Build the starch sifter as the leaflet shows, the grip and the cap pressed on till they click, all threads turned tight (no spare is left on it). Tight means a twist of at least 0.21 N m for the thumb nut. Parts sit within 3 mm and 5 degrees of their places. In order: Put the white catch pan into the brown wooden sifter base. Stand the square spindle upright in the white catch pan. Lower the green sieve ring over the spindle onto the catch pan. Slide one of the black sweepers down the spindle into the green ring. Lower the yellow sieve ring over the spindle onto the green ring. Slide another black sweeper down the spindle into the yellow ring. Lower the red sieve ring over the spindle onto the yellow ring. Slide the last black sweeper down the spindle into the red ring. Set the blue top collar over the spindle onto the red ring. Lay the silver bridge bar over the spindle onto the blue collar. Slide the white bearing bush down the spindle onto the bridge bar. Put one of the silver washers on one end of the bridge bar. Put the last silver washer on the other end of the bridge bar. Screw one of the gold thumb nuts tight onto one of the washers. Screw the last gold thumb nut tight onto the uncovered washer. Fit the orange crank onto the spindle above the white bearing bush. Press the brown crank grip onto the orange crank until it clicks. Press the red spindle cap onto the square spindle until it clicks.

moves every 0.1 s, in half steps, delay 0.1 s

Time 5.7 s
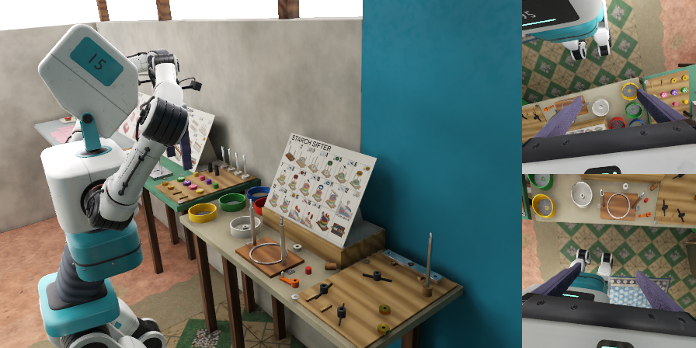C522 R431608547500600500549500413128e442560475 L412611617500600500452500587128e348560652

hold
B504500501
B515500503
B530500506
B543500509
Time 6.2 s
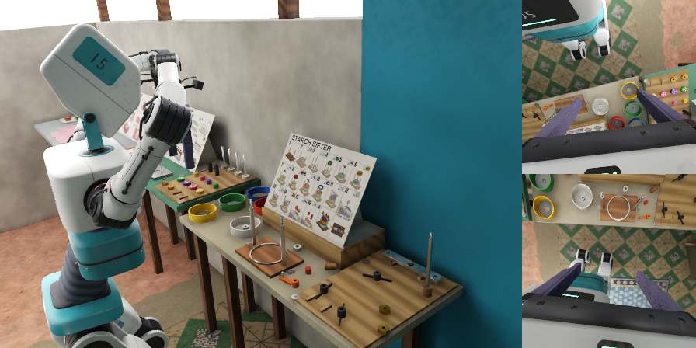C522 R436608550501600500550500413128e448560479 L416610620500600500451500587128e352560655

B553501511
B558501512
B559501512
B556500511
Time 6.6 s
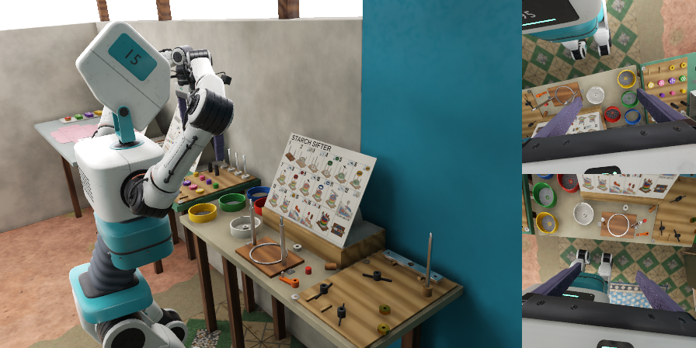C522 R457608566500600500553500415128e471560495 L435611635500600500448500585128e369560667

B550500510
B539500508
B525500505
B510500502
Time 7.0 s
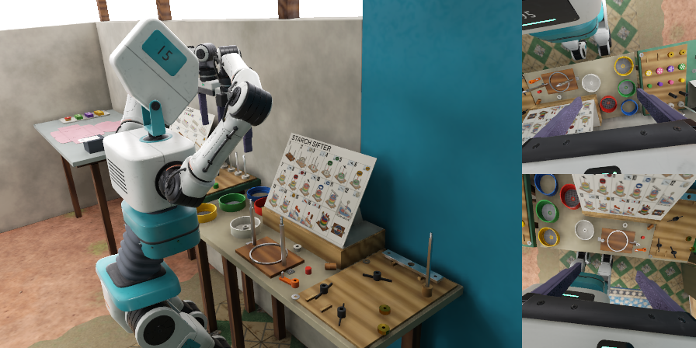C522 R473608577500600499555499416128e488560506 L449611646500600500446500584128e382560676

hold
hold
hold
hold
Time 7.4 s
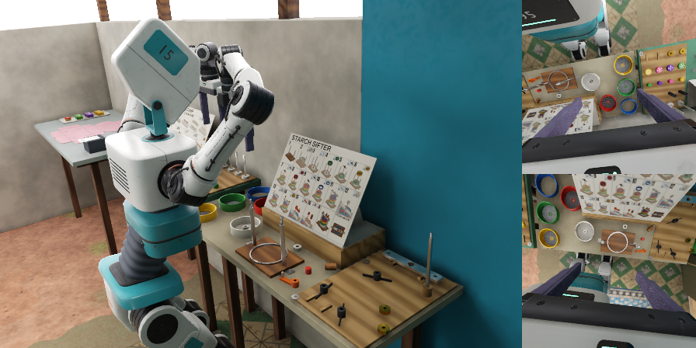C522 R472608577500600500555499416128e488560506 L448611645500600500446500584128e382560676

hold
hold
R529514486499510496460 L507528492500510497500
R560530474500520493460 L515558484501522494500
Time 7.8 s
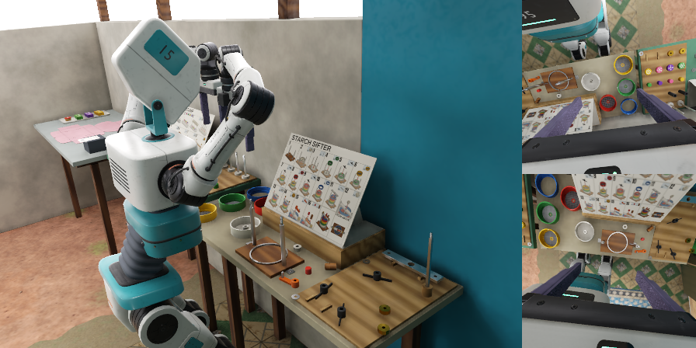C522 R475609576502600499552499415128e489561505 L449613645501600500448500585128e382561677

R582542463499526491460e515530459 L522578479500530493500
R590546457497530490460e513530456 L523586478500532493500
R591548456498532487460e514534458 L522592476499534491500
R594548456497532485460e514536462 L524592475500536490500
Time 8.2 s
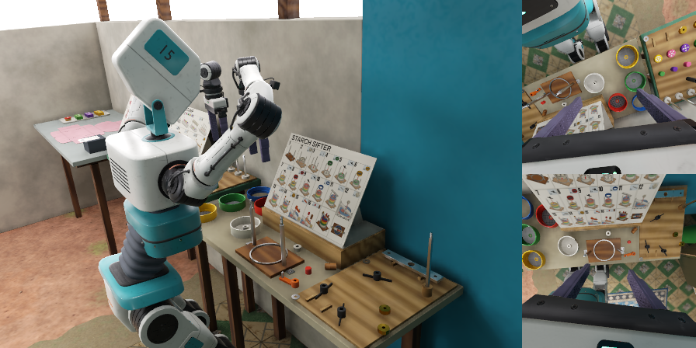C522 R491618568507600497535495407088e491566498 L453629641505600500467502594128e385565680

R596548455498532487460e512536466 L526592474500536490500
R596546455498532487460e512536469 L526592474500534490500
R596548455498532487500e511534475 L523592473499534491500
R594548456497532485500 L522592476499534491500
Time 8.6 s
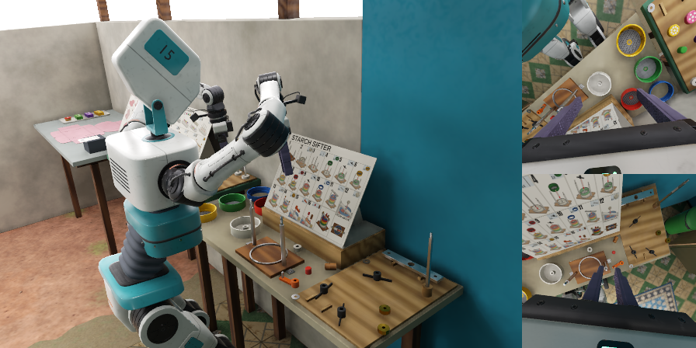C522 R511628558515599493511491401025e494574490 L458649635512599497493503600128e392570684

R594546456497532485500 L524590475500534490500e542530507
R593546454498532487500 L524590475500536490500e546528501
R595546453498532487500 L523590473500536490500
R596546455498532487500 L523592473500534490500
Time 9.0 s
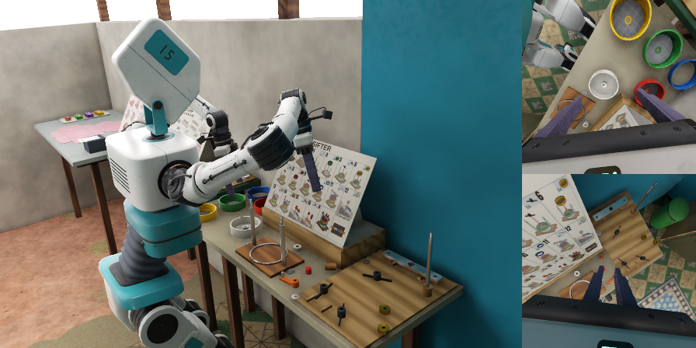C522 R531639548522597486486489402025e497581486 L463669629517598493520503598128e401577685

R594546456498532487500e518536497 L524592475500534490500
R593546454497532485500 L522588476500534490500
R593548454497532485500e519534506 L519576479500528493500e541540495
R593546454498532487500e521534509 L514558482501522494500e532530494
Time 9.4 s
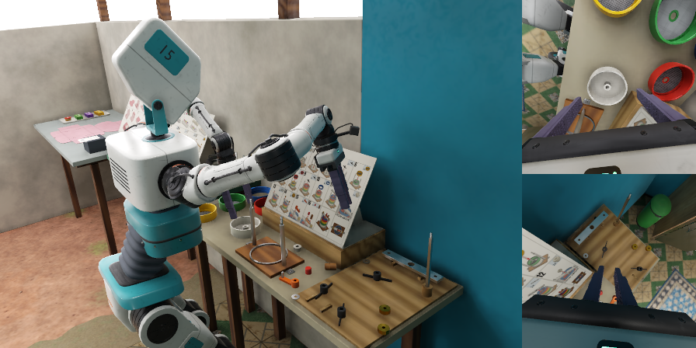C522 R552649538526594478462489408025e500588485 L468689624521597488545501589128e413588685

R595546453498532487500 L509532491499512496500e518518494
R594544456498530484500e521528519 L503510498e503506500
R593544457498530484500e523528525
R594546456499532486500e526530533 L500498500500500500500
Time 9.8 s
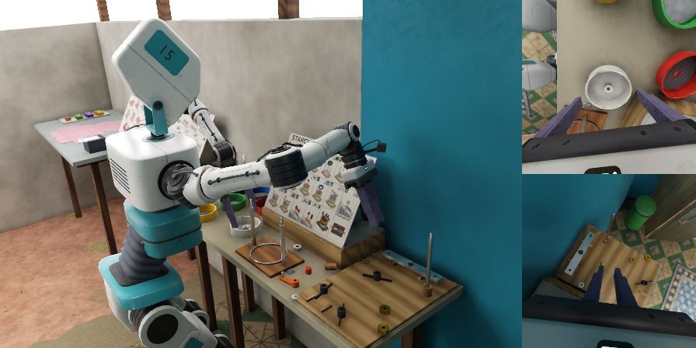C522 R571659528529591470440492420025e505595488 L470695622522597486551500586128e417592684

R594546456498532487500e527532540
R590544457498530487500
R580538464498526487500
R564530473499522488500
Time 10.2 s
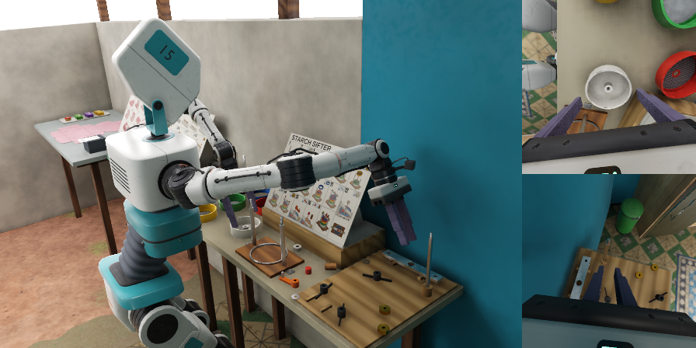C522 R591669517528588461423497437025e511601497 L470695622522597486552500586128e417592684

R538516487
hold
R501498504500500497500
hold
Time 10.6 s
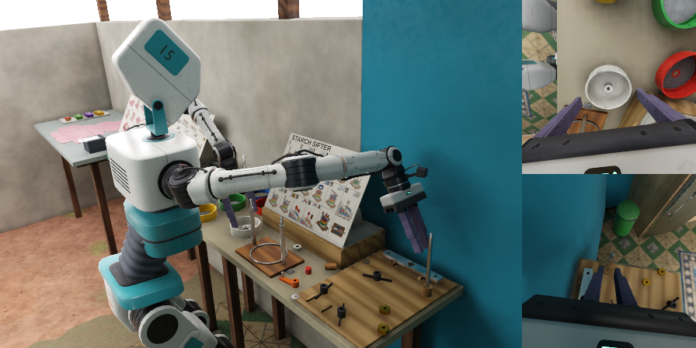C522 R597672514528587459418499442025e514605504 L470695622522597486552500586128e417592684

hold
L500526500
L498550501
L498552501
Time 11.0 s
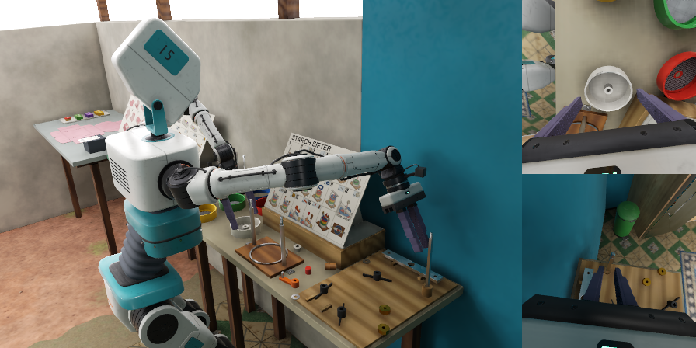C522 R597672514529586459418500443025e514605504 L469698622522597486552500586128e418593684

L500538500
R500500500 L500520500
hold
hold
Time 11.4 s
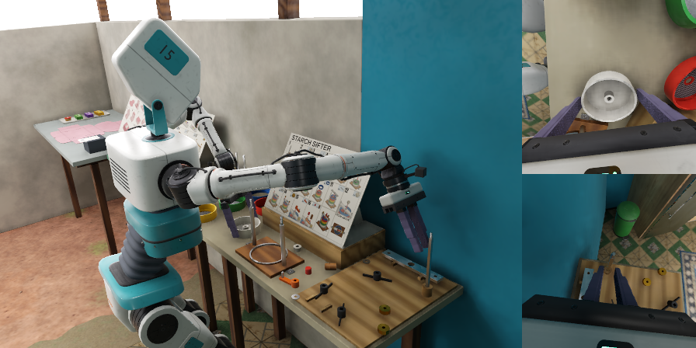C522 R597672515529586459418500443025e514605504 L469705622522597486551500586128e421599684

L500500500500500500460
L500500500500500500460
L500500500500500500460
L500500500500500500460
L500500500500500500490
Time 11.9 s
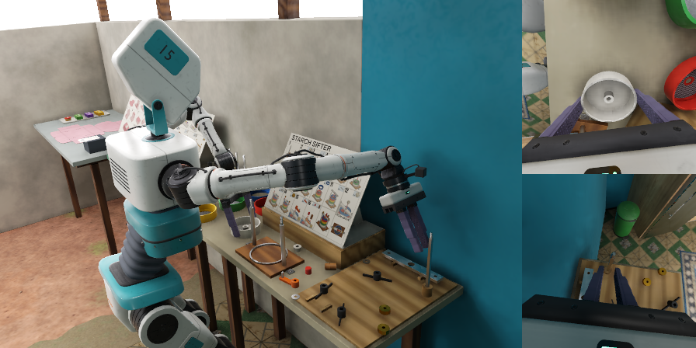C522 R597672515529586459418500443025e514605504 L469705622522597486551500586114e421599684

L500500500500500500490
L500500500500500500490
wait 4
L500472500
L500442500
L500414500e470442497
L500400500e463440497
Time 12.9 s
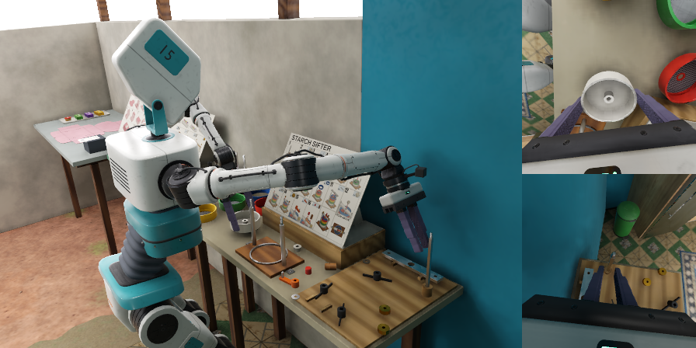C522 R597672515529586459418500443025e514605504 L469697622522597486551500586114e419595685

L502392499
L500392500
L500392500
L502392496500502500500e467460492
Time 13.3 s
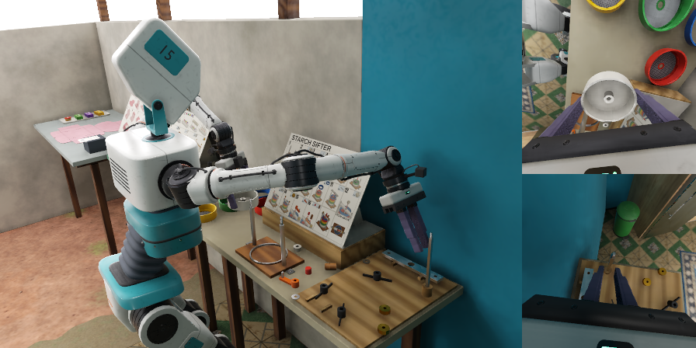C522 R597672515529586459418500443025e514605504 L469671622522597486551500586114e407582685

L509400481500506500500e485462483
L516412464500514500500e508470474
L527448438500524500500e541484465
L537482418500534500500e567498453
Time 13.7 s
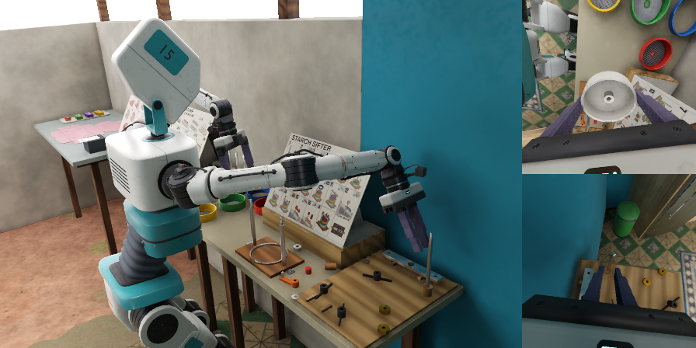C522 R597672515529586459418500443025e514604504 L473653614521597484560500580114e409575680

L542500408500538500500
L542504405499536498500
L540504406499536498500
L540506409499536498500e567518436
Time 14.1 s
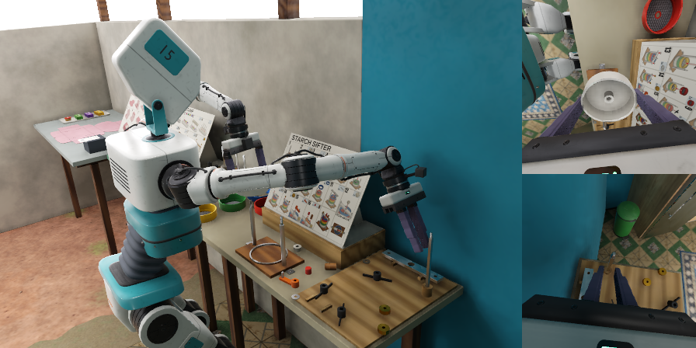C522 R597672515529586459418500443025e514605504 L480653597516597480578500563114e422577671

L540510409499536498500e563522430
L540518412499536498500e558530430
L529548432499528498500e550540446
L520580456499518498500e538544467
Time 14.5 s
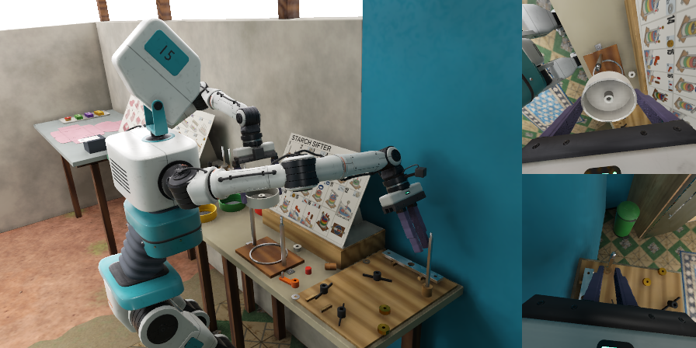C522 R597672515529586459418500443025e514605504 L488656577509597476592501539114e437583655

L509600481
L502606496
L500608503e518546497
L500606503e517544493
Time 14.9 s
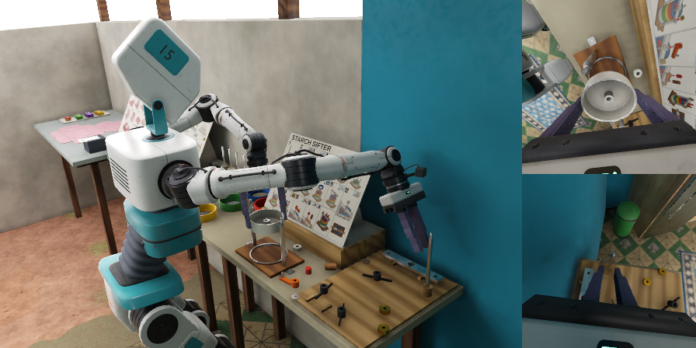C522 R597672515529586459418500443025e514605504 L490681573508597476594501534114e444596650

L500592500
L500570500
L500538500
L500512503
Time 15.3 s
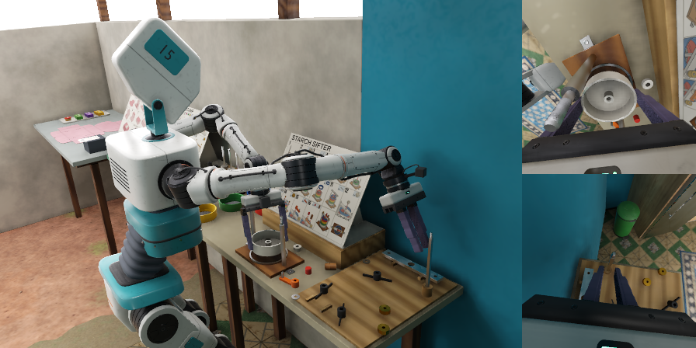C522 R597672515529586459418500443025e514604504 L490697573508597476594500534114e447604649

hold
hold
L498512501
L498526501
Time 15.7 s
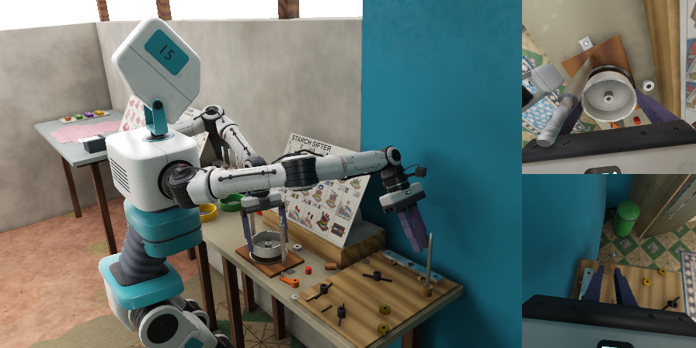C522 R597672515529586459418500443025e514604504 L490698574509597476594500534114e447604649

L498526501
L498518501
hold
L500502500
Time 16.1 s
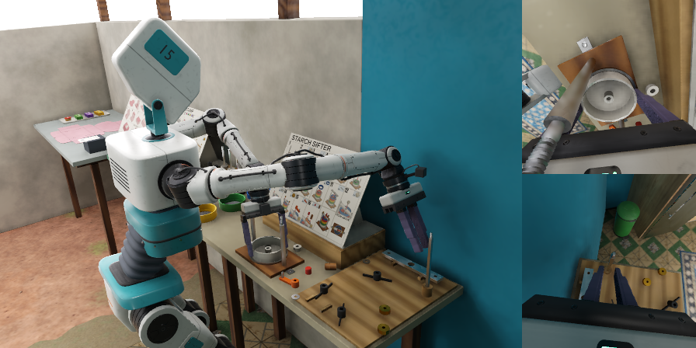C522 R597672515529586459418500443025e514604504 L490702574509597476594500534114e448607649

hold
hold
R509518486 L500500500500500500510
R519536471 L500500500500500500508
R520538470
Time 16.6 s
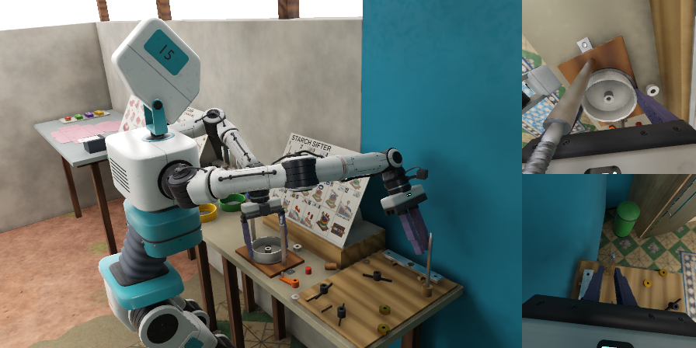C522 R598675513529586459418500443025e514605504 L490702574509597476594500534114e448607649

R515526479
R507512490
hold
hold
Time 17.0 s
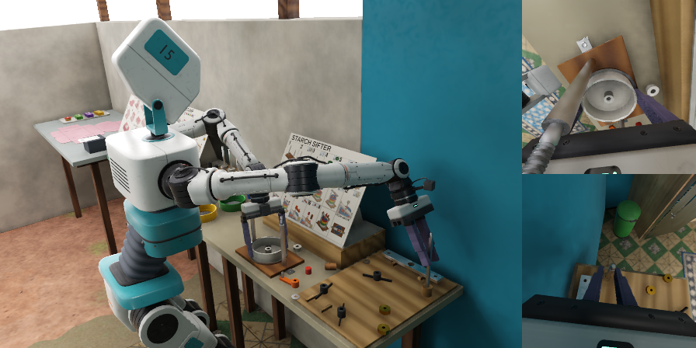C522 R601680509529587459418500443025e515609505 L490702574509597476594500534118e448607649

R500500500500500500475
hold
hold
hold
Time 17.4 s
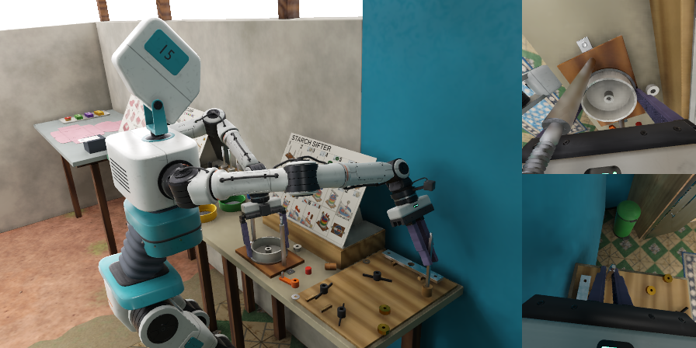C522 R601680509529587459418500443008e515609505 L490702574509597476594500534122e448607649

hold
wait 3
R500482500 L500468500e494474502
R500466500 L498436504502502499506
R497456500 L483428525504506499500
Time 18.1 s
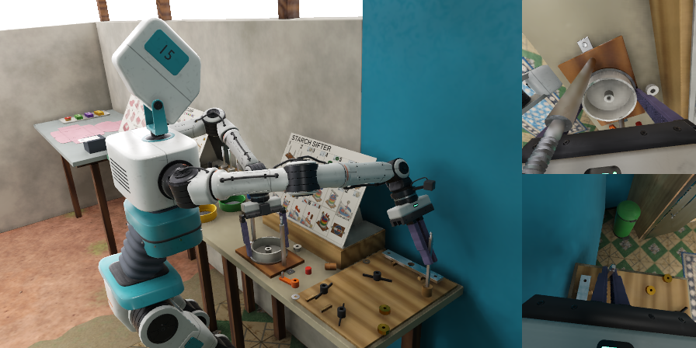C522 R601678509529587459418500443008e514607504 L490698574509597476594500534122e446602649

R496456501 L468442551508510501500
R487450509 L453470574513512501500e467460549
R470448517 L443496588516516501500e463466552
R442464532 L440508594517518503500e462472550
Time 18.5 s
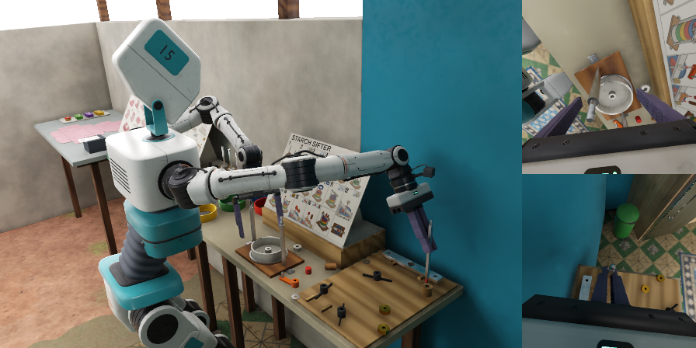C522 R600669509529587459418500443008e513604503 L484688584508598481596498528128e442595657

R415484547 L439510596518518501500
R405496552 L442508597518516501500
R403496554 L443508598518516501500e456480545
R404498555 L450508601518518501500e453480541
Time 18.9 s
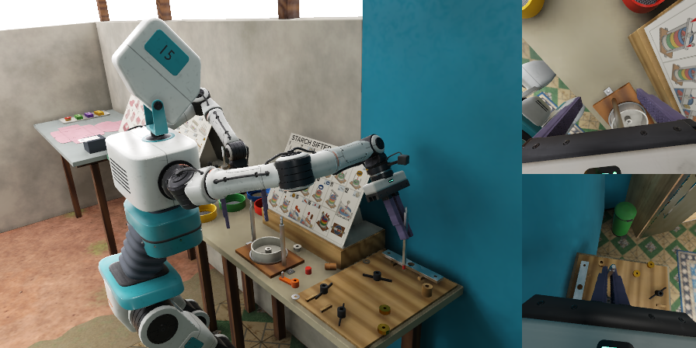C522 R581664520530586459418501442008e509600493 L469690607506600494599495514128e430588671

R402498556 L455508602520518503500e453484541
R402498556 L461508606520516503500e452488540
R402498556 L467508608518518501500e449490539
R404496555 L474508610518518501500e447492536
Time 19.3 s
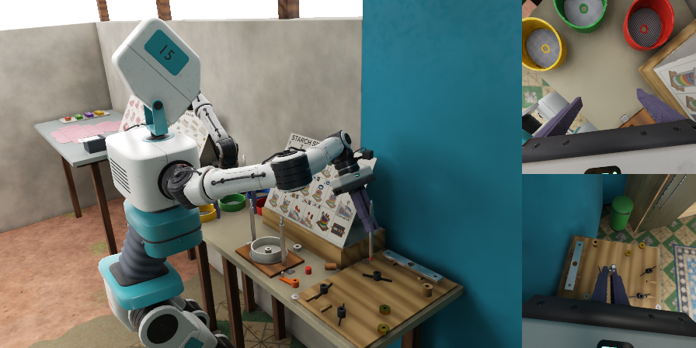C522 R563663531530586459418501442008e508598492 L461691627505600505600495501128e422586678

R404496555e504482522 L480506611518516501500e449496532
R402498556e506478532 L486506609518516501500e447512539
R402498556e508478541 L487506611518518501500e441538551
R402498556e510480547 L487508611518518501500e432558557
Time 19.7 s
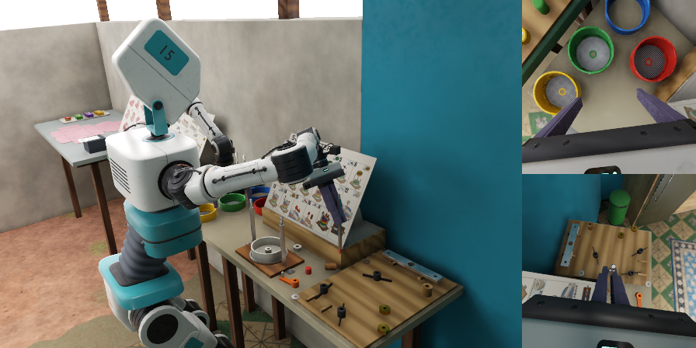C522 R543662542530586459418501442008e509595497 L457693651506598517599496487128e410586687

R401496558e505466558 L487506608518516501500e433552547
R402498556e500454567 L490506594516514501500e442544535
R402498556e497460574 L491504576513510501500e453532524
R402498556e498470578 L496502542
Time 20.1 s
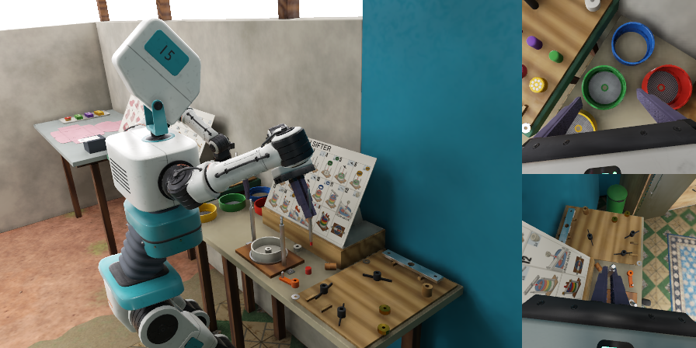C522 R522661554530586459418501442008e510588509 L454694674508596528597499474128e395598697

R402498556e487462584 L501500514504502499500
R402498556e476454592
R406502554e474466590
R429522542e486490572
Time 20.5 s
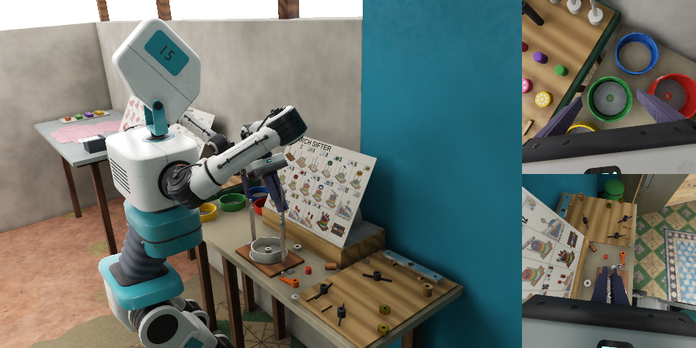C522 R501660566530586459418501442008e507579527 L454694680509594532596500472128e392599698

R457542526
R479532513
R492512506
hold
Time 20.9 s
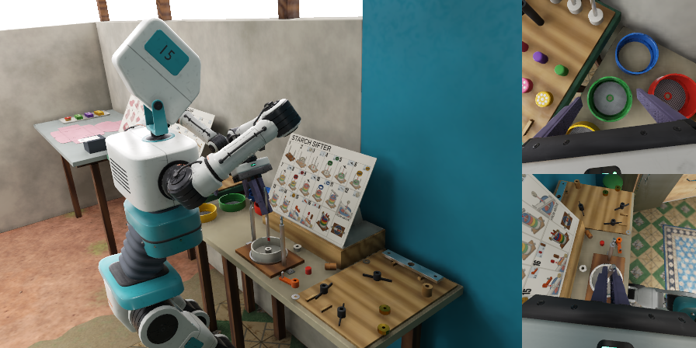C522 R491666572529586459418500443008e505579540 L454694680509594532596500472128e392599698

hold
R497522502
R494540505
R495536504
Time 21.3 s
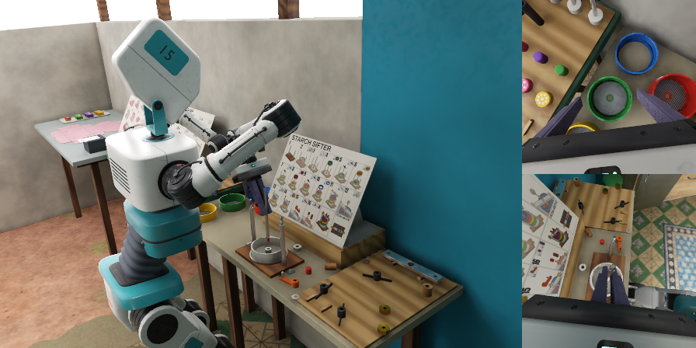C522 R490669573529586459418500443008e506581542 L454694679509594532596500472128e392599698

R498524501
R499520498
R500518500
R498518501
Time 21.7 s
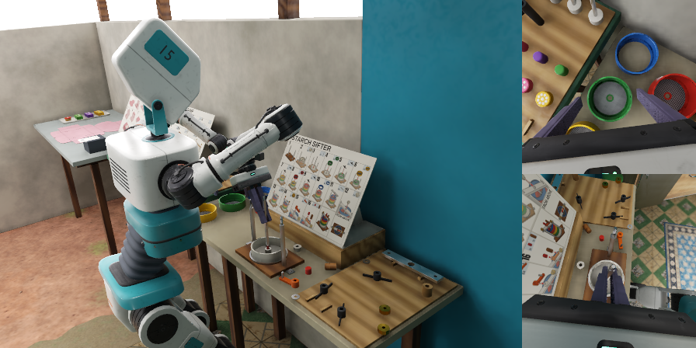C522 R490675573529586459418500443008e507584544 L454694679509594532596500472128e392599698

R498516501
R500510500501500502500
hold
hold
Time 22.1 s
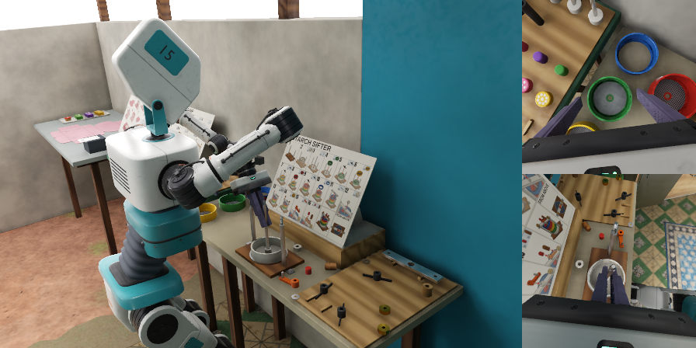C522 R490678573529586459418500443008e507585545 L454694680509594532596500472128e392599698

hold
R498502501500500500531 L500526500
L499548498e508534507
L498550501e506546508
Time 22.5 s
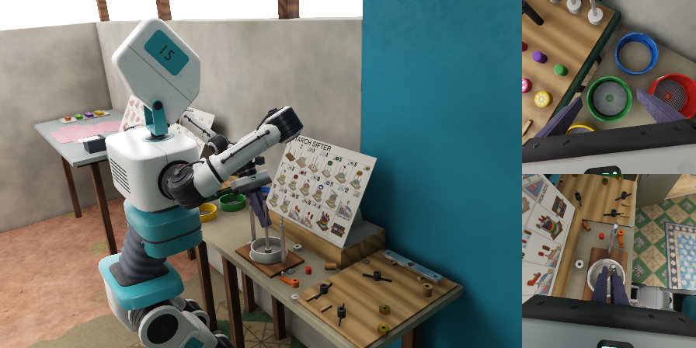C522 R490678573529586459418500443008e507585545 L454696679509594532596500472128e393600699

L498538501
L500520500
hold
L500500500
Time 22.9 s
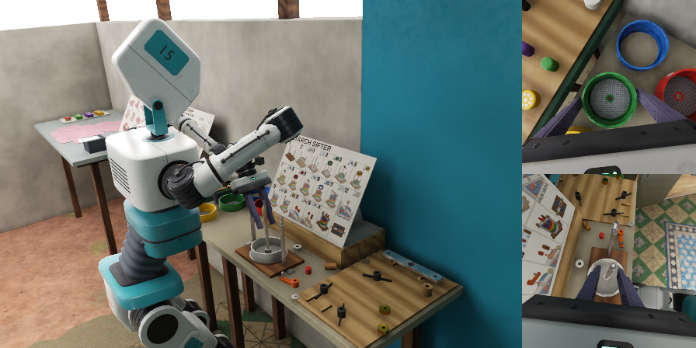C522 R490678573529586459418500443039e507585545 L453705679509594532596500472128e394607700

L500500500500500500460
L500500500500500500460
L500500500500500500460
hold
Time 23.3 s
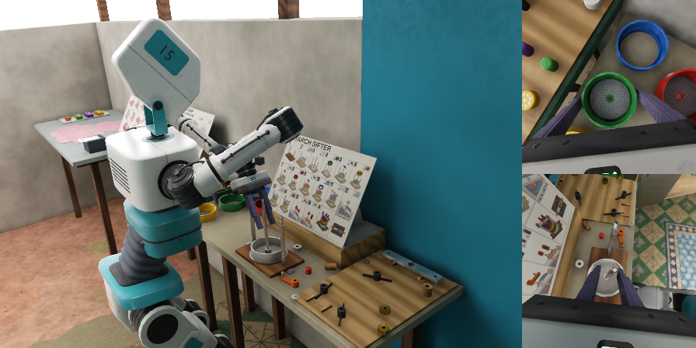C522 R490678573529586459418500443039e507585545 L453705679509594532596500472117e394607700

L500500500498500501490
L500500500500500500490
L500500500500500500490
L500500500
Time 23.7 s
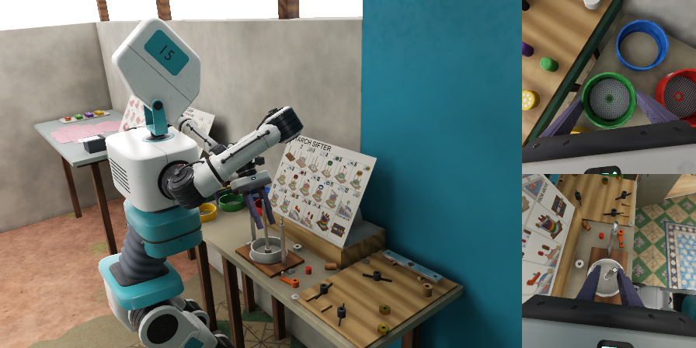C522 R490678573529586459418500443039e507585545 L453705679509594532596500472114e394607700

hold
hold
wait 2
L503480490500506500500
R500494500 L509460479500514500500
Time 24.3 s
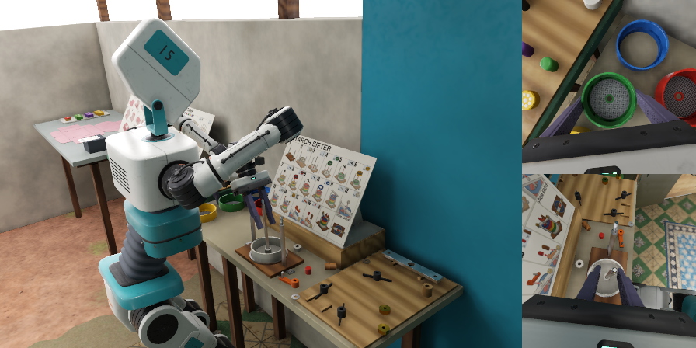C522 R490678573529586459418500443039e507585545 L453704679509595531596500472114e394607700

R500468500 L516454461500524500500
R502438499 L523456446500532500500
R504416495501500502500e487456458 L524458441500536500500
R511412487505498504500e490458438 L525458440500538500500
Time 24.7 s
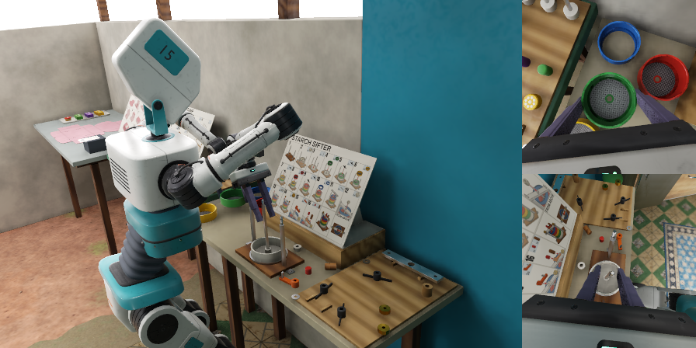C522 R490669573529587459418500443039e506582542 L457695670515594529588500453114e396603698

R528446464511496509500e507486398 L524460438500538500500
R545490440516494515500e521524359 L524458438499538498500
R554522428520492520500e516552339 L524458438498538501500
R554534428520492520500 L525458440498538501500
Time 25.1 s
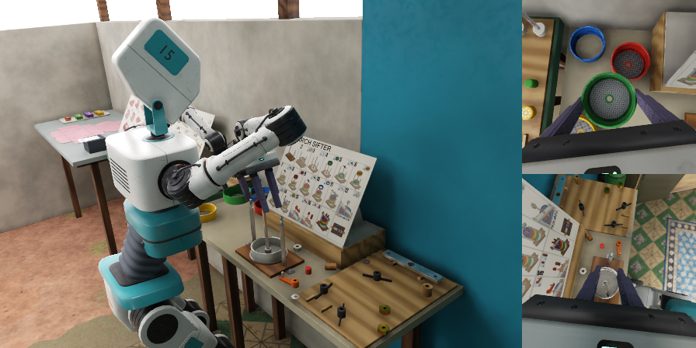C522 R497660564522593469420499440039e507579520 L462686657523594523571500430114e401597695

R553538427520492517500 L524460438500538500500
R554538428520492517500 L524460438499538498500
R554538428521492519500 L522458439500536500500e520474483
R554538428520494520500 L522458439500536500500e522472479
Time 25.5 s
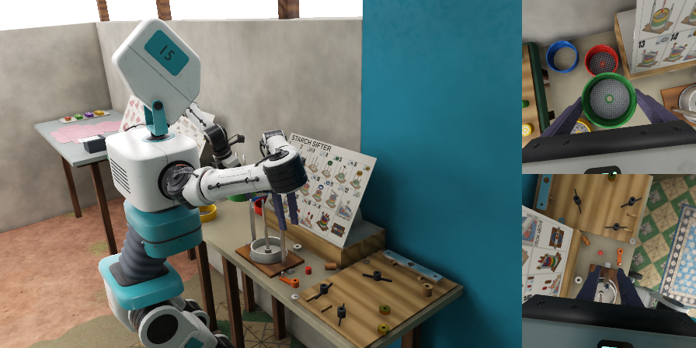C522 R509668548509599486425498434039e504597486 L467677643529595516548500412114e405592692

R554536428519494519500 L524458438500538500500e522478479
R553536427520492517500 L522460439498538501500e520482480
R553536427520492517500 L522460439500538500500
R553540429520492517500 L521458437499538498500
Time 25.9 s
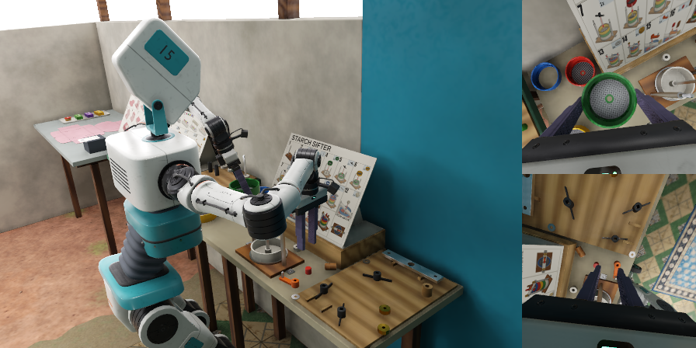C522 R521677530493600504429498430039e488617463 L473666628532595506518500402114e412586685

R545552440521492519500 L521460437499538498500
R535564452523490521500 L522460439500536500500
R522568472520492517500 L522458439500536500500
R510560490514494512500 L521458437498538501500
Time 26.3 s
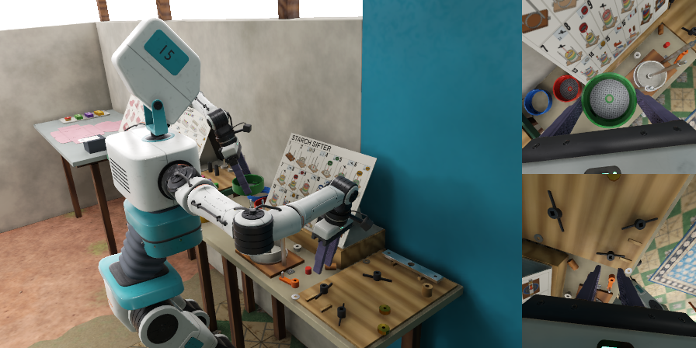C522 R528688520478596519433499426039e484620460 L477659616532595498494501400114e416585682

R502536499 L520460439497538500500e526492474
L518460440499536498500e524490472
L515464447499532498500e523494473
L514472458500526500500
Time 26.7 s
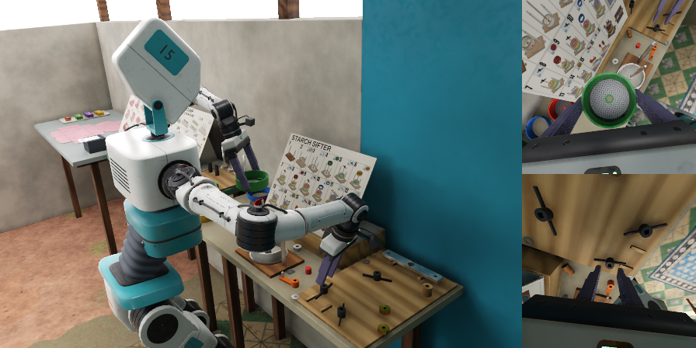C522 R529695520474594522435500424039e486619461 L481649601530595488464500407114e423583674

R501498502500500500500 L509484479500514500500
L502496493
R500500500
hold
hold
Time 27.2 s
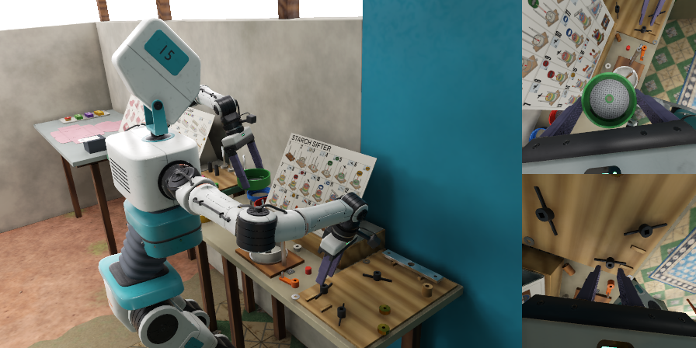C522 R529695520474594522435500424039e486619462 L482647598529595486458500409114e425583673

hold
L509500471
L518500440
L525502415
L526504410e545490423
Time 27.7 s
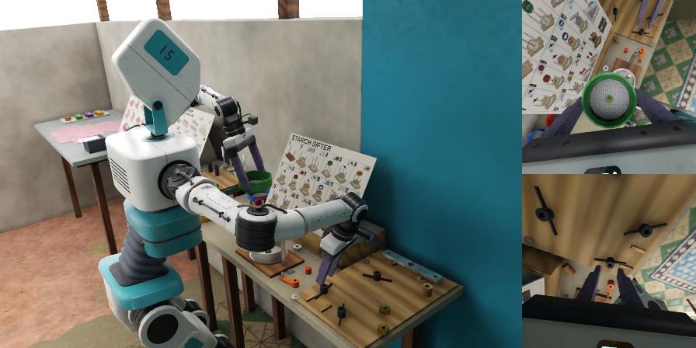C522 R529695520474594522435500424039e486619462 L484647590529595487458500409114e432582663

L522506425e533492434
L514510448e523498456
L508516474e513506481
L503522490e508510497
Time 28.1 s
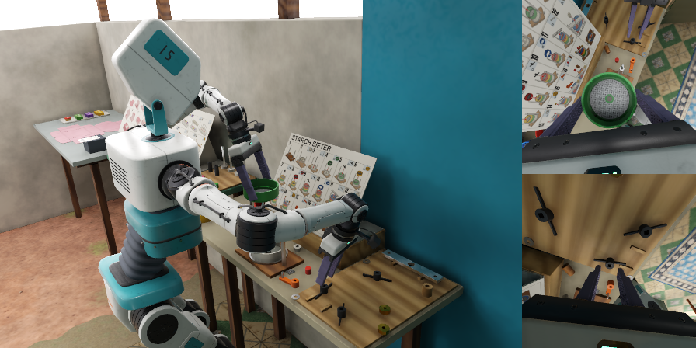C522 R529695520474594522435500424039e486619462 L488649575529595487458500409114e437581652

L500524500e504510502
L500524500e504508502
L500526500e504510502
L502530499e506510501
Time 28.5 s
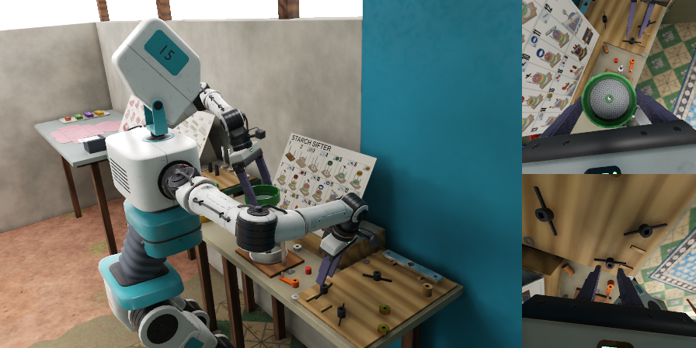C522 R529695520474594522435500424039e486619462 L489654575529595486458500409114e438583652

L503542498
L503554498
L503560498
L506562498
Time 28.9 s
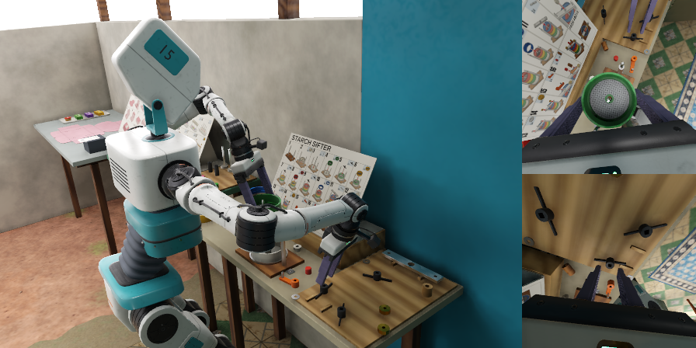C522 R529695520474594522435500424039e486619462 L489663575529595486458500409114e440587652

L503568498e512524493
L502570499
L500572500
L500572500
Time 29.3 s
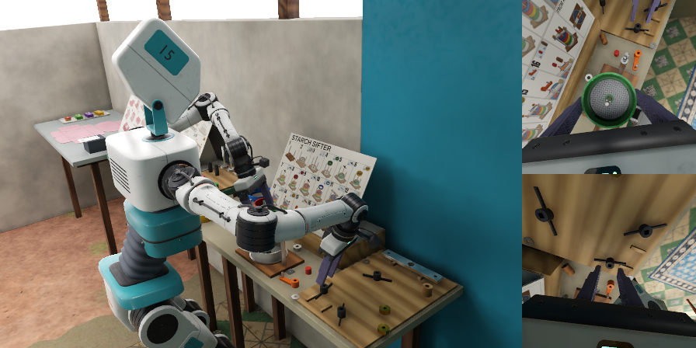C522 R529695520474594522435500424039e486619462 L490680574529595486458500409114e444595650

L500562500
L500548500
L500534500
L500522500
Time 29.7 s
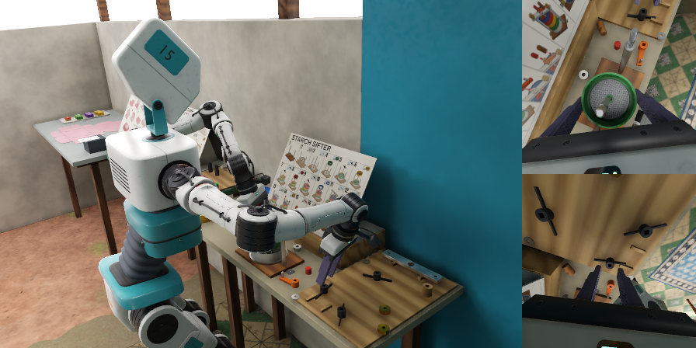C522 R529695520474594522435500424039e486619462 L490692574529595486458500409114e446601649

hold
L500502500
hold
hold
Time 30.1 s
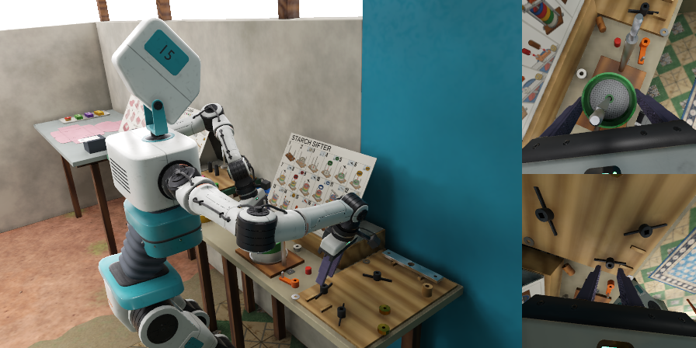C522 R529695520474594522435500424039e486619462 L490694574529595486458500409114e447602649

R498522501500496500500 L500500500500500500510
R495540504500494500500 L500500500500500500508
R497542502
R498532501500498500500
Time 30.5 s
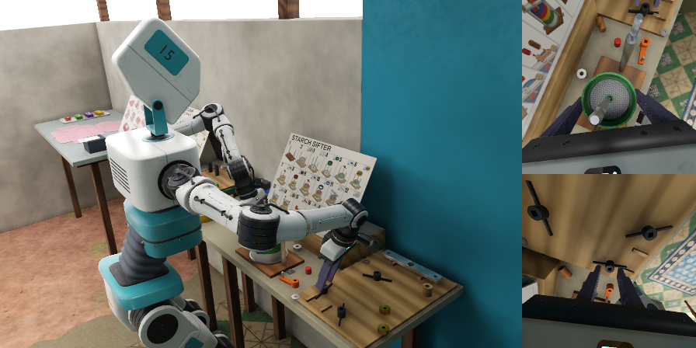C522 R528700520473594521437500422039e487619462 L490694574530595486458500409120e447602649

R499518498
hold
R500500500
R500500500502500499462
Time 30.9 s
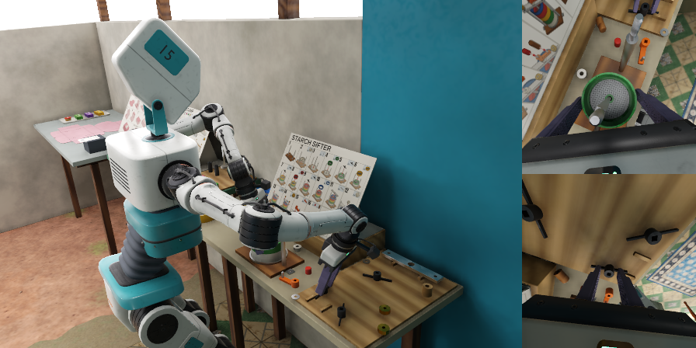C522 R528704520473594521437500422039e488619463 L490694574529595486458500409122e447602649

hold
R500500500500500500500
hold
hold
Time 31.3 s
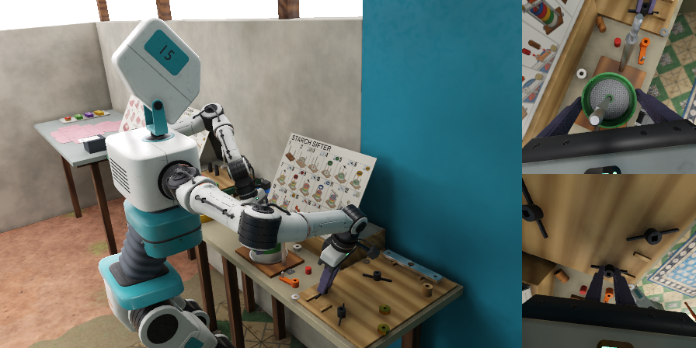C522 R528704520473594522437500422021e488619463 L490694574529595486458500409122e447602649

hold
R500472500500494500500 L489470505e490472507
R498444501500486500500 L479440513500500500506
R495426504500476500500 L464434529499494506500
R491424511498468501500 L453448547498486511500
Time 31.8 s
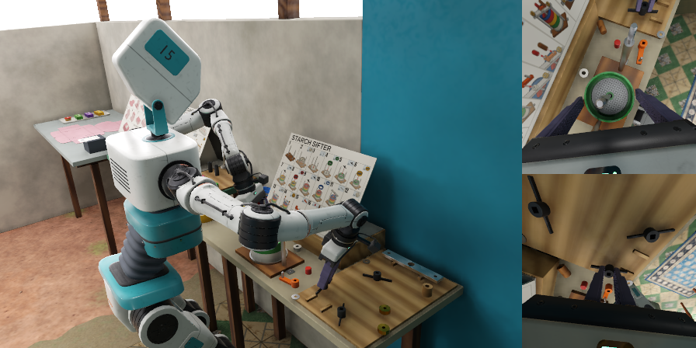C522 R528698520473594521441501419021e487619463 L488688575530595486458500409122e445597651

R482432533498464501500 L446476562497478517500
R472442550500462500500 L443502571495472521500
R468450561501462502500 L443514574497470522500e465502558
R466452565501462502500 L443516574498472524500e463500554
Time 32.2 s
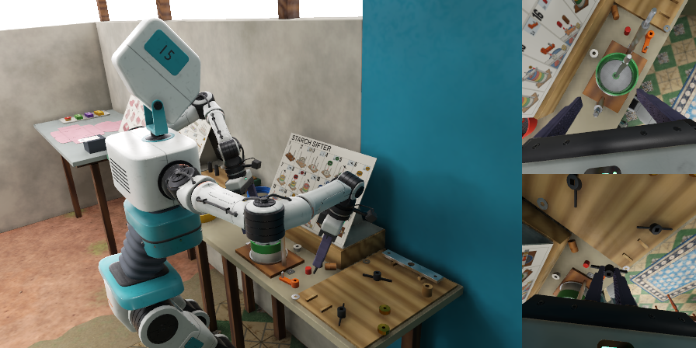C522 R525683526469594512464500407021e491616466 L477682588521597488473494404128e437593663

R464454566500462500500 L443514574498472524500e458502555
R467452566500462500500 L441514572497470522500
R467452566501462502500 L441514572497470522500
R467454566501464502500 L444514573497472522500
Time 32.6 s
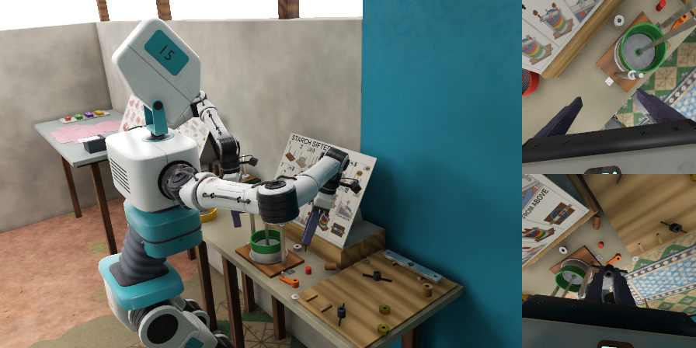C522 R517672541466594502492500400021e500609475 L464685604507599488496488401128e428594676

R467454566501464502500 L444514573497472522500e442512552
R467452566500462500500 L441514572498472524500e440508546
R467452566500462500500 L443512571497472522500e436514544
R467454566500462500500 L445512570498470521500e433514541
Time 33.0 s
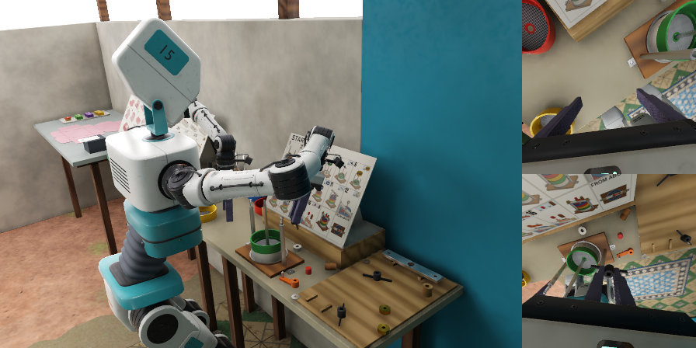C522 R510662555467594493521500402021e507601489 L452688620493599485520487403128e415597688

R468454565501464502500 L443512571498470521500e432512535
R469456562501464502500 L443512571498472524500
R474460556500468500500 L445510570497472522500
R479468545500476500500 L445512570497472522500
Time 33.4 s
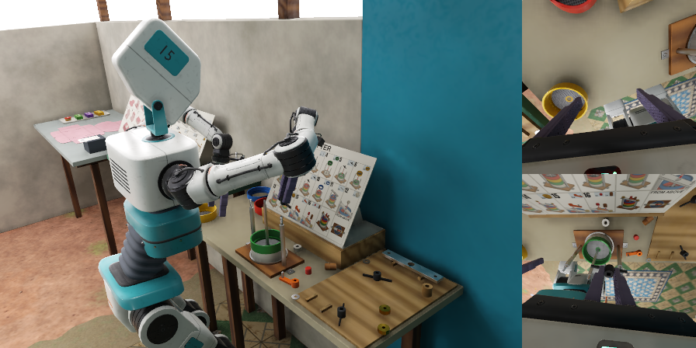C522 R502651571470594483550500413021e512592510 L438691637480596479545490411128e396602698

R488482524500486500500 L445512570497472522500e436514517
R496496508 L445510567498472521500
L454508559499476518500
L464508546499482516500
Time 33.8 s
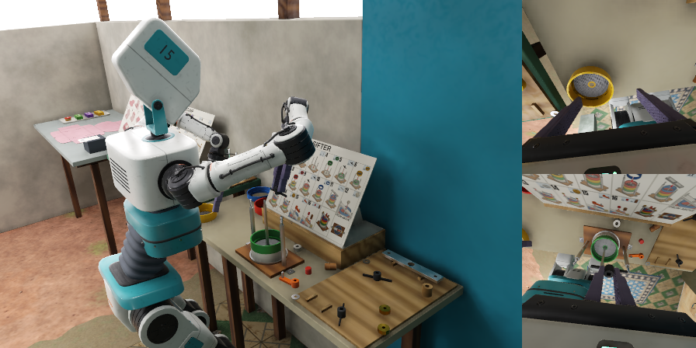C522 R500648576472594480558500418021e512590514 L427693652471591471564496424128e381606702

L480504527500490510500
hold
L500500500
hold
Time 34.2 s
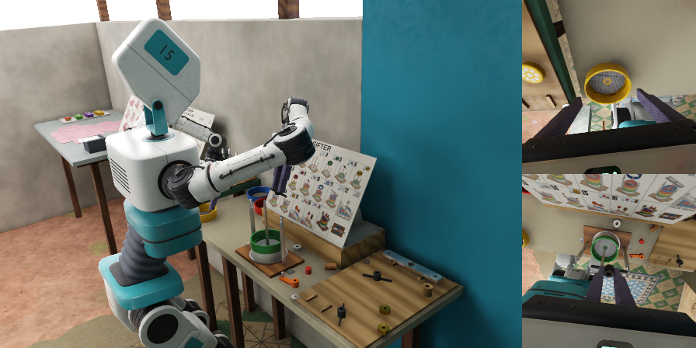C522 R500648576472594480558500418021e512590514 L423694657467589468569500428128e379607702

R494500499
R470500497
R447502492500498500500
R447508492500496500500e496494491
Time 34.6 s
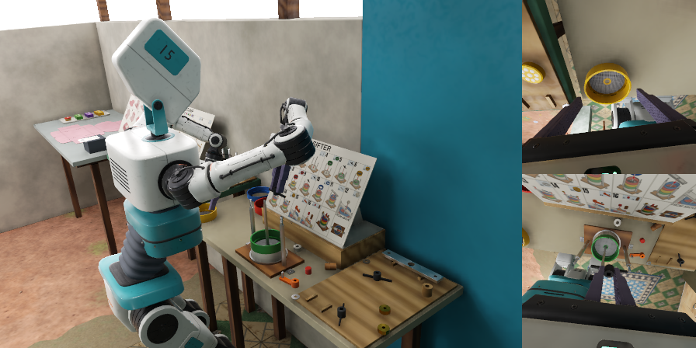C522 R498648575472594480558500418021e512590514 L423694657467589468569500428128e379607702

R459514495e498496494
R478520497e502504499
R492524499e503510498
R499526498e503510498
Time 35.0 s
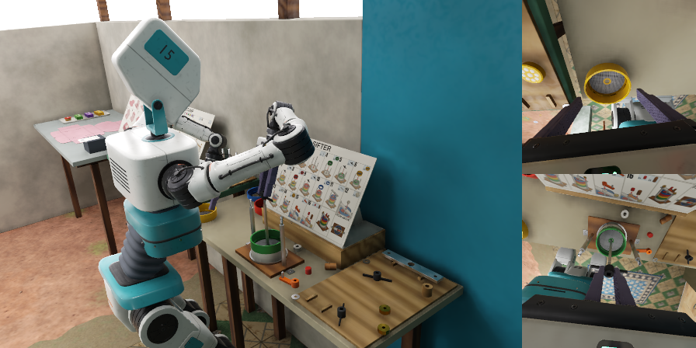C522 R489651574473594479559500419021e512590513 L423694657467589468569500428128e379607702

R500526500
R501526502
R501532502
R500548500
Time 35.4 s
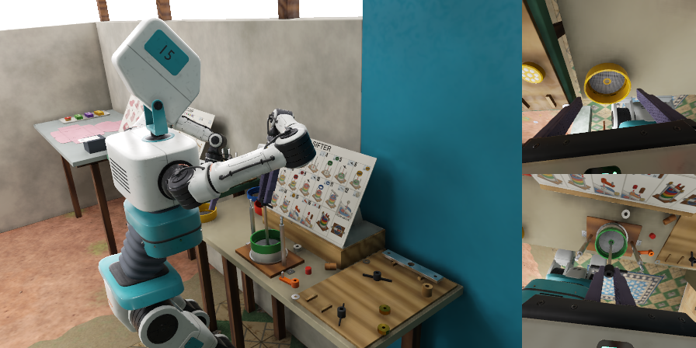C522 R489657574472594479559500419021e513593513 L423694657467589468569500428128e379607702

R502566499
R502574499e510530503
R502576499e508526504
R499576498e508528507
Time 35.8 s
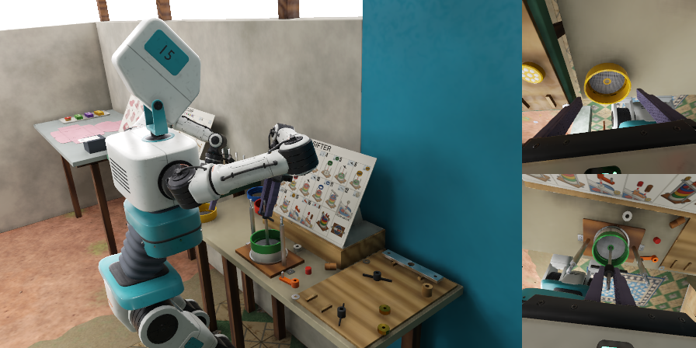C522 R489670574472594479559500419021e514598513 L423694657467589468569500428128e379607702

R500576500e508530507
R500574500
R500570500
R500552500
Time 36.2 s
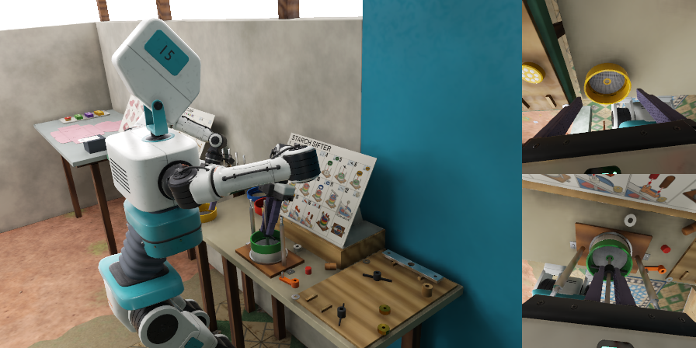C522 R489686574472594479559500419021e516604515 L423694657467589468569500428128e379607702

R500532500
R500514500
hold
hold
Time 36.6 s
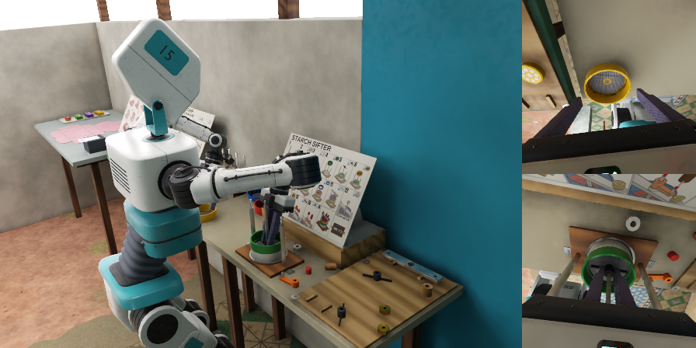C522 R489694574472594480559500419021e517608516 L423694657467589468569500428128e379607702

R500500500500500500510 L498526501
R500500500500500500508 L498550501e510528503
L498552501e510532503
L501538502
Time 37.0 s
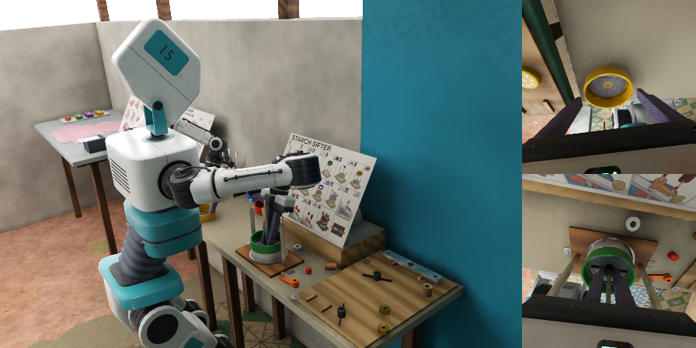C522 R489694574472594480559500419031e517608516 L423701657467589468569500428128e381611702

L500520500
hold
hold
L500500500500498500460
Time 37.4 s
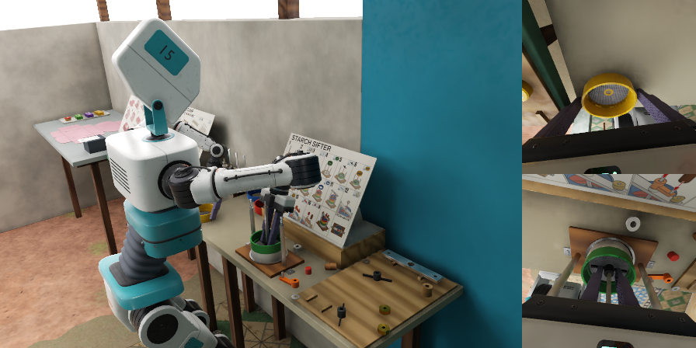C522 R489694574472594480559500419029e517608516 L423704657467589468569500428128e381613702

L500500500500500500460
L500500500500500500460
hold
L500500500500500500490
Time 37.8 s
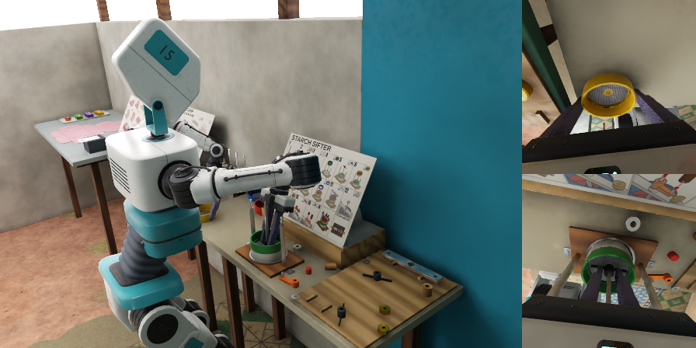C522 R489694574472594480559500419029e517608516 L423704657467589468569500428114e381613702

L500500500500500500490
L500500500500500500490
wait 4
R510468507 L505480489500498500500
R522434513 L509460471500494500500
R533414515500502500500e493458500 L519450444502488499500
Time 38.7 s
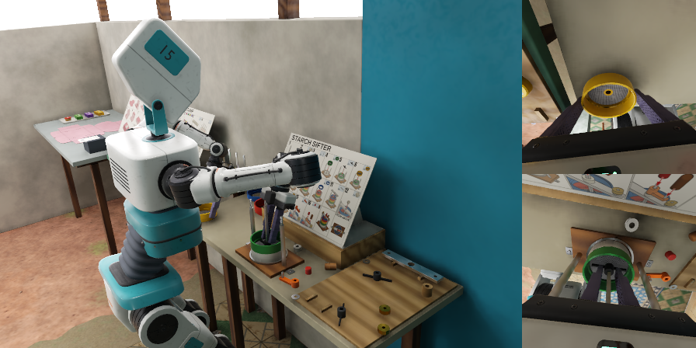C522 R491687575472594480559500419029e516606516 L424700654468589468571500429114e381611702

R545414507500506497500 L528452423500482500500
R567436486500516490500 L531452410498480501500
R586466462501526484500 L530452409498480501500e546474489
R597490446501532482500 L531452410500480500500e547466486
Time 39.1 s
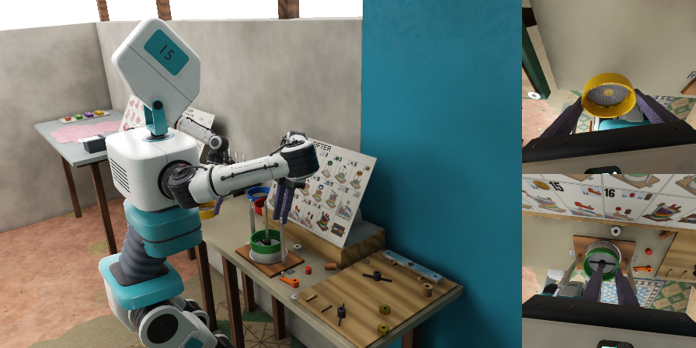C522 R502674574475595482552498415029e515600513 L429691639472589464579500439114e386608701

R598502441500532480500 L531452410500480500500e550470483
R598504441500532480500 L531452410497480500500e552472479
R598504441500532480500 L532452412497480500500e552470477
R597506439500534480500 L535452412497478500500e555464467
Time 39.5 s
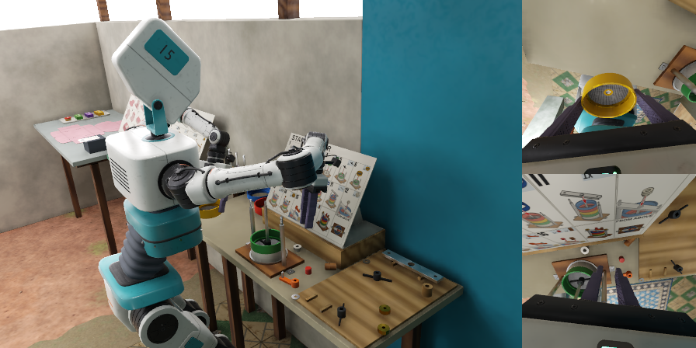C522 R526674559487598489525492404029e510601496 L436679617479589461588500453114e401599696

R597504439500534480500 L539452414500478500500
R598502441502532479500 L543452417500480500500
R598502441502532479509 L547452419497480500500e556466454
R597506439500532480500 L554452421497480500500e551462451
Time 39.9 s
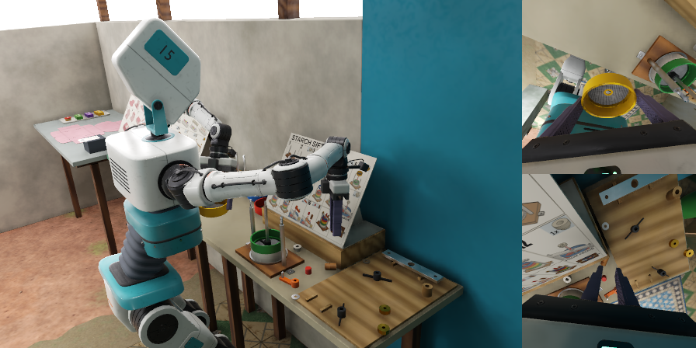C522 R545675548497600492503492400029e508603490 L444670600484589458594501465114e411593689

R594510442500532480500 L556452424499480498500e548464447
R584520449500532480500 L560452426499480498500e546468444
R570534456501532477500 L563452430499480498500e542470442
R554554468501532477500 L565452433499480498500e537470438
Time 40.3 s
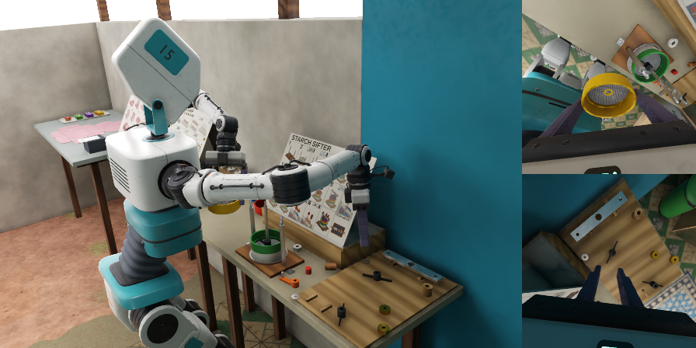C522 R565679534511599491474494404038e506606486 L458659582492589456598500482114e424583674

R541568478500532480500 L565454433499480498500e534472435
R523570488501528484500 L565454433497480500500e533474434
R511564495502522486500 L566452432499480498500e529476432
R503538498501512492500 L565452430499478498500e527480428
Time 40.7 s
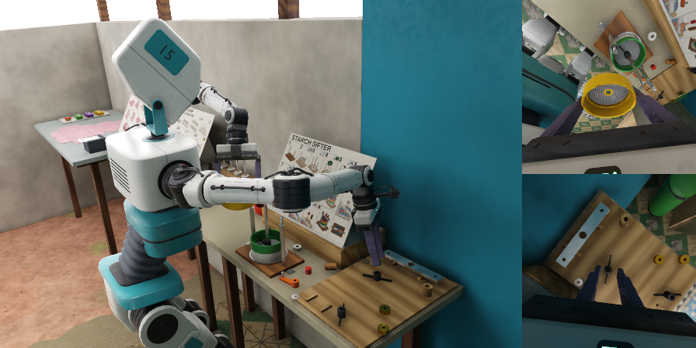C522 R571692531520597488455499410038e507609486 L471650569497589455600500495114e430578663

R500512500 L560458434500480500500e524484428
L546490451500486500500e520496446
L530520470499490498500e516506468
L515522487
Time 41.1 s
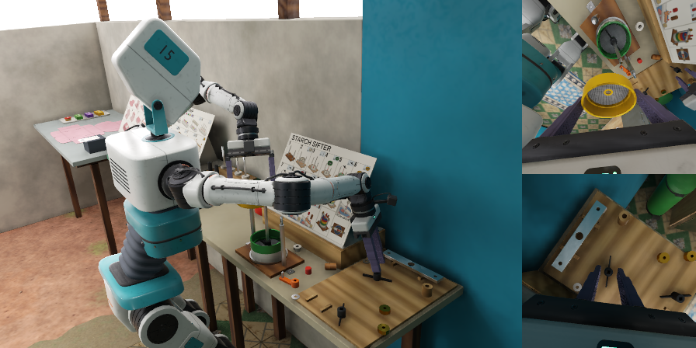C522 R571695531522597488452500412038e507611486 L482645556503589455600501507114e435575647

L505508496
hold
hold
L511502532
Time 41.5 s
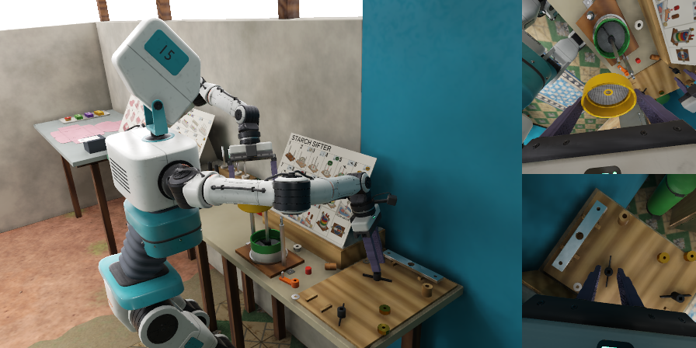C522 R571695531522597488452500412038e507611486 L483647555504589455600500509114e436576646

L524502564
L531504576e491516546
R500500500 L528508569e493514538
L518514541e497512522
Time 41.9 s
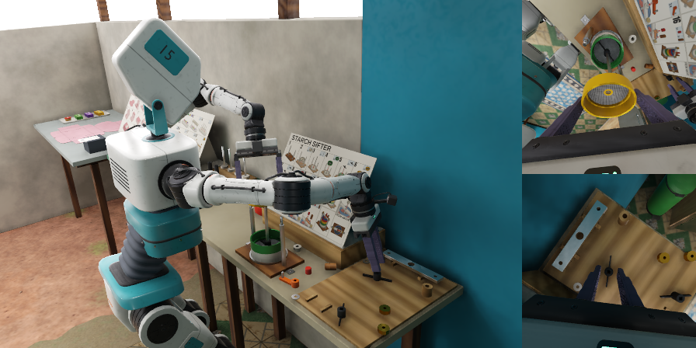C522 R571695531522597488453500412038e507611486 L488648568504589455600500509114e436579653

L506524518
L501526504
L498524501
L500524500
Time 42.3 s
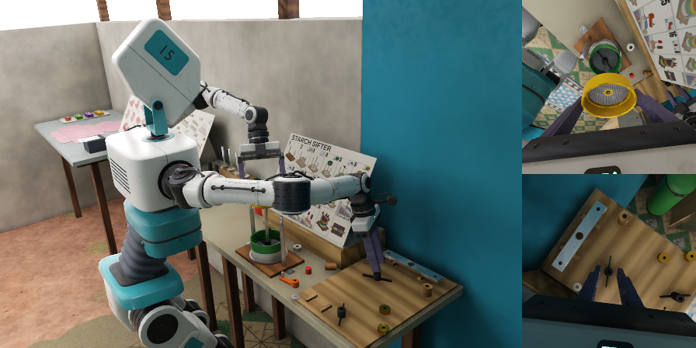C522 R571695531522597488453500412038e507611486 L490653572504589455600500509114e436582656

L500528500
L497542502
L498556504e506518505
L499562506e508520504
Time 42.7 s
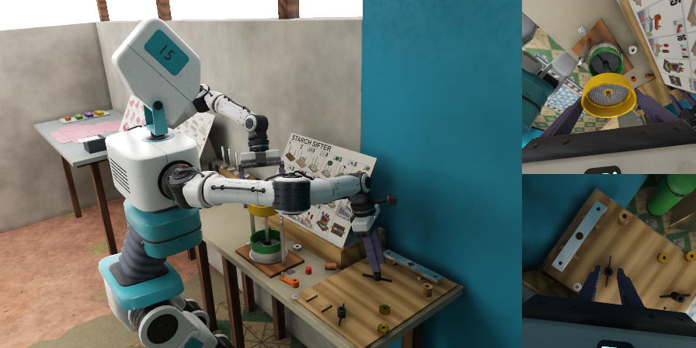C522 R571695531522597488452500412038e507611486 L489660572504589455600500509114e437585657

L498566507e511526505
L498570504e513528501
L500572503e513532501
L498564501e513530498
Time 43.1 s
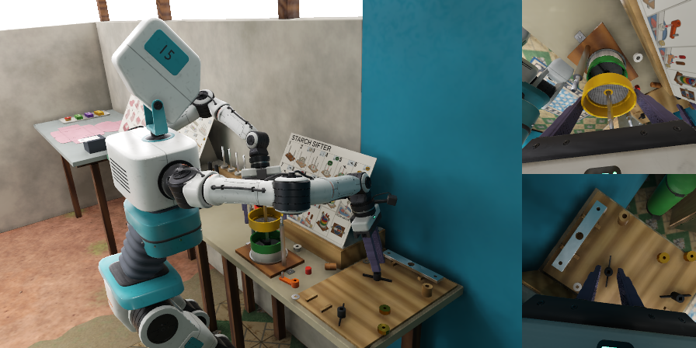C522 R571695531522597488452500412038e507611486 L489677573504589455600500509114e440593657

L498554501e510524497
L500538500
L500524500
hold
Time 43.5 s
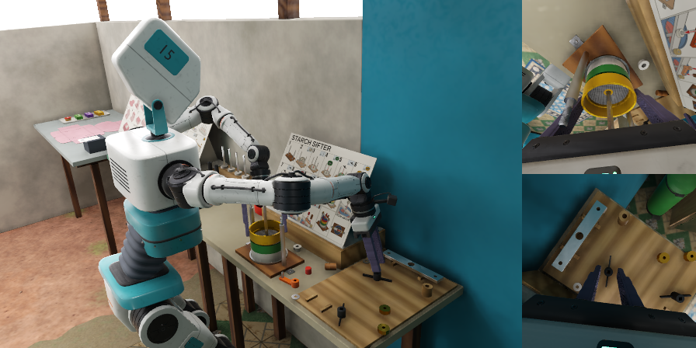C522 R571695531522597488452500412038e507611486 L489686573504589455600500508114e442596657

L500502500
hold
hold
R498522501 L501500502500500500510
R497542502499500498500 L500500500500500500508
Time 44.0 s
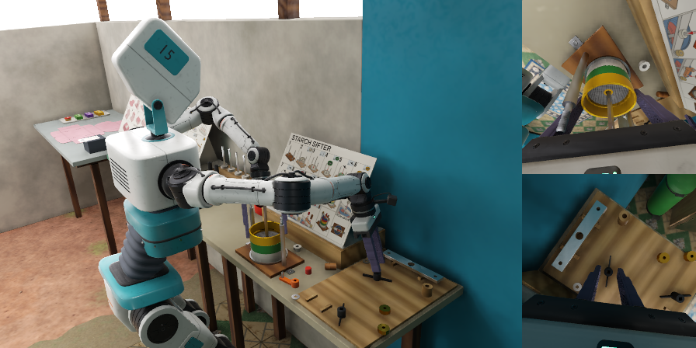C522 R571697531522597488453500412038e507611486 L489687573504589455600500509114e442597657

R496542501 L500500500
R497532500
R498518501
hold
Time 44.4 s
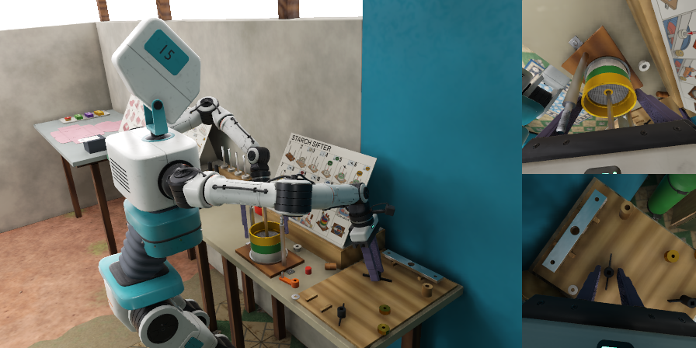C522 R570704531523597487452500412038e508613487 L489687573504589455600500509122e442597657

hold
R500498500500500500462
hold
hold
hold
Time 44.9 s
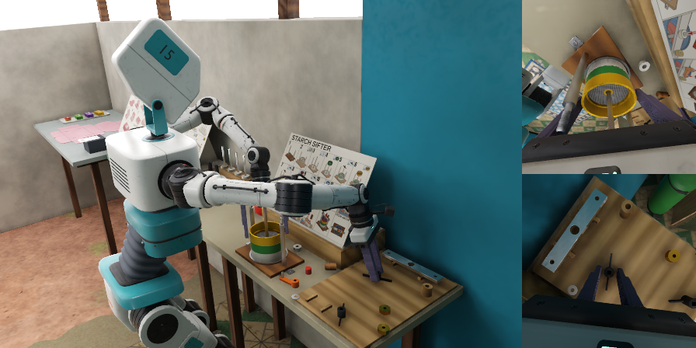C522 R570704531523597487452500412022e508613487 L489687573504589455600500509122e442597657

hold
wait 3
R500472500 L498472514
R495444504500502500500 L497444530
R470430517502506499500e491474487 L495424544e466462535
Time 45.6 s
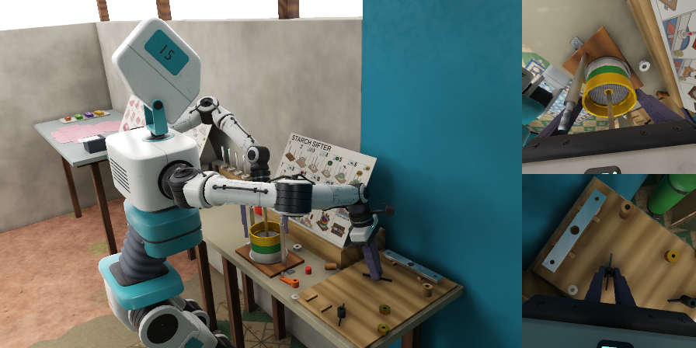C522 R571702531523597487452500412021e508613486 L489685574504589455600500509122e441596658

R444432531500512500500 L488424551e458458541
R426436541500514503500 L469442562500498500500e447466553
R419440549500516503500 L450472574e438478565
R418444550500516500500 L439498576498496501500e434490568
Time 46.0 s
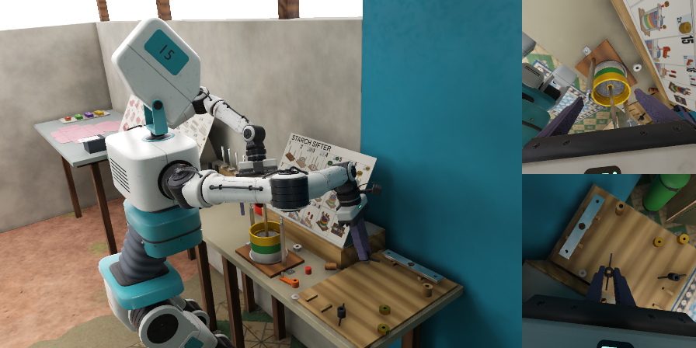C522 R560687537522597486446501416021e506607484 L486669585505589455600499509122e432588668

R417446549500516500500 L434514576e431498565
R417446549500518503500 L433520574501496502500
R415444550500518503500 L434520576501496502500
R415444550500516503500 L439522579501496502500e421512555
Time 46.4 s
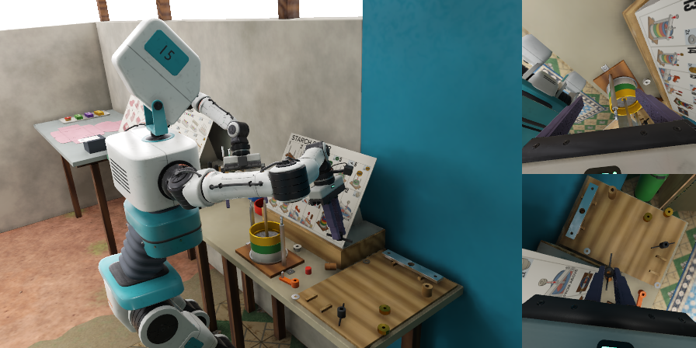C522 R543675548521596484436501423021e506602487 L472671602506589455599499512122e417587682

R417444549500516503500 L447524583501496502500e421516548
R417444549501516502500 L466524589501496502500e429526542
R417444549501516502500 L488526593501496502500e443532534
R418444550500516503500 L516528593501496502500e468530521
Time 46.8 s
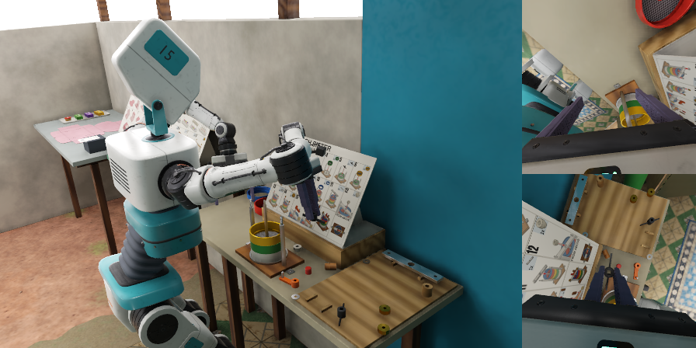C522 R522661560518597481426501432021e508592499 L461676623508589455599500516122e397593695

R419448549500516503500 L540526589500496500500e493528510
R429454542500514500500 L557524582500496500500e517526503
R445462533500512500500 L567520575503494500506e535526497
R469480518 L574520570e540524493
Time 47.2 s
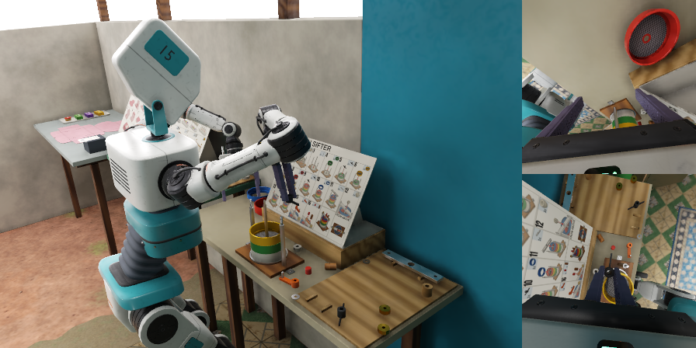C522 R507651569517596479420501440021e508584508 L468681640509589455598500519122e396598697

R490494507 L576520571502496499500e545526490
L574522570500494500500e549528486
R500500500501500502500 L568526566e547530483
L549538546502496499500
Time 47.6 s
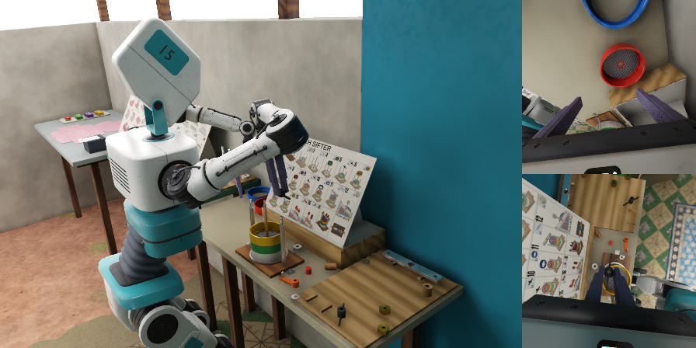C522 R503648571515597479418500442021e507582511 L486687657509589455597501522128e410606693

L528546524502496499500
L513532511
L505512504
L501500502
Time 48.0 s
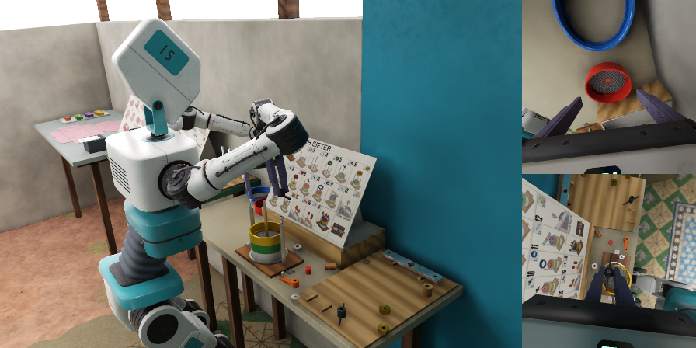C522 R503648571515597479418500442021e507582511 L492694662510589455597501524128e413611692

hold
hold
hold
R469502508
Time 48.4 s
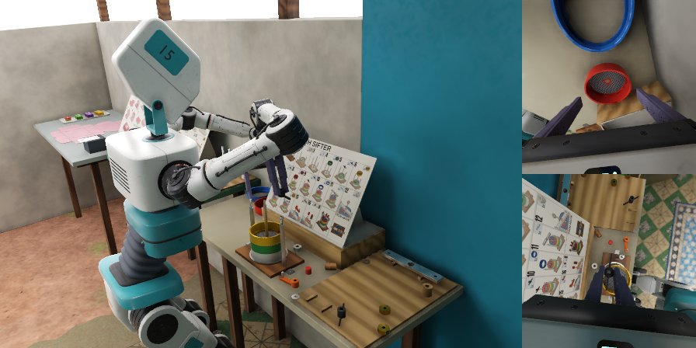C522 R503648571515597479418500442021e507582511 L492694662511589456597500524128e413611692

R438504513
R432508512
R444512511e493482528
R468518506
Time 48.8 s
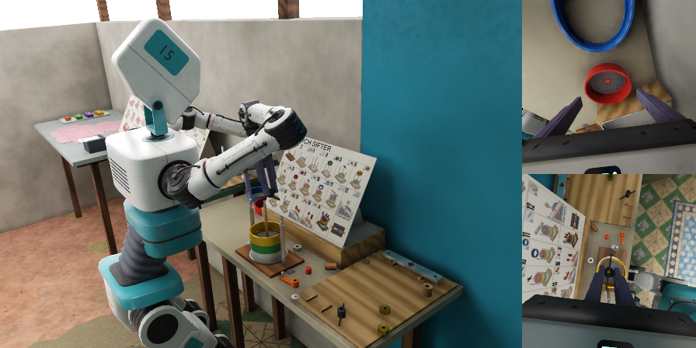C522 R493649573516596479418501442021e507579516 L491694662511589456597500524128e413611692

R490524503
R500526500
R500526500
R500526500
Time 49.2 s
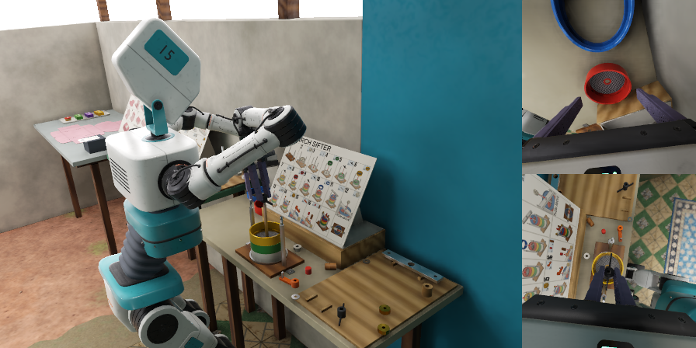C522 R489654574515597479418500442021e507579519 L492694662511589456597500524128e413611692

R500532500
R500550500
R500566500
R500576500e515528517
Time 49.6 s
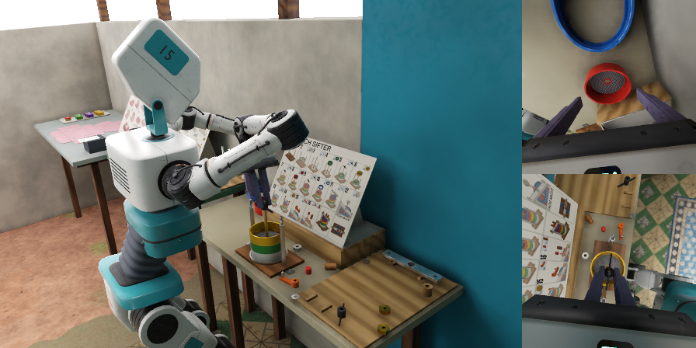C522 R489664574515597479418500443021e510584522 L492694662511589456597500524128e413611692

R500578500e514530519
R500578500e514534519
R500574500e513534521
R500556500
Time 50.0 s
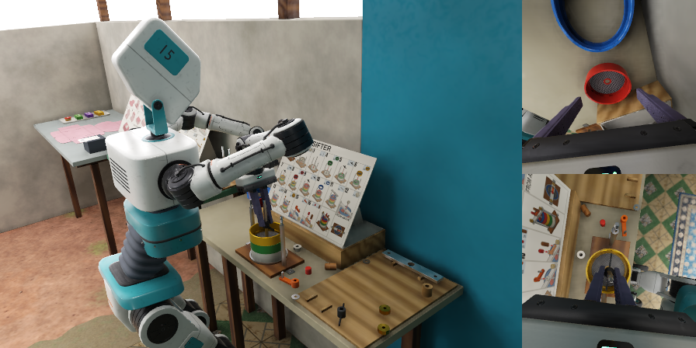C522 R489681574515597479418500442021e513591526 L492694662511589456597500524128e413611692

R500534500
R500516500
hold
hold
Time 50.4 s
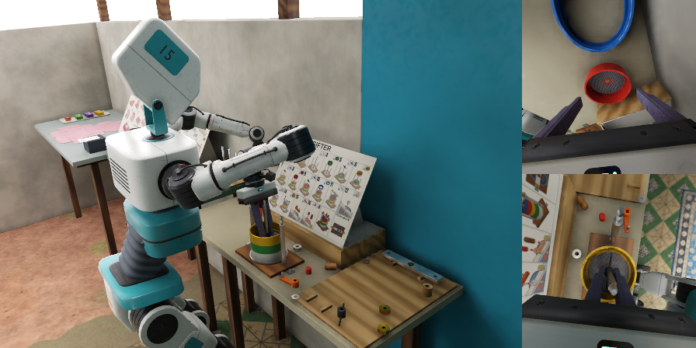C522 R489688574515597479418500442021e514594528 L492694662511589456597500524128e413611692

R500500500500500500510 L500526500
R500500500500500500508 L500550500
L500552500e509522496
L500538500
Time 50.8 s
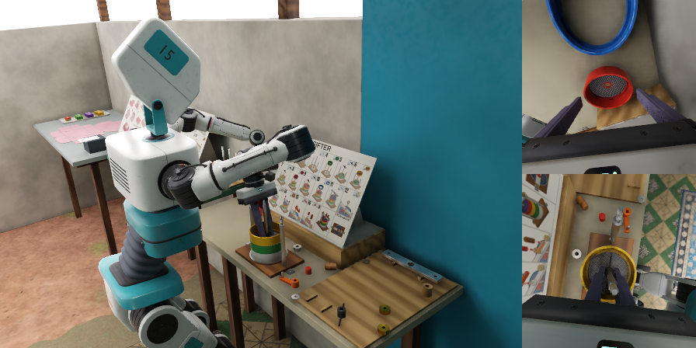C522 R489688574515597479418500442021e514594528 L491699662511589456597500524128e414614692

L500520500
hold
hold
L500500500502500499460
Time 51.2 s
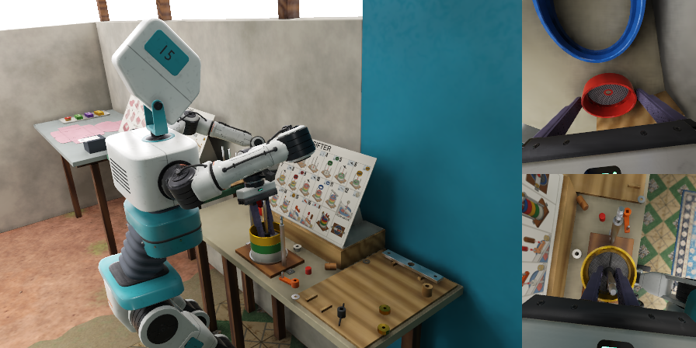C522 R489688574515597479418500442029e514594528 L492704662511589456597500524128e415616692

L500500500500500500460
L498500501500500500460
L500500500500500500460
L500500500500500500490
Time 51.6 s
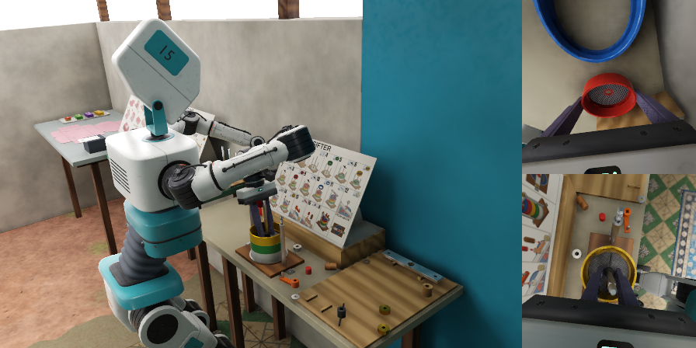C522 R489688574515597479418500442029e514594528 L491704662511589456597500524114e414616692

L500500500500500500490
L500500500500500500490
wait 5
R500468500 L500472500
R500432500501500502509 L500440500
R500408500 L500410500e485452503
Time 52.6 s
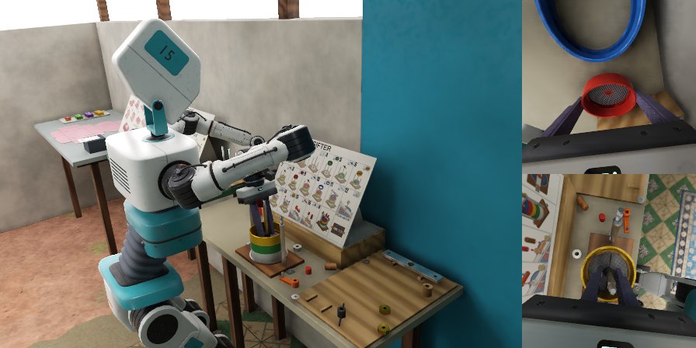C522 R489683574515597479418500442029e513591525 L492700662511589456597500524114e413613692

R500400500 L500394500e486444501
R502396499 L500388500e486444498
R506398491 L500388500e486448495
R518412470502494506500 L500388500e489448491
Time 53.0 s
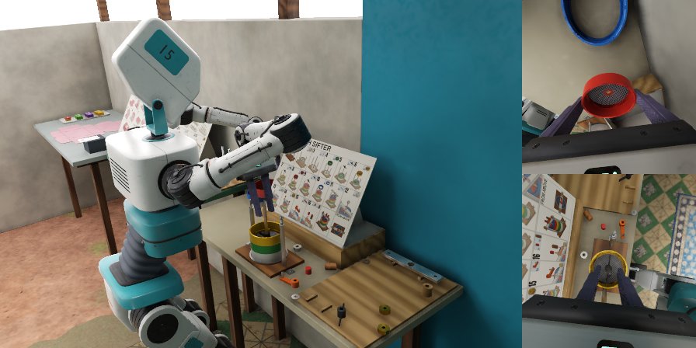C522 R490661574515597480418500442038e508581518 L491678662511589456597500524114e410601692

R531434448505488511500 L499386498
R543478429508484511500 L500388493
R549520422509482513500 L497394485e497456485
R550544419508482514500 L488420457500498500500e486456488
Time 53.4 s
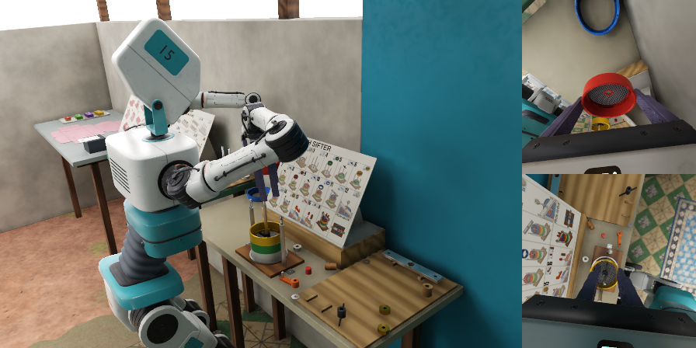C522 R497651562509599486424498435038e506590494 L491653661511589456597500524114e408591690

R547550421508482514500 L479448424e478462494
R545550423509482513500 L469478404500498500500e478470497
R548552423508484511500 L466496396498496501500e482474496
R548552423508484511500 L467504393e487478492
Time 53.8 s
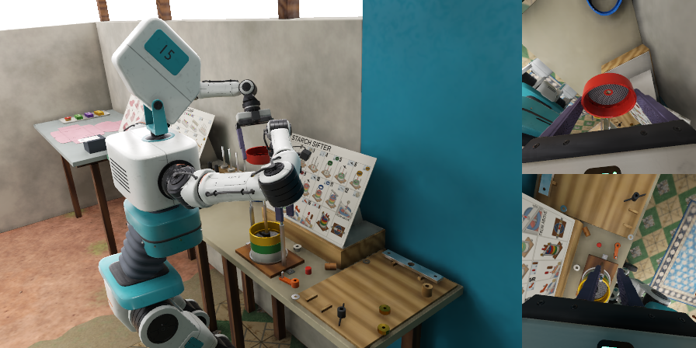C522 R505660547500600494433496426038e500603477 L487644647512589457597499526114e405585689

R548552423508482511500 L468504395497498500500e496476488
R547550421509482513500 L469504394498498501500e504474482
R547550421509482513500 L475502392498496501500e516472474
R548550423508482511500 L498502392e536472461
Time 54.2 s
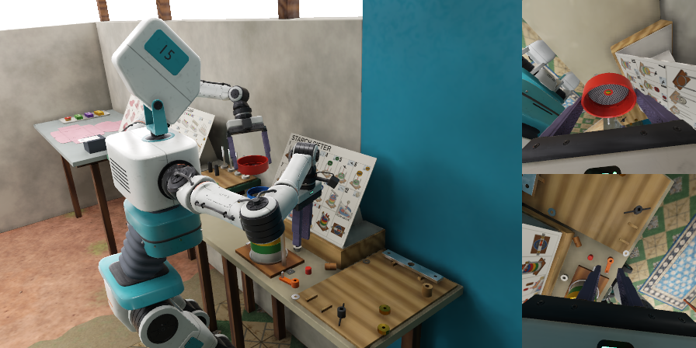C522 R517673528489599502445495417038e486618461 L479645621513589457596500529114e404577684

R548550423508482511500 L522502395499498498500e557476449
R549550422508482511500 L547504401499496498500e570486439
R549550422508482511500 L563504410e576494432
R548550423508482511500 L571502414500498500500e580512434
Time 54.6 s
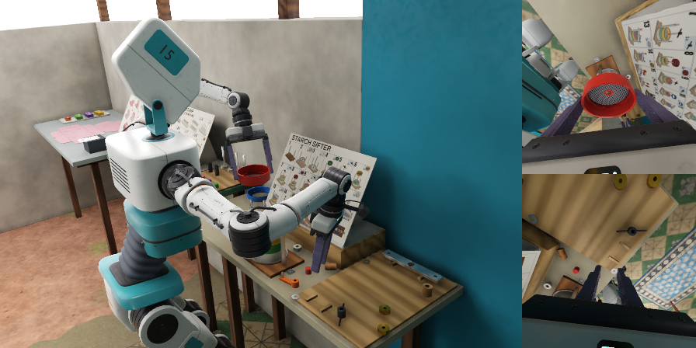C522 R525682513480598507455497411038e482621459 L483645601514589457595500531114e414574675

R546548424508482511500 L574502414499496498500e579524432
R540542433507484510500 L572504413e570524426
R532532449506486508500 L570502416499496498500e561520418
R520516473 L560502426e552524425
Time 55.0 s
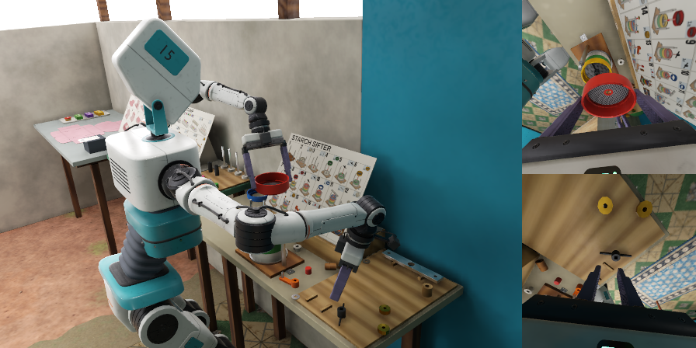C522 R535693496469595510467499406038e486619462 L498646582514589457595500532114e431577659

R507504492 L549502442e542532445
L528500470499498498500e524522472
L510498493e506508495
hold
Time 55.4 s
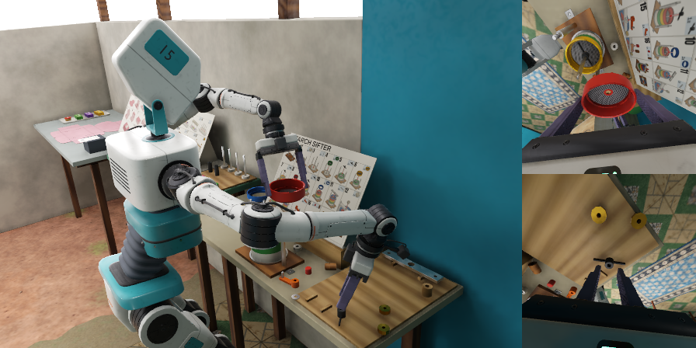C522 R537695493467594511470500405038e488618463 L508647569515589458594500534114e440583646

hold
L472502506
L439502512
L420500516
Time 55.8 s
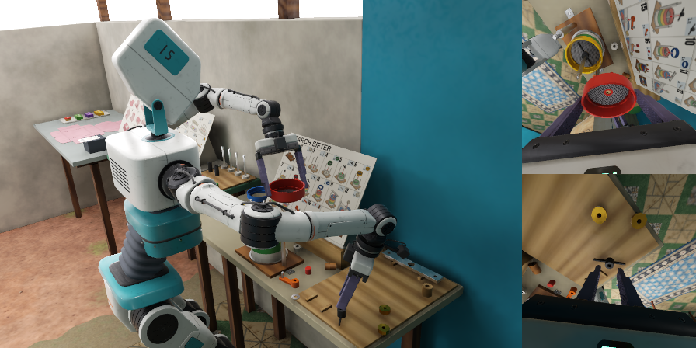C522 R537695493468594510470500405038e488618463 L506647570515589457594500534114e439582648

R500500500 L420504516e456466545
L442512512
L468518506
L487522502
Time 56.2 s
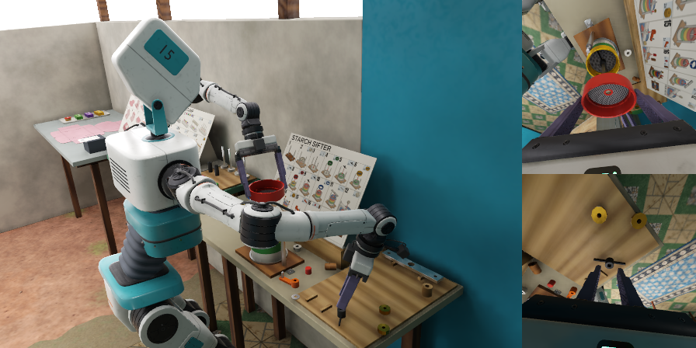C522 R537695493468594510470500405038e488618463 L491648573516589457594499535114e431576657

L497524500
L500524500
L500524500
L500528500
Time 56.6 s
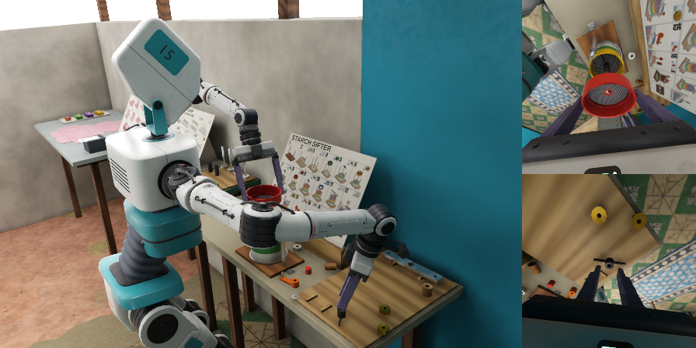C522 R537695493468594510470500405038e488618463 L489653573515589457594500534114e432577658

L500534500
L501546502e509510496
L501556502
L500562500
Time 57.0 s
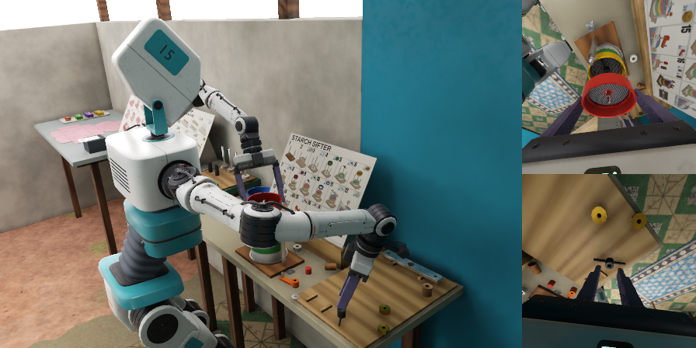C522 R537695493468594510470500405038e488618463 L489663573515589457594500534114e434581658

L500562500
L500554500
L500544500e510512493
L500532500
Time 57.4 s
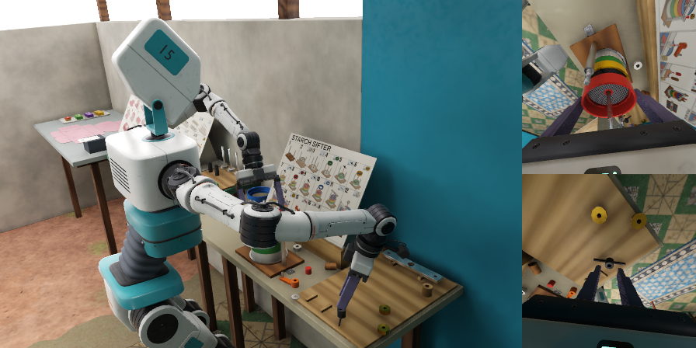C522 R537695493468594510470500405038e488618463 L489675573515589457594500534114e438586657

L500520500
hold
hold
L500500500
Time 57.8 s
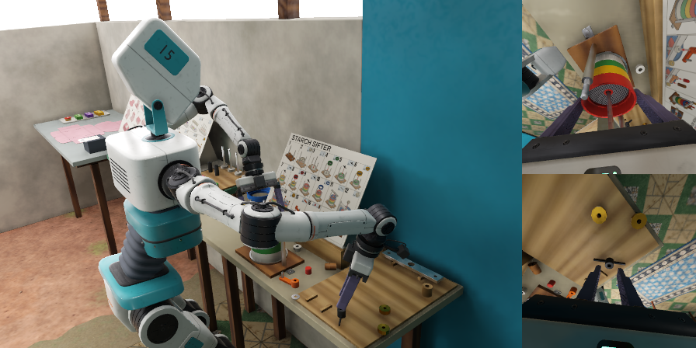C522 R537695493468594510470500405038e488618463 L489679573515589457594500534114e438587656

hold
R500504500 L500500500500500500510
R497522502 L500500500500500500508
R494538502
R497540502
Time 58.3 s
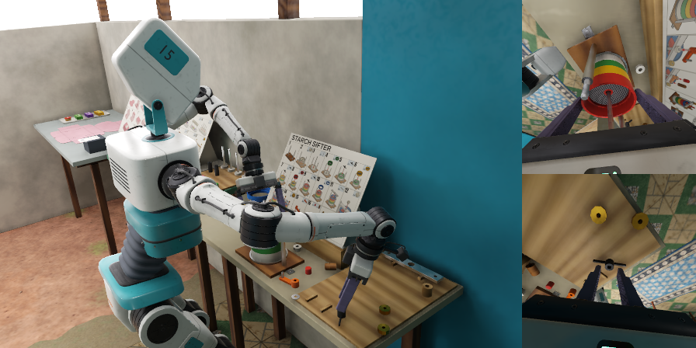C522 R537698493467594510470500405038e488618463 L490679573516589457594500534124e438587656

R500532503500500500500
R500518500
hold
hold
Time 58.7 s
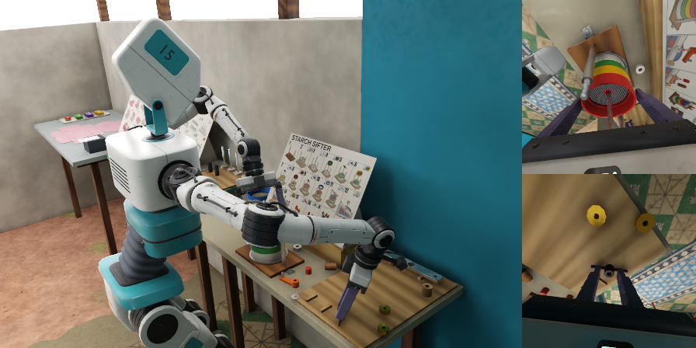C522 R536704493467594510470500405038e490619464 L490679573515589457594500534122e438587656

R500500500500500500462
hold
hold
hold
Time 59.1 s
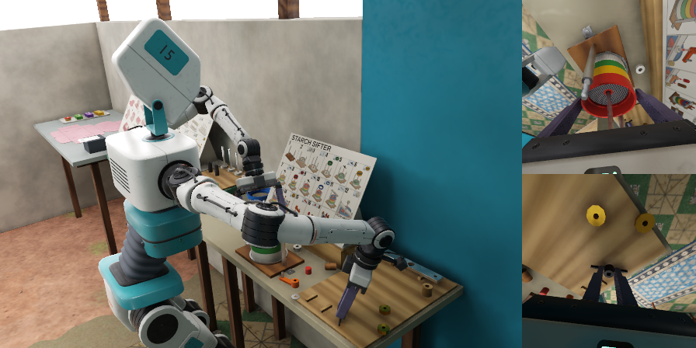C522 R536704493467594510470500405021e490619464 L490679573515589457594500534122e438587656

hold
hold
R499478513500498500500 L493470515
R497458530500492500500 L486442532502502499506
R493450555500484500500 L477440557505508496500e456470545
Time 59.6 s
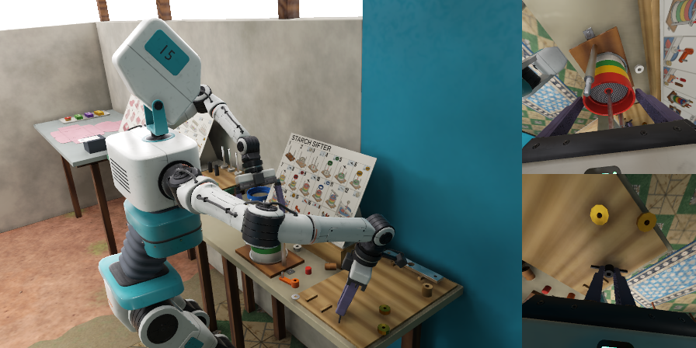C522 R536699496467594509472500404021e489618464 L488673577516589458594499534122e435584660

R491452576500480500500 L467458574508514497500e451478551
R492452588500478500500 L461488586514522495500e453492554
R490452589501476502500 L454514593518530494500e456502552
R490452589501476502500 L452526594521532495500e457504549
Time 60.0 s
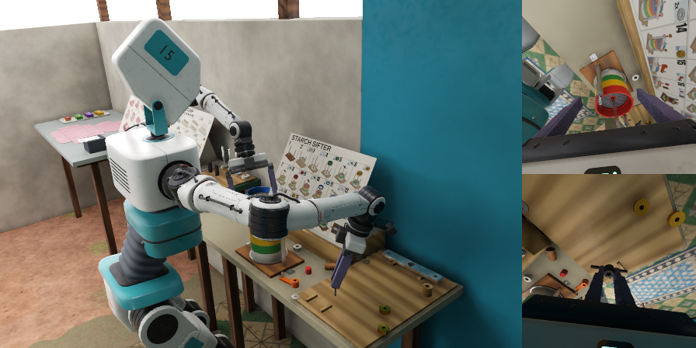C522 R534689514466594503489500401021e495615470 L480669595513592464598493518128e424581672

R490454589501476502500 L454526596521532495500e454504546
R485452588500476500500 L454526596520530493500e450506547
R480452584500476500500 L454528596520530493500e449506542
R473450582500476500500 L458526595521532495500e450506537
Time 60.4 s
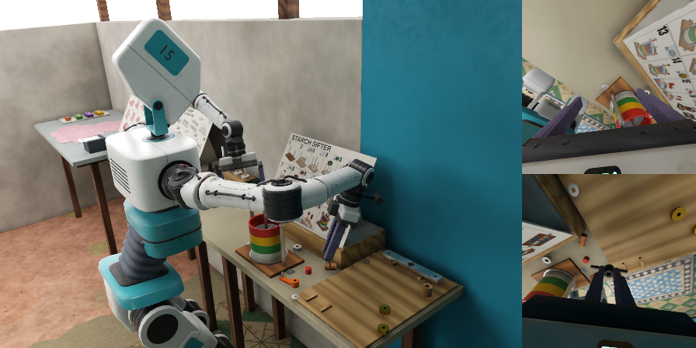C522 R531678533466594497507499400021e503609480 L470675615512596475599486493128e413583682

R466450579501474502500 L464526596521532495500e450508534
R458450575503474500500 L472526597521530495500e452510533
R449450572501476502500 L480526599520530493500e456512527
R442452567501476502500 L492526598521530495500e462512523
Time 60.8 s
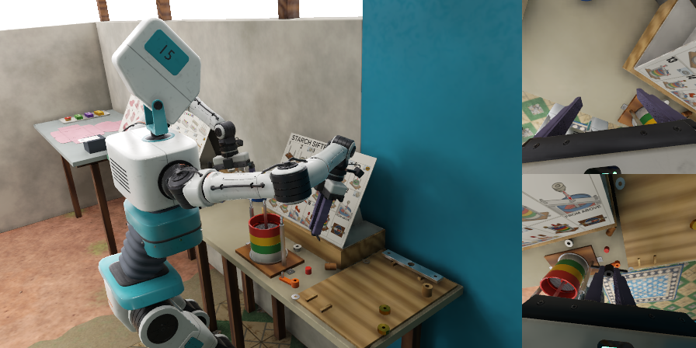C522 R524669547467594492524500403021e507604487 L464680634512598485594484471128e405584688

R440452564501476502500 L504524596521530495500e470516520
R438454560500476500500 L516524597520532493500
R435454560500476500500 L526524600520532493500e479538523
R435452560501476502500 L532524601520530493500
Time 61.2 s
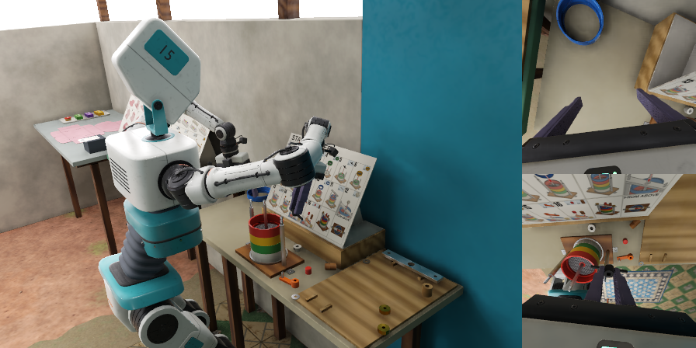C522 R509657563470594485544499410021e511596500 L467686658515599498582486445128e396591695

R436454559501478502500 L536524600520530493500
R445460550501482502500 L540524599521532492500e497534512
R458470541501486502500 L540524599521532492500e495540514
R478482524501492502500 L539524598521530492500e497532510
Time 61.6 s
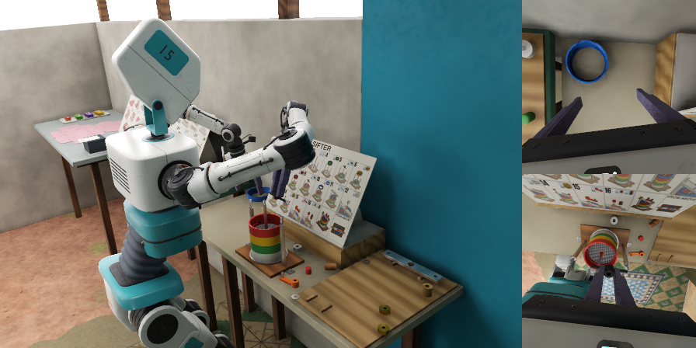C522 R497648574472594481556500417021e511590512 L475691680521598508566492425128e395599698

L538522596519530491500e498524507
L534518584517526493500
L528514566515520494500
L516508535509512496500
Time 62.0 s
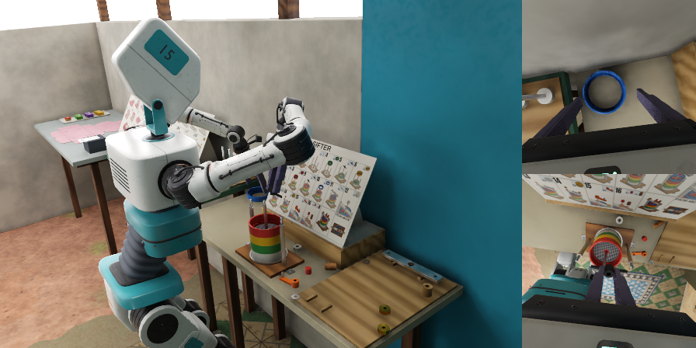C522 R496648575472594481557500418021e511590513 L482695697527595514551498414128e395603699

L505502511
hold
hold
hold
hold
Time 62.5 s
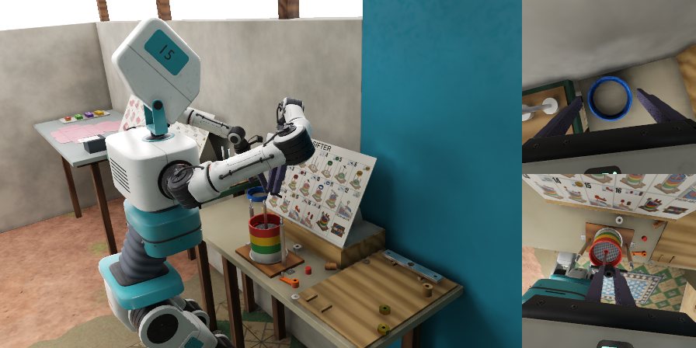C522 R496648575472594481557500418021e511590513 L483696700529594516548500413128e395604699

R475502496500498500500
R452506493
R461514494
R480522497
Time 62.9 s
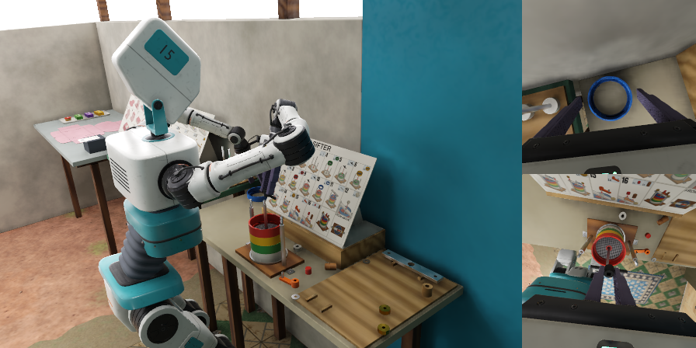C522 R490649574473594480558500418021e511590512 L483696699529594516549500413128e395604699

R493524500
R497522500
R500522500
R500526500
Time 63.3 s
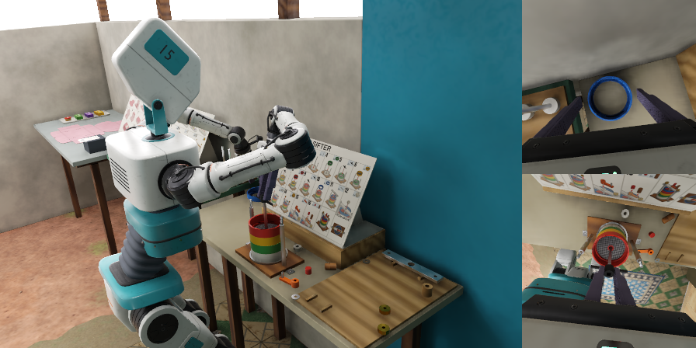C522 R489654574472594480558500418021e512592512 L483696699529594516549500413128e395604699

R500532500e502506499
R500540500
R502554499
R502568499
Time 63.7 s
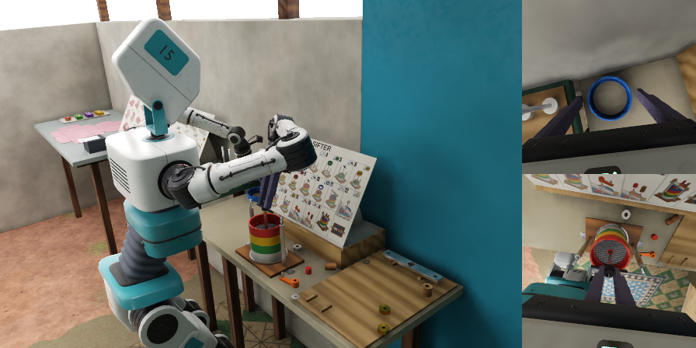C522 R489663574472594480558500418021e513595512 L483696699529594516549500413128e395604699

R501572502
R500568500e508526507
R500552500e505518504
R500532500e502510503
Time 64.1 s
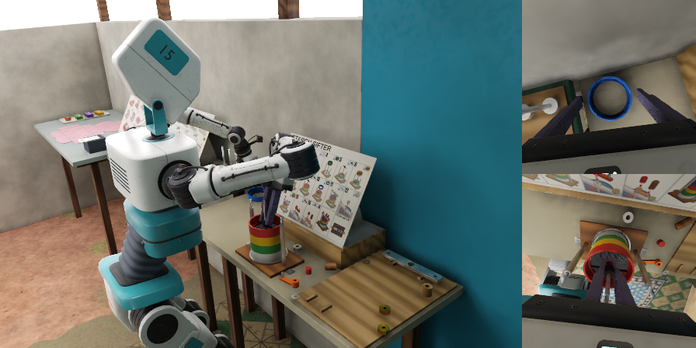C522 R489678574472594480558500418021e515601513 L483696699529594516549500413128e395604699

R500514500
hold
hold
R500500500500500500510 L500522500
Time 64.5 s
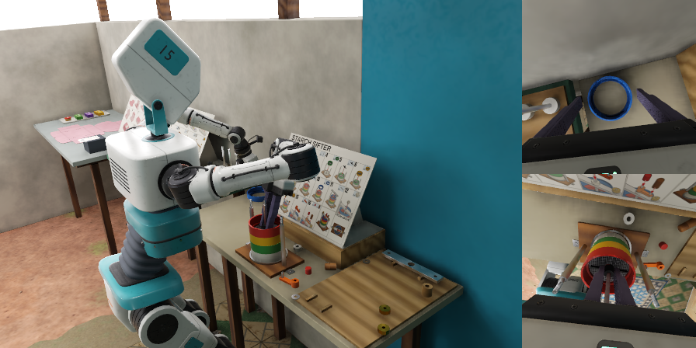C522 R489679574472594481558500418021e515602513 L483696699529594516549500413128e395604699

R500500500500500500508 L500542500
L499544498
L502532499e502528503
L500518500
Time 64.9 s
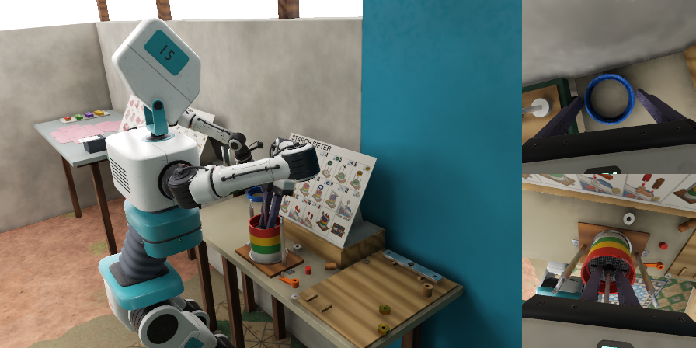C522 R489679574472594481558500418030e515602513 L483703699529595516548500413128e396607699

hold
hold
L500498500500500500460
L500500500500500500460
L500500500500500500460
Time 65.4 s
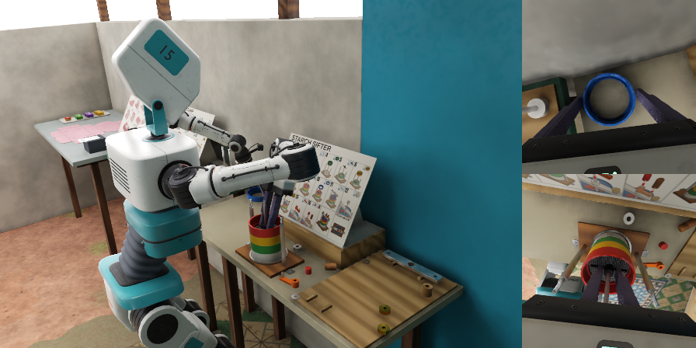C522 R489679574472594481558500418029e515602513 L483705699529594516549500413128e396610699

hold
L500500500500500500460
L500500500500500500490
L500500500500500500490
L500500500500500500490
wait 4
R509470506 L500474500
R519438513500500500519 L500444497
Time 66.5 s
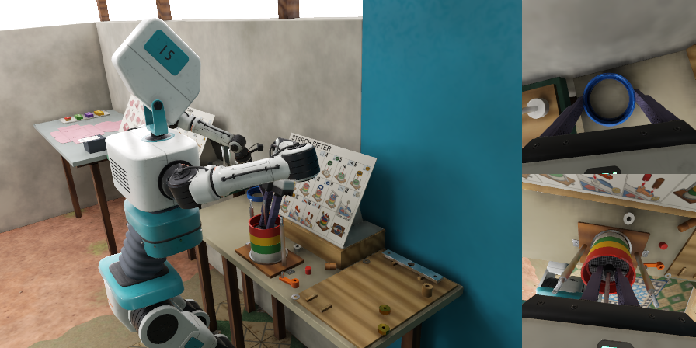C522 R489679574472594481558500418029e515602513 L483705699529594516549500413113e396610699

R529416516 L499422486500504500500
R538412512499504498500e490462503 L496416471500508500500
R554432493500516493500 L494430440498516501500
R569460472500528490500 L489450414498522501500
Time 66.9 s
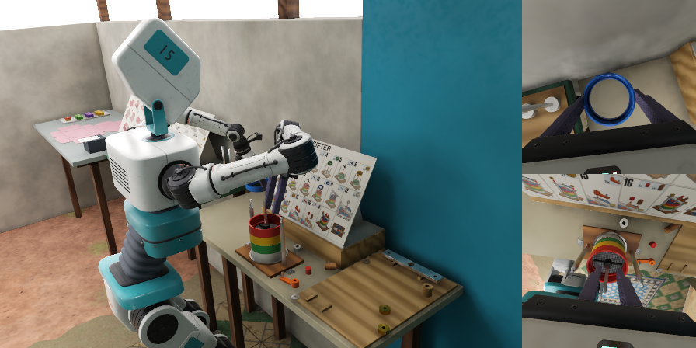C522 R495663577472594481557500418046e514596514 L483690696530594515546500411113e392604699

R575486460499534488500 L488460399500526500500e498472494
R574498456499534486500 L488462399500526500500e506470491
R571502455499534486500 L488464399498526501500e515476489
R573502457501534487500 L488464399498526501500e516476488
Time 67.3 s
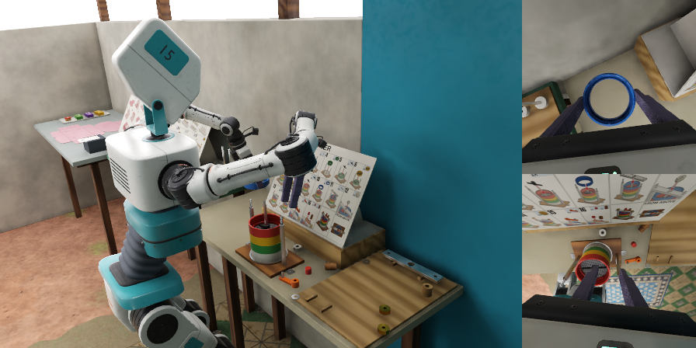C522 R512658568478597488533496406048e511595501 L480679674532594509527500404113e392597698

R574502456501534487500 L488464399500526500500e519472486
R573502454499534486500 L488464399500526500500
R571502455499534486500 L491464400498526501500
R573502457499532486500 L496464399498526501500
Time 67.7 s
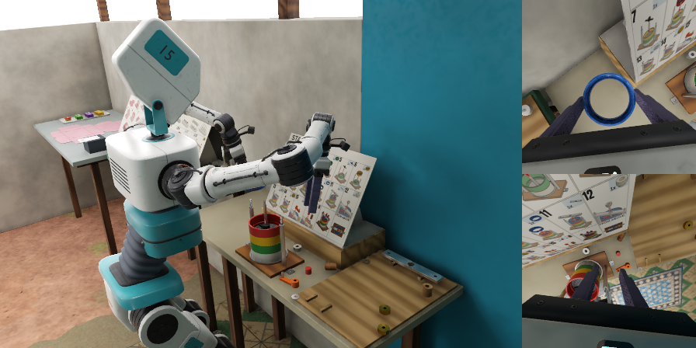C522 R528658558484599493507494400048e508598493 L477671652533594503508501400113e398591694

R577502459499534486500 L501464400498528501500
R577502463501534487500e493500488 L506462399498528501500e548470465
R579502472501534487500 L511462400500526500500e552468459
R582500480499534486500 L517462401499526498500e554474455
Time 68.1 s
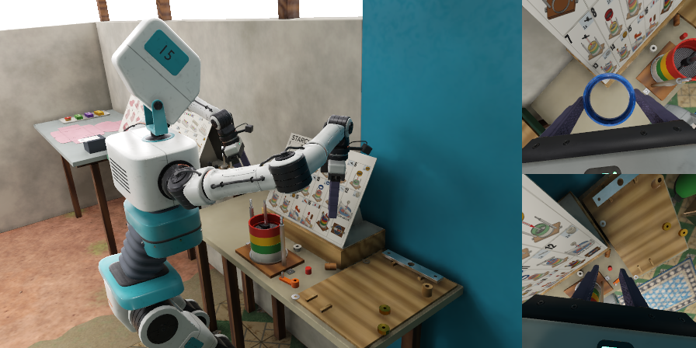C522 R542659550491600496484494401048e507599490 L477664632532595497490500401113e405586689

R585502485499534486500 L521464403499526498500e555480453
R586502489499534486500 L524464403498526501500e555482450
R586500489499534486500 L525462402498526501500e554486445
R586500489499532486500 L525462402499526498500e552488442
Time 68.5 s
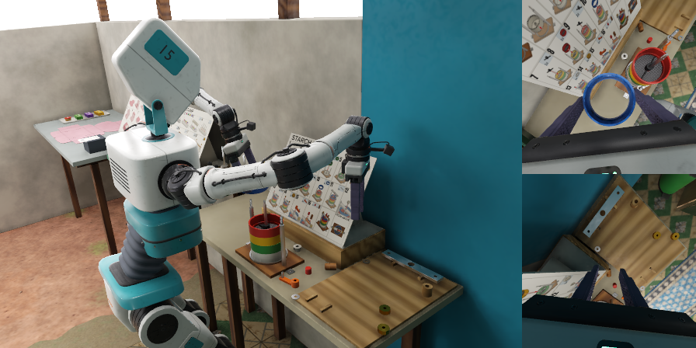C522 R563659546501600497456498410048e509598496 L482655608530595490468500405113e421580675

R586500489499534486500 L525464402499526498500e550490439
R586500489499534486500 L526464404499526498500e547494436
R588502488501534484500 L526464404499526498500e545498433
R586504489501534484500 L524470408499526498500e542502435
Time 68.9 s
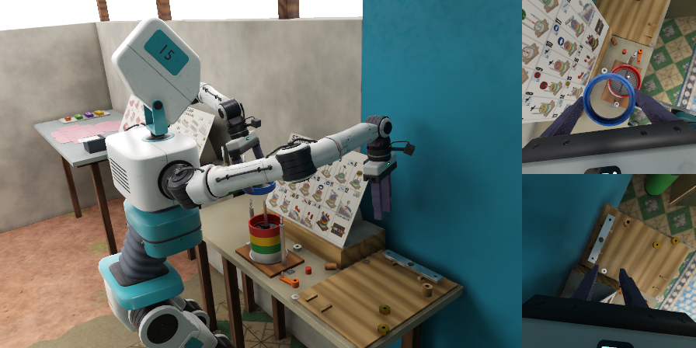C522 R579659544508600495437502423048e512598504 L486648589528595485452500412113e429579664

R585516490499532486500 L516498431499524498500e534512455
R576538492499528488500 L509526459499520498500e525520480
R549570496499518491500 L505524484497512500500e512516493
R524594500501508494500
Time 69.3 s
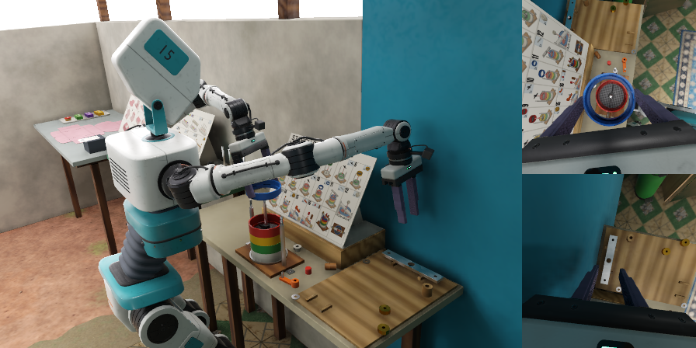C522 R597663541516598492420508440048e516602519 L490647574526595480437500422113e436581653

R509604499500502497500
R503604500
R500590503
R500570500
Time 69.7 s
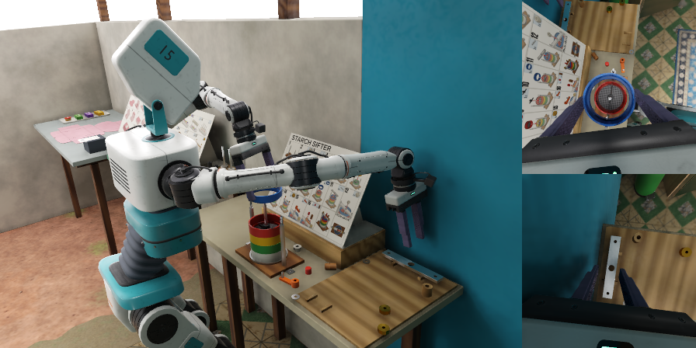C522 R600687541518598491418510443048e518615520 L490648574525594479436500423113e437582654

R500538500
hold
hold
hold
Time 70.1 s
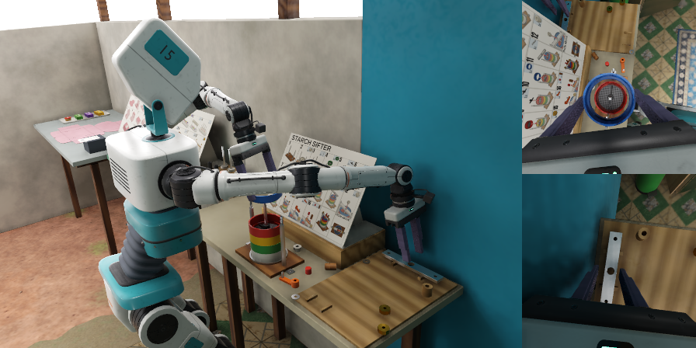C522 R600694541518598492418510443048e518617521 L490648574525594479436500423113e437582654

R500500500
hold
L498516501
L497542502
L497562502
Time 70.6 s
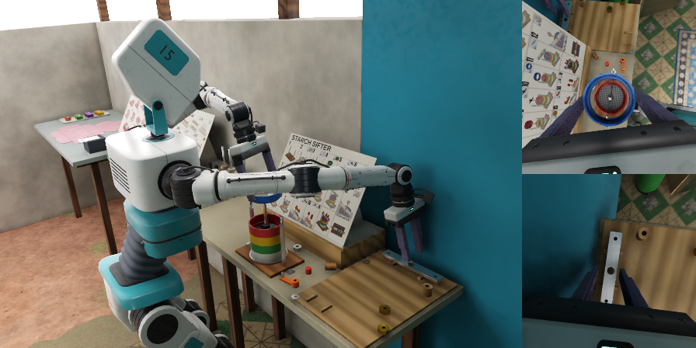C522 R600694541518598492419510443048e518617520 L490651574525594479436500423113e437583654

L497574502500502500500e512526503
L498574501e513524498
L500564500
L500548500
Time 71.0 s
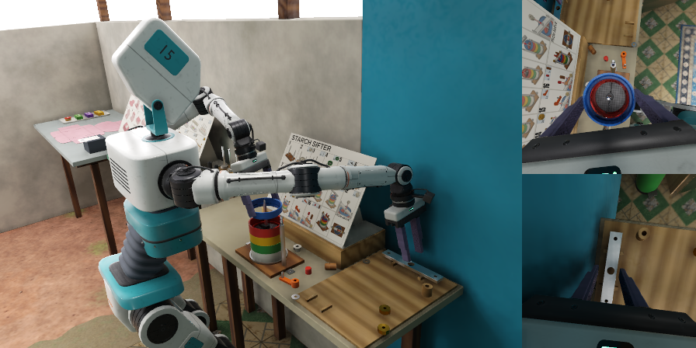C522 R600694541518598492419510443048e518617520 L490666574525595479435500424113e440589655

L500532500
L500516500
L500506500
hold
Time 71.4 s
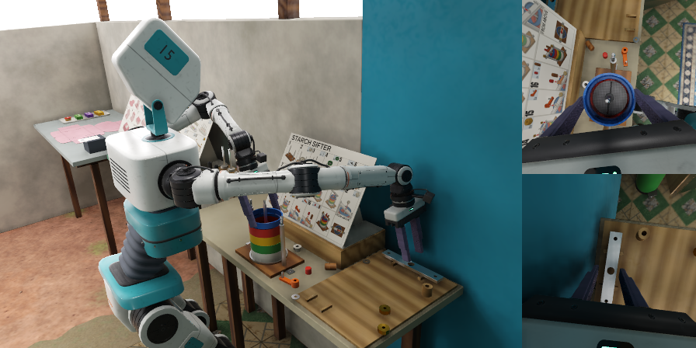C522 R600694541518598492419510443048e518617520 L490672574525594479435500424113e441591655

hold
R497526502 L500500500500500500510
R494550502 L500500500500500500509
R496552501
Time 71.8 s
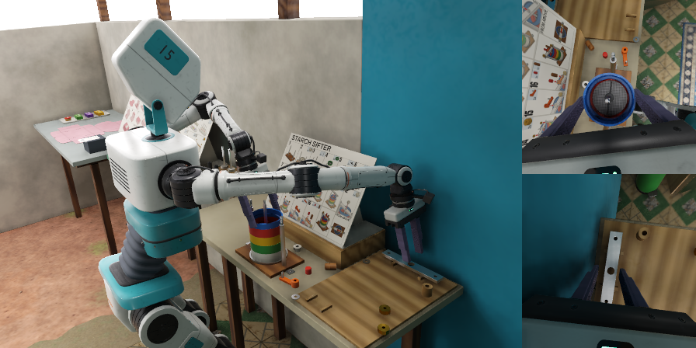C522 R599698541518598492419510443048e518619520 L490672574525594479435500424113e441591655

R498538501
R498520501
R500506500
hold
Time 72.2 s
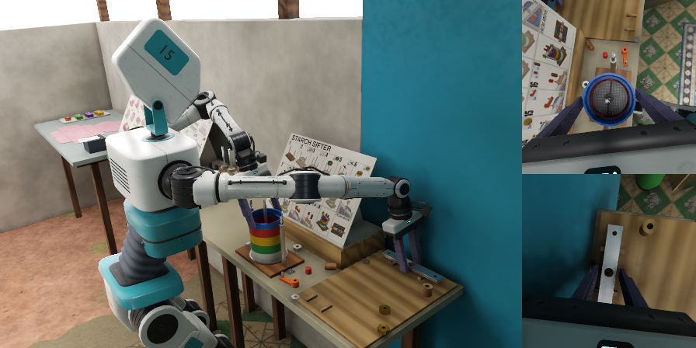C522 R599705541518598492419510443048e518622521 L490672574525594479435500424122e441591655

R499500498500500500460
R499500498500500500460
R500500500500500500460
R500500500
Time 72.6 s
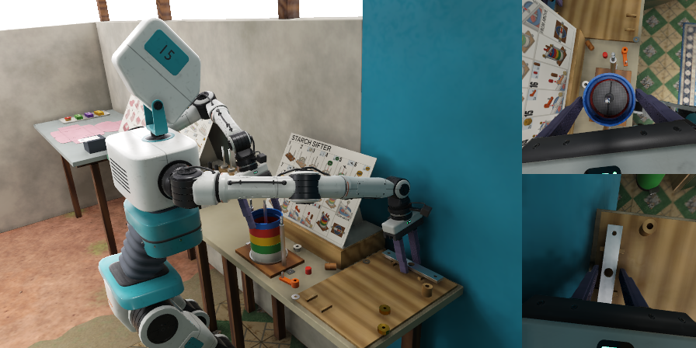C522 R599705541518598492419510443048e518622521 L490672574525594479435500424122e441591655

R500500500
R500500500500500500468
hold
R500500500
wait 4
R500474500 L491470509
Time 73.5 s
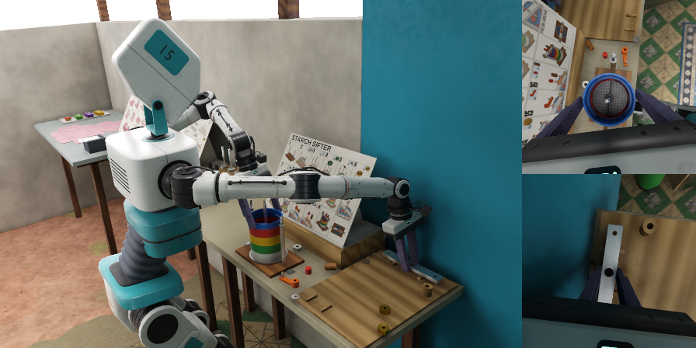C522 R599705541518598492419510443032e518622521 L490672574525594479435500424122e441591655

R500446500 L481446521501498502500
R500416500 L468454551501490502500e462464540
R498400501 L457482576501484502500e449470559
R500392500 L453496591501480502500e442482570
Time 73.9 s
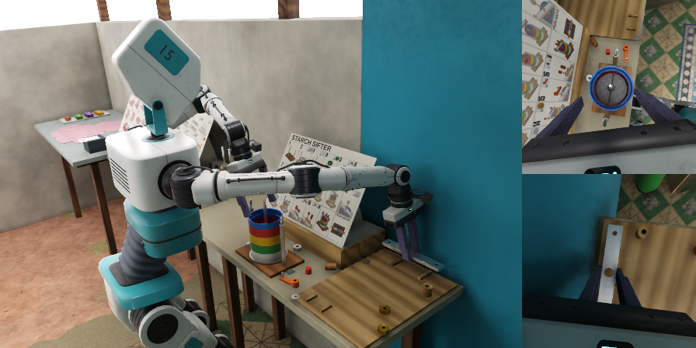C522 R599692541518598492419510443032e517616518 L485664582525595480439500421122e436587660

R498390501 L451502595502480503500e439490569
R494390499 L452504594502480503500e435494567
R485394496 L452506594501478504500e432498562
R464404492 L451506595501478504500e426502561
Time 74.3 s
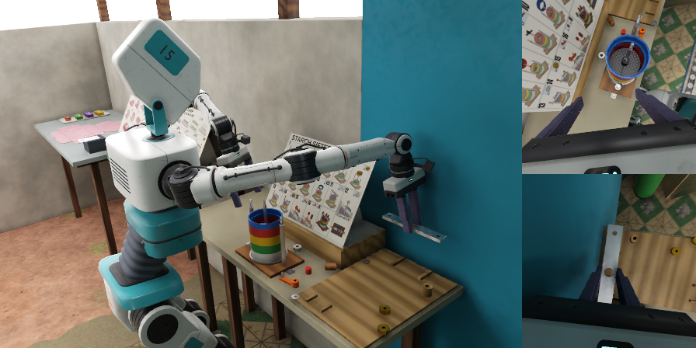C522 R598668541518598492419511443032e516606517 L474664602527595485452500412122e423584675

R443416487 L451504595504480505500e422504557
R420440479 L451504595504480505500e418508550
R403466476 L452504594502478503500e413514546
R395486475 L452504594502478503500e409518544
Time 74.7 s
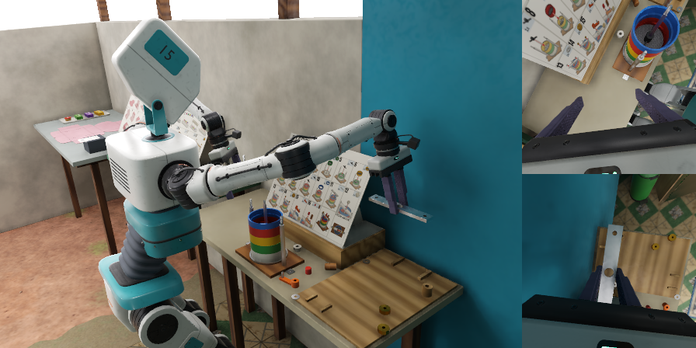C522 R584652537519598492419511443032e511596503 L464665623526596490467499406122e405585688

R392496475 L453504591502480503500e410522536
R392502475 L459504579502484503500e420522526
R391504476 L469504562502486503500e437518516
R389504484 L482502536
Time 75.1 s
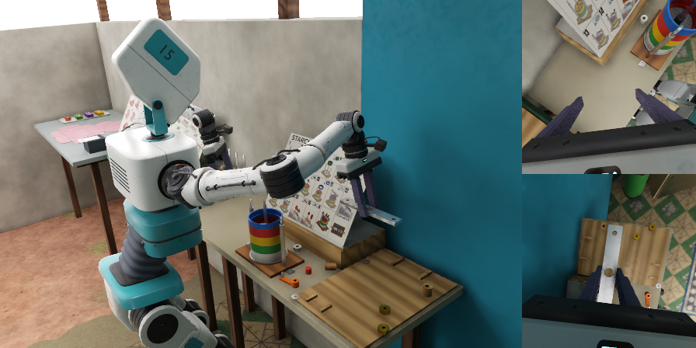C522 R561651532520598492419512443032e502598482 L455666642526596494480499402122e385590697

R390504496
R395504515
R398504537e494494495
R408504560e507472517
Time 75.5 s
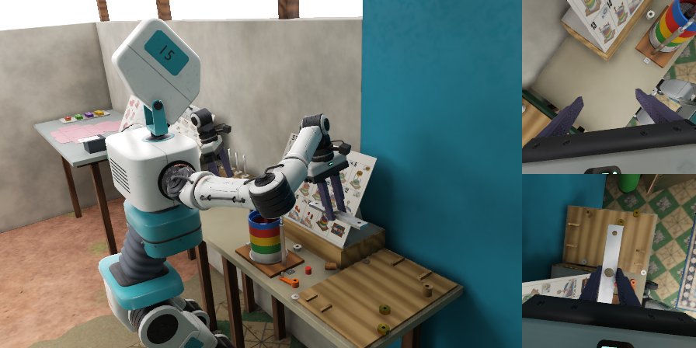C522 R538652533520598492419512443032e496604472 L453666644525597495482500402122e381592698

R419502576e520458537
R431504585e528452556
R437504593e532446571
R439502596e530446582
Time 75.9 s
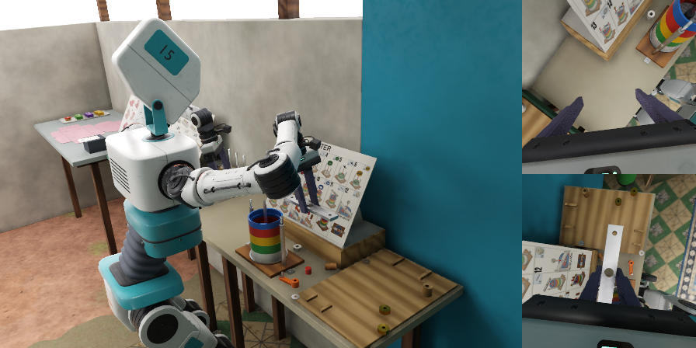C522 R520652552519598491419511443032e501593483 L453666644525597495482500402122e381591698

R439502596e526448590
R439502596e521452596
R440502594e514456601
R447504583e509466590
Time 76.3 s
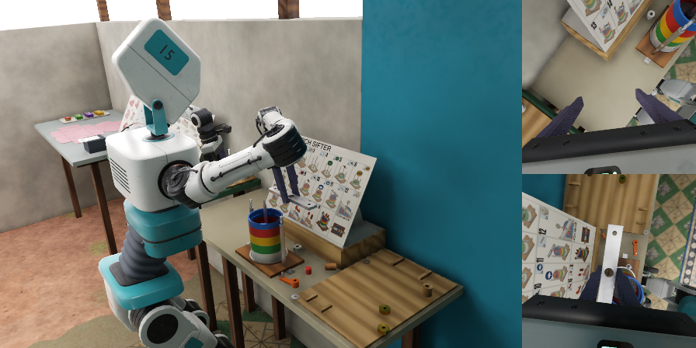C522 R508652571519598491419511443032e505582503 L453666644525597495482500402122e381591698

R458504568e504478574
R475502540e502490543
Re501498512
hold
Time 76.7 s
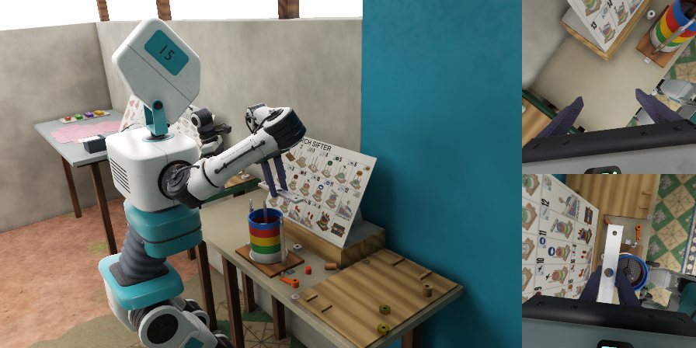C522 R502653581519598491419511443032e506579513 L453666645525597495482500402122e381591698

hold
R472498486
R446500473
R439504468
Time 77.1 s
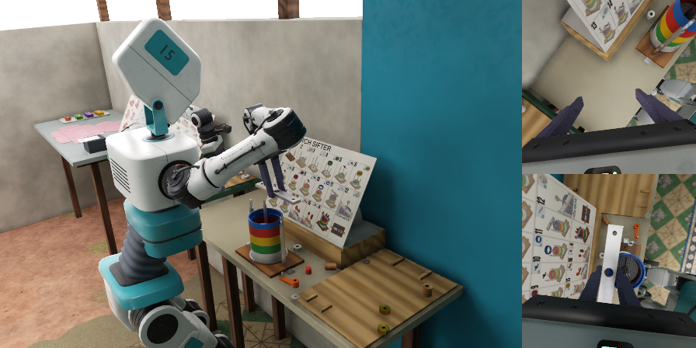C522 R496653578519598492419511443032e505578512 L453666645525597495482500402122e381591698

R450514472
R471528484e500500500
R490538497e506506508
R500536500e507510510
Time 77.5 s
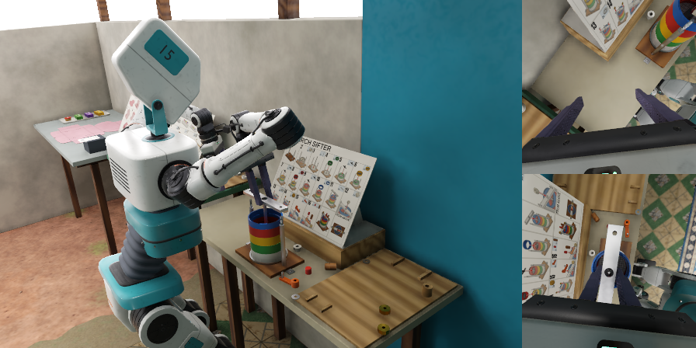C522 R489657574519598492419511443032e505578511 L453666644525597495482500402122e381591698

R500528500
R500520500500500500500
R500518500
R500522500
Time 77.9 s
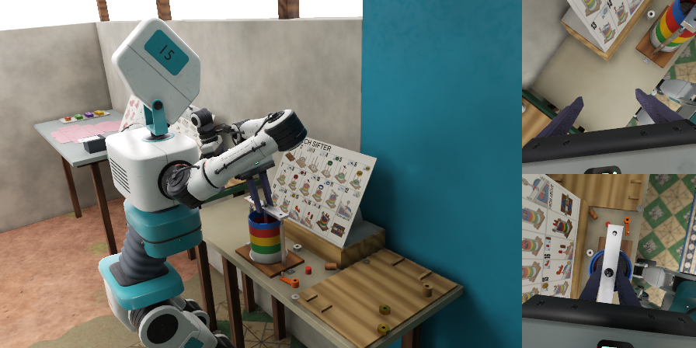C522 R489664574518598492418510443032e507580513 L453666644525597495482500402122e381591698

R500526500
R498524501
R498518501
R500510500
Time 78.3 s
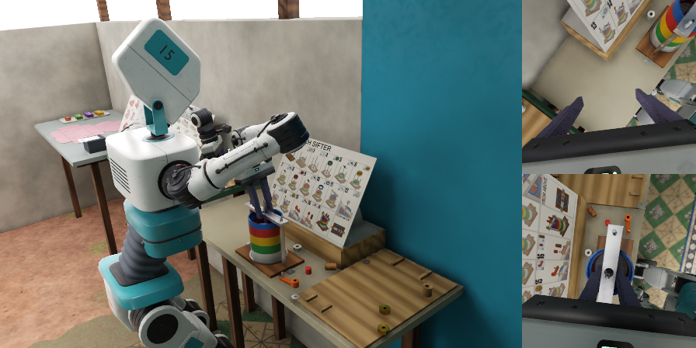C522 R489669574518598492419510443032e508582514 L453666644525597495482500402122e381591698

hold
R500500500
hold
R500502500500500500510
R500502500500500500507
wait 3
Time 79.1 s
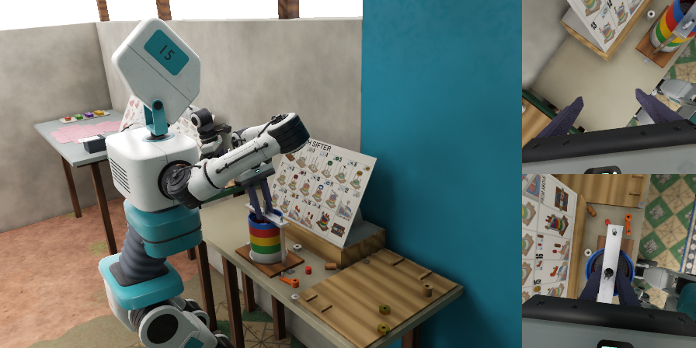C522 R489669574519598491419510443032e508583515 L453666644525597495482500402122e381591698

hold
R500496500
R498472501500494503500
R500446503501486504500
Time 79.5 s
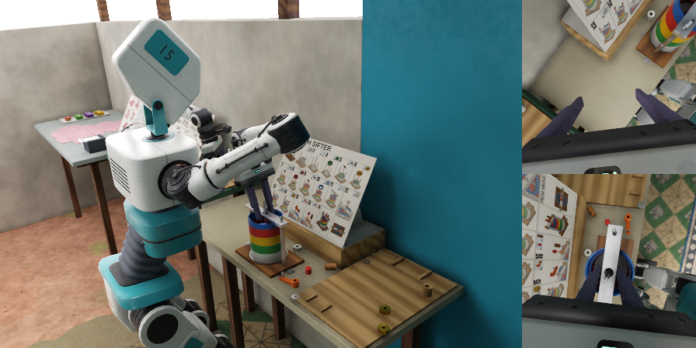C522 R489669574518598491419510442039e508583515 L453666644525597495482500402122e381591698

R500434500499476506500e485482469
R500430500499468506500e486484471
R508438504499464508500e491496474
R519452506499464508500
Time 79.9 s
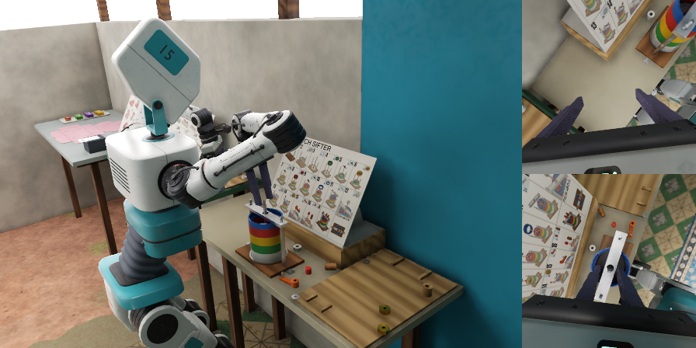C522 R489654575515599495432507427039e506580509 L453666644525597495482500402122e381591698

R533472511499466508500
R545490514499466508500
R556506516498466507500
R563518516499464506500
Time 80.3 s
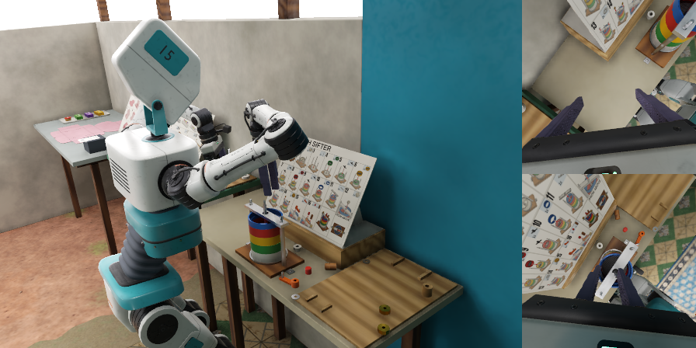C522 R499650578509600497455502411039e507584506 L453666644525597495482500402122e381591698

R561526515500464507500
R555532514499466508500e513524508
R544540513499466506500e511522509
R534548510499464506500e512526506
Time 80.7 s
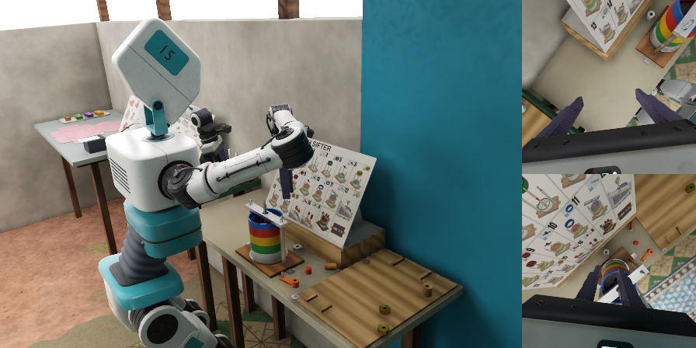C522 R511657581503600498480499402039e510591506 L453666645525597495482500402122e381591698

R525556507500464507500
R515560504500464507500
R507568502499466506500
R500572500499466506500
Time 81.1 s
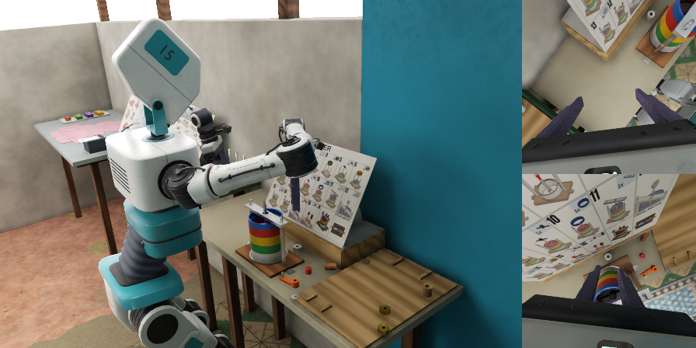C522 R515668581498600498504498400039e513596507 L453666644525597495482500402122e381591698

R497574500499466508500
R499574498499466508500e509530509
R498574501500464507500e508528514
R498572501500466507500
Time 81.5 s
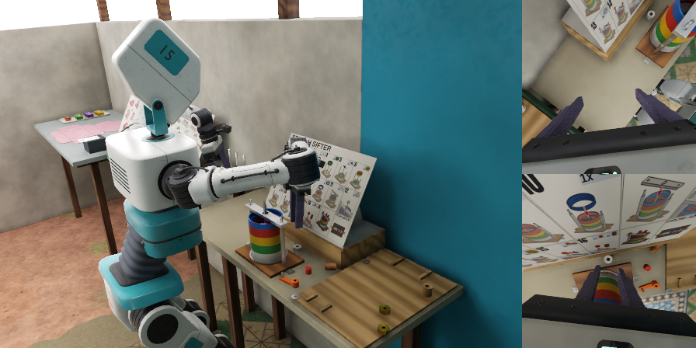C522 R514684581493600496530498404039e515604510 L453666644525597495482500402122e381591698

R499562498500472507500
R500550497501478504500
R499528498501486502500
R498508501500496500500
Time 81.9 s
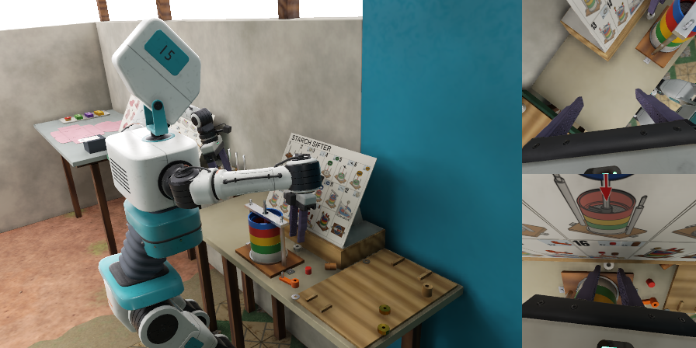C522 R514697581489599494548500412039e516610512 L453666644525597495482500402122e381591698

hold
hold
R500520500
R497540500
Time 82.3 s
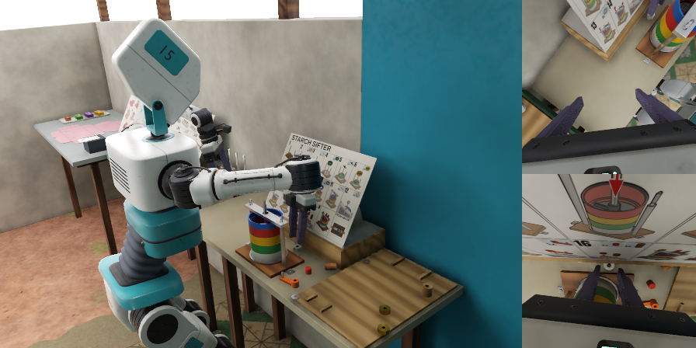C522 R514698581489599494549500413039e517611513 L453666644525597495482500402122e381591698

R497544500
R500532500
R499516498
hold
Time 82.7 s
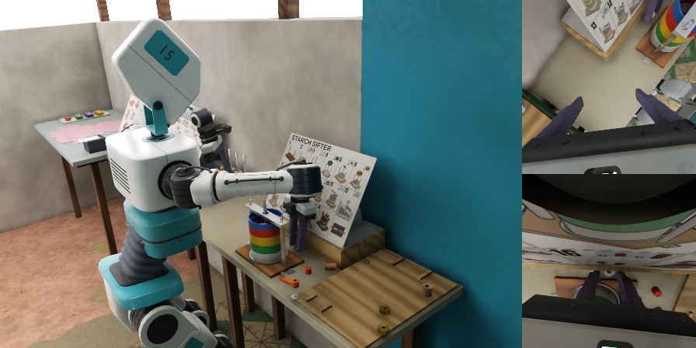C522 R513705581489599494548500413039e517614514 L453666644525597495482500402122e381591698

R500500500
R500500500500500500461
hold
hold
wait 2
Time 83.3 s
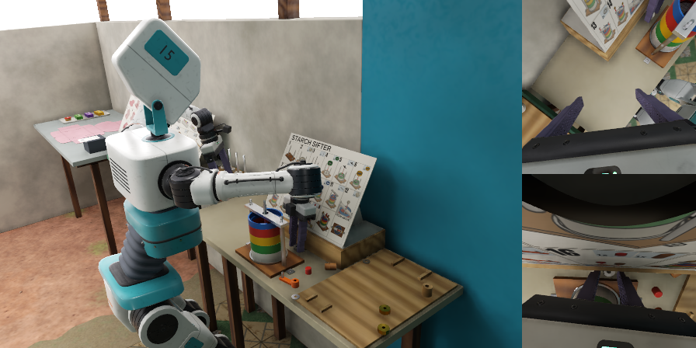C522 R513706581489599494548500413027e517614514 L453666644525597495482500402122e381591698

hold
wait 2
R500478500
R500452500
R500428500e496462491
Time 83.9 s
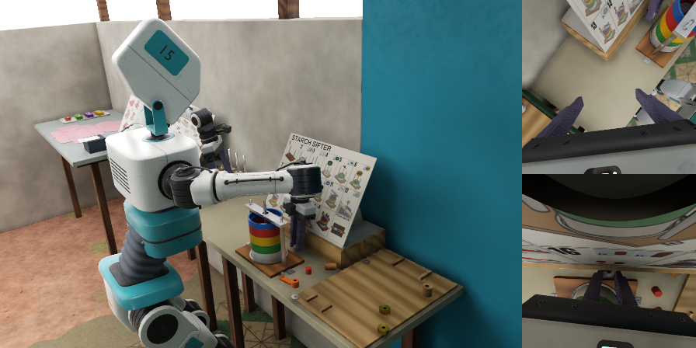C522 R513702581489599494548500413025e517612513 L453666644525597495482500402122e381591698

R500412500
R498406501
R494406499
R488406497498498501500
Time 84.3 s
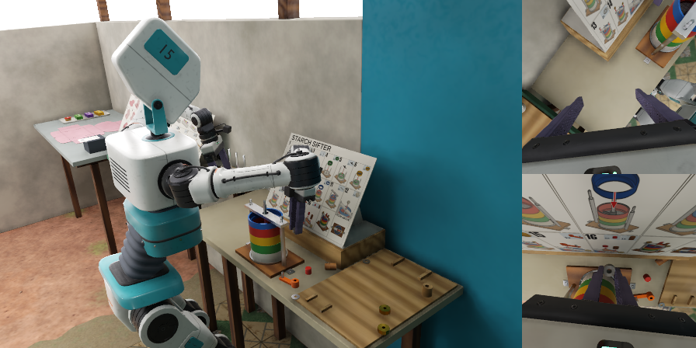C522 R513686581490599494548500413025e516606511 L453666644525597495482500402122e381591698

R478406494498496501500
R467412492500494500500e487458492
R455418489500492500500
R445424486498492501500
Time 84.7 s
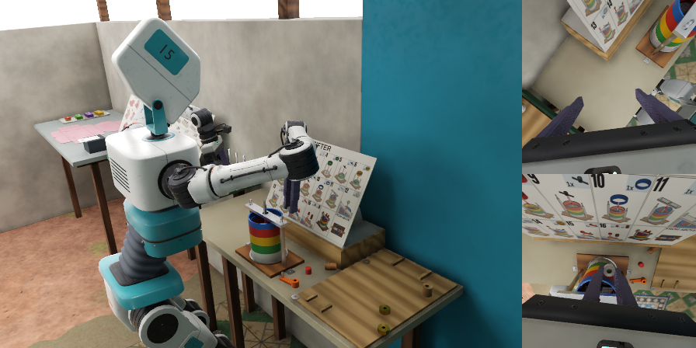C522 R509666580490599494551500414025e513598509 L453666644525597495482500402122e381591698

R441432484498492501500
R445444486498492501500
R456458487500494503500
R475478493500496503500
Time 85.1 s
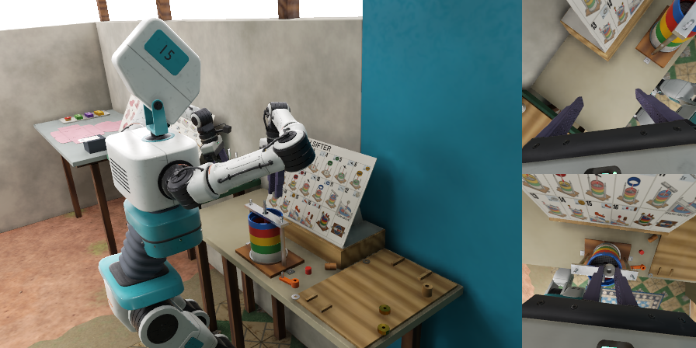C522 R496650577491599493556499417025e510590507 L453666644525597495482500402122e381591698

hold
hold
hold
R480504490e496494491
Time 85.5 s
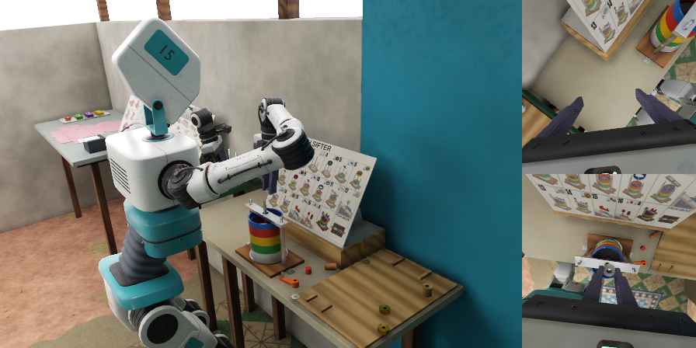C522 R494648576490599493557500418025e510590507 L453666644525597495482500402122e381591698

R464510482e494494485
R471518487
R488524494
R499526498
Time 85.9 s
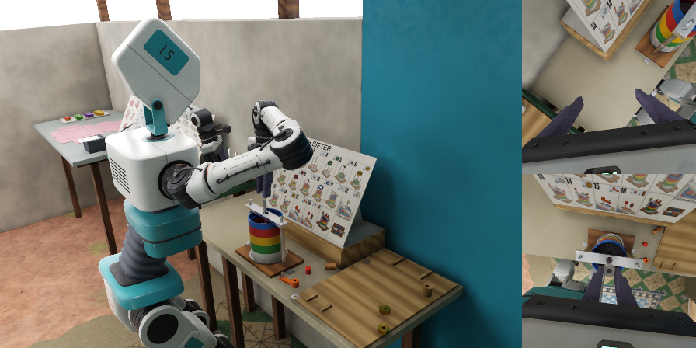C522 R488651574490599493557500418025e510590505 L453666644525597495482500402122e381591698

R500524500
R500524500
R500524500
R501528502
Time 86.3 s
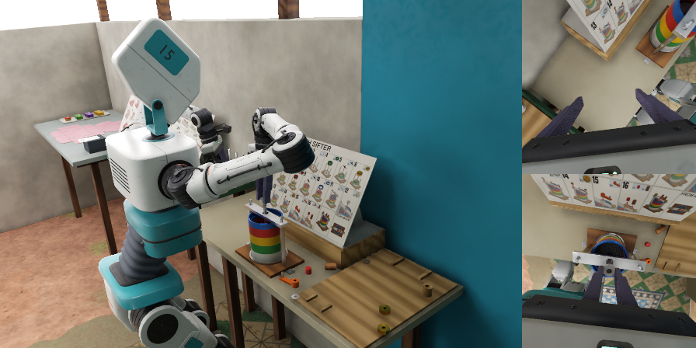C522 R488656573490599493557500418025e511592505 L453666644525597495482500402122e381591698

R501532502
R500530500
R502524499
R500520500
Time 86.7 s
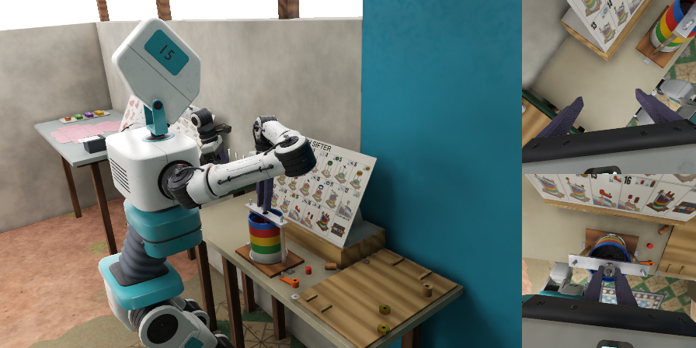C522 R488662574490599493557500418025e512595505 L453666644525597495482500402122e381591698

R500518500
hold
hold
hold
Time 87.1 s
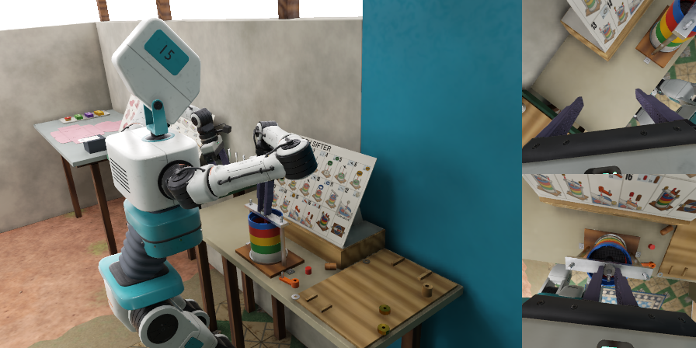C522 R488665573490599493557500418025e512596505 L453666644525597495482500402122e381591698

R500500500500500500510
hold
hold
hold
R500484500e494486499
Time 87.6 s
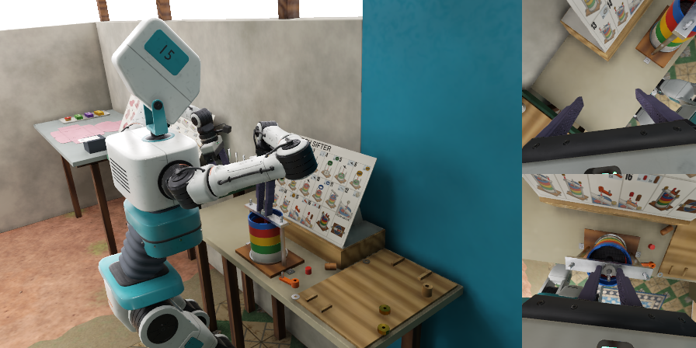C522 R488665573490599493557500418035e512596505 L453666644525597495482500402122e381591698

R500456500
R500428497500500500505
R502410493
R509430471500504497500
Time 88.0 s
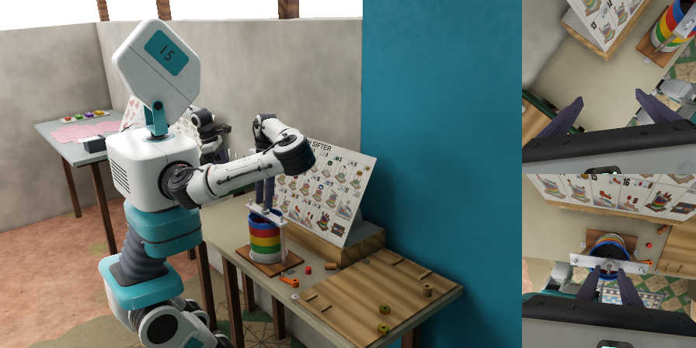C522 R488657573490599493557500418040e510592504 L453666644525597495482500402122e381591698

R521478440500508497500e480508433
R529518417500512497500e477534408
R531540413502512496500e472552404
R529550414502512496500e465560412
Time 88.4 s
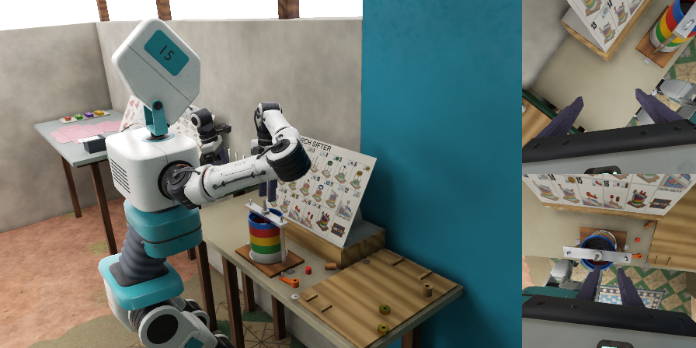C522 R493651559492600495552500414040e504597486 L453666644525597495482500402122e381591698

R529552417500512497500e457560415
R530552416499512496500
R529550414499512496500
R527550416499512496500
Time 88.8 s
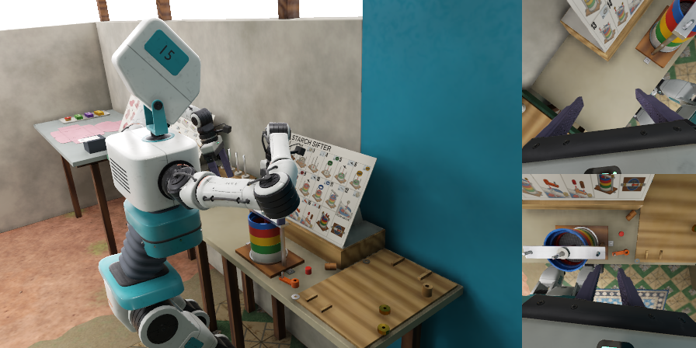C522 R499661543494600497545500411040e497607472 L453666644525597495482500402122e381591698

R529552417499512496500
R528558423501512494500
R525568430501512494500
R520578443501514494500
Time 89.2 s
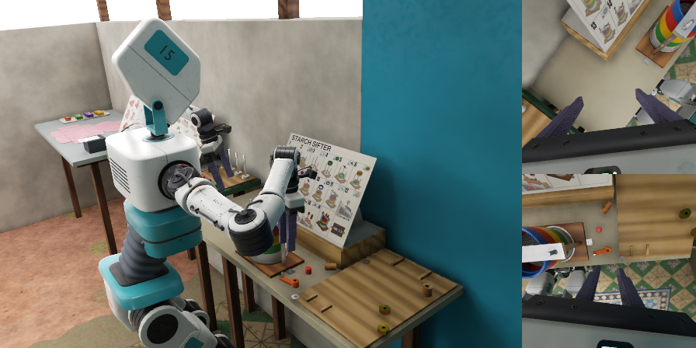C522 R505674524497600499535500406040e477623456 L453666644525597495482500402122e381591698

R517588458501514494500e446528477
R511586475501512494500e462518486
R506574488500510497500e479510491
R502552496500506497500e493498498
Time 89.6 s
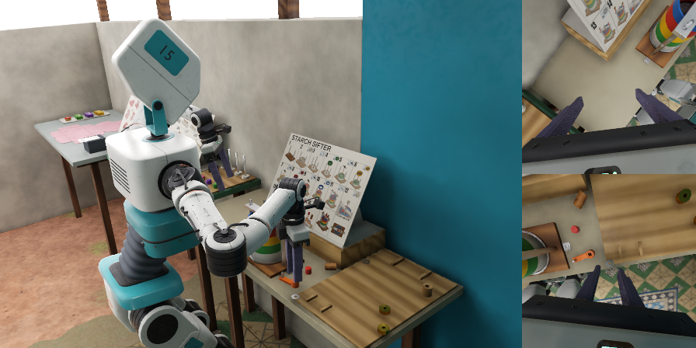C522 R508691516499600500527500404040e469627452 L453666644525597495482500402122e381591698

Re496500498
R498504501
hold
hold
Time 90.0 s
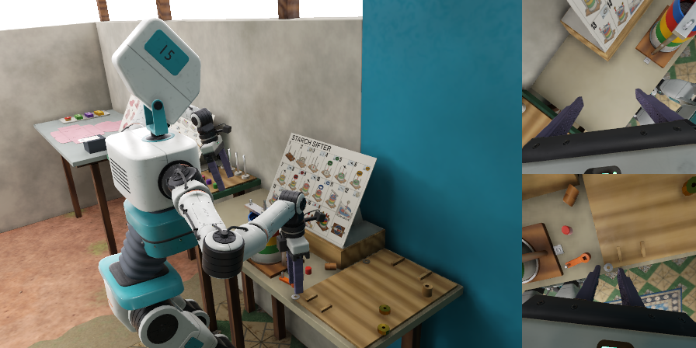C522 R508697515500600500524500403040e468627452 L453666644525597495482500402122e381591698

R500518500
R497534500
R496536501
R498528501
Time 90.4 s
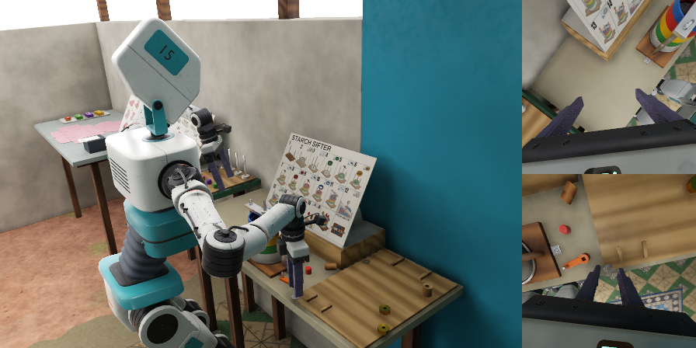C522 R508701515500600500525500403040e468627452 L453666644525597495482500402122e381591698

R500520500
R500514500
R500508500
hold
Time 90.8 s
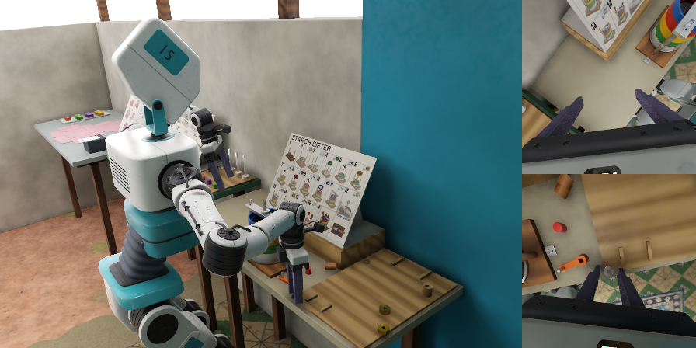C522 R508706515500600500525500403040e469626452 L453666644525597495482500402122e381591698

hold
R500504500501500502460
hold
hold
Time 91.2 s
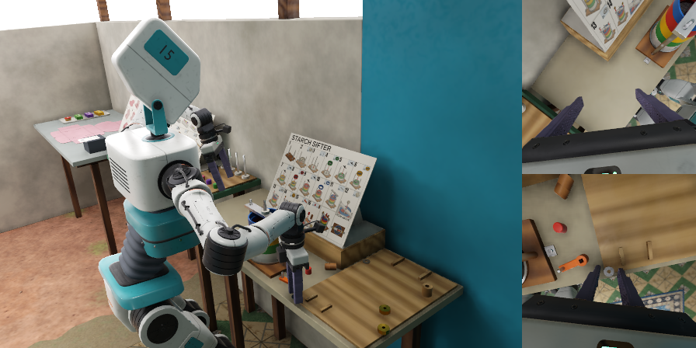C522 R508706516500600500525500403040e469626452 L453666644525597495482500402122e381591698

hold
hold
hold
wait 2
R500476500
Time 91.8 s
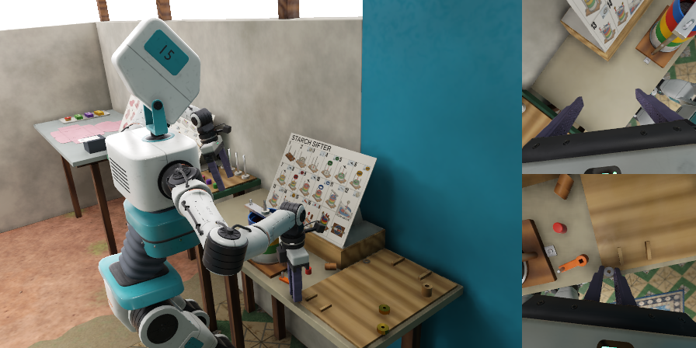C522 R508706516500600500525500403023e469626452 L453666644525597495482500402122e381591698

R500444500
R500416500e490512497
R498402501e501512502
R499398513
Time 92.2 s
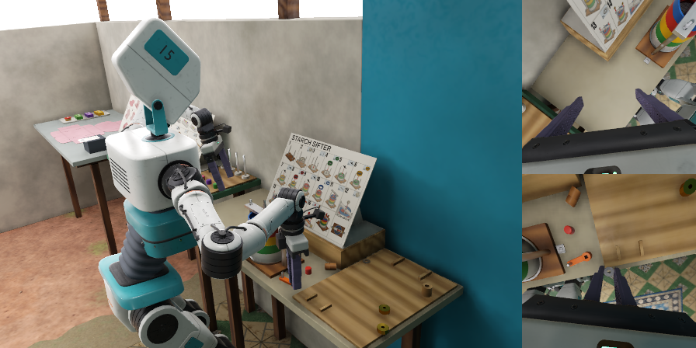C522 R508693516500600501524500403023e467627452 L453666644525597495482500402122e381591698

R498402528498498501500
R499414553498496501500
R500426574498494501500
R499442590500494500500
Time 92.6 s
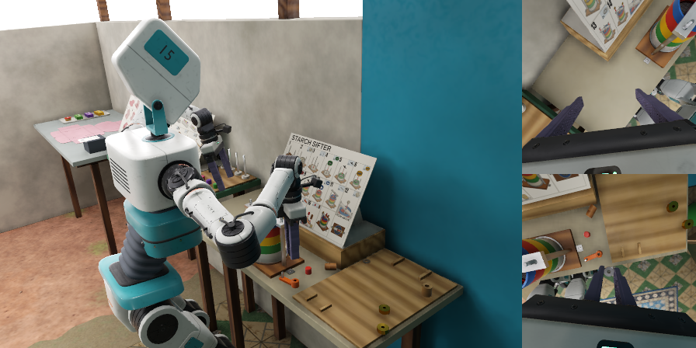C522 R508673524500600500526500404023e476624455 L453666644525597495482500402122e381591698

R498452596500494500500
R498456596501492502500
R498458596503492500500e563440573
R499464583503494500500e547444567
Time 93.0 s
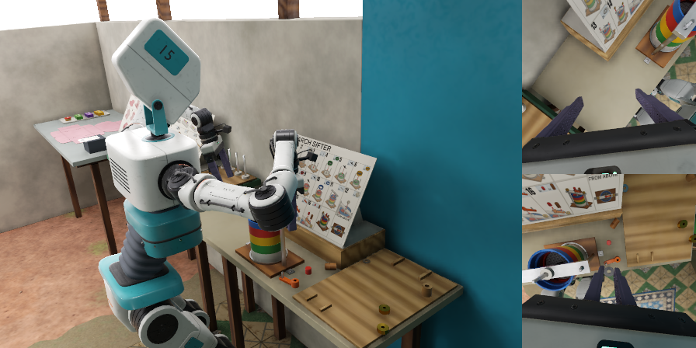C522 R507661547500600499532499405023e498607474 L453666644525597495482500402122e381591698

R500470564502496499500
R499484536
hold
R500500500
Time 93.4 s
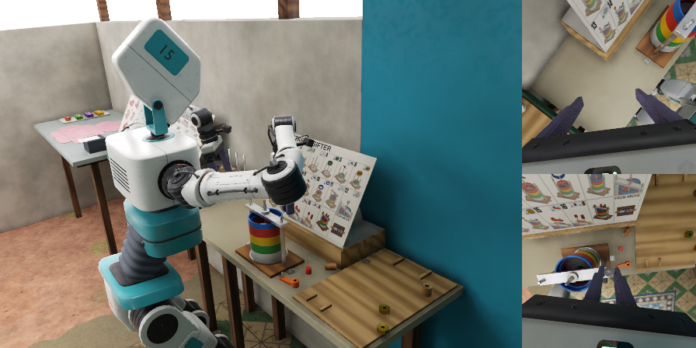C522 R507657556501600500534499406023e503601482 L453666645525597495482500402122e381591698

hold
R498502501
R481506501
R465510503
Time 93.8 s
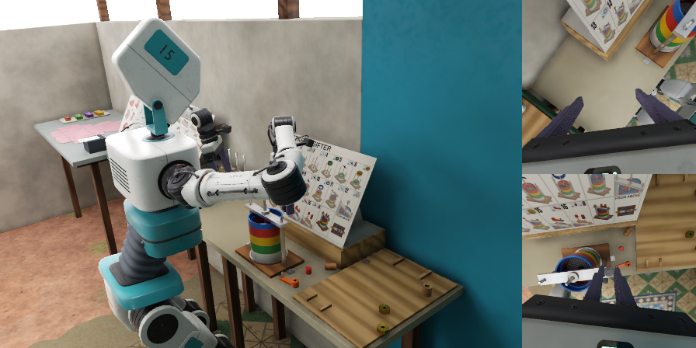C522 R507657556501600500534500406023e503601482 L453666644525597495482500402122e381591698

R471514504501498502500
R487518502
R498518501
R500516500
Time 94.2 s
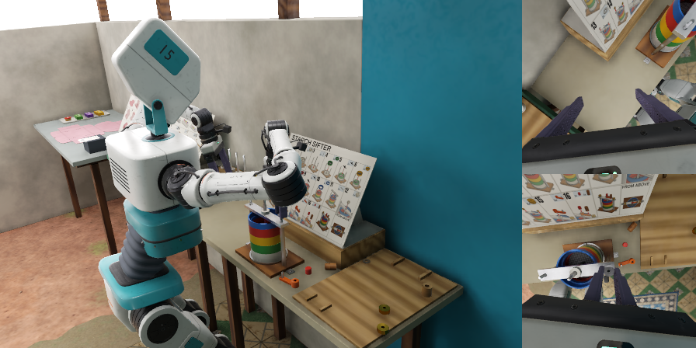C522 R502660556500600500535500406023e503602482 L453666644525597495482500402122e381591698

R500518500
R500520500
R500520500
R500516500
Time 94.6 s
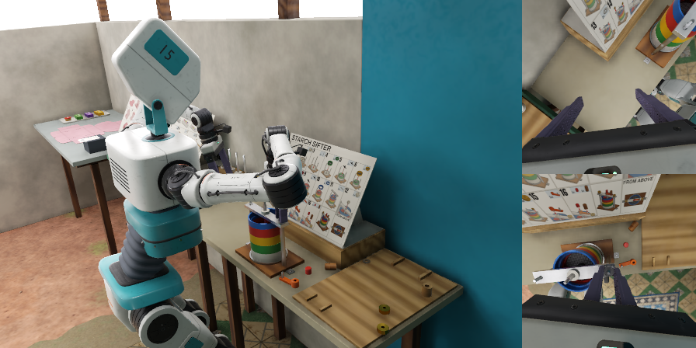C522 R502664557500600500535500406023e503603481 L453666644525597495482500402122e381591698

R500508500
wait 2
R500502500500500500510
R500502500500500500508
hold
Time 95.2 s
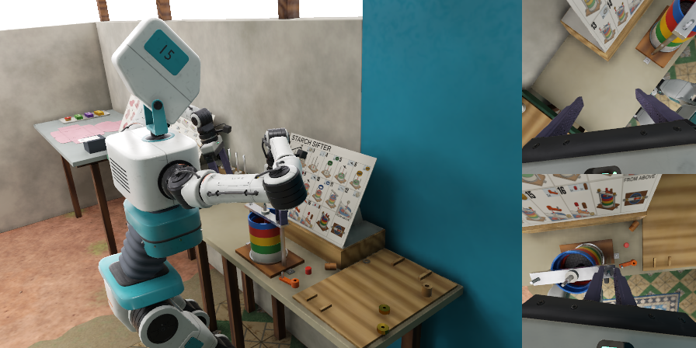C522 R502666557500600500535500406023e503604481 L453666644525597495482500402122e381591698

hold
hold
hold
R502484499
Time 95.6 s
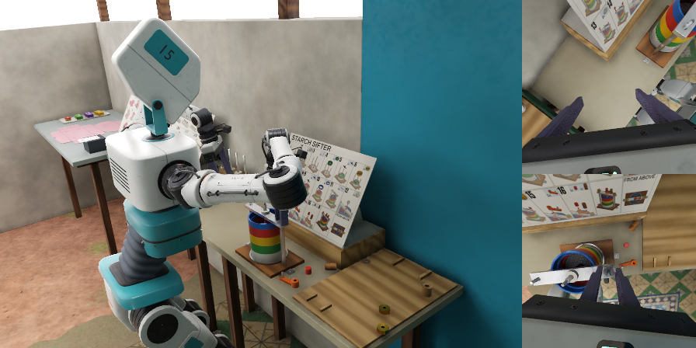C522 R502666557500600500535500406031e503604481 L453666644525597495482500402122e381591698

R504454499500502500500
R524442495500510500500
R556456489500524500500
R583474481498532501500e495492496
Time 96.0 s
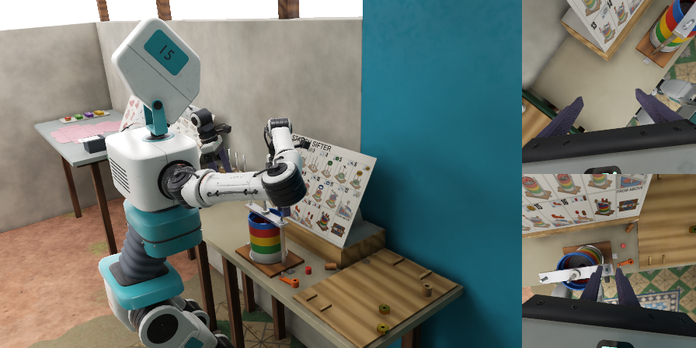C522 R508656555500600501526501403031e503602481 L453666645525597495482500402122e381591698

R592484480498536501500
R592486480499536498500
R592488480499538498500
R592488480499538498500
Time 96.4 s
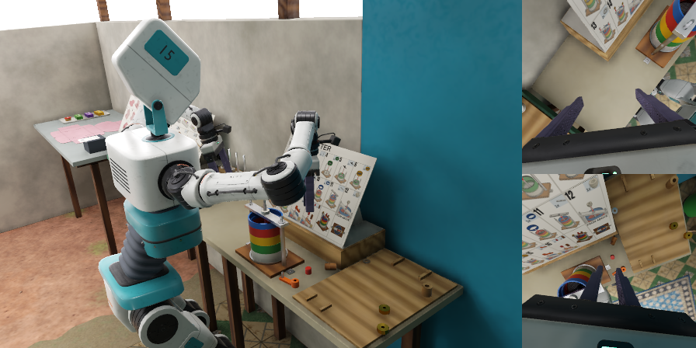C522 R527653551499600500499500400031e503602482 L453666644525597495482500402122e381591698

R593488479500536497500
R593488479500536497500
R592492480499536498500
R590506481499536498500
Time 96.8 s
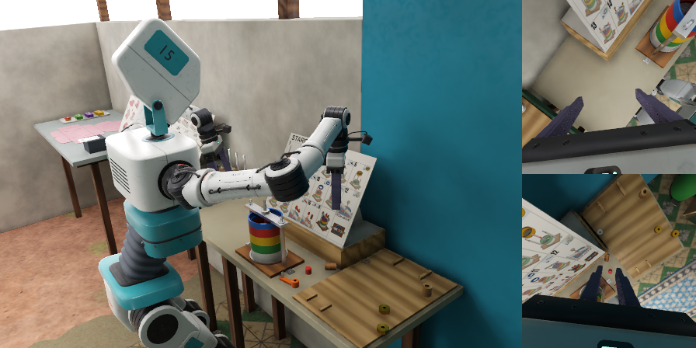C522 R547650546499600500472500404031e506601487 L453666644525597495482500402122e381591698

R589530482499536498500
R573558484499530498540e515510524
R552586489499520496540e510518510
R529600496499510496540
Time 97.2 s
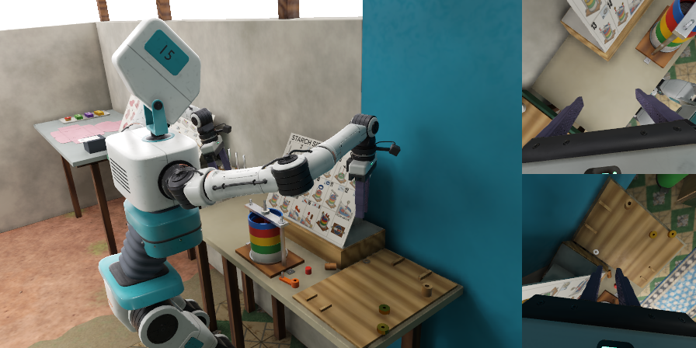C522 R562659543499600500453499412031e508601491 L453666645525597495482500402122e381591698

R512606499500504497540
R503608500502500499540
R502608499502500499540
R500596500500500500540
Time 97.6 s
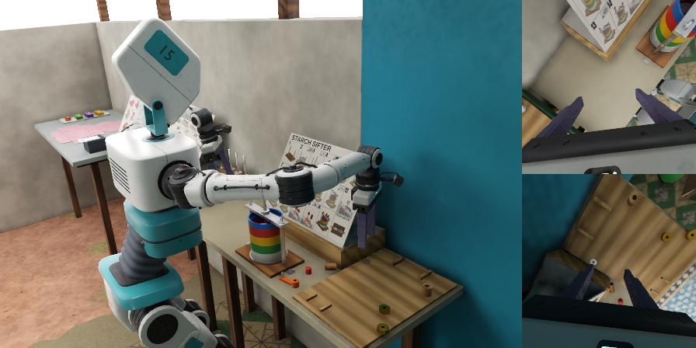C522 R564685542500600500450500413071e510610491 L453666644525597495482500402122e381591698

R500580500500500500540
R500554500500500497540
R500524500500500497540
R498504501500500500540
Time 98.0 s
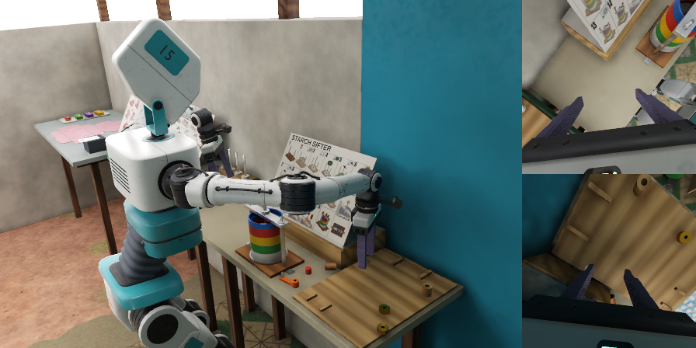C522 R564698542500600500450500413071e511614492 L453666644525597495482500402122e381591698

R498500501500500500540
R500500500500500500537
hold
hold
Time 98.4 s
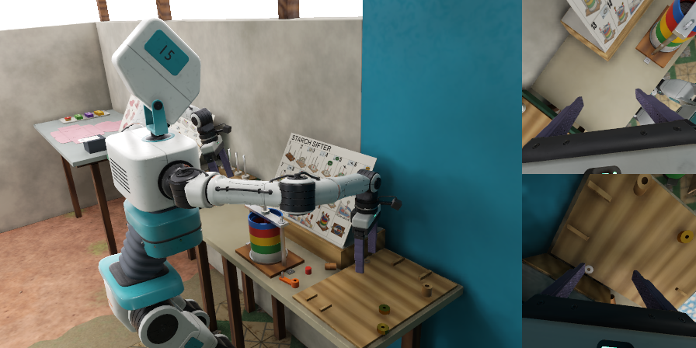C522 R564698542500600500450500413111e511614492 L453666644525597495482500402122e381591698

hold
hold
hold
R496518505e501496504
R492534513
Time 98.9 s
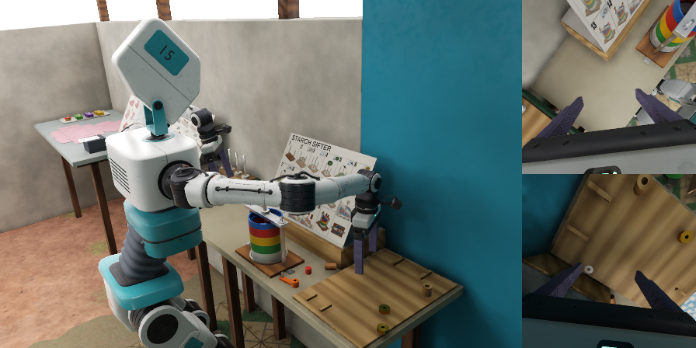C522 R564698543500600500450500413125e511614492 L453666644525597495482500402122e381591698

R492536513
R495530506
R498522504
R500514503
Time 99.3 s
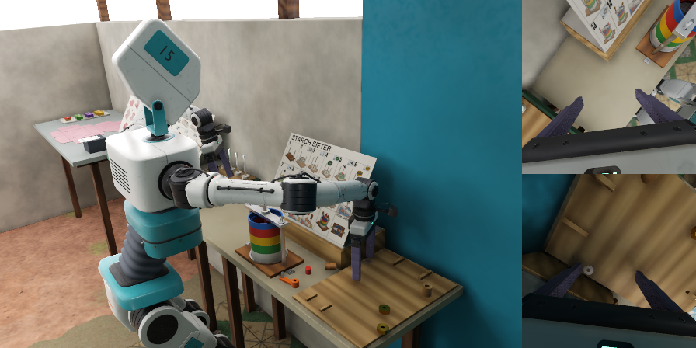C522 R563706545500600500450500413125e512616494 L453666644525597495482500402122e381592698

R500508500
hold
R500502500500500500460
R500502500500500500460
R499502498500500500460
hold
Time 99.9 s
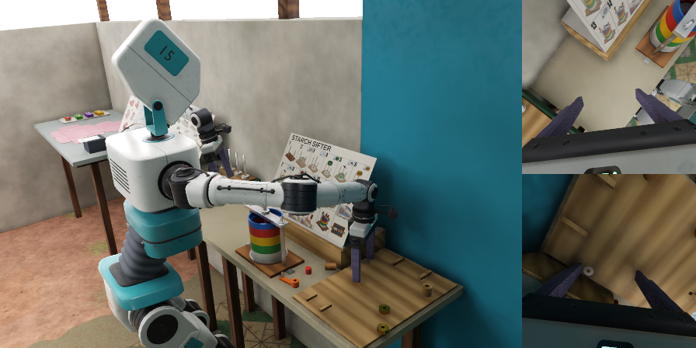C522 R563706545500600500450500413125e512616495 L453666644525597495482500402122e381592698

hold
R502502499500500500460
R502502499500500500460
R500502500500500500460
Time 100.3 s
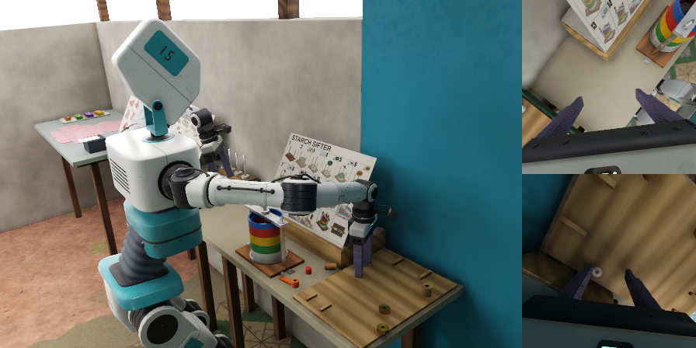C522 R563706545500600500450500413058e512616494 L453666644525597495482500402122e381592698

R500502500500500500460
R500502500500500500471
hold
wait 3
R500474500
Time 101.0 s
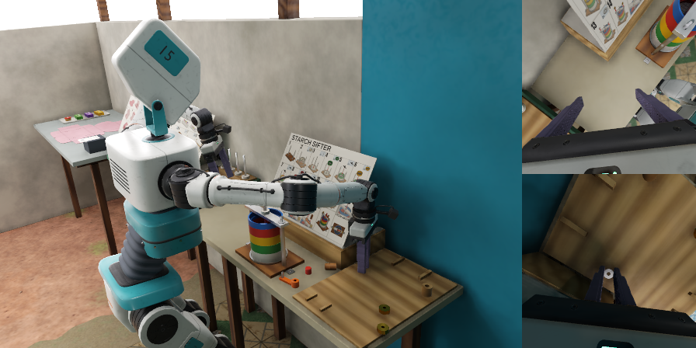C522 R563706545500600500450500413021e512616494 L453666644525597495482500402122e381592698

R500442500
R501412502
R498398501
R498392501
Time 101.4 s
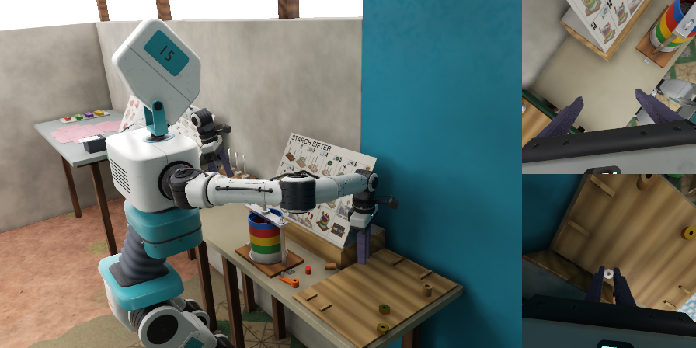C522 R563692545500600500450500413021e510611492 L453666644525597495482500402122e381592698

R494392502
R480396510e493462498
R463404520501498502500e493462498
R442422532
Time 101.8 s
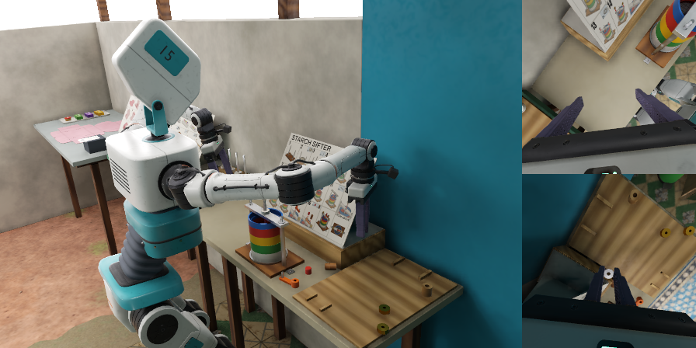C522 R561672546500600500450500413021e509606491 L453666644525597495482500402122e381591698

R423444541500498500500
R411464548498496501500
R405478550
R405488552501498502500
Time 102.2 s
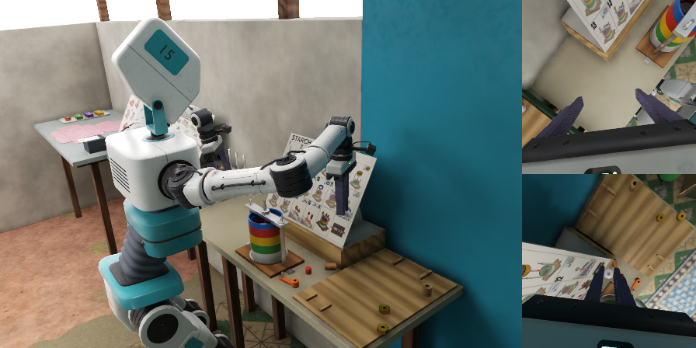C522 R546658554501600500452500412021e508601490 L453666644525597495482500402122e381591698

R405490552501496502500e501480514
R402490552
R402488552501498502500
R405490552501496502500
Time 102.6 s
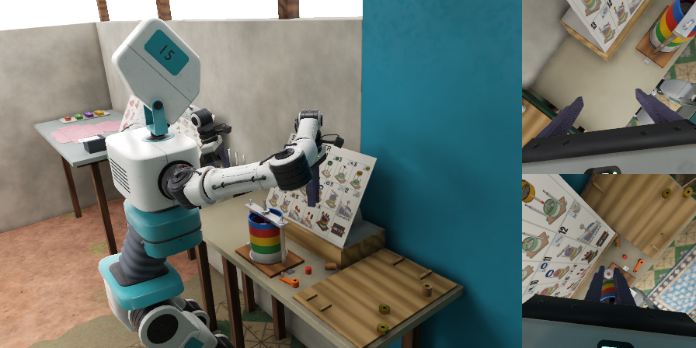C522 R525656565501600499454500411021e508597493 L453666644525597495482500402122e381591698

R405490552
R403490554500498503500e506466552
R403488554501496502500
R405490552
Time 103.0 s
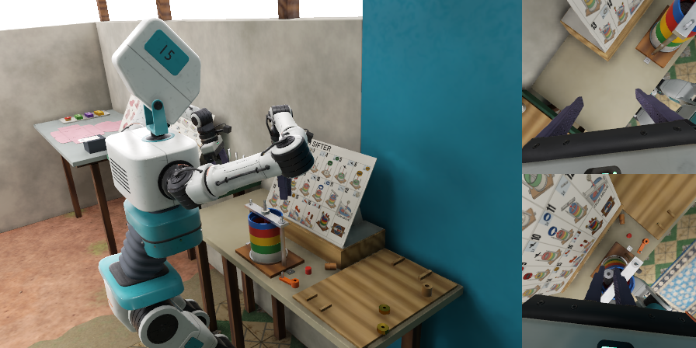C522 R504653577501600499455500410021e509591502 L453666644525597495482500402122e381591698

R409494549502498503500
R431516538
R458536523501498502500e503498535
R480530510e502500516
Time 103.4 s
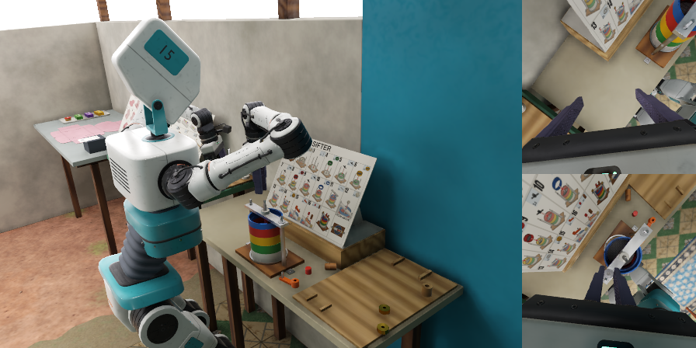C522 R484654587500600500457500410021e510586517 L453666645525597495482500402122e381591698

R495512504
hold
hold
R485504511
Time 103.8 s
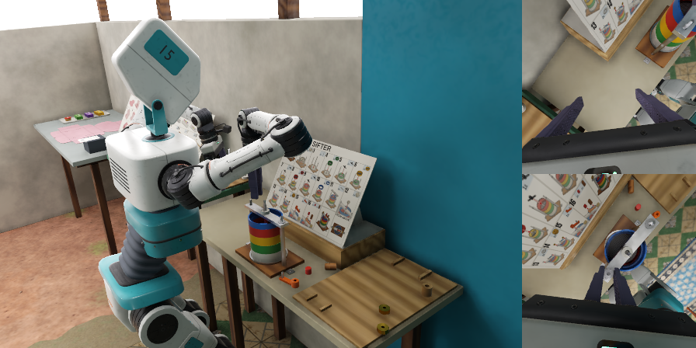C522 R483657588500600500458500409021e510586518 L453666644525597495482500402122e381591698

R470508520
R475514516
R490520507
R498520501
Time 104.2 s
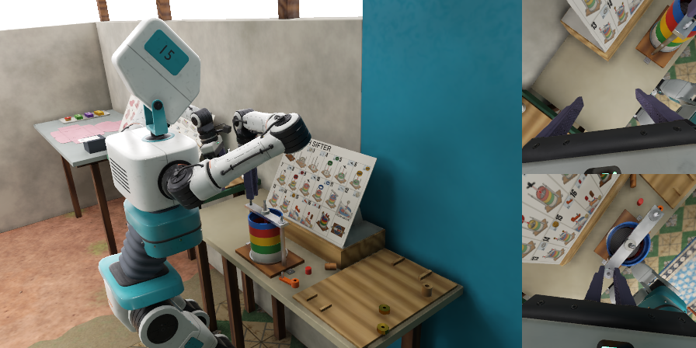C522 R479659591501600500458500409021e510586523 L453666645525597495482500402122e381591698

R500516500
R500516500
R500518500
R500518500
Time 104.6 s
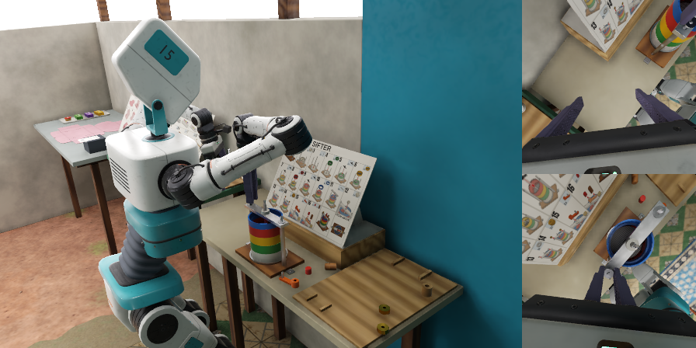C522 R478663591500600500458500409021e511587524 L453666644525597495482500402122e381591698

R500516500
R500510500
hold
hold
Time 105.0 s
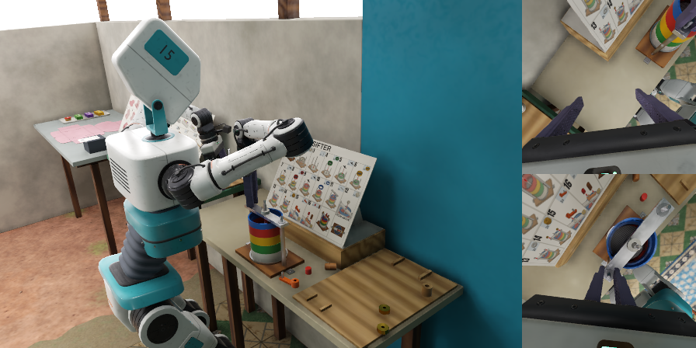C522 R478666591500600500458500409021e512588524 L453666644525597495482500402122e381591698

R500500500500500500510
hold
hold
hold
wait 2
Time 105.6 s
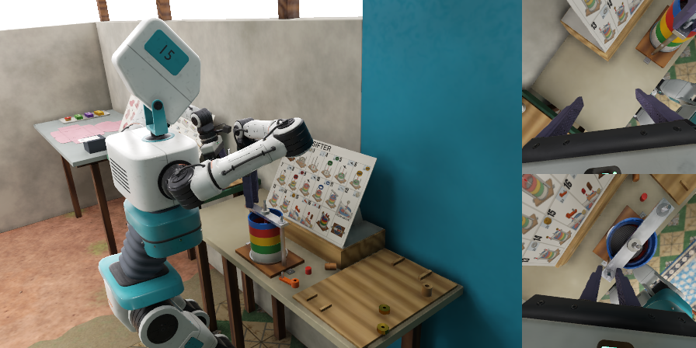C522 R478666591500600500458500409031e512588524 L453666644525597495482500402122e381591698

R500484500
R500454500e490476493
R502426496500500500514e484466485
R506408491e482466479
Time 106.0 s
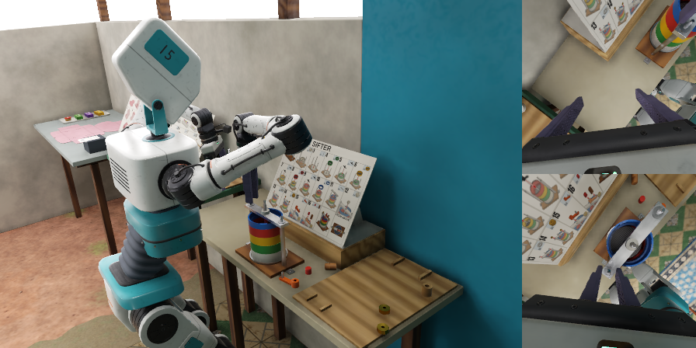C522 R478659591500600500458500409031e511586524 L453666645525597495482500402122e381591698

R520424473e489482458
R540462443498498501500e498508430
R555498423498496501500e500530408
R560520416
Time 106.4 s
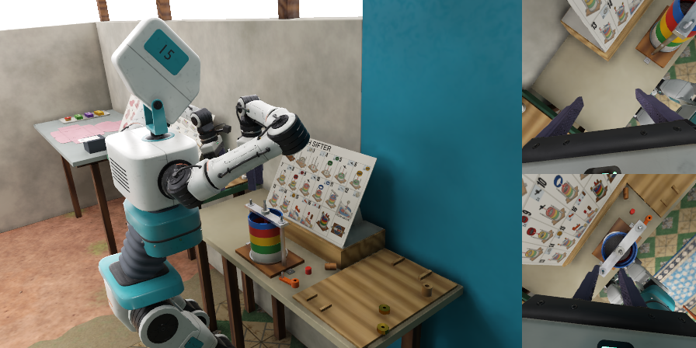C522 R486647580500600500459500409045e508585508 L453666644525597495482500402122e381591698

R559528418500498500500
R559530418499496498500
R559530418
R559530418499498498500
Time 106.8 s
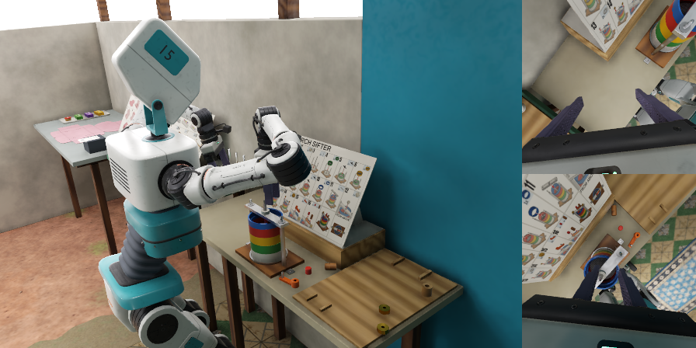C522 R499653562500600501461500408045e505597488 L453666644525597495482500402122e381591698

R559530418499498498500
R559528418497496500500
R559528418
R561530418499498498500
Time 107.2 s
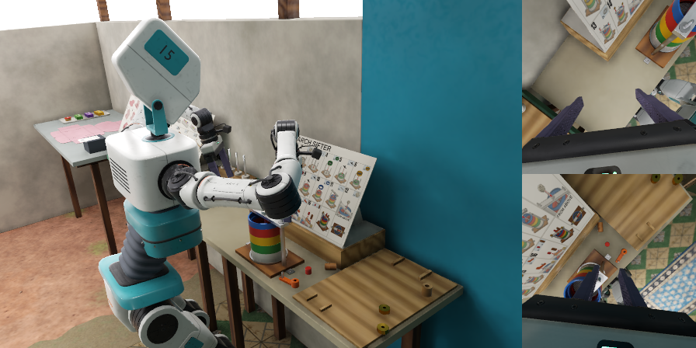C522 R510659546499600500463500407045e499606475 L453666644525597495482500402122e381591698

R561530418499498498500
R559528418499496498500
R559528418
R559528418499498498500
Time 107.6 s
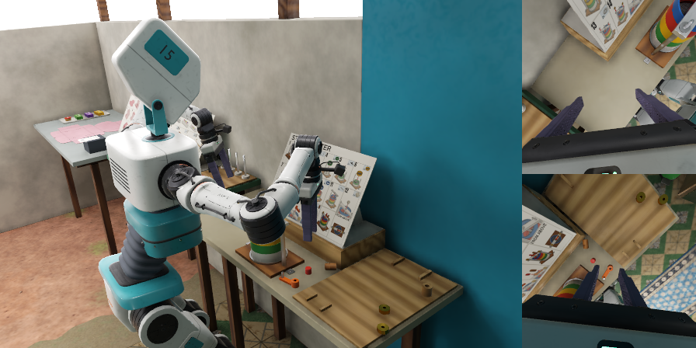C522 R522665528499600500465500406045e489615464 L453666644525597495482500402122e381591698

R560528419499496498500
R560530419
R560530419499498498500
R560528419499498498500e490512493
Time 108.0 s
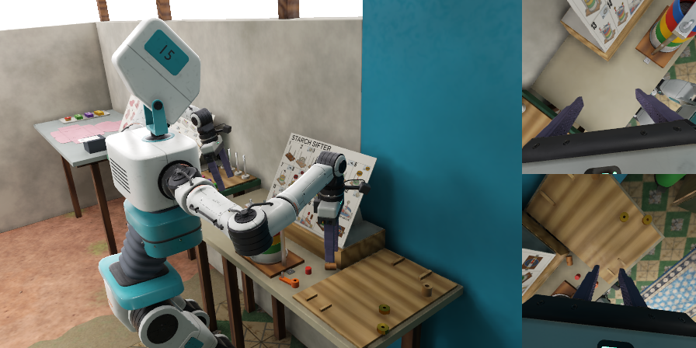C522 R535672510499600500467500406045e483619459 L453666644525597495482500402122e381591698

R561528418499496498500
R559528418
R560528419499496498500
R560528419
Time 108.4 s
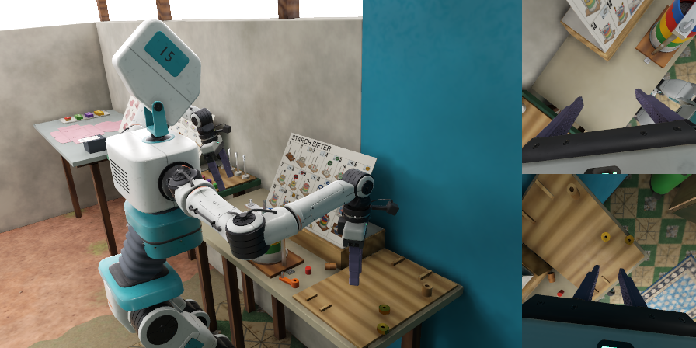C522 R549679489499600501470500405045e482620459 L453666644526597495482500402122e381592698

R557538426499498498500
R552556435498496497500
R537566453
R522568476499498498500
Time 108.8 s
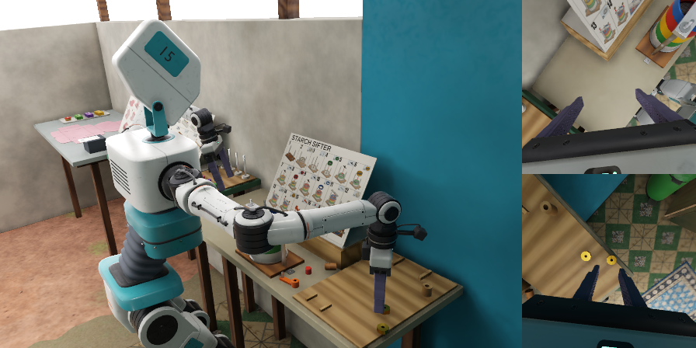C522 R559688476499600500472500404045e485620461 L453666644525597495482500402122e381592698

R510550493e509494506
R503524500
hold
hold
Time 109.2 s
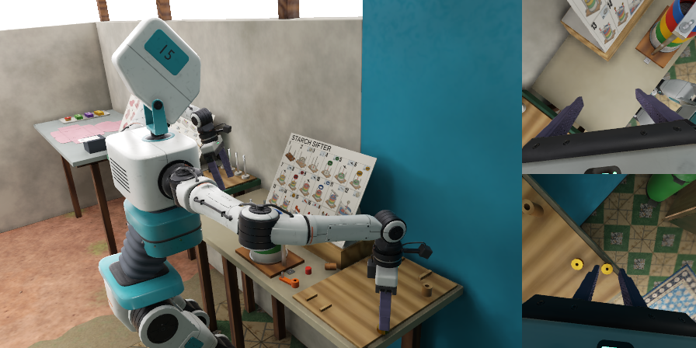C522 R560697474499600500472500404045e487619462 L453666644525597495482500402122e381591698

hold
hold
R501520504
R498540507
R496542505
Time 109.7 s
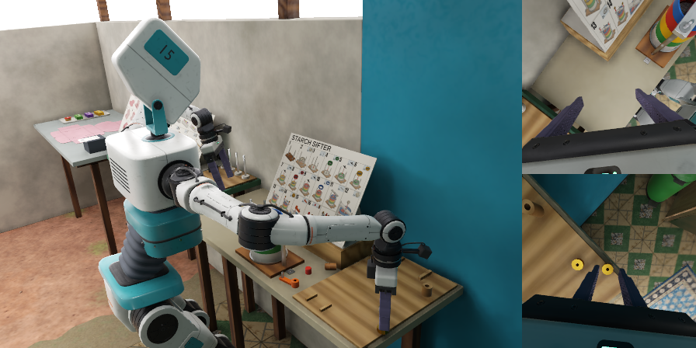C522 R560700475500600500472500404045e488619463 L453666644525597495482500402122e381591698

R500532503
R501518502
hold
hold
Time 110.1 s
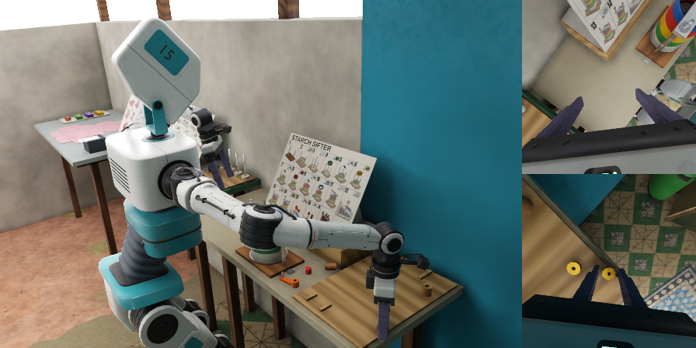C522 R560706475499600500472500404045e488620463 L453666644525597495482500402122e381591698

R500500500500498500460
R500500500500498500460
R500500500500500500460
R500500500500500500461
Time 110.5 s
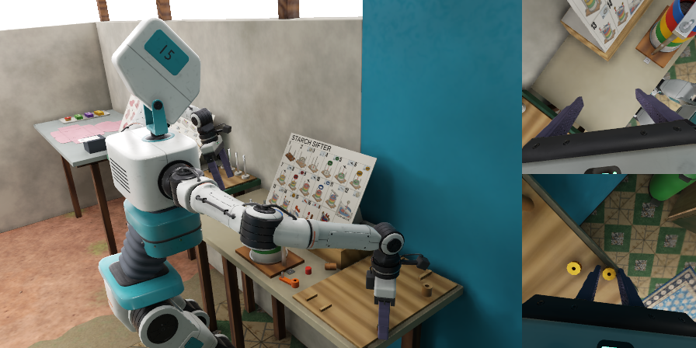C522 R560706475500600500473500404030e488620463 L453666644525597495482500402122e381591698

hold
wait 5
R491478511502496499500
R481456529502488499500
R466448552500476500500
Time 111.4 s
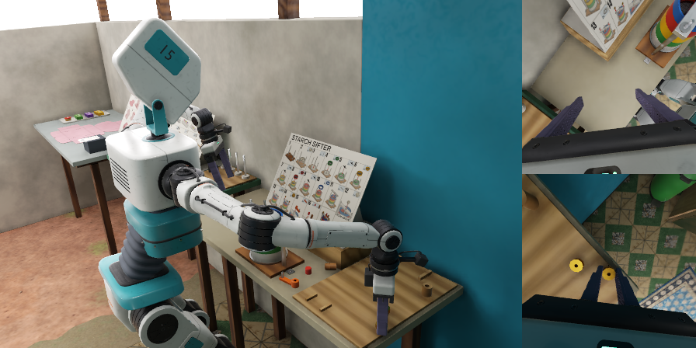C522 R558701478500600500477500403029e486619461 L453666644525597495482500402122e381591698

R453450571500468500500
R447450581500464500500
R447448581501462502500
R447450581500462503500
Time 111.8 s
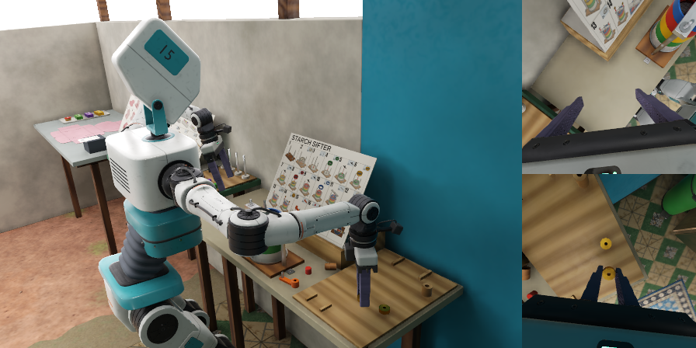C522 R549691492501600500499500400029e482619459 L453666644525597495482500402122e381591698

R446450582500462503500
R447450583501462502500
R447450583501464502500
R447450583501464502500
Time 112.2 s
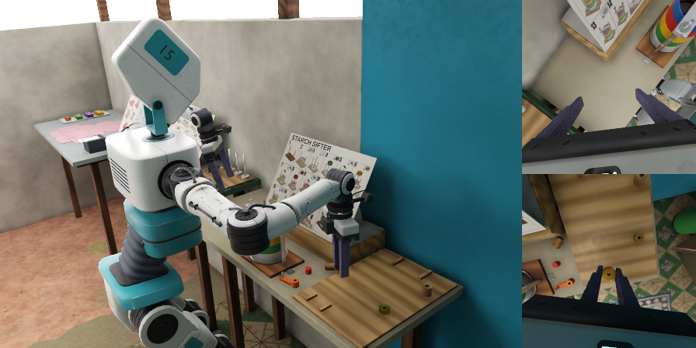C522 R536679512501600499530499405029e483618459 L453666644525597495482500402122e381591698

R447450583501462502500
R447450583501462502500
R447450583501462502500
R447450581501464502500e544476540 Le502500499
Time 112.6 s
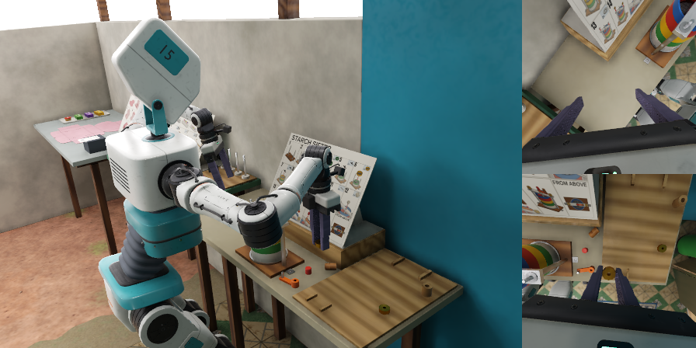C522 R526669528501600500553499415029e488617463 L453666644525597495482500402122e381591698

R447450581500464503500e546468546
R447448581501462502500
R446452582501462502500
R449456579501464502500
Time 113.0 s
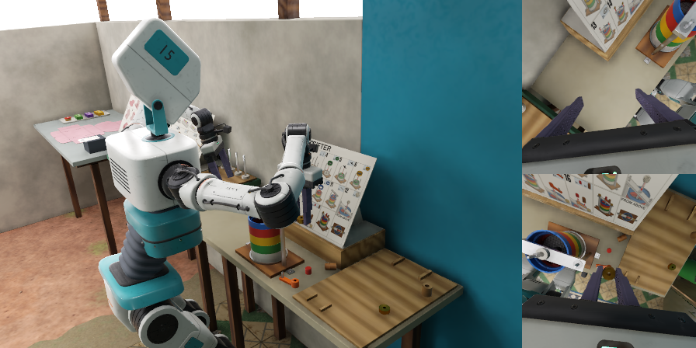C522 R515658545501600500575499434029e498611473 L453666644525597495482500402122e381591698

R454464573501464502500
R468494551501468502500
R483522527500476500500
R494524509501486502500
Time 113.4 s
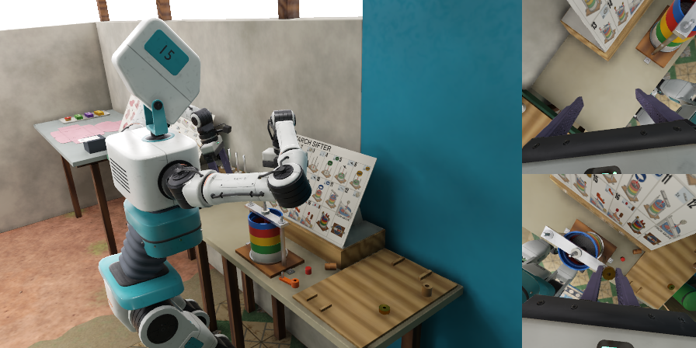C522 R507654559500600499589500454029e506605486 L453666645525597495482500402122e381591698

hold
hold
hold
R483504490
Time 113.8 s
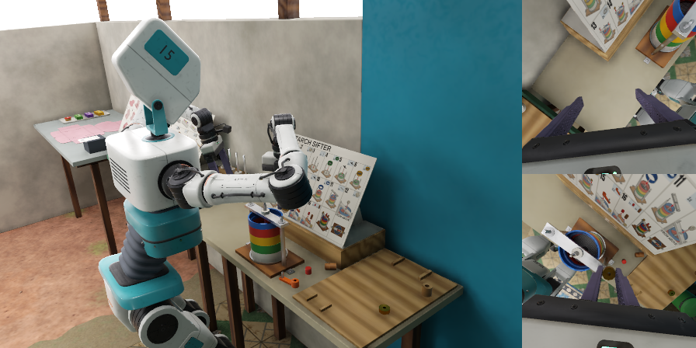C522 R506656559499600500591501458029e507606486 L453666644525597495482500402122e381591698

R469510481
R474516484
R488520494500500500500
R499520498
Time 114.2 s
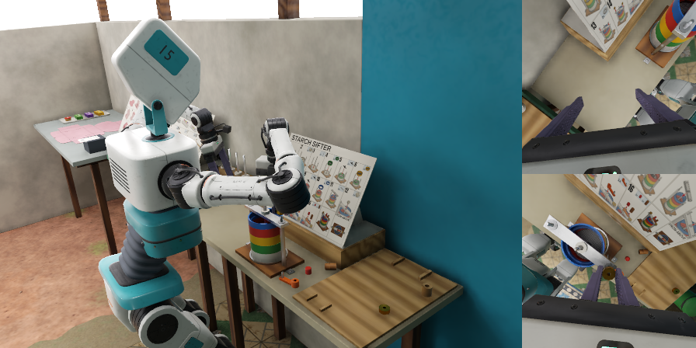C522 R501660557500600500591500458029e505608483 L453666644525597495482500402122e381591698

R500518500e498498497
R500516500
R499516498
R499510498
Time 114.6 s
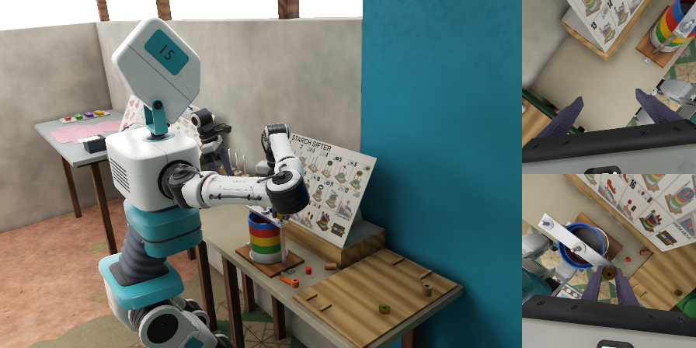C522 R502663557500600501591500458029e505608482 L453666645525597495482500402122e381591698

R499504498
hold
hold
R499500498498546501500
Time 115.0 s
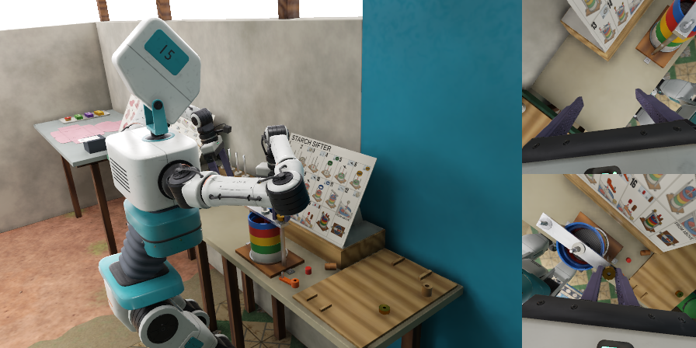C522 R502664557500600501591500458029e505608482 L453666645525597495482500402122e381591698

R499500498498594501500
R499500498498612501500
R499500498498612501500e499492498
R499500498498612501500
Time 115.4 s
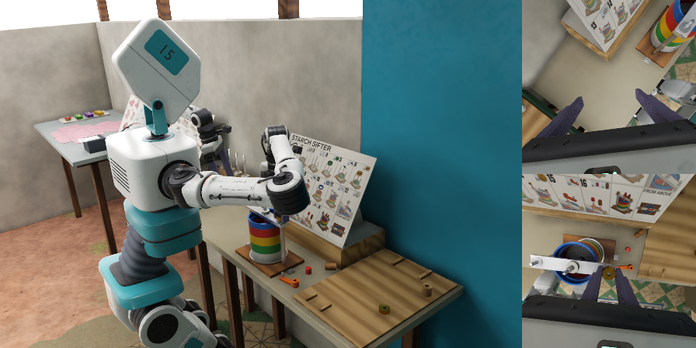C522 R502664557500600500537500407029e505608482 L453666644525597495482500402122e381591698

R499500498500612500500
R497500500501612502500
R497500500500612503500e498492497
R497500500501612502500
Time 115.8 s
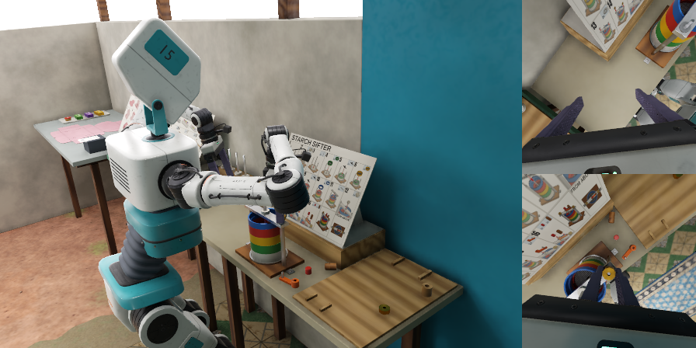C522 R502664557500600500465500406029e505607482 L453666644525597495482500402122e381591698

R497498500500612500500
R497498500501610502500
R498498501501610502500
R498498501498612501500e500490500
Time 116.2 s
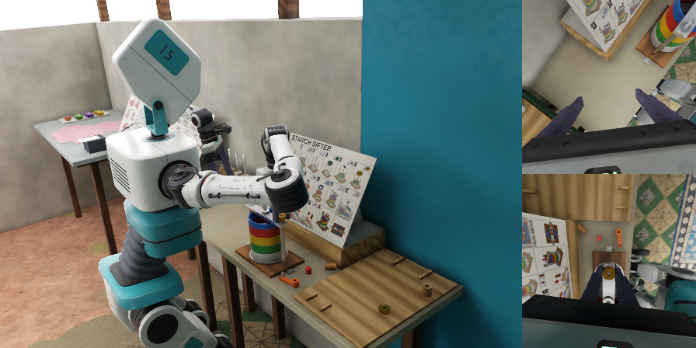C522 R502664557500600500404500472029e504606482 L453666644525597495482500402122e381591698

R498498501500612500500
R498498501501612502500
R500498500501612502500
R500498500500612500500e497490500
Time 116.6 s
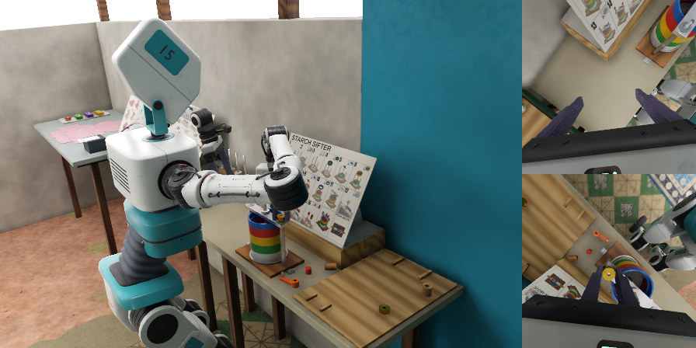C522 R501664557500600500415500553029e504605482 L453666644525597495482500402122e381591698

R500498500500612500500
R500498500501612502500
R500498500501612502500
R500498500500612500500e499494498
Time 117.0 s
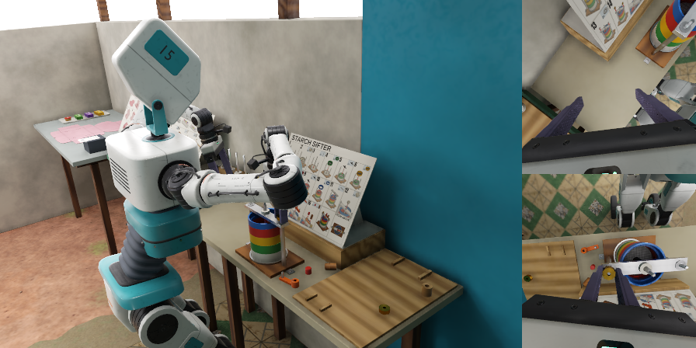C522 R501664557500600500483500598029e503604482 L453666645525597495482500402122e381591698

R500498500500612500500
R500498500500612500500
R500498500500610500500e498492497
R502498499501610502500
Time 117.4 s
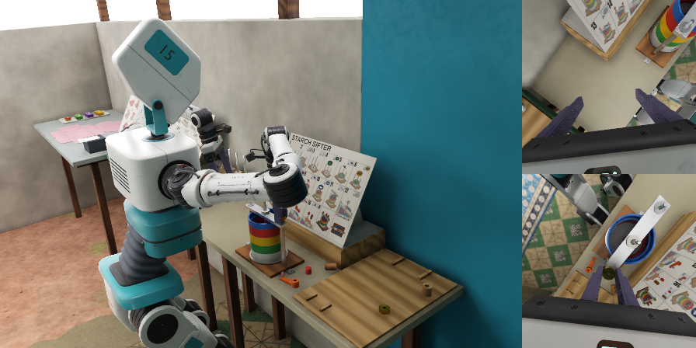C522 R501664557500600500553500585029e503603482 L453666645525597495482500402122e381591698

R500498497500604500510
R500498497500566500507
R499498498500524500500
hold
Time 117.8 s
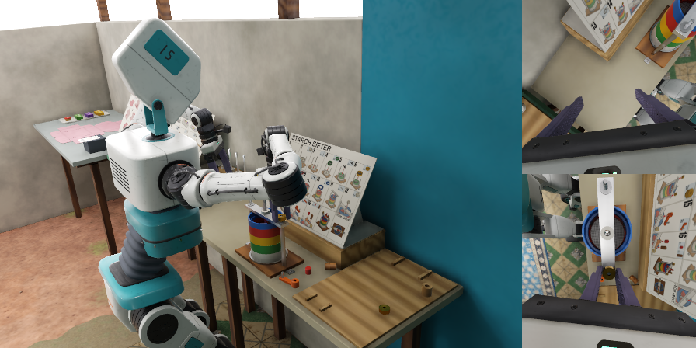C522 R501664557500600500592500540039e503602481 L453666644525597495482500402122e381591698

R500500500500492500500
R500500500500452500500e499498498
R500500500500412500500
R500500500500392500500
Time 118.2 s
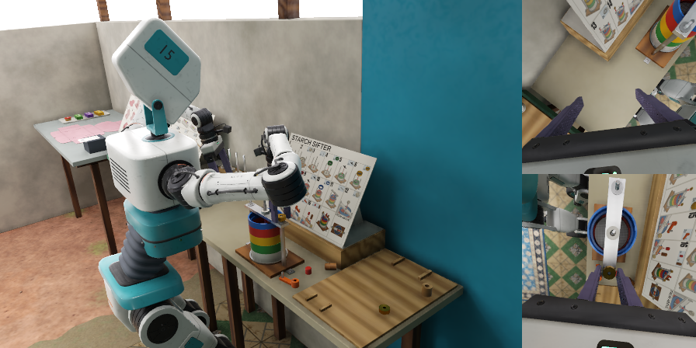C522 R501664557500600500580500560036e503602481 L453666644525597495482500402122e381591698

R500502500499388498500
R500500500499388498500e501498502
R500500500500390500500
R500500500500390500500
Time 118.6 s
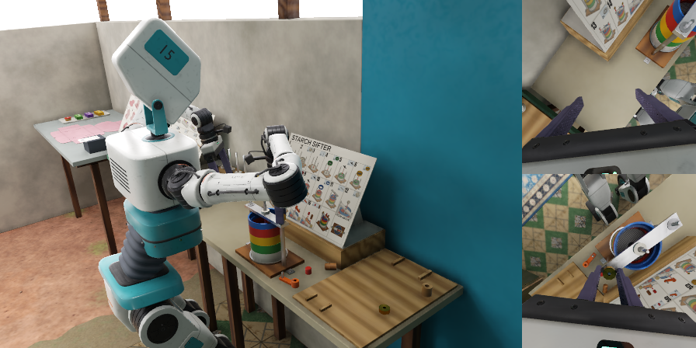C522 R501664557500600500499500600036e503603482 L453666644525597495482500402122e381591698

R500500500500388500500
R500500500500388500500
R500500500500388500500e500500500
R500500500500388500500
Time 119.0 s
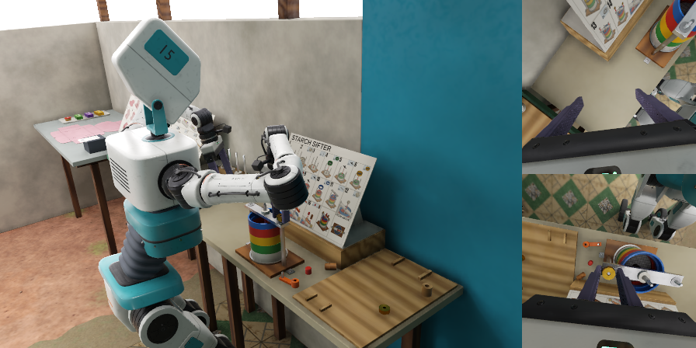C522 R501664557500600500425500566036e504604482 L453666644525597495482500402122e381591698

R500500500502388499500
R500500500500390500500
R500500500500390500500e500500500
R500500500500388500500
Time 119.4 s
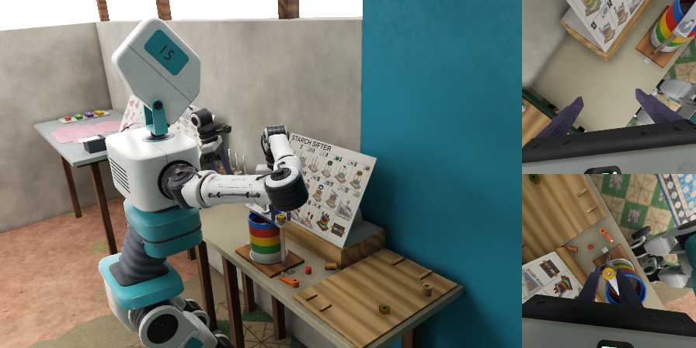C522 R501664557500600500400500499036e504606482 L453666644525597495482500402122e381591698

R500500500500388500500
R500500500500388500500
R500500500500388500500
R500500500500390500500e500500500
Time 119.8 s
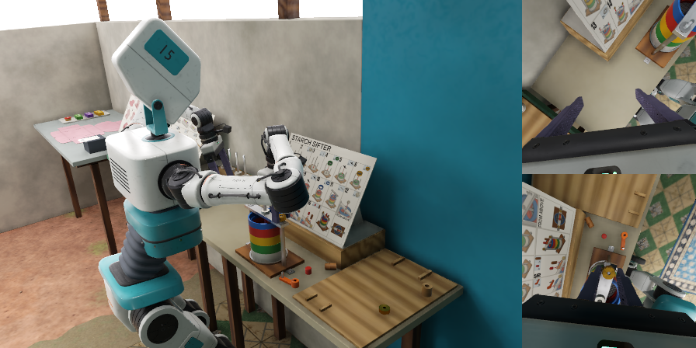C522 R501664557500600500434500425036e504606482 L453666644525597495482500402122e381591698

R500500500500390500500
R500500500500388500500
R500500500500388500500
R500500500500388500500e501502502
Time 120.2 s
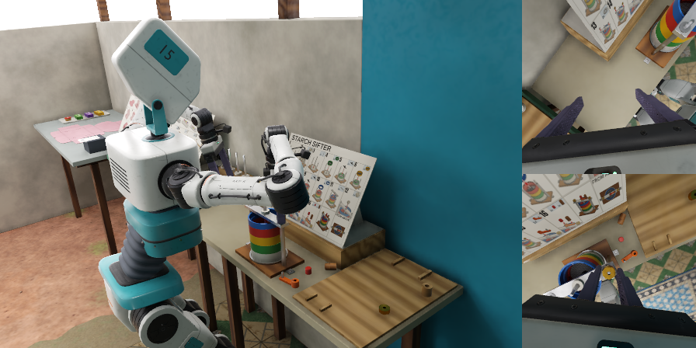C522 R501664557500600500521500402036e505608482 L453666644525597495482500402122e381591698

R500500500500388500500
R500500500499390498500
R500500500499396498500
R500500500500434500500
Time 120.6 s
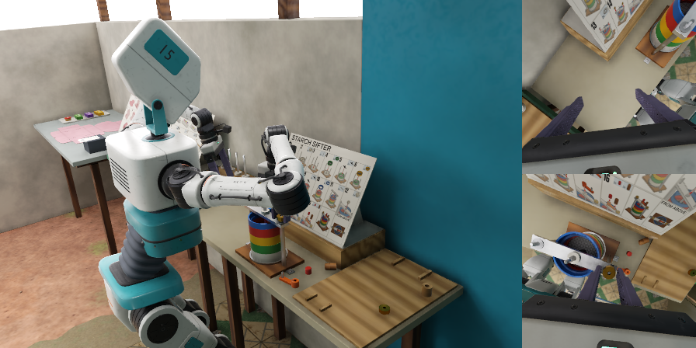C522 R501664557500600500586500449036e505609483 L453666644525597495482500402122e381591698

hold
hold
R500500500500500500490
hold
hold
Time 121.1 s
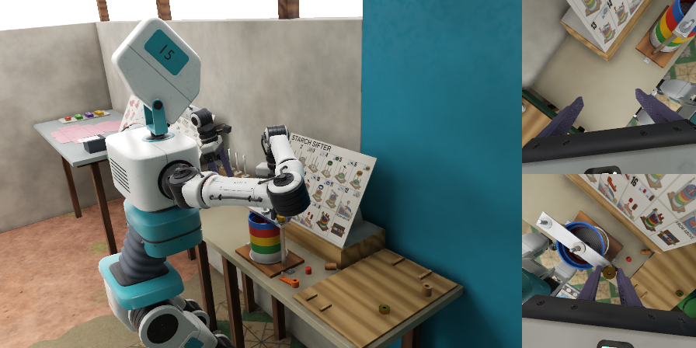C522 R501664557500600500591500458036e505609483 L453666644525597495482500402122e381591698

hold
hold
R500500500500500500495
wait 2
R500500500500546500500e496490495
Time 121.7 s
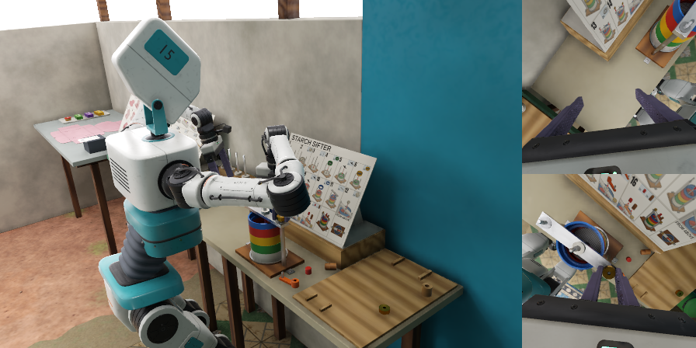C522 R501664557500600500591500458029e505609483 L453666644525597495482500402122e381591698

R500500500500594500500
R500500500500610500500
R500500500500612500500
R500498500500612500500
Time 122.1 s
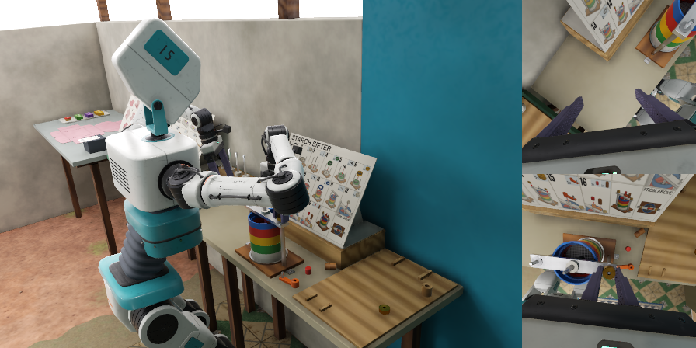C522 R501664557500600500547500412029e505608482 L453666644525597495482500402122e381591698

R500498500500612500500e498492497
R500498500500612500500
R502498499500612500500
R502498499500610500500
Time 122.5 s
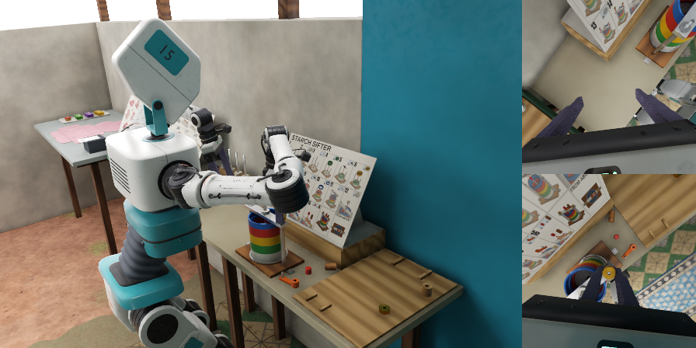C522 R501664557500600500465500406029e504607482 L453666645525597495482500402122e381591698

R500498497500612500500e496490498
R499498498500612500500
R499498498500612500500
R498500501500610500500 L500500500
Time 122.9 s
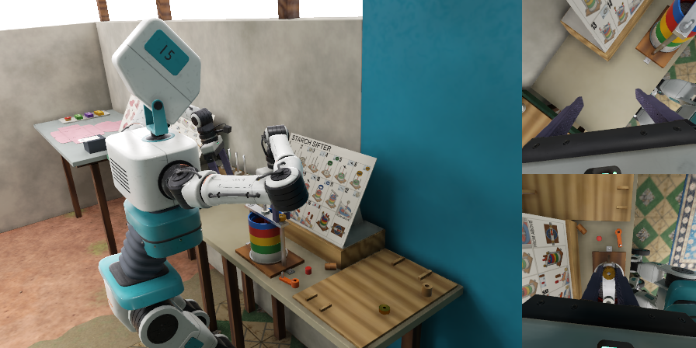C522 R502664557500600500407500463028e504606482 L453666645525597495482500402122e381591698

R500498500500612500500
R500498500501612502500e496490498
R500498500501612502500
R500498500500612500500
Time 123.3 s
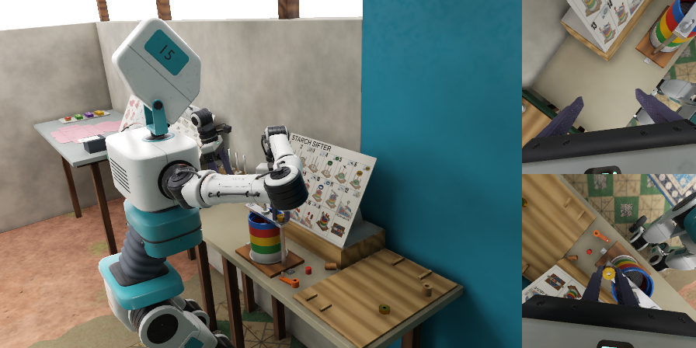C522 R501664557500600500415500553028e504604482 L453666645525597495482500402122e381591698

R500498500500612500500
R500498500500612500500
R500498500500612500500e497490500
R500498500500610500500
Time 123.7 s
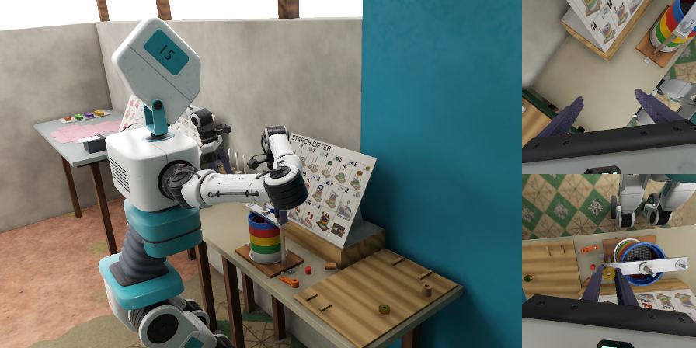C522 R501664557500600500483500599028e503604482 L453666645525597495482500402122e381591698

R500498500500610500500
R500498500501612502500
R500498500500612500500e498492497
R500498500500612500500
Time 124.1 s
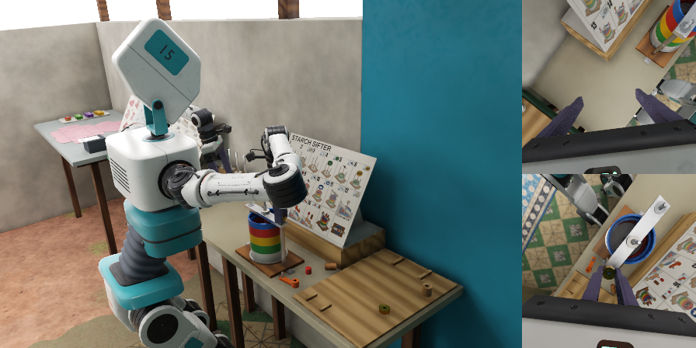C522 R501664557500600500553500585028e503603482 L453666645525597495482500402122e381591698

R499498498500604500510
R499498498500566500509
hold
hold
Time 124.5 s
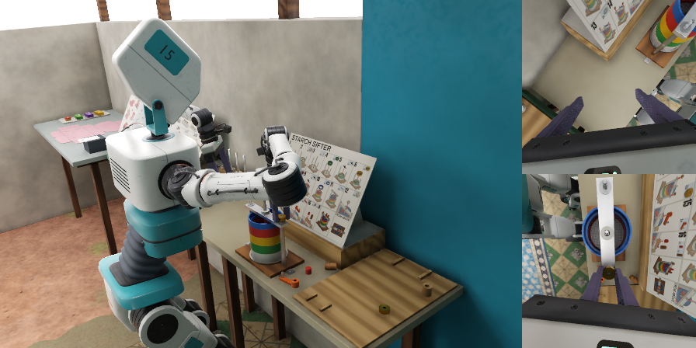C522 R501664557501600500592499540031e503602482 L453666645525597495482500402122e381591698

R500498500500492500500
R500500500500454500500e499498498
R500502500500412500500
R500502500500392500500
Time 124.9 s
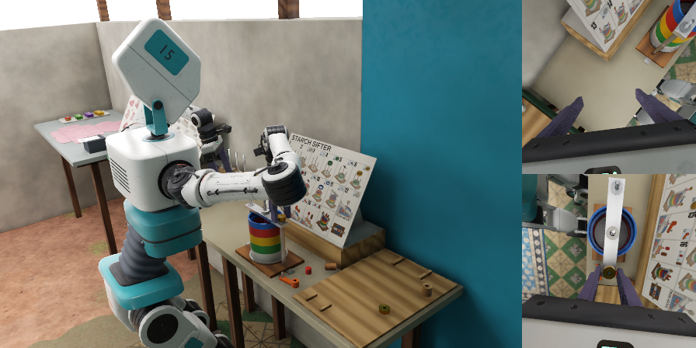C522 R501664557500600500573499568037e503602481 L453666645525597495482500402122e381591698

R500500500500390500500
R500500500500388500500e501500504
R500500500500388500500
R500500500500388500500
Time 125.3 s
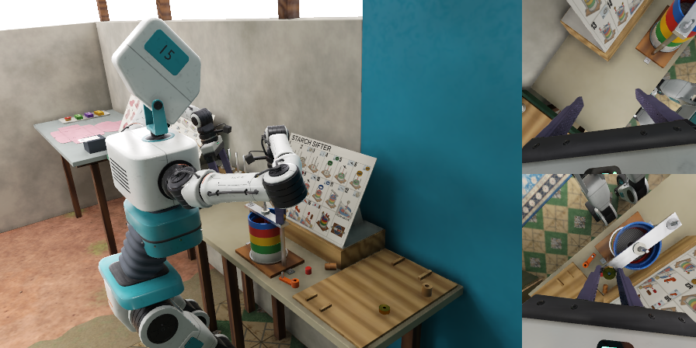C522 R501664557500600500509500600037e503603482 L453666644525597495482500402122e381591698

R500500500500388500500
R500500500502388499500e500504500
R500500500502390499500
R500500500500390500500
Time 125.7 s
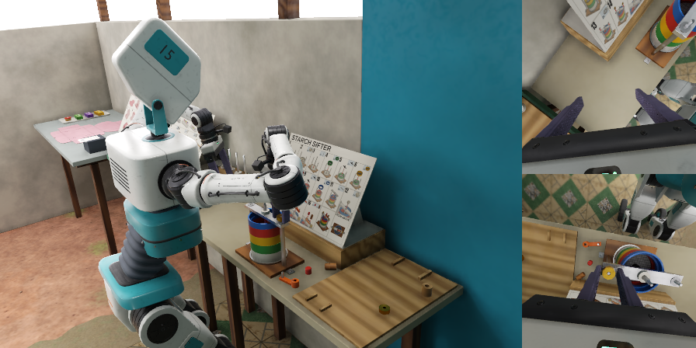C522 R501664557500600500432500574037e504604482 L453666645525597495482500402122e381591698

R502500499499388498500e501502502
R500500500500388500500
R500500500500388500500
R500500500500388500500
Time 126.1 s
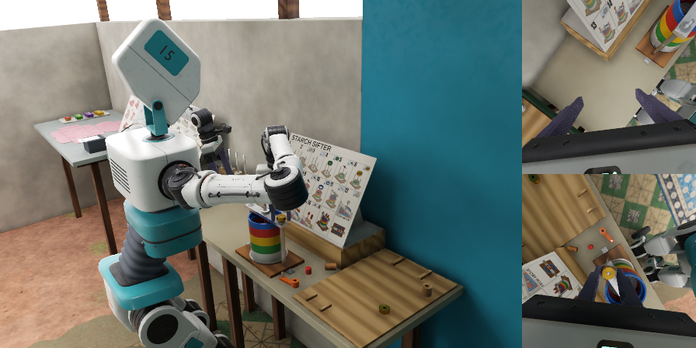C522 R501664557500600500400500499037e504605482 L453666644525597495482500402122e381591698

R500500500500388500500e500498500
R500500500500390500500
R500500500500390500500
R500500500500388500500
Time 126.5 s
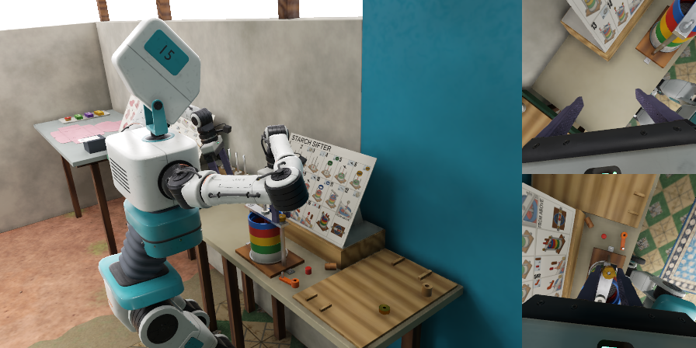C522 R501664557500600500441500419037e504606482 L453666645525597495482500402122e381591698

R500500500500388500500
R500500500500388500500e500500500
R500500500500388500500
R500500500500390500500
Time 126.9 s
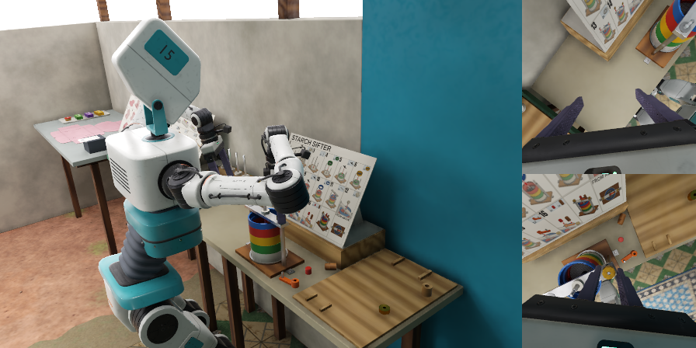C522 R502664557500600500511500401037e505607482 L453666645525597495482500402122e381591698

R499500498500390500500
R500500500500388500500e500500500
R500500500500396500500
R501500502500436500500
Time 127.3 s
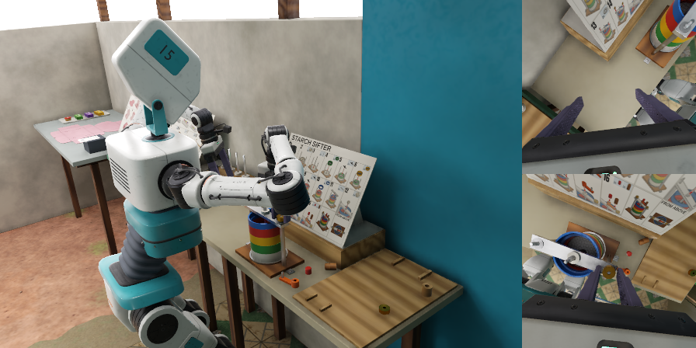C522 R501664557500600500581500441037e505608482 L453666644525597495482500402122e381591698

R500500500500476500500
hold
R500500500500500500489
R500500500
hold
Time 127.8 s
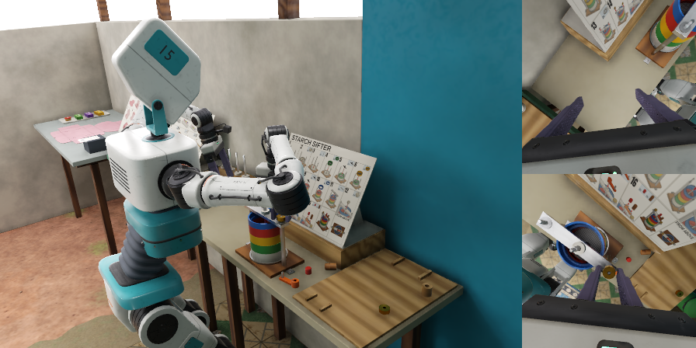C522 R501664557500600500591500458037e505608482 L453666645525597495482500402122e381591698

hold
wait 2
R500500500500500500496
R500500500500508500500
R500500500500548500500
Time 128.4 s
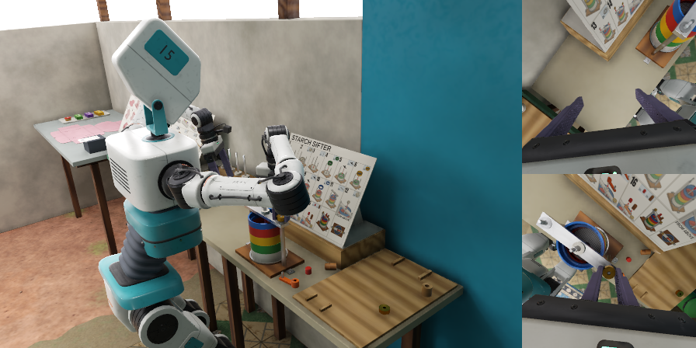C522 R501664557500600500590500457028e505608482 L453666644525597495482500402122e381591698

R500500500500588500500
R500500500500608500500
R500500500500612500500e498492497
R500500500500612500500
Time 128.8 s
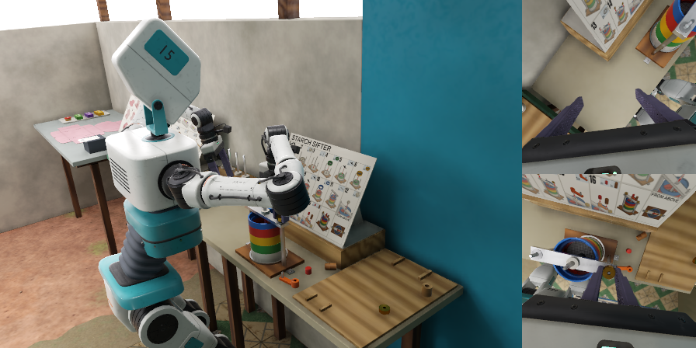C522 R501664557500600500546500411028e505608482 L453666645525597495482500402122e381591698

R500500500500612500500
R500500500500612500500
R500500500500610500500e498492501
R500500500500610500500
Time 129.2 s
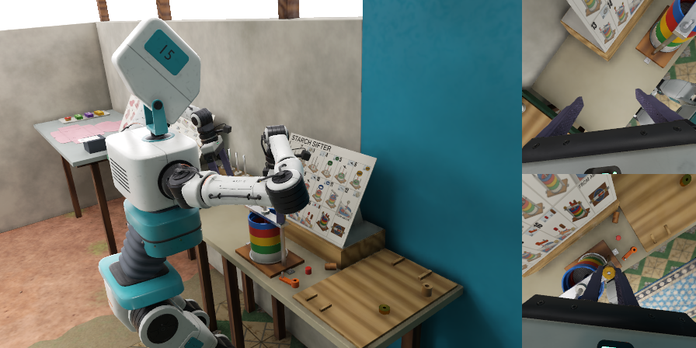C522 R501664557500600500465500406028e504607482 L453666645525597495482500402122e381591698

R499500498501612502500
R499498498501612502500
R499498498498612501500e499490498
R499498498498612501500
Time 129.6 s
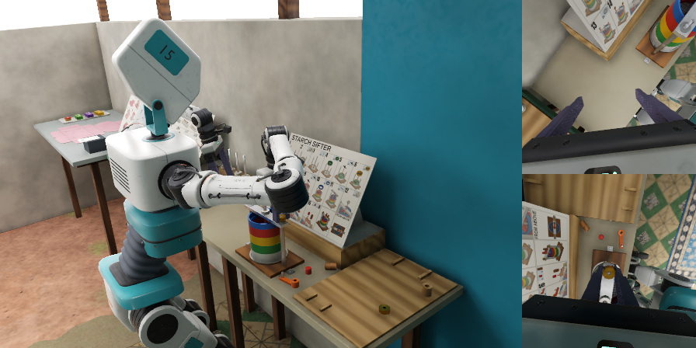C522 R502664557500600500412500453028e504607482 L453666645525597495482500402122e381591698

R499498498500612500500
R499498498500612500500
R499498498500612500500e497492500
R499498498500612500500
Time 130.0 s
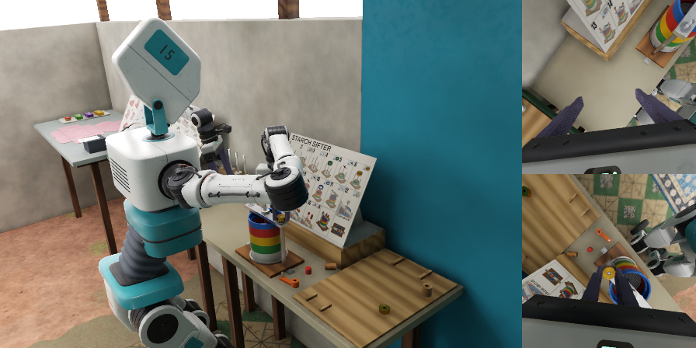C522 R502664557500600500410500544028e504605482 L453666645525597495482500402122e381591698

R499498498500610500500
R499498498501610502500
R499498498501612502500e495490496
R499498498498612501500
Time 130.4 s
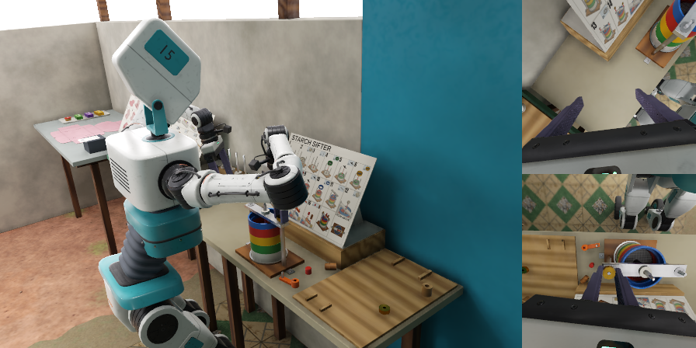C522 R502664557500600500462500593028e504605482 L453666645525597495482500402122e381591698

R499498498498612501500
R499498498500612500500
R499498498500612500500
R499498498500612500500e497490500
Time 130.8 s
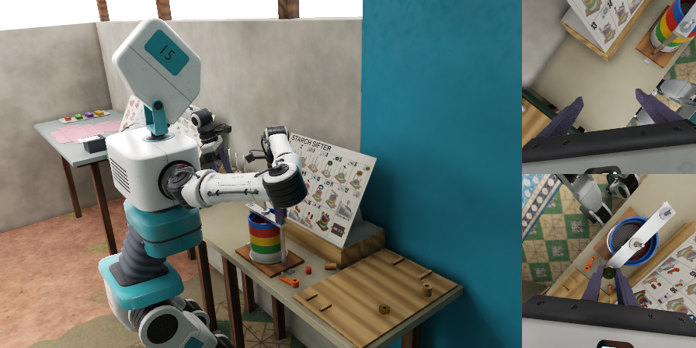C522 R502664557500600500544500590028e503603482 L453666645525597495482500402122e381591698

R499498498501604502510
R499498498501564502509
R499498498498524501500
hold
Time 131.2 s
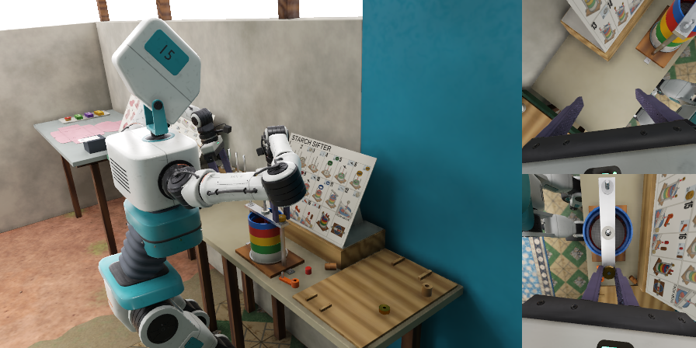C522 R502664557500600501592500540028e503602481 L453666645525597495482500402122e381591698

hold
hold
R501500502500492500500
R500500500500452500500
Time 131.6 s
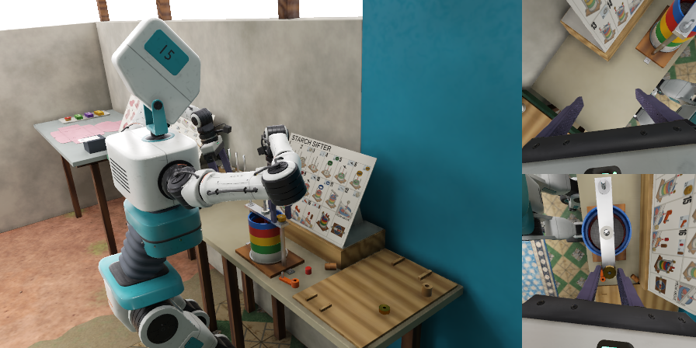C522 R501664557500600500592500540038e503602482 L453666644525597495482500402122e381591698

R500500500500410500500
R500500500500392500500e500502497
R500500500502390499500
R500500500502390499500
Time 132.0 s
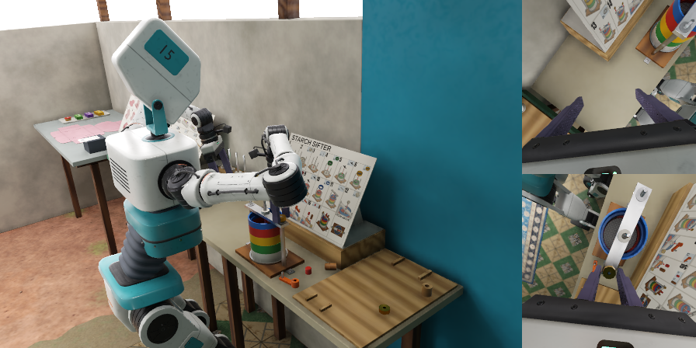C522 R501664557500600500558500582037e503603482 L453666644525597495482500402122e381591698

R500500500500388500500
R501500502500388500500e501500502
R500500500500388500500
R500500500500388500500
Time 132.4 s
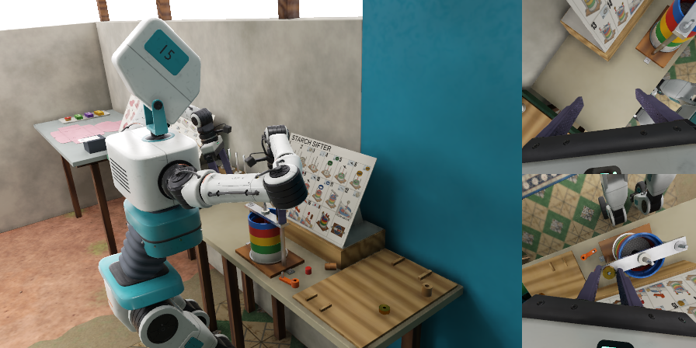C522 R502664557500600500468500595037e503604482 L453666645525597495482500402122e381591698

R500500500500388500500
R500500500502390499500
R500500500502390499500e499502498
R500500500500388500500
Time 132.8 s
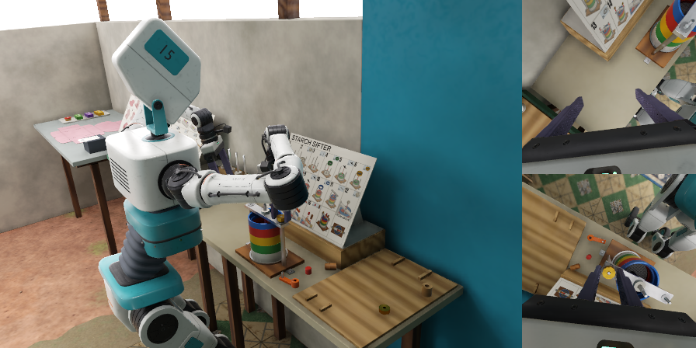C522 R501664557500600500409500540037e504605482 L453666645525597495482500402122e381591698

R500500500500388500500
R500500500500388500500
R500500500500388500500e500498500
R500500500500390500500
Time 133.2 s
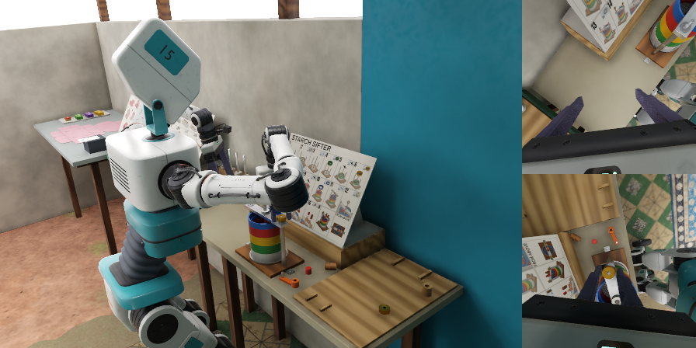C522 R501664557500600500409500459037e504606482 L453666644525597495482500402122e381591698

R500500500500390500500
R500500500500388500500
R500500500500388500500
R500500500500388500500e500498500
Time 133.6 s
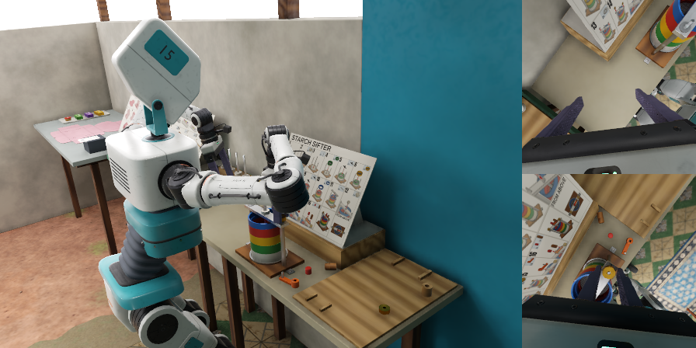C522 R501664557500600500469500405037e505607482 L453666644525597495482500402122e381591698

R500500500500388500500
R500500500502388499500
R500500500502390499500
R500500500500390500500
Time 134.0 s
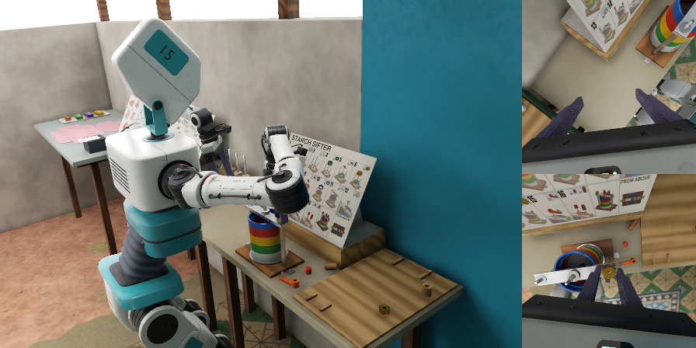C522 R501664557500600500541500409037e505608482 L453666645525597495482500402122e381591698

R500500500499396498500e501500502
R500500500499434498500
R500500500500476500500
hold
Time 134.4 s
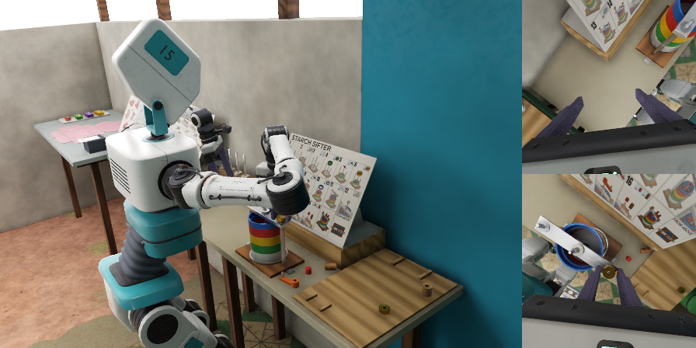C522 R501664557500600500590500457037e505608482 L453666644525597495482500402122e381591698

R500500500500502500489
hold
hold
hold
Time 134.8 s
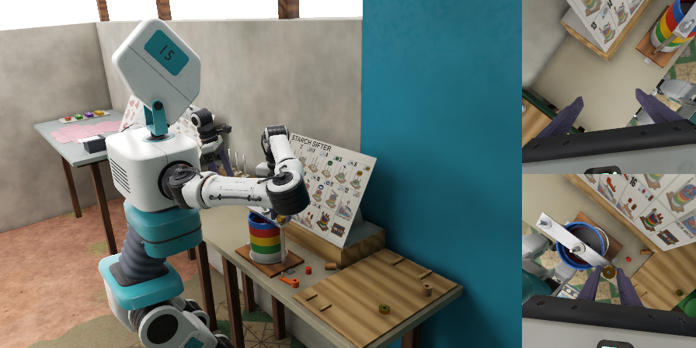C522 R501664557500600500590500457037e505608482 L453666645525597495482500402122e381591698

hold
hold
R500500500500500500496
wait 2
R500500500500546500500
R500500500500592500500
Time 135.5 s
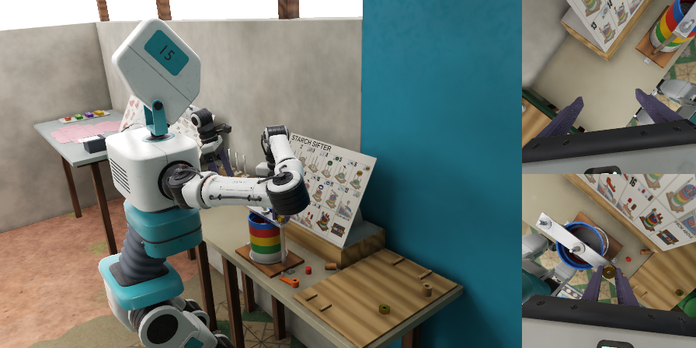C522 R501664557500600500589500453028e505608482 L453666645525597495482500402122e381591698

R500500500500610500500
R500500500500612500500e498490497
R500500500500612500500
R500500500501610502500
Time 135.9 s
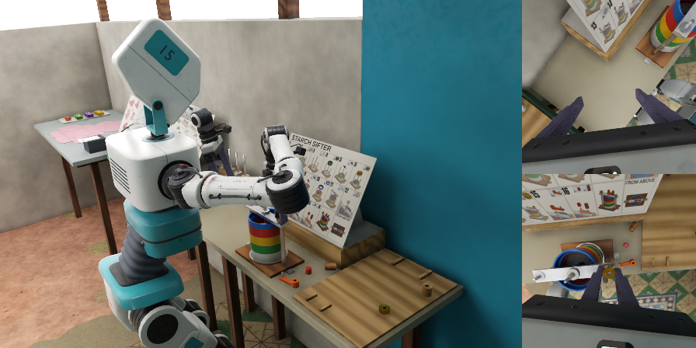C522 R501664557501600500516500401028e505607483 L453666645525597495482500402122e381591698

R500500500501610502500
R500500500500612500500
R499500498500612500500e497492500
R499500498500612500500
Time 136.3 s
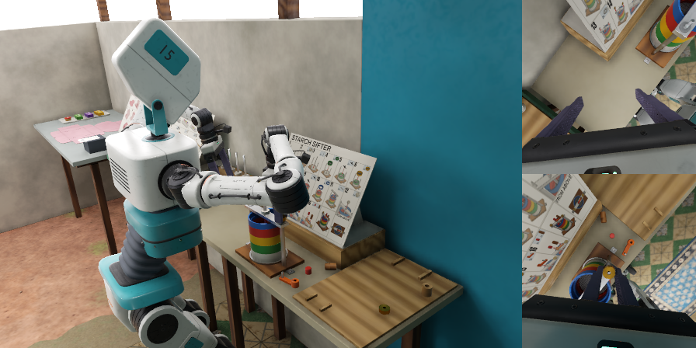C522 R501664557500600500447500415028e505607482 L453666645525597495482500402122e381591698

R499500498500612500500
R499500498500612500500
R499500498501612502500e496494498
R499500498501612502500
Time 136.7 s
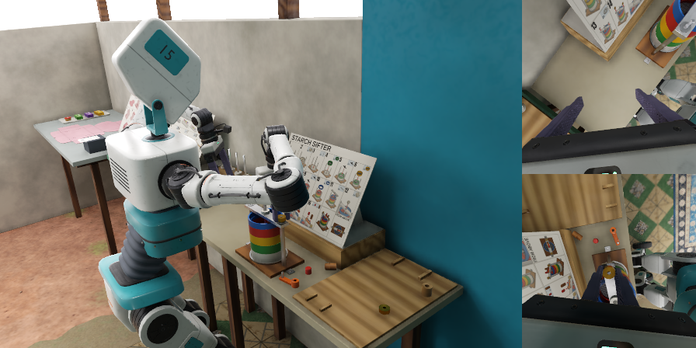C522 R502664557500600500400500494028e504606482 L453666645525597495482500402122e381591698

R499500498498612501500
R499500498498612501500e500492503
R499500498500612500500
R499500498500610500500
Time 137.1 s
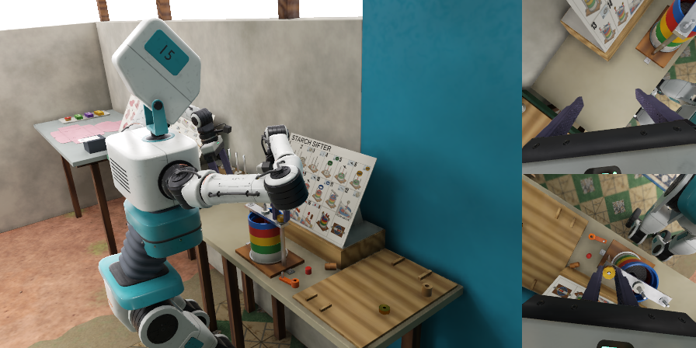C522 R502664557500600500429500570028e504604482 L453666645525597495482500402122e381591698

R499500498501610502500
R499500498501612502500e495490496
R500500500500612500500
R500498500498612501500
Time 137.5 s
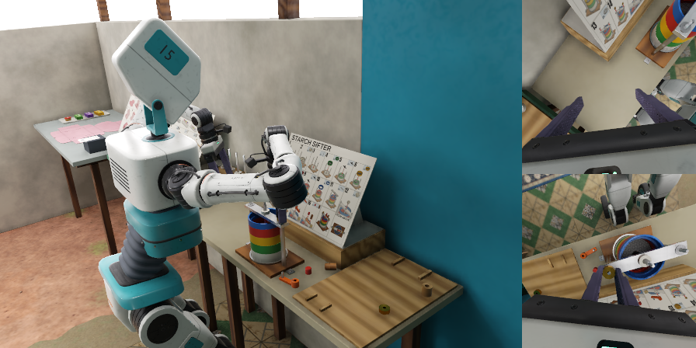C522 R502664557500600500493500600028e503604481 L453666645525597495482500402122e381591698

R499498498498612501500
R499498498500612500500
R499498498500612500500e496492498
R499498498500604500510
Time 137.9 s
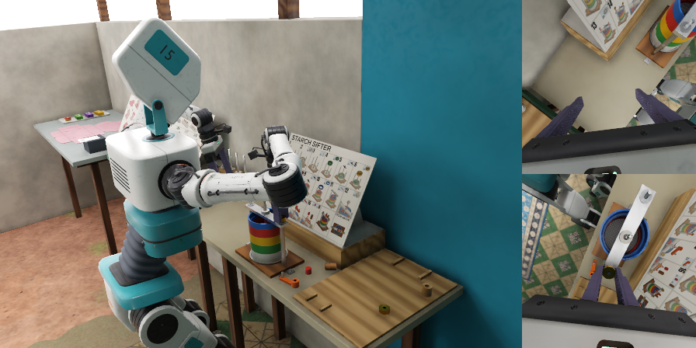C522 R502664557500600500577500564028e503602482 L453666645525597495482500402122e381591698

R499498498500564500509
R499498498500524500500
hold
R500500500500492500500
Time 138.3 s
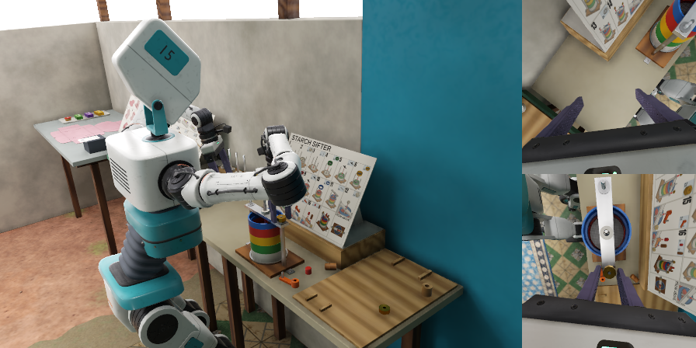C522 R501664556500600500592500539037e503602481 L453666644525597495482500402122e381591698

R501500502500452500500
R501500502500412500500
R500500500500392500500e500500500
R500500500500388500500
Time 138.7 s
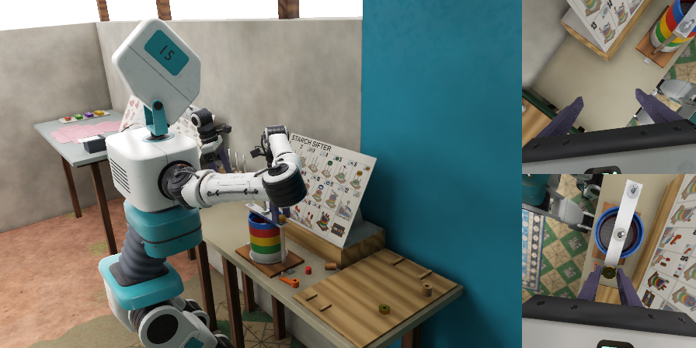C522 R501664557500600500567500575037e503603482 L453666645525597495482500402122e381591698

R500500500500388500500
R500500500500388500500
R500500500500388500500
R500500500502388499500e499500498
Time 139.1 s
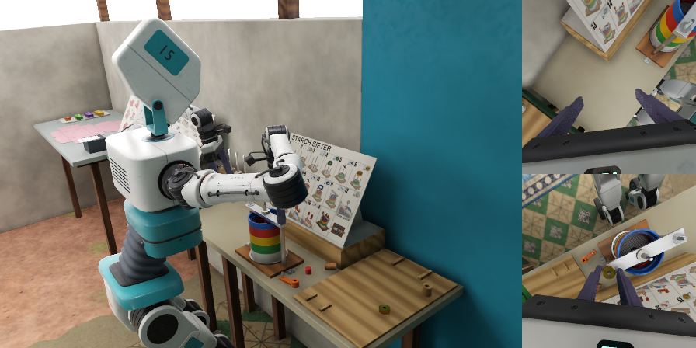C522 R501664557500600500489500599037e503604482 L453666645525597495482500402122e381591698

R500500500502390499500
R500500500500390500500
R500500500500388500500
R500500500500388500500
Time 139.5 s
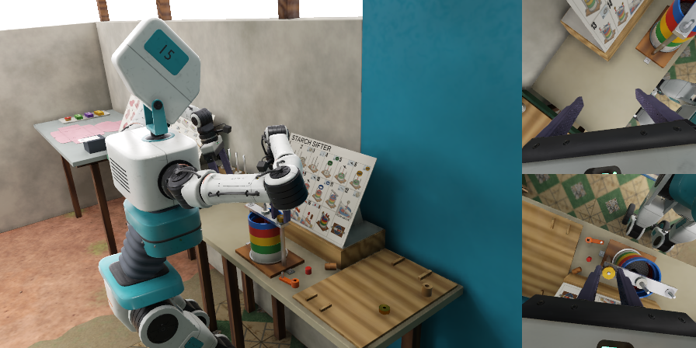C522 R501664557499600500419500558037e504604482 L453666645525597495482500402122e381591698

R500500500502388499500e499502498
R500500500502388499500
R500500500500390500500
R500500500499390498500
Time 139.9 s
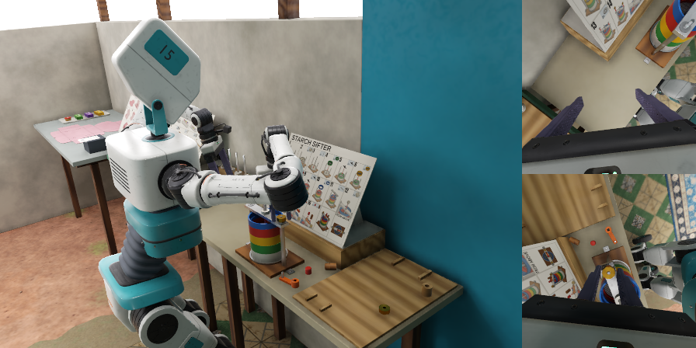C522 R501664557500600500402500479037e504606482 L453666644525597495482500402122e381591698

R500500500500388500500e501502502
R500500500500388500500
R500500500500388500500
R500502500500388500500e500500500
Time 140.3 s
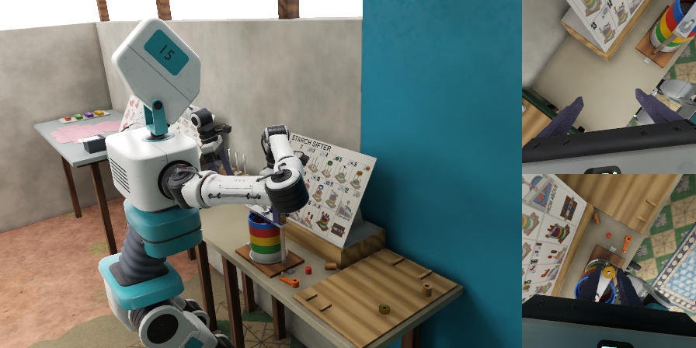C522 R501664557500600500450500413037e504607482 L453666644525597495482500402122e381591698

R500500500500388500500
R500500500500390500500
R500500500499390498500
R500500500499388498500
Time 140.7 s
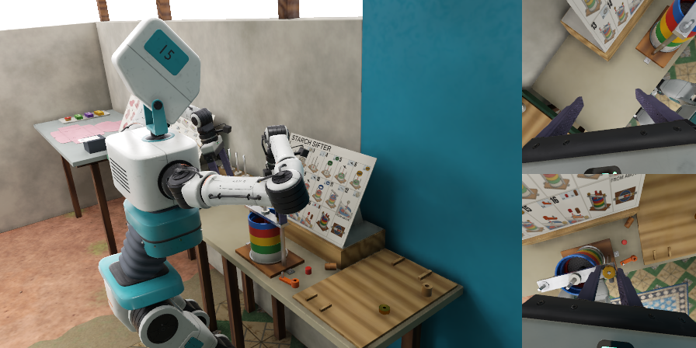C522 R501664557500600500531500405037e505607482 L453666645525597495482500402122e381591698

R500500500500388500500e500504497
R500500500500396500500
R500500500500436500500
R500500500500476500500
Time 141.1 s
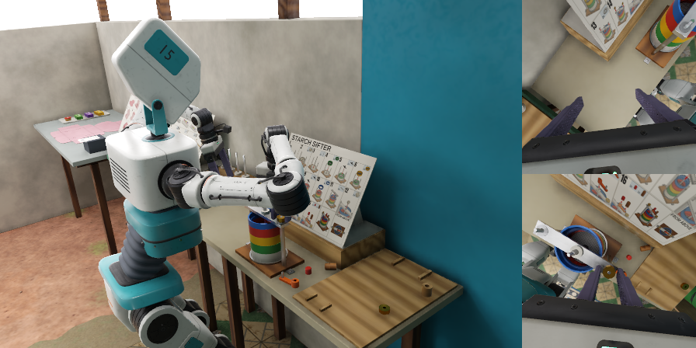C522 R501664557500600500589500453037e505609483 L453666644525597495482500402122e381591698

hold
R500500500500500500464
R500500500
hold
hold
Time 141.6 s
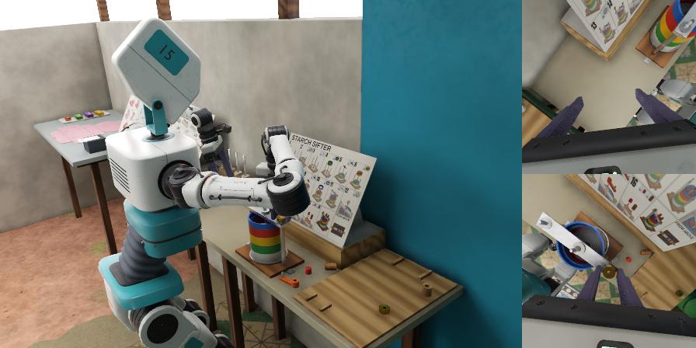C522 R501664557500600500591500458030e505609483 L453666645525597495482500402122e381591698

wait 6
R497500500
hold
hold
R497500500500546500500
R497500500500590500500e498492497
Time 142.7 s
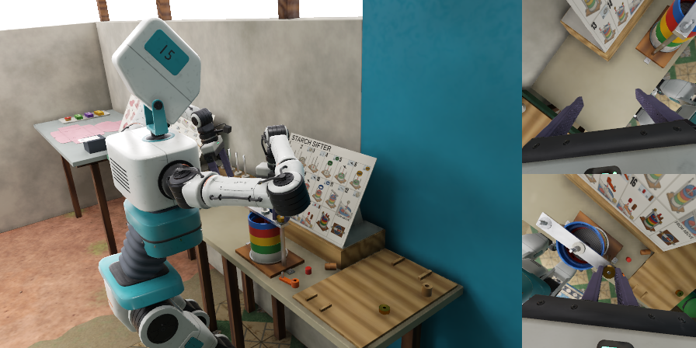C522 R501664557500600500589500454027e505609483 L453666645525597495482500402122e381591698

R497500500500606500500
R497500500500608500500
R499500498500610500500
R499500498500610500500e497492500
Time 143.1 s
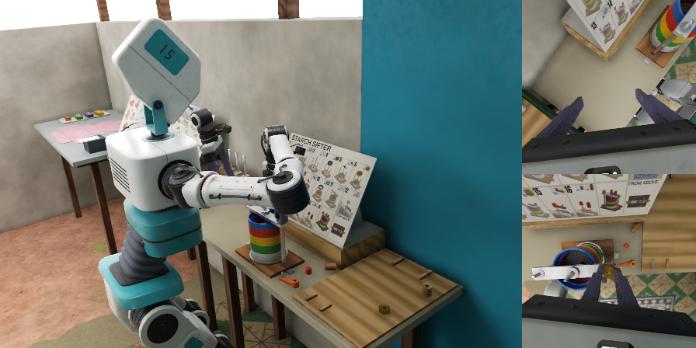C522 R501664557500600500530500405027e505608482 L453666645525597495482500402122e381591698

R499500498500608500500
R499500498501608502500
R499500498501608502500
R499500498500610500500e498492497
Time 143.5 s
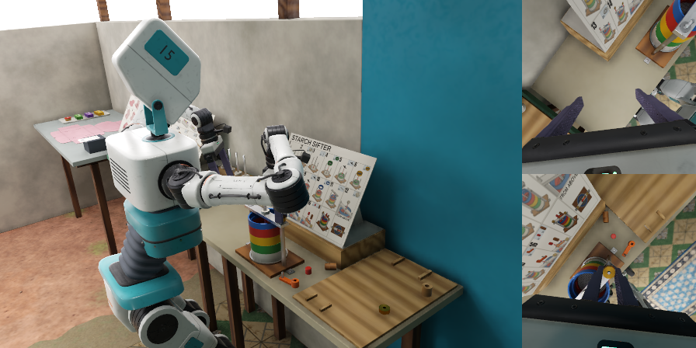C522 R501664557500600500452500412027e504607482 L453666645525597495482500402122e381591698

R499500498500610500500
R499500498501608502500
R498498497501608502500
R498498497500606500500e497492500
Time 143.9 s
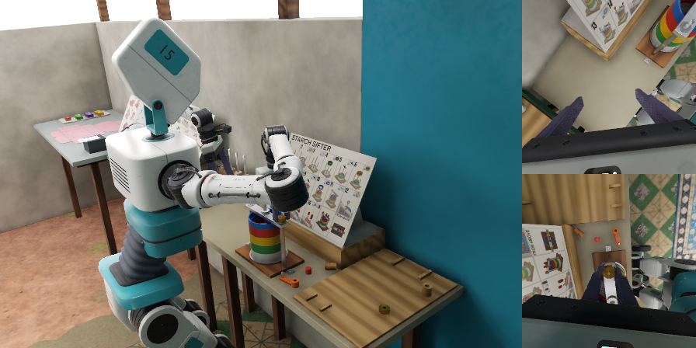C522 R502664557500600500401500484027e504606482 L453666645525597495482500402122e381591698

R498498497498588501500
R498498497498568501500
R496498498498558501500
R496498498498554501500
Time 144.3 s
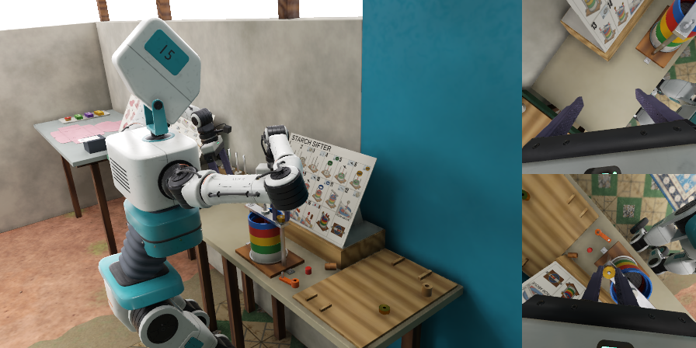C522 R502664557500600500408500538027e504605482 L453666645525597495482500402122e381591698

R496498498500534503500
hold
hold
R496498498500530503500
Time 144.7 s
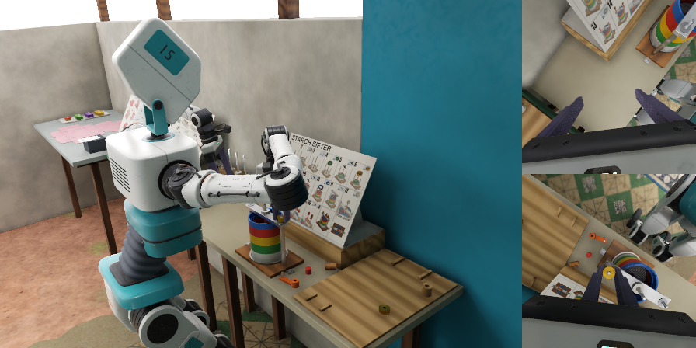C522 R502664557500600500414500551027e504605482 L453666645525597495482500402122e381591698

R495498496500558503500
R495498496500570503500e496492498
R495498496500568503500
R495498496498544501500
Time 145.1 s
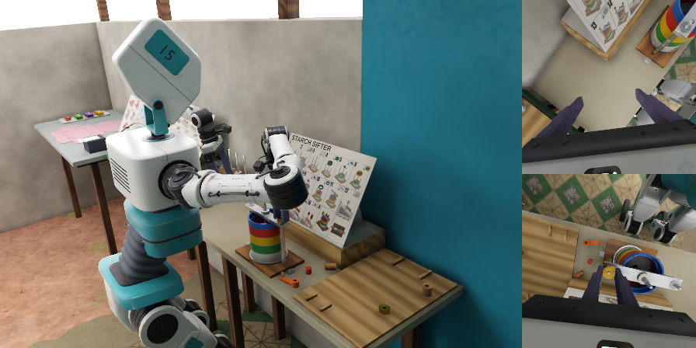C522 R502664557500600500440500580027e504604482 L453667645525597495482500402122e381591698

hold
hold
hold
R496498498501522502500
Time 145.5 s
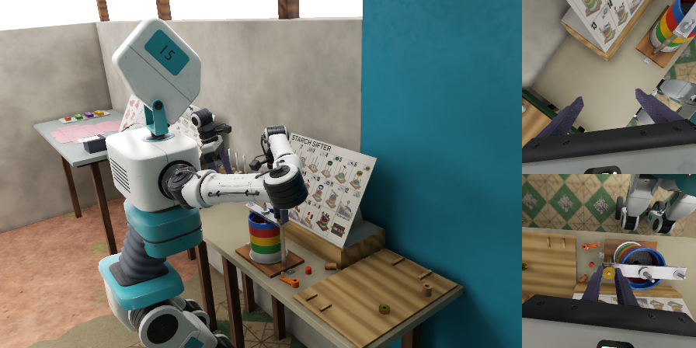C522 R501664557500600500450500586027e504604482 L453666645525597495482500402122e381591698

R496498498501538502500
R496498498500544503500
R499498498498542501500
R502498499500528500500
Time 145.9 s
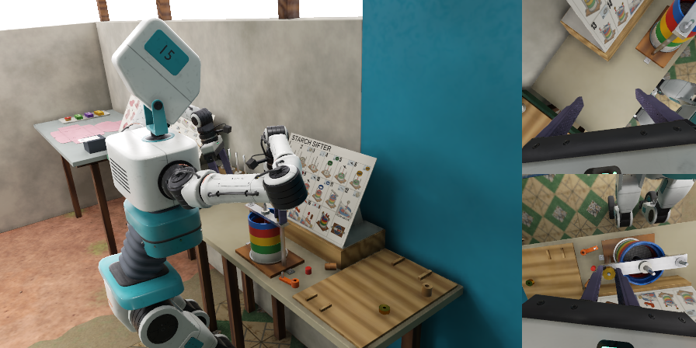C522 R501664556500600500471500596029e503604481 L453666644525597495482500402122e381591698

R502498499
hold
hold
R502498499500502500510
R502498499500502500509
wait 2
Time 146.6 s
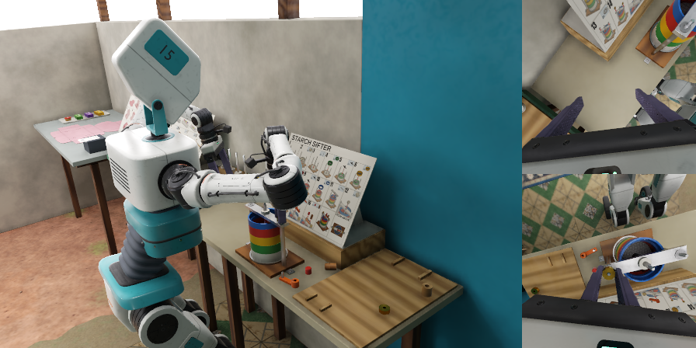C522 R501664557500600500478500598029e503604481 L453666645525597495482500402122e381591698

hold
R500500500
R500484500500496500500
R500454500500490500500
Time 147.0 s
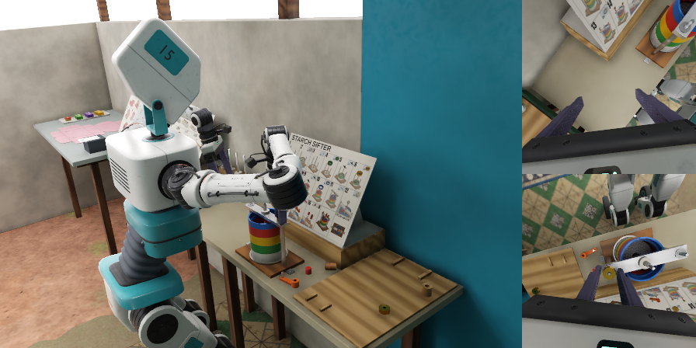C522 R501664556500600500479500598038e503604481 L453666644525597495482500402122e381591698

R505438494500482500507
R515442484500472500500
R532472466500466500500e483502477
R552514449500464500500
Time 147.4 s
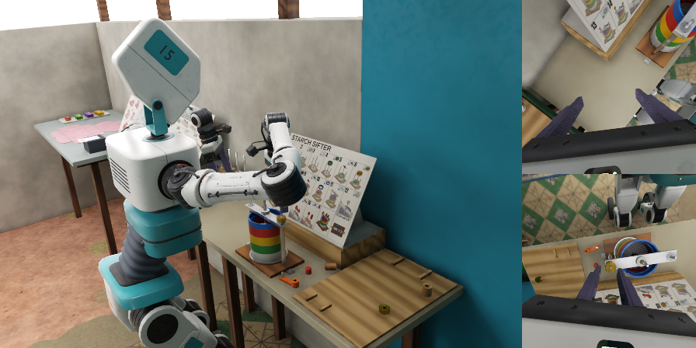C522 R503653555500600501466499594044e502602481 L453666645525597495482500402122e381591698

R564542438500464500500
R566550434499464498500
R566550434499466498500
R566550434499466498500
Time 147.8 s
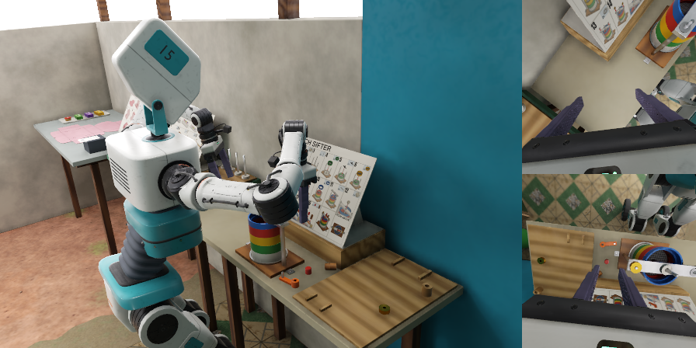C522 R517660541499600501440499580045e495611469 L453666644525597495482500402122e381591698

R566550434499464498500
R567550436499464498500
R567548436499464498500
R567548436500464497500
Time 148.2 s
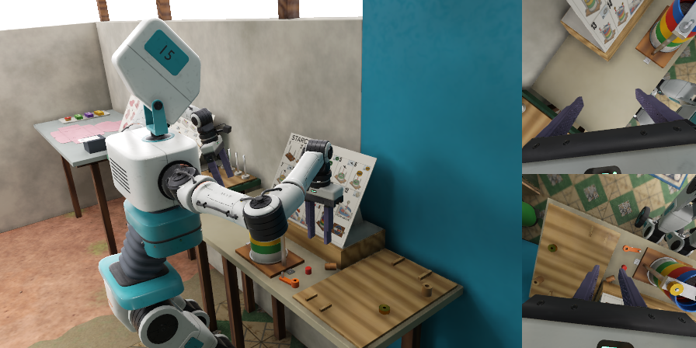C522 R531671526499600500421499561045e490616465 L453666644525597495482500402122e381591698

R567550436500464497500
R567550436499464498500
R567548436499464498500
R566548437500464497500
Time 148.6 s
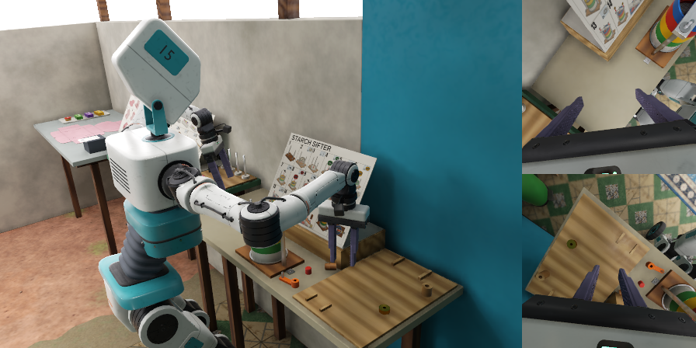C522 R544680514499600500409499541045e489617464 L453666644525597495482500402122e381591698

R566548437500464497500
R567548436499464498500
R562544442499468498500e522494523
R553536454500474497500e522494523
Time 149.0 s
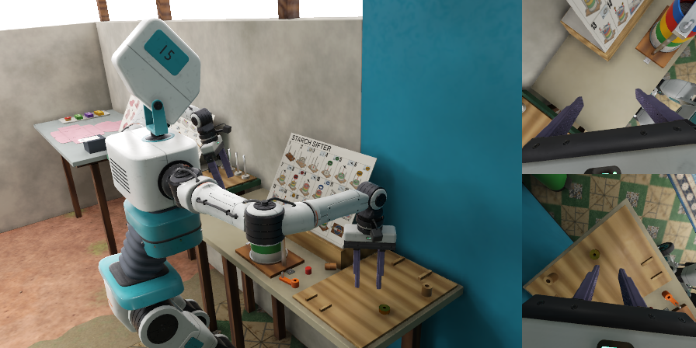C522 R558691499499600500401499516045e491618466 L453666644525597495482500402122e381591698

R538524470500482497500e516498518
R516512488499490498500e506502508
Re498500501
hold
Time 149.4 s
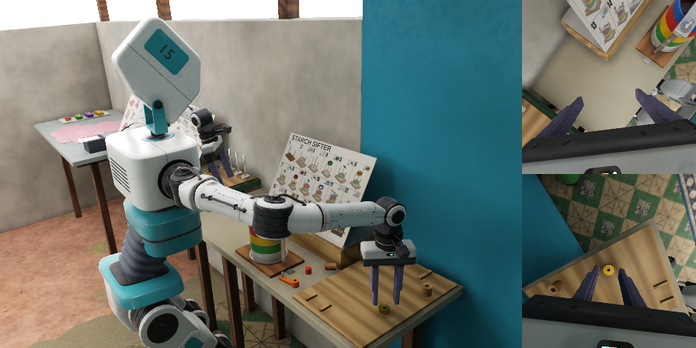C522 R566697492499600500400499501045e495617470 L453666644525597495482500402122e381591698

R501498502
hold
R500512503
R496532505
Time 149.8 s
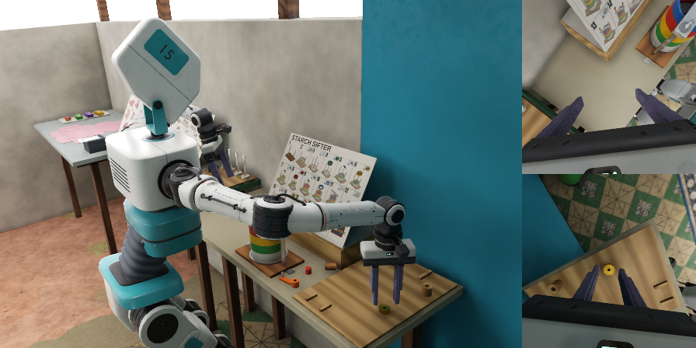C522 R566697492500600500400500502045e495617470 L453666644525597495482500402122e381591698

R496542505
R498538504
R501524502
hold
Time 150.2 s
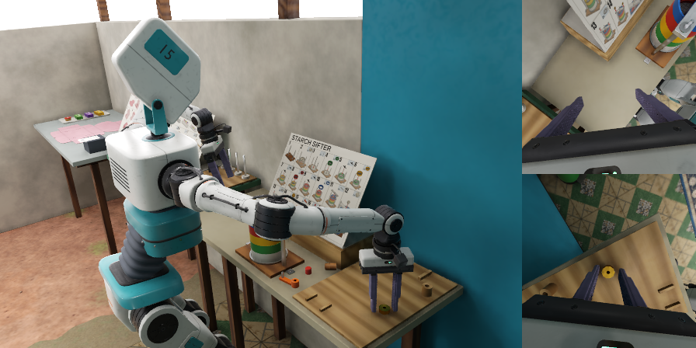C522 R565704493499600500400499502045e496618471 L453666644525597495482500402122e381591698

hold
R500500500500500500460
R500500500500500500460
R500500500500500500460
hold
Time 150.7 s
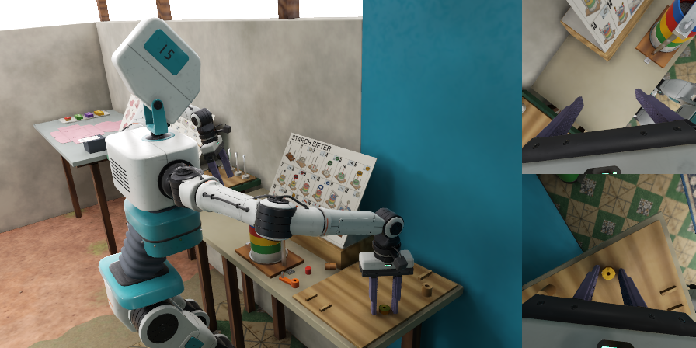C522 R565705493499600500400499502044e497618471 L453666645525597495482500402122e381591698

R500500500500500500466
hold
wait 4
R494480512500496500500
R487460529500488500500
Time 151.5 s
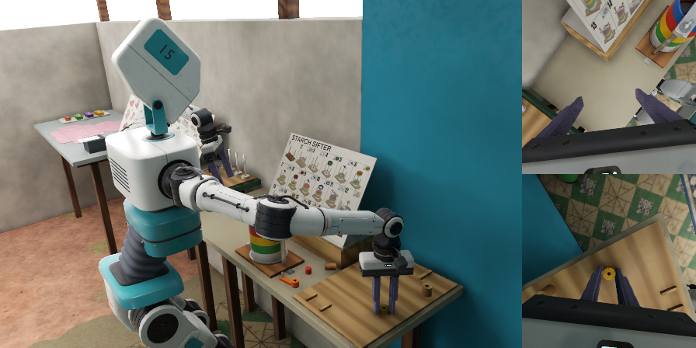C522 R565704494499600500400499500029e496618470 L453666644525597495482500402122e381591698

R475454553500478500500
R463458574500468500500
R460458584500464500500
R458458585500464500500
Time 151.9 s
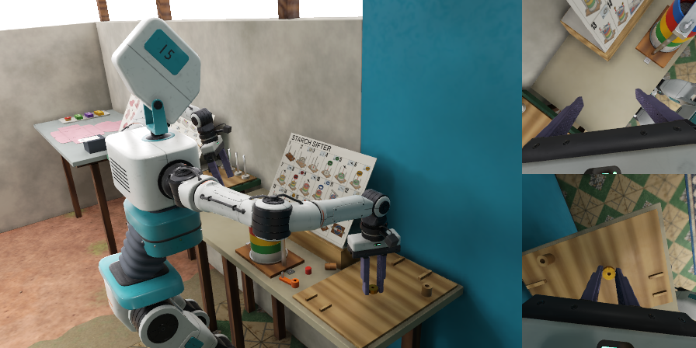C522 R558694509501600499402500479029e495617469 L453666645525597495482500402122e381591698

R459458587501464502500e511486515
R459458587501464502500e517484520
R458458585501464502500e519482523
R457460583501462502500
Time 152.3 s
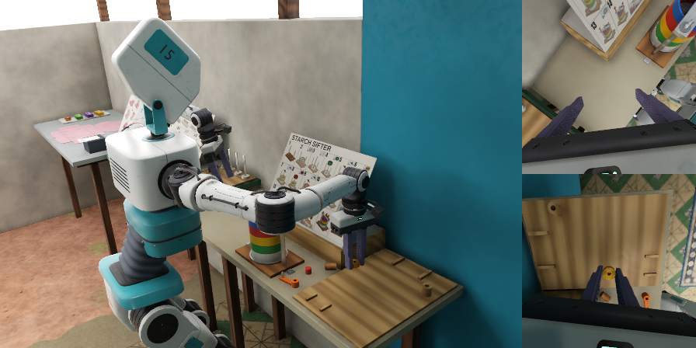C522 R550686525501600500410500456029e497615471 L453667644525597495482500402122e381591698

R457458583501462502500
R457458583500464500500
R452458580500464500500
R445460575501464502500
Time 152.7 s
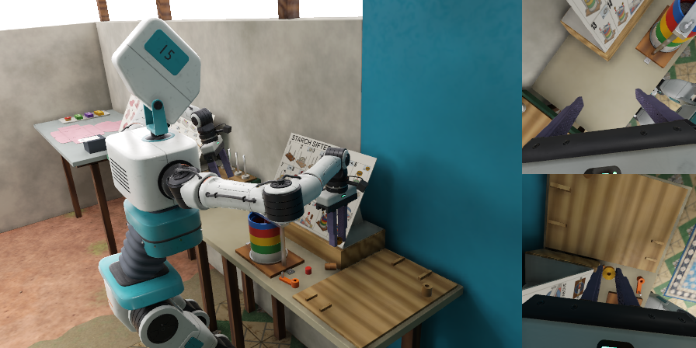C522 R541677543501600500426500433029e502611478 L453666645525597495482500402122e381591698

R442460570501464502500
R438458565501464502500e517472537
R433458564500464500500e516466538
R428458560500464500500
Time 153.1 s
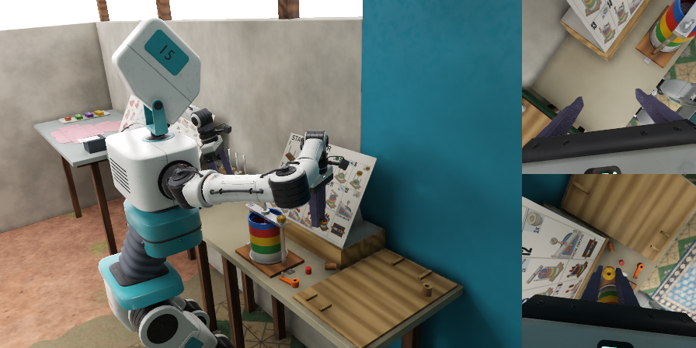C522 R528668558500600500447500415029e506606485 L453666644525597495482500402122e381591698

R424458555501464502500
R422460552501464502500
R422458552501464502500
R422458552500464503500
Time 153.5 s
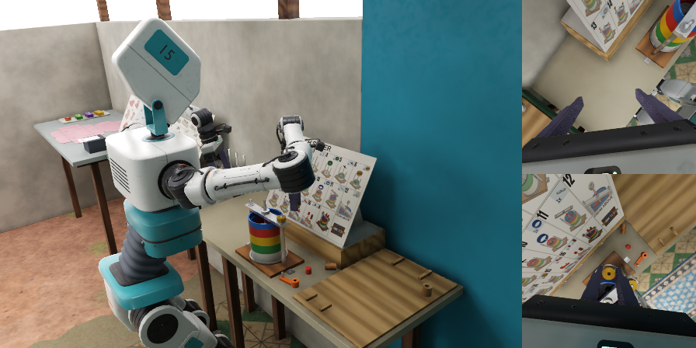C522 R512659570501600500472500404029e509600494 L453666644525597495482500402122e381591698

R422458552498464501500e508460561
R422460552500464500500e503458562
R423462551501464502500e500464564
R428470547501464502500e499470563
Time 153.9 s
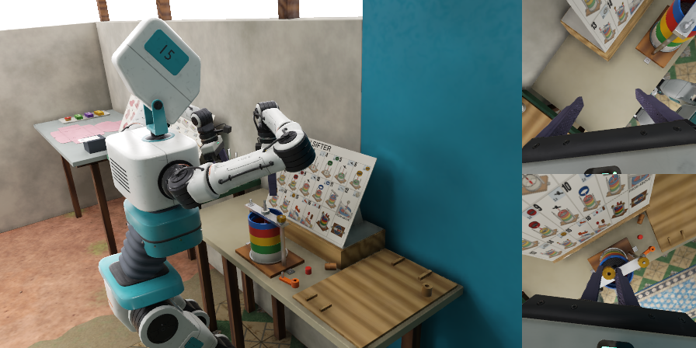C522 R493649583501600500502500400029e511590511 L453666644525597495482500402122e381591698

R439494539501464502500
R455518530501464502500
R476540518501468502500
R489546508500476500500
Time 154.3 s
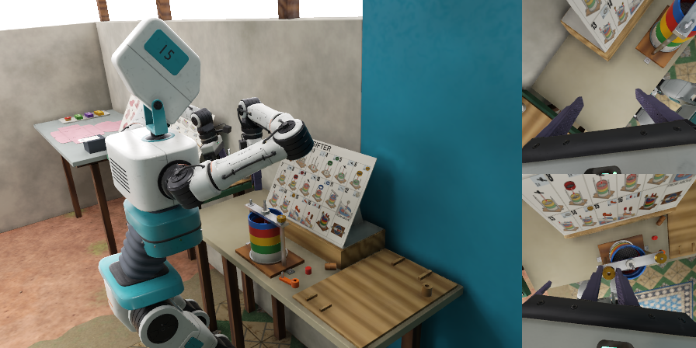C522 R483651590500600500526500403029e512588520 L453666645525597495482500402122e381591698

R496532501500486500500
hold
hold
hold
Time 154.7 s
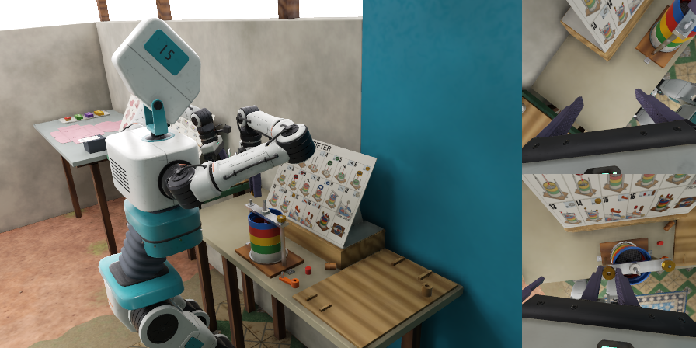C522 R482656590500600500535500406029e513592522 L453666644525597495482500402122e381591698

hold
R501500502
R503500500
hold
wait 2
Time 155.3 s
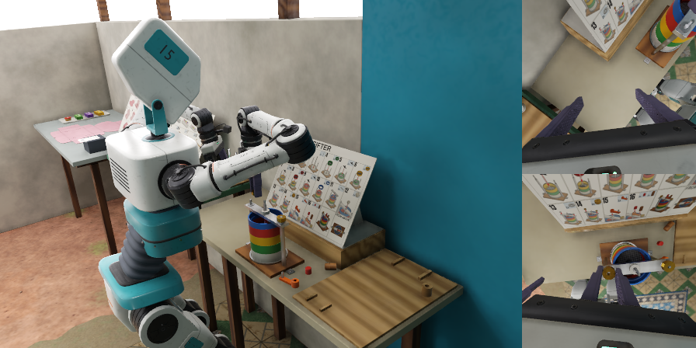C522 R482656590500600500534500406029e513592522 L453666645525597495482500402122e381591698

R481506504
R466512508
R473516507
R490518503
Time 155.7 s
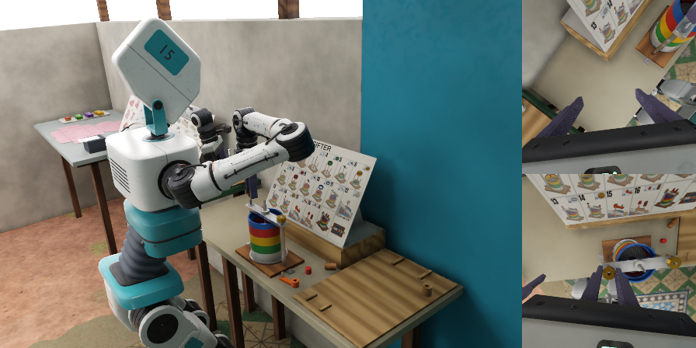C522 R478658591501600500534500406029e513591524 L453666645525597495482500402122e381591698

R497520500
R500518500e502502496
R502516499
R502514499
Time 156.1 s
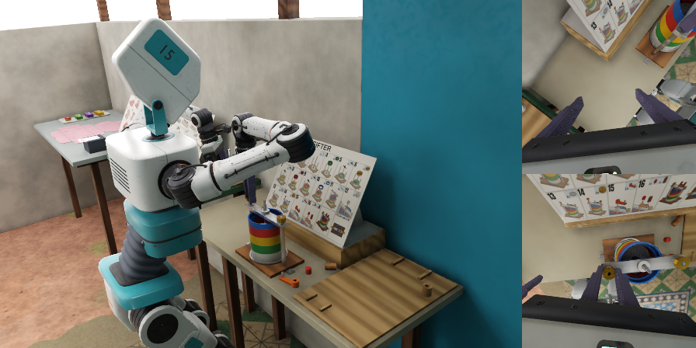C522 R477662591500600500534500406029e513592525 L453666645525597495482500402122e381591698

hold
R502504499
hold
hold
R502500499500548500500
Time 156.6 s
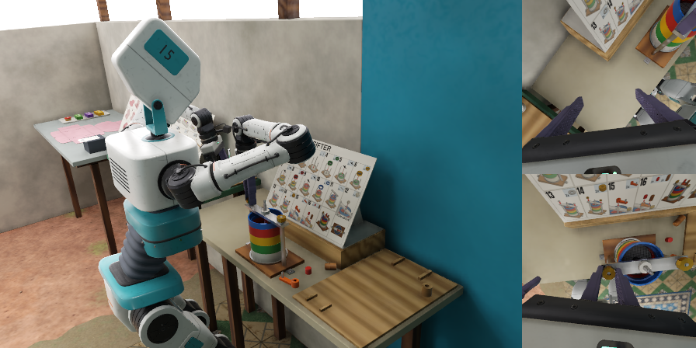C522 R477664592500600500534500406029e514593525 L453666645525597495482500402122e381591698

R502500499500594500500
R502500499498610501500e490474500
R502500499498612501500
R502500499500612500500
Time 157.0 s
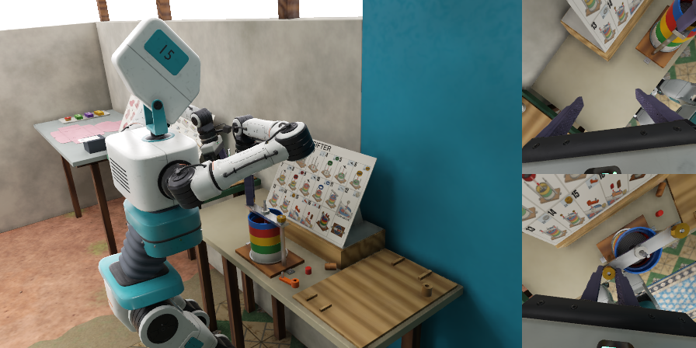C522 R477664592500600500471500404029e512589525 L453666645525597495482500402122e381591698

R500500500499612498500e487472499
R500500500498612501500
R500500500500612500500
R500500500500612500500e486470498
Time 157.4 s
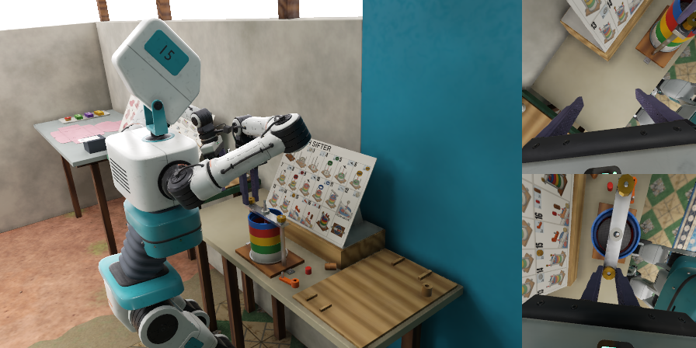C522 R477664591500600500409500458029e510584524 L453666644525597495482500402122e381591698

R500500500498612501500
R500500500500612500500
R502500499500612500500e482468499
R503498500500612500500
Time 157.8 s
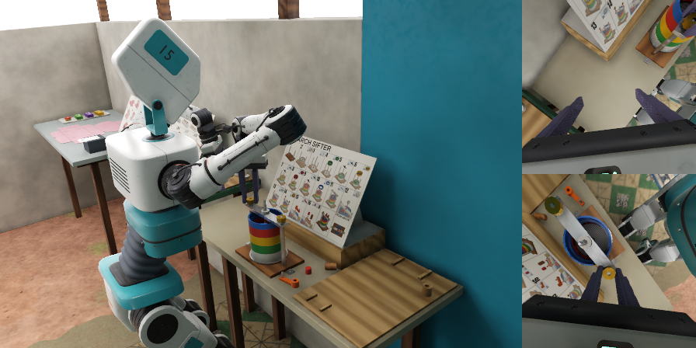C522 R477664591500600500408500539029e506577525 L453666645525597495482500402122e381591698

R503498500500612500500
R503498500500612500500e476468500
R503498500500610500500
R503498500500610500500
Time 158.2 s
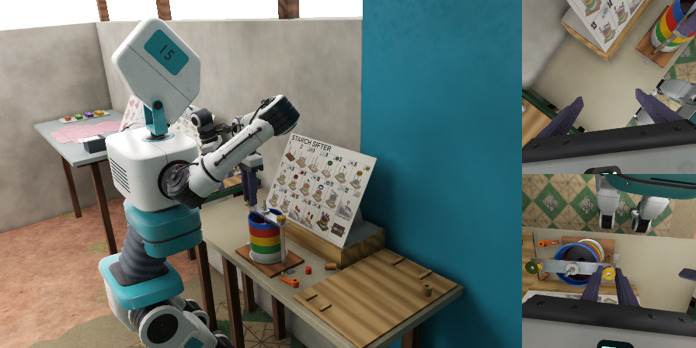C522 R477664591500600500458500591029e502572525 L453666644525597495482500402122e381591698

R503498500500612500500e470462502
R503498500500612500500
R503498500500604500510
R502498499500566500507
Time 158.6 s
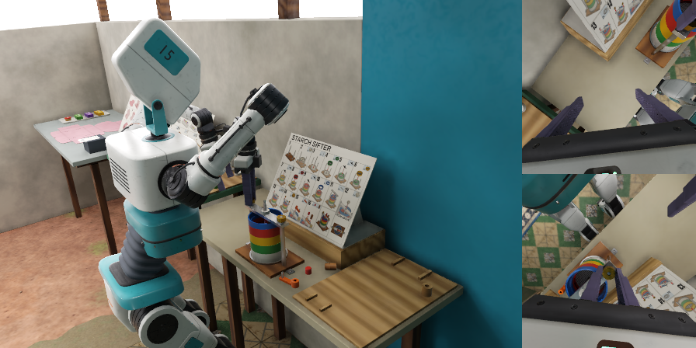C522 R477664591499600500548500588029e495563526 L453666645525597495482500402122e381591698

hold
hold
hold
hold
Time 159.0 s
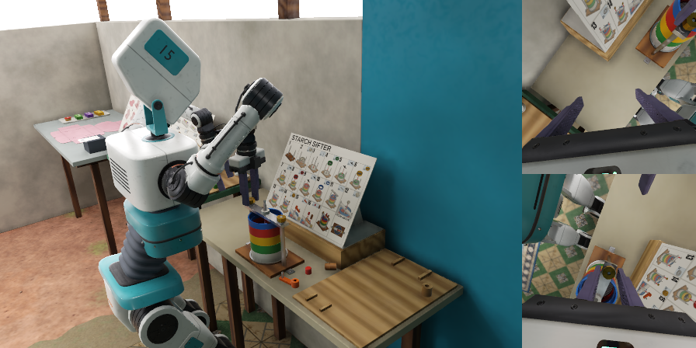C522 R477664591500600500564500577039e494562526 L453666645525597495482500402122e381591698

R500500500500492500500
R500500500500454500500
R500500500500412500500
R500502500500392500500
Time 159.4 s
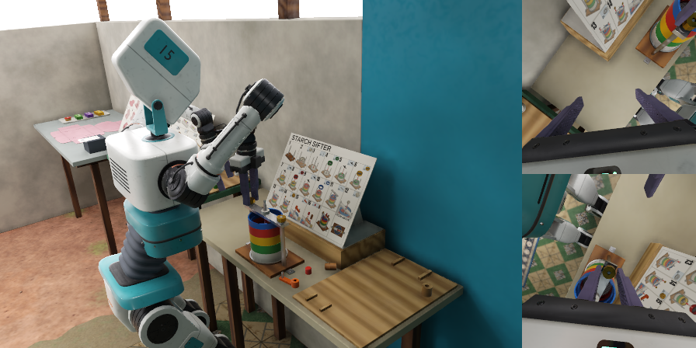C522 R477664591500600500552500585036e495564526 L453666645525597495482500402122e381591698

R500502500502390499500e526530496
R500500500502390499500
R500500500499388498500
R500500500499388498500
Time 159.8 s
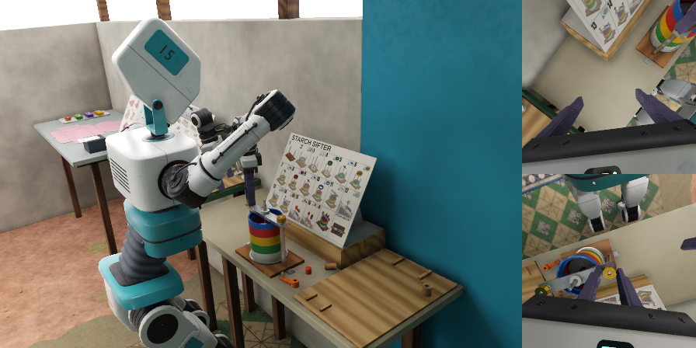C522 R477664591500600500464500593036e503573525 L453666644525597495482500402122e381591698

R500500500500388500500e520530497
R500500500500390500500
R500500500500390500500
R500502500500388500500e518528497
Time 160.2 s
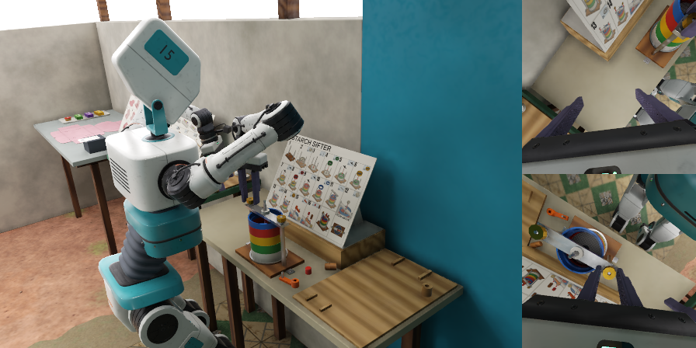C522 R477664591500600500411500545036e506578525 L453666644525597495482500402122e381591698

R500502500500388500500
R500500500500388500500
R500500500500390500500e513524501
R500500500500390500500
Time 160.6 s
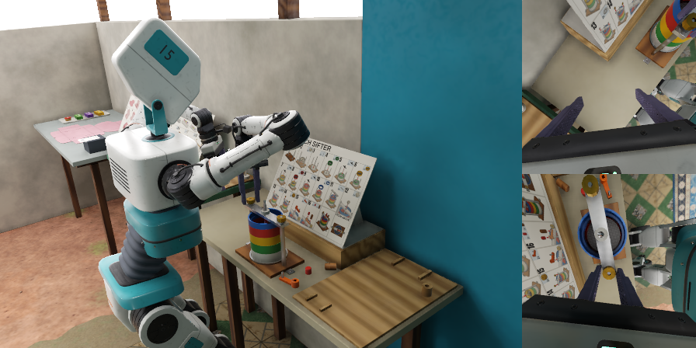C522 R477664591500600500407500463036e510584525 L453666645525597495482500402122e381591698

R500500500500388500500
R502500499500388500500e508522501
R500500500500390500500
R498500501500390500500
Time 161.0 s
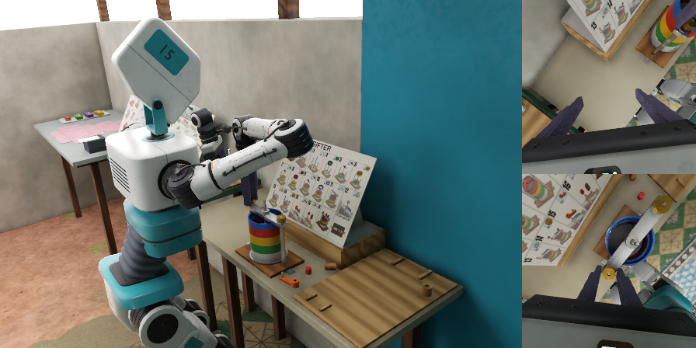C522 R478664591500600500474500403036e513591525 L453666644525597495482500402122e381591698

R500502500500388500500e508524504
R502500499500388500500
R499500498499388498500
R500500500499388498500e505516506
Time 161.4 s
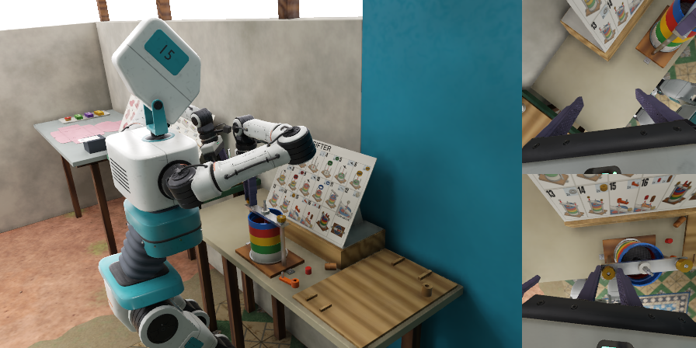C522 R477664591500600500555500416036e514596526 L453666644525597495482500402122e381591698

R500500500500388500500
R500500500500390500500
R500502500500398500500e506516501
R500500500500434500500
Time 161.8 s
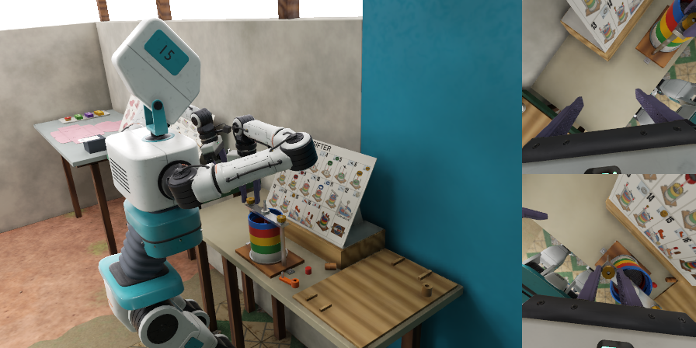C522 R477664591500600500599500483036e516600527 L453666644525597495482500402122e381591698

hold
R500500500
R500500500500500500490
hold
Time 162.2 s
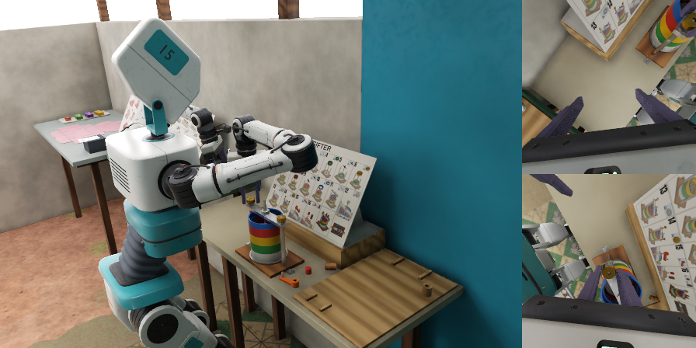C522 R477664591500600500600500503036e516600527 L453666645525597495482500402122e381591698

hold
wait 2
R501500502500500500494
hold
hold
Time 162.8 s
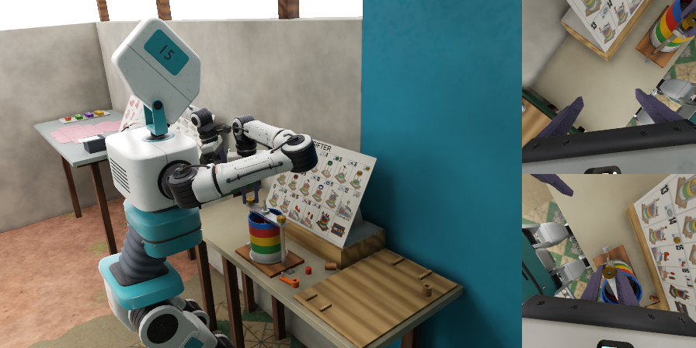C522 R477664591500600500600500503029e516600527 L453666644525597495482500402122e381591698

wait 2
R501500502502548499500
R501500502502594499500
R501500502500610500500e495478496
R503500500500612500500
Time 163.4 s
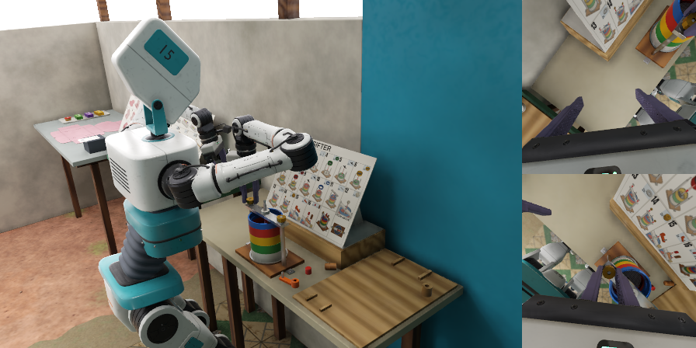C522 R477664591500600500587500451029e515598526 L453666644525597495482500402122e381591698

R503500500500614500500
R503500500500614500500e492476496
R503500500500614500500
R503500500500614500500
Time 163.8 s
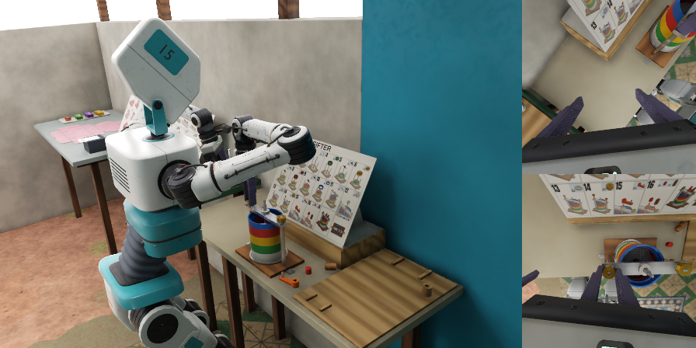C522 R477664591500600500522500402029e514593526 L453666644525597495482500402122e381591698

R504500499500612500500e489474498
R504500499500612500500
R504500499500614500500
R503500498500614500500e488472497
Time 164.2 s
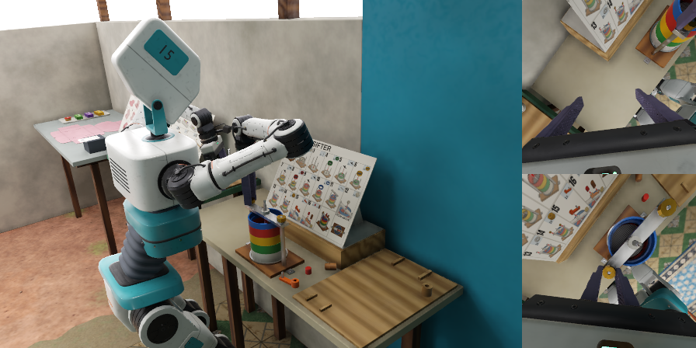C522 R477664592500600500452500412029e512589525 L453666645525597495482500402122e381591698

R503500498498614501500
R503500498497614500500
R503500498497614500500e486470498
R503500498500612500500
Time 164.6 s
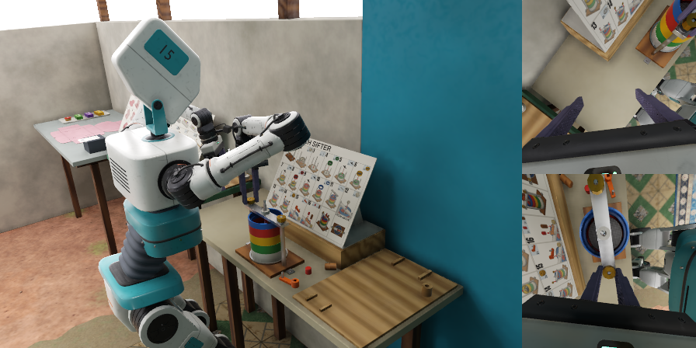C522 R477664592500600500401500488029e509583525 L453666645525597495482500402122e381591698

R500500497500612500500
R500500497498614501500e481468501
R500498497498614501500
R500498497498612501500
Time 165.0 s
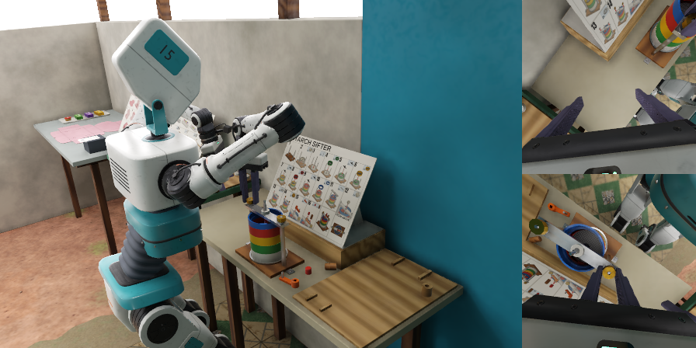C522 R477664592500600500418500558029e506578524 L453666645525597495482500402122e381591698

R500498497498612501500
R499498498500612500500e472464503
R500498500500612500500
R500498500500612500500
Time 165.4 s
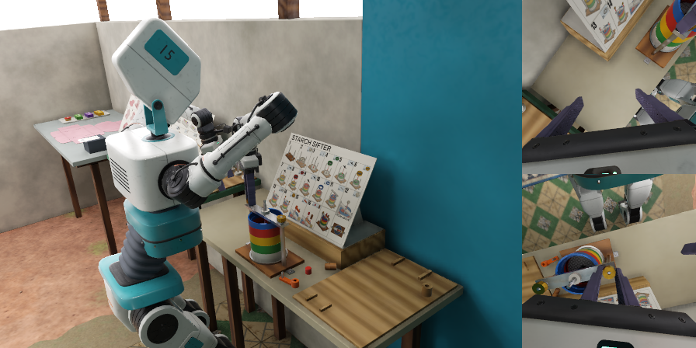C522 R477664591500600500499500600029e500569525 L453666644525597495482500402122e381591698

R500498500500612500500e466462508
R500498500500604500510
R500498500500564500507
R500498500500522500500
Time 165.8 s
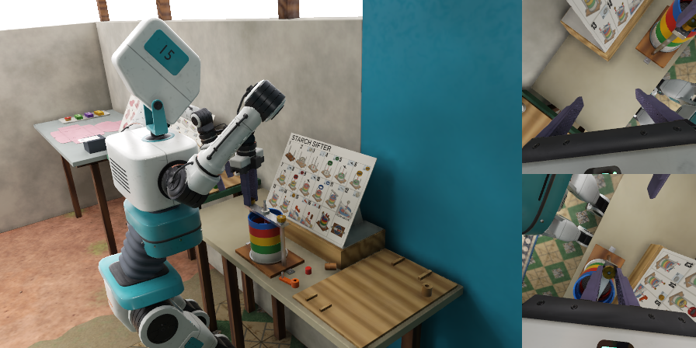C522 R477664591500600500561500579029e495563526 L453666645525597495482500402122e381591698

hold
R500500500500492500500
R500500500500454500500
R500500500500412500500
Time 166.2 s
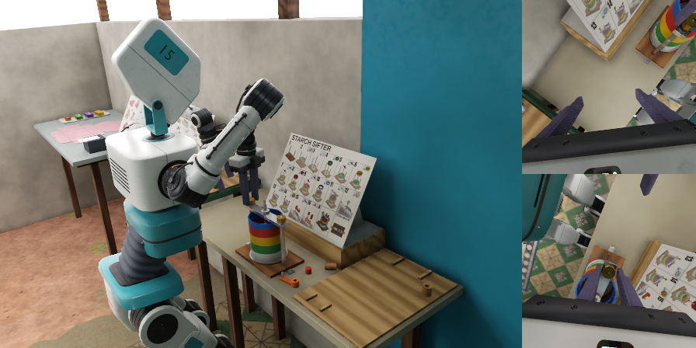C522 R477664591500600500559499581036e494563526 L453666645525597495482500402122e381591698

R500500500500392500500
R500500500500388500500e528532497
R500502500500388500500
R500500500500390500500
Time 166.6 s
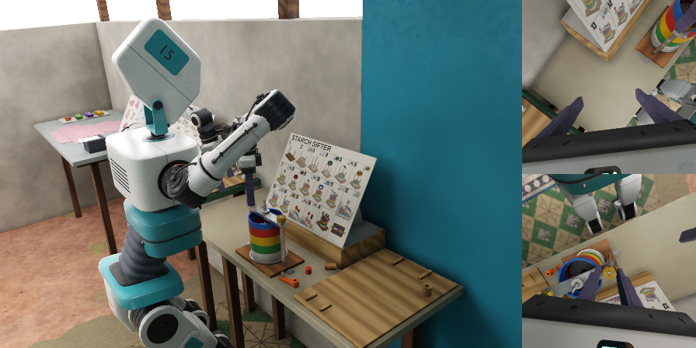C522 R477664591500600500483500599036e501570525 L453666645525597495482500402122e381591698

R500500500500390500500
R500500500500388500500e519528499
R500500500502388499500
R500500500502388499500
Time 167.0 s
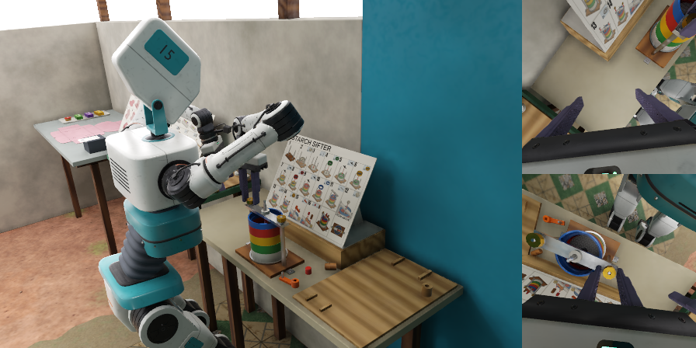C522 R477664591500600500416500554036e506577524 L453666644525597495482500402122e381591698

R500502500500390500500
R500502500500390500500e512524503
R500500500500388500500
R499500498500388500500
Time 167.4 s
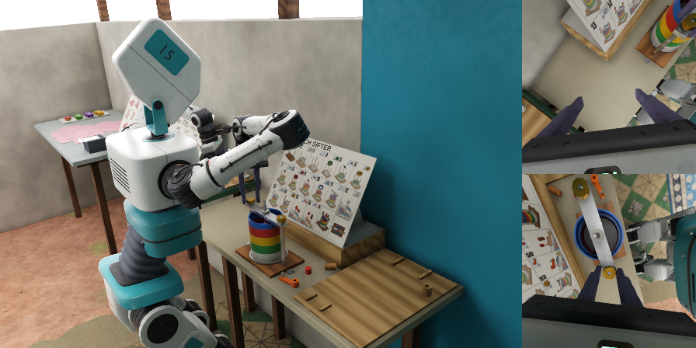C522 R477664591500600500403500474036e509583524 L453666645525597495482500402122e381591698

R500500500500390500500e511524502
R500500500500390500500
R500500500502388499500
R502500499500388500500e507520502
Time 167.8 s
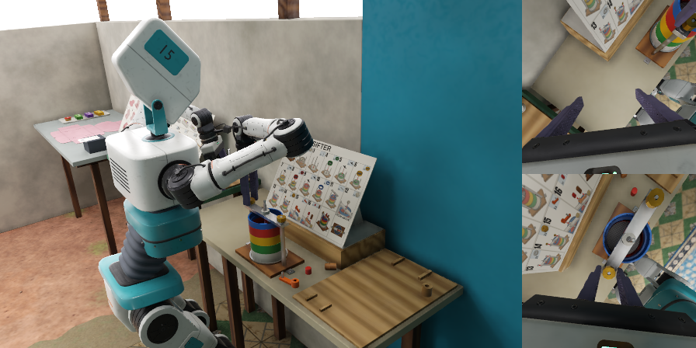C522 R477664591500600500455500411036e512589525 L453666645525597495482500402122e381591698

R500500500499388498500
R500500500499388498500
R500502500500388500500e508522504
R500500500500390500500
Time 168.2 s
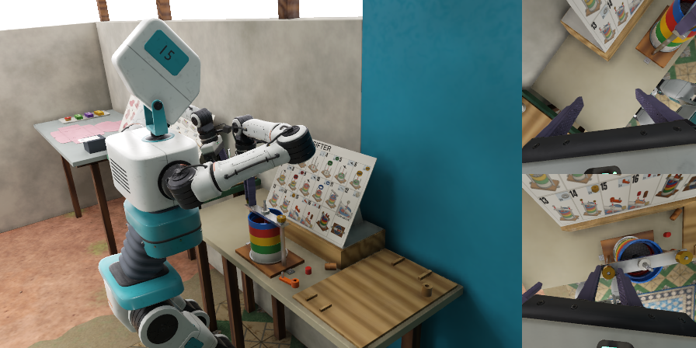C522 R477664591500600500546500411036e514595526 L453666645525597495482500402122e381591698

R500500500500390500500
R500500500500388500500e505520504
R500500500500388500500
R500500500500396500500
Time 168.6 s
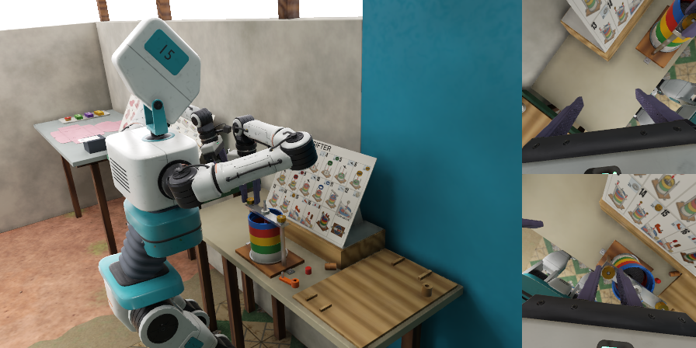C522 R478664591500600500593500464036e515598526 L453666645525597495482500402122e381591698

R500502500500436500500
R500500500500478500500
hold
R500500500500500500489
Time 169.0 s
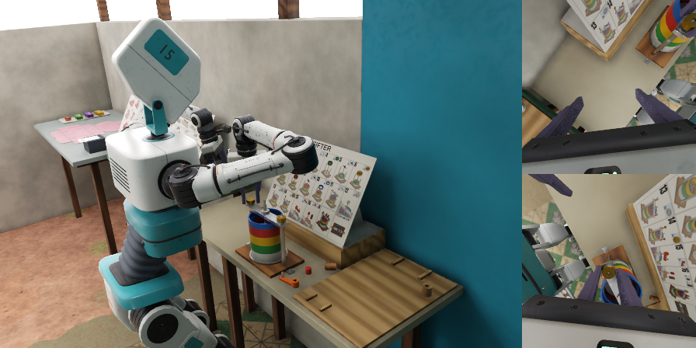C522 R477664591500600500600500503036e516601527 L453666644525597495482500402122e381591698

hold
hold
hold
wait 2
R503500500500546497494e496484498
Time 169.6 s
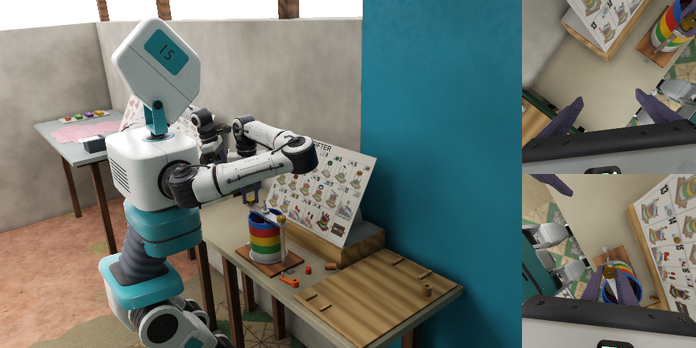C522 R477664591499600500600501503029e516601527 L453666645525597495482500402122e381591698

R503500500499592498500
R503500500500612500500
R503500500500614500500e494474495
R503500500500614500500
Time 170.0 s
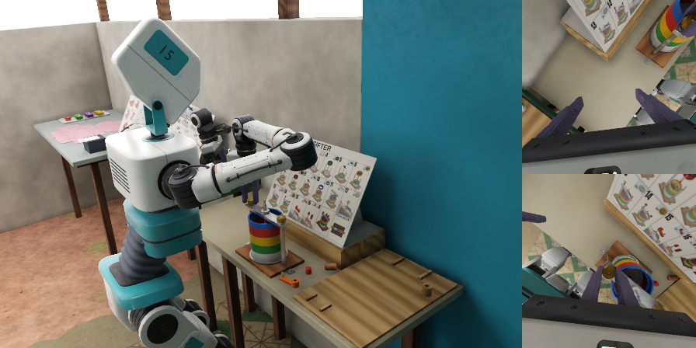C522 R477664591500600500587500451029e515599526 L453666644525597495482500402122e381591698

R503500500499612498500
R503500500499612498500
R503498500500614500500e491474494
R503498500500614500500
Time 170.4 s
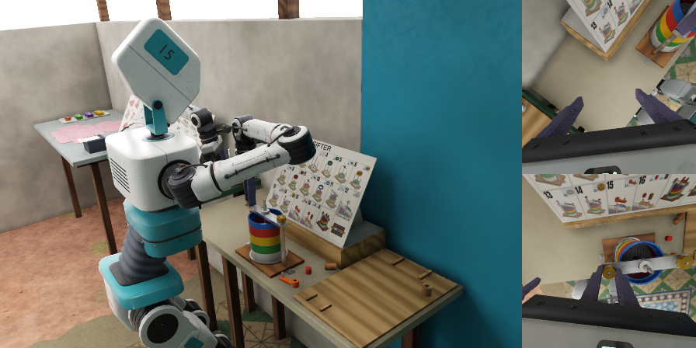C522 R477664592500600500512500401029e513592526 L453666645525597495482500402122e381591698

R502498499500614500500
R502498499500614500500e488472497
R502498499499614498500
R502498499499612498500
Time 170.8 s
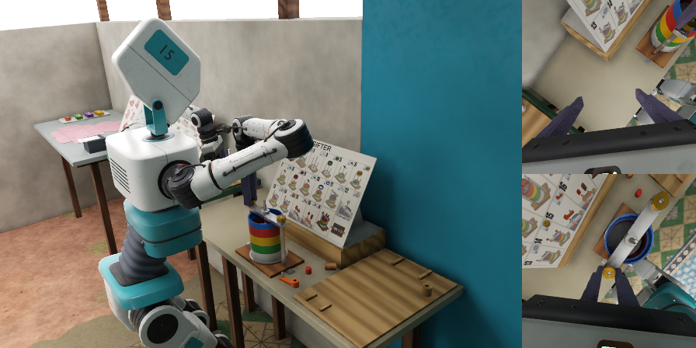C522 R477664592499600500434500425029e511587525 L453666645525597495482500402122e381591698

R502498499500612500500
R502498499500612500500e485470496
R502498499500612500500
R502498499500612500500
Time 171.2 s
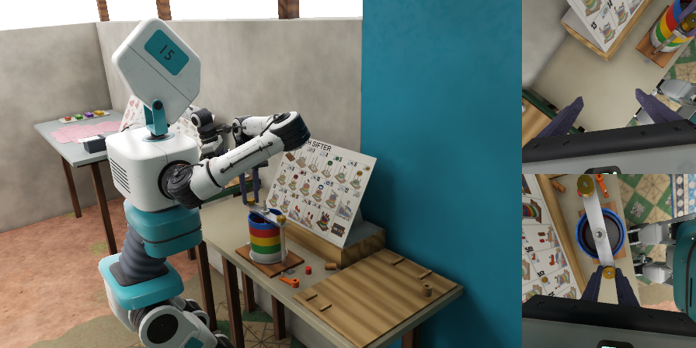C522 R477664592500600500401500488029e509583525 L453666645525597495482500402122e381591698

R502498499498612501500e482468499
R502498499498612501500
R502498499500612500500
R502498499500612500500
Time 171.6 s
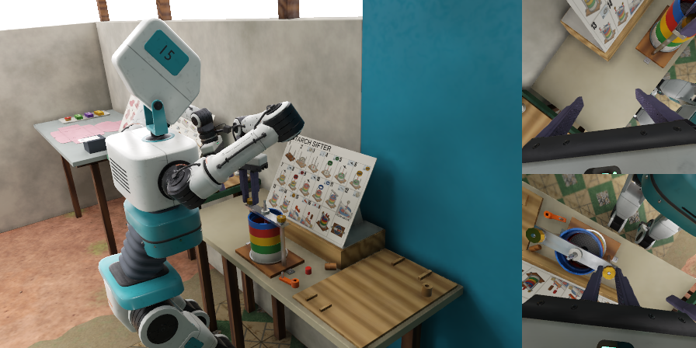C522 R477664592499600500425499566029e506577524 L453666645525597495482500402122e381591698

R502498499500612500500e474462504
R502498499500612500500
R500498500500612500500
R500498500498612501500
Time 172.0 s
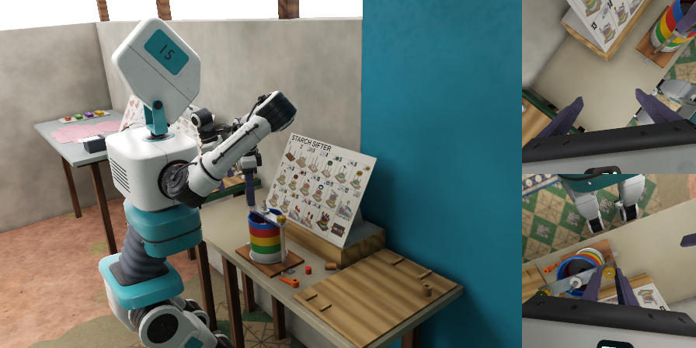C522 R477664591500600501509499600029e499568525 L453666645525597495482500402122e381591698

R500498500498604501510
R500496500499564498507e473474507
R501496502499522498500
R501498502500504500500
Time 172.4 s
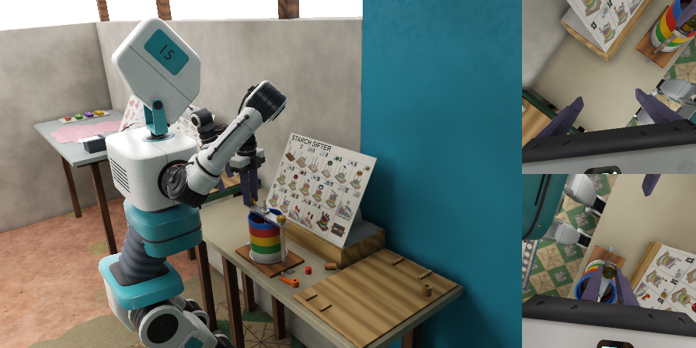C522 R477664591500600500564500577028e495563526 L453666644525597495482500402122e381591698

hold
hold
R499500498500492500500
R499500498500452500500
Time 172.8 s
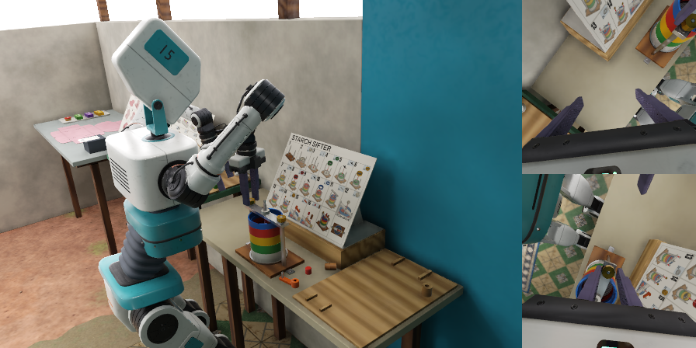C522 R478664592500600500565500576036e495563526 L453666644525597495482500402122e381591698

R500500500500410500500
R500500500500392500500
R500500500500390500500e526532496
R500500500500390500500
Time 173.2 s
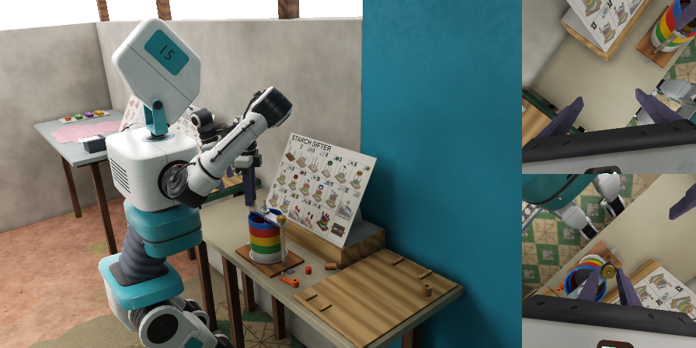C522 R477664591499600500504500600036e501570525 L453666645525597495482500402122e381591698

R500500500502388499500
R500502500502388499500
R500502500500390500500e518528501
R500500500499390498500
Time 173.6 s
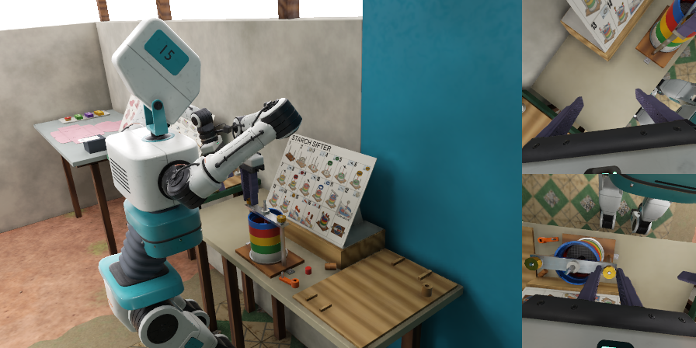C522 R477664591500600500429500570036e506577524 L453666644525597495482500402122e381591698

R500500500500388500500
R500500500500388500500
R500500500500388500500e513524501
R500500500500388500500
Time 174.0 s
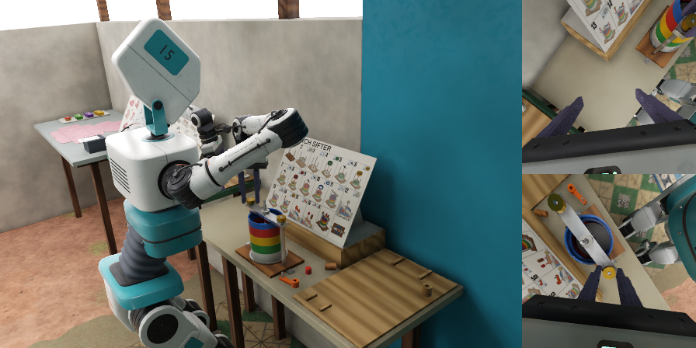C522 R477664591500600500400500494036e510584525 L453666644525597495482500402122e381591698

R500500500500390500500
R500500500500390500500e510522503
R500500500500388500500
R500500500500388500500
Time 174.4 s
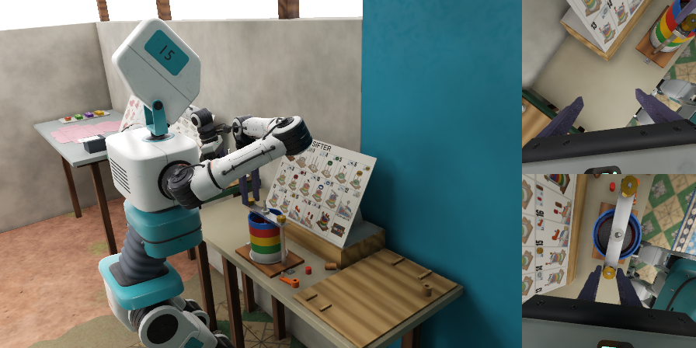C522 R477664591500600500437500422036e512589525 L453666644525597495482500402122e381591698

R500500500500390500500e508520504
R500500500500390500500
R500500500500388500500
R500502500500388500500e507520502
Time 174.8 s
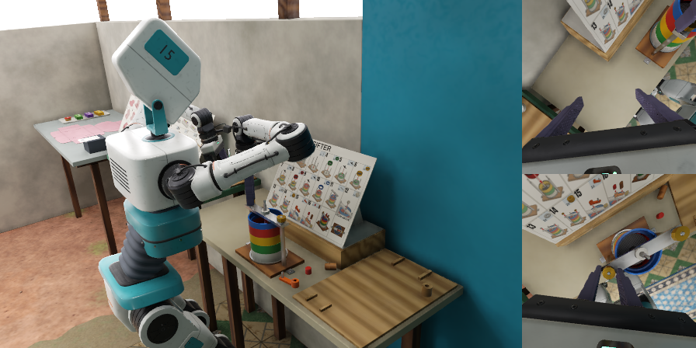C522 R477664592500600500505500400036e513593526 L453666645525597495482500402122e381591698

R500502500500388500500
R500500500499388498500
R500500500500390500500e505518504
R500500500500390500500
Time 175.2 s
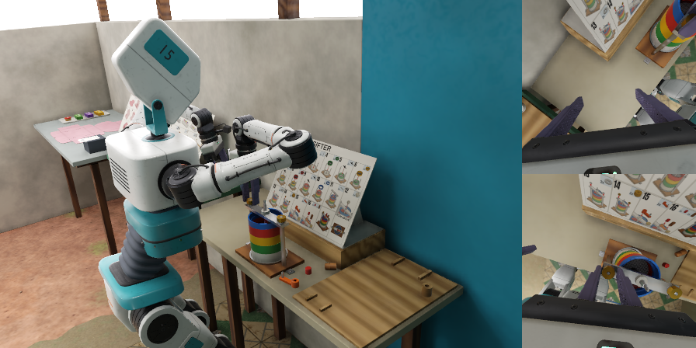C522 R477664591500600500584500446036e515599527 L453666644525597495482500402122e381591698

R500500500502396499500
R500500500500434500500
R500500500500476500500
hold
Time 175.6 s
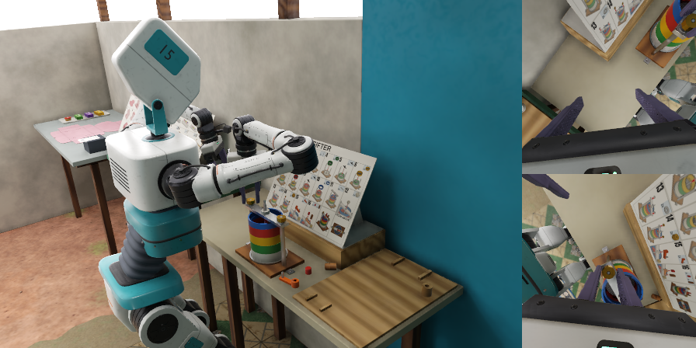C522 R478664592500600500600500503036e516602527 L453666644525597495482500402122e381591698

R500500500500500500490
hold
hold
hold
hold
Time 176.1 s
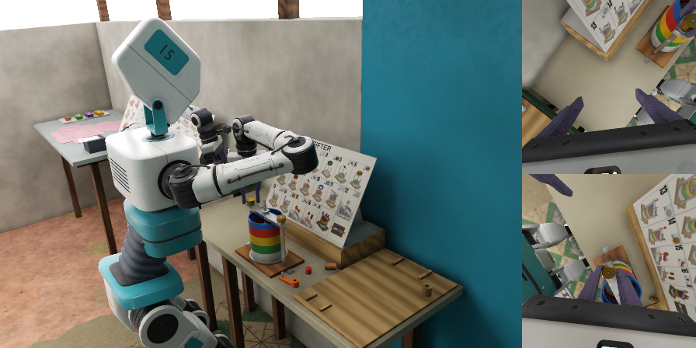C522 R477664592500600500600500503030e516602527 L453666645525597495482500402122e381591698

R502500499499502498497
hold
hold
R502500499500546500500e496486495
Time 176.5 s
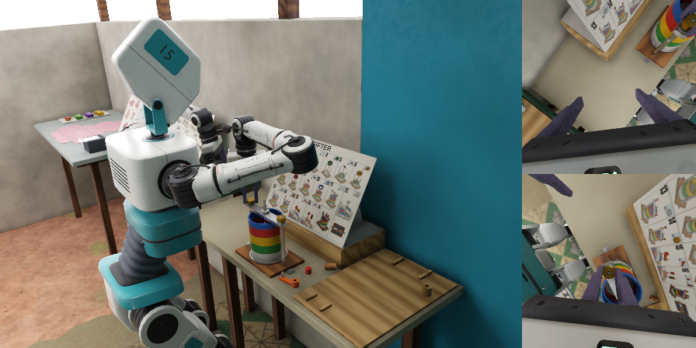C522 R477664592500600500600500502028e516601527 L453666645525597495482500402122e381591698

R502500499500592500500
R502500499500610500500
R502500499500612500500e493478498
R502500499500614500500
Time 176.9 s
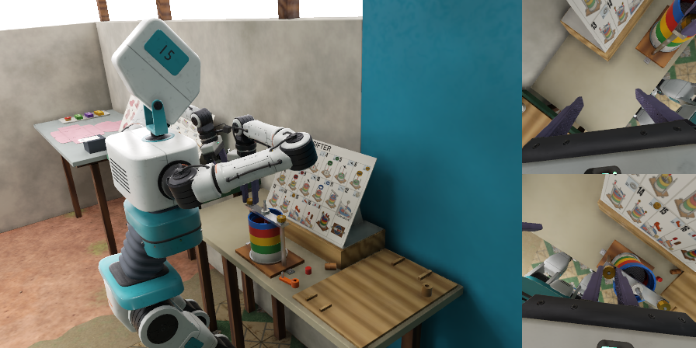C522 R477664592500600500582500443028e515599526 L453666645525597495482500402122e381591698

R502500499500614500500
R502500499500614500500e492476496
R502500499500612500500
R502500499500612500500
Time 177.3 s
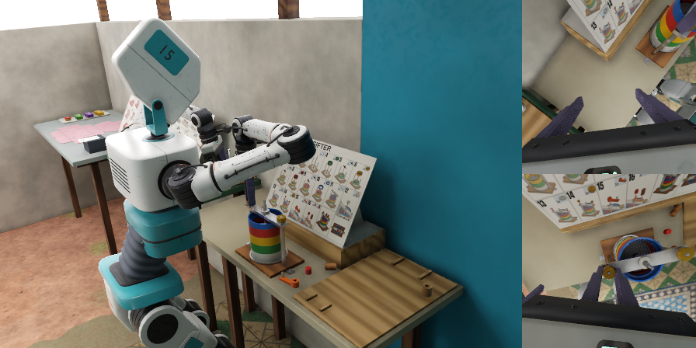C522 R477664592500600500502500400028e513593525 L453666645525597495482500402122e381591698

R502500499500614500500e490474497
R502498499498614501500
R502498499498612501500
R502498499500612500500e488472497
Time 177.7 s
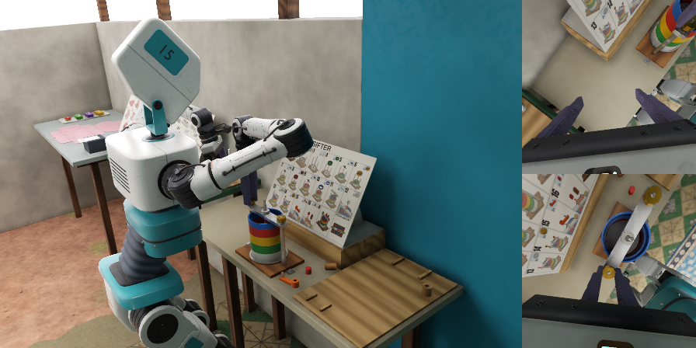C522 R477664592499600500427499432028e512588525 L453666645525597495482500402122e381591698

R502498499499614498500
R502498499500614500500
R502498499500612500500e485470496
R502498499500612500500
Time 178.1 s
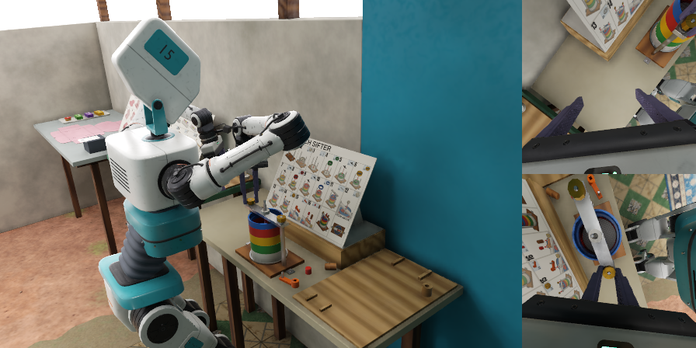C522 R477664592499600500400499499028e510584524 L453666645525597495482500402122e381591698

R502498499498614501500
R502498499498614501500e480468500
R502498499500612500500
R502498499499612498500
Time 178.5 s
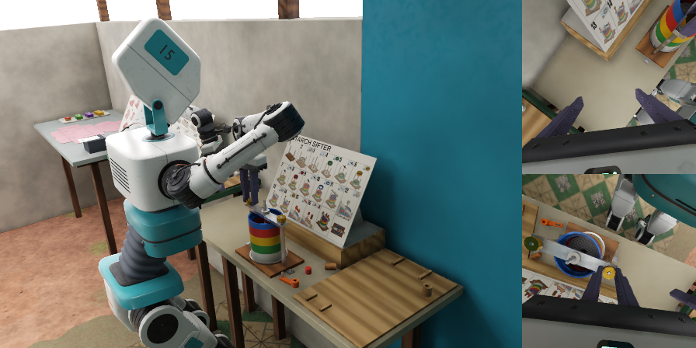C522 R477664591499600500440499580028e505576524 L453666645525597495482500402122e381591698

R502498499499612498500
R502498499500612500500e471462504
R502498499500614500500
R502498499500614500500
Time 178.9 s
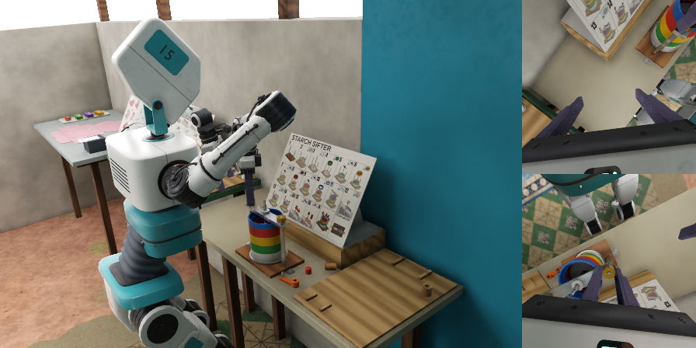C522 R477664591499600501508499600028e501571524 L453666645525597495482500402122e381591698

R503498500500604500508
R503498500499566498500
hold
R500498500500504500500
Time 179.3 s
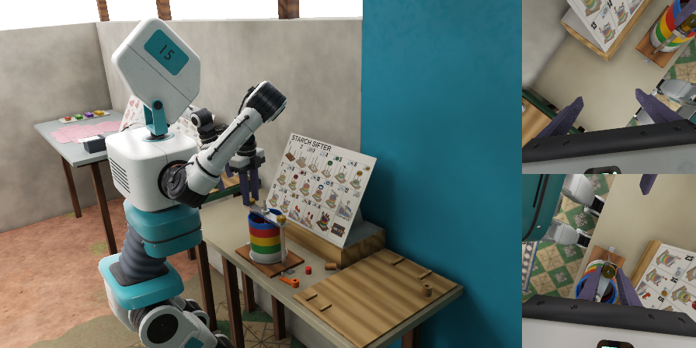C522 R478664591500600501564499577036e496564525 L453666644525597495482500402122e381591698

R500500500500492500500
R500500500500454500500
R500500500500412500500
R499500498500392500500e526532496
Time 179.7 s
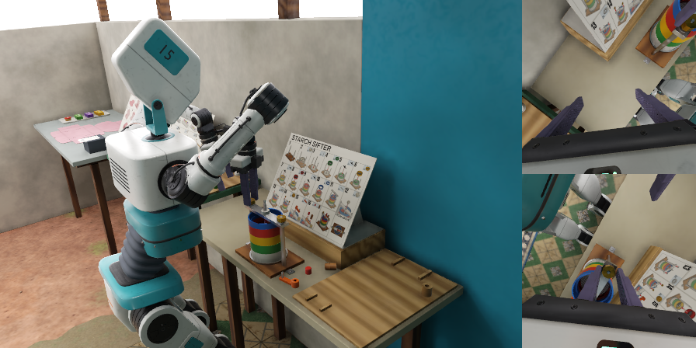C522 R477664592500600501535499594036e499567525 L453666645525597495482500402122e381591698

R499502498500388500500
R500500500499388498500
R500500500499390498500
R500500500500390500500e520530500
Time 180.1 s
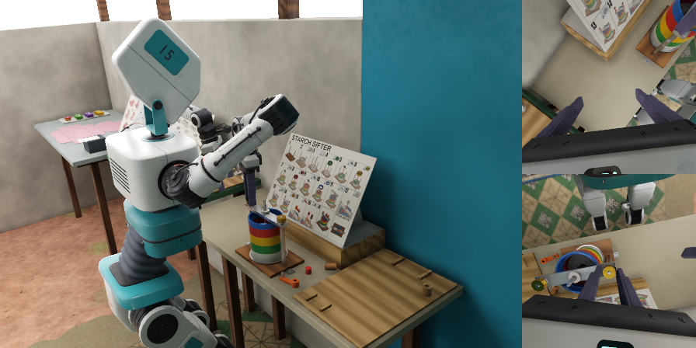C522 R477664591500600500463500593036e503573524 L453666644525597495482500402122e381591698

R500500500500388500500
R500500500500388500500
R500502500500390500500e516528501
R500502500500390500500
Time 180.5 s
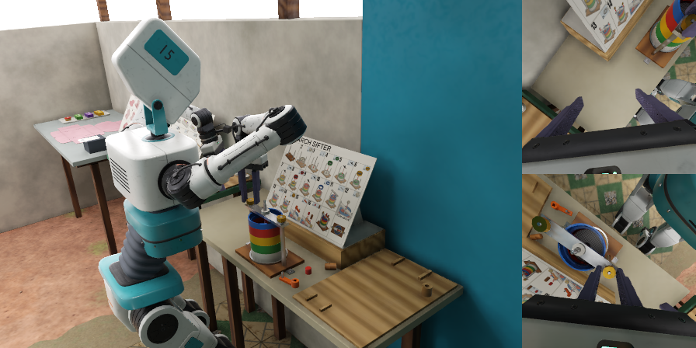C522 R477664591500600500406500535036e507580524 L453666645525597495482500402122e381591698

R500500500500388500500
R500500500500388500500e513524501
R500500500500388500500
R500500500500388500500
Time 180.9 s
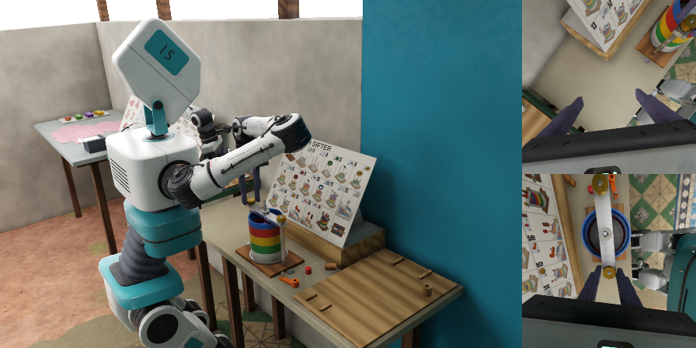C522 R477664591500600500411500454036e510585525 L453666645525597495482500402122e381591698

R500500500500390500500e508520501
R502500499500390500500
R500500500500388500500
R500502500500388500500
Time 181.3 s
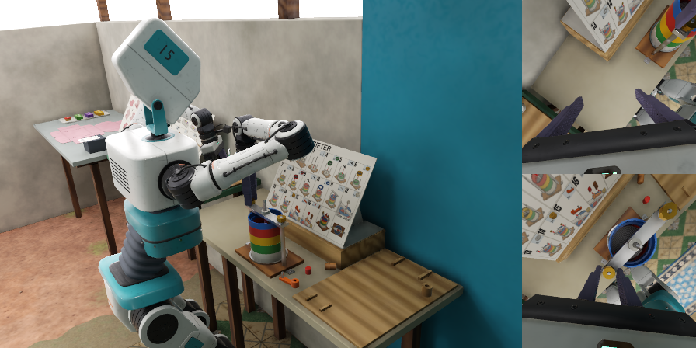C522 R477664591500600500485500401036e513592525 L453666644525597495482500402122e381591698

R500500500500390500500e505518504
R499500498499390498500
R500500500499388498500
R500500500500388500500e505518504
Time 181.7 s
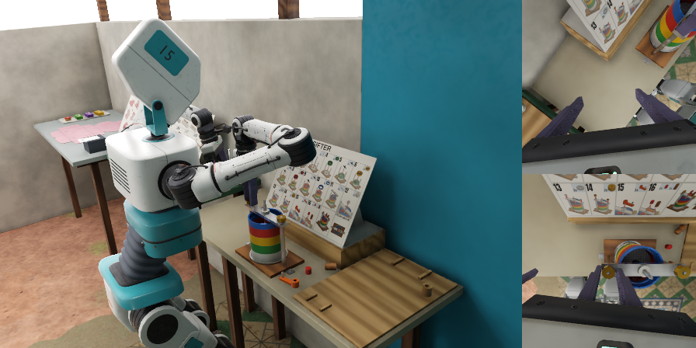C522 R477664591500600500563499422036e515597526 L453666644525597495482500402122e381591698

R500500500500388500500
R500500500500388500500
R500500500500396500500e504516502
R500500500500436500500
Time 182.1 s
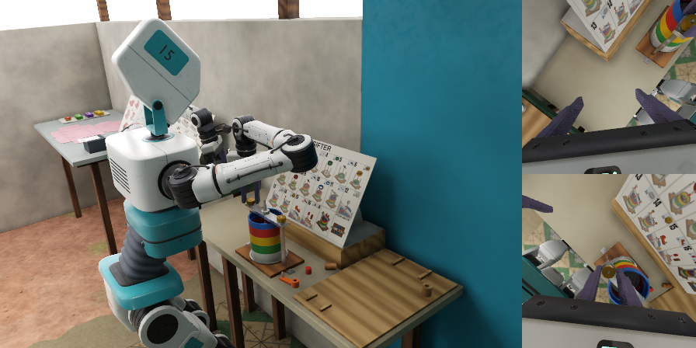C522 R477664591500600500599500484036e516600527 L453666645525597495482500402122e381591698

R500500500500478500500
hold
R500500500500500500465
hold
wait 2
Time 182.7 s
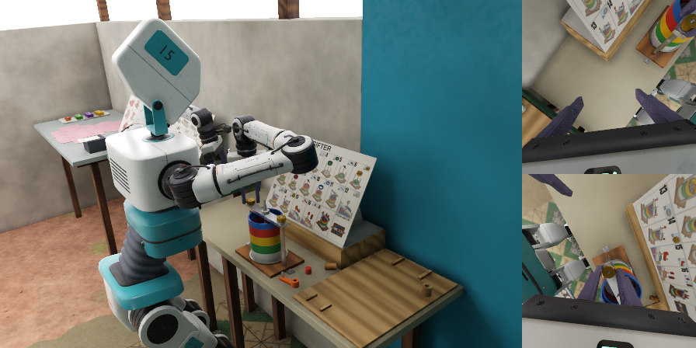C522 R477664591500600500600500503036e516601527 L453666645525597495482500402122e381591698

hold
hold
hold
hold
R503502500500546500500
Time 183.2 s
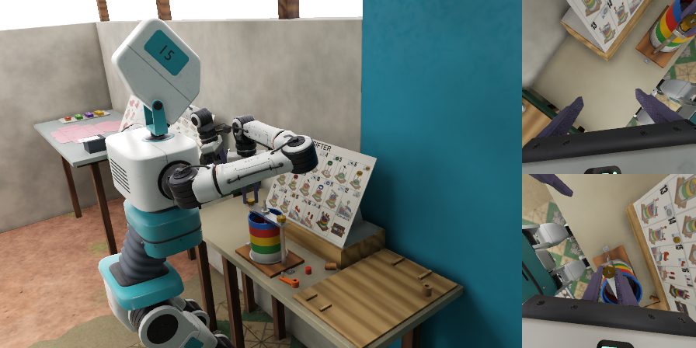C522 R477664591500600500600500503027e516601527 L453666645525597495482500402122e381591698

R503502500500590500500
R503502500500608500500e495478496
R503500500500610500500
R503500500500610500500
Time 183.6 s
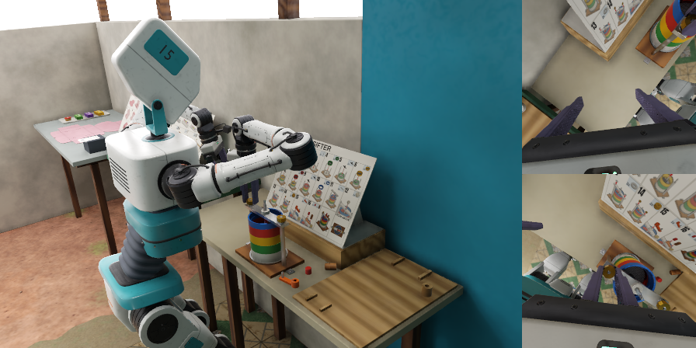C522 R477664591500600500576500436027e515597526 L453666645525597495482500402122e381591698

R503500500500610500500e493480498
R503500500500612500500
R503500500500612500500
R504500499500610500500e492476496
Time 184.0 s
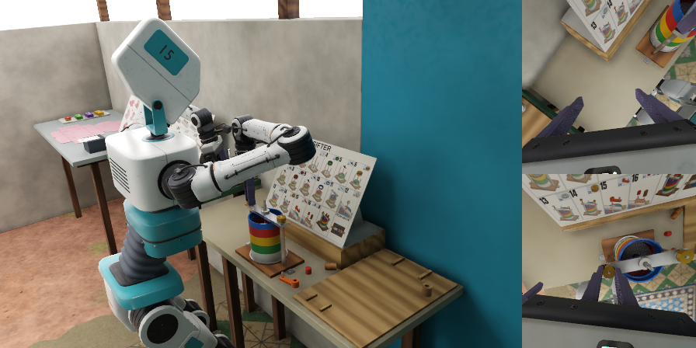C522 R477664592500600500515500401027e514594526 L453666644525597495482500402122e381591698

R504500499500610500500
R503500498500610500500e489474495
R503500498500610500500
R503500498500610500500
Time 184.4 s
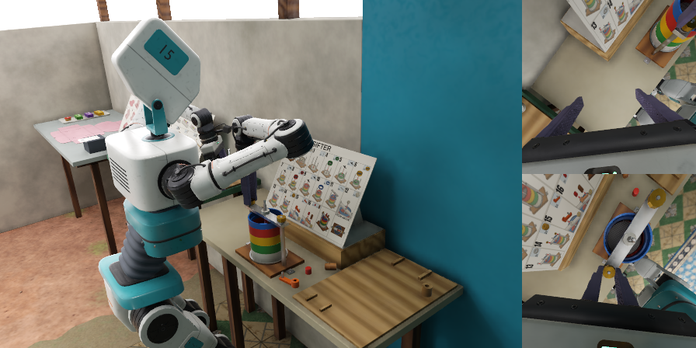C522 R477664592500600500439500421027e512589525 L453666645525597495482500402122e381591698

R503500498498612501500e488474497
R503500498498612501500
R503500498498610501500
R502500499498610501500e484470499
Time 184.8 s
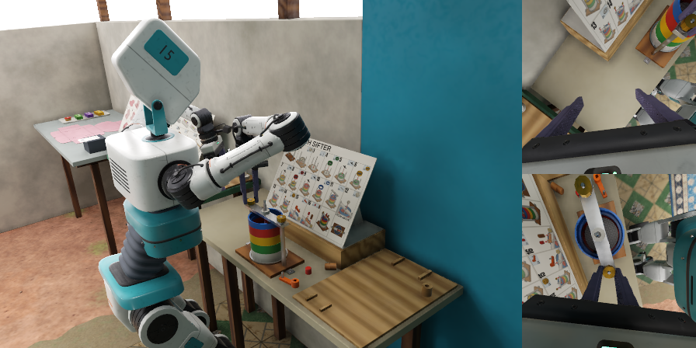C522 R477664592500600500400500501027e509583524 L453666645525597495482500402122e381591698

R502500499498610501500
R502500499498610501500
R502500499498606501500
R502500499500588500500
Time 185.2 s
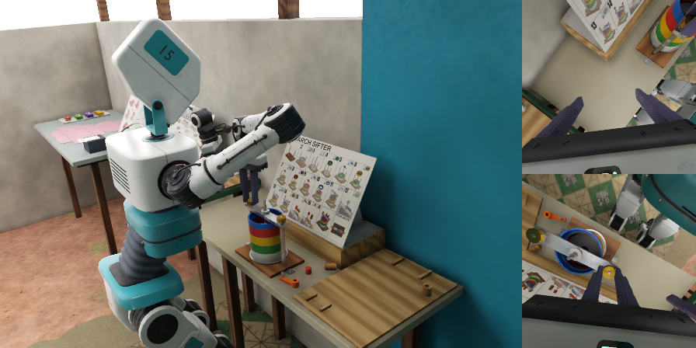C522 R477664592500600500425500566027e507579524 L453666645525597495482500402122e381591698

R502498499500568500500e486476501
R502498499500558500500
R502498499500552500500
R500498500500532500500
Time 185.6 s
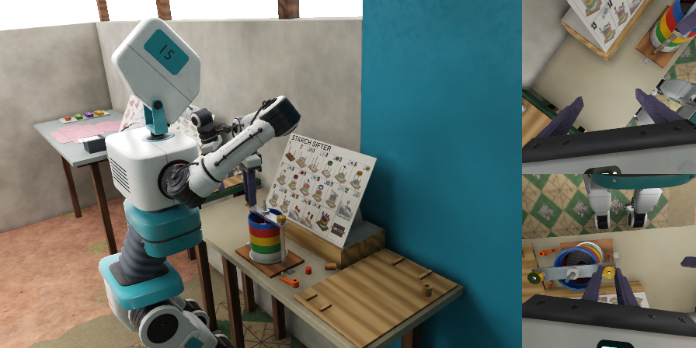C522 R477664592500600500467500594027e504574524 L453666645525597495482500402122e381591698

hold
hold
hold
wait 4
R500498500500530500500
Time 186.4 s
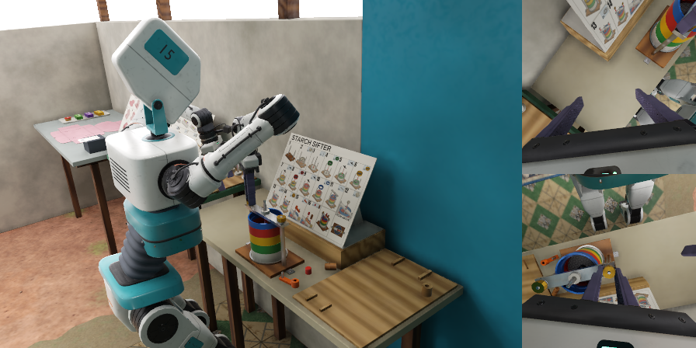C522 R477664592500600500476500597027e503573525 L453666645525597495482500402122e381591698

R500498500500558500500
R500498500500568500500
R500496500500566500500e480476500
R500496500500542500500
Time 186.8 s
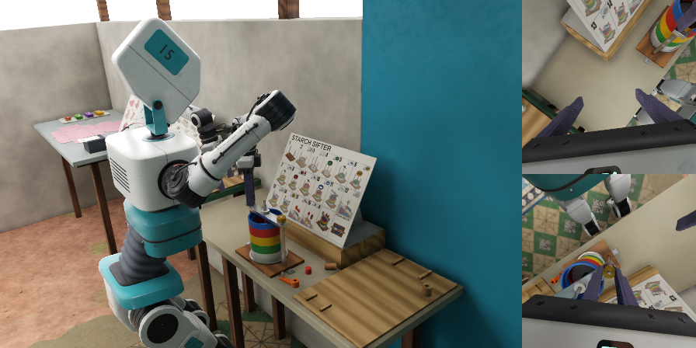C522 R477664591500600500515500599027e501570525 L453666644525597495482500402122e381591698

hold
hold
R500498500501504502500
hold
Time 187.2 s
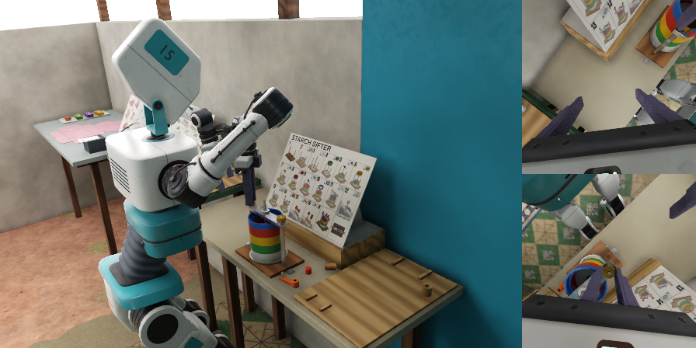C522 R477664591500600500526500597027e499568525 L453666645525597495482500402122e381591698

R500498500500512500500
R500498500500528500500
R500498500500538500500
R500498500500542500500
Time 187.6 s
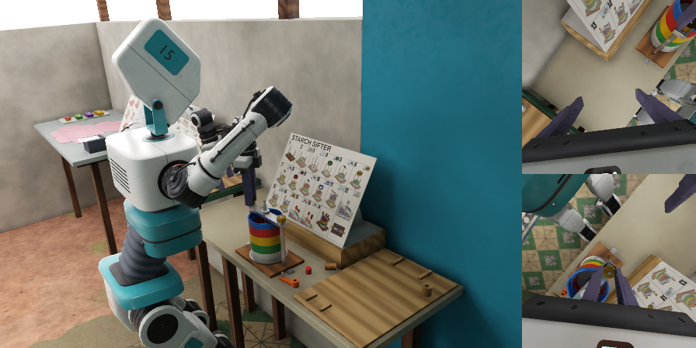C522 R477664591500600500540500591027e498567525 L453666644525597495482500402122e381591698

R500498500500536500500
hold
hold
hold
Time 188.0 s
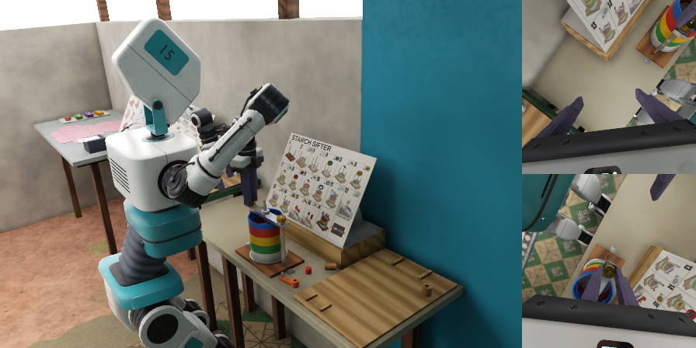C522 R477664591500600500553500585028e497566525 L453666645525597495482500402122e381591698

R500498500500504500510
hold
hold
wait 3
R500482500
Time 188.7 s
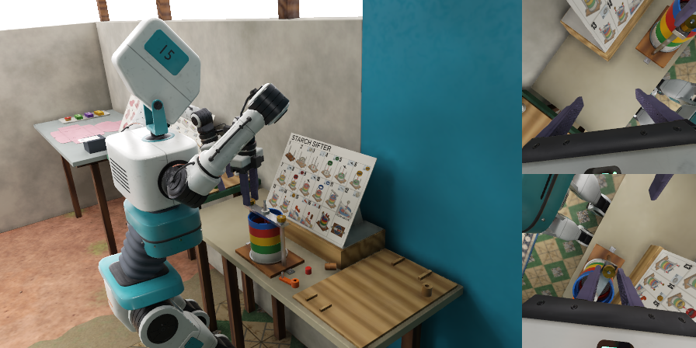C522 R477664591500600500554500584038e497566525 L453666644525597495482500402122e381591698

R500452500
R506434488501500502500
R517434465504502505500
R530454443506504508500
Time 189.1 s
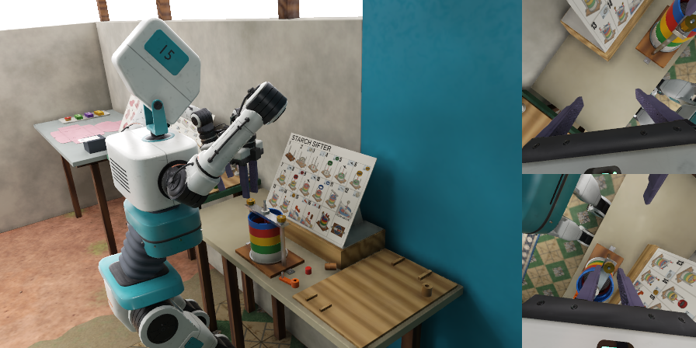C522 R478653590499600501555499584038e496565516 L453666645525597495482500402122e381591698

R541484423507504510500
R545504413505504511500
R547510411505504511500e512590380
R547510411507504510500e505608388
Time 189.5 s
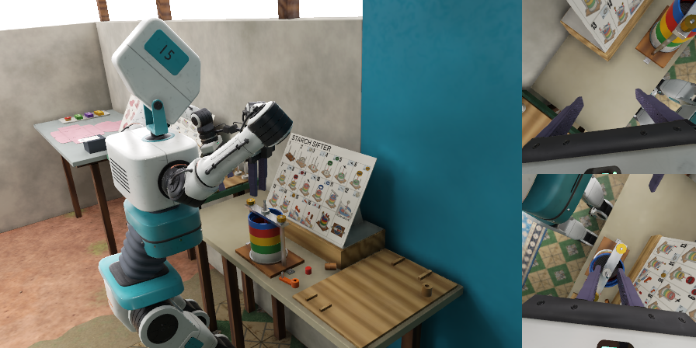C522 R487650573492599507558499582038e498579490 L453666644525597495482500402122e381591698

R548510410507504510500e490610398
R550510409507506510500
R550512409505506511500
R547520411505506511500
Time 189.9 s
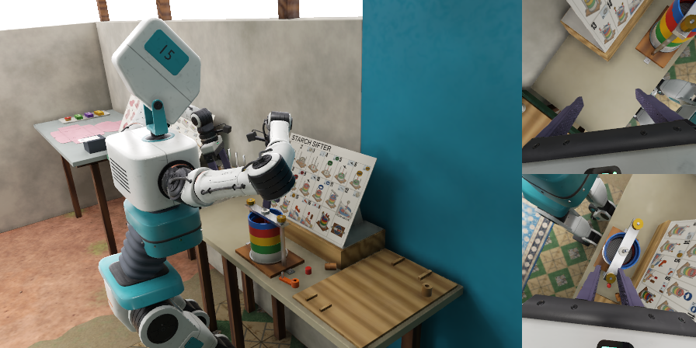C522 R496651556485598514560498580038e495598473 L453666644525597495482500402122e381591698

R545530415507506512500
R542548425508506514500
R535570440509506513500
R524586458508506511500
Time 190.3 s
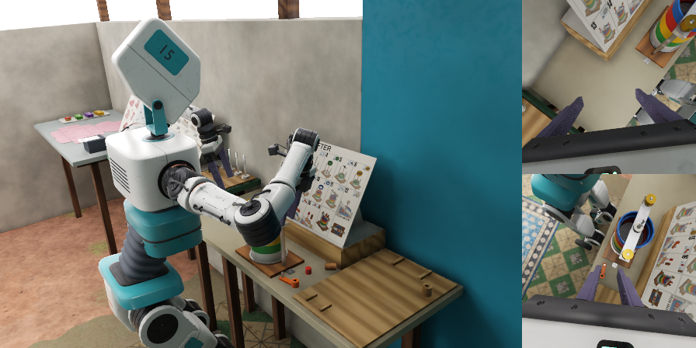C522 R506660536475594523564499576038e483621460 L453666644525597495482500402122e381591698

R512596476508506511500
R505602489507506510500e479508488
R500604497507506510500
R498594501506504508500
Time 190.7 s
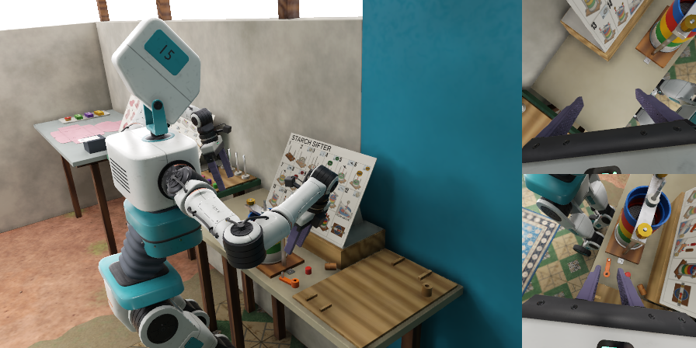C522 R508681532467589530568500574038e478625457 L453666644525597495482500402122e381591698

R501578502505504506500e510486503
R501552502504504505500e508486504
R500522500e503494500
hold
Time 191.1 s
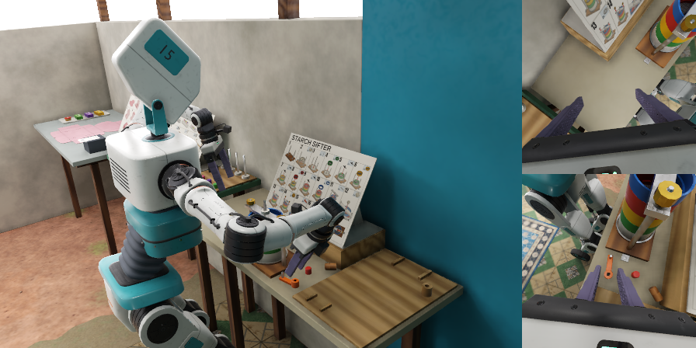C522 R508695532463586535570501572038e480622457 L453666645525597495482500402122e381591698

R500500500
hold
R498514501
R500538503
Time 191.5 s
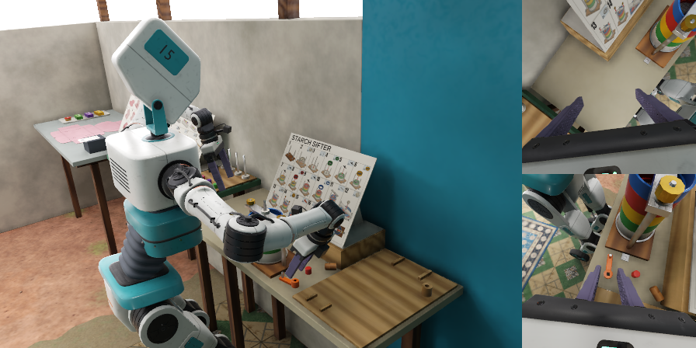C522 R508696532464586535570500572038e479622457 L453666644525597495482500402122e381591698

R500550503
R500544500
R500528500
R500512500
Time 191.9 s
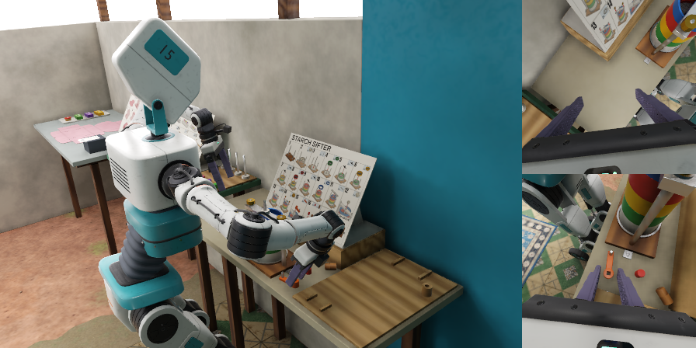C522 R508704533463586535570501572038e482621459 L453666645525597495482500402122e381591698

hold
hold
R500500500500500500462
hold
hold
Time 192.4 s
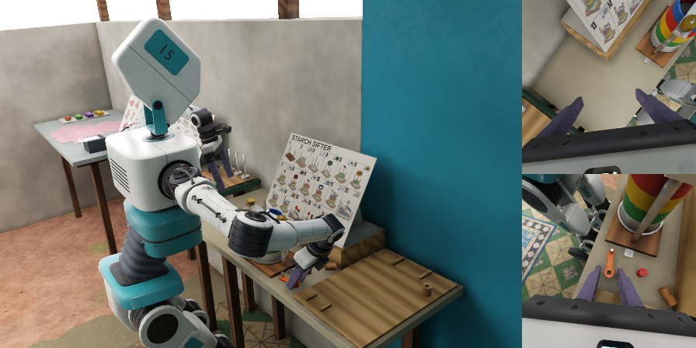C522 R508706533464586535570501572038e482621459 L453666644525597495482500402122e381591698

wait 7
R500502500
hold
hold
R500482500500494500500
R499464498500486500500
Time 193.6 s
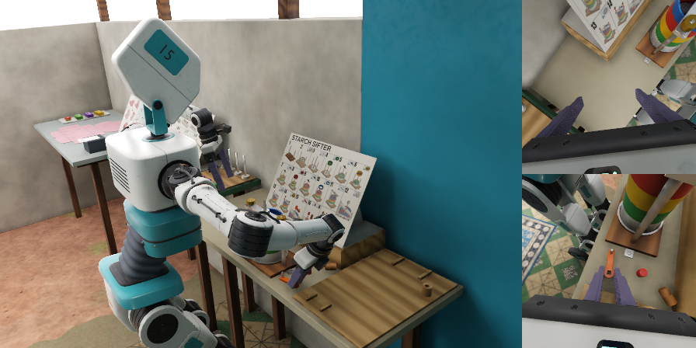C522 R508706533463586534569501572022e483621459 L453666645525597495482500402122e381591698

R496456498500476500500
R496460498500466500500
R498462497500462500500
R496464495500464500500
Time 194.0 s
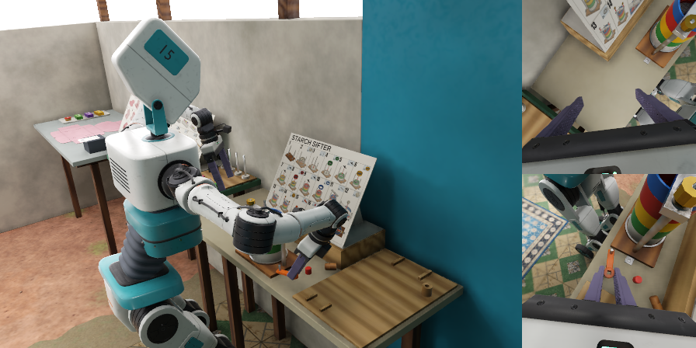C522 R507697532458587526553500585022e485620461 L453666644525597495482500402122e381591698

R498464494500464500500
R498464494500462500500
R499462496500462500500
R496462495500464500500
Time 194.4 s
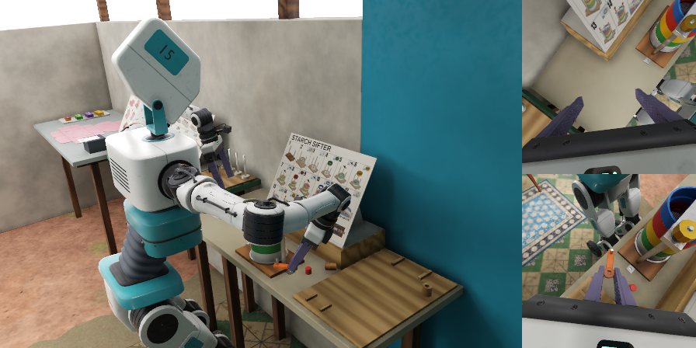C522 R507688531452587512524500597022e491617466 L453666645525597495482500402122e381591698

R499464496500464500500
R499464496498464501500
R499462496498464501500
R499462496500462500500
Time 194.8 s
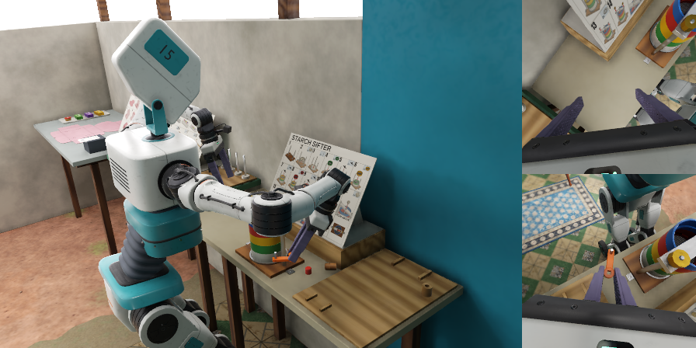C522 R506681530450587500500500600022e495615469 L453666645525597495482500402122e381591698

R499464496501462502500
R499466496500464500500
R499468498500464500500
R497470502500464500500
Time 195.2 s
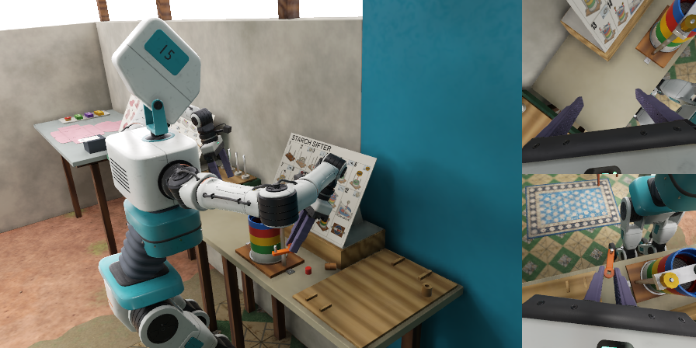C522 R506673529452587486473500596022e499612474 L453666644525597495482500402122e381591698

R495472506498464501500
R493474510498464501500
R490478517500464500500e518476531
R490482520500464500500
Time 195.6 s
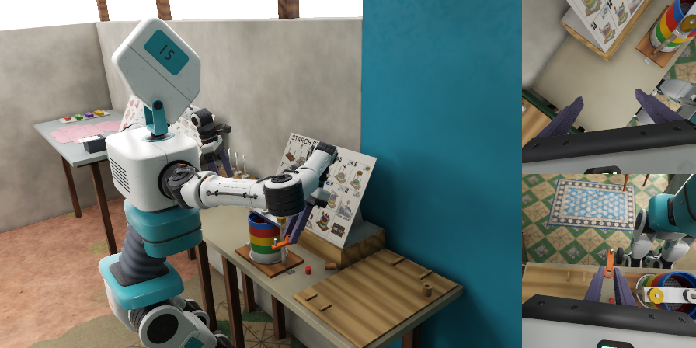C522 R505666531459587472444500583022e504607481 L453666644525597495482500402122e381591698

R487484522501462502500
R486486525501464502500e517474540
R486486525500464500500e514466539
R487484527500464500500e511460542
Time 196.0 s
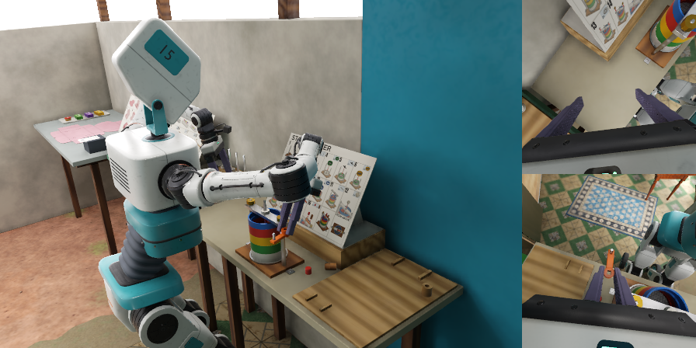C522 R503663536466586463426500567022e506603487 L453666644525597495482500402122e381591698

R487486527500464500500e508460541
R487486527500464500500e507466544
R487486527501464502500e503462542
R487486527501464502500e501460542
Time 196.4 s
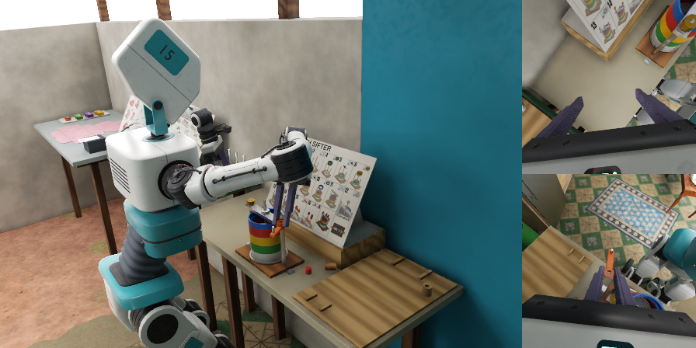C522 R499660542480586454409500540022e509593499 L453666645525597495482500402122e381591698

R486486528500464500500e501468542
R487486529502464499500e497466544
R488486528500464500500e493462542
R488484528500464500500e493468542
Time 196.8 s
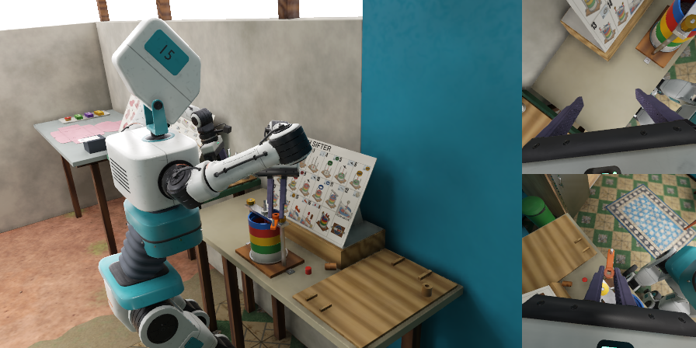C522 R497657548492587451401500517022e509587506 L453666645525597495482500402122e381591698

R487486529501464502500e491470539
R487486529501464502500e484462539
R488486528500464500500e484466539
R488486531500464500500e489476535
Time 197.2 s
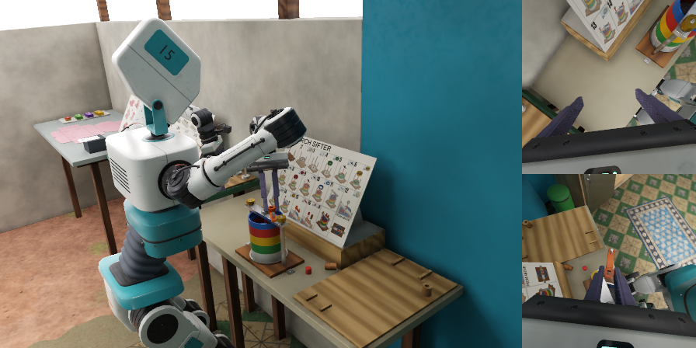C522 R494654554505587450401500489022e506579515 L453666644525597495482500402122e381591698

R488486531500464500500
R488486531500464500500e484474532
R488486531500464500500e477466529
R487486529501464502500e479472525
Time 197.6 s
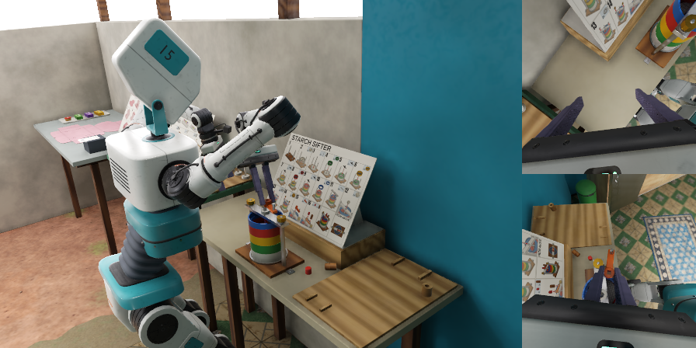C522 R491651562521586454409500459022e502572525 L453666645525597495482500402122e381591698

R489488525501468502500
R491490521500476500500
R495494514500486500500
hold
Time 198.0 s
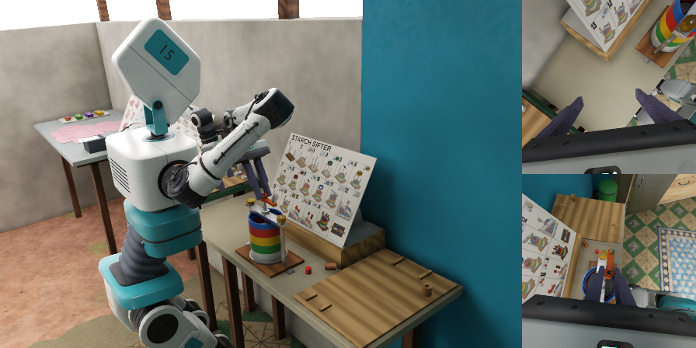C522 R489648566529587459418500443022e500569528 L453666645525597495482500402122e381591698

hold
hold
R500504524500502500500
R501508546500504500500
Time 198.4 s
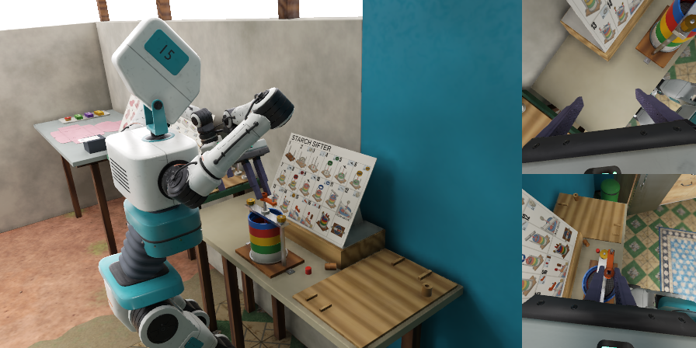C522 R490649568528587459418500443022e500569530 L453666644525597495482500402122e381591698

R501516539
R500524517
R500526503
R500522500
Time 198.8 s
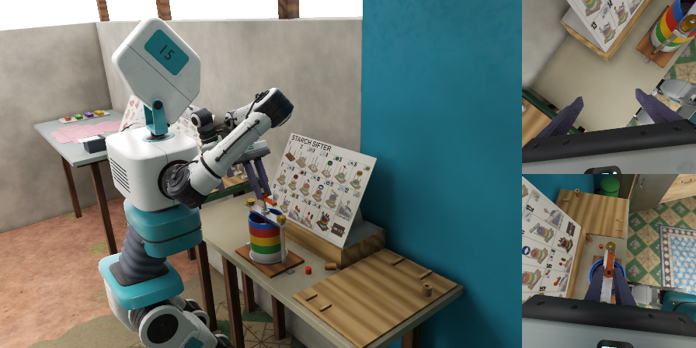C522 R490653573528587458417500444022e501571536 L453666644525597495482500402122e381591698

R500520500
R500518500
R500518500
R500520500
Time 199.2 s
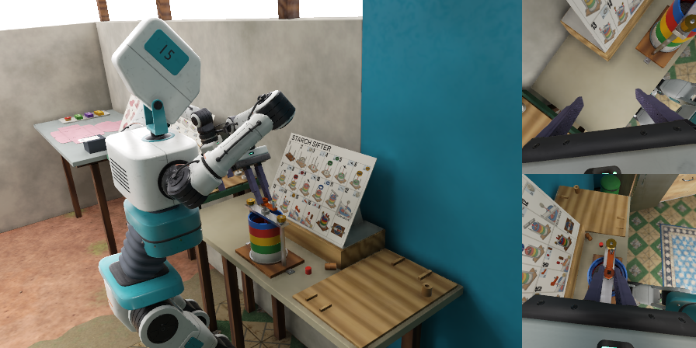C522 R490657573528587459417500444022e502573537 L453666644525597495482500402122e381591698

R500522500
R500522500e500504510
R500514500
hold
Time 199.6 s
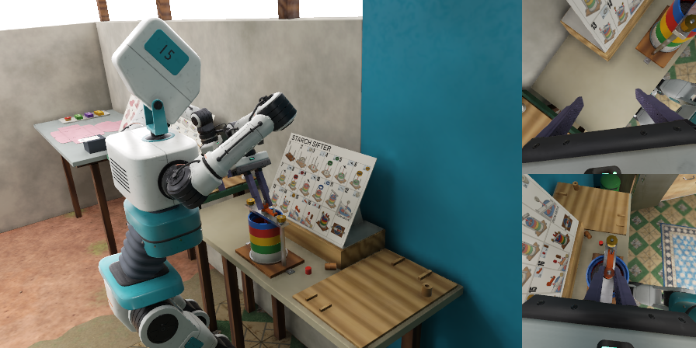C522 R490661573528587458417500444022e502574539 L453666645525597495482500402122e381591698

hold
R500502500500500500510
R500502500500500500508
hold
hold
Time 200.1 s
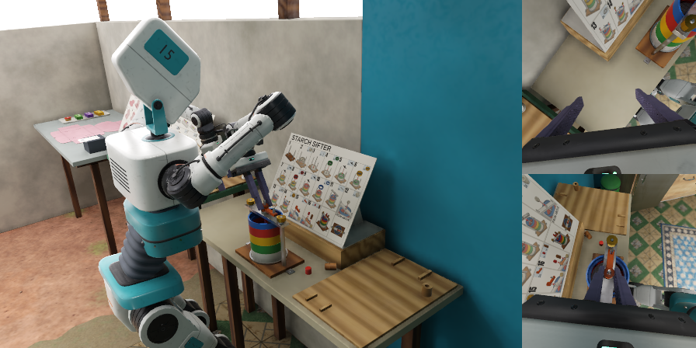C522 R490661573528586458417500444022e502574540 L453666645525597495482500402122e381591698

hold
hold
R500494500
R500466500
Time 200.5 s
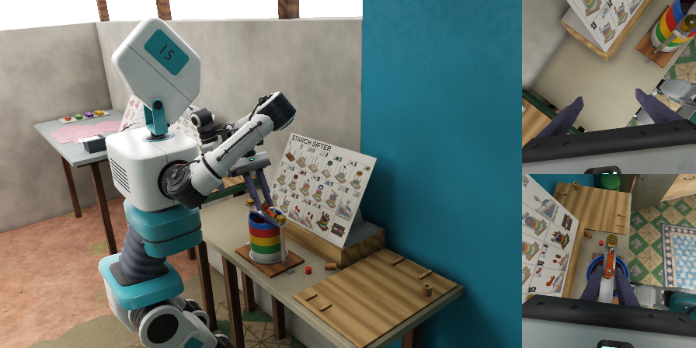C522 R490661573528586458417500444030e502574539 L453666645525597495482500402122e381591698

R503438498501498502500
R527438486504490505500
R555458470506480508500
R577494459508474511500
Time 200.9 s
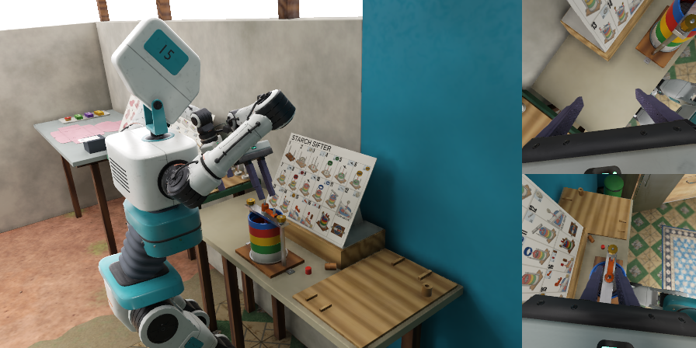C522 R494650571528588462420499440030e502571532 L453666645525597495482500402122e381591698

R587522454511470512500e523548382
R591534451511466512500e515558378
R589534452511466512500e507566384
R584540456511466512500e498570395
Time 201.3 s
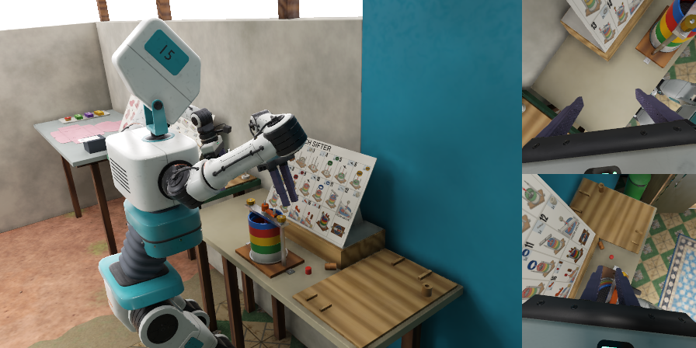C522 R512655561526593476437498423030e506581507 L453666644525597495482500402122e381591698

R579546459511466512500e489568407
R568556465511466512500e485564422
R556564472511466512500
R540576481512466513500
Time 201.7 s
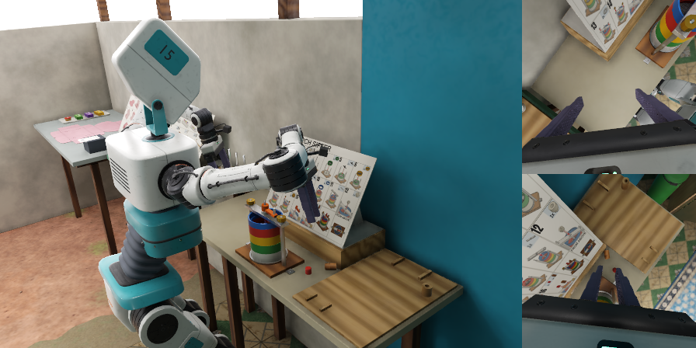C522 R528666553521597491458500409030e504596486 L453666644525597495482500402122e381591698

R529586489512466513500
R515596494511466512500
R506602498513466511500
R500592503511470509500
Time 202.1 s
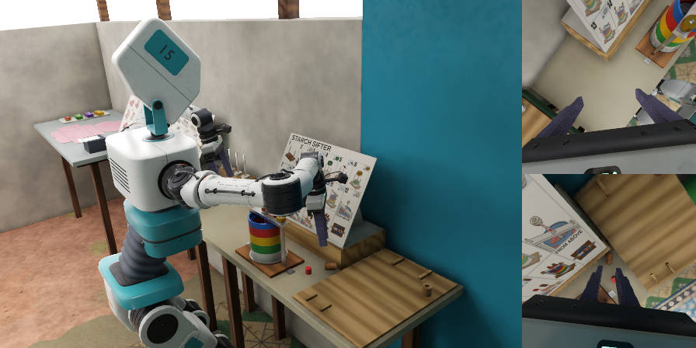C522 R533685550511599504482506402030e501607478 L453666645525597495482500402122e381591698

R498574504509478509500
R497540502504488505500
R498512501
hold
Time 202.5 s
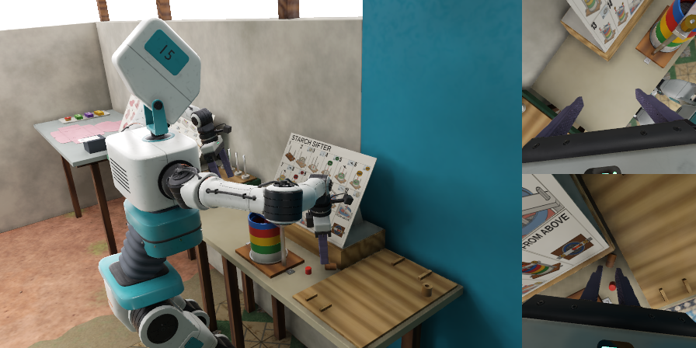C522 R533698551505599510495510401030e501612477 L453666645525597495482500402122e381591698

hold
R510520500
R517540500
R513544498
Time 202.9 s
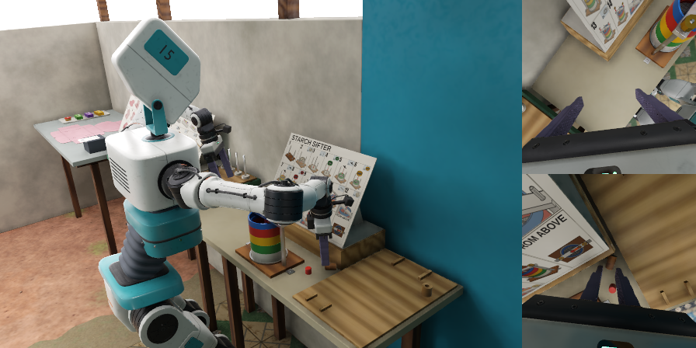C522 R534701551505599510495510401030e502612478 L453666644525597495482500402122e381591698

R507534500
R503518500
R502506499502500499500
hold
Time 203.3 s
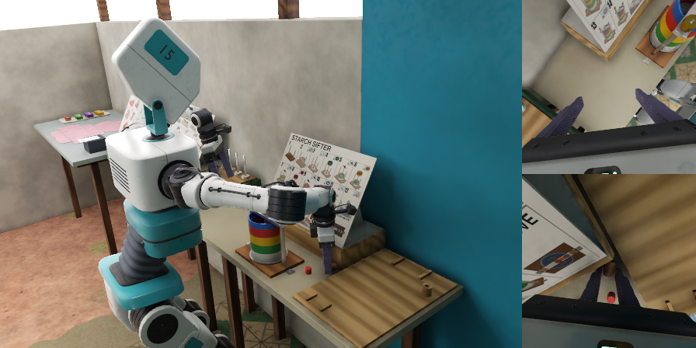C522 R536707551505599510495510401030e504614480 L453666645525597495482500402122e381591698

R500498500500500500470
hold
hold
hold
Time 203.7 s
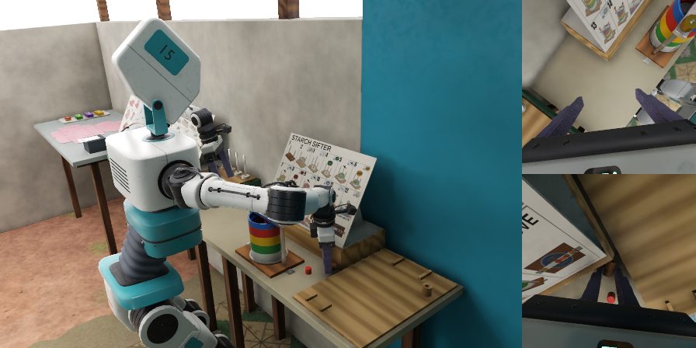C522 R536707551505599510495510401021e503614479 L453666645525597495482500402122e381591698

hold
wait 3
R492480493502500503500
R485460489503502508500
R481456487506506518500
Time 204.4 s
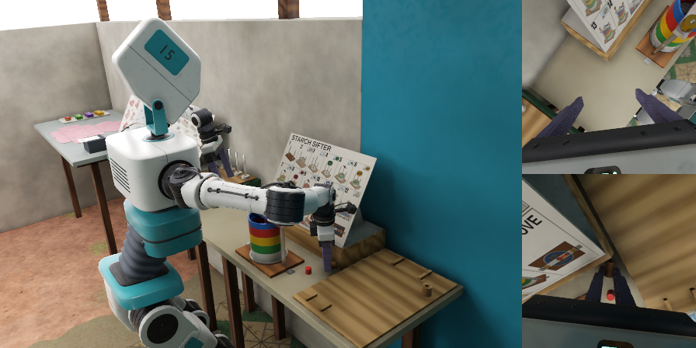C522 R534703549503599511494512401021e501614477 L453666644525597495482500402122e381591698

R480462490510508527500
R480466490512508533500
R479464491512508533500
R479462491514510532500
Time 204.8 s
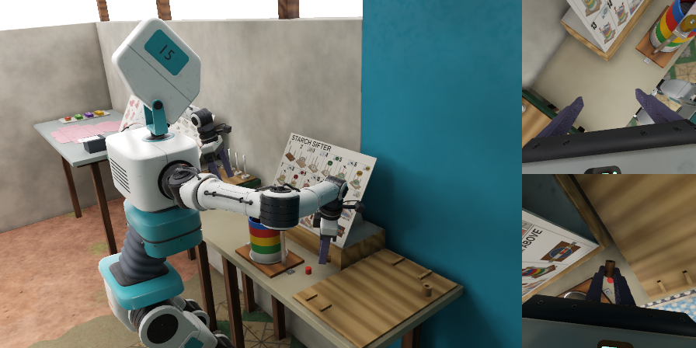C522 R530696547485597519486517402021e499614474 L453666644525597495482500402122e381591698

R480462490514510532500
R480462490513510535500
R480462493513510535500
R478460494512508533500
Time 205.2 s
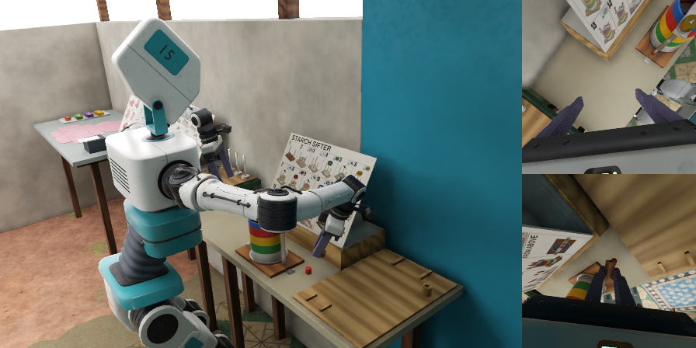C522 R525686545461586532472522407021e498615472 L453666645525597495482500402122e381591698

R476456495514508532500e497494500
R477454499514510532500
R475450503512510533500
R474450504512508533500
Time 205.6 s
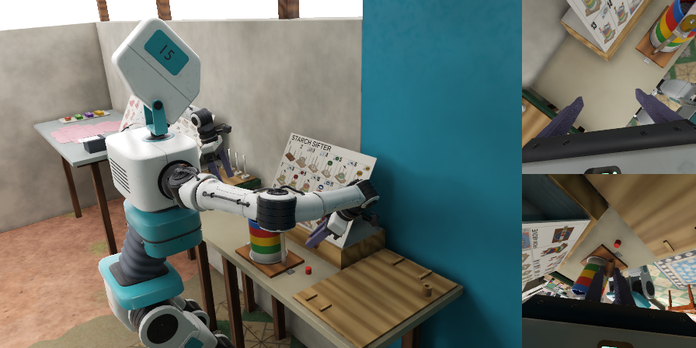C522 R521677545446573542461524411021e498614472 L453666644525597495482500402122e381591698

R473448507512508533500
R473446507512510533500
R473444507515510534500
R473444507515510534500
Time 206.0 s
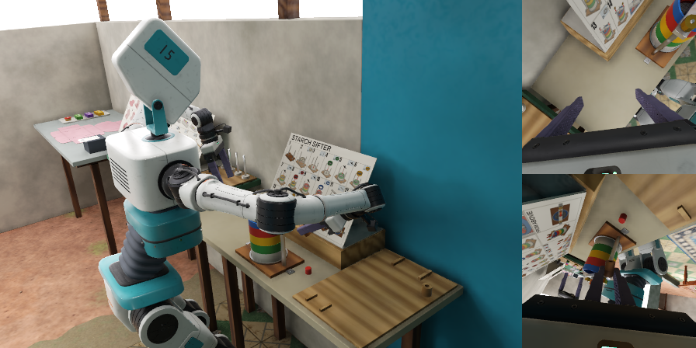C522 R514664547433550554448520417021e497615471 L453666645525597495482500402122e381591698

R474446509514508532500
R474448512514508532500
R473452514513510535500
R471460521513510535500
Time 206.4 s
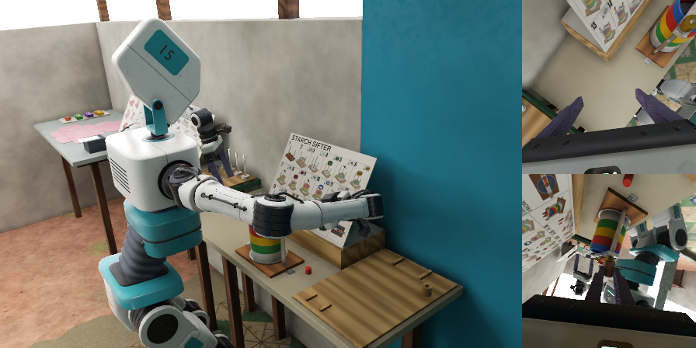C522 R509654549428530562440515422021e495617470 L453666645525597495482500402122e381591698

R468468528514510532500
R465474533514510532500
R464478536512510533500
R470484534511508529500
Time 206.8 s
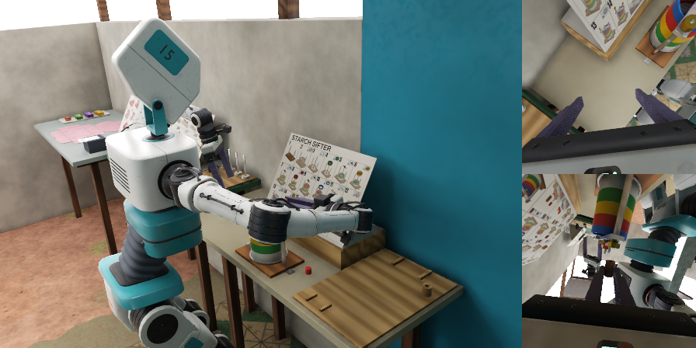C522 R502647555428505569431507428021e493618467 L453666644525597495482500402122e381591698

R477488527508506521500
R486494515505504511500
hold
R500500500500500500500
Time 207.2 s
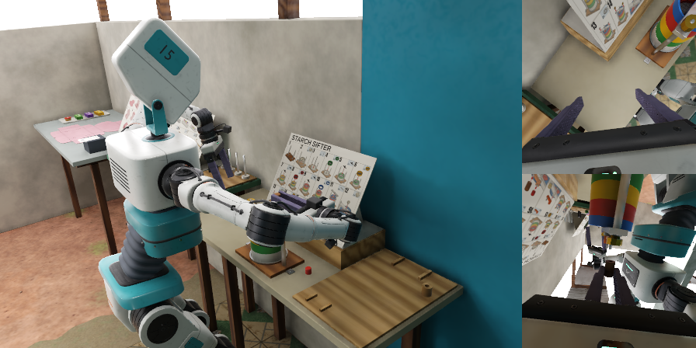C522 R498645560431492572428501431021e492620467 L453666645525597495482500402122e381591698

hold
R498502501
R491510514
R484520526
R488524524
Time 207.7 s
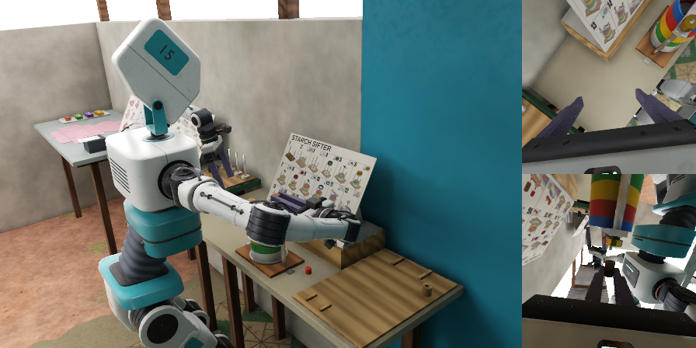C522 R497646561431492572428501431021e493620467 L453666644525597495482500402122e381591698

R495524511
R500522503
R500520500
R498520501
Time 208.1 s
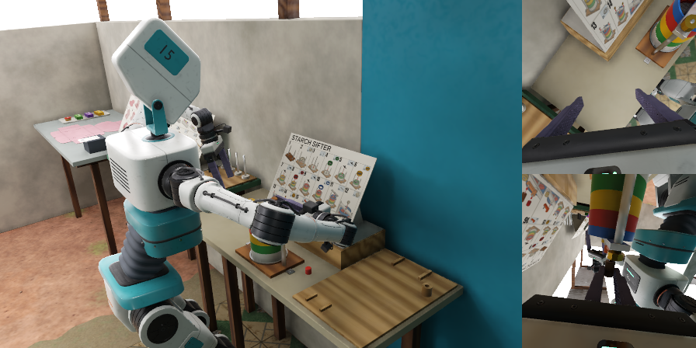C522 R496651564431492572428501431021e495620469 L453666644525597495482500402122e381591698

R498520501
R498514501
hold
R500500500
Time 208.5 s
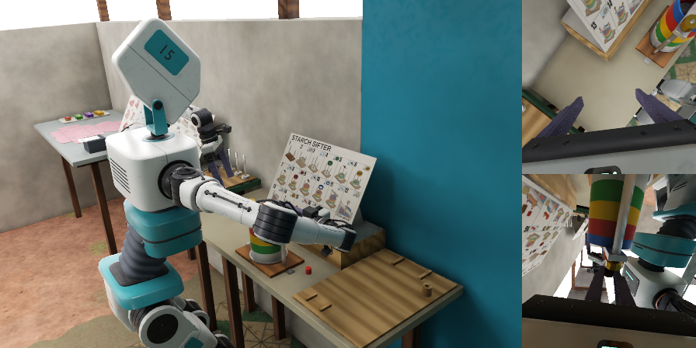C522 R495655564431492572428501431021e496621471 L453666645525597495482500402122e381591698

hold
hold
R500506500
R500512500
R500516500
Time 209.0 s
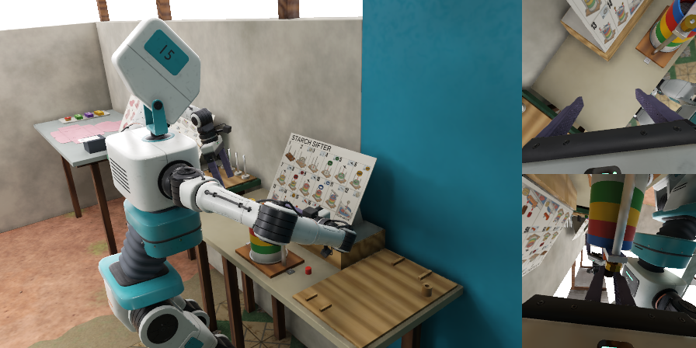C522 R495655564431491572428502431021e497621471 L453666644525597495482500402122e381591698

R500518503
R500518503
hold
hold
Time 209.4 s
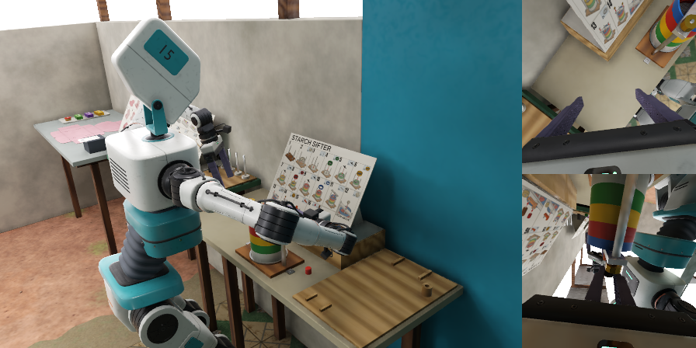C522 R496656564431489571428502431021e497622472 L453666644525597495482500402122e381591698

hold
hold
R497522502
R497528502
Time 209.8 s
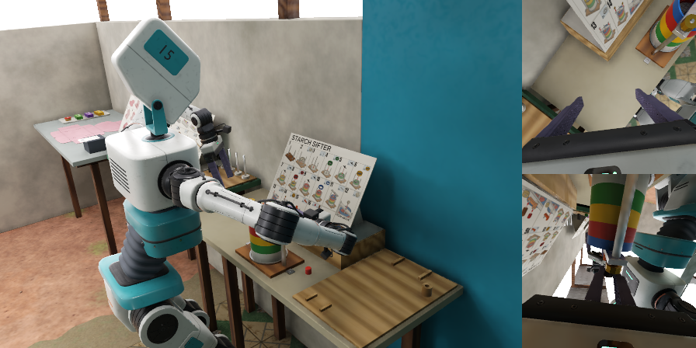C522 R496656564431489571428502431021e497622472 L453666644525597495482500402122e381591698

R498532504
R498532504
R498532504
hold
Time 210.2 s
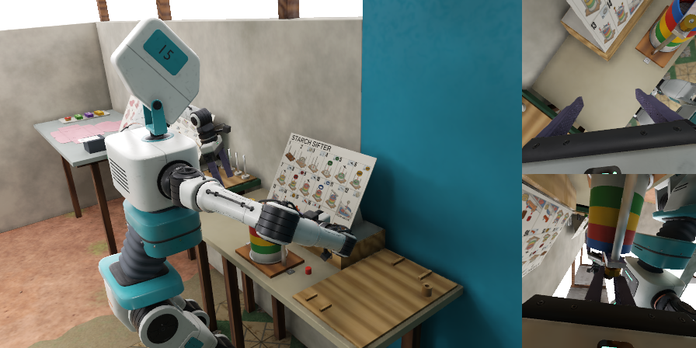C522 R495657564431489571428502430021e498622473 L453666644526597495482500402122e381591698

R498530504495502496500
hold
hold
hold
hold
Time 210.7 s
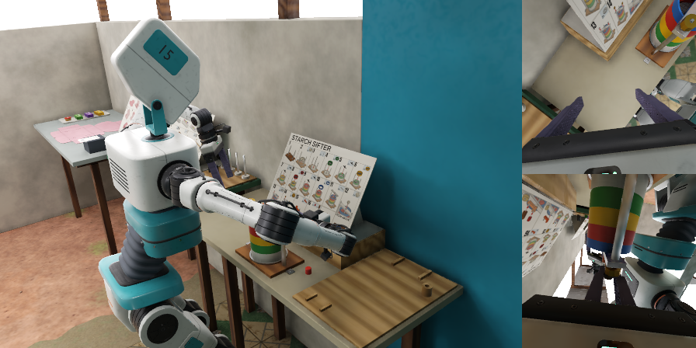C522 R495657564431490571428502431021e498622472 L453666644526597495482500402122e381591698

hold
hold
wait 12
R500520503
R500510503
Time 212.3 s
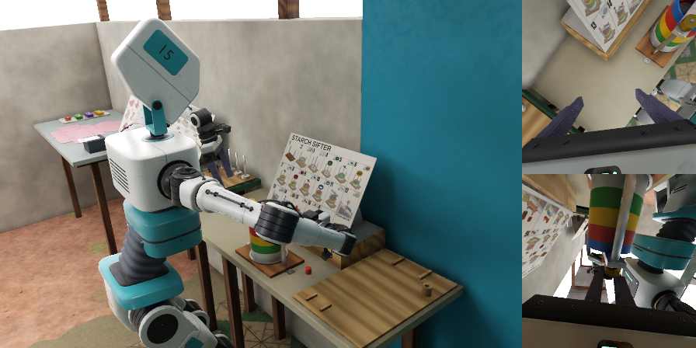C522 R495657564431491572428502431021e498622472 L453666644526597495482500402122e381591698

R501500502
R501492502499500498511
R500490500
R500494500500500500500
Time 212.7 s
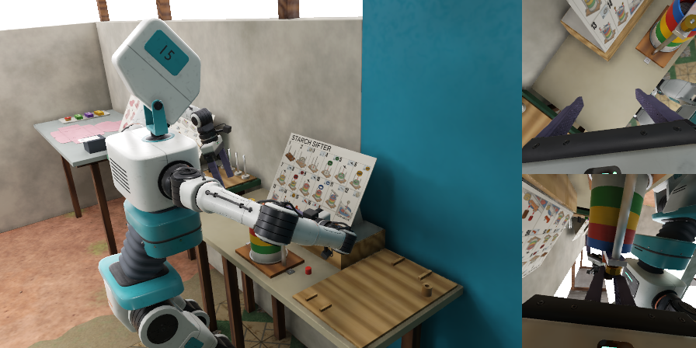C522 R495656565431492572428502431021e497622471 L453666645525597495482500402122e381591698

hold
hold
hold
R502502499
R516500488493502498500
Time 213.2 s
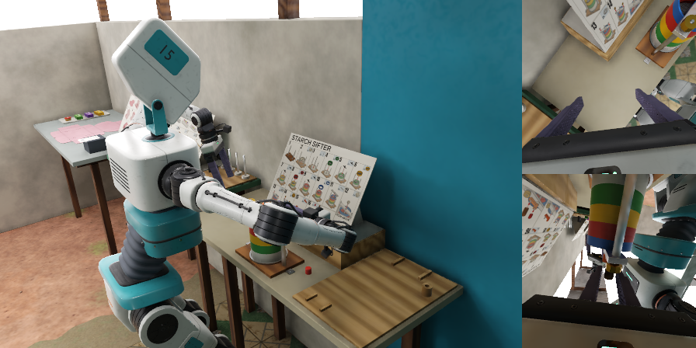C522 R496656564431492572428501431032e497622471 L453666645525597495482500402122e381591698

R532496476484504492504
R538492474478508487500
R540492481471508484500
R541490482468508484500
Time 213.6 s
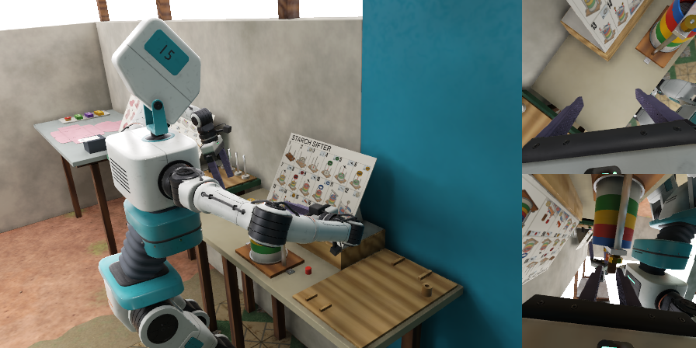C522 R502655560434506575425498434036e493620468 L453666644525597495482500402122e381591698

R540492481468510484500
R536496481470510482500
R533502484470508482500
R529512486468508484500
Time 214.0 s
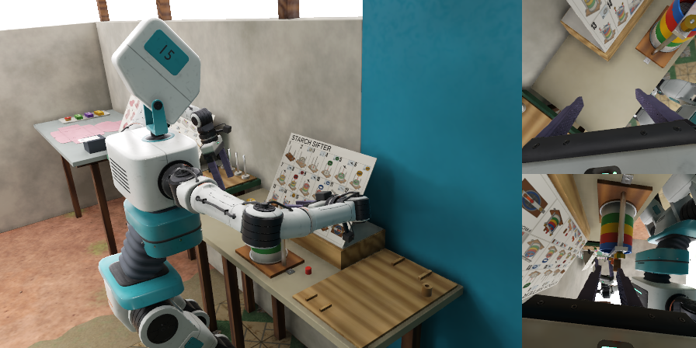C522 R511653556442536574420492441036e489618464 L453666644525597495482500402122e381591698

R525520487468508484500
R520530490469508481500
R514538492469508481500
R510546493468510484500
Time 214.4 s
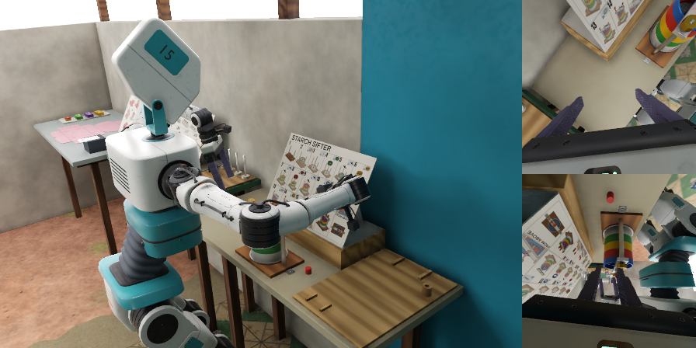C522 R516659553453560565415490449036e488618463 L453666645525597495482500402122e381591698

R507552492468510484500
R506554495470508482500
R505554494469508481500
R505554494467508482500
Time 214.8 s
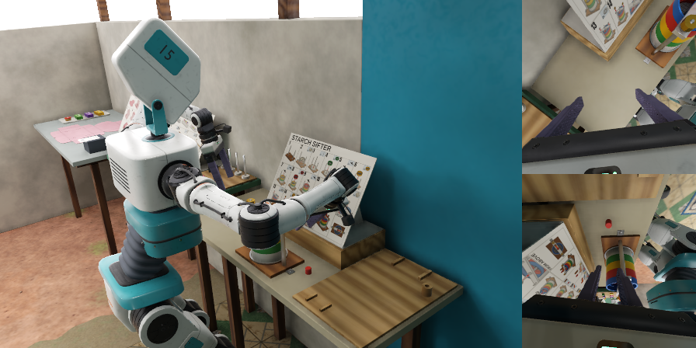C522 R517669552465577554411490456036e488618463 L453666644525597495482500402122e381591698

R505554494468508484500
R505554494468508484500
R504554492470510482500
R506552491469510481500e520488517 Le502500499
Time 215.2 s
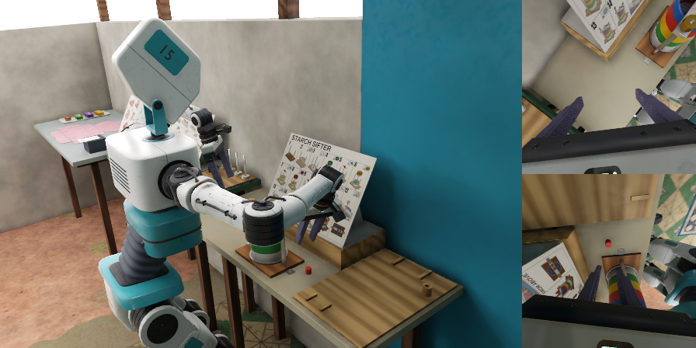C522 R519683550480593532406492465036e491617465 L453666645525597495482500402122e381591698

R506550491467508482500
R507548492468508484500
R503550490468510484500
R503542490474508484500
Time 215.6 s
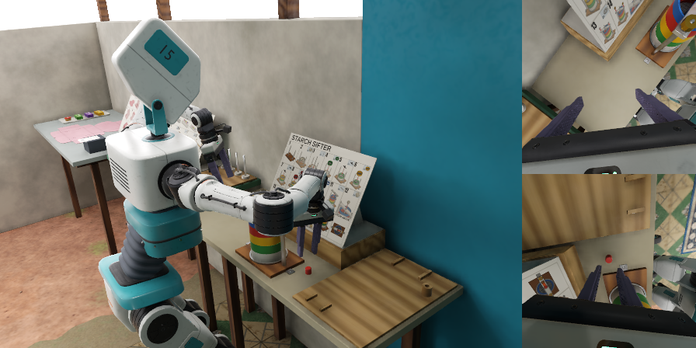C522 R520692549492599512404496472036e496615470 L453666645525597495482500402122e381591698

R504532495481506487500
R502518496488504494500
hold
hold
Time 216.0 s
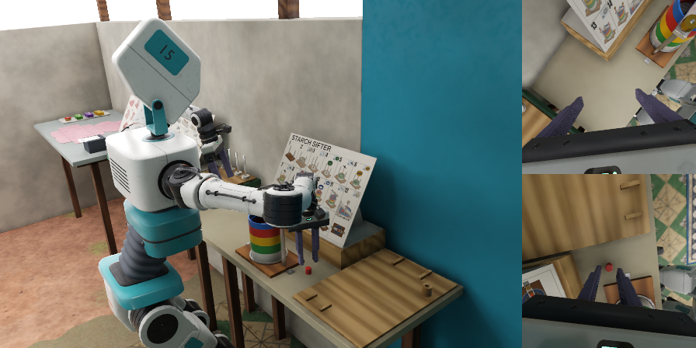C522 R520698548500600500403500476036e501614476 L453666645525597495482500402122e381591698

R500500500
R500504500
R500522500
R498540501
R500540503
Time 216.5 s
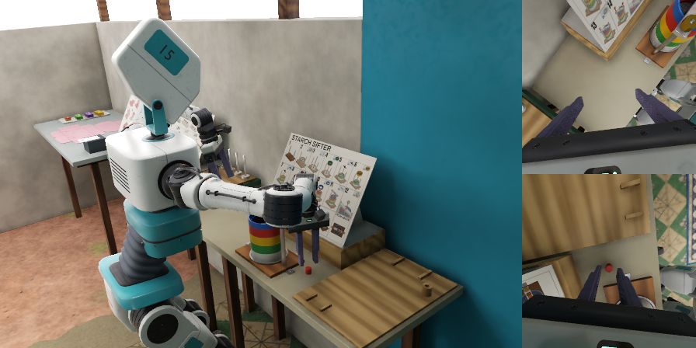C522 R520701547500600500403500476036e502615477 L453666644525597495482500402122e381591698

R500532500
R499518498
hold
hold
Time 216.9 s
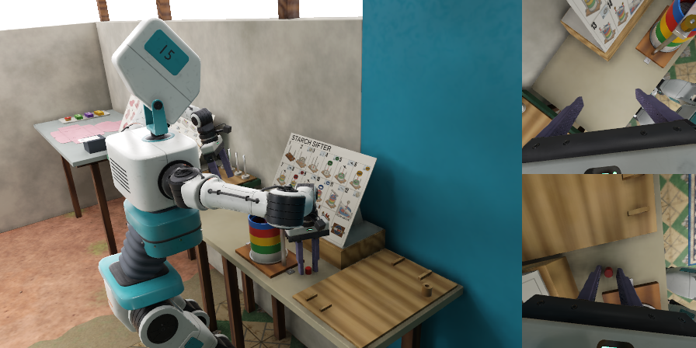C522 R520707548500600500403500476036e503616478 L453666645525597495482500402122e381591698

R500500500500500500464
hold
hold
hold
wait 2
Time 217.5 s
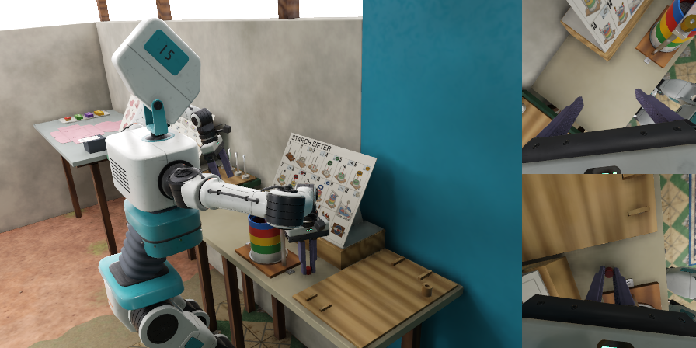C522 R520707547500600500403500476019e503616478 L453666645525597495482500402122e381591698

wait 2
R501470502
R501438502
R498412501
R499398498e489474488
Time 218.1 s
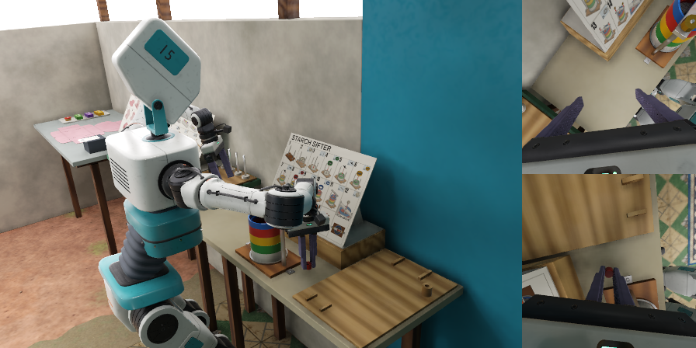C522 R520698548500600500403500476018e501614476 L453666645525597495482500402122e381591698

R499390498e491472491
R498388501e495472496
R496388505498498501500
R491390509
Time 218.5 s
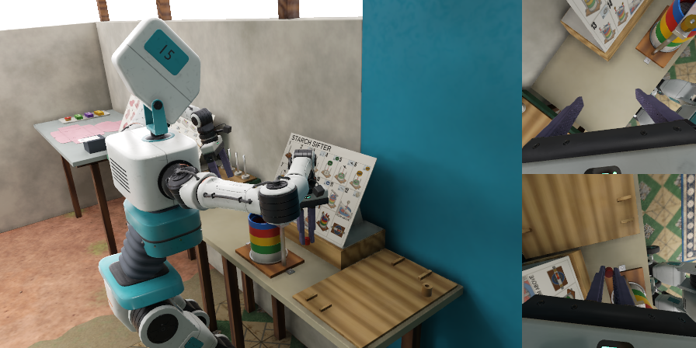C522 R520674548500600500403500476018e500608475 L453666644525597495482500402122e381591698

R475398520500498500500
R460408537500496500500
R442428552498492501500
R430446564498492501500e520444557
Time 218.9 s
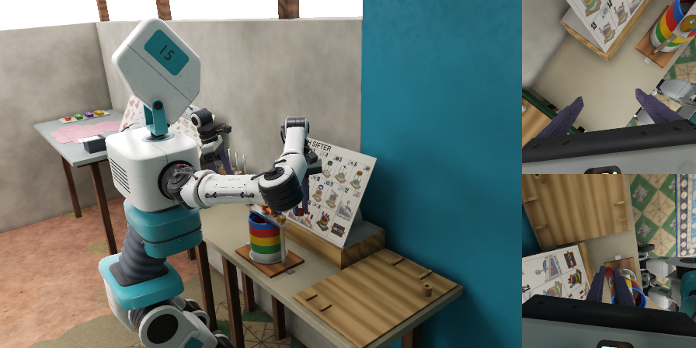C522 R513652554501600500404501473018e503600482 L453666644525597495482500402122e381591698

R422460569500492500500e516442563
R424472568501492502500e514450564
R440502554501492502500e512470551
R462528536
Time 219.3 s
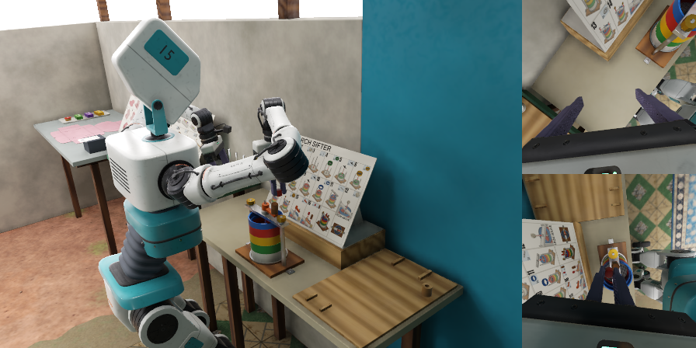C522 R499645566501600499405501468018e505590493 L453666645525597495482500402122e381591698

R482528516
hold
hold
hold
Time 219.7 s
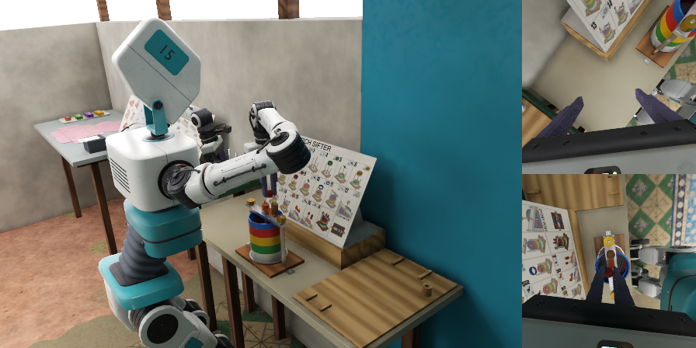C522 R494649571500600500406500466018e507589498 L453666644525597495482500402122e381591698

R485504511
R473510517
R477516512500498500500
R491518504
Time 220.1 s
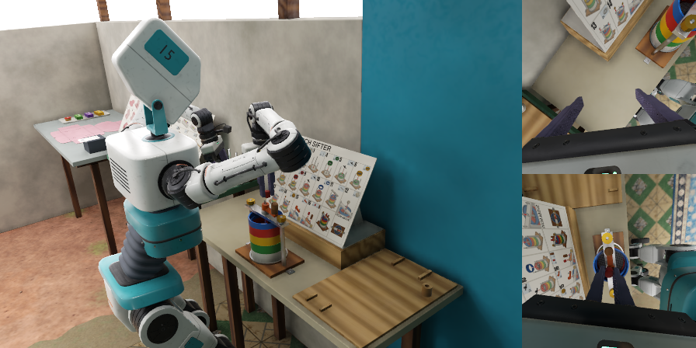C522 R490650573501600499406500466018e508588501 L453666645525597495482500402122e381591698

R498518501
R500516500
R500516500
R500516500
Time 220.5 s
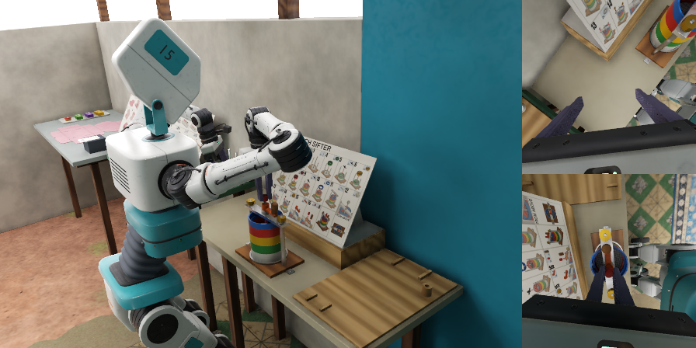C522 R490654574500600500406500465018e508590501 L453666645525597495482500402122e381591698

R500510500
R500504500
hold
hold
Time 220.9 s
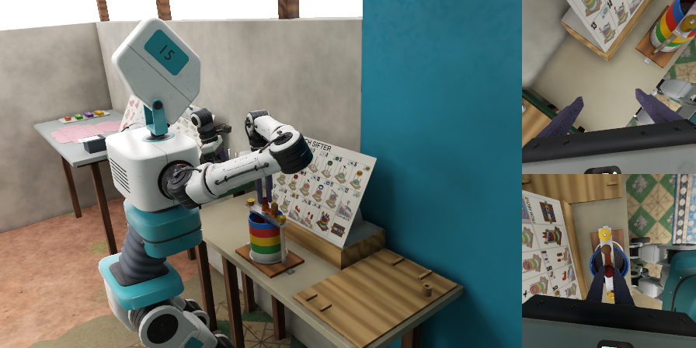C522 R490656574500600500406500466018e509590501 L453666645525597495482500402122e381591698

R496500508492500496500
R492500513486500491500
R493500510489500491500
R495500506499500498500
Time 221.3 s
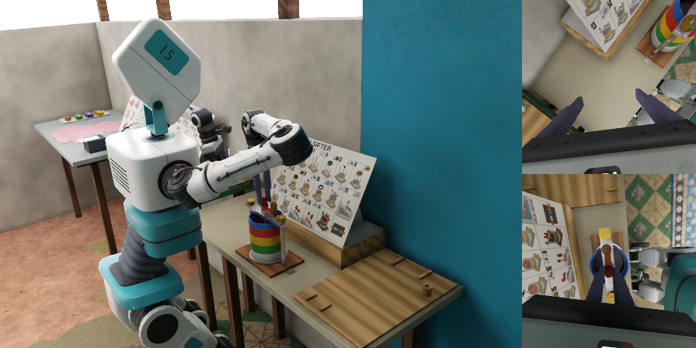C522 R489656575505600492406502465019e509587507 L453666644525597495482500402122e381591698

R500500500510500507500
R503500498518500511500
R503506498513500508500
R502512496
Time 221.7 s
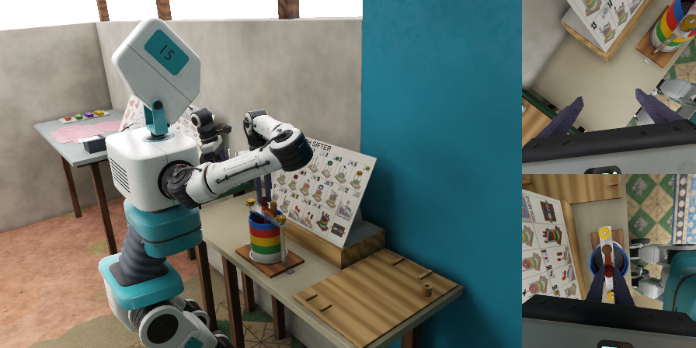C522 R489656574501600500406501466018e509590503 L453666645525597495482500402122e381591698

R500514500
R500520500498500501500
hold
hold
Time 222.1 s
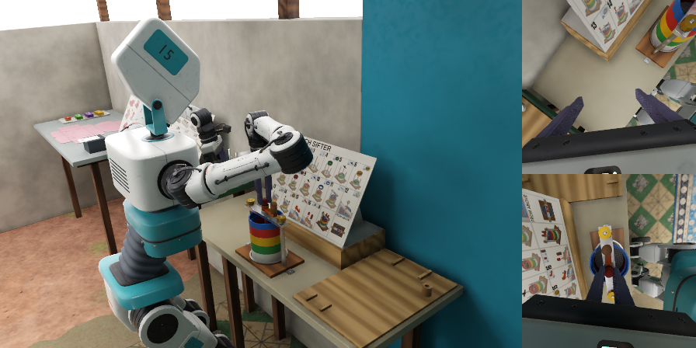C522 R489657574500600500406500466019e509591502 L453666644526597495482500402122e381591698

R500518497
hold
hold
R500510497
R500502497498500501512e497492500
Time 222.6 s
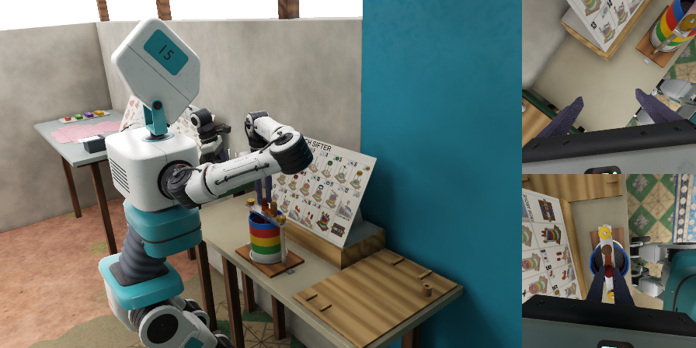C522 R489657574500600501406500466018e509591502 L453666644525597495482500402122e381591698

R500500497
hold
hold
R500494500
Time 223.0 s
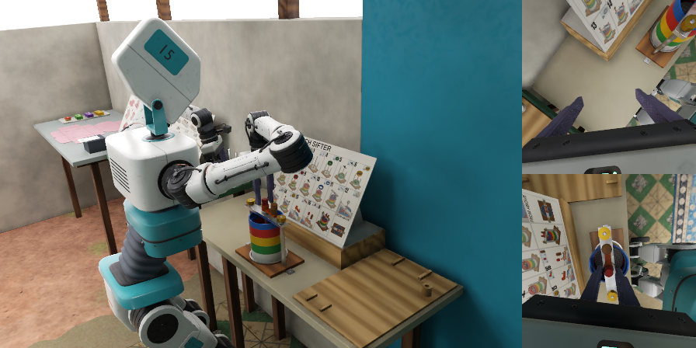C522 R489657574500600500406500466030e509590501 L453666644525597495482500402122e381591698

R500474500
R501448502
R501426502
R500414500
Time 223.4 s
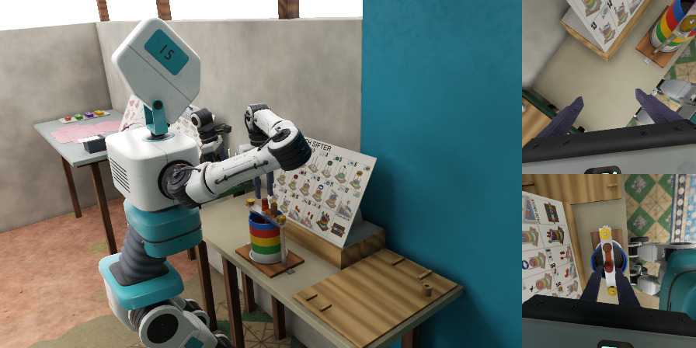C522 R489649574500600500406500466030e508588501 L453666644525597495482500402122e381591698

R499410498e482464503
R499412498e482464506
R500426500e486470508
R500444500
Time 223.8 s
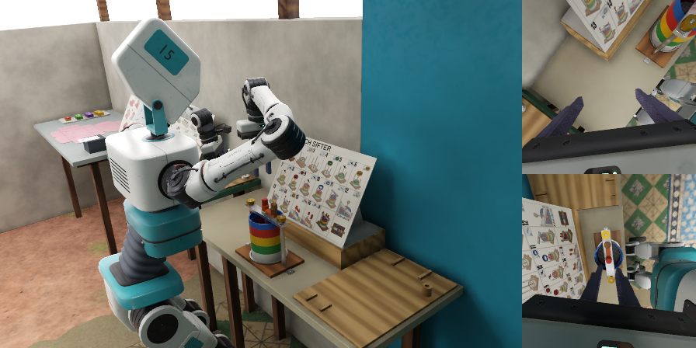C522 R489630574500600500406500466030e505581502 L453666644525597495482500402122e381591698

R500470500
hold
hold
hold
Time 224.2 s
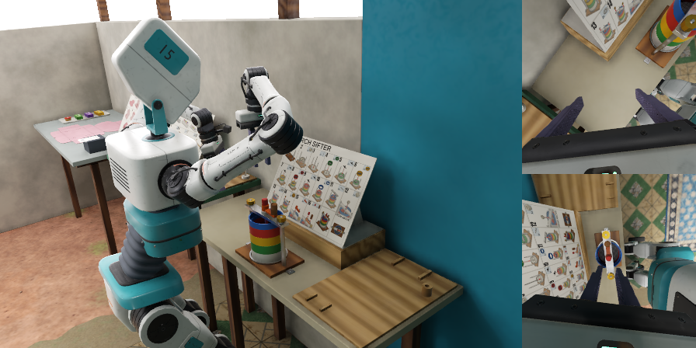C522 R489624574500600500406500466030e503578503 L453666645525597495482500402122e381591698

hold
R500500500
hold
hold
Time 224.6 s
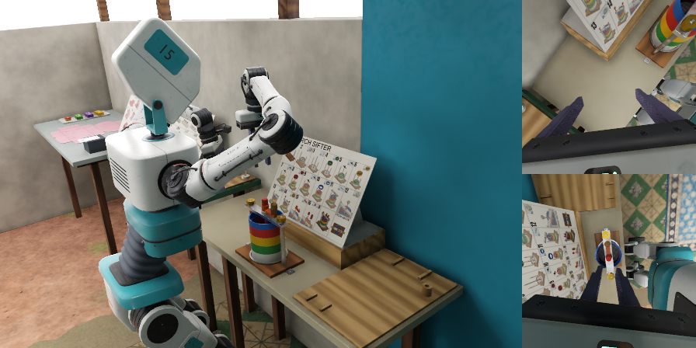C522 R489624574500600500406500466030e503578503 L453666644525597495482500402122e381591698

hold
hold
hold
hold
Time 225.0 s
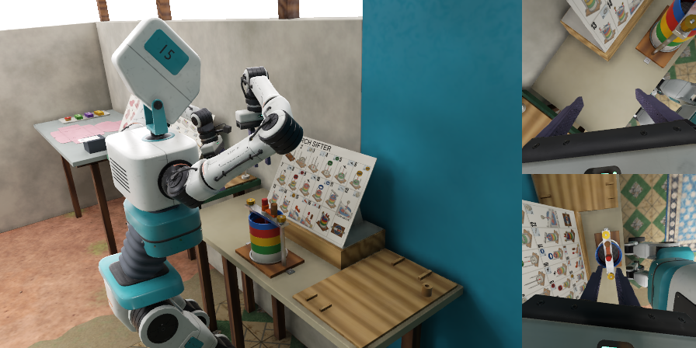C522 R489624574500600500406500466030e503578503 L453666644525597495482500402122e381591698

done
